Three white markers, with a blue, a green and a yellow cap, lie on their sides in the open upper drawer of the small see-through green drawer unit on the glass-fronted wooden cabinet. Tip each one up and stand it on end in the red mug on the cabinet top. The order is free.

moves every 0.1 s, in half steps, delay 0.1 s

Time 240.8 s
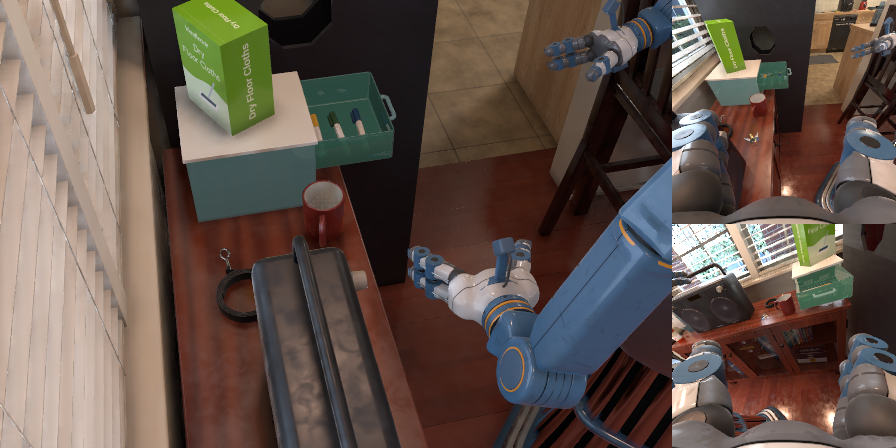C548 R612705533410525466476538590115t500428616i515570617m485570617e684619543 L542684398483530594598499518114t500572616i515429617m485429617e583599360

hold
R500498500 L500498500
Re502500496 Le506502501
Re502500493 Le510504503
Re503502490 Le514506504
Re503502485 Le518508506
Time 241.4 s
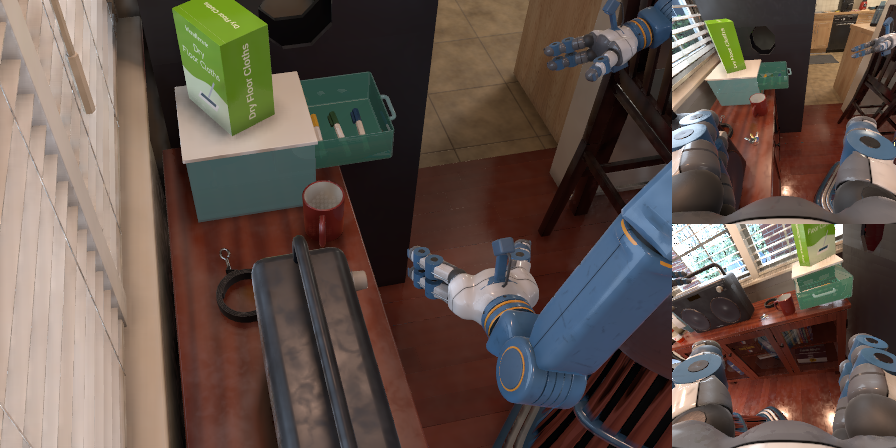C548 R612705533410525466477538590115t500428616i515570617m485570617e685619542 L542684398483530594598499518114t500572616i515429617m485429617e584599360

Re503502482 Le522512508
Re505504481 Le525514508
Re505504478 Le526516507
Re507506477 Le529518508
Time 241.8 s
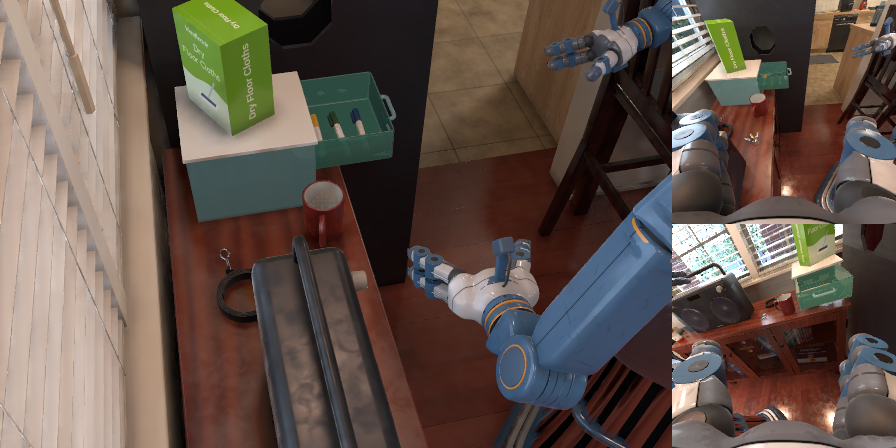C548 R612705533410525466477538590115t500428616i515570617m485570617e685619539 L542684398483530594598499518114t500572616i515429617m485429617e589602362

Re506506475 Le529518508
Re506508475 Le527520509
Re507508477 Le526520507
Re505510478 Le523520507
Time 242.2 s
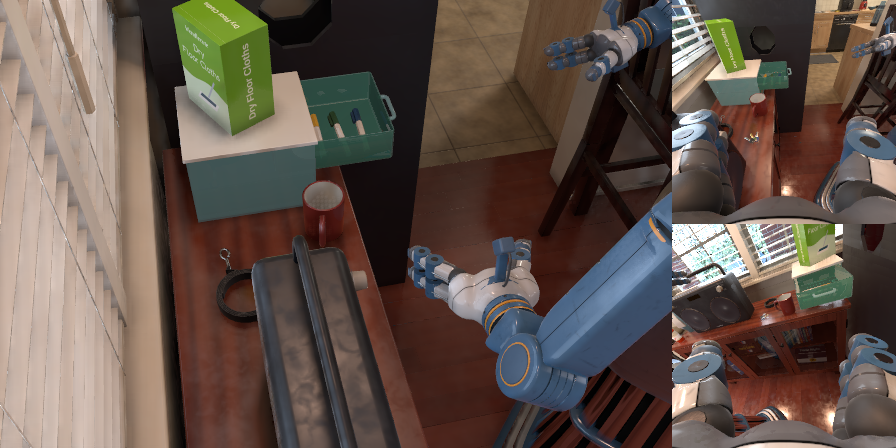C548 R612705533410525466477538590115t500428616i515570617m485570617e687621533 L542684398483530594598499518114t500572616i515429617m485429617e595606364

Re505508481 Le521518507
Re505508483 Le517516505
R500502500e503508488 Le512514503
Re501506492 L500502500
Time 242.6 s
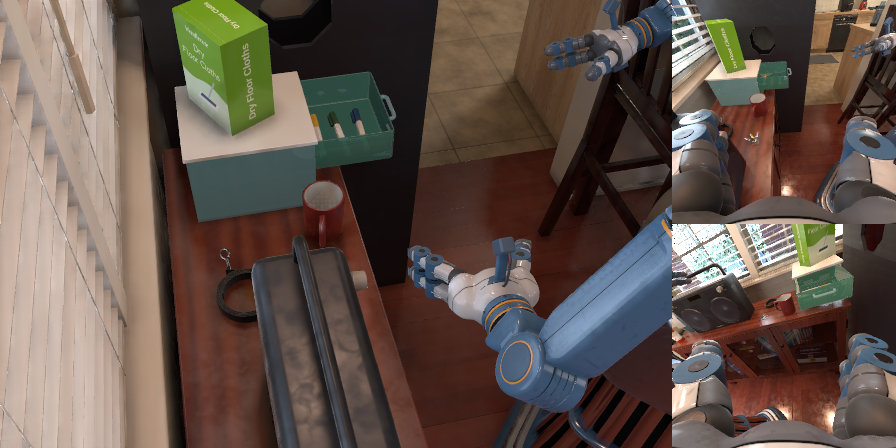C548 R612705533410525466477538590115t500428616i515570617m485570617e688623529 L542684398483530594598499518114t500572616i515429617m485429617e600610365

hold
hold
hold
hold
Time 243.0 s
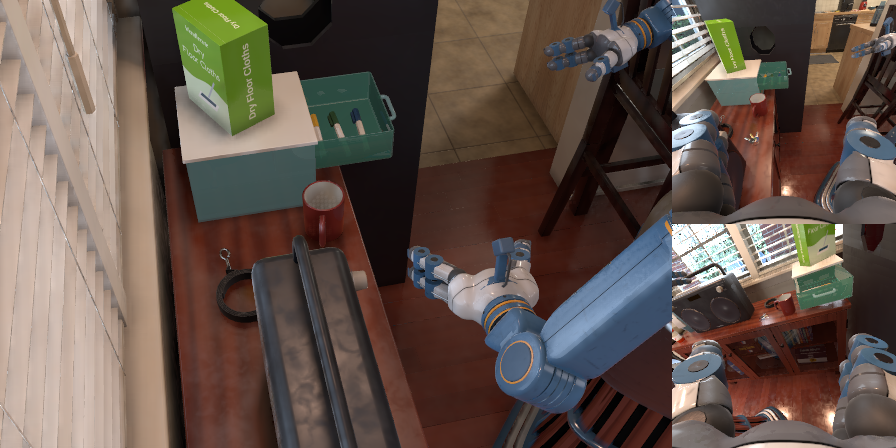C548 R611705533410525466476538590115t500428616i515570617m485570617e688623527 L542684398483530594598499518114t500572616i515429617m485429617e601611365

hold
hold
hold
hold
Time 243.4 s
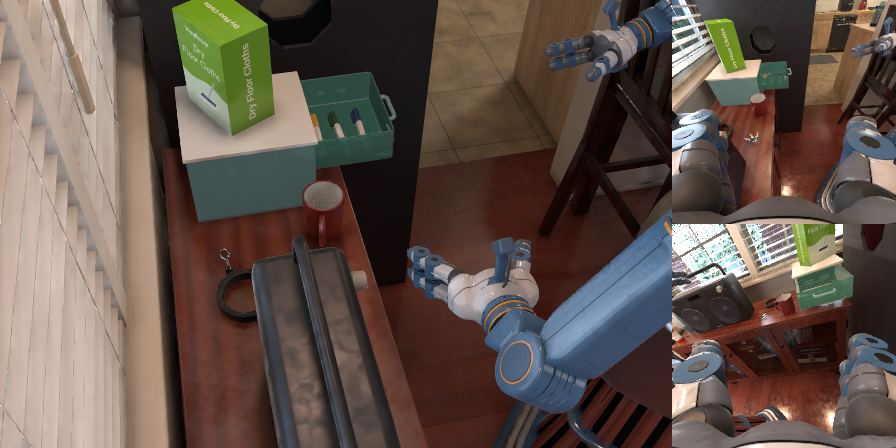C548 R612705533410525466476538590115t500428616i515570617m485570617e688624528 L542684398483530594598499518114t500572616i515429617m485429617e601611365

hold
hold
hold
hold
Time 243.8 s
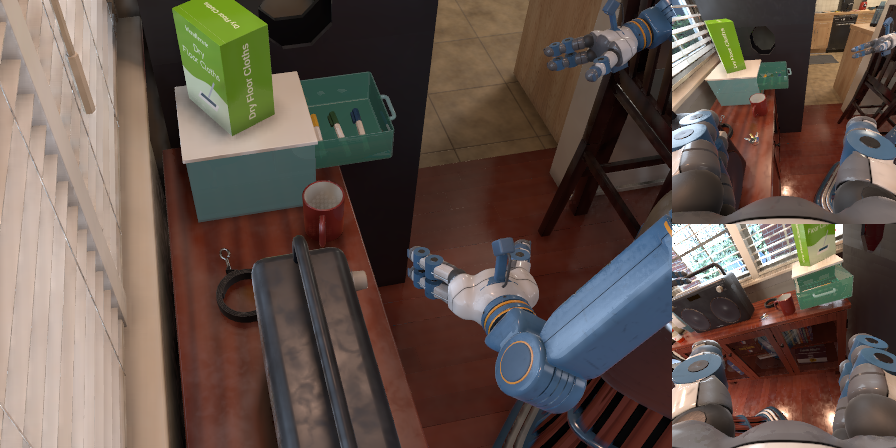C548 R612705533410525466476538590115t500428616i515570617m485570617e688624528 L542684398483530594598499518114t500572616i515429617m485429617e601611365

hold
hold
L494510531490508510500t500498500i500504500m500504500
L486520565481516518500t500491500i500509500m500509500
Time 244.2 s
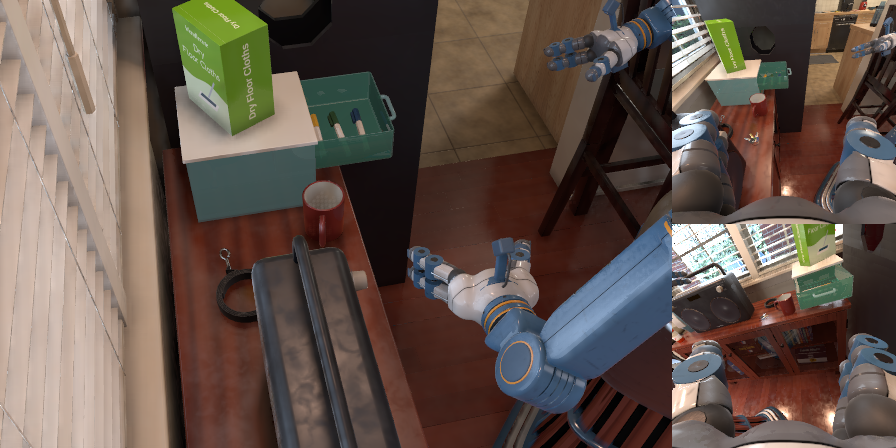C548 R612706533410525466476538590115t500428616i515570617m485570617e688624528 L542684398483530594598499518114t500572616i515429617m485429617e601611365

L479526583476522522500t500488500i500512500m500512500
L479528586474522526500t500489500i500511500m500511500
L479530589473524527500t500489499i500511499m500511499
L478530594471524528500t500489500i500511500m500511500
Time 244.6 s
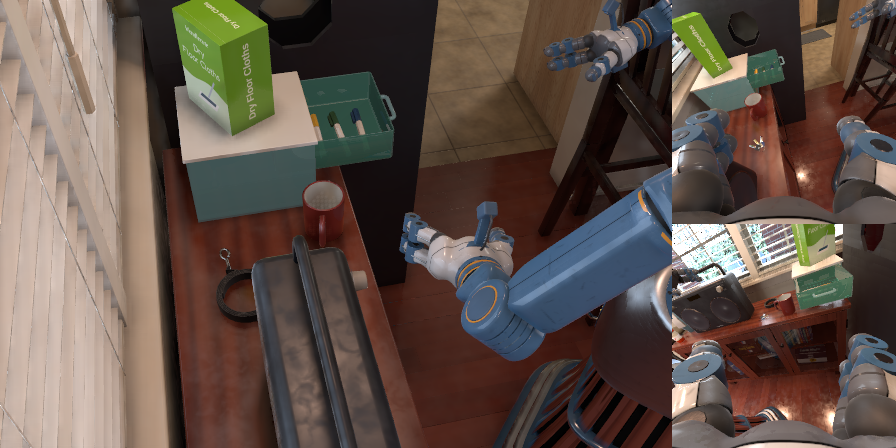C548 R611706533410525466477538590115t500428616i515570617m485570617e688624528 L538690415491543590599517502098t500561616i515441618m485441618e597611368

L475530597470524529500t500489499i500511499m500511499
L475530597470524529500t500489497i500512496m500512496
L476532598471526528500t500488495i500512495m500512495
L476532598471526528500t500487493i500513493m500513493
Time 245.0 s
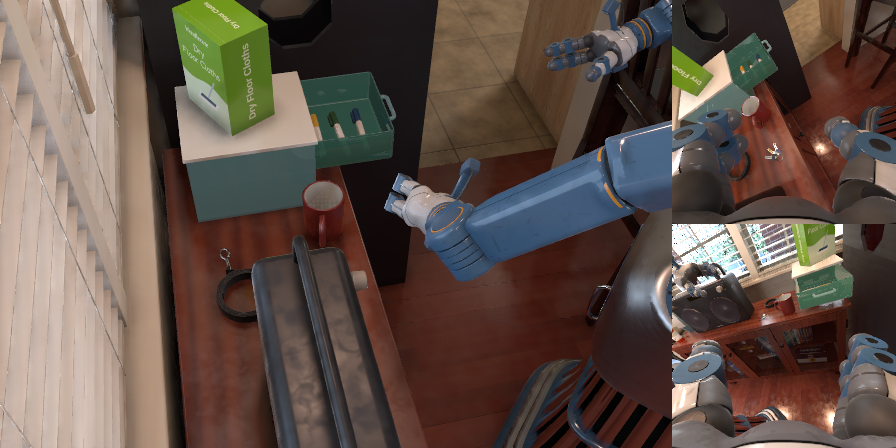C548 R611706533410525466477538590115t500428616i515570617m485570617e688624528 L533696436497560580591535478073t500549615i515453617m485453617e591613375

L476530598473524530500t500488494i500512495m500512495
L478530597473524530500t500488496i500512497m500512497
L478532597471524528500t500497500i500502500m500502500
L475532597470524529500t500495498i500505498m500505498
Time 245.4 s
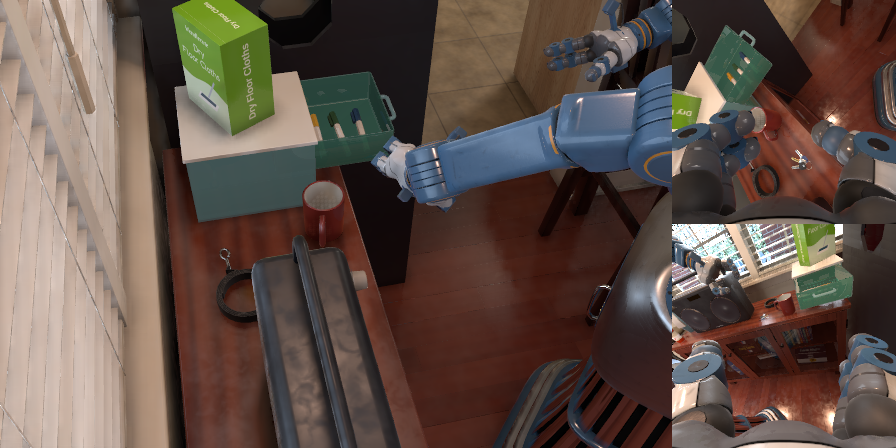C548 R611706533409525466477538590115t500428616i515570617m485570617e688624528 L528703457497574567575546452045t500535609i515467610m485467610e582617387

L476532598470524529500t500497499i500503499m500503499
L476532598471524528500t500495498i500504498m500504498
L477532596471524528500t500492496i500506497m500506497
L477532596471524528500t500499500i500501500m500501500
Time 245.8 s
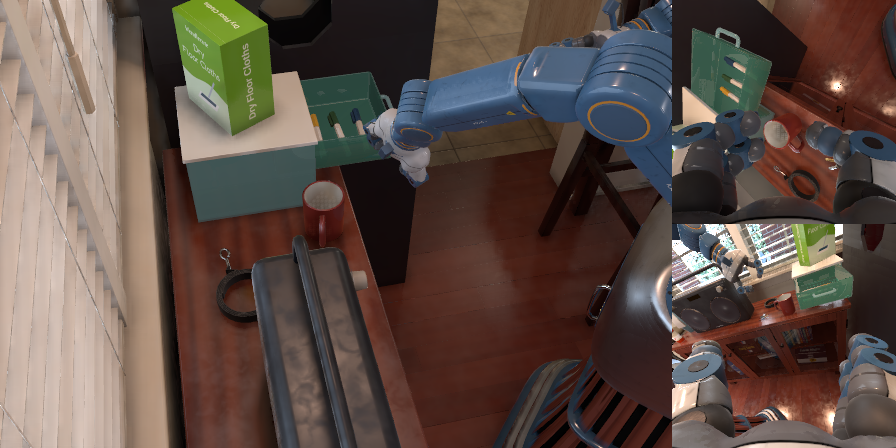C548 R611706533409525466477538590115t500428616i515570617m485570617e688624528 L523711479491586550553547430037t500531608i515471609m485471609e577622409

L478532594473524527500t500496498i500504499m500504499
L479530589473522524500t500501502i500500502m500500502
L480526575476520522500t500498500i500501500m500501500
L483522559481516518500t500502502i500499501m500499501
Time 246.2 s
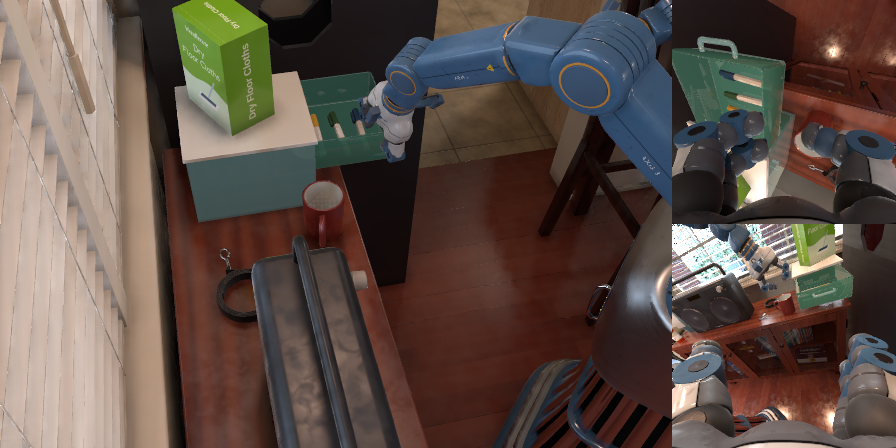C548 R611706533409525466477538590115t500428616i515570617m485570617e688624528 L518717500481592535530539413030t500527606i515474608m485474608e579633433

R502498499 L490516542487510513500
L494510525492506509500
L497504512495504507500
L498502504
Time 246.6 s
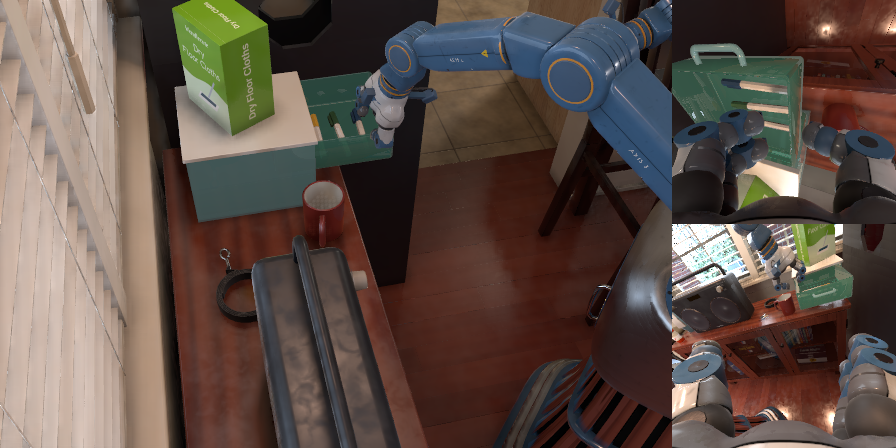C548 R612705533410525466477538590115t500428616i515570617m485570617e688623527 L516721511474593527518532407032t500528608i515474609m485474609e581642445

L498500501
hold
hold
hold
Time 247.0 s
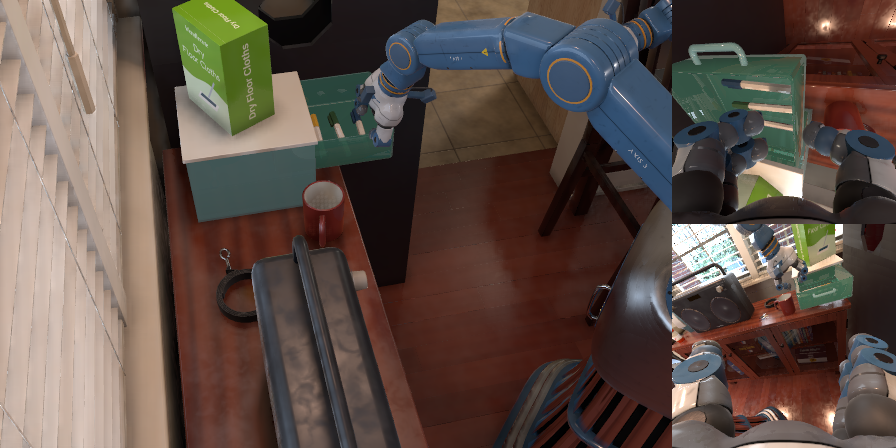C548 R612705533410525466476538590115t500428616i515570617m485570617e688623528 L516721511473593526517531406032t500528608i515474609m485474609e581643446

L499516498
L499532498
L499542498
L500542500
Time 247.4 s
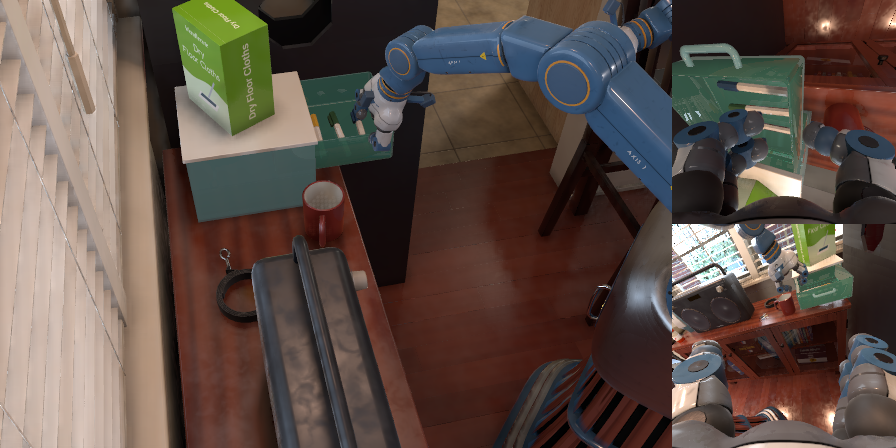C548 R612705533410525466476538590115t500428616i515570617m485570617e688623528 L516725511473593526517531406032t500528608i515474609m485474609e580644446

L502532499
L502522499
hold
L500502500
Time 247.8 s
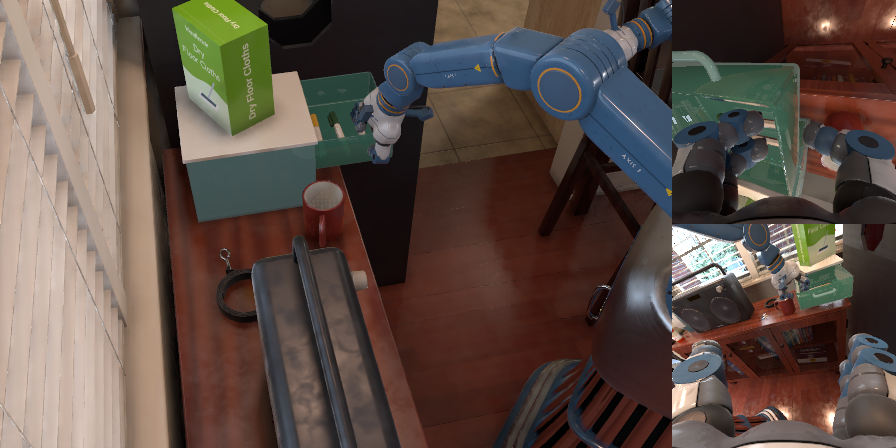C548 R612705533410525466476538590115t500428616i515570617m485570617e688623528 L516732511473593526517531406032t500528608i515474609m485474609e579648448

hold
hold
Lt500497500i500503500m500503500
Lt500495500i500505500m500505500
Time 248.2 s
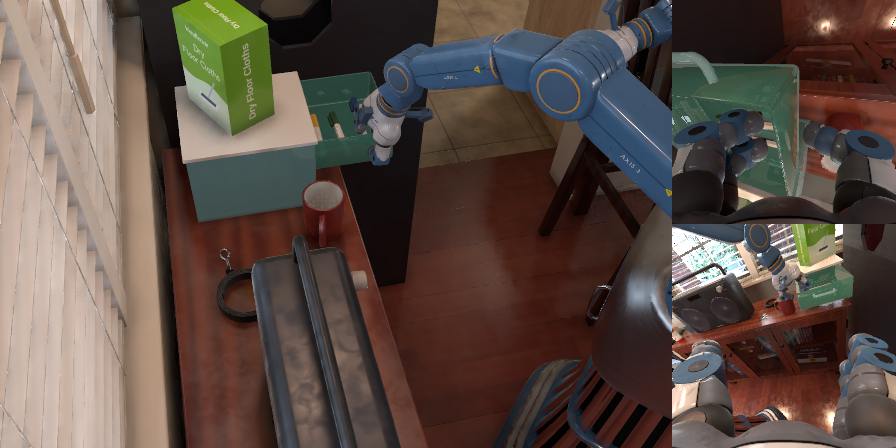C548 R612705533410525466476538590115t500428616i515570617m485570617e688623528 L515733511473593526517531406032t500528608i515474609m485474609e579648448

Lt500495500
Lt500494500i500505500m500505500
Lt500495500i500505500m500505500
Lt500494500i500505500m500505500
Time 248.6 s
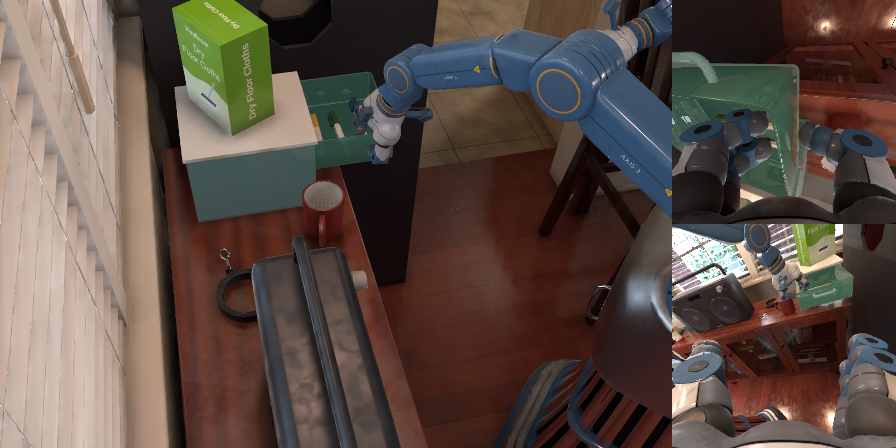C548 R612705533410525466476538590115t500428616i515570617m485570617e688623528 L515733511473593526517531406023t500524608i515478609m485478609e579648448

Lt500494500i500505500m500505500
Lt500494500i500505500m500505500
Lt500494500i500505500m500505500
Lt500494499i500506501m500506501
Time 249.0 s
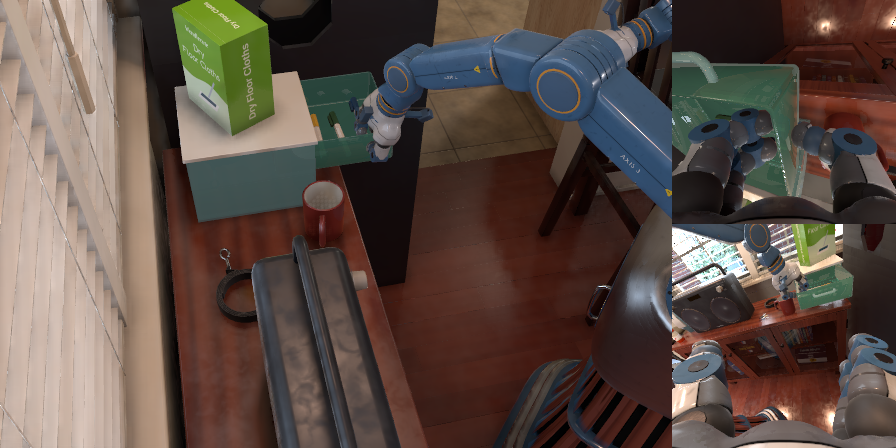C548 R612705533410525466476538590115t500428616i515570617m485570617e688623528 L515732511473593526517531406011t500517608i515483610m485483610e579648448

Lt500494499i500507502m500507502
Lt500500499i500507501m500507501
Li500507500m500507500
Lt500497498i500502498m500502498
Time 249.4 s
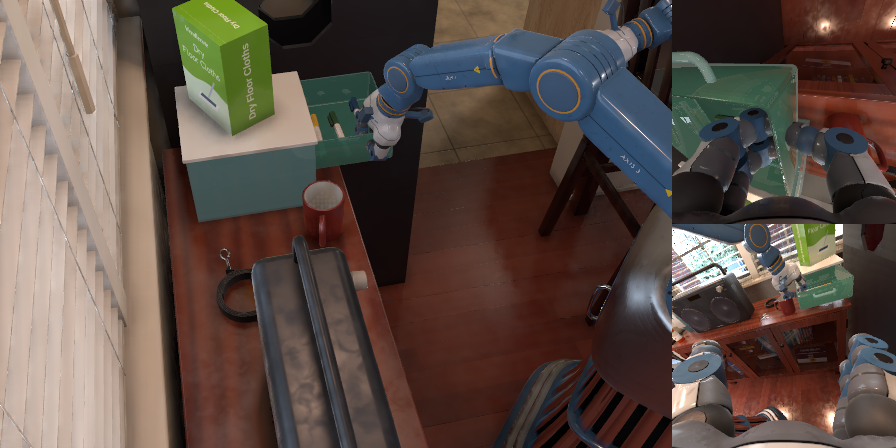C548 R612705533410525466476538590115t500428616i515570617m485570617e688623528 L515733511473593526517531406001t500513608i515489612m485489612e579648448

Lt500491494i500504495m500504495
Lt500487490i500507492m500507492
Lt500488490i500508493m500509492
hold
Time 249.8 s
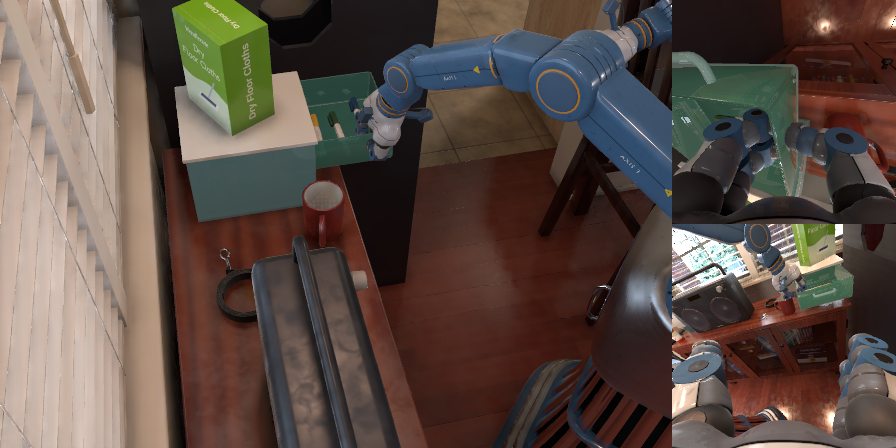C548 R612705533410525466476538590115t500428616i515570617m485570617e688623528 L515733511473593526517531406000t500511607i515491610m485490611e579648448

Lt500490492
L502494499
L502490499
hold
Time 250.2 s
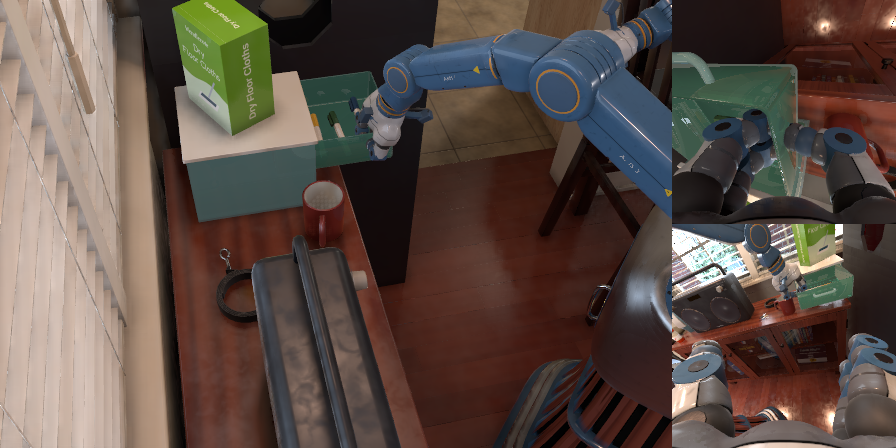C548 R611705533410525466476538590115t500428616i515570617m485570617e688623528 L515733511473593526517531406000t500511607i515491610m485490610e579648448

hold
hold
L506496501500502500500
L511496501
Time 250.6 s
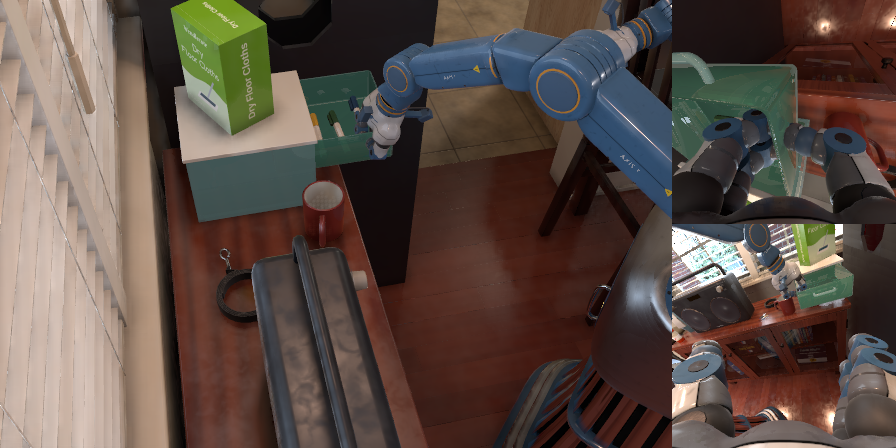C548 R611705533410525466476538590115t500428616i515570617m485570617e688623528 L515732511473593526517531406000t500511607i515491610m485490610e579648448

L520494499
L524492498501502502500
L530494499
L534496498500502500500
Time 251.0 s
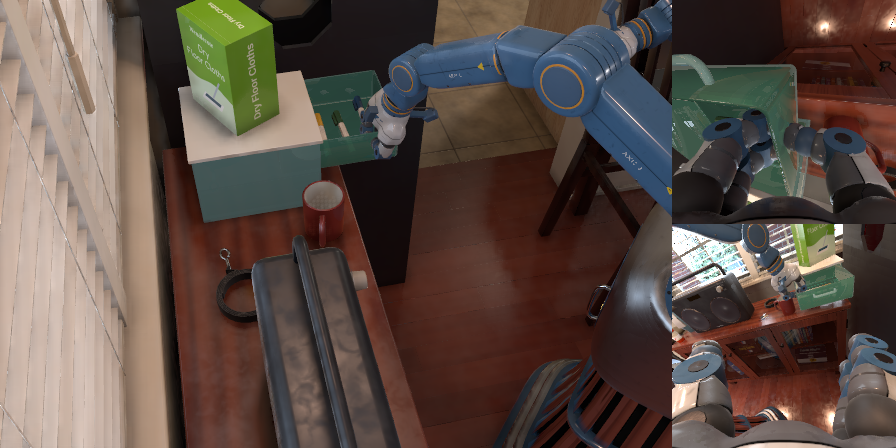C548 R611705533410525466476538590115t500428616i515570617m485570617e688623528 L518732512474593527515531406000t500510607i515491610m485490610e580646448

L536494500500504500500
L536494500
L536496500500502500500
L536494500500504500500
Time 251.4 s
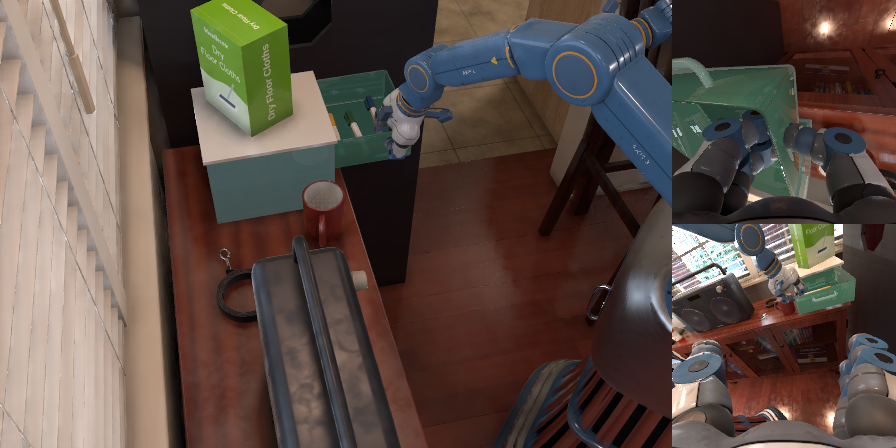C548 R611705533410525466476538590115t500428616i515570617m485570617e688623528 L525732511474593527513531406000t500510607i515490610m485491610e584641448

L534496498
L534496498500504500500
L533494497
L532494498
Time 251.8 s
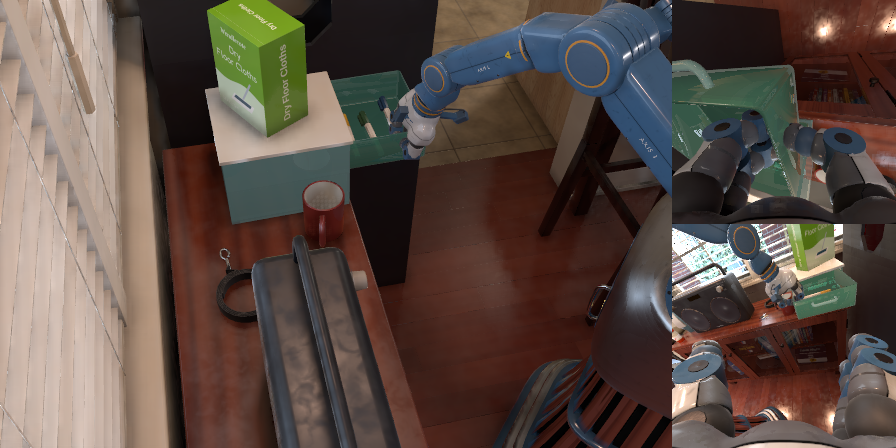C548 R611705533410525466476538590115t500428616i515570617m485570617e688623528 L533732511475593527511531406000t500510607i515490611m485491610e587637448

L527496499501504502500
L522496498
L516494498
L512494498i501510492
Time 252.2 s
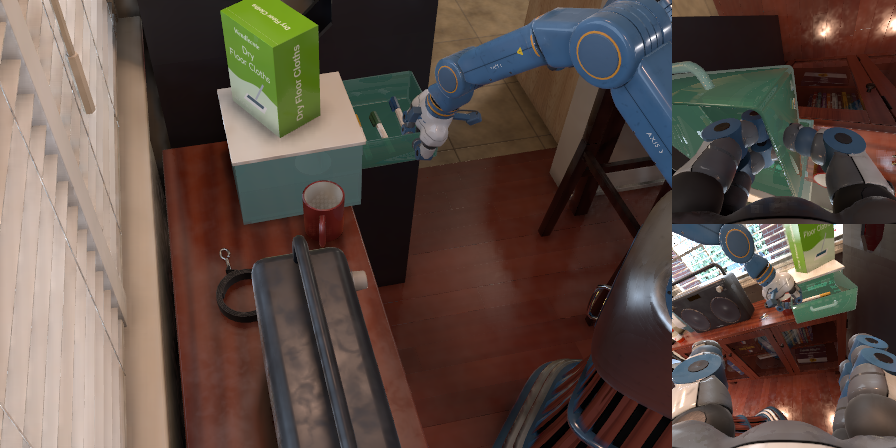C548 R611705533410525466476538590115t500428616i515570617m485570617e688623528 L538732511475593528510531406000t500510607i515490611m484491610e590635448

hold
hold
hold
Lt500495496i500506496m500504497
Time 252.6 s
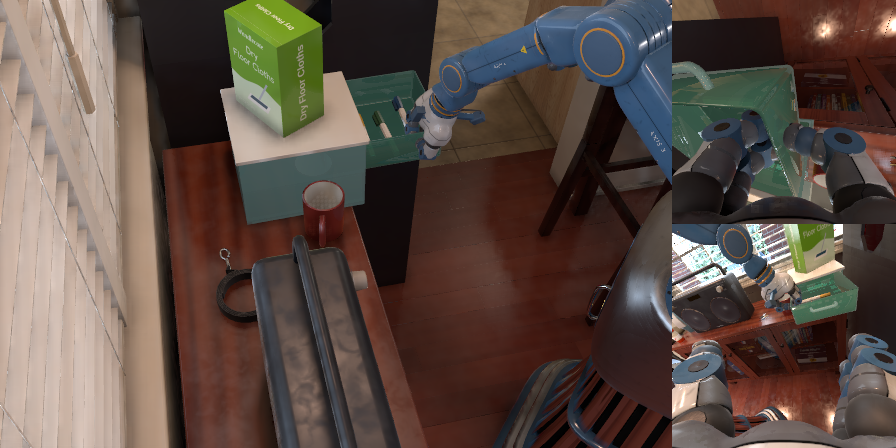C548 R611705533410525466476538590115t500428616i515570617m485570617e688623528 L539732511475593528510531406000t500510607i515490611m484491610e591634448

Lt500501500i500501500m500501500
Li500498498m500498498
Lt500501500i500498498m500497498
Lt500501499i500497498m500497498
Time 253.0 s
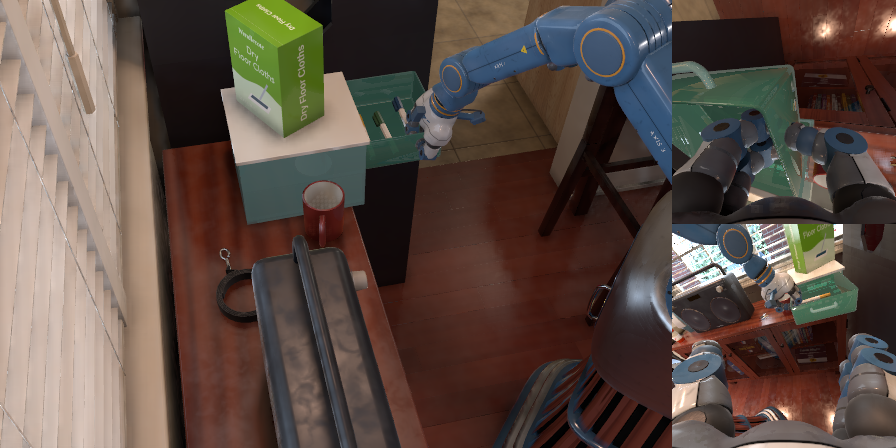C548 R612705533410525466476538590115t500428616i515570617m485570617e688623528 L539732511475593528510531406000t500512608i515489611m484490611e591634448

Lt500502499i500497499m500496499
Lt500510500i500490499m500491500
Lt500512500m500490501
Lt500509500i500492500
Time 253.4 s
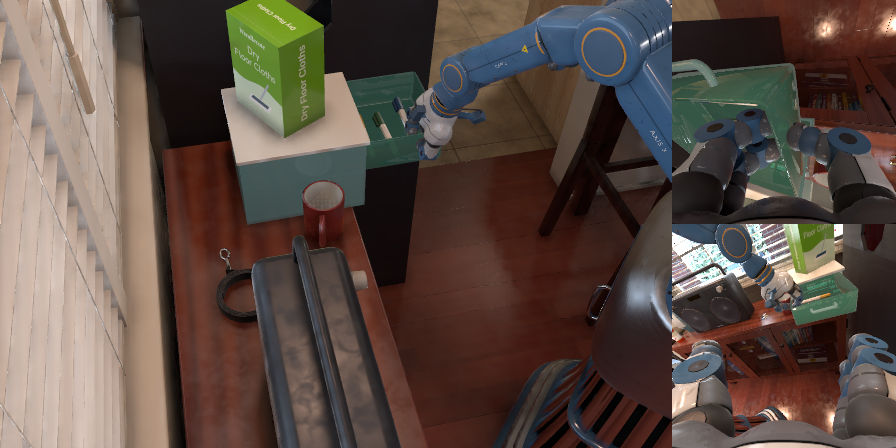C548 R612705533410525466476538590115t500428616i515570617m485570617e688623528 L539732511475593528509532406007t500515607i515485609m484486608e591634448

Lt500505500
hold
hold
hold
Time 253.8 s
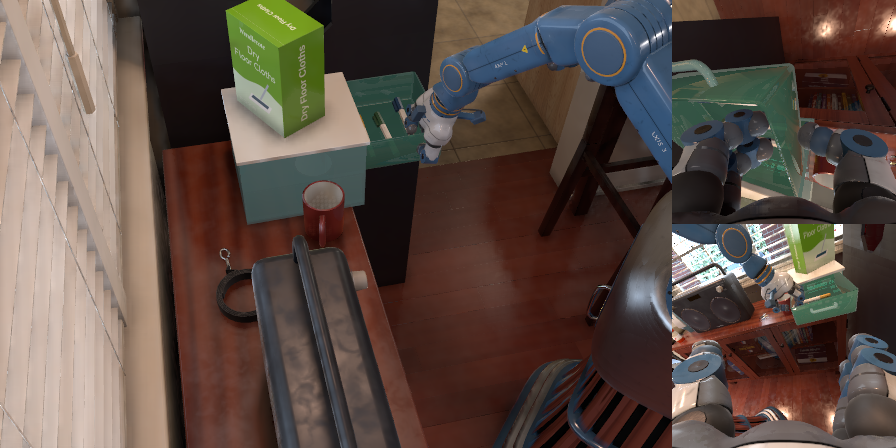C548 R612705533410525466476538590115t500428616i515570617m485570617e688623528 L539732511475593528509532406023t500524608i515478609m484478610e591634448

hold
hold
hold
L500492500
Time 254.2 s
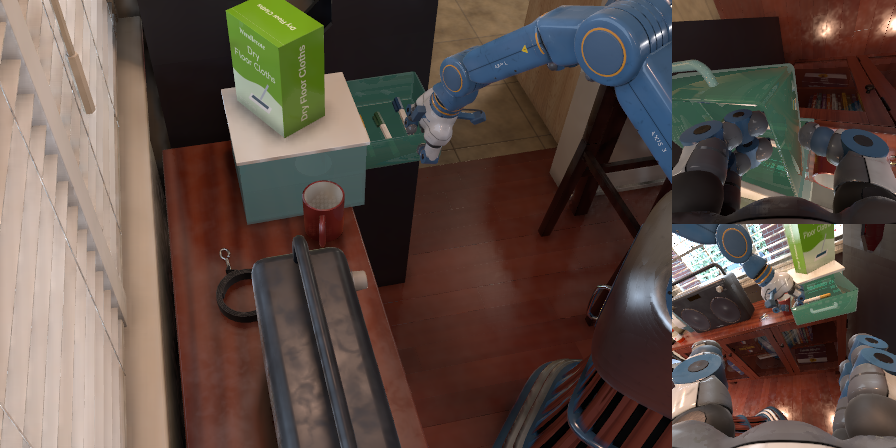C548 R612705533410525466476538590115t500428616i515570617m485570617e688623528 L539732511475593528509531406024t500524608i515477609m484478610e591634448

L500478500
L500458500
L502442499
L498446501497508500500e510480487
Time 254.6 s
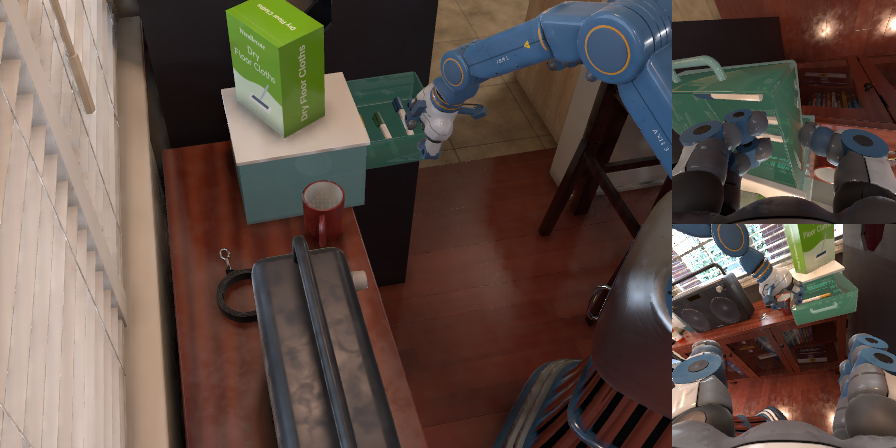C548 R612705533410525466476538590115t500428616i515570617m485570617e688623528 L539727511475593528509531406024t500524608i515477609m484478610e592631446

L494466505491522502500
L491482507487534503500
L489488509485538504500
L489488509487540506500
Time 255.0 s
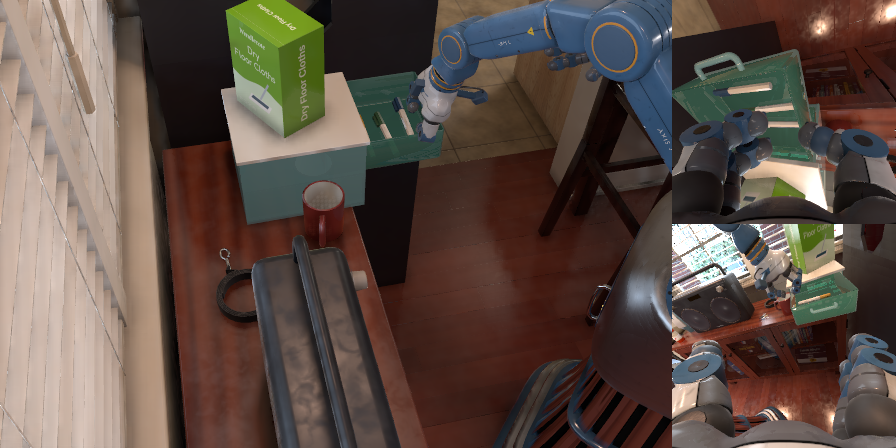C548 R612705533410525466476538590115t500428616i515570617m485570617e688624527 L538719512478594527495526404024t500524608i515477609m484478610e591630444

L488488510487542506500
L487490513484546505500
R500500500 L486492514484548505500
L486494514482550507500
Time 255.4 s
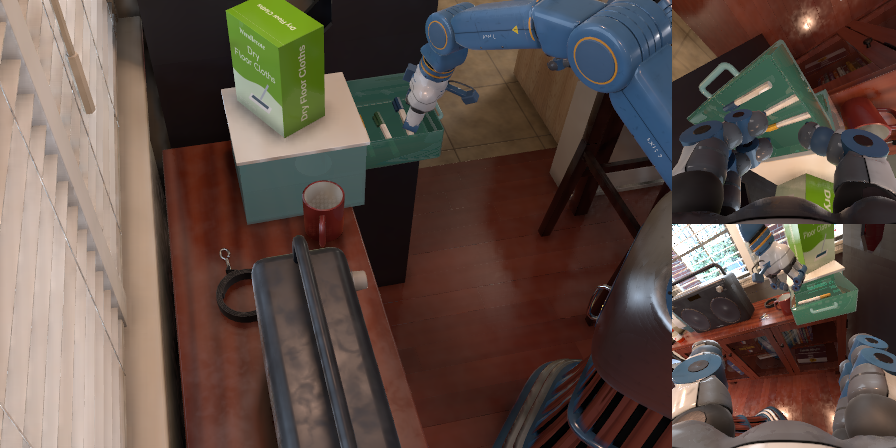C548 R612705533410525466476538590115t500428616i515570617m485570617e688623527 L536716514482596522463515408024t500524608i515477609m484478610e587634444

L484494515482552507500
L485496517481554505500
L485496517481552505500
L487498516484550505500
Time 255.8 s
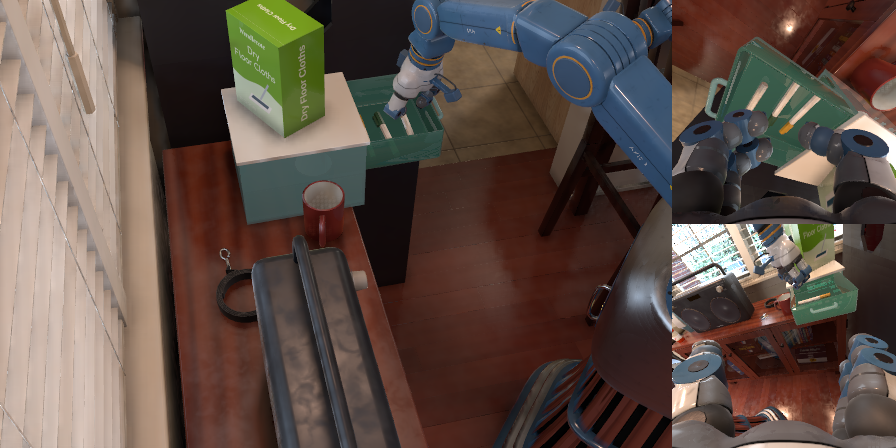C548 R612705533410525466477538590115t500428616i515570617m485570617e688624528 L532715518485598515430501429024t500524608i515477609m484478610e583642448

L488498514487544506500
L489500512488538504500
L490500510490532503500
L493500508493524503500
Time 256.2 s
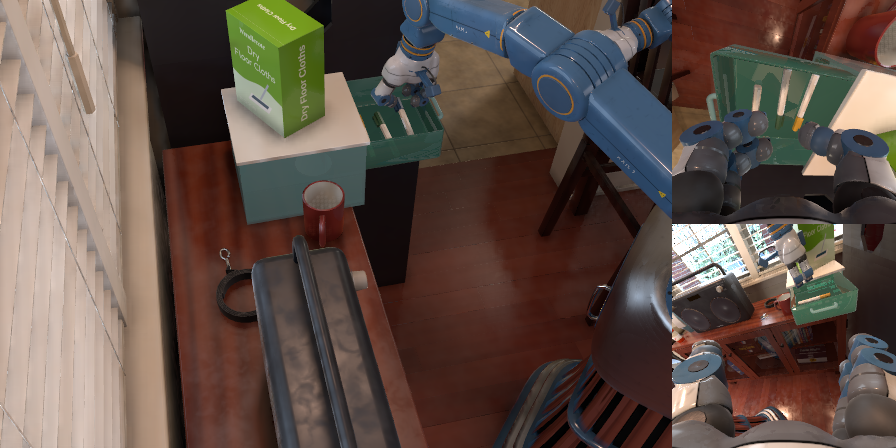C548 R612705533410525466476538590115t500428616i515570617m485570617e688624528 L529715521486599509410491456024t500524608i515477609m484478610e581653453

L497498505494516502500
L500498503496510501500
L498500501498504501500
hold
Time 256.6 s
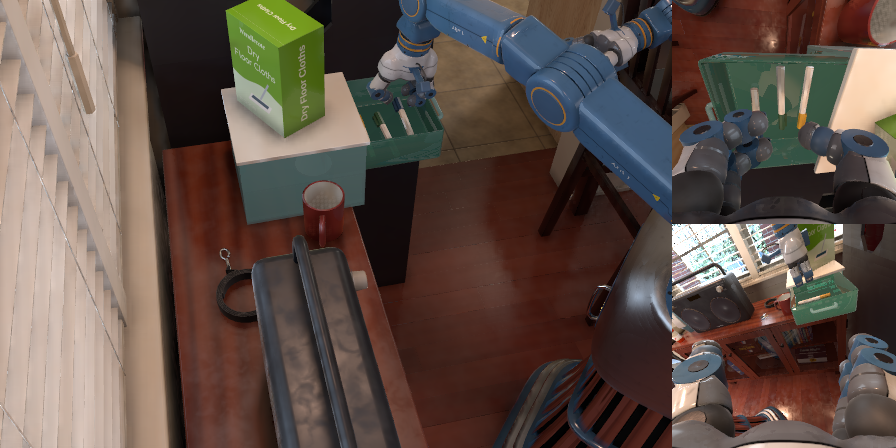C548 R612705533410525466476538590115t500428616i515570617m485570617e688624528 L528715522486599506405488470024t500524608i515477609m484478610e582660456

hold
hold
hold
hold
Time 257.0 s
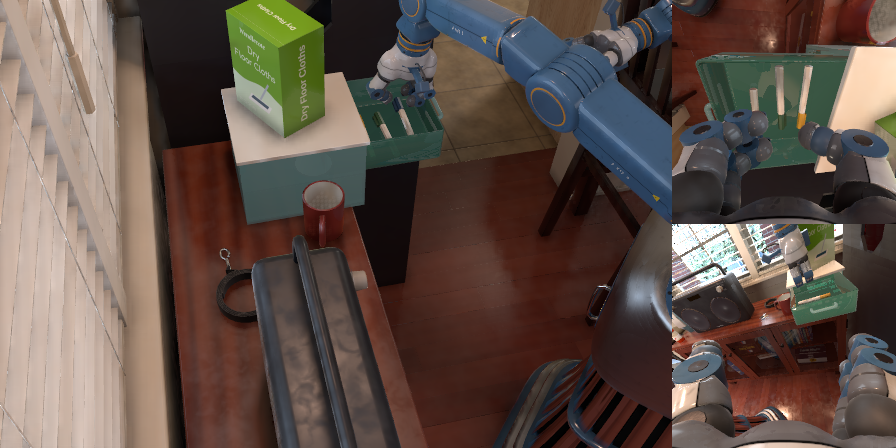C548 R612705533410525466476538590115t500428616i515570617m485570617e688624528 L528715522485599507405488470024t500524608i515477609m484478610e582660456

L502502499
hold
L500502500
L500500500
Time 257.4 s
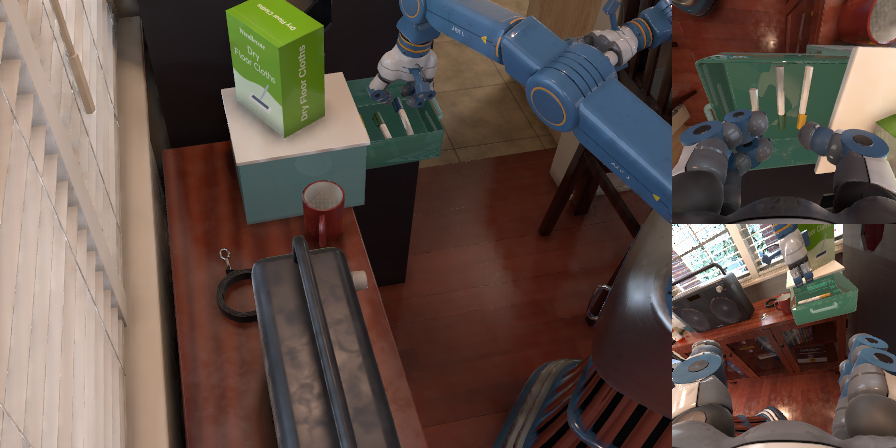C548 R612705533410525466476538590115t500428616i515570617m485570617e688624528 L528715522485599507405488470024t500524608i515477609m484478610e582659456

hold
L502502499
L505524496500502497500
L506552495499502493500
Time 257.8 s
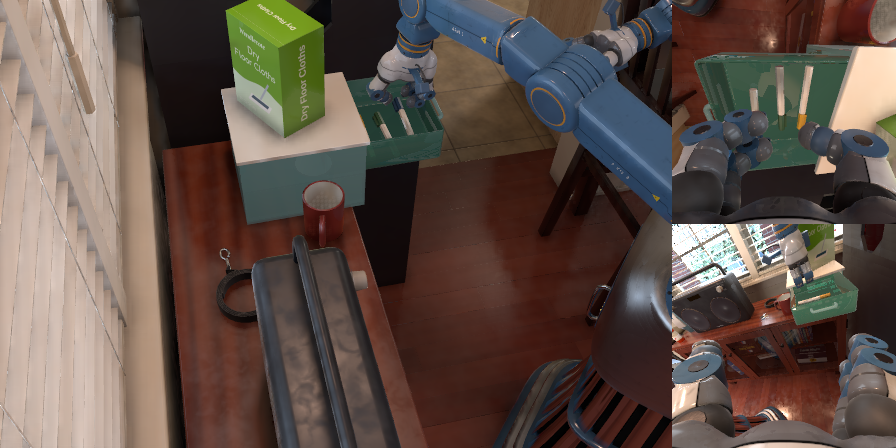C548 R612705533410525466476538590115t500428616i515570617m485570617e688624528 L528716522485599507405488470024t500524608i515477609m484478610e581660456

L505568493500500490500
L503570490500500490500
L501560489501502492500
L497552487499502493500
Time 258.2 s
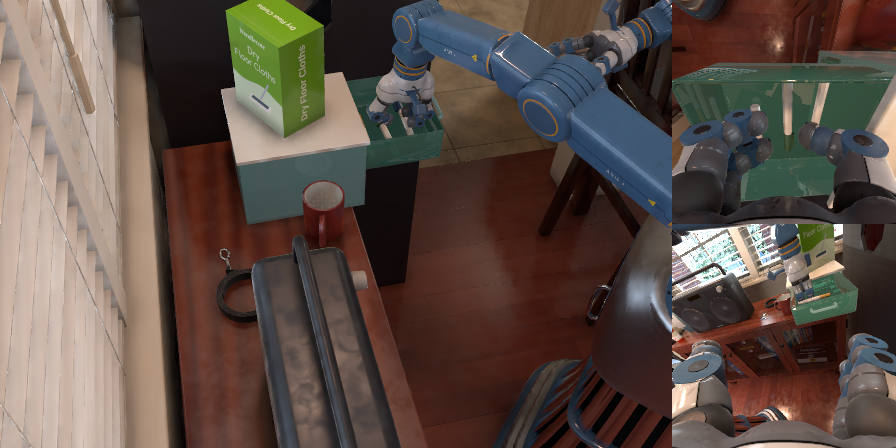C548 R612706533410525466476538590115t500428616i515570617m485570617e688624528 L529729521492599506405494471024t500524608i515477609m484478610e579665455

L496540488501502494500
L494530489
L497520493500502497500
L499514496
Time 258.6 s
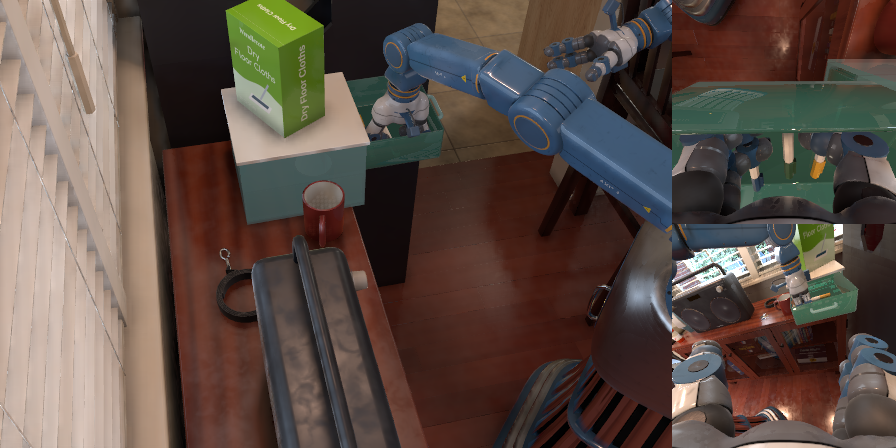C548 R612706533410525466476538590115t500428616i515570617m485570617e688624528 L528738518496600507404498472024t500524608i515477609m484478610e577669454

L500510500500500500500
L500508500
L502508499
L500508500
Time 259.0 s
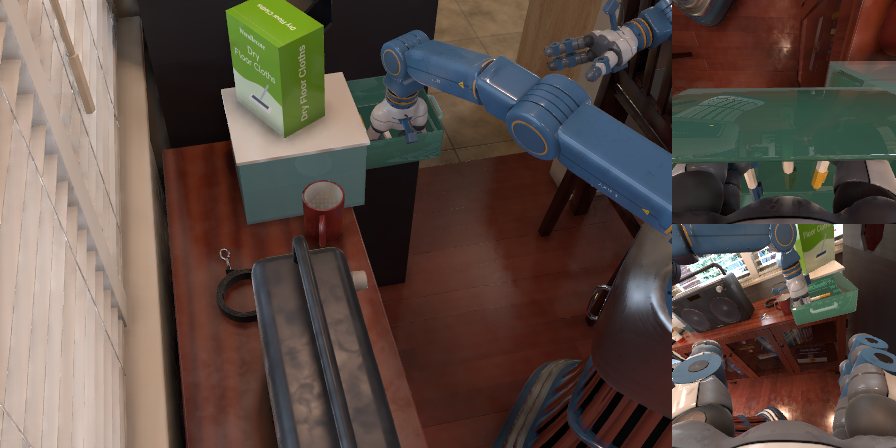C548 R612705533410525466476538590115t500428616i515570617m485570617e688624528 L528741518497600506404498473024t500524608i515477609m484478610e576672454

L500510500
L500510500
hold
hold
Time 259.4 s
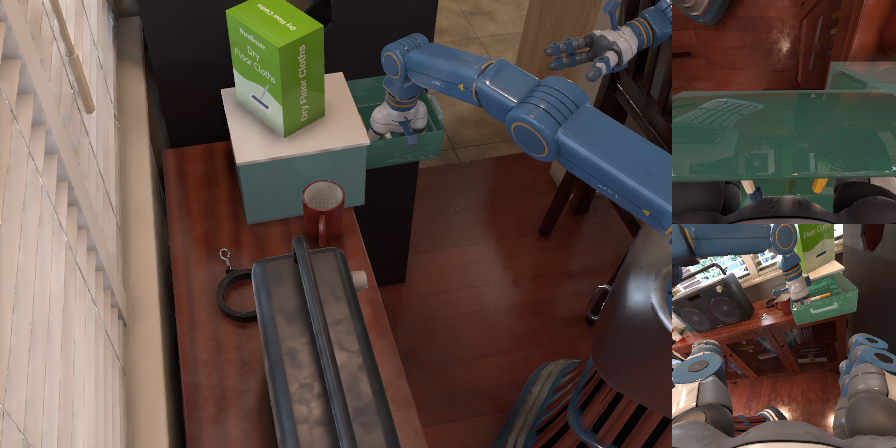C548 R612705533410525466476538590115t500428616i515570617m485570617e688624528 L528742518496600507404498473024t500524607i515477609m484478610e576673455

L506508501t500499501i500502501m500503500
L508508501t500496501i500504501m500505500
L510508503i500504501m500505500
L508508501t500496501i500504501m500506500
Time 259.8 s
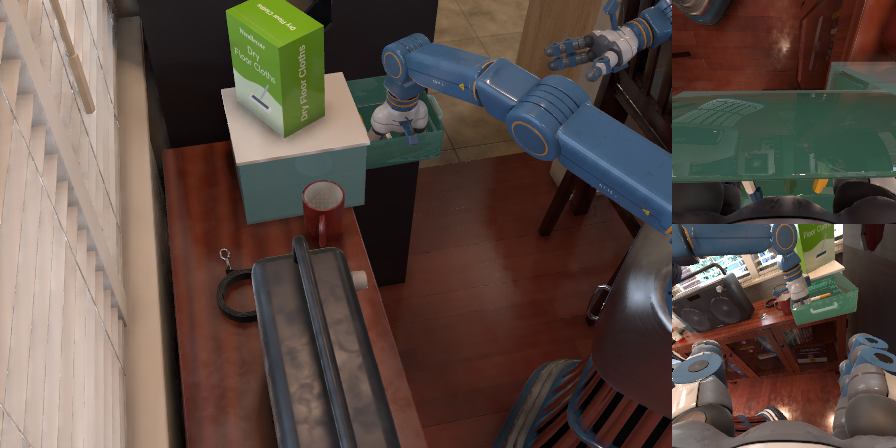C548 R612705533410525466476538590115t500428616i515570617m485570617e688624528 L528742518496600507404498472021t500523607i515479609m484479610e576672455

L508508501t500496501i500504501m500506500
L508508501t500496501i500504500m500506500
Lt500496501i500505500m500507502
Lt500501500i501501500m500507501
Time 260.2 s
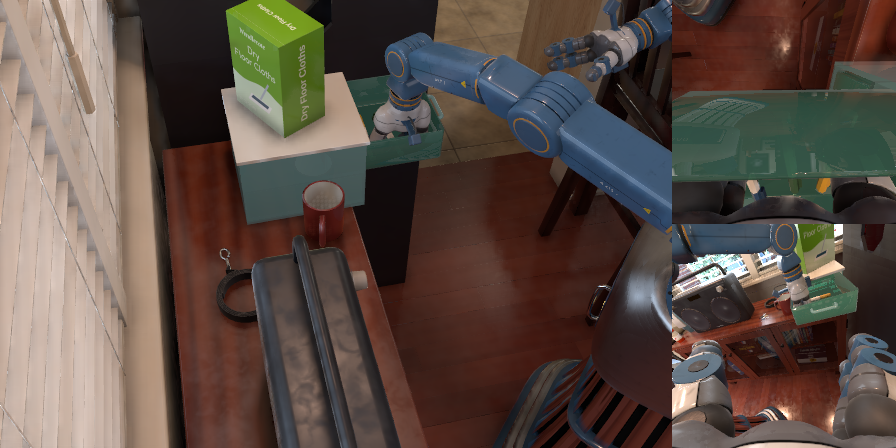C548 R612705533410525466476538590115t500428616i515570617m485570617e688624528 L530742518496600507404498473010t500518607i515484609m484485610e577670455

Lt500499499i501502499m500503497
L502510499t500494495i500505496m500505493
Lt500489492i500508494m500507491
Lt500489492i500508494m500509492
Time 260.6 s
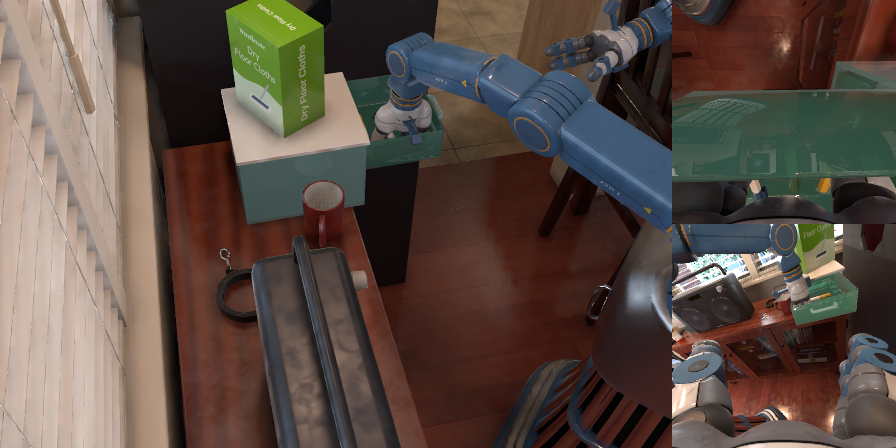C548 R612705533410525466476538590115t500428616i515570617m485570617e688624528 L530743518496600507404498473007t500517607i515486609m484488610e577670454

Lt500490493i500507495m501508493
Lt500493496i500506497m501507495
Lt500495497i500504498m501505496
Lt500497498i500502499m500504497
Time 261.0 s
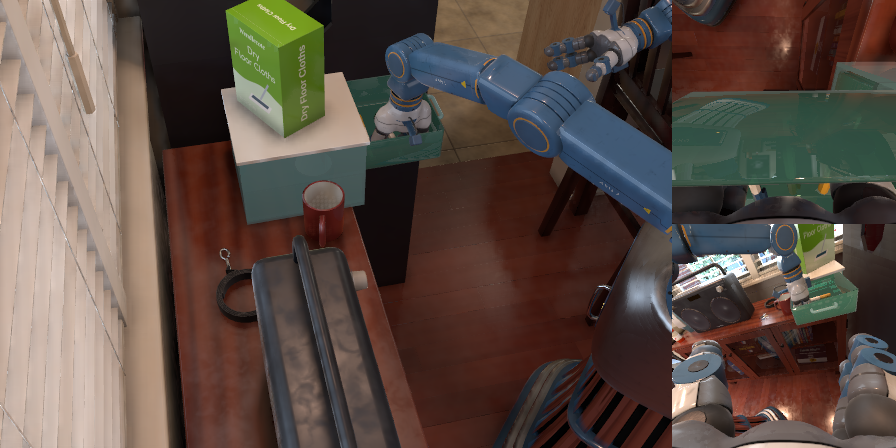C548 R612705533410525466476538590115t500428616i515570617m485570617e688624528 L530743518496600507404498473006t500516606i515486608m484488609e577670455

Lt500499500i500501500m500502499
L502506499
L502498499
L502490499t500499500i500501500
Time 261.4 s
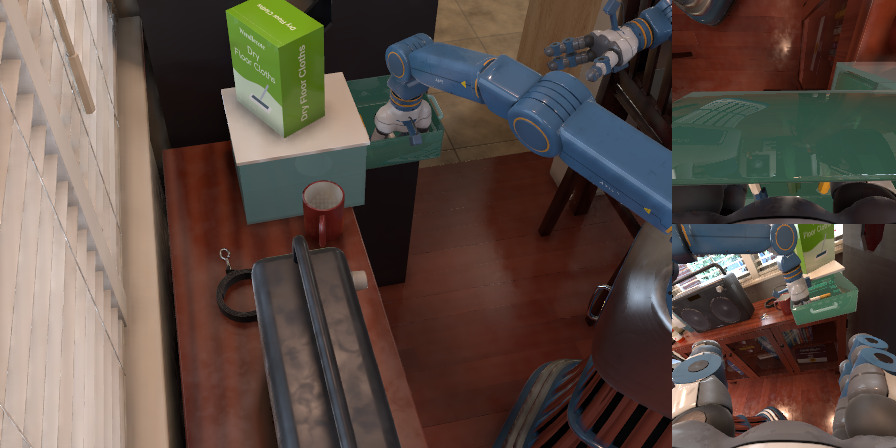C548 R612705533410525466476538590115t500428616i515570617m485570617e688624528 L530743518496600507404498473007t500516606i515486608m484488610e577670454

L500480500m501502498
L500472500t500498499
L500468500m501502499
L500468500
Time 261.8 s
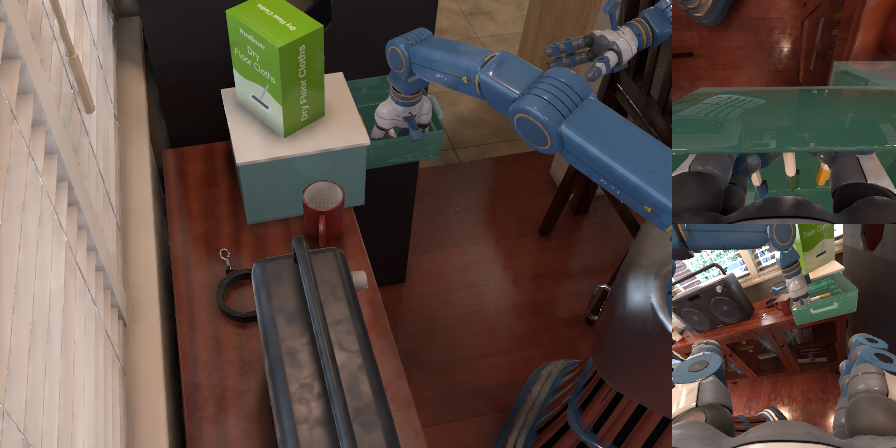C548 R612705533410525466476538590115t500428616i515570617m485570617e688624528 L530739518496600506404498473007t500517607i515485609m485488609e577668454

L500478500
Lt500497498i500502498m500503498
Li500503498m499503498
Lt500496498m499504498
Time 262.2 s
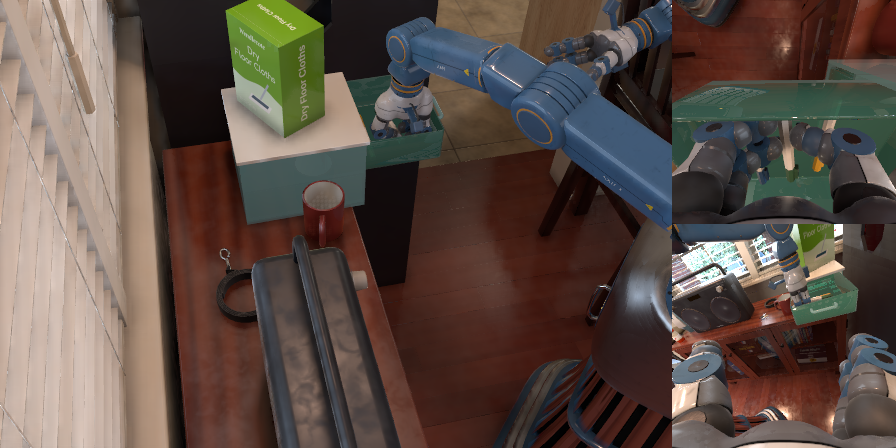C548 R612705533410525466476538590115t500428616i515570617m485570617e688624528 L530735518496600506404498473007t500516607i515485609m485488610e577666454

L500496500502498499500
L500484503507488497500t500496498i500503498
L499472506515476493500i500504497m499505497
L502468506520470489500t500496497i500505497
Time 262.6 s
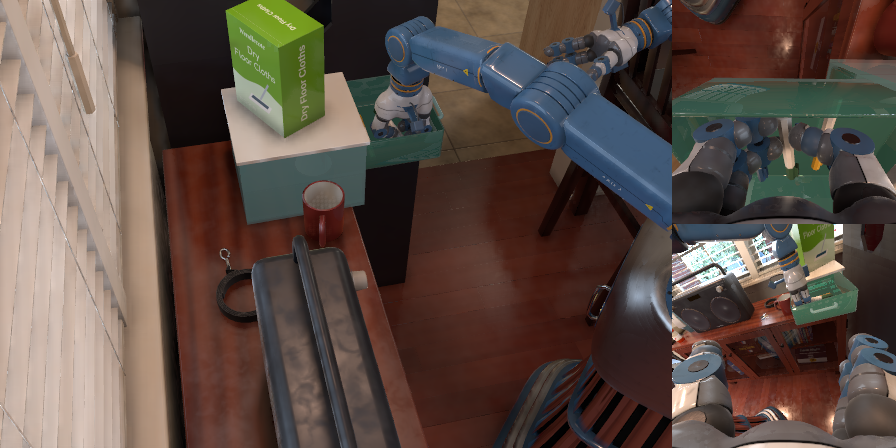C548 R612706533410525466476538590115t500428616i515570617m485570617e688624528 L530733519497600509405500469006t500515607i515486609m485488610e577665453

L502468503520470489500t500495497m500506497
L503468500520470489500m500506496
L504468499521468491500m500507495
L503472495522468490500t500495496i499505497m500508495
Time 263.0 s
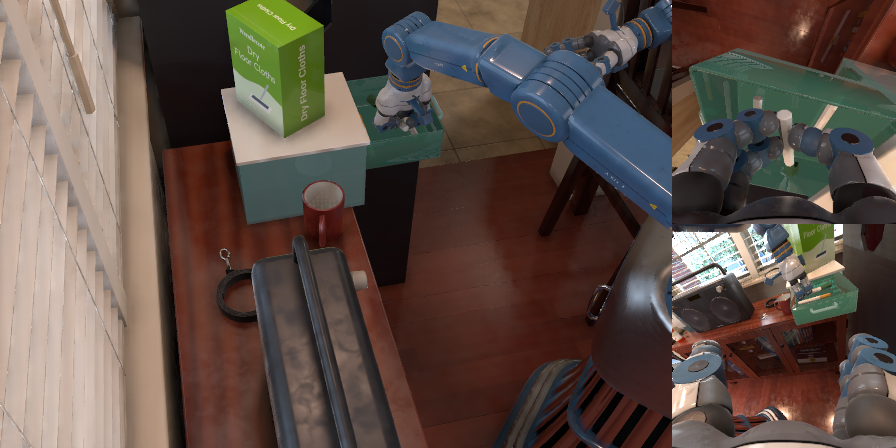C548 R612706533410525466476538590115t500428616i515570617m485570617e688624528 L530727520502597523415513449005t500515606i515486608m485488611e574655447

L504474489521468488500t500494496i499506497
L505476483521468488500
L506478482523466487500i500506496m500509494
L508482478523466487500
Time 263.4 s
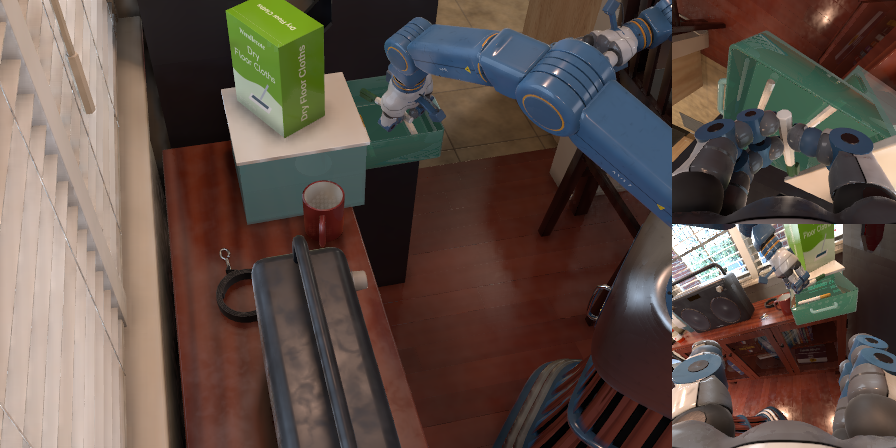C548 R612706533410525466476538590115t500428616i515570617m485570617e688624528 L531721518502592539431529434004t500514606i515487609m485489611e572645437

L507484474524466486500t500493495i499507495m500510493
L506484472526464484500
L506486469526462484500
L507488467526460482500t500492494i500508494m499511491
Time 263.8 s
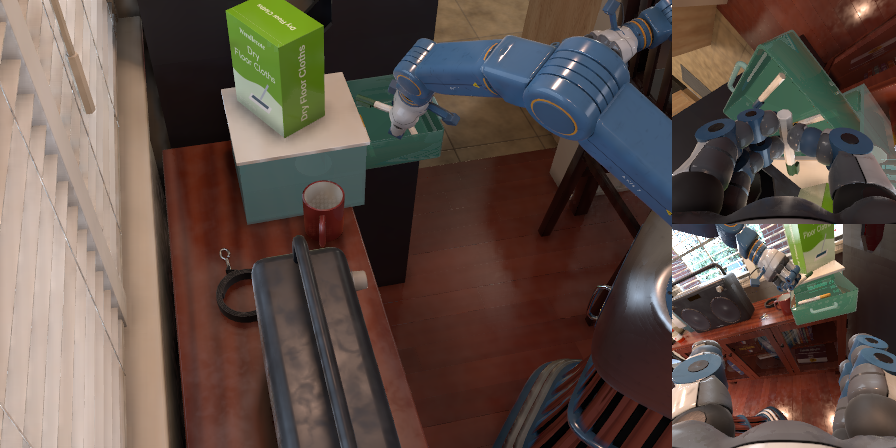C548 R612706533410525466476538590115t500428616i515570617m485570617e688624528 L532718512499584555455549425003t500514606i515487609m485489611e571636425

L503488465526460482500
L498490466526462482500
L495492468525464480500
L489492470527464479500t500491493m499512490
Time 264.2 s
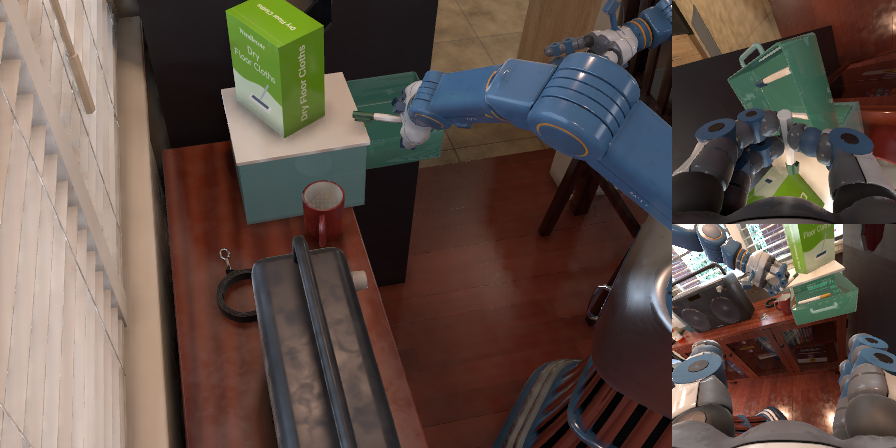C548 R612705533410525466476538590115t500428616i515570617m485570617e688624528 L533715505490572569485567428003t500514606i515487609m485489611e568633411

L486492473527466479500
L480494475525468477500
L476496476525468477500
L471498477526468474500
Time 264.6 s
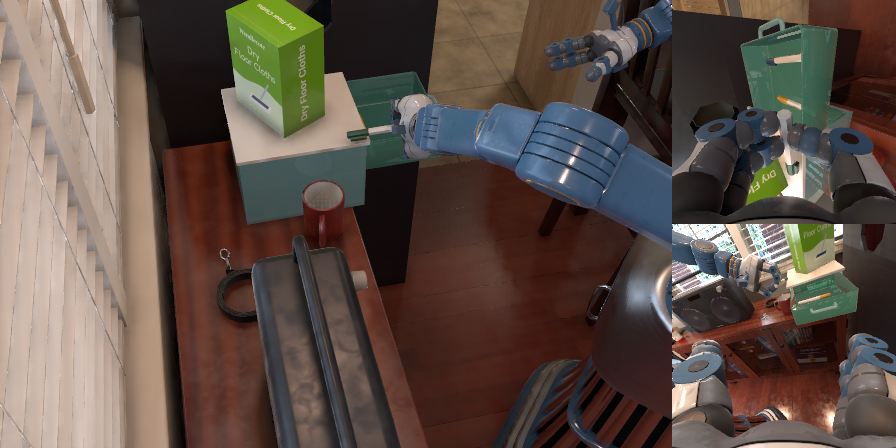C548 R612705533410525466476538590115t500428616i515570617m485570617e688624528 L529714499482560578516580442003t500514606i515487609m485489611e562639396

L467496478529466472500
L464496480530466471500
L461498480531466468500
L458498482532468467500e483590447
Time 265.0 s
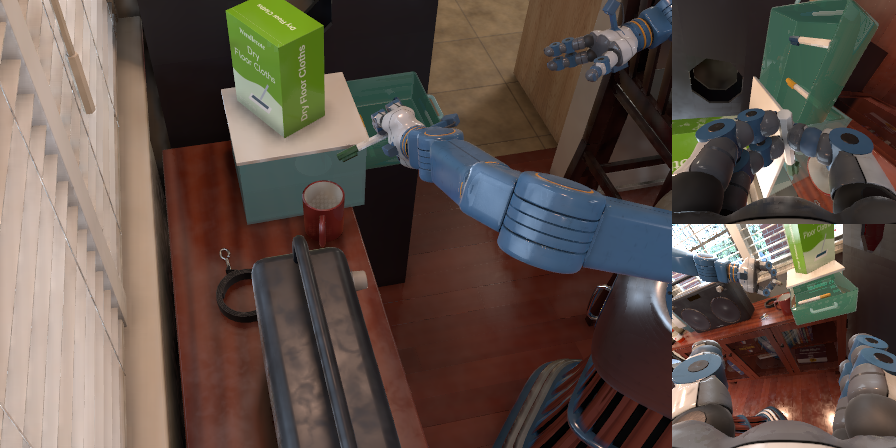C548 R612705533410525466476538590115t500428616i515570617m485570617e688624528 L523713494473549583545583466003t500514606i515487609m485489611e557652383

L458500482532468467500t500491494i499508494m499513489e487594452
L458500482531468465500e493588459
L459498484531470465500e496586473
L459500484532470464500e500586477
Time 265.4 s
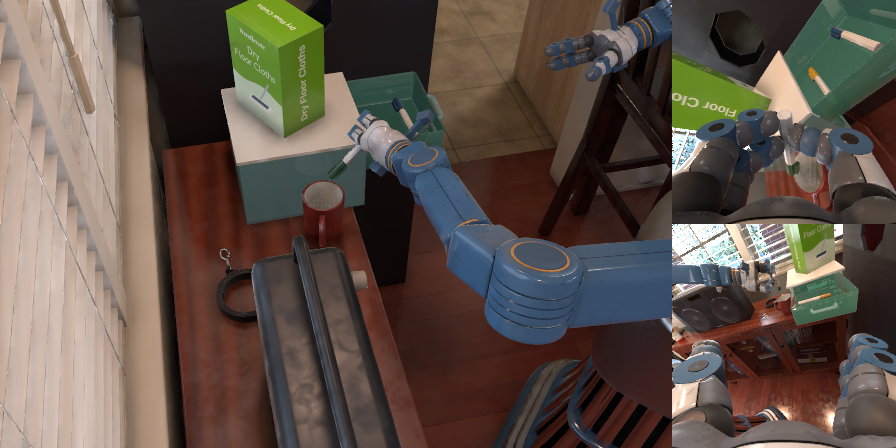C548 R612705533410525466476538590115t500428616i515570617m485570617e688623528 L513713491463537585570571499003t500514606i515487609m485489611e554670373

L459498484534470465500e503580482
L462500484531472468500e506576488
L464498487528474468500e506568495
L467498488526476469500
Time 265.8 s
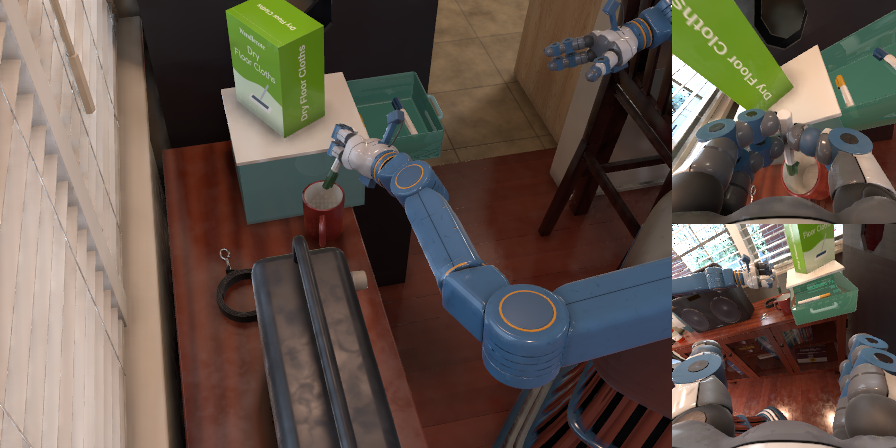C548 R612706533410525466477538590115t500428616i515570617m485570617e688624527 L504713487453529584583547530003t500514607i515487609m485489611e554687369

L468498489524478473500
L470500488526478474500m499514488
L471498490526478474500
L471498490524480473500
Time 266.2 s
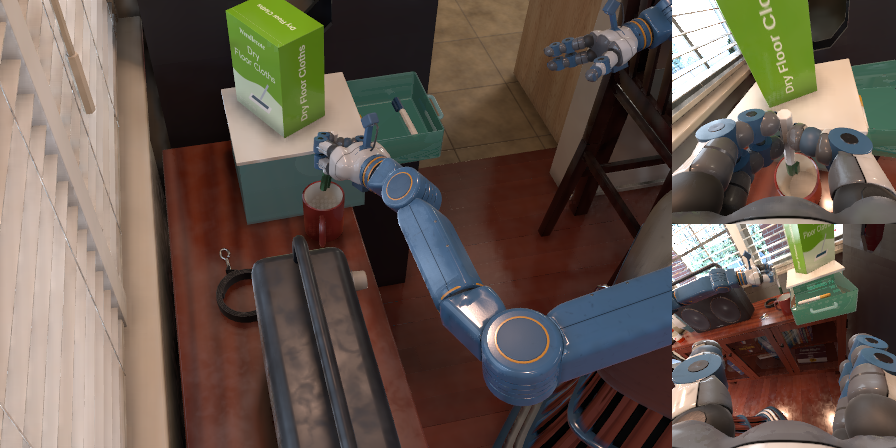C548 R612705533410525466476538590115t500428616i515570617m485570617e688624528 L497713485445524580584520551003t500514607i515487609m485490611e556699370

L471498490523482474500
L475498492521482478500
L479498493516484482500
L486498496513490487500
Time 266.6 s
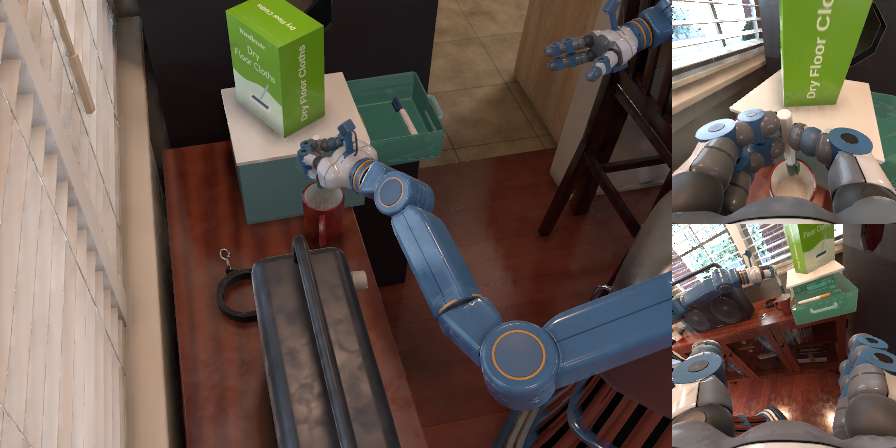C548 R612705533410525466476538590115t500428616i515570617m485570617e688624528 L491713483439522576577494564003t500514607i515487609m485490611e558708372

L492498496508494491500
L495500497505496496500
L499498498502498499500
Lt500492494i500507495m499515487
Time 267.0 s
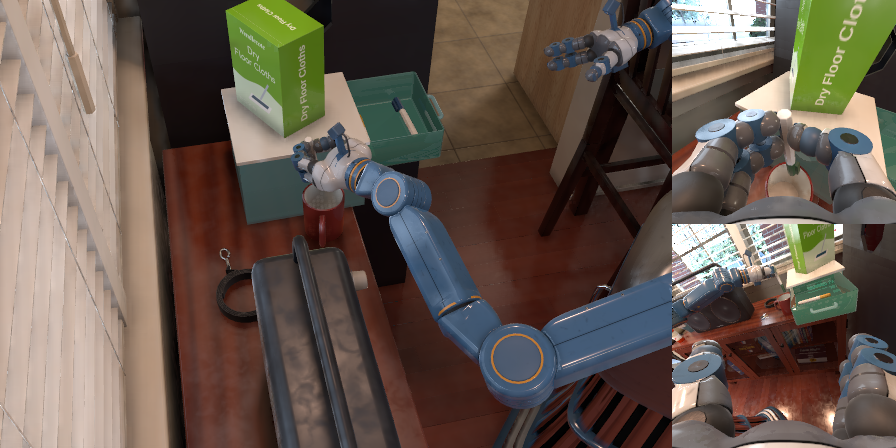C548 R612705533410525466476538590115t500428616i515570617m485570617e688624528 L488713482436522574572484568003t500514607i515487609m485490611e558710374

hold
hold
L492522512e504520517
L483548521
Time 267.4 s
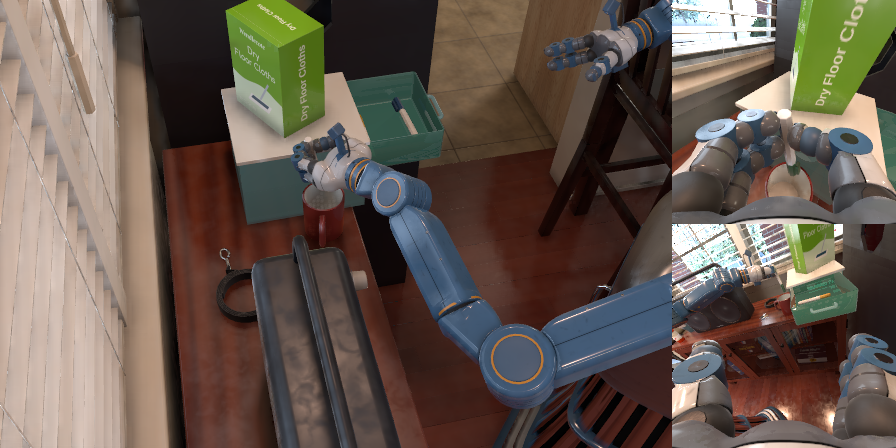C548 R612705533410525466476538590115t500428616i515570617m485570617e688624528 L488712482436522573572484568003t500514607i515487609m485490612e558710374

L490566516
L498572504
L502568499
L500560500
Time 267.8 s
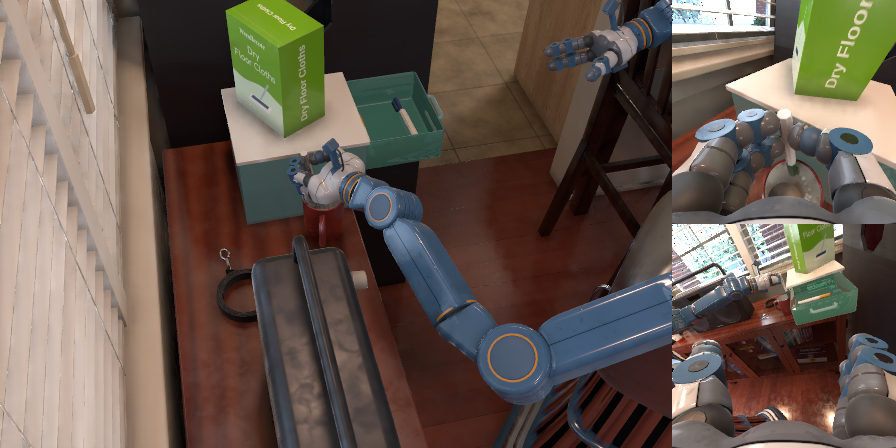C548 R612706533410525466476538590115t500428616i515570617m485570617e688624528 L486725485436522573572484568003t500514607i515487609m485490612e560718378

L500548500
L502534499t500492495m499515486
L502518499
L500506500
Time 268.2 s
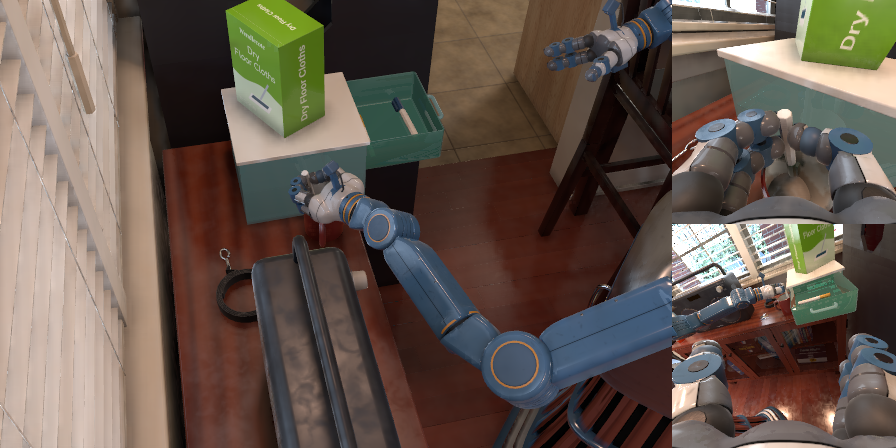C548 R612706533410525466476538590115t500428616i515570617m485570617e688624528 L486736485436522573572484568003t500514607i515487609m485490612e563724380

hold
hold
Lt500493495i500505497m500512490
Lt500498499i500502499m500504497
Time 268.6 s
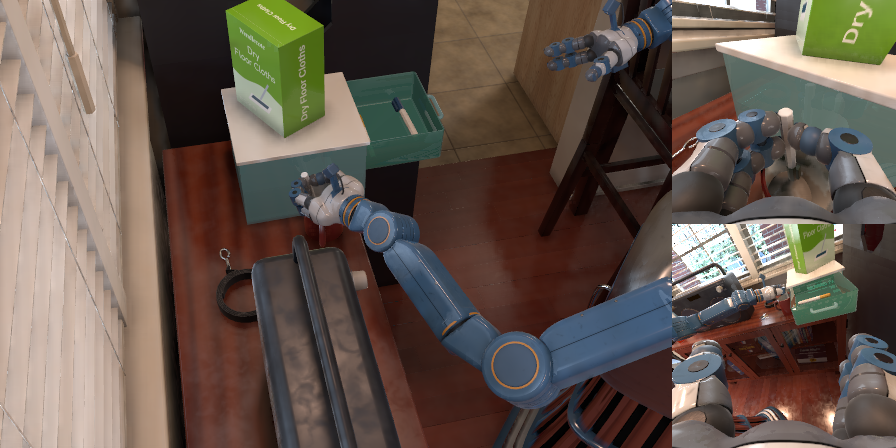C548 R612705533410525466476538590115t500428616i515570617m485570617e688624528 L486737485436522573572484568003t500515607i515488609m484490611e564725380

Lt500501500i500499500m500499499
Lt500502500m500497498
Lt500503500i500498500m500496498
Lt500505500i500495500m500492499
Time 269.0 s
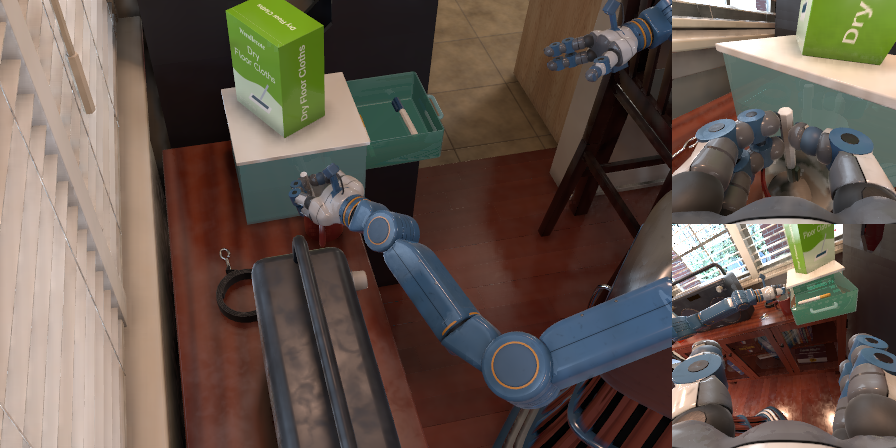C548 R612705533410525466476538590115t500428616i515570617m485570617e688624528 L486737485436522573572484568004t500516608i515487609m484490611e563725380

Lt500508500i500491500m500489499
Lm501490500
hold
Li501496501
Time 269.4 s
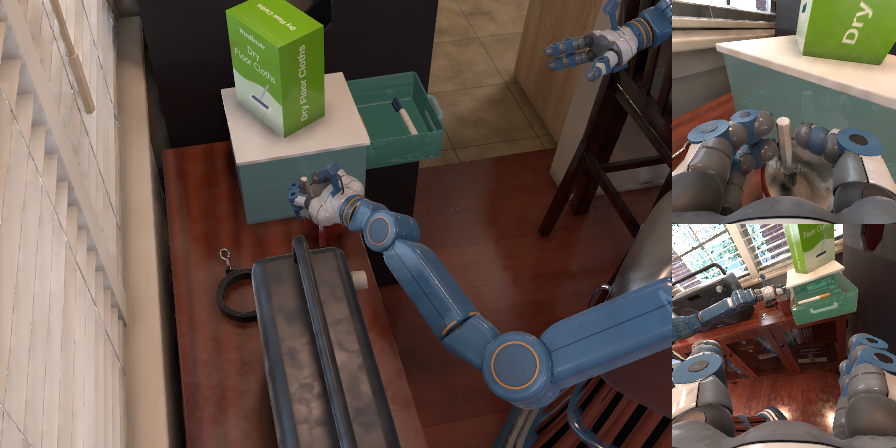C548 R612705533410525466476538590115t500428616i515570617m485570617e688624528 L486737485436522573572484568018t500522607i515481609m484481609e563725380

hold
hold
L502496499
L503480498e498496494
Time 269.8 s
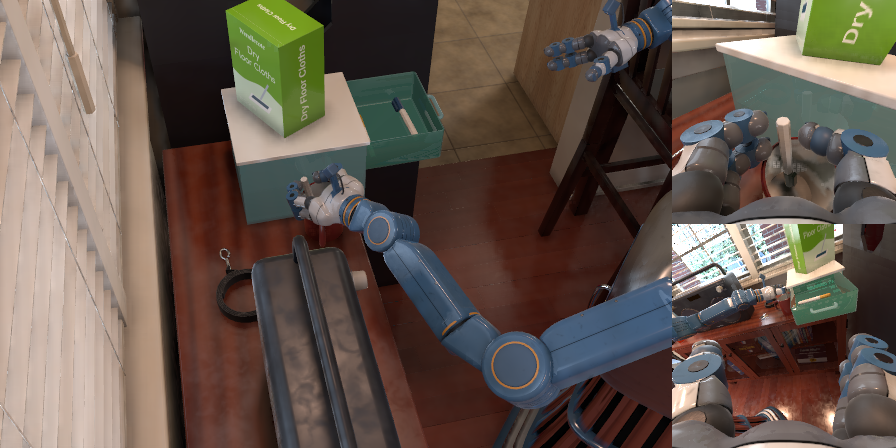C548 R612705533410525466476538590115t500428616i515570617m485570617e688624528 L486737485436522573572484568024t500524608i515478609m485477609e563725380

L502460496e493486491
L505444493
L511436491502500499500
L525448496506492488500
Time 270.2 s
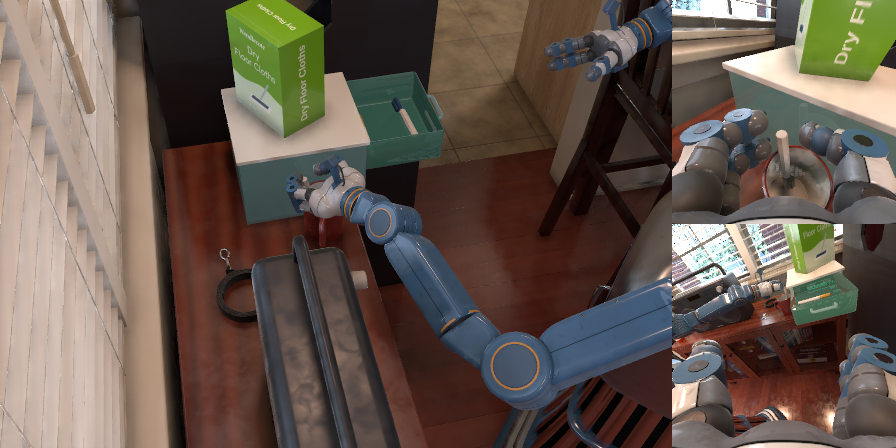C548 R612705533410525466476538590115t500428616i515570617m485570617e688624527 L487730484436522573572484568024t500524608i515477609m485477609e562722378

L537464501513484477500
L542470508516480472500e508520514
L543472509516476469500e497498515
L544474513517474466500e487482518
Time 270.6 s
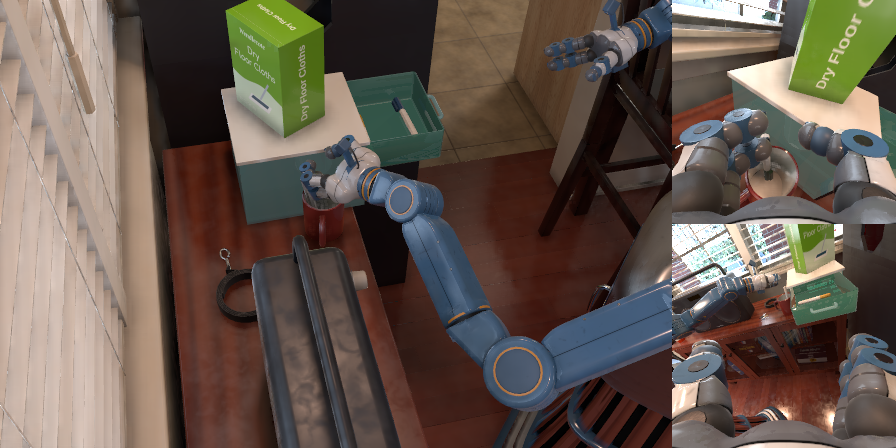C548 R612705533410525466476538590115t500428616i515570617m485570617e688624527 L494721484432526569561469572024t500524608i515477609m485477609e563722378

L544476516515472465500e481478528
L542476520517470463500e481478541
L538478526517470463500e480472549
L535482528517468463500e485478561
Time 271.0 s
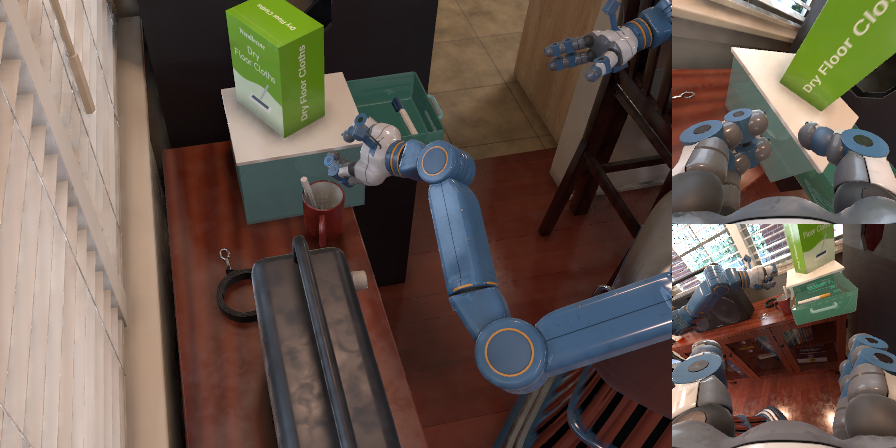C548 R612705533410525466476538590115t500428616i515570617m485570617e688624527 L503715487427537558534446577024t500524608i515477609m485477609e559718384

L532484531516466462500e489486573
L529486533514466463500e487472570
L527490534515466465500e488466568
L525490534515466465500e498476571
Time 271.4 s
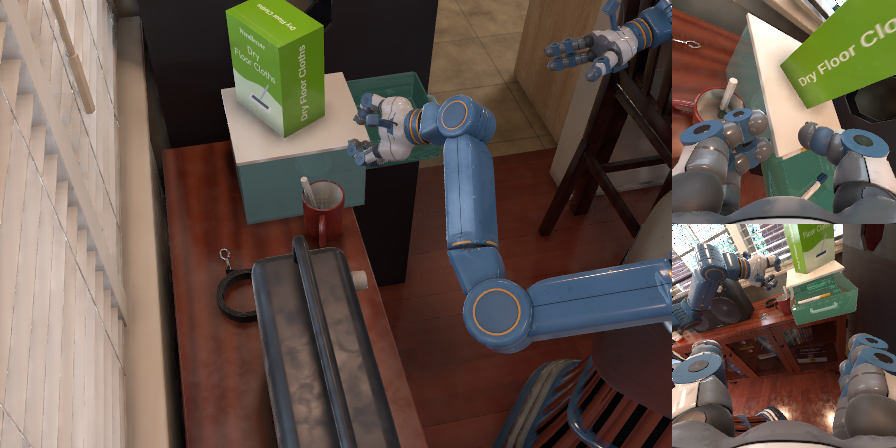C548 R612706533409525466477538590115t500428616i515570617m485570617e688624528 L510712494427552545498433574024t500524608i515477609m485477609e556713398

L523494535515468465500e504482576
L520498538514468466500e502470567
L518500539513466464500e504464566
L518500539514464463500e510468567
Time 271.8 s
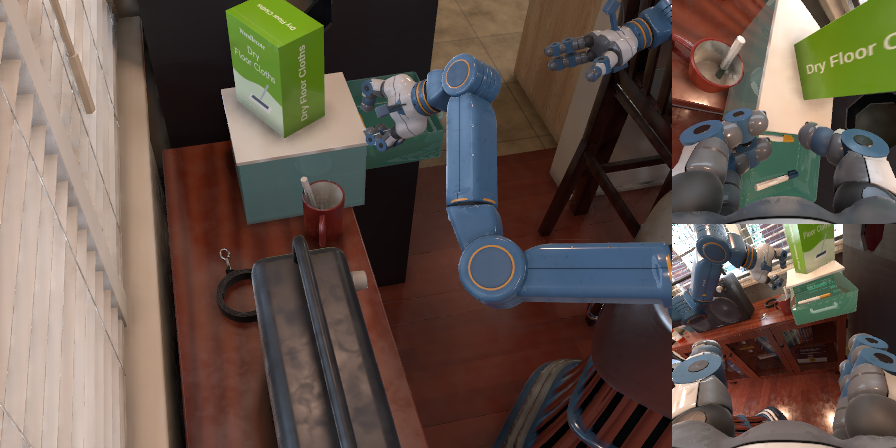C548 R612706533410525466476538590115t500428616i515570617m485570617e688624528 L515711502433566534462430561024t500524608i515477609m485477609e557708413

L518502539515464465500e510464561
L518504542515464465500e513464558
L517504540514462463500e522474567
L518506542514462463500
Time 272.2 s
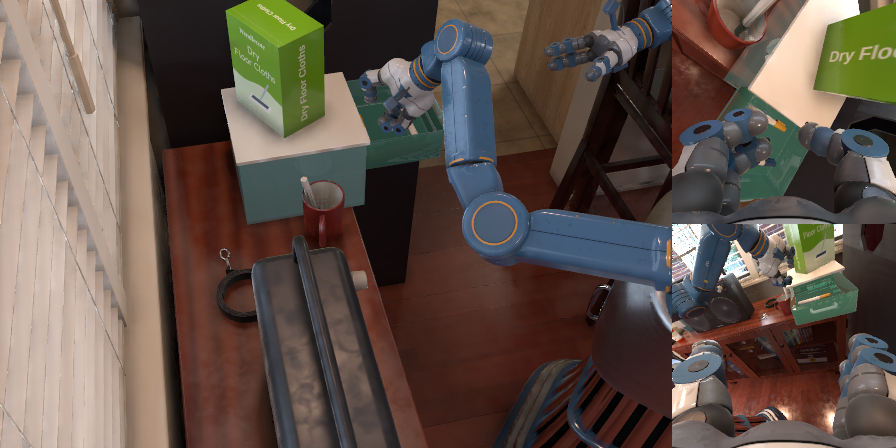C548 R612705533410525466476538590115t500428616i515570617m485570617e688623528 L519711511445580525430440539024t500524608i515477609m485477609e559700427

L517508543514464463500
L514508543515464465500
L515508542515464465500
L514508537513466469500
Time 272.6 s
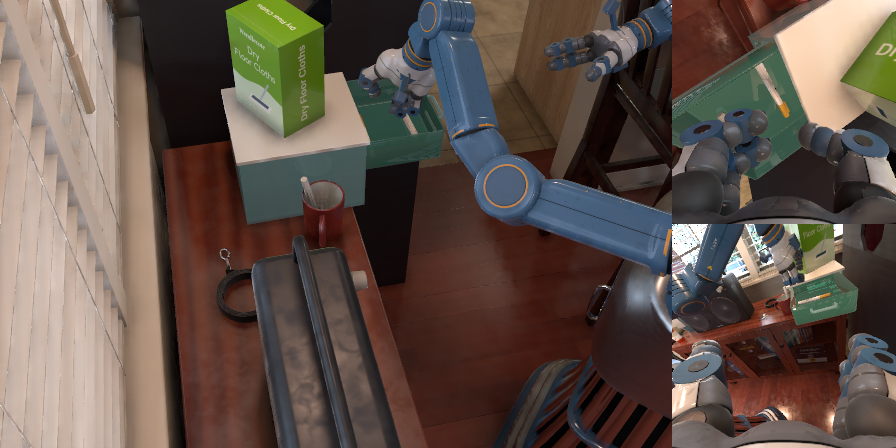C548 R612705533409525466477538590115t500428616i515570617m485570617e688624527 L523713520464591521409461510024t500524608i515477609m485477609e566694441

L512508534512470470500
L510506528510476474500
L507504522508480481500
L505502516506486488500
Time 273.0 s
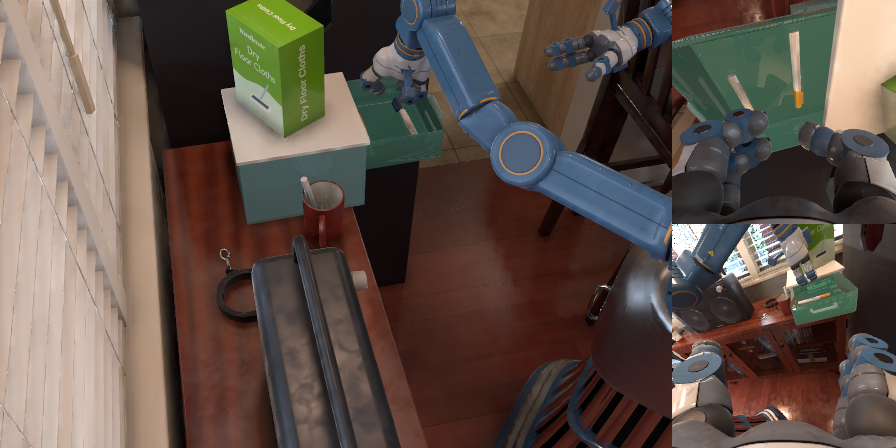C548 R612705533410525466476538590115t500428616i515570617m485570617e688624527 L525715527480595522402483486024t500524608i515477609m485477609e572686451

L506502511504490492500
hold
L501498502502498499500
hold
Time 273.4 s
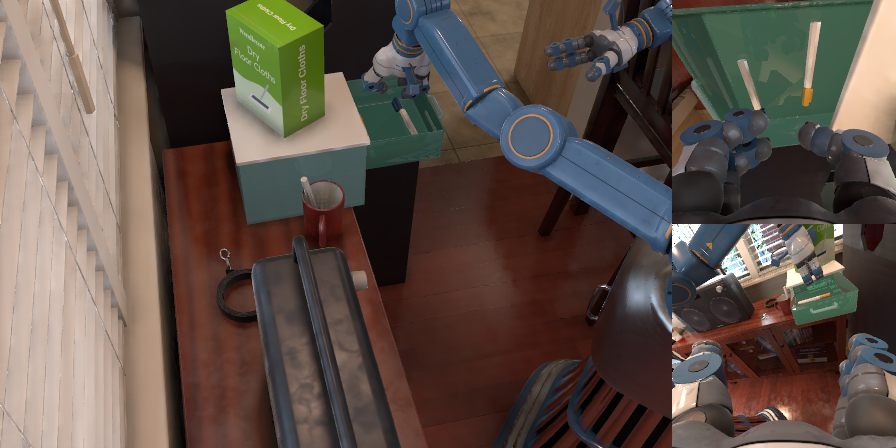C548 R612706533410525466476538590115t500428616i515570617m485570617e688624528 L526716530485596524403491477024t500524608i515477609m485477609e575682454

hold
Lt500519506i500507501m500507501
L499500498
Lt500519505
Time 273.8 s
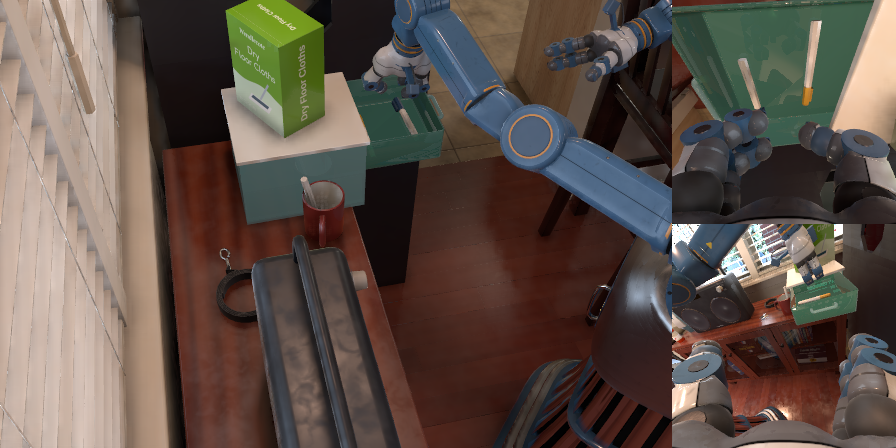C548 R612705533410525466476538590115t500428616i515570617m485570617e688624528 L526716530485596524403491477026t500527609i515478610m485478610e575682454

Lt500514503i500507500m500507500
Lt500511503i500507500m500507500
Lt500509502i500507500m500507500
Lt500508502i500507500m500507500
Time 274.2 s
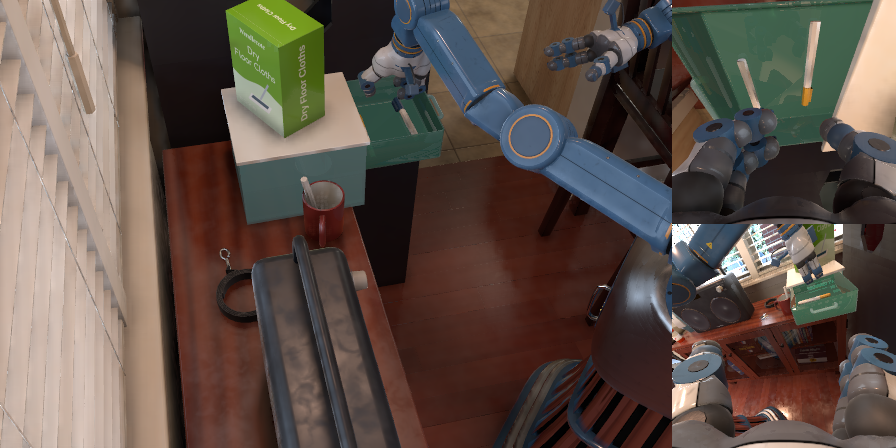C548 R612705533410525466476538590115t500428616i515570617m485570617e688624528 L526716530485596524403491477039t500547615i515486611m485485611e575682454

Lt500508501i500507499m500507499
Lt500508501i500507499m500507499
Lt500508501i500507499m500507499
Lt500508500i500507499m500507499
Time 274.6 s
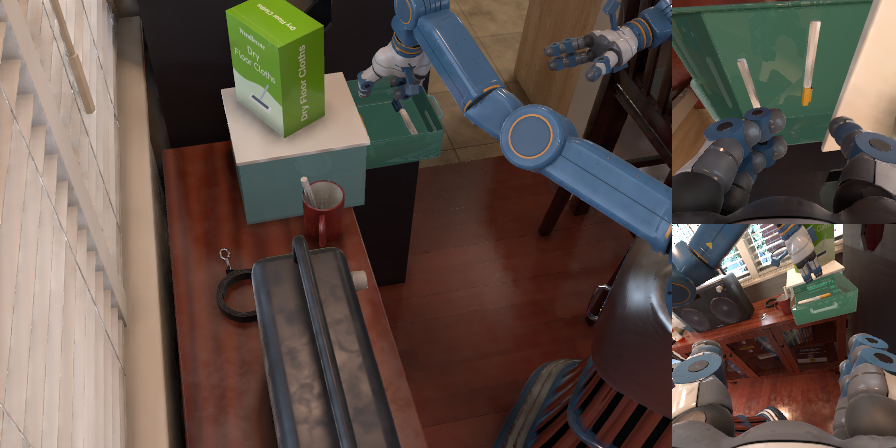C548 R612705533410525466476538590115t500428616i515570617m485570617e688624528 L526716530485596524403491477041t500556617i515493611m485493611e575682454

Lt500508499i500507498m500507498
Lt500506499i500507498m500507498
Li500501501m500502501
Li500499502m500499502
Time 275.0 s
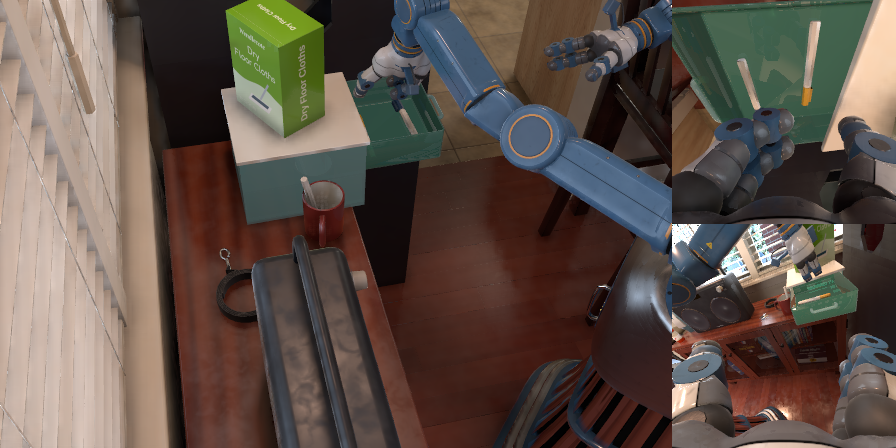C548 R612705533410525466476538590115t500428616i515570617m485570617e688624528 L526716530485596524403491477043t500565617i515500610m485500610e575682454

Li500497504m500497504
Lt500501500m500497504
Li500497503m500497503
Li500497503m500496503
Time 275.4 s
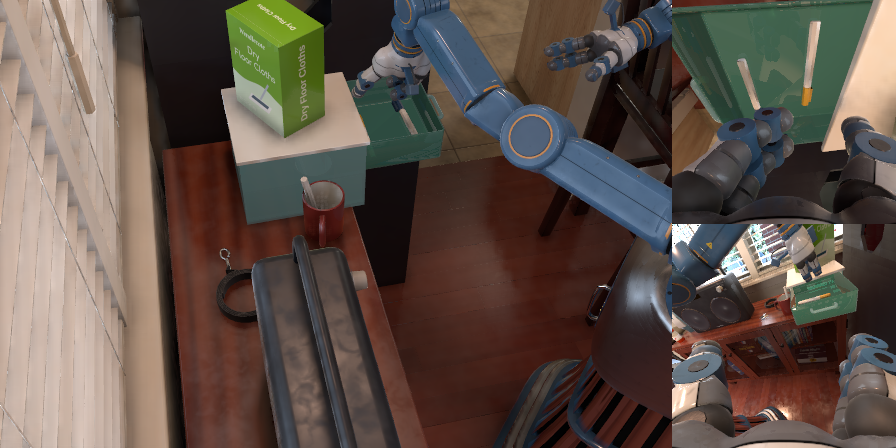C548 R612705533410525466476538590115t500428616i515570617m485570617e688624528 L526716530485596524403491477046t500567616i515498613m485498613e575682454

Li500496503m500496503
Li500496503
Li500496503m500497503
Lm500497503
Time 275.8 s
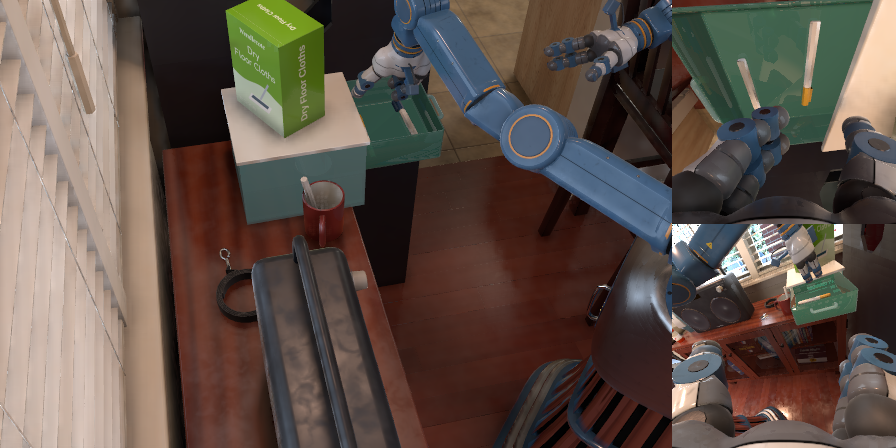C548 R612705533410525466476538590115t500428616i515570617m485570617e688624528 L526716530485596524403491477051t500568616i516495616m485494617e575682454

Li500497502m500497502
Li500497502m500497502
L504502499500500497500
L521516488502502486500
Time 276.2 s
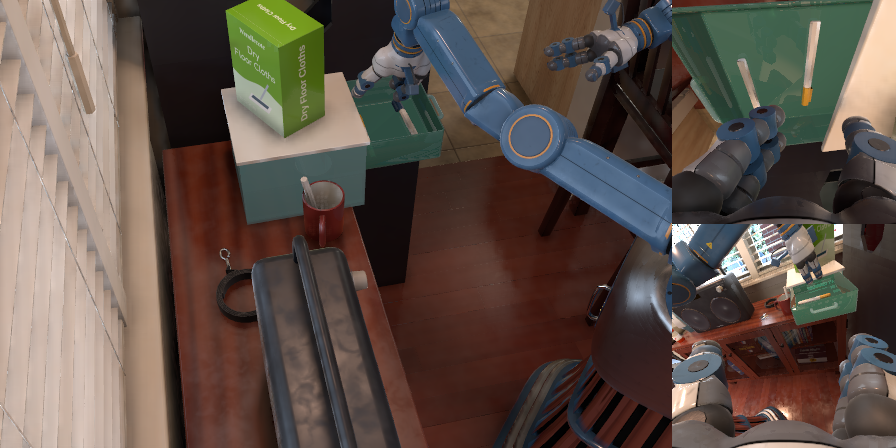C548 R612705533410525466476538590115t500428616i515570617m485570617e688624528 L526716530485596524403491477054t500568616i516491619m485491619e575682454

L534534475503504475500
L527552473503502475500e474552462
L514562479502502480500e481540469
L499564486501502489500e491530482
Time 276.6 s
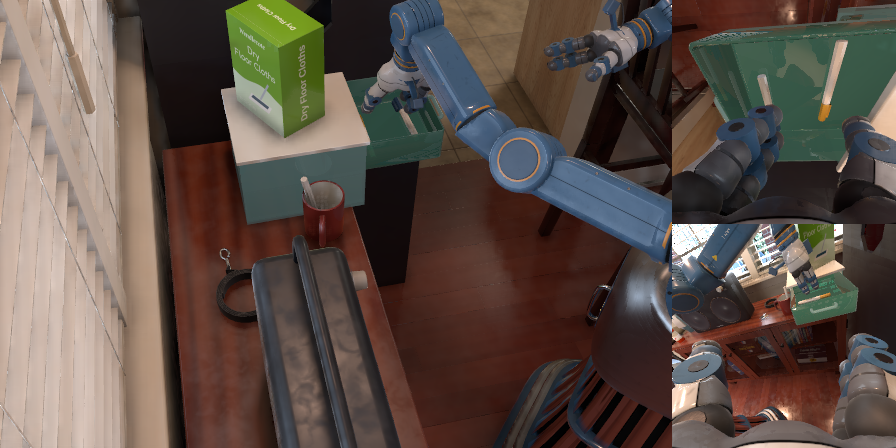C548 R612705533410525466476538590115t500428616i515570617m485570617e688624528 L531723526499597526402505478056t500568616i516489620m485489621e571690449

L487560490
L481550492500500497500
L482536494
L490518497
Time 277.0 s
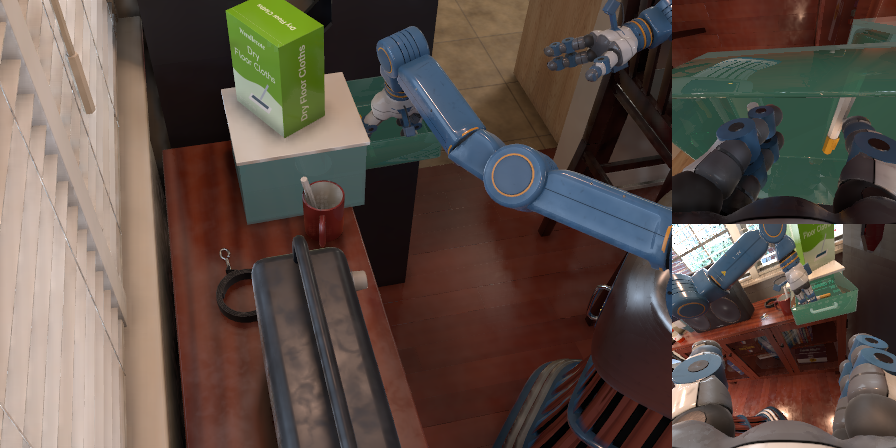C548 R612705533410525466476538590115t500428616i515570617m485570617e688624528 L529736524505596526403510479056t500568616i516489620m485489621e570695447

hold
hold
hold
L502500499497496502500t500495500i500493496m500494495
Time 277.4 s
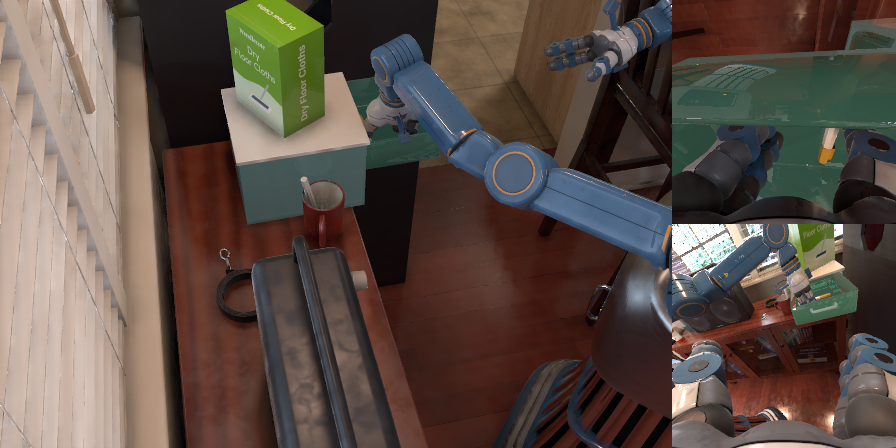C548 R612706533410525466476538590115t500428616i515570617m485570617e688624528 L528738524505596526403511479056t500568616i516489620m485489621e570695447

L503500498495494504500t500489500i500488489m500488489
L503500498494492502500t500489500
L502502499494492502500t500490499
L502502499494492502500t500490500
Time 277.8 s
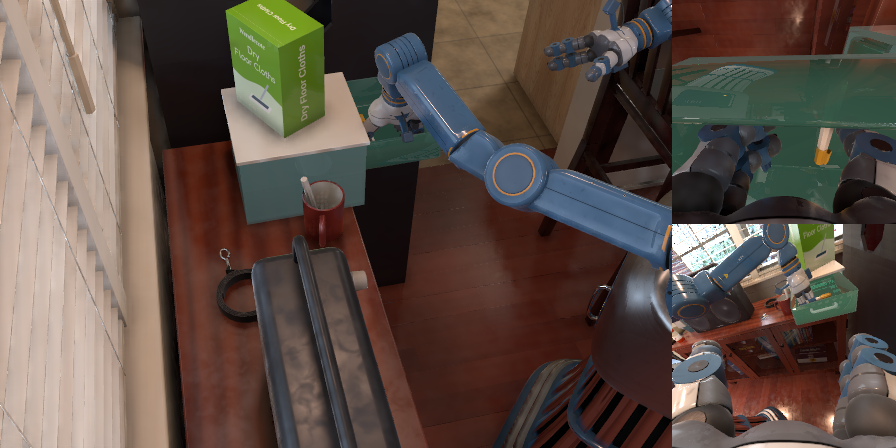C548 R612705533410525466476538590115t500428616i515570617m485570617e688624528 L528738523502597523403508475053t500560617i515484612m485484612e570695447

L503504498494492502500t500489498
L503504498496492501500t500489497
L503504498496492501500t500488494
L500504497496492501500t500487493
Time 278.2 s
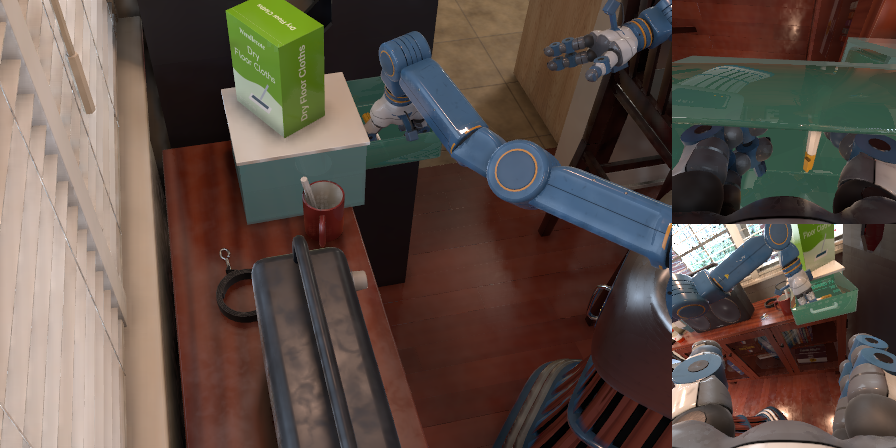C548 R612705533410525466476538590115t500428616i515570617m485570617e688624528 L528739523500598520405506469047t500548615i515478609m485478610e571695448

L502506499496492501500t500488494
L502506499494492499500t500489497
L503504498494492499500t500489498
L503502498496492501500t500494499
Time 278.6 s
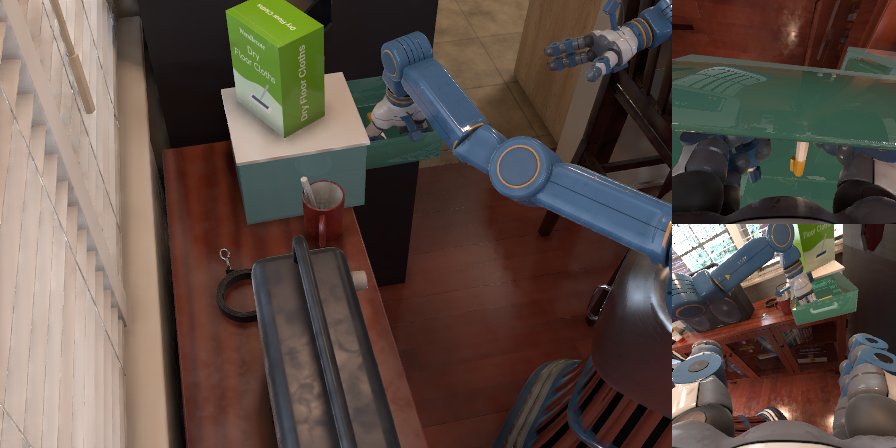C548 R612705533410525466476538590115t500428616i515570617m485570617e688624528 L529741523498599516407504463034t500534609i515477609m485477610e572694450

L500502497496492501500t500494500
L502500499496494501500t500499499i500501500m500501499
L502500499497494502500t500497498i500503499m500503498
L502500499495492504500t500495497i500505498m500505498
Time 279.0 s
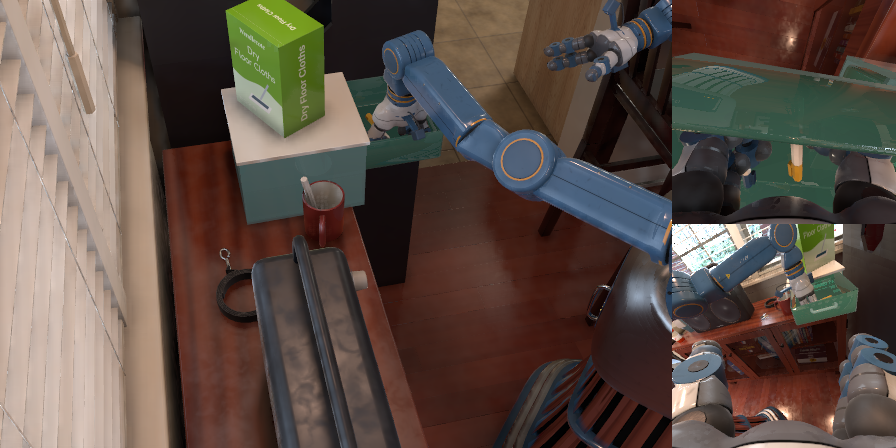C548 R612705533410525466476538590115t500428616i515570617m485570617e688624528 L529741522497599512409503458027t500527608i515478609m485477609e574693451

L500500500496492501500t500495497m500505498
Lt500500501i500498501m500498501
Lt500501502
hold
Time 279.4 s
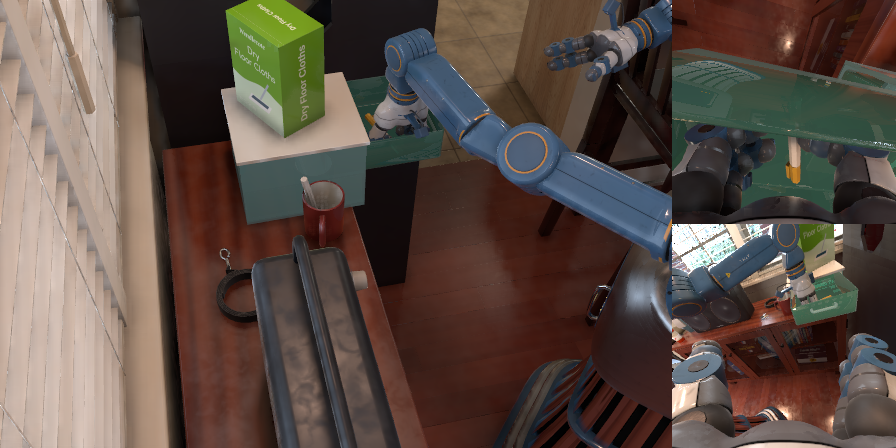C548 R612706533410525466476538590115t500428616i515570617m485570617e688624528 L529741522496599510411501453019t500523605i515481608m485481608e575692453

hold
L502500499t500500501
L499498496498498501500
L494498492497494502500
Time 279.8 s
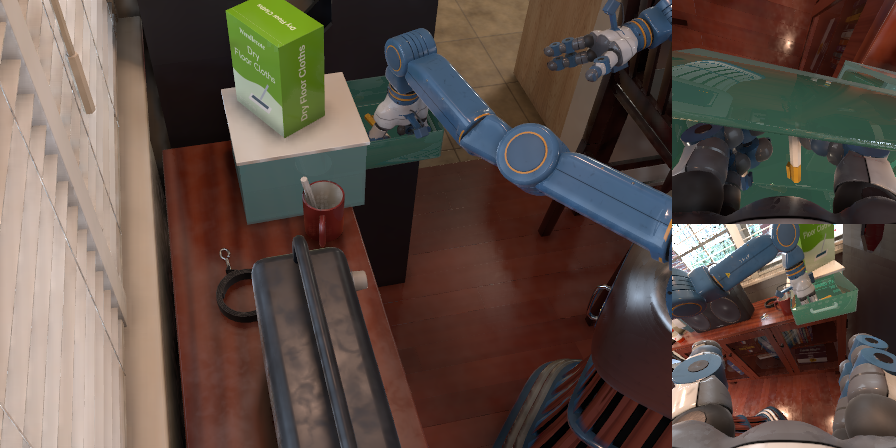C548 R612706533410525466476538590115t500428616i515570617m485570617e688624528 L529741522496599510411501454024t500525608i515478609m485478609e575692453

L494498492497494502500
L496502495
L499508498
L502514499
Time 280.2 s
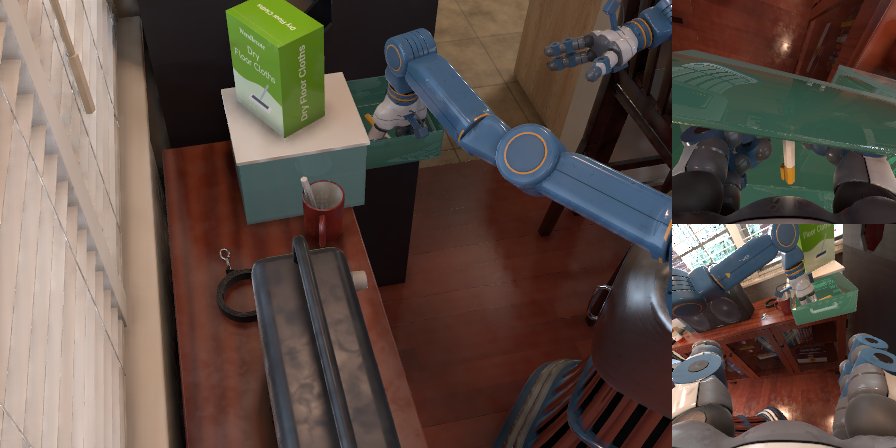C548 R612705533410525466476538590115t500428616i515570617m485570617e688624528 L528741521494600508413498451024t500525608i515478609m485478609e575692453

L502514499
hold
hold
Li500499500
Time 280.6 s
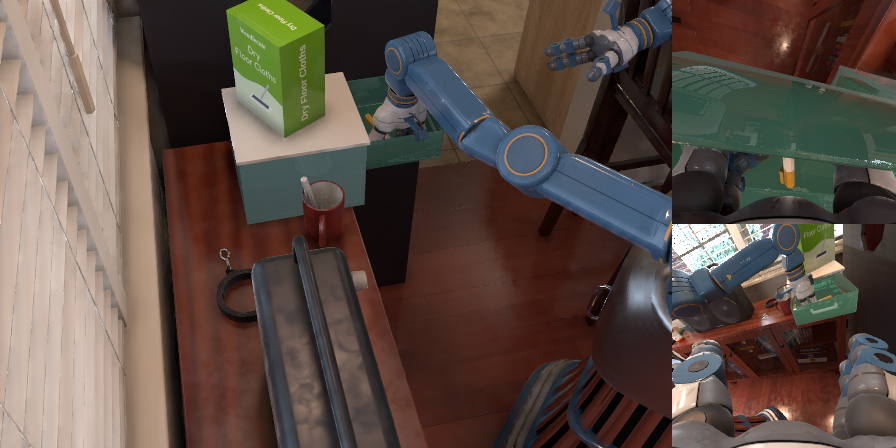C548 R612705533410525466476538590115t500428616i515570617m485570617e688624528 L528742521493599508413498451024t500524607i515478609m485478609e575693453

hold
L503510500t500496500i500505500m500505500
L506510501i500504500
L507510502t500496501i500504500
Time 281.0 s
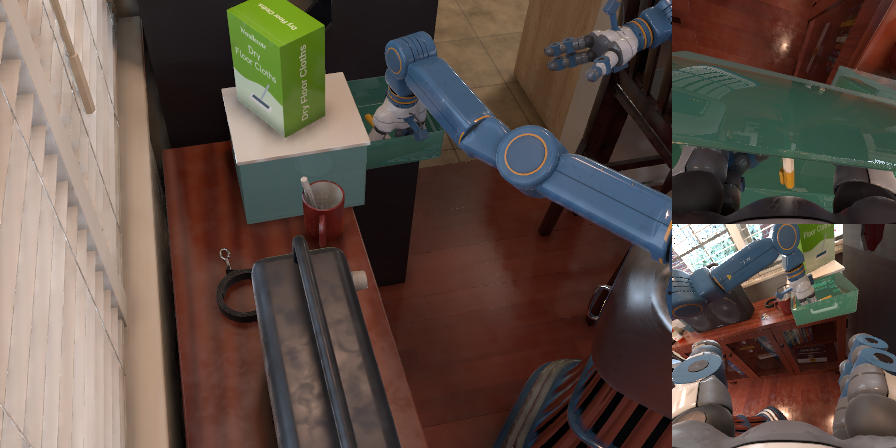C548 R612705533410525466476538590115t500428616i515570617m485570617e688624528 L528743521493599508413498451023t500524607i515478609m485478609e575693453

L506508501t500496501i500504501m500505500
L507508499t500497501i500504501m500505500
L507508499t500496501i500504501m500505500
L506508501t500496501i501504501m500506502
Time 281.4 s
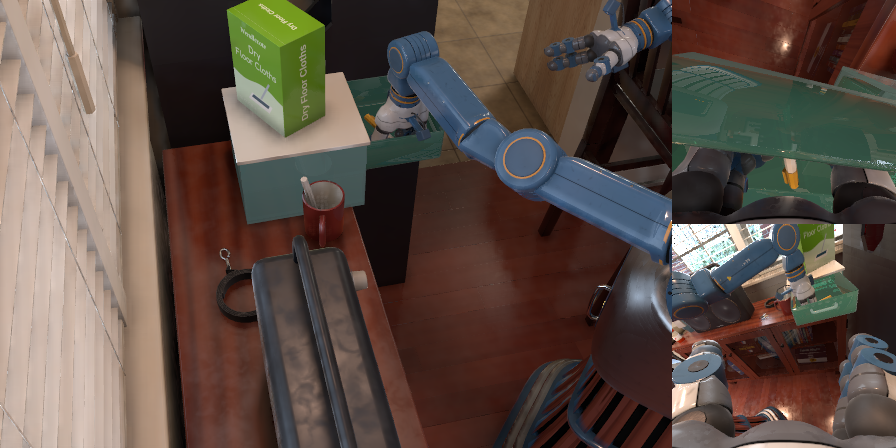C548 R612705533410525466476538590115t500428616i515570617m485570617e688624528 L529743521493599508413498451012t500518607i514483609m485484610e574694452

Lt500501501i501499500m500506502
Lt500499499i501501499m500502498
Lt500495496i500505496m500505494
Lt500490492i500509494m500507492
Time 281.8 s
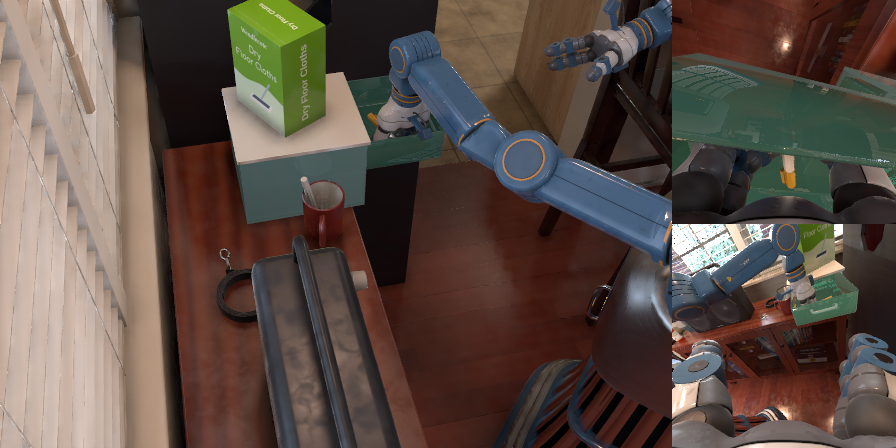C548 R612705533410525466476538590115t500428616i515570617m485570617e688624528 L530742521493599508413498451008t500517608i515485609m485488611e574694452

Lt500489492m500508492
Lt500490493m500508493
Lm500508494
hold
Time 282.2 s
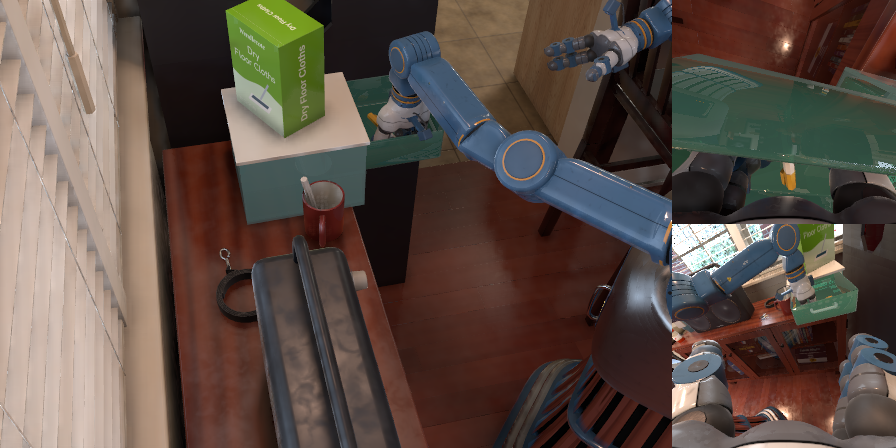C548 R612705533410525466476538590115t500428616i515570617m485570617e688624528 L530743521494599508413499451005t500515606i515487608m485488609e574694452

hold
L500498500
L500490500
L500480500
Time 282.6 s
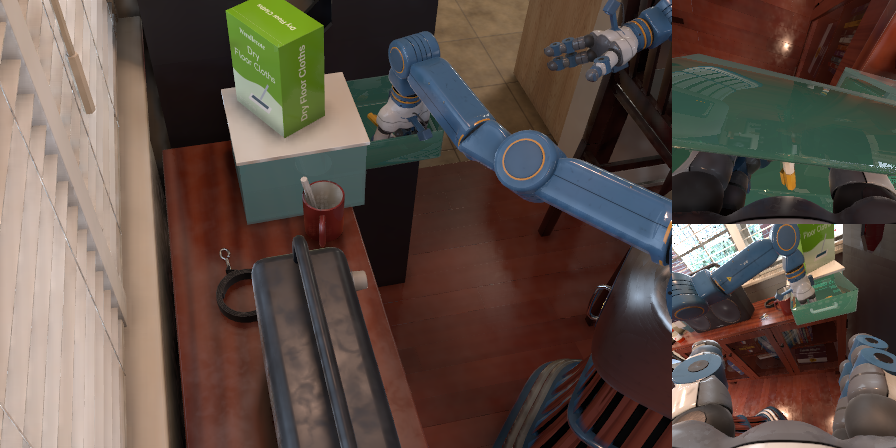C548 R612705533410525466476538590115t500428616i515570617m485570617e688624528 L530743521494600508413499451005t500515606i515486608m485488609e574694452

L502472499
L499468498
L496468498
L497478500
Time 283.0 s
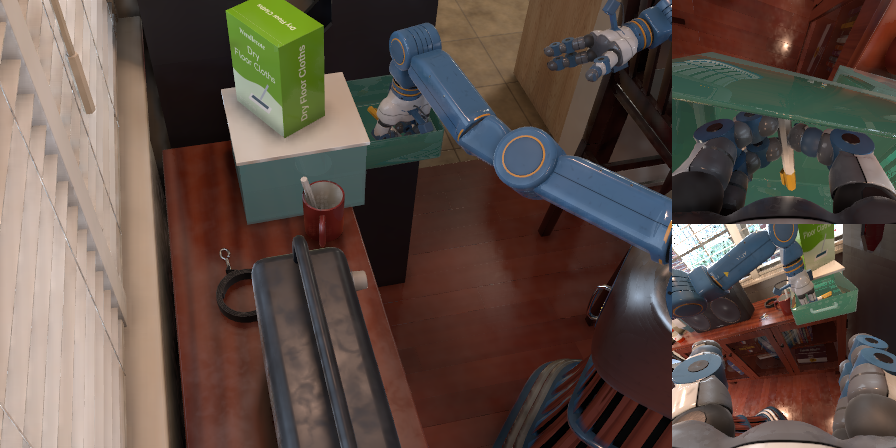C548 R612705533410525466476538590115t500428616i515570617m485570617e688624528 L530737521494600508413498451005t500515606i515486608m485488609e574692452

hold
hold
hold
L496484498493512508500
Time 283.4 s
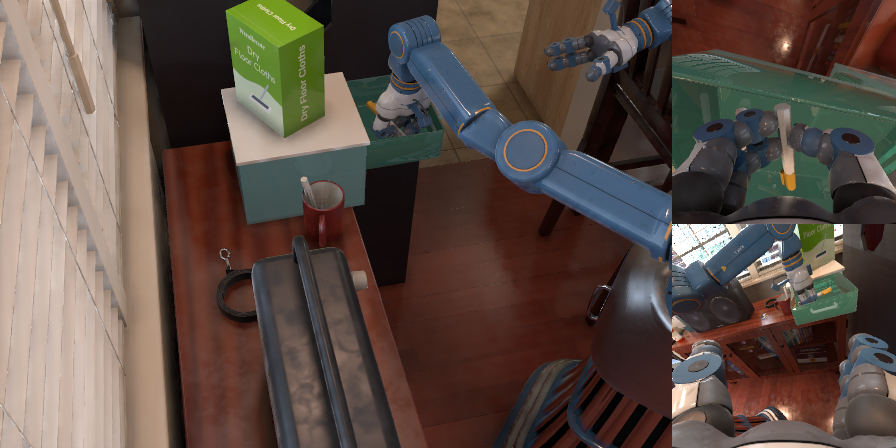C548 R612705533410525466476538590115t500428616i515570617m485570617e688624528 L529735521494600508413498451005t500515606i515486608m485488609e574690452

L493468498490526516500
L492462496488532520500
L492466493487530518500
L491464492487532518500
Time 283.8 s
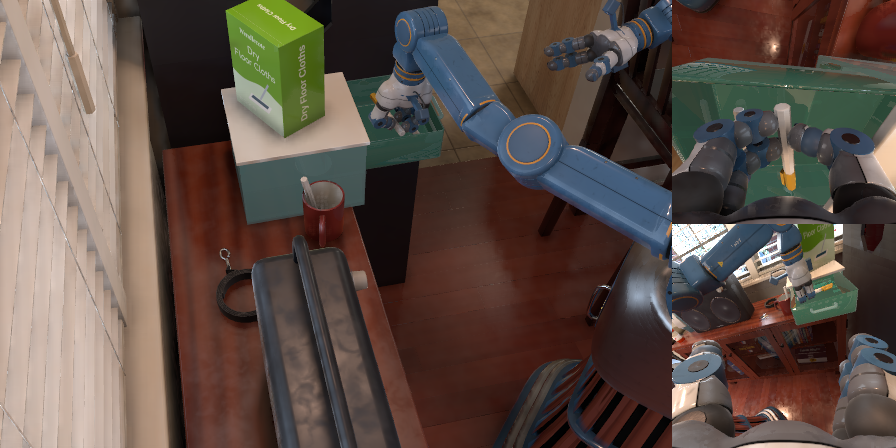C548 R612705533410525466476538590115t500428616i515570617m485570617e688624528 L528730521485599503407487465005t500515606i515486608m485488609e574687453

L493464491485534520500
L490466488486534521500
L489466483486534521500
L491466479485538522500e476514470
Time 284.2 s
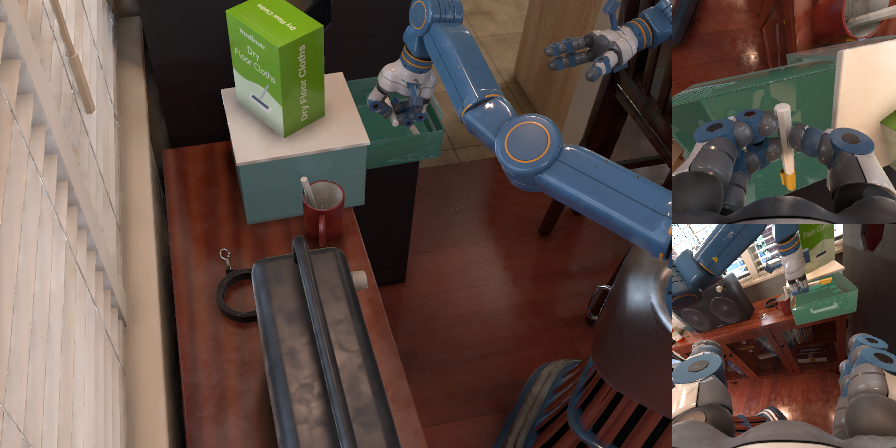C548 R612705533410525466476538590115t500428616i515570617m485570617e688624528 L526722519471596499405470491005t500515606i515486608m485488609e571686450

L490466475482540525500e474512464
L489466470480544526500e469508455
L489464468480546526500
L490464465480546526500
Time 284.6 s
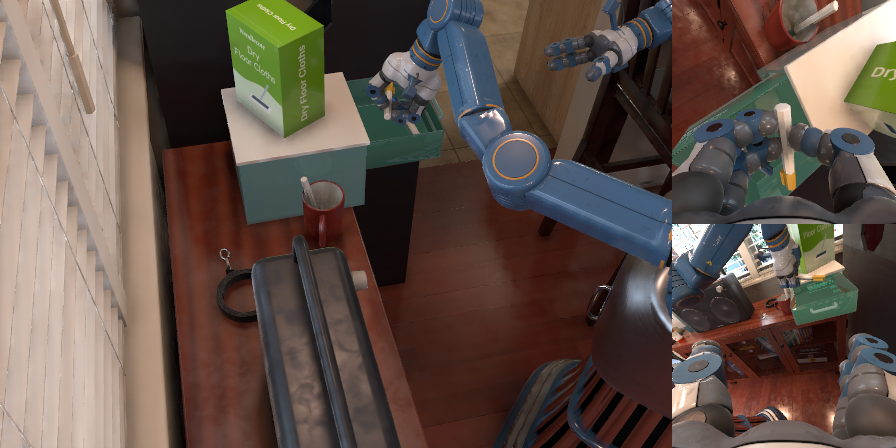C548 R612705533410525466476538590115t500428616i515570617m485570617e688624528 L523715514453588498414454525005t500515606i515486608m485488609e565688442

L490466465478546527500t500491494i500508495m500509493
L488468463478546530500
L488470463478546530500
L488472463477544529500
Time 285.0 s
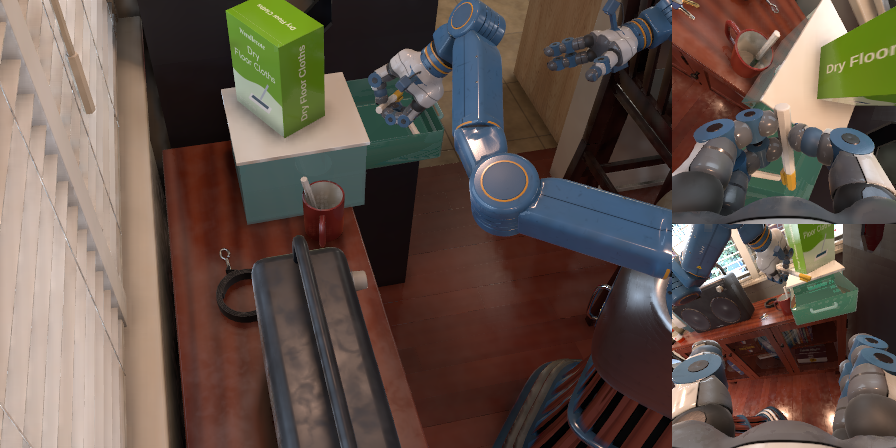C548 R612706533410525466476538590115t500428616i515570617m485570617e688624528 L521707506435576506441445559005t500515606i515486609m485488609e558687429

L490474465478544527500
L489478468478542527500
L489482470480540529500e486488434
L489488473481538528500e489494432
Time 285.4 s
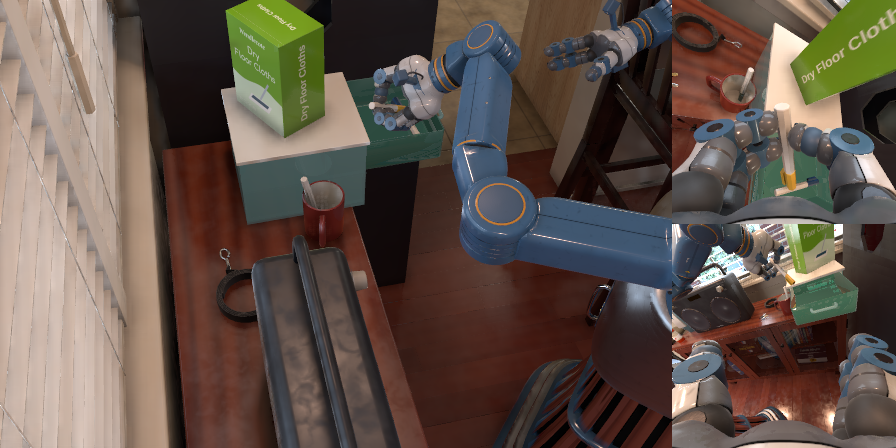C548 R612705533410525466476538590115t500428616i515570617m485570617e688624528 L519702498424562518477448582005t500515606i515486609m485488609e552684413

L487494474481536528500e492492435
L486498476480536529500e495488440
L485502478479536532500
L483504483481534533500
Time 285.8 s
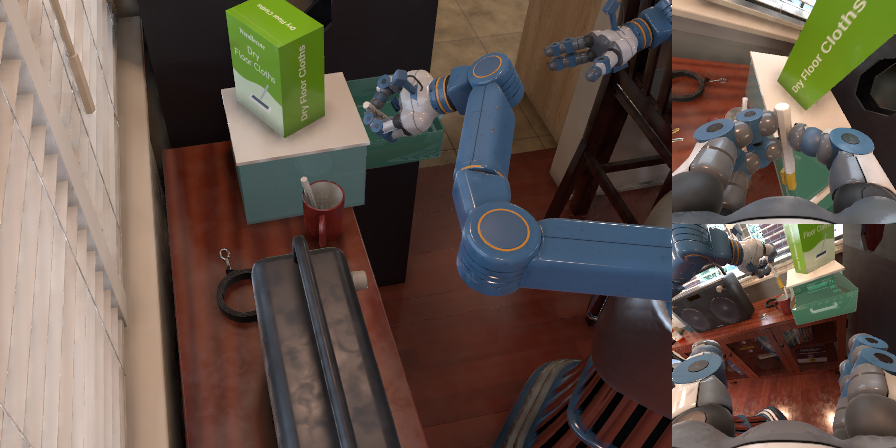C548 R612705533410525466476538590115t500428616i515570617m485570617e688624527 L516700493418548532512460591005t500515606i515486609m485488609e550682399

L483508485481534533500
L480510488481534533500i501509494
L478512489482534535500
L477514490482534538500e507506454
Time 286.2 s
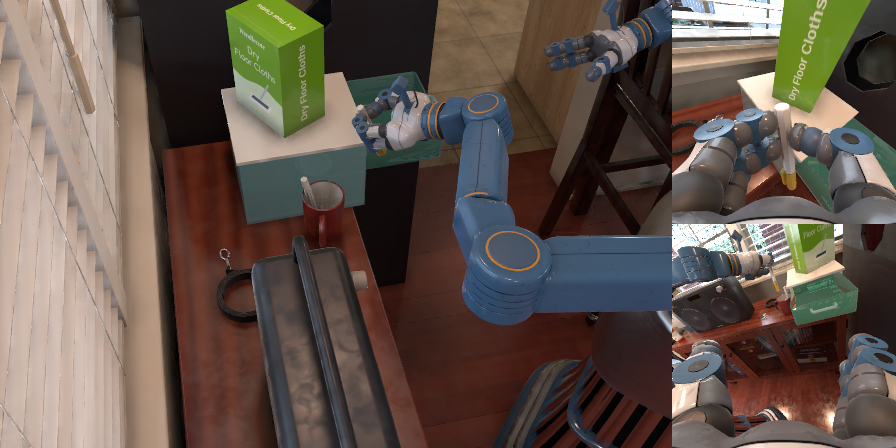C548 R612705533410525466476538590115t500428616i515570617m485570617e688624527 L512702489418533547543480588005t500515606i515486609m485488609e551679387

L474514493482534538500e507512454
L474514493483532537500
L478512495485530532500
L482514497487524526500
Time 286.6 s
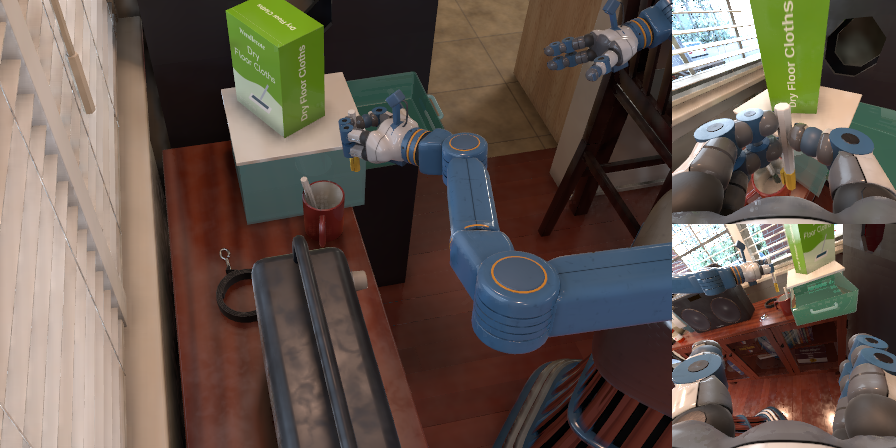C548 R612705533410525466476538590115t500428616i515570617m485570617e688623528 L506705488425518564566508575005t500515607i515486609m485488609e552680378

L485508497490518523500
L489506499492514516500
L493504498495510509500
L496500498
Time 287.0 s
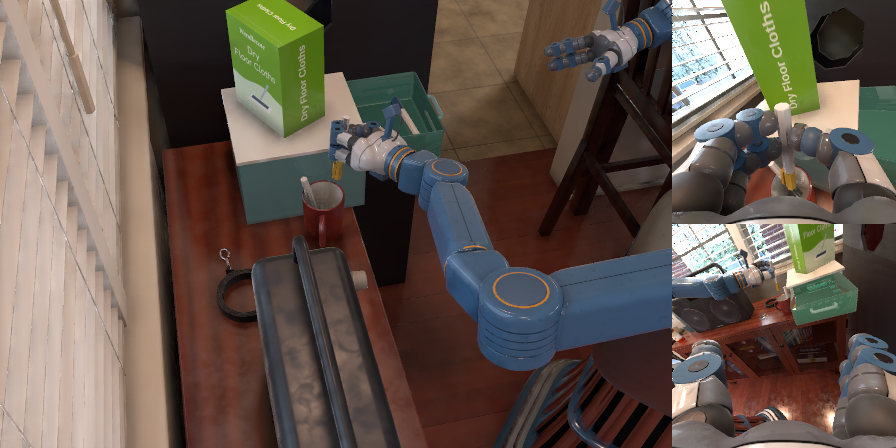C548 R612706533410525466476538590115t500428616i515570617m485570617e688623528 L503708487433512573573525563005t500515607i515486609m485488609e553682374

L499500498500502503500
hold
hold
hold
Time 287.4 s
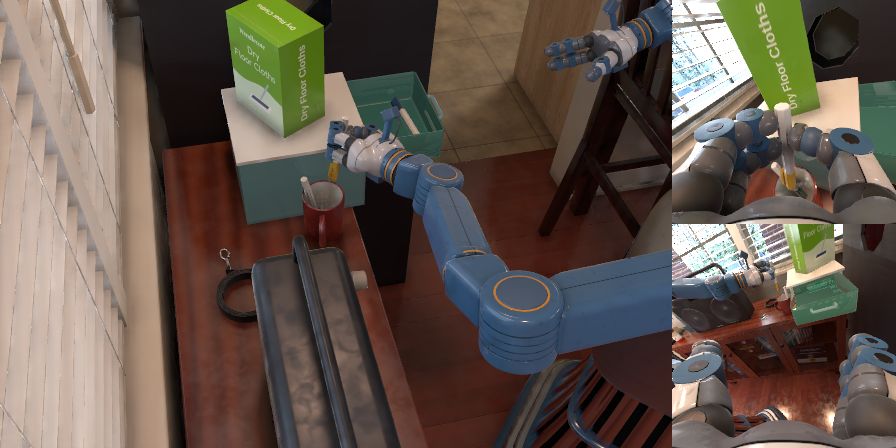C548 R612705533410525466476538590115t500428616i515570617m485570617e688623528 L502708487434511575574528561005t500515607i515486609m485488609e553683373

L492522512
L483548521
L487570516
L495580504
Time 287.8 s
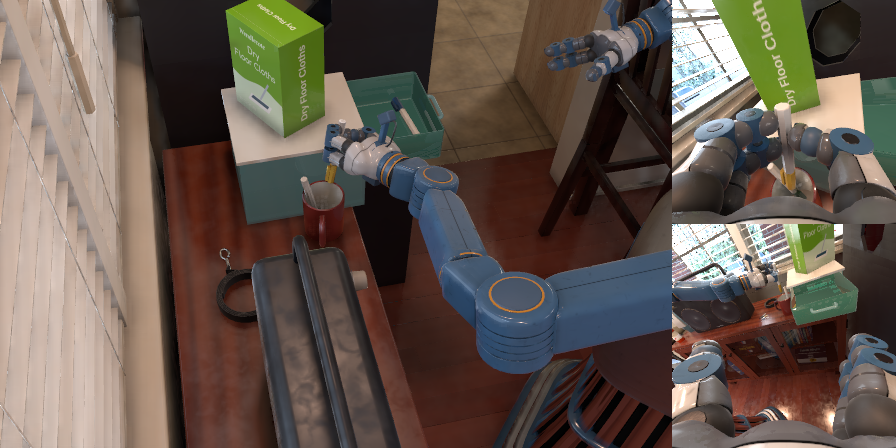C548 R612705533410525466476538590115t500428616i515570617m485570617e688623528 L500713490434511575574528561005t500515607i515486609m485488609e553688376

L502578499
L502574499
L500566500
L500556500
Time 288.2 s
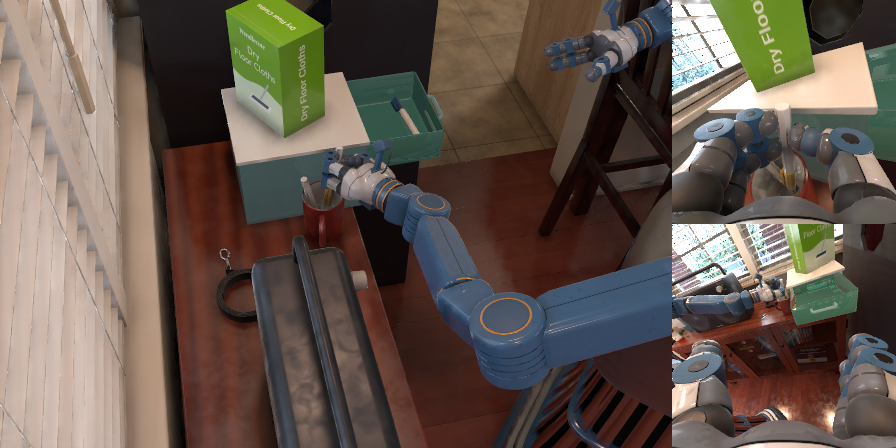C548 R612705533410525466476538590115t500428616i515570617m485570617e688623528 L500730490434511575574528561005t500515607i515486609m485488609e555702378

L502544499
L502532499
L502518499
Li500509493
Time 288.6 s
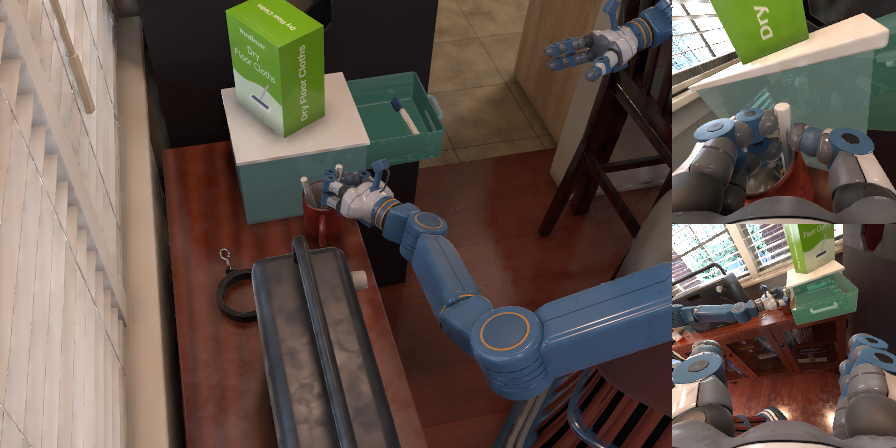C548 R612705533410525466476538590115t500428616i515570617m485570617e688623528 L500740490434511575574528561005t500515607i515486609m485488609e558711379

hold
hold
hold
hold
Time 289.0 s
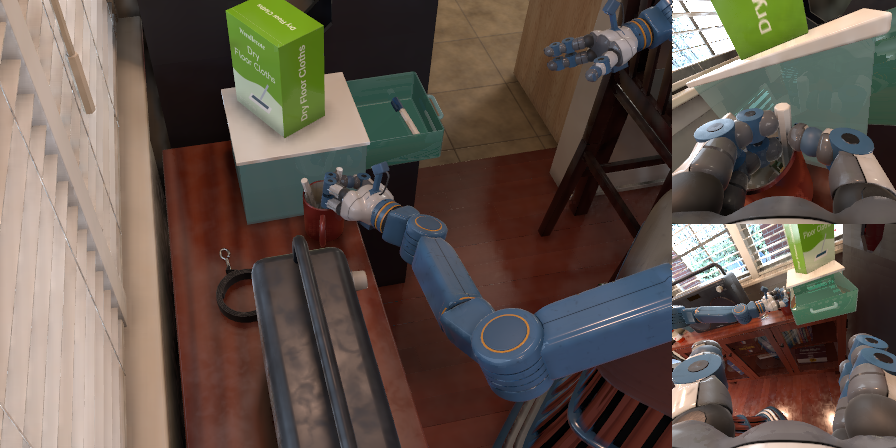C548 R612705533410525466476538590115t500428616i515570617m485570617e688623528 L500741490434511575574528561005t500515607i515486609m485488609e558712379

L500498500
hold
hold
hold
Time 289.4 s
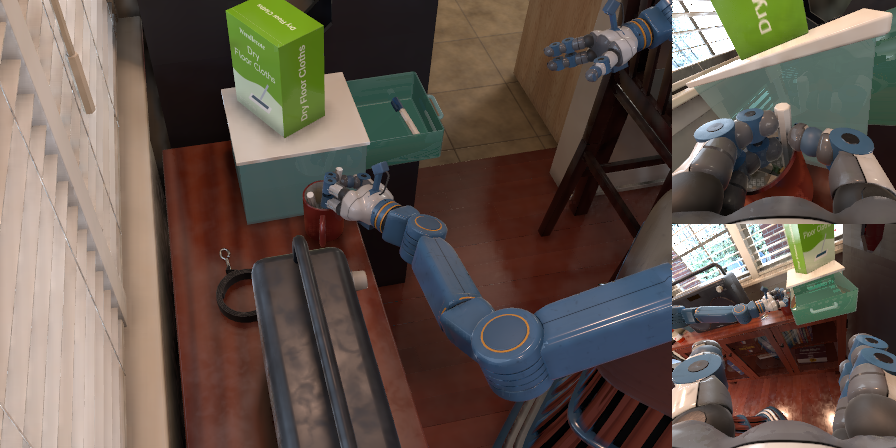C548 R612705533410525466476538590115t500428616i515570617m485570617e688623528 L500741490434511575574528561005t500515607i515486609m485488609e558712379

hold
Lt500495497i500505497m500505497
Lt500499500i500501500m500501500
Lt500501500i500499500m500499500
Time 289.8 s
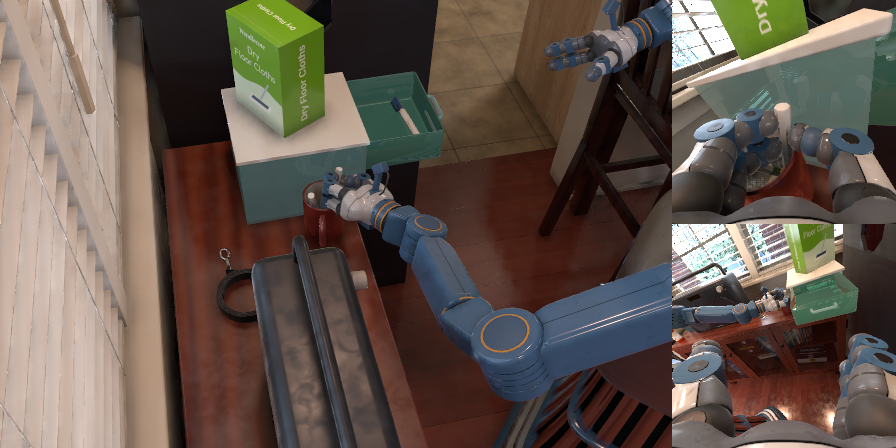C548 R612705533410525466476538590115t500428616i515570617m485570617e688623528 L500741490434511575574528561005t500515607i515486609m485487609e558712379

Lt500502499i500498499m500498499
Lt500502499i500498499m500498499
Lt500503499i500497499m500497499
Lt500508500i500493500m500491500
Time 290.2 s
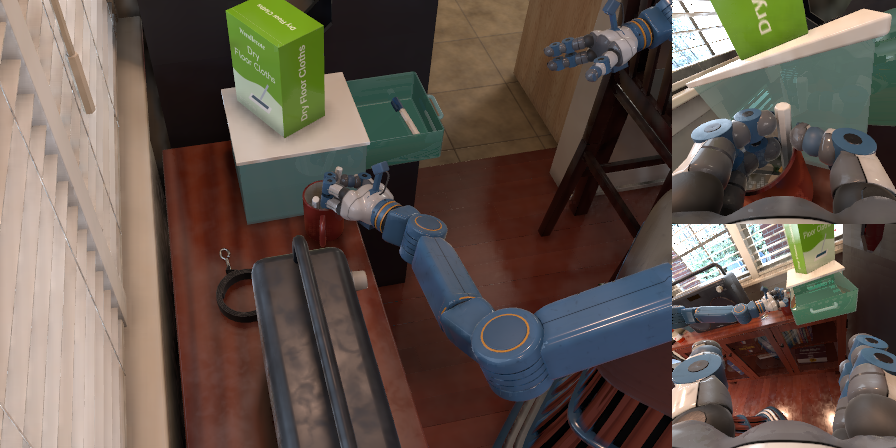C548 R612705533410525466476538590115t500428616i515570617m485570617e688623528 L500741490434511575574528561009t500517607i515484609m485485609e558712379

Lt500506501m500492500
L500500500i500495501
Lt500502501
hold
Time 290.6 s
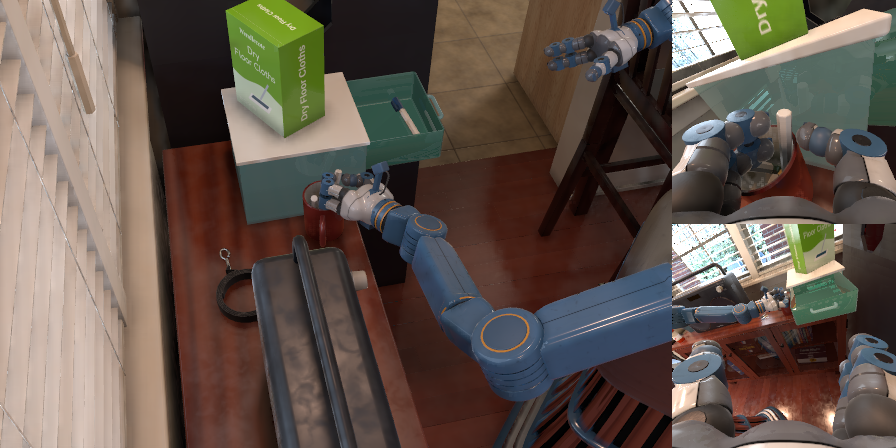C548 R612705533410525466476538590115t500428616i515570617m485570617e688623528 L500741490434511575574528561022t500523607i515479609m485479609e558712379

hold
L502488499
L503470498
L503452495e492468486
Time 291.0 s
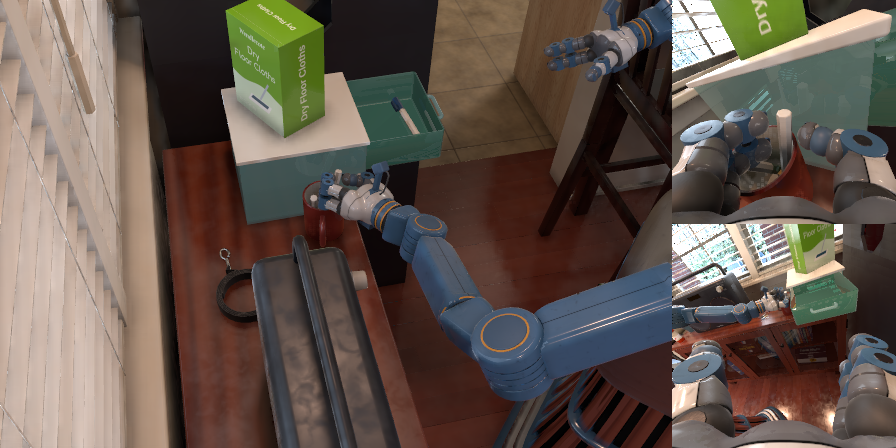C548 R612706533410525466476538590115t500428616i515570617m485570617e688623528 L500740490434511575574528561024t500524608i515478609m485477609e558711379

L507440492e489456483
L511446488505498493500
L516464488515496480500
L517480486522496473500
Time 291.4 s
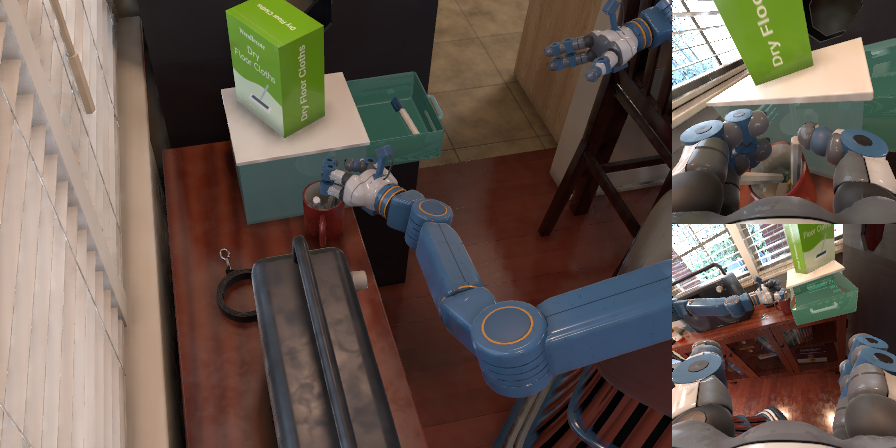C548 R612706533410525466476538590115t500428616i515570617m485570617e688623528 L501729489434511575574525562024t500524608i515478609m485477609e555702376

L518484488525494470500
L519486492525494467500
L519486498527494466500
L518486501529494466500
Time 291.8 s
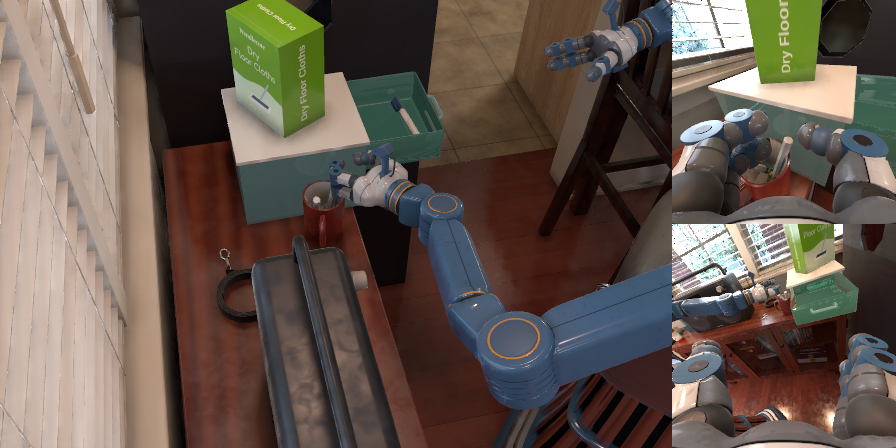C548 R612705533410525466476538590115t500428616i515570617m485570617e688623528 L505725486434513574574497567024t500524608i515478609m485477609e557703372

L519486505531492465500
L517484509532492464500
L516486513532492464500
L515488516532492464500
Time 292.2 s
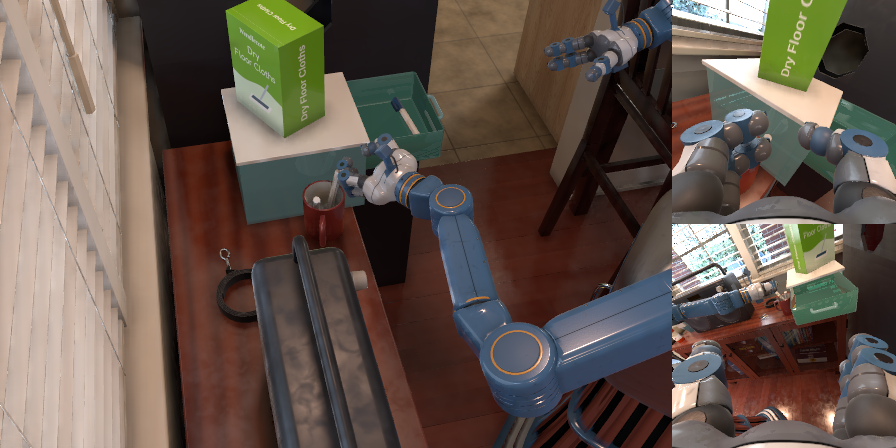C548 R612705533410525466476538590115t500428616i515570617m485570617e688623528 L509722487434514573565462566024t500524608i515478609m485477609e559709371

L518488519534492465500
L517488522535490467500e518554529
L519488523535488467500e519554536
L519486523533486468500e510534535
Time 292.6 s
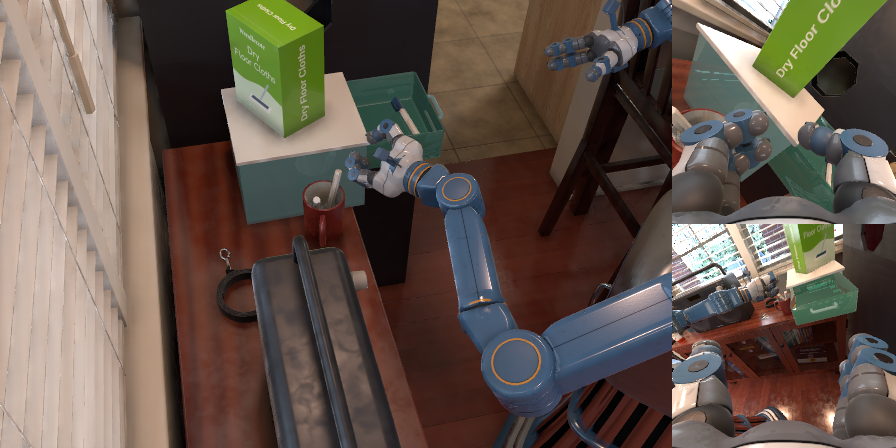C548 R612705533410525466476538590115t500428616i515570617m485570617e688623528 L513720491433514573546431556024t500524608i515478609m485477609e562718375

L519482523533484468500e500514536
L520480522533484471500e495504535
L521478519531484475500e492496535
L518474516528482478500e487486536
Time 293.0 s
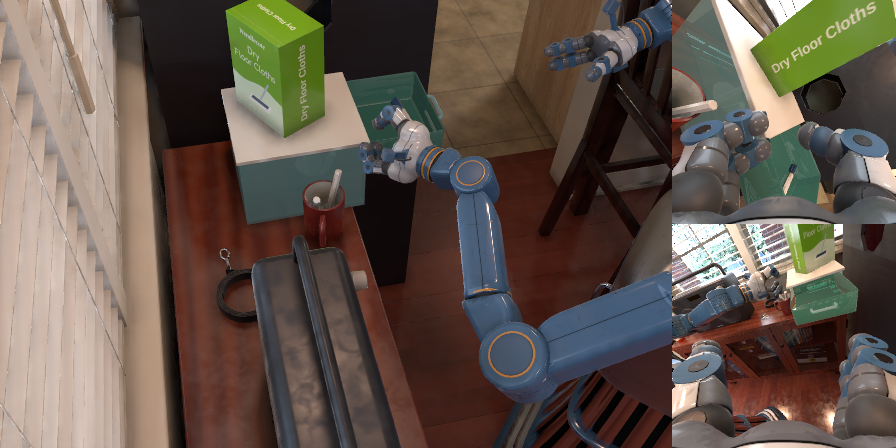C548 R612706533410525466476538590115t500428616i515570617m485570617e688623528 L517716496428513568521411540024t500524608i515478609m485477609e562723383

L520470515527482479500e484478538
L519470518525482480500e481472541
L517470522525480480500e484474551
L515472529523478481500e490480562
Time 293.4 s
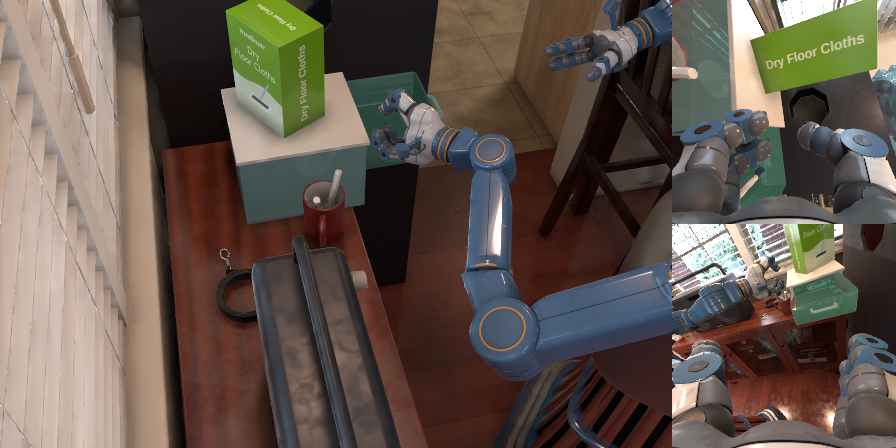C548 R612706533410525466476538590115t500428616i515570617m485570617e688623528 L521710500422512561501402522024t500524608i515478609m485477609e559718391

L513478536523478481500e491476569
L511486540522478480500e492468573
L508492539521478478500e500478574
L506498536517478476500e507482569
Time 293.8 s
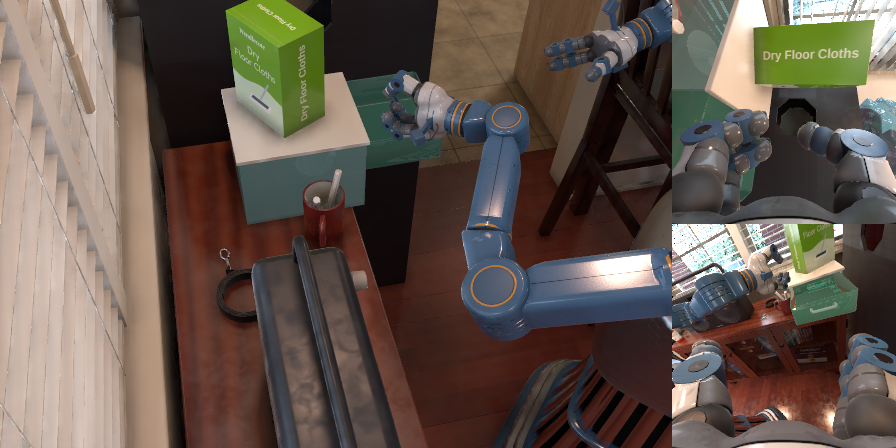C548 R612706533410525466477538590115t500428616i515570617m485570617e688623528 L524706507415515550484401503024t500524608i515478609m485477609e557713405

L505502535513480472500e506476565
L503502533512482470500e509478562
L503504533511482466500e513482561
L502508534509482460500e513470561
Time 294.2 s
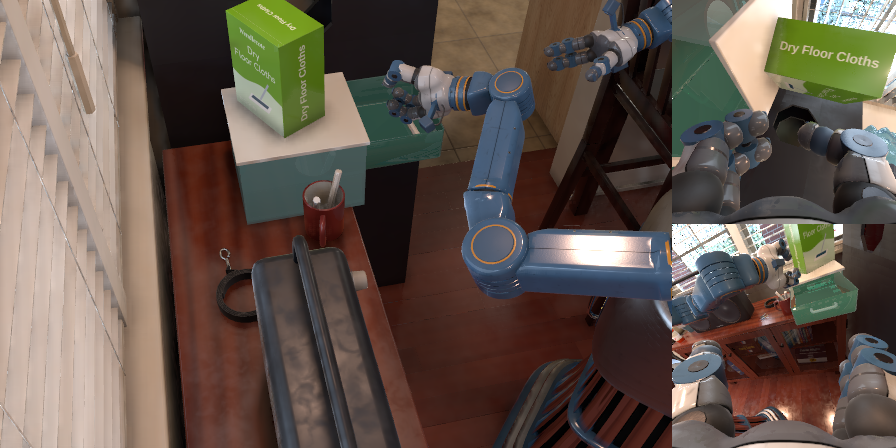C548 R612706533409525466477538590115t500428616i515570617m485570617e688623528 L525706515412528539465407488024t500524608i515478609m485477609e559708420

L500510536509480454500e516466562
L499512537510480451500
L500516538507480448500
L500516536507482448500
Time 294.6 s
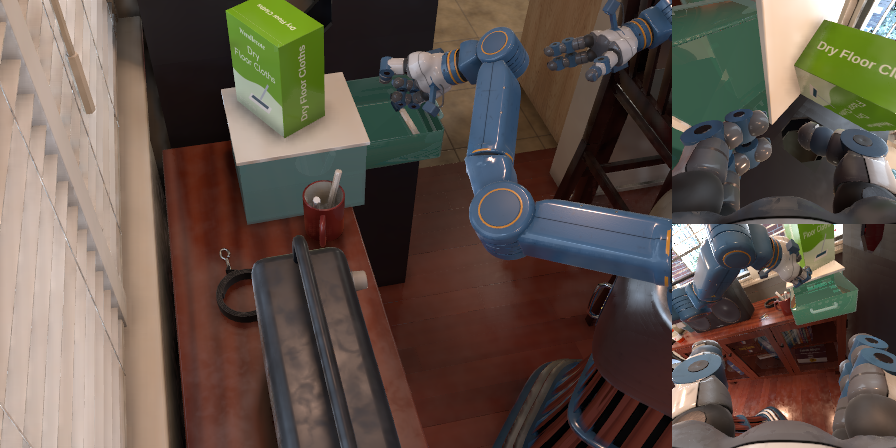C548 R612705533409525466476538590115t500428616i515570617m485570617e688623528 L525708523421554529439425475024t500524608i515478609m485477609e563702433

L501516533507484451500
L501516530507486454500
L501514527508486458500
L503514523505488465500
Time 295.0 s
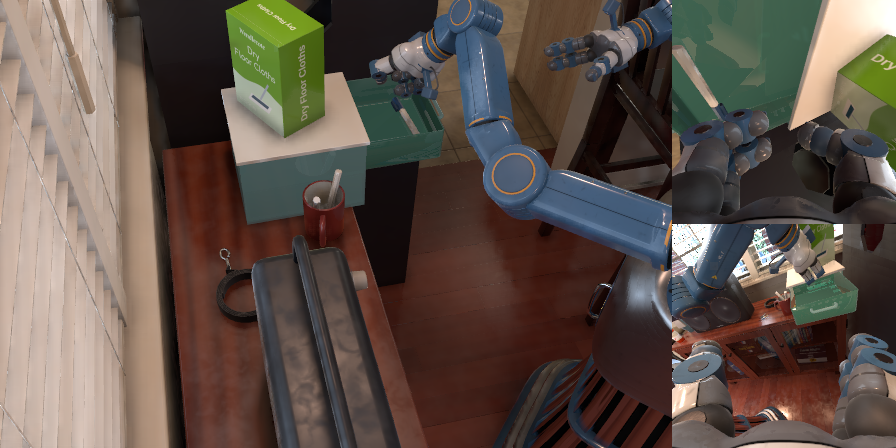C548 R612705533410525466477538590115t500428616i515570617m485570617e688623528 L525712531443579523420453463024t500524608i515478609m485477609e570695446

L503512520503490469500
L502510516504492476500
L500506510503496485500
L501504504501498492500
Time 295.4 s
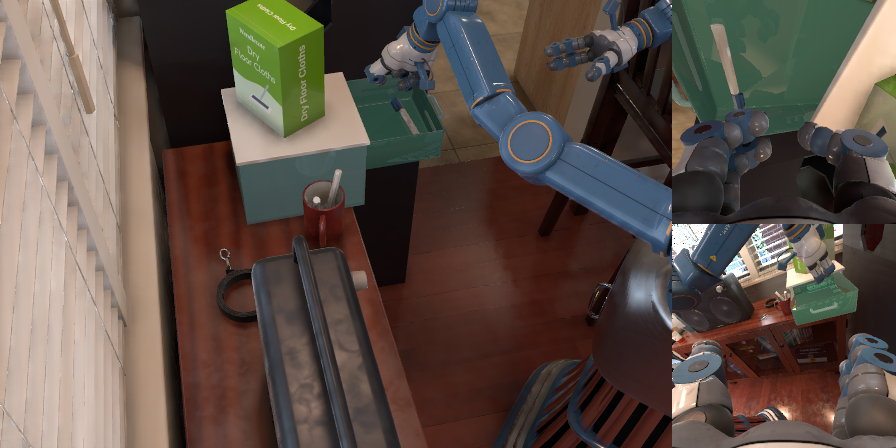C548 R612705533410525466476538590115t500428616i515570617m485570617e688623528 L525715535461590522414474455024t500524608i515478609m485477609e576686454

L501500502502498496500
hold
L499500498500500500500
L500500500
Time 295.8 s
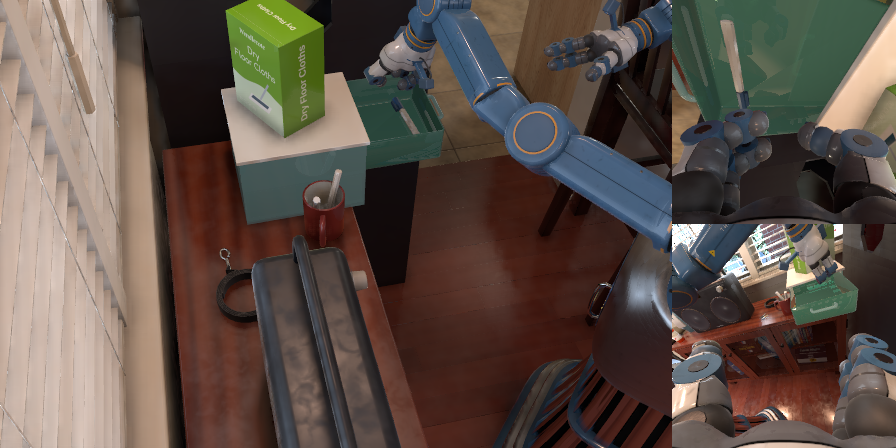C548 R612706533410525466476538590115t500428616i515570617m485570617e688623528 L525716536465591523414479454024t500524608i515478609m485477609e577684456

hold
hold
Lt500493503i500504502m500504502
Li500488505m500488505
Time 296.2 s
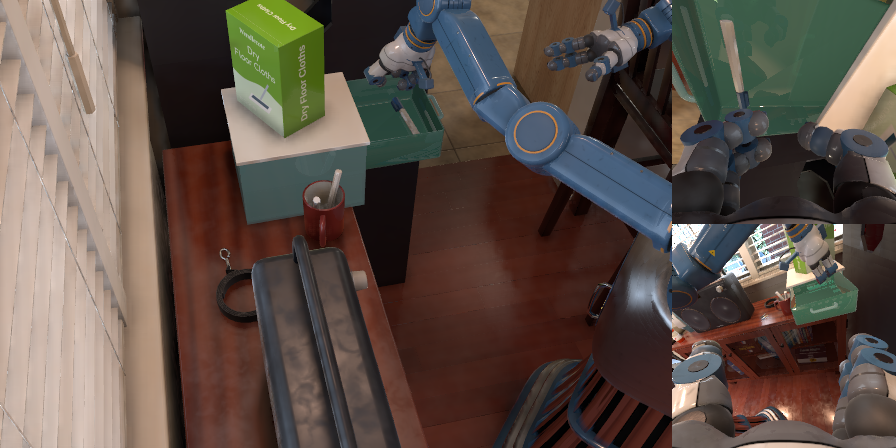C548 R612706533410525466476538590115t500428616i515570617m485570617e688623528 L525716536465591523414479454024t500524608i515478609m485477609e577684456

Lt500493502
Lt500492501i500487504m500487504
Lt500492501i500487503m500487503
Lt500492501i500486502m500486502
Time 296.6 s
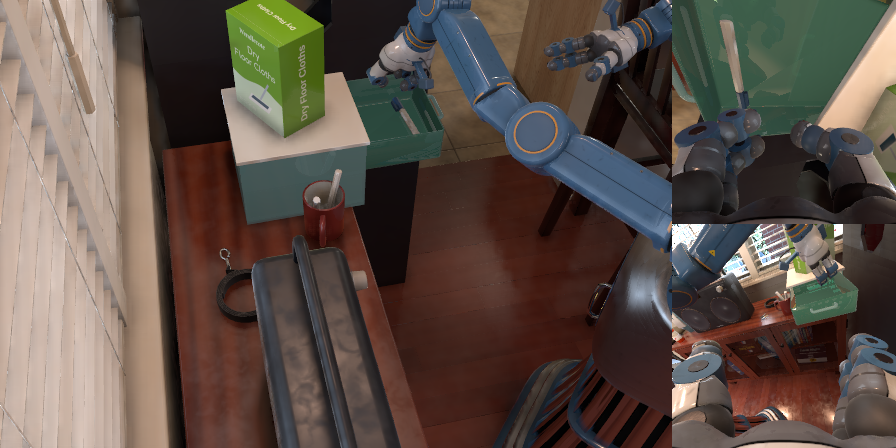C548 R612705533410525466476538590115t500428616i515570617m485570617e688623528 L525716536465591523414478454026t500517611i515468614m485468614e577684456

Lt500496502i500486501m500486501
Lt500500504i500486501m500487501
Lt500503504i500489501m500490501
Li500492501m500493501
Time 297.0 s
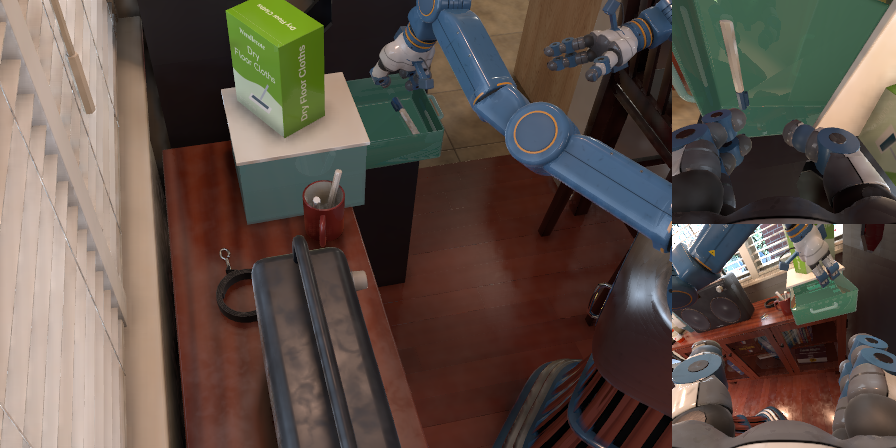C548 R612705533410525466476538590115t500428616i515570617m485570617e688623528 L525716536465591523414478454034t500511613i515454616m485454616e577684456

Li500493501m500494501
Li500494501m500494501
Li500493500m500494500
Li500494500m500495500
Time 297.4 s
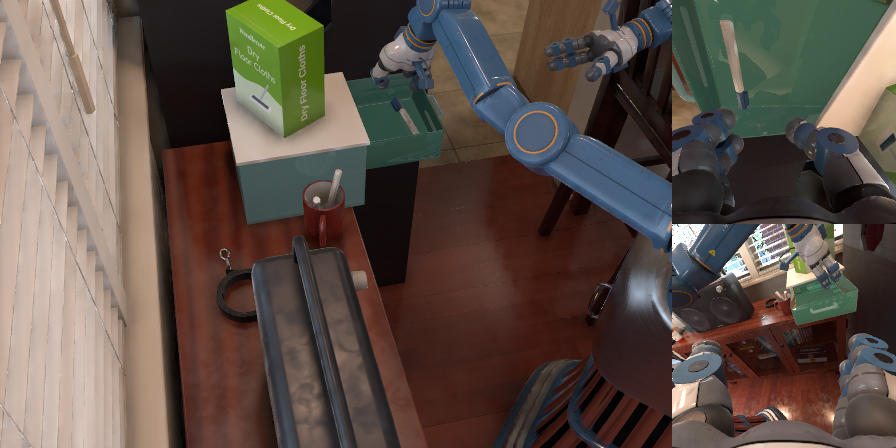C548 R612705533410525466476538590115t500428616i515570617m485570617e688623528 L525716536465591523414478454045t500513616i515445618m485445617e577684456

Li500494500m500495500
Li500495500m500495500
Li500495499m500496500
Lm500496500
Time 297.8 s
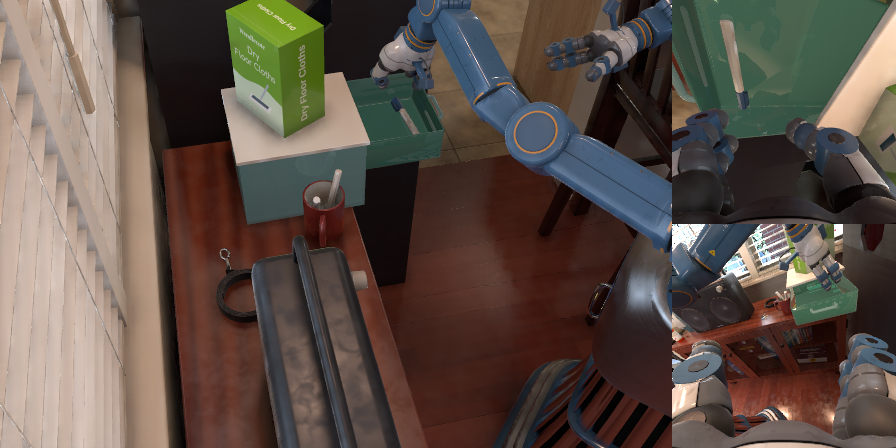C548 R612705533410525466476538590115t500428616i515570617m485570617e688623528 L525716536465591523414478454052t500513616i515438618m485440618e577684456

Lm500496500
Li500498500
Lm500498500
hold
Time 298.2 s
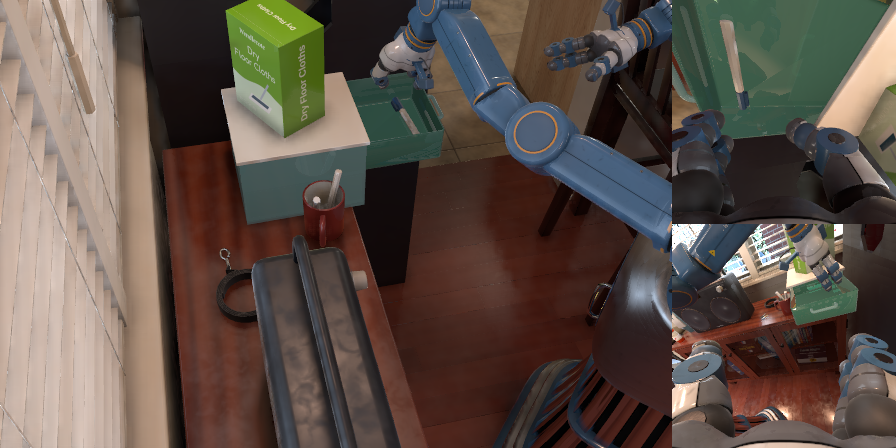C548 R612705533410525466476538590115t500428616i515570617m485570617e688623528 L525716536465591523414478454056t500513616i515435617m485435618e577684456

hold
L489522499502510496500
L479544496504518492500
L480558498505522491500
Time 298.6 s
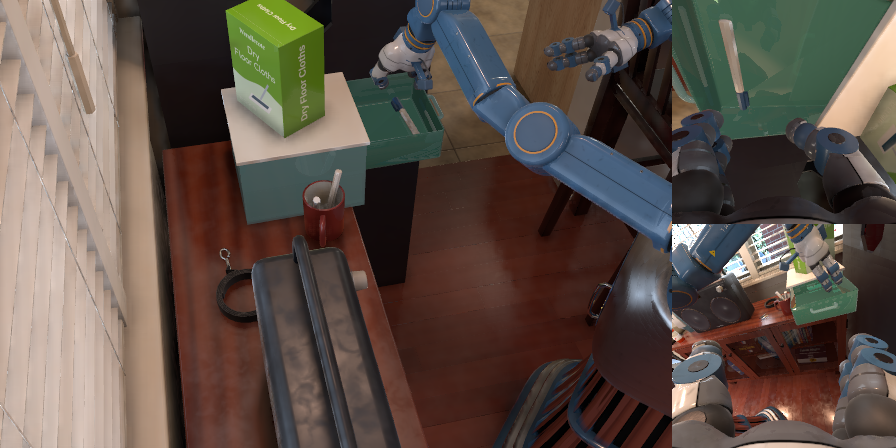C548 R612705533410525466476538590115t500428616i515570617m485570617e688623528 L524718536467591524412480456057t500513616i515434617m485434618e577684456

L490558500507522492500
L501552504504518492500
L509542505502516493500
L513534507502512496500
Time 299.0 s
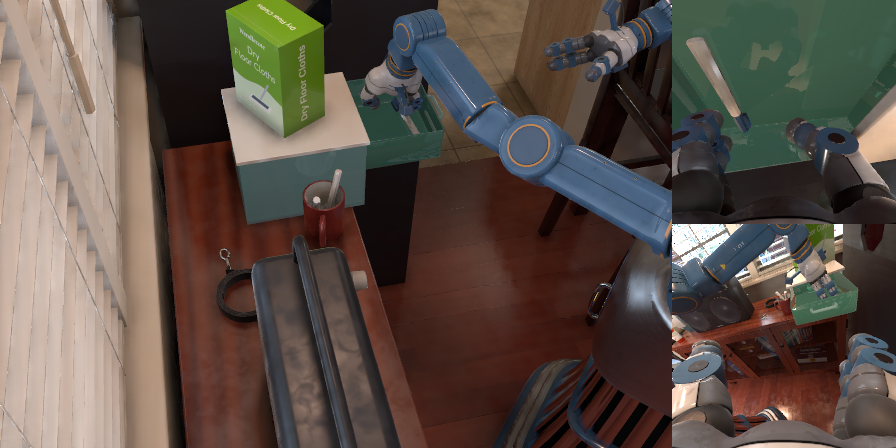C548 R612706533410525466476538590115t500428616i515570617m485570617e688623528 L522730536477592531406487470057t500513616i515434617m485434618e576688455

L513526507500508497500
L508512504
L506502501
L502500499
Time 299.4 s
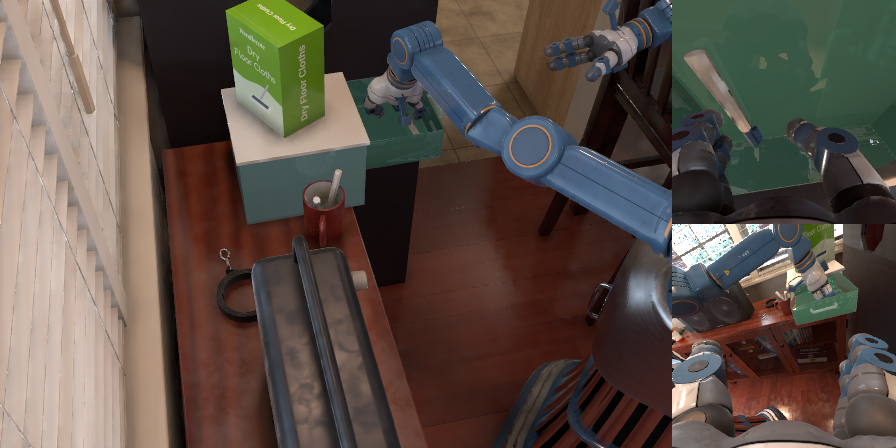C548 R612705533410525466476538590115t500428616i515570617m485570617e688623528 L524736538482593533403490476057t500513616i515434617m485434618e577690455

hold
Lt500504498i500503500m500502500
L501498494500498497500t500511492i500508500m500508500
L500500487498494494500i500512500m500512500
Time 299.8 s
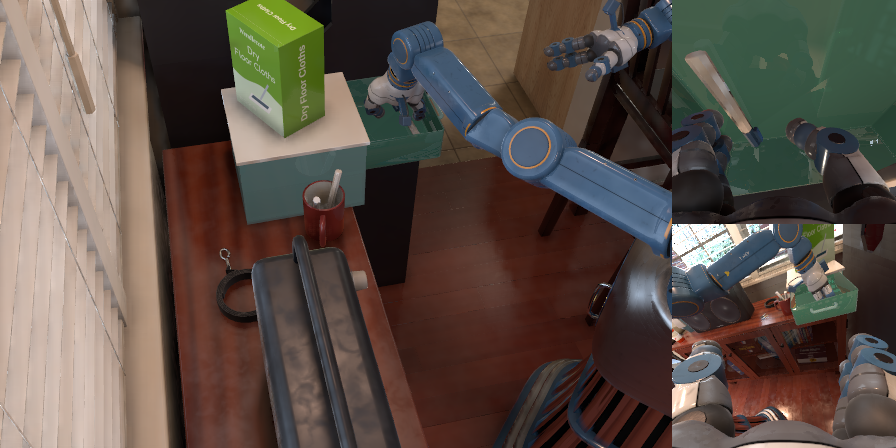C548 R612706533410525466476538590115t500428616i515570617m485570617e688623528 L524736537482593533404490476057t500514616i515434617m485434618e577690455

L499504486497494493500i500511500m500511500
L501504489498494494500i500511500m500511500
L503504488498492494500i500511499m500511499
L502506486496492495500i500512497m500511497
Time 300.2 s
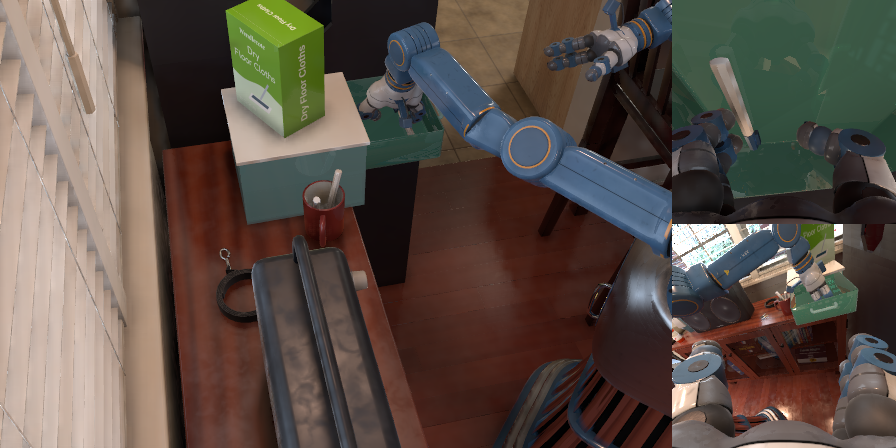C548 R612706533410525466476538590115t500428616i515570617m485570617e688623528 L524736535485594531404494472054t500523608i515446618m485446618e576690455

L503506488496492495500i500512495m500512495
L504508489495494494500i500513493m500513493
L503508488496494495500i500512494m500512494
L503506488496492495500i500512496m500511496
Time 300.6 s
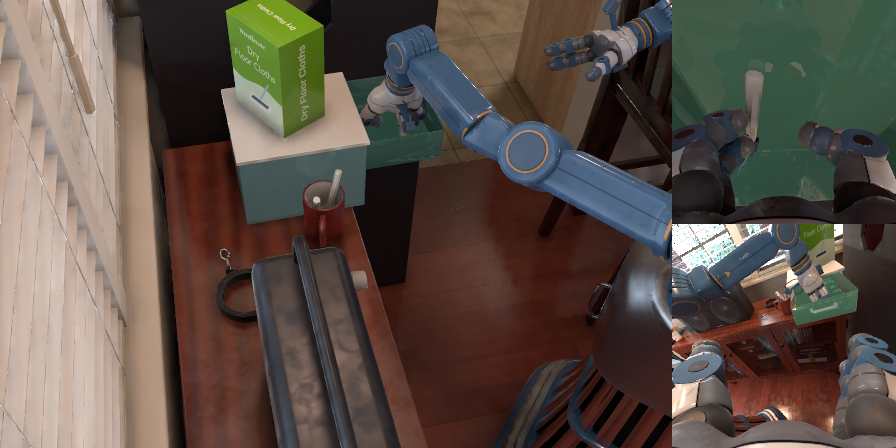C548 R612706533410525466476538590115t500428616i515570617m485570617e688623528 L525738532487595527406497467041t500524608i515460613m485460613e576690454

L503508485495492497500i500511498m500511498
L506506488495492497500i500506499m500506499
L503506488498494497500i500505500m500506500
L500502487498494497500i500505500m500505500
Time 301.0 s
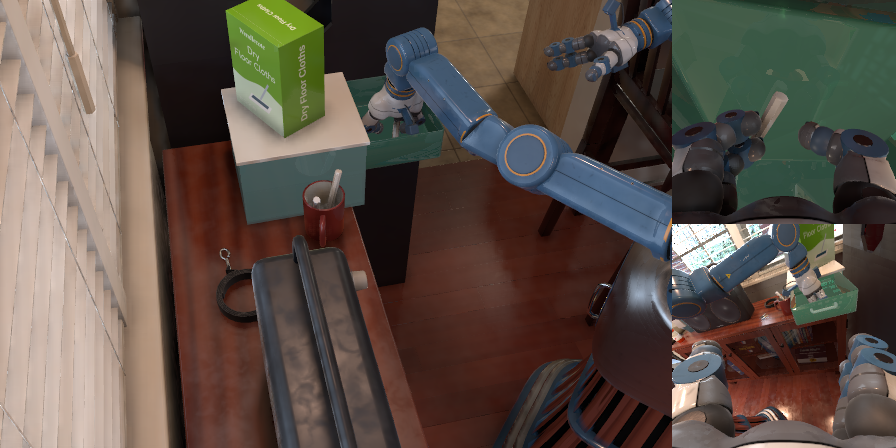C548 R612706533410525466476538590115t500428616i515570617m485570617e688623528 L525740530488597523408498461030t500524608i515472609m485472610e575692453

L501502489498492497500t500499500i500501500m500501500
L503502490496492495500t500496498i500503499m500502499
L502502493495492497500t500493497i500504498m500504498
L501502494496494498500t500495497i500504498
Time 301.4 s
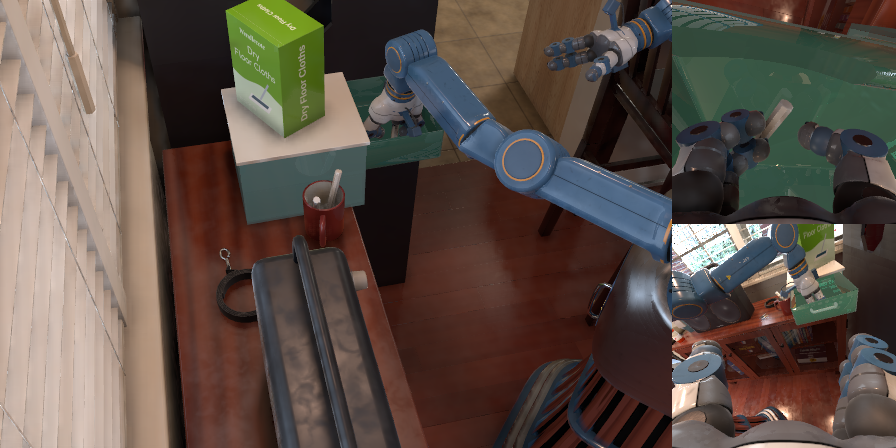C548 R612705533410525466476538590115t500428616i515570617m485570617e688623528 L526740527490597521410500456025t500523608i515475609m484475609e575693452

L502502496499496498500t500503501i500501500m500501501
Li500500501
hold
L500500500m501499502
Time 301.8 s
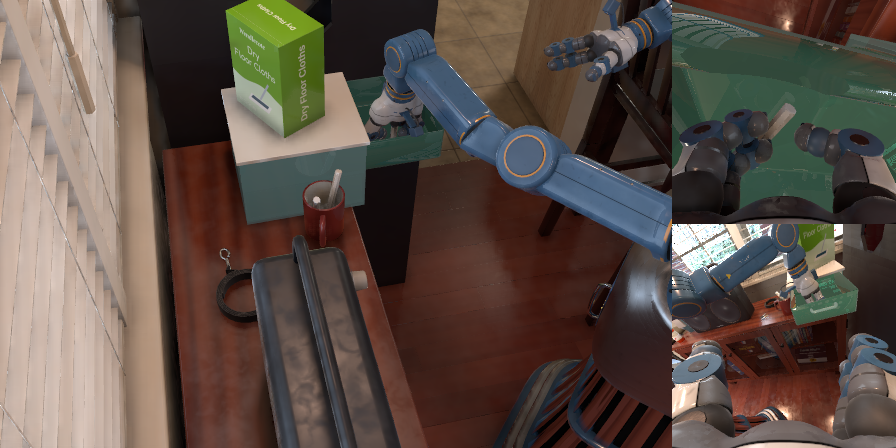C548 R612705533410525466476538590115t500428616i515570617m485570617e688623528 L526740527490598519412500453021t500522607i515478608m484478608e575692453

hold
Lm501498502
L502494499498506501500m501498502
L504480499498518501500
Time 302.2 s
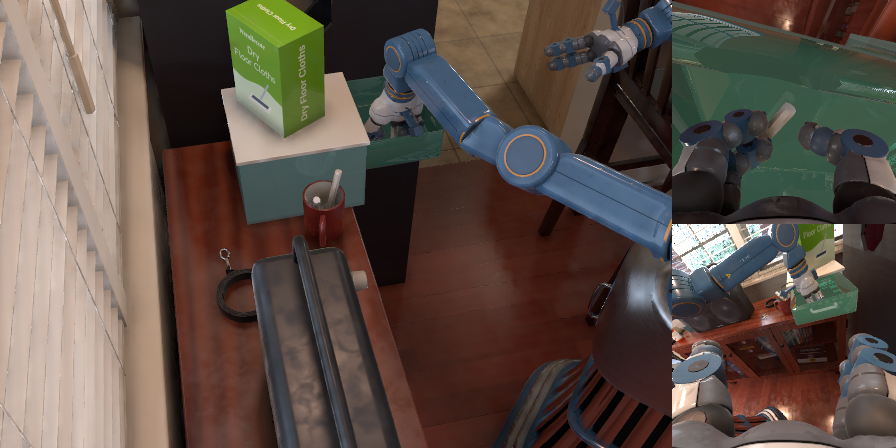C548 R612705533410525466476538590115t500428616i515570617m485570617e688623528 L526740527490598519412500453024t500524607i515477609m485478609e575692453

L507474499497528502500m500499501
L507484499498534504500m500500499
L506494498498536504500
L502498496497534502500
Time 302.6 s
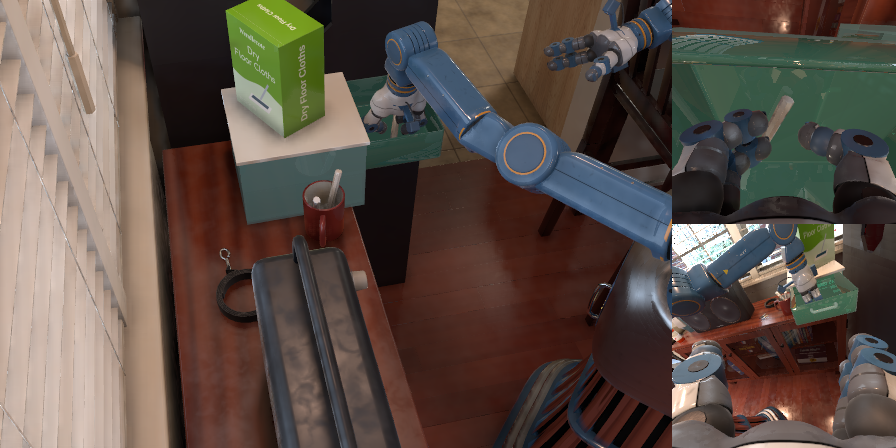C548 R612705533410525466476538590115t500428616i515570617m485570617e688623528 L527737527492598519404498471024t500524607i515477609m485477610e574691452

L502498499498534501500
L502500499500536503500
L503508498498534504500
L505516496498530504500
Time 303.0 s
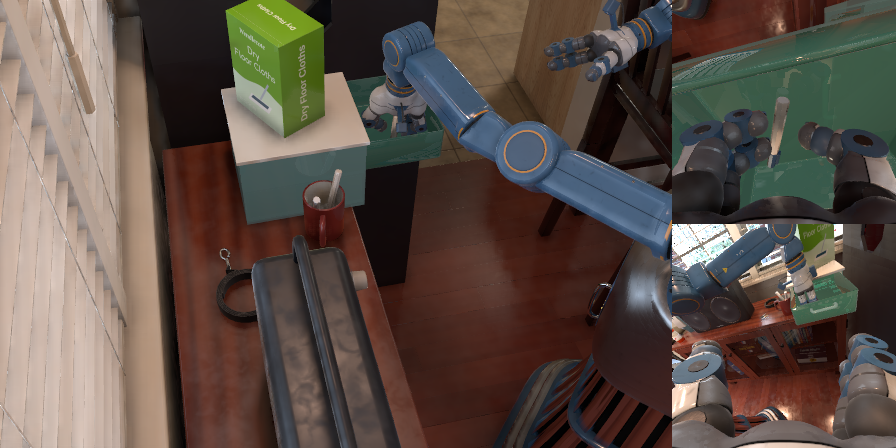C548 R612705533410525466476538590115t500428616i515570617m485570617e688623528 L527737526495598519400496497024t500524607i515477609m485477609e574690452

L504520499498522501500
L503518500500510500500
L503512500
L502508499
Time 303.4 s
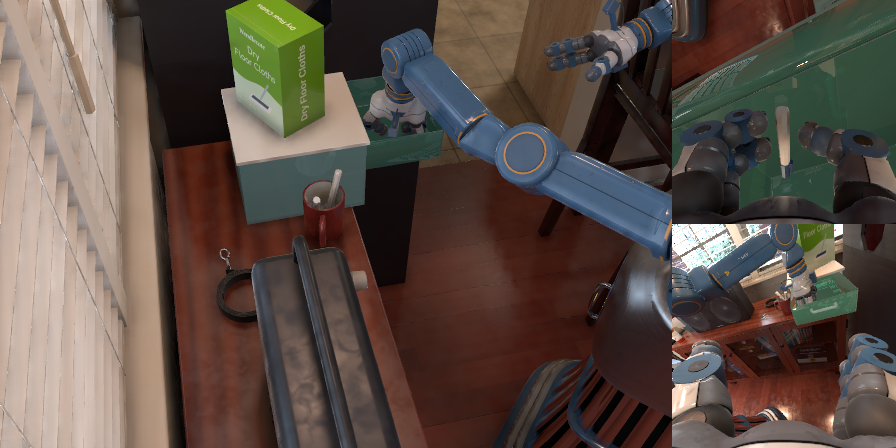C548 R612705533410525466476538590115t500428616i515570617m485570617e688623528 L528740526497598519401494514024t500524607i515477609m485477609e574691452

L500504500
hold
hold
hold
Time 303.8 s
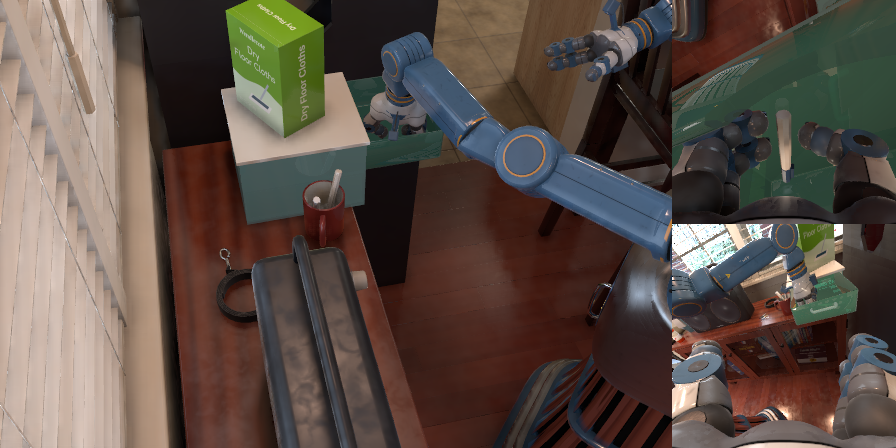C548 R612705533410525466476538590115t500428616i515570617m485570617e688623528 L528742526497598519401494513024t500524607i515477609m485477609e574692452

L500498500t500498500i500502500m500502500
L500496500t500496500i500504500m500505500
Lt500496500i500505500
L502496499t500496500i500505500m500505500
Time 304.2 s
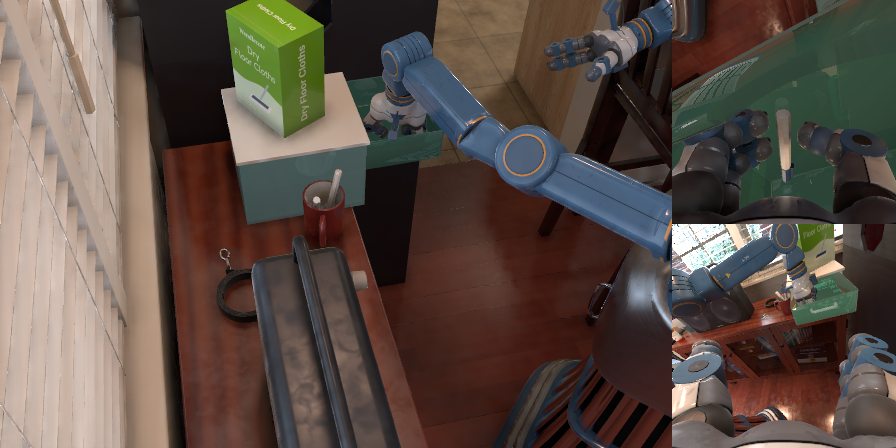C548 R612706533410525466476538590115t500428616i515570617m485570617e688623528 L528742526497598519401494513022t500523608i515479609m485478609e574692452

Lt500495500i500505500m500505500
Li500505500m500505500
L500500500t500495500i500505500m500505500
Lt500495500i500506502m500506502
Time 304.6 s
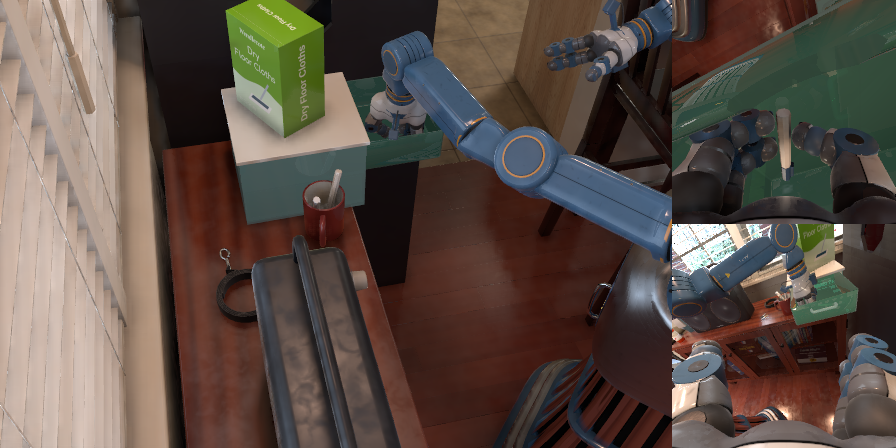C548 R612705533410525466476538590115t500428616i515570617m485570617e688623528 L528741526497598519401494513011t500518608i515484609m485484609e574692452

L500498497497494500500t500495500i500506502m500506502
L500496490494484499500t500495500i500504500m500507501
L501498482490480497500t500500499i500502498m500502498
L506502475486482496500t500499498i500503496m500502496
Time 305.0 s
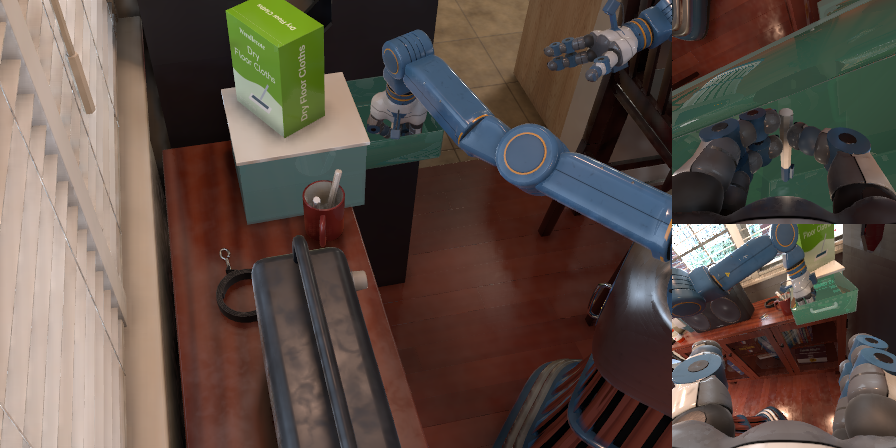C548 R612705533410525466476538590115t500428616i515570617m485570617e688623528 L528741525496598517400495508003t500514608i515488612m485488612e574692452

L512504473486488496500
L512504473492494496500t500497499i500504500m500503499e489530486
L507502479495498497500t500497499i500503500
L503502488
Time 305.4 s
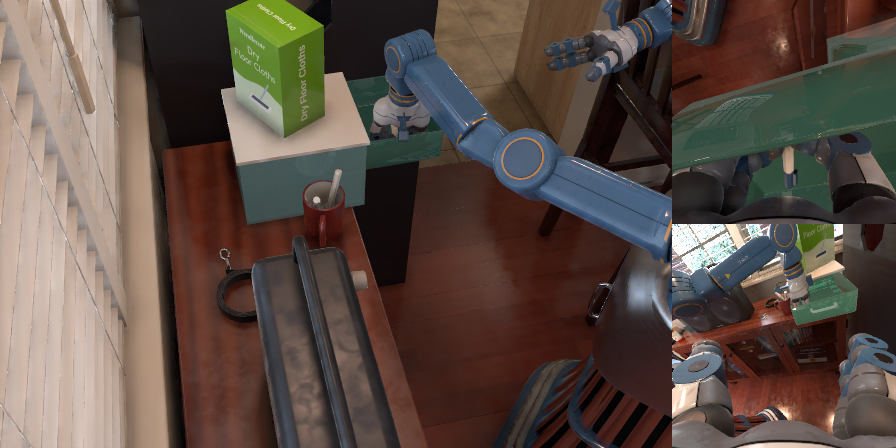C548 R612705533410525466476538590115t500428616i515570617m485570617e688623528 L530741520497600508400497499003t500514608i515489610m485489610e573694451

Lt500497498
hold
hold
Lt500499499i500502499m500502499
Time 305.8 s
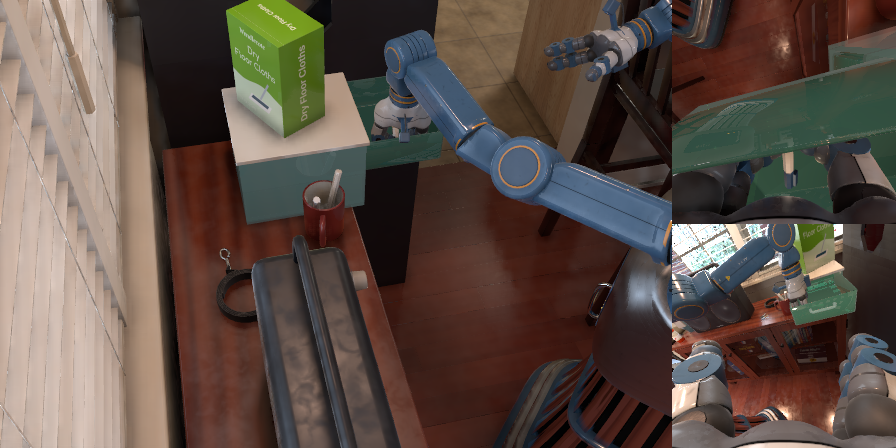C548 R612706533410525466476538590115t500428616i515570617m485570617e688623529 L530741518498600507400498498002t500514608i515489611m485489612e573695450

L500502500t500500501i500501500m500500499
Lt500501500i500498498m500498498
Lt500502500i500497498m500496499
Lt500503500i500496499m500496499
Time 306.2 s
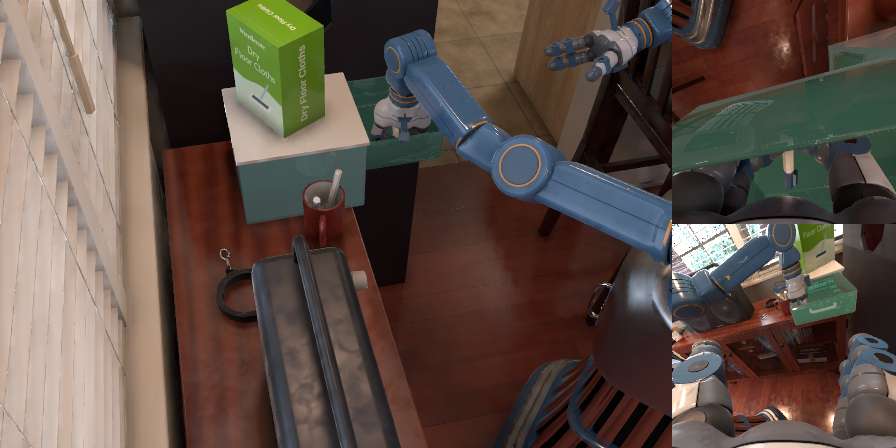C548 R612706533410525466476538590115t500428616i515570617m485570617e688623529 L530741518498600507400498498002t500514608i515489611m485489611e573694450

Lt500504500i500496499m500496499
L502500499t500510500i500490499m500491499
Lt500512500i500488500m500491500
Lt500509500i500487500
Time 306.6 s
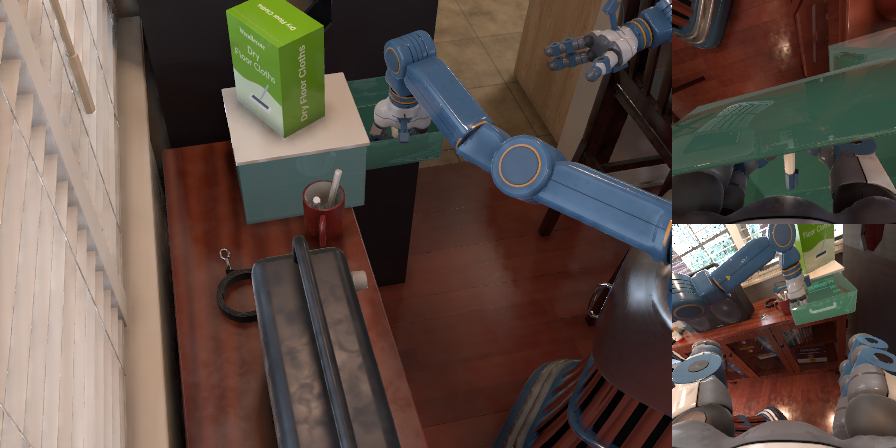C548 R612706533410525466476538590115t500428616i515570617m485570617e688623529 L530741518498600507400498498011t500518608i515485609m485485609e573695450

Lt500503500i501490500
L500498500501498502500t500499500i501493500
L498498507501490502500
L497498512500482500500
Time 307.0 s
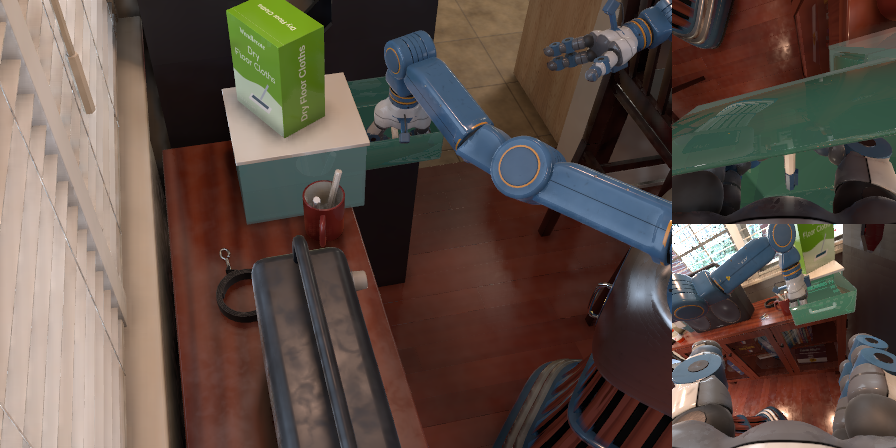C548 R612706533410525466476538590115t500428616i515570617m485570617e688623529 L530741518498600507400498498028t500526608i515473609m485478610e573695450

L498496507500480500500i500503500
L499498496500480500500i500505500
L499504493500486500500
L500506497i500504500
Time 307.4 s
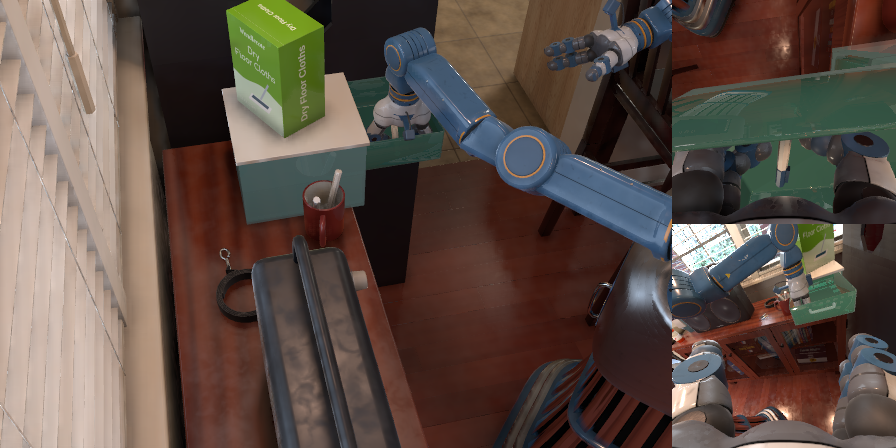C548 R612706533410525466476538590115t500428616i515570617m485570617e688623529 L529741519497600506401498484027t500525608i515473609m485477610e574693452

L501510502
L500514500
L500510500
L502510499
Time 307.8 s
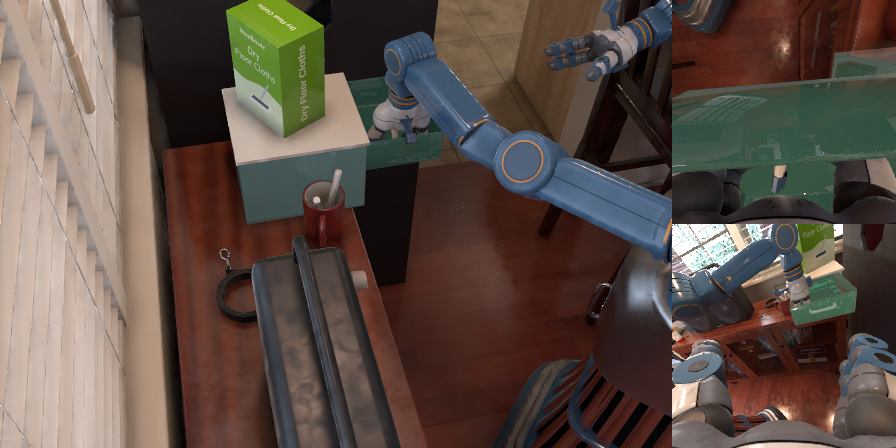C548 R612705533410525466476538590115t500428616i515570617m485570617e688623529 L529742519497600507402498481024t500524607i515477609m485477610e574694452

Lt500500501i500500501
hold
Lm500502500
L503508500t500496501i500504501m500506500
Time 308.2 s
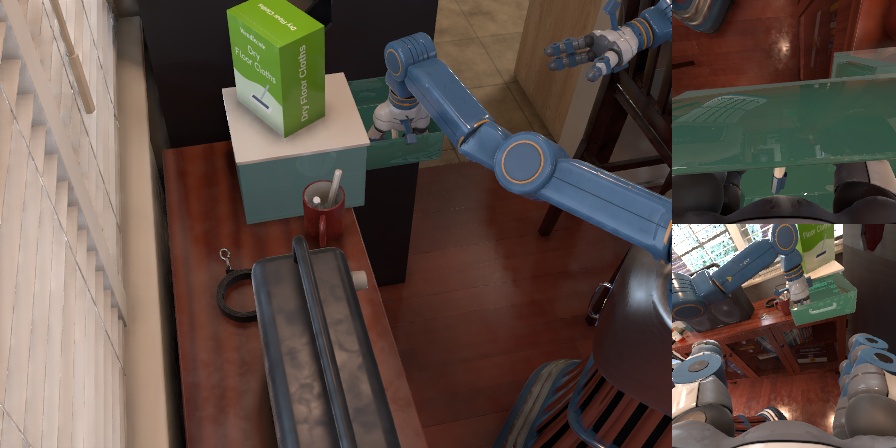C548 R612705533410525466476538590115t500428616i515570617m485570617e688623529 L529743519496600507402498481024t500524607i515477609m485477610e574694452

L506508501
L508508501i500505500m500506499
L508510501t500496500i500505500m500506499
L507510499t500496500i500505500m500506500
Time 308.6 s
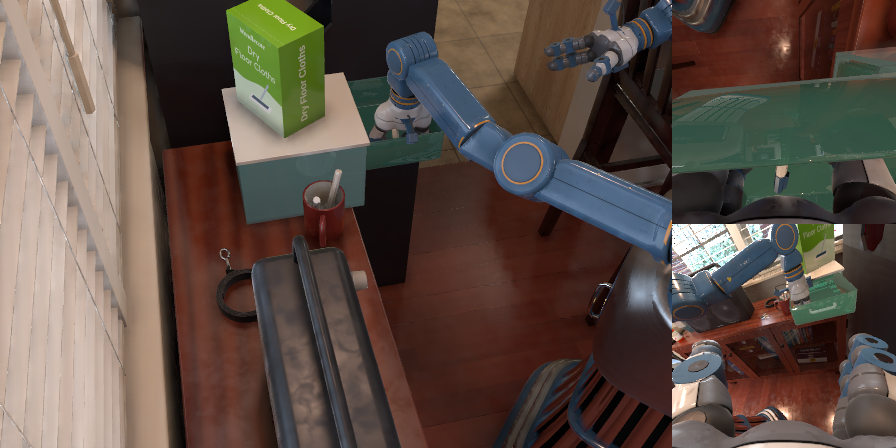C548 R612705533410525466476538590115t500428616i515570617m485570617e688623529 L530742519496600506402498481016t500520607i515481609m485482610e574695451

L506510501t500496501m500506502
Lt500502501i500504501m500500499
L503508500i500505503m500499499
Li500506503
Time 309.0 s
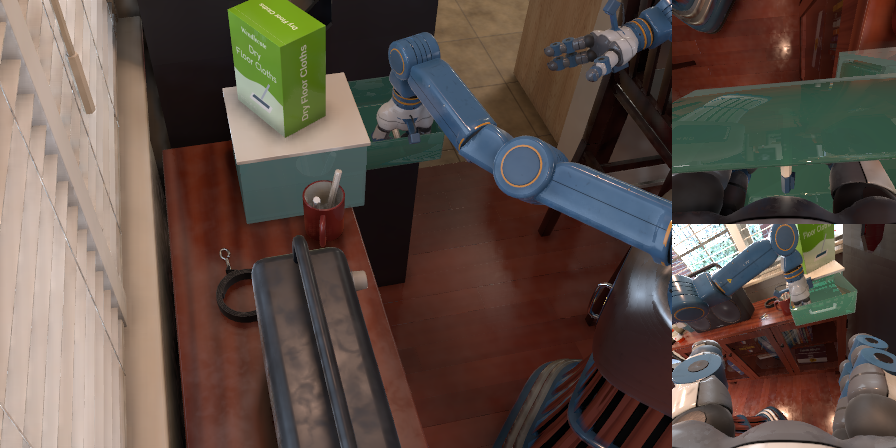C548 R612705533410525466476538590115t500428616i515570617m485570617e688623529 L531743520496600507402498481008t500517607i515485609m485486611e574696451

Lt500499500i500499500m500503499
Lt500493497i500501497m500507497
Lt500489493i499503494m500510494
Lt500488492i499506494m500510493
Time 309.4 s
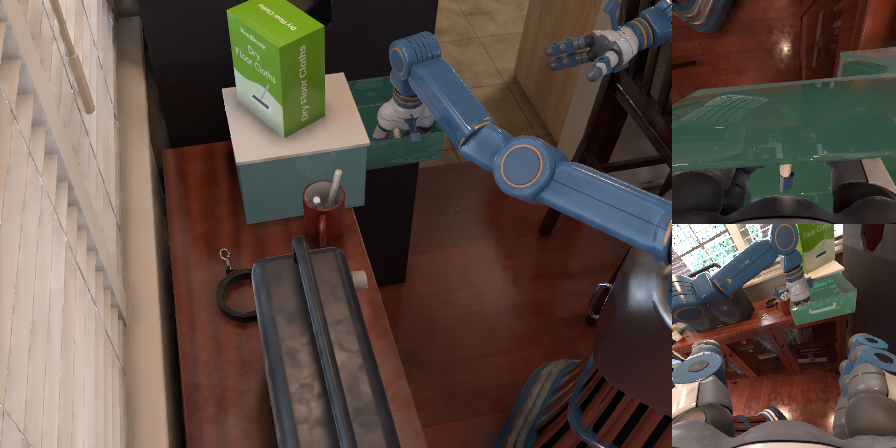C548 R612705533410525466476538590115t500428616i515570617m485570617e688623529 L531742520497600506402498481008t500518607i516489609m485487609e574696451

Lt500490493
Li500507495m500510493
hold
hold
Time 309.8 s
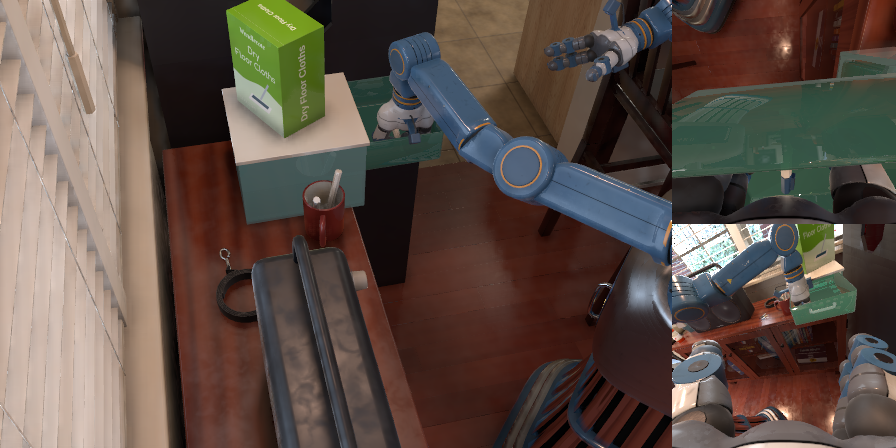C548 R612705533410525466476538590115t500428616i515570617m485570617e688623529 L531743520497600507402498482005t500516606i515488608m485487609e574696451

L502498499
L502490499
L500480500
L500472500
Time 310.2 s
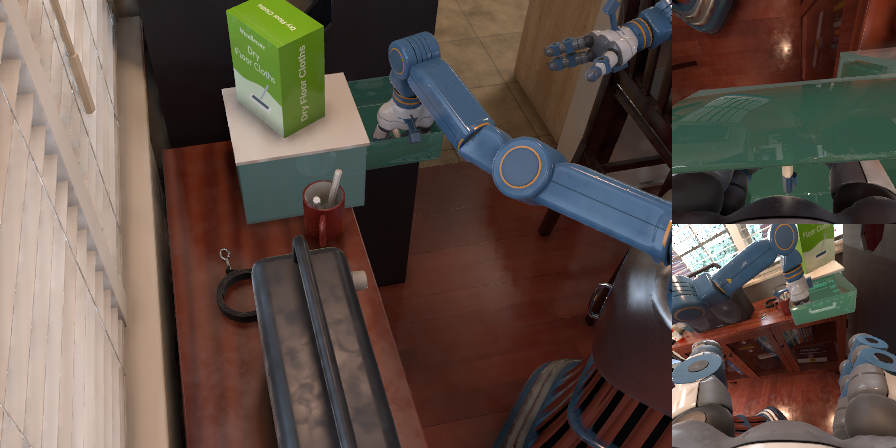C548 R612706533410525466476538590115t500428616i515570617m485570617e688623529 L531742520497600506402498481005t500516606i515488608m484488609e574696451

L496468498
L490468497
L492478496
hold
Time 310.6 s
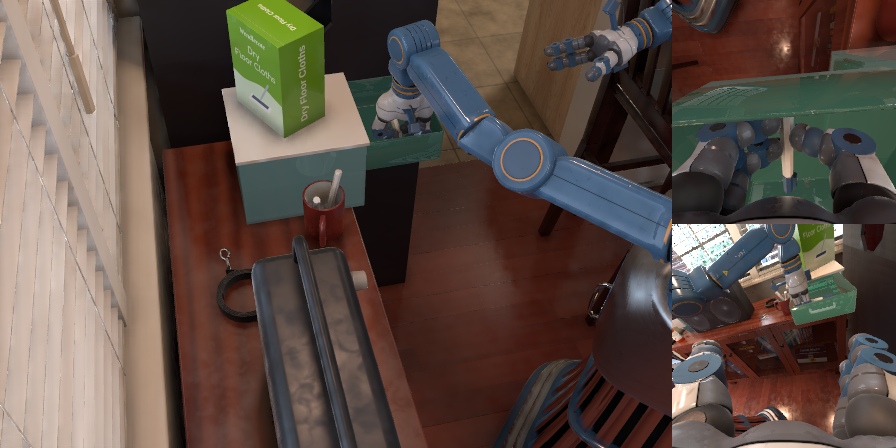C548 R612705533410525466476538590115t500428616i515570617m485570617e688623529 L530736519497600507402498481005t500516606i515488608m484488609e573692451

hold
hold
L494478502495510509500
L487458503489522519500
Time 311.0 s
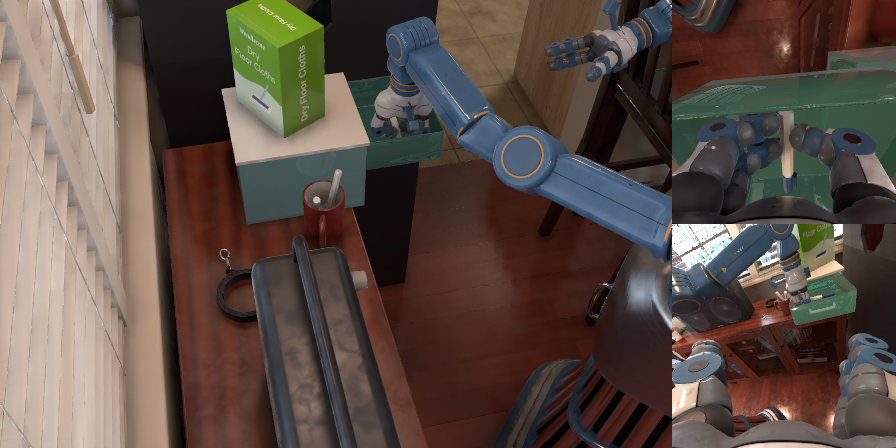C548 R612705533410525466476538590115t500428616i515570617m485570617e688623529 L530735519497600506402498481005t500516606i515488608m484488609e573691451

L487450500487526523500
L489456496486526524500
L487458490486526524500
L488458484486528524500
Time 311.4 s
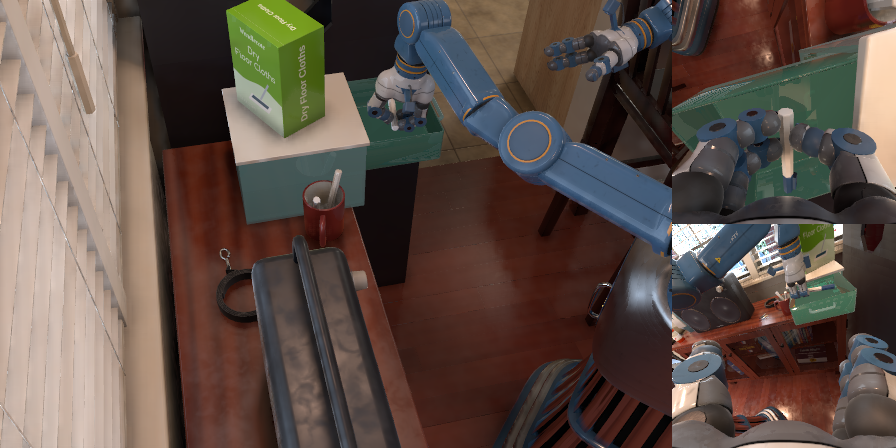C548 R612705533410525466476538590115t500428616i515570617m485570617e688623529 L527726519482598500402482500005t500516606i515488608m484488609e574686453

L488458479486532527500
L489460470485534530500
L490458465482536532500
L490458459482538535500
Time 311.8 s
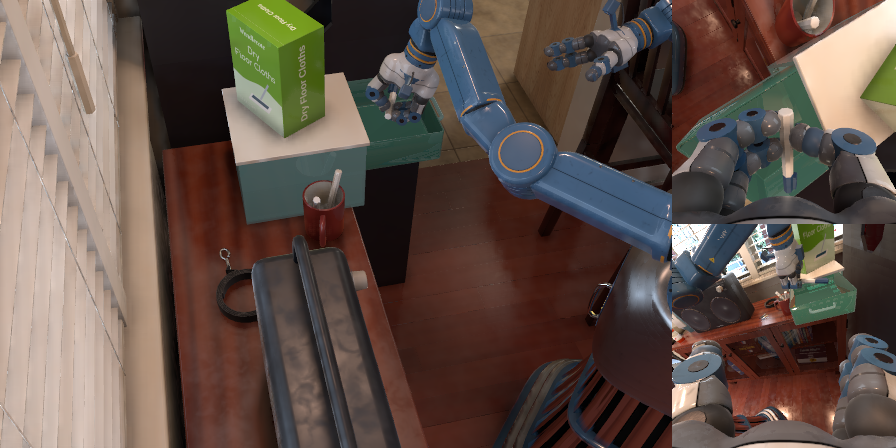C548 R612706533410525466476538590115t500428616i515570617m485570617e688623529 L524716515461592496410463525005t500516606i515488608m484488609e569688446

L491460456482540535500e454490427
L489464455482540535500t500491494m501510492e452462418
L488466453479538535500e460454422
L491468453479538535500e469468423
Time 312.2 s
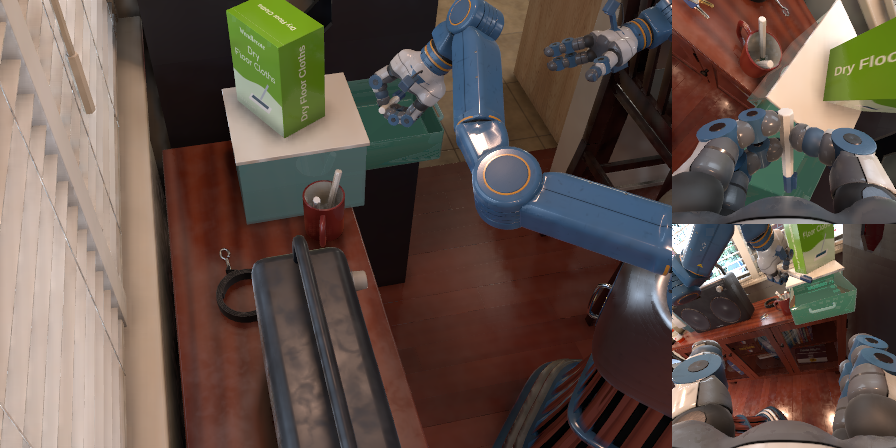C548 R612706533410525466476538589115t500428616i515570617m485570617e688623528 L522708506437578500435447555005t500516606i515488608m484488609e559686431

L489474455482538535500e473480424
L489476458482536535500
L489482460481532533500
L490486465482530532500
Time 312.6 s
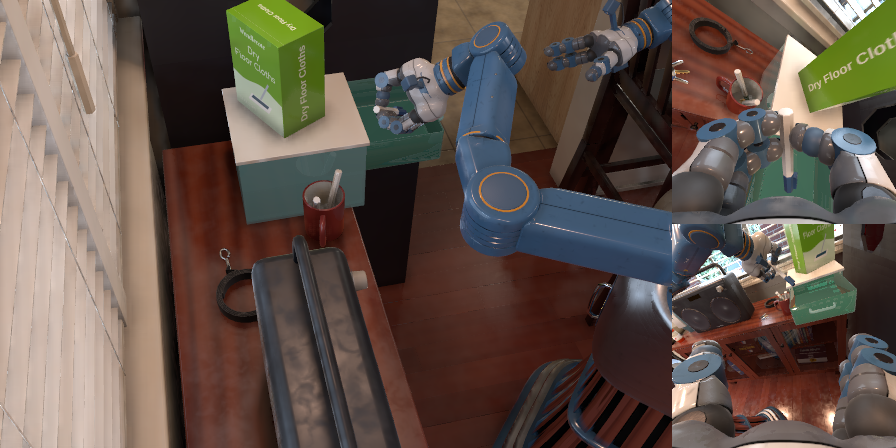C548 R612705533410525466476538590115t500428616i515570617m485570617e688623528 L520702496420559510469444577005t500516606i515488609m484488609e553680414

L489492468482530532500
L486498470482528532500
L485502471482528535500
L483506475483528537500
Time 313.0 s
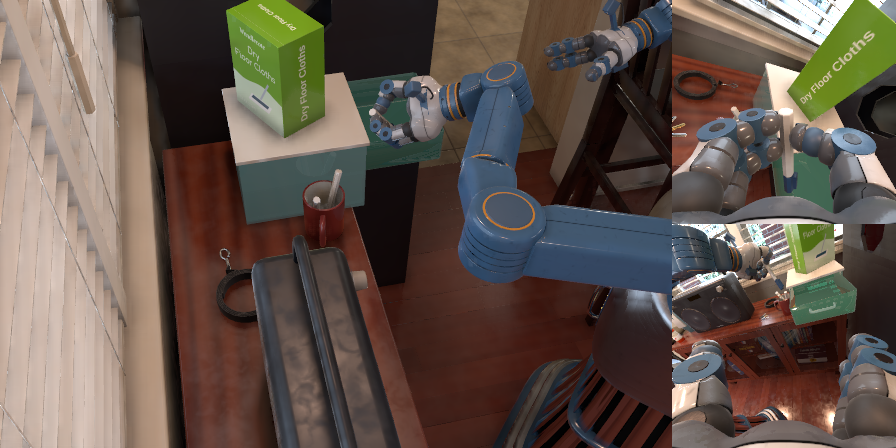C548 R612705533410525466476538590115t500428616i515570617m485570617e688623528 L517700488411539523501452588005t500516606i515488609m484488609e551676400

L480508478483526537500e501498450
L478510479483526537500
L476512483483526539500
L475514484484526541500
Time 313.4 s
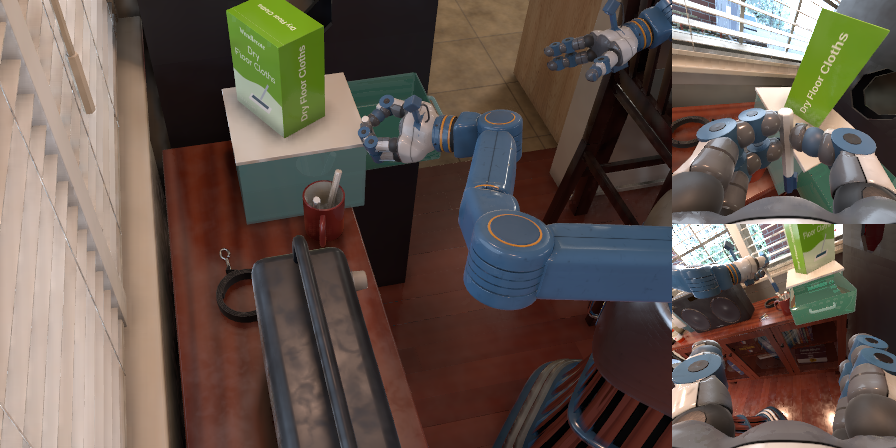C548 R612705533410525466476538590115t500428616i515570617m485570617e688623528 L513702484409518538531468590005t500516606i515488609m484488609e551674389

L474514487486524540500
L476514489486522534500
L480512491488518530500
L484508492492516525500
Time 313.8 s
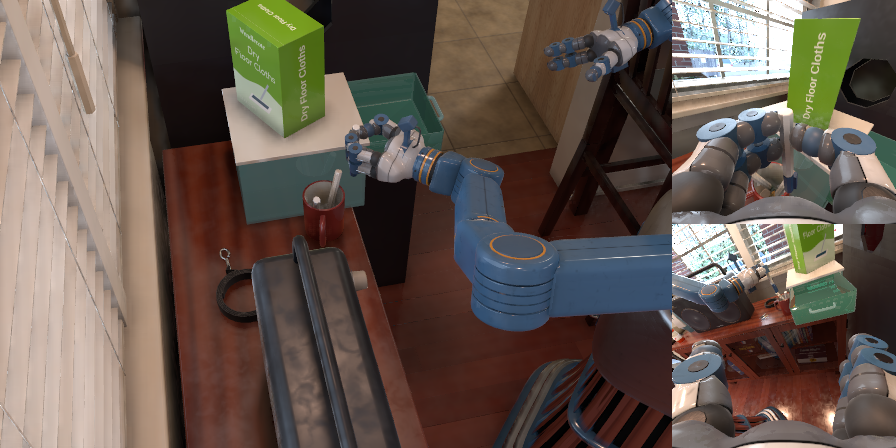C548 R612705533410525466476538590115t500428616i515570617m485570617e688623529 L507706481415497553553490584005t500516606i515488609m484488609e552675382

L491506495494510518500
L495504497496506511500
L496502498497504505500
hold
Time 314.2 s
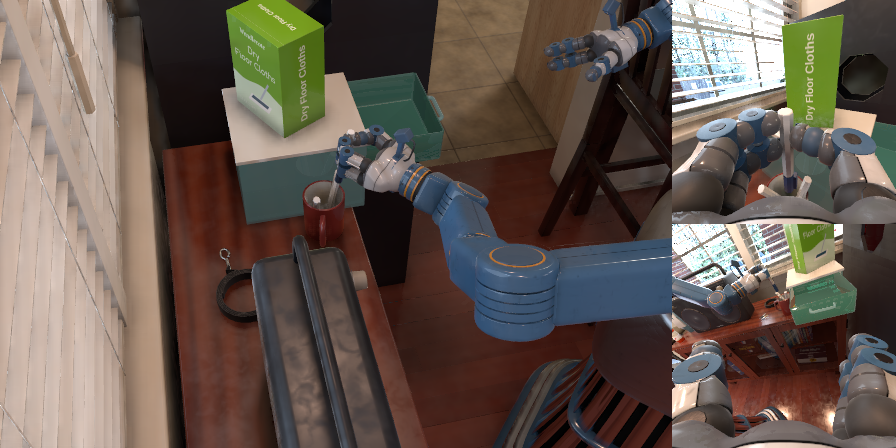C548 R612705533410525466476538590115t500428616i515570617m485570617e688623528 L505707480421489560560503580005t500516606i515488609m484488609e552676379

hold
hold
L491528507
L480560513501500502500m502511492
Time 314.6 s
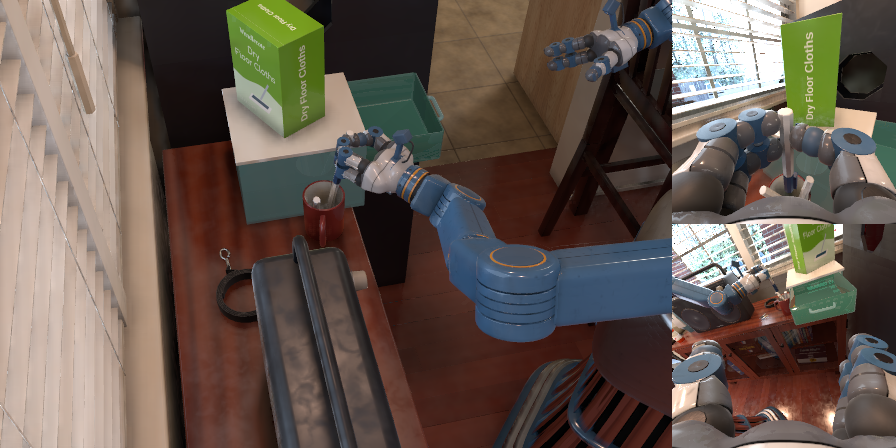C548 R612705533410525466476538590115t500428616i515570617m485570617e688623528 L504707480421489561561504579005t500516606i515488609m484488609e552676379

L483582511
L495590504
L502584499
L502572499
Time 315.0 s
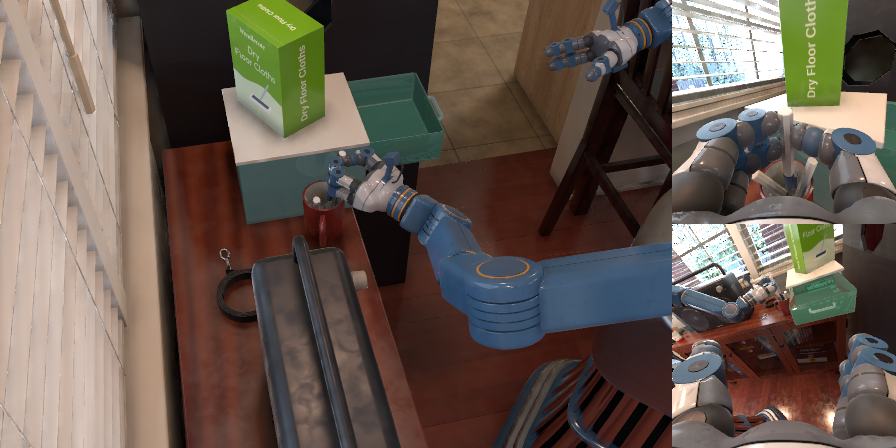C548 R612706533410525466477538590115t500428616i515570617m485570617e688623528 L501724482421488561561504579005t500516606i515488609m485488609e551689384

L500556500
L500542500
L502522499
L502508499
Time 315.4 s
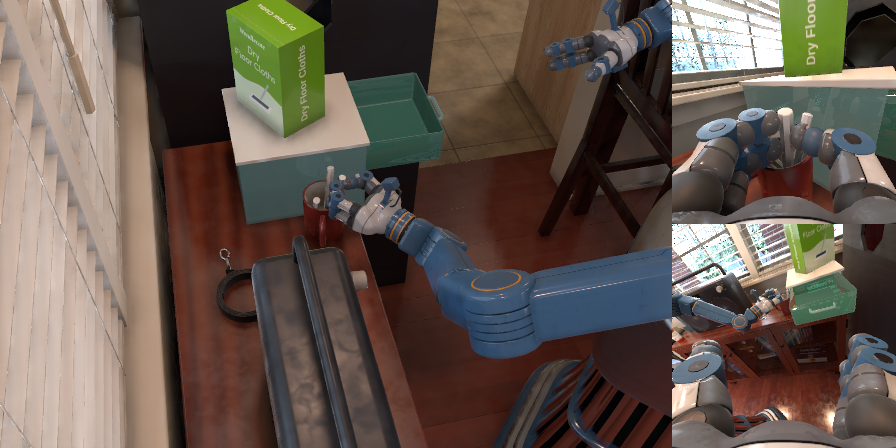C548 R612705533410525466476538590115t500428616i515570617m485570617e688623528 L501737482422488561561504579005t500516606i515488609m485488609e553698387

hold
hold
Lt500493496i500506496m502508494
Lt500498499i500502499m501503498
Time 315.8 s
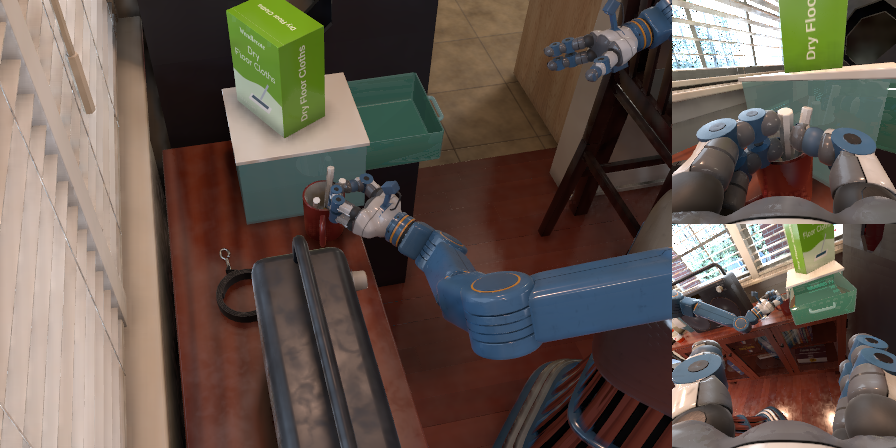C548 R612705533410525466476538590115t500428616i515570617m485570617e688623528 L501738482421488561561504579005t500516606i515488609m485488609e553699387

Lt500501500i500499500m500499500
hold
Lt500502499i500498499m500498499
Lt500502499i500498499m500497499
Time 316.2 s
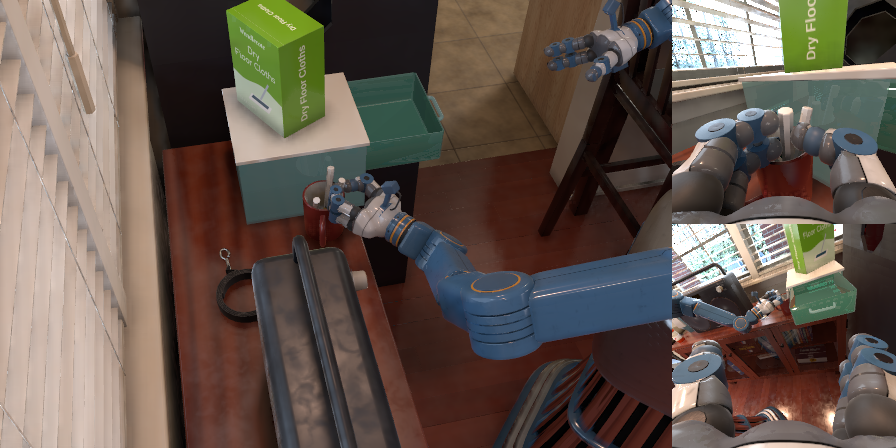C548 R612705533410525466476538590115t500428616i515570617m485570617e688623529 L501738482421488561561504579008t500518607i515487609m485487610e553699387

Lt500506500i500492500m500492500
Lt500507500i500492500m500491500
Lt500504501i500493501
hold
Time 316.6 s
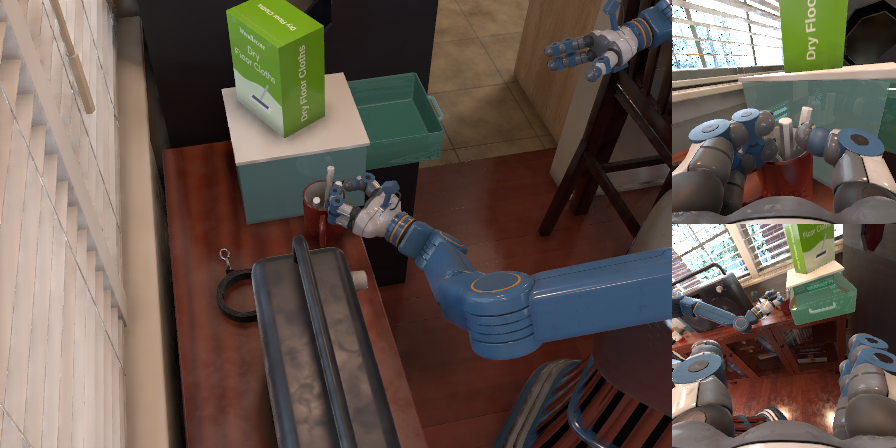C548 R612705533410525466476538590115t500428616i515570617m485570617e688623529 L501738482421488561561504579018t500522607i515482609m485482609e553699387

hold
hold
L500496500i500499500
L502480499
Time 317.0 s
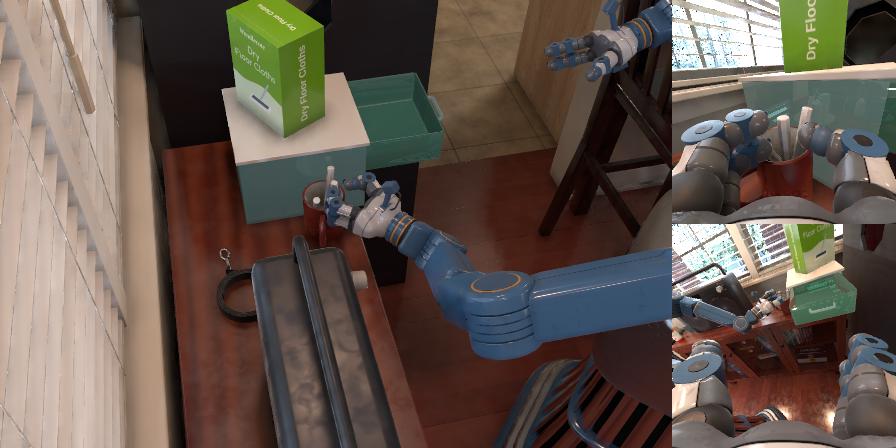C548 R612705533410525466476538590115t500428616i515570617m485570617e688623529 L501738482421488561561504579023t500524607i515478609m485478609e553699387

L505460496
L508444494
L513436497499500498500
L522446518494502492500
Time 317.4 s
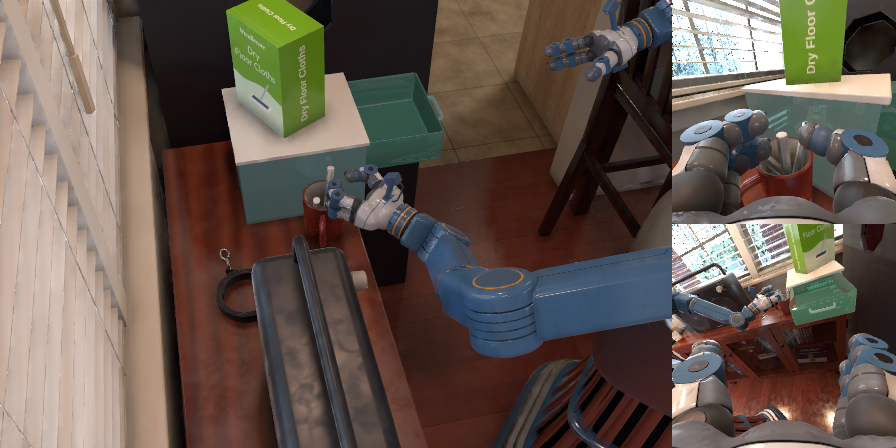C548 R612705533410525466476538590115t500428616i515570617m485570617e688623529 L502730481421488561561504579024t500524607i515477609m485477609e552693384

L531458542487504487500
L540460560483506483500
L547460572481508479500
L551464582477508478500
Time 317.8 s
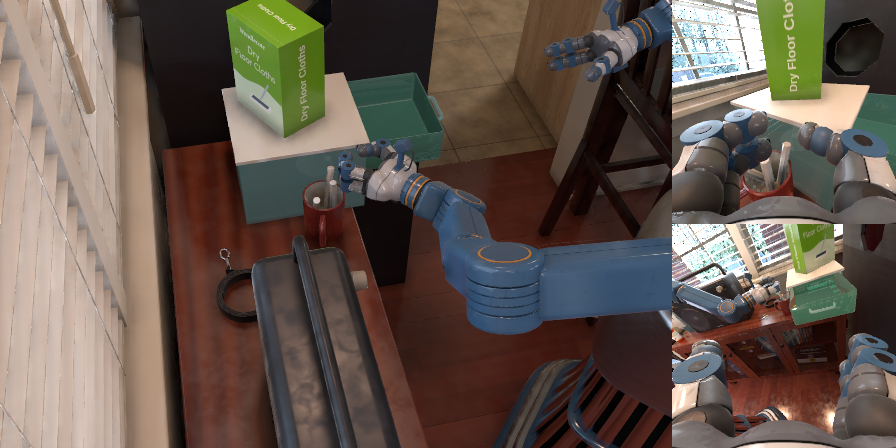C548 R612706533410525466476538590115t500428616i515570617m485570617e688623529 L508720488422500563563505577024t500524607i515477609m485477609e551681387

L548472589476508476500e505436570
L545488595476508473500e510448579
L539504597478508472500e515458586
L531520596479510473500e517478589
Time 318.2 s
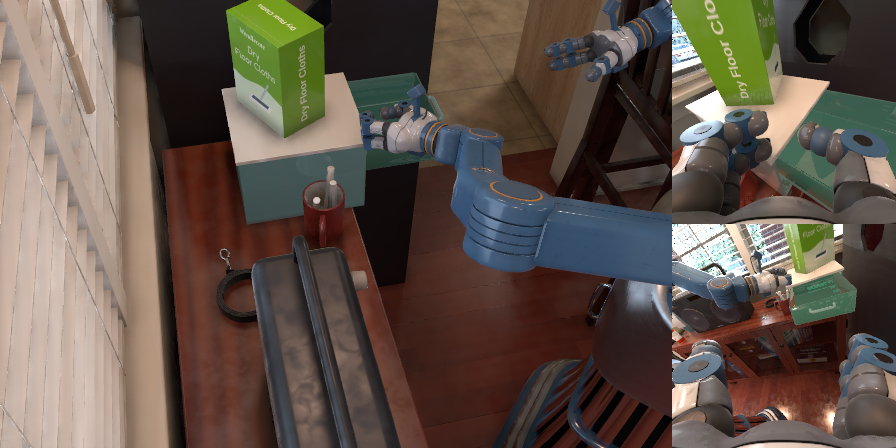C548 R612706533410525466476538590115t500428616i515570617m485570617e688623528 L519715508429525566569506572024t500524607i515477609m485477609e552668402

L522538592480512475500
L513550584481512477500
L504554576485510478500
L499550560489508483500
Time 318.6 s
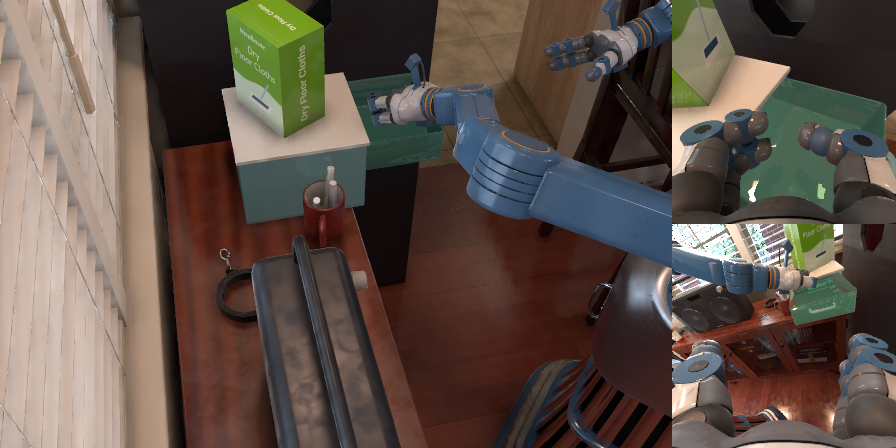C548 R612705533409525466477538590115t500428616i515570617m485570617e688623528 L524722528441547566576504565024t500524607i515477609m485477609e556666421

L497544544493508488500
L496532527494506492500
L498518514
L499508506499502498500
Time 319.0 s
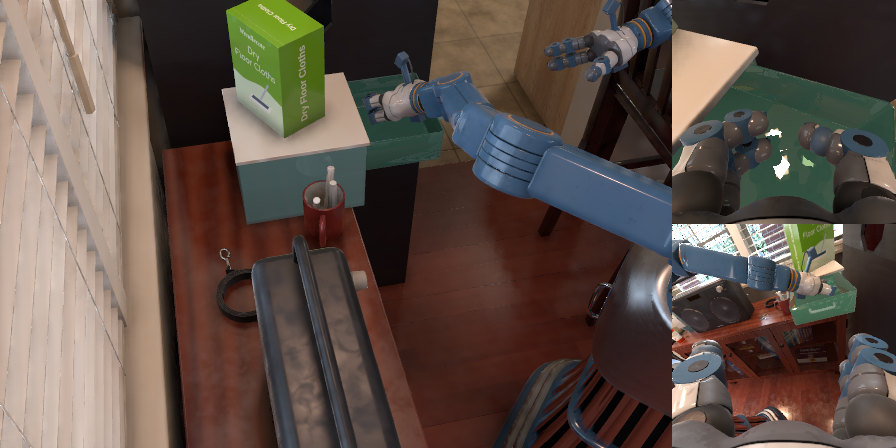C548 R612706533410525466477538590115t500428616i515570617m485570617e688623528 L524731539450556565579500561024t500524607i515477609m485477609e560670433

L498504501
hold
hold
hold
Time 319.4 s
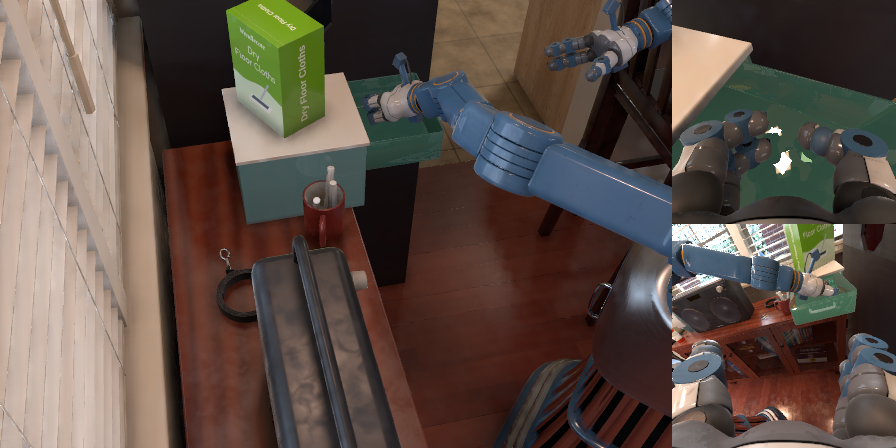C548 R612705533410525466476538590115t500428616i515570617m485570617e688623528 L523732540451557566580500560024t500524607i515477609m485477609e561670434

L493500498
L485500497
L479500496
L475500497
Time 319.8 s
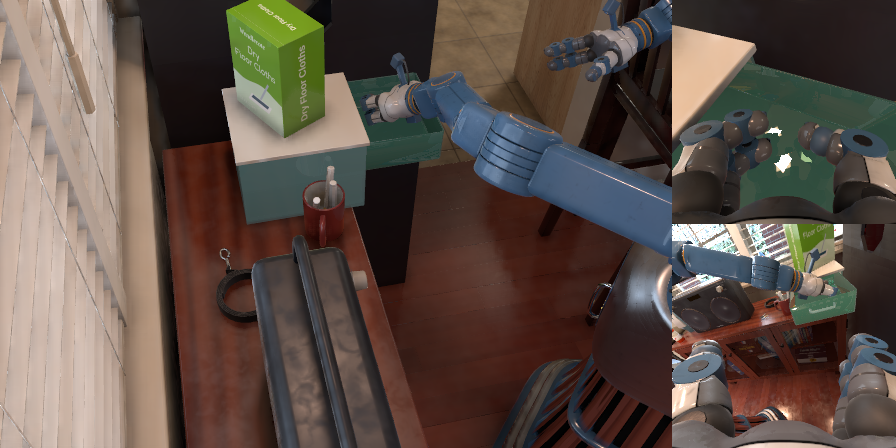C548 R612705533410525466476538590115t500428616i515570617m485570617e688623528 L522732539451557566580500560024t500524607i515477609m485477609e561670434

L470498498
L465498497
L460498498
L462498500
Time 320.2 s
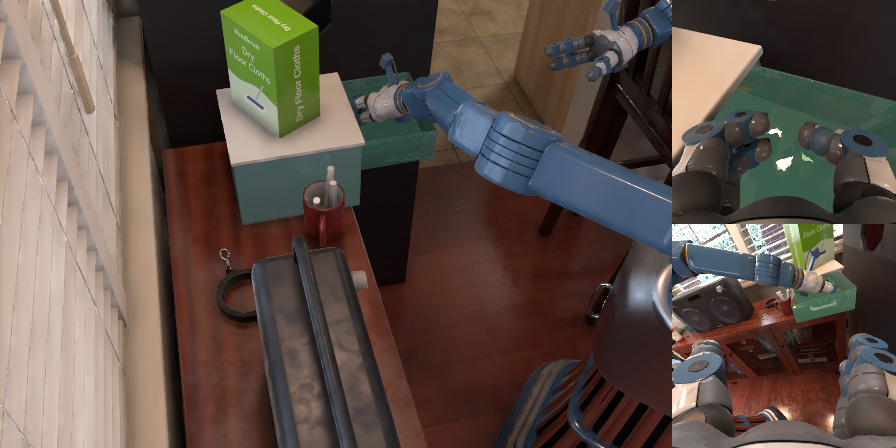C548 R612705533410525466476538590115t500428616i515570617m485570617e688623528 L516732539451557566580500560023t500524607i515478609m485477609e561671435

L463498499i501498500
L463500499i501498501e503514507
L462500497
L463498499i501497501
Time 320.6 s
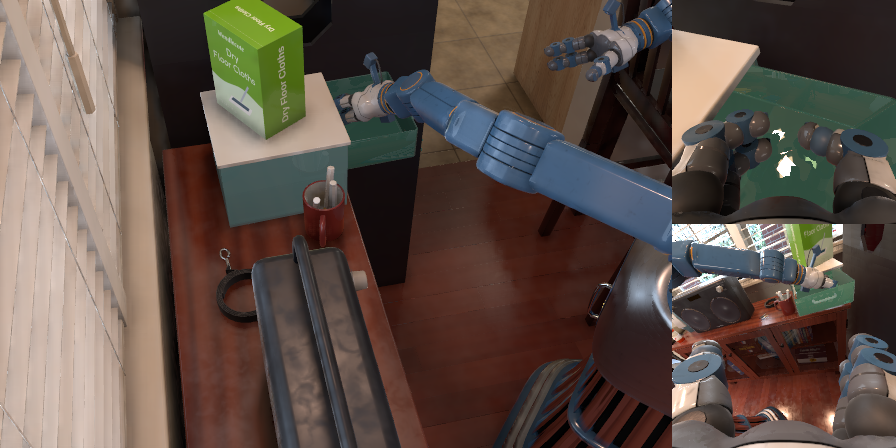C548 R612705533410525466476538590115t500428616i515570617m485570617e688623528 L509732540450557565580500560023t500524607i515478609m485477609e562673437

L463498499
L468500498
L472498497
L476500499
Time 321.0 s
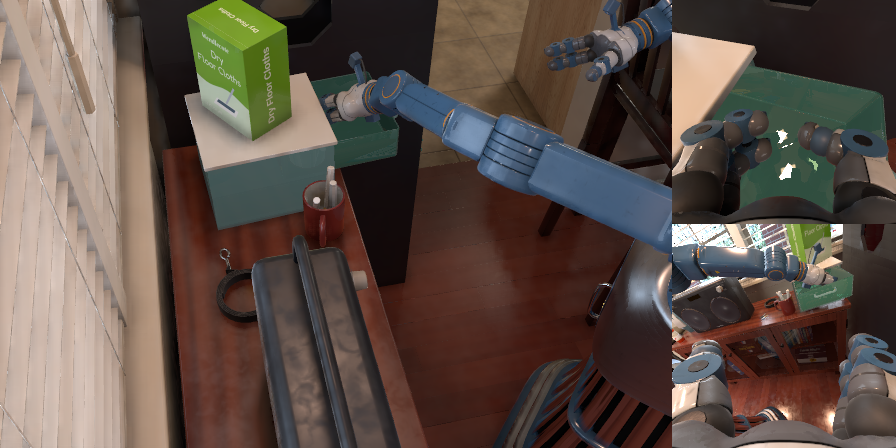C548 R612706533409525466476538590115t500428616i515570617m485570617e688623528 L502732540450557565580500560024t500524607i515477609m485477609e564677440

L480498498
L485500497
L488500497
L493500498t500501501
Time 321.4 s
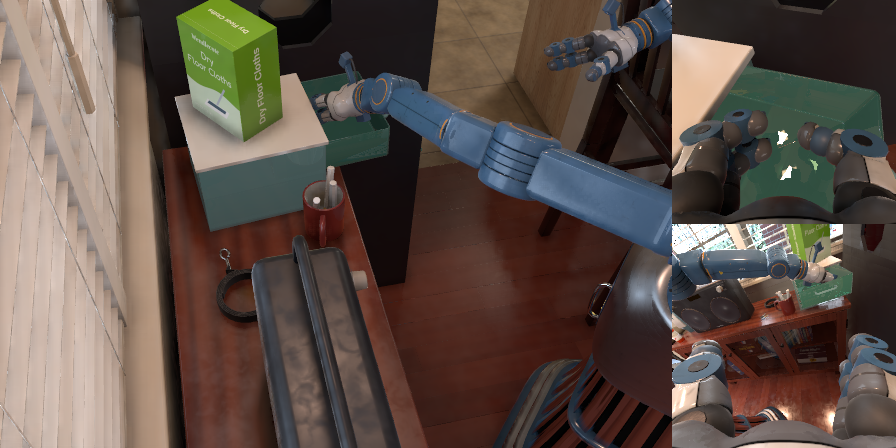C548 R612705533410525466476538590115t500428616i515570617m485570617e688623528 L498732540450557565580500560024t500524607i515477610m485477609e565681442

hold
hold
L503478495496494495500
L508460491494486492500
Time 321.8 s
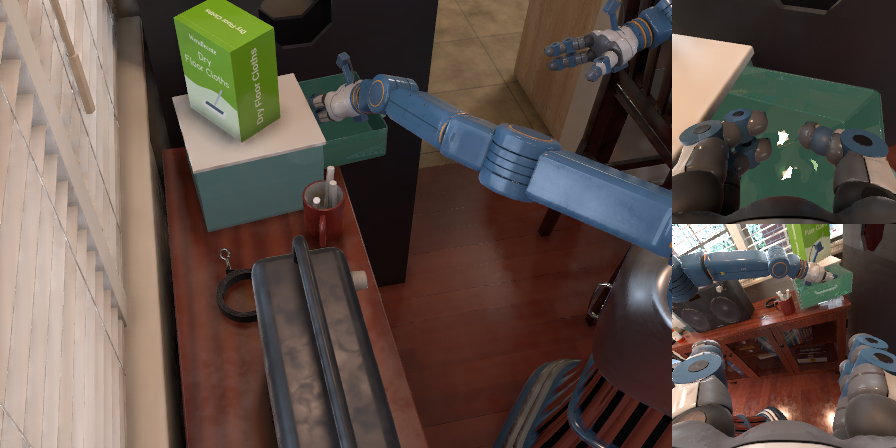C548 R612705533410525466476538590115t500428616i515570617m485570617e688623528 L497732540450557565580500560025t500524608i515477610m485477609e565682442

L512454486491478489500
L513464482492474486500i500501500
L511484476489470486500
L510506474489468486500
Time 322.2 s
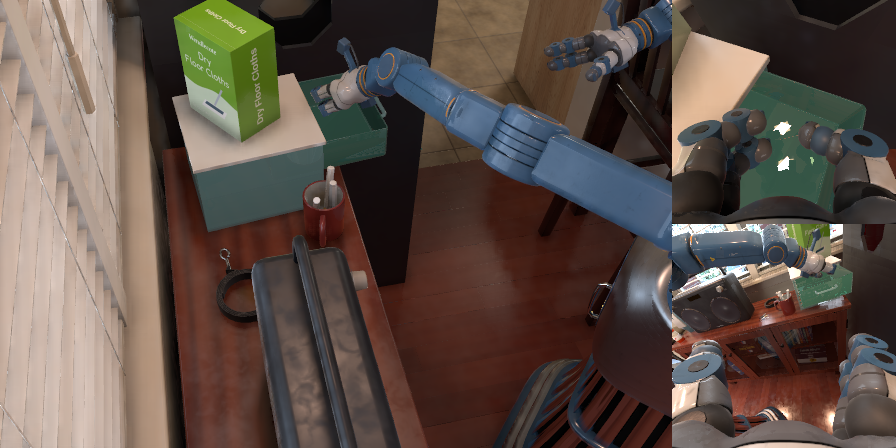C548 R612705533410525466476538590115t500428616i515570617m485570617e688623529 L498724537446564554570498572025t500525608i516476610m485477609e566673442

L508526475489470486500
L508538475490474488500
L508540478491478492500
L507532487493484495500
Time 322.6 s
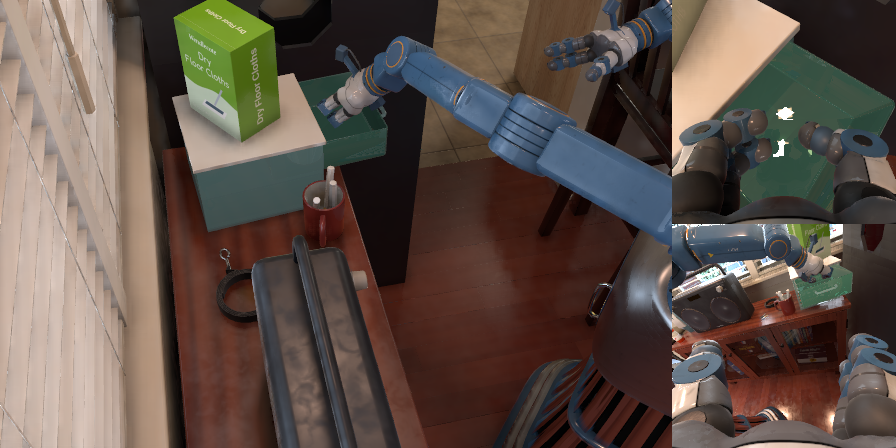C548 R612706533410525466476538590115t500428616i515570617m485570617e688623529 L500729532443574536552498585025t500525608i516477610m485477609e568673446

L512518496496492495500
L513506500
L512498503
L514498504
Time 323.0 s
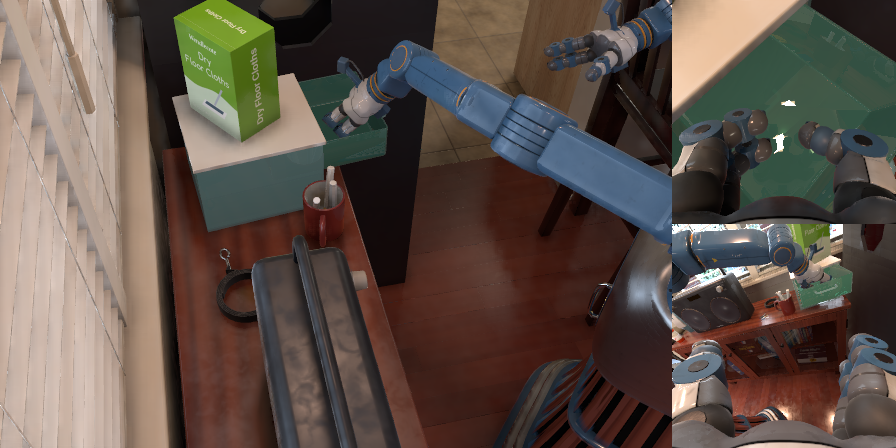C548 R612706533410525466476538590115t500428616i515570617m485570617e688623528 L502733530443577530545499589025t500525608i516477610m485477609e570675448

L515498506
L517500505t500500499
L517500505
L514500504
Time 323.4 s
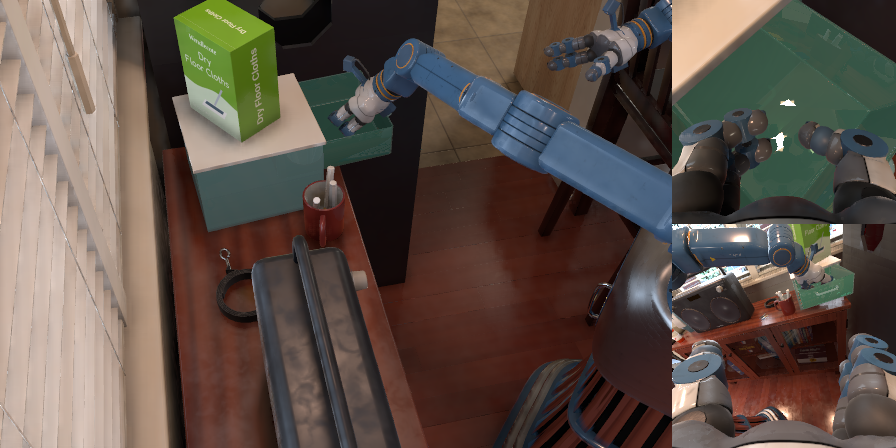C548 R612706533410525466476538590115t500428616i515570617m485570617e688623529 L505733531443577530545499589025t500525608i516477610m485477609e570673448

L514498504
L514498504
hold
Lt500500501
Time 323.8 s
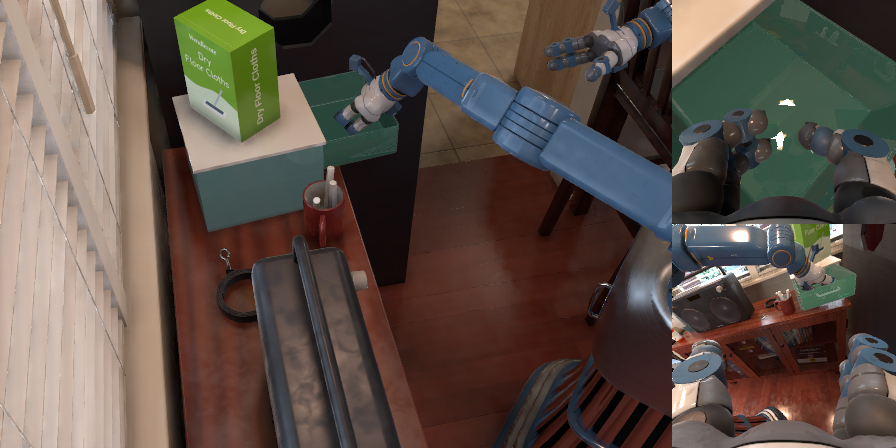C548 R612706533410525466476538590115t500428616i515570617m485570617e688623529 L508733532443577529545500589024t500524607i516477610m485477609e570671448

hold
hold
L499484498
L493466498
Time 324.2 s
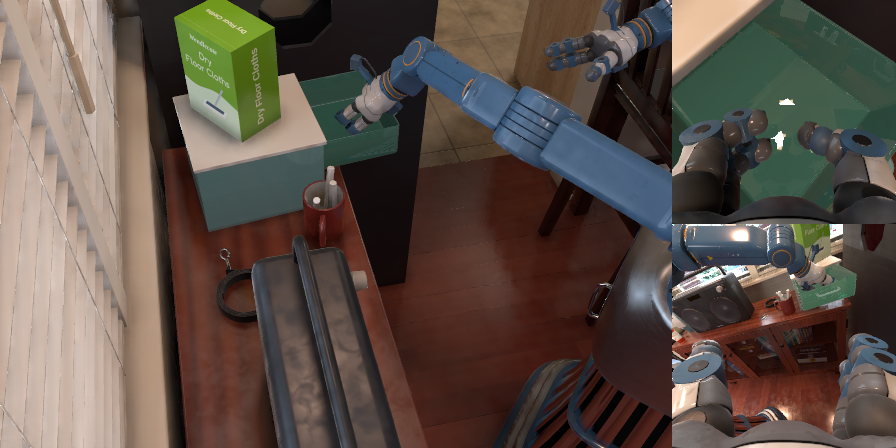C548 R612705533410525466476538590115t500428616i515570617m485570617e688623529 L508733532443577529545499589024t500524608i516477610m485477609e570671448

L493446495
L502436493
L515424483
L527420470
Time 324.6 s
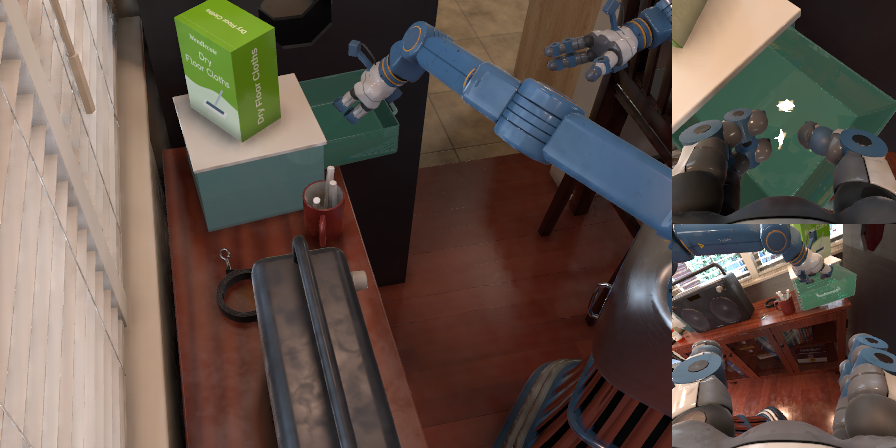C548 R612706533410525466476538590115t500428616i515570617m485570617e688623529 L507723531443577530545500589024t500524608i516477610m485477609e570665446

L541428455
L550440444
L553458442
L552472446
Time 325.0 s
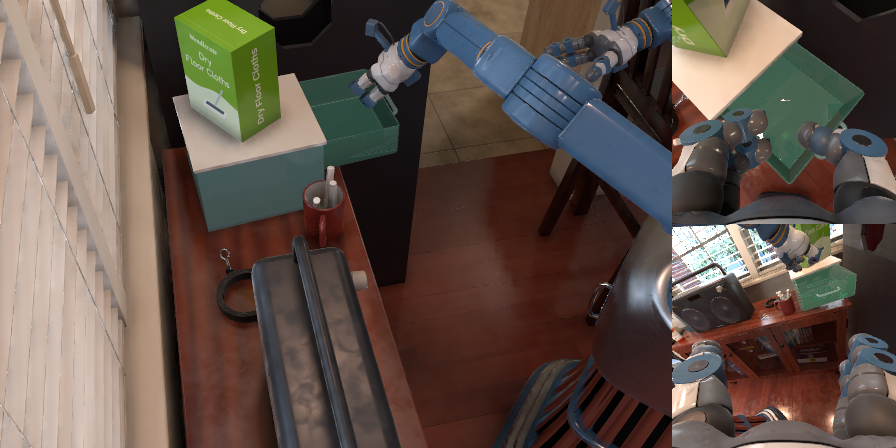C548 R612705533410525466476538590115t500428616i515570617m485570617e688623529 L515708522443576530546500589024t500524608i516477610m485477609e568647434

L537486457
L526494472
L513500484
L505500493
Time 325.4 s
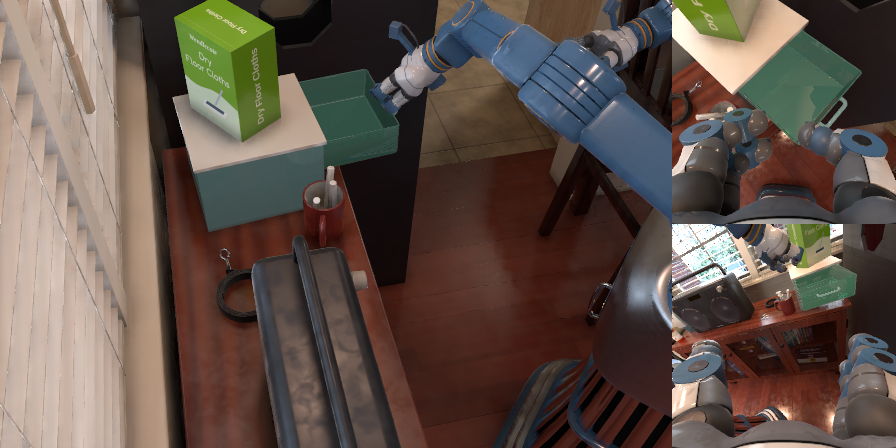C548 R612705533410525466476538590115t500428616i515570617m485570617e688623529 L524704513443576530546499589024t500524608i516477610m485477609e569637425

hold
hold
hold
hold
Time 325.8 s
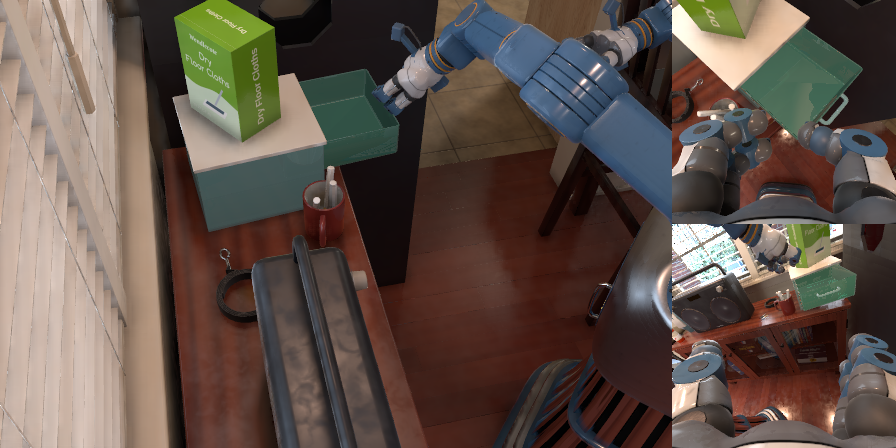C548 R612705533410525466476538590115t500428616i515570617m485570617e688623529 L525704512443577530546500589024t500524608i516477610m485477609e569636425

hold
hold
hold
hold
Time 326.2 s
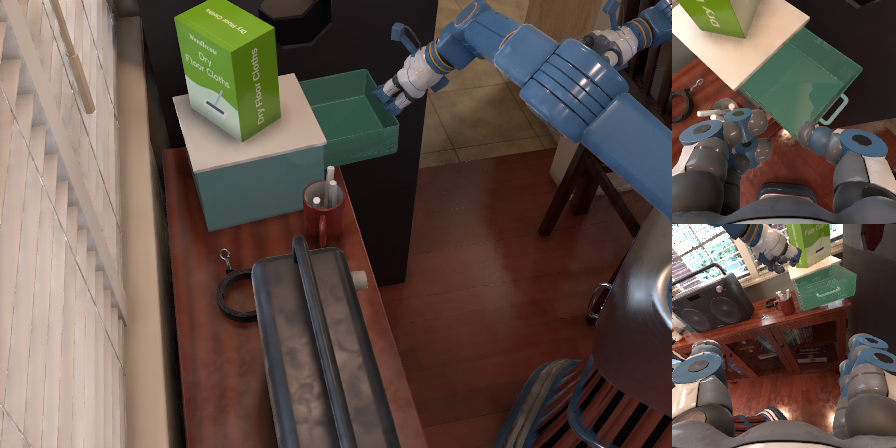C548 R612705533410525466476538590115t500428616i515570617m485570617e688623528 L525704512443577530546500589024t500524608i516477610m485477609e569637425

hold
hold
hold
hold
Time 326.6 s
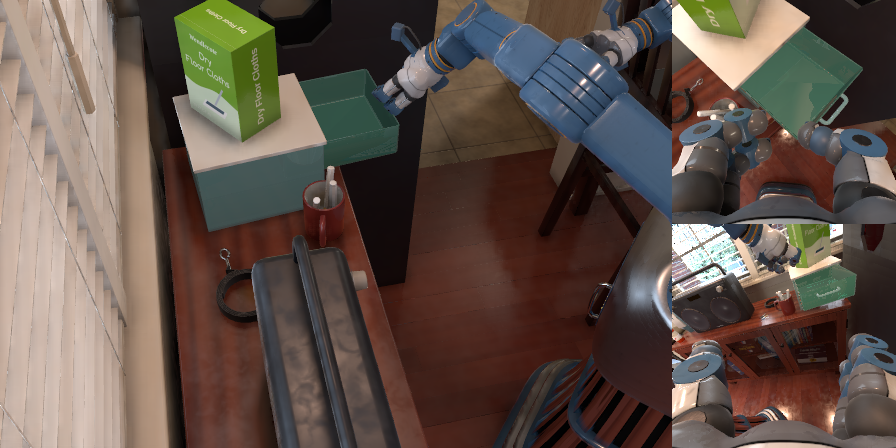C548 R612705533410525466476538590115t500428616i515570617m485570617e688623528 L525704512443577530546500589024t500524608i516477610m485477609e569637425

hold
hold
hold
hold
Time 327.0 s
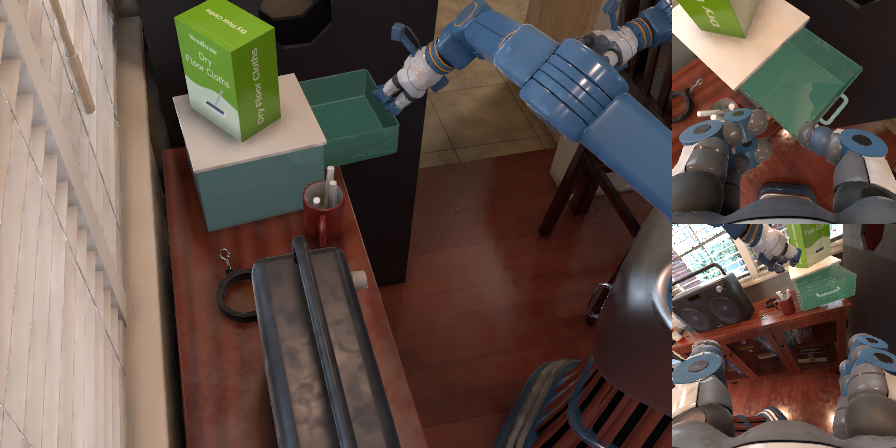C548 R612705533410525466476538590115t500428616i515570617m485570617e688623528 L525704512443577530546500589024t500524608i516477610m485477609e569637425

done
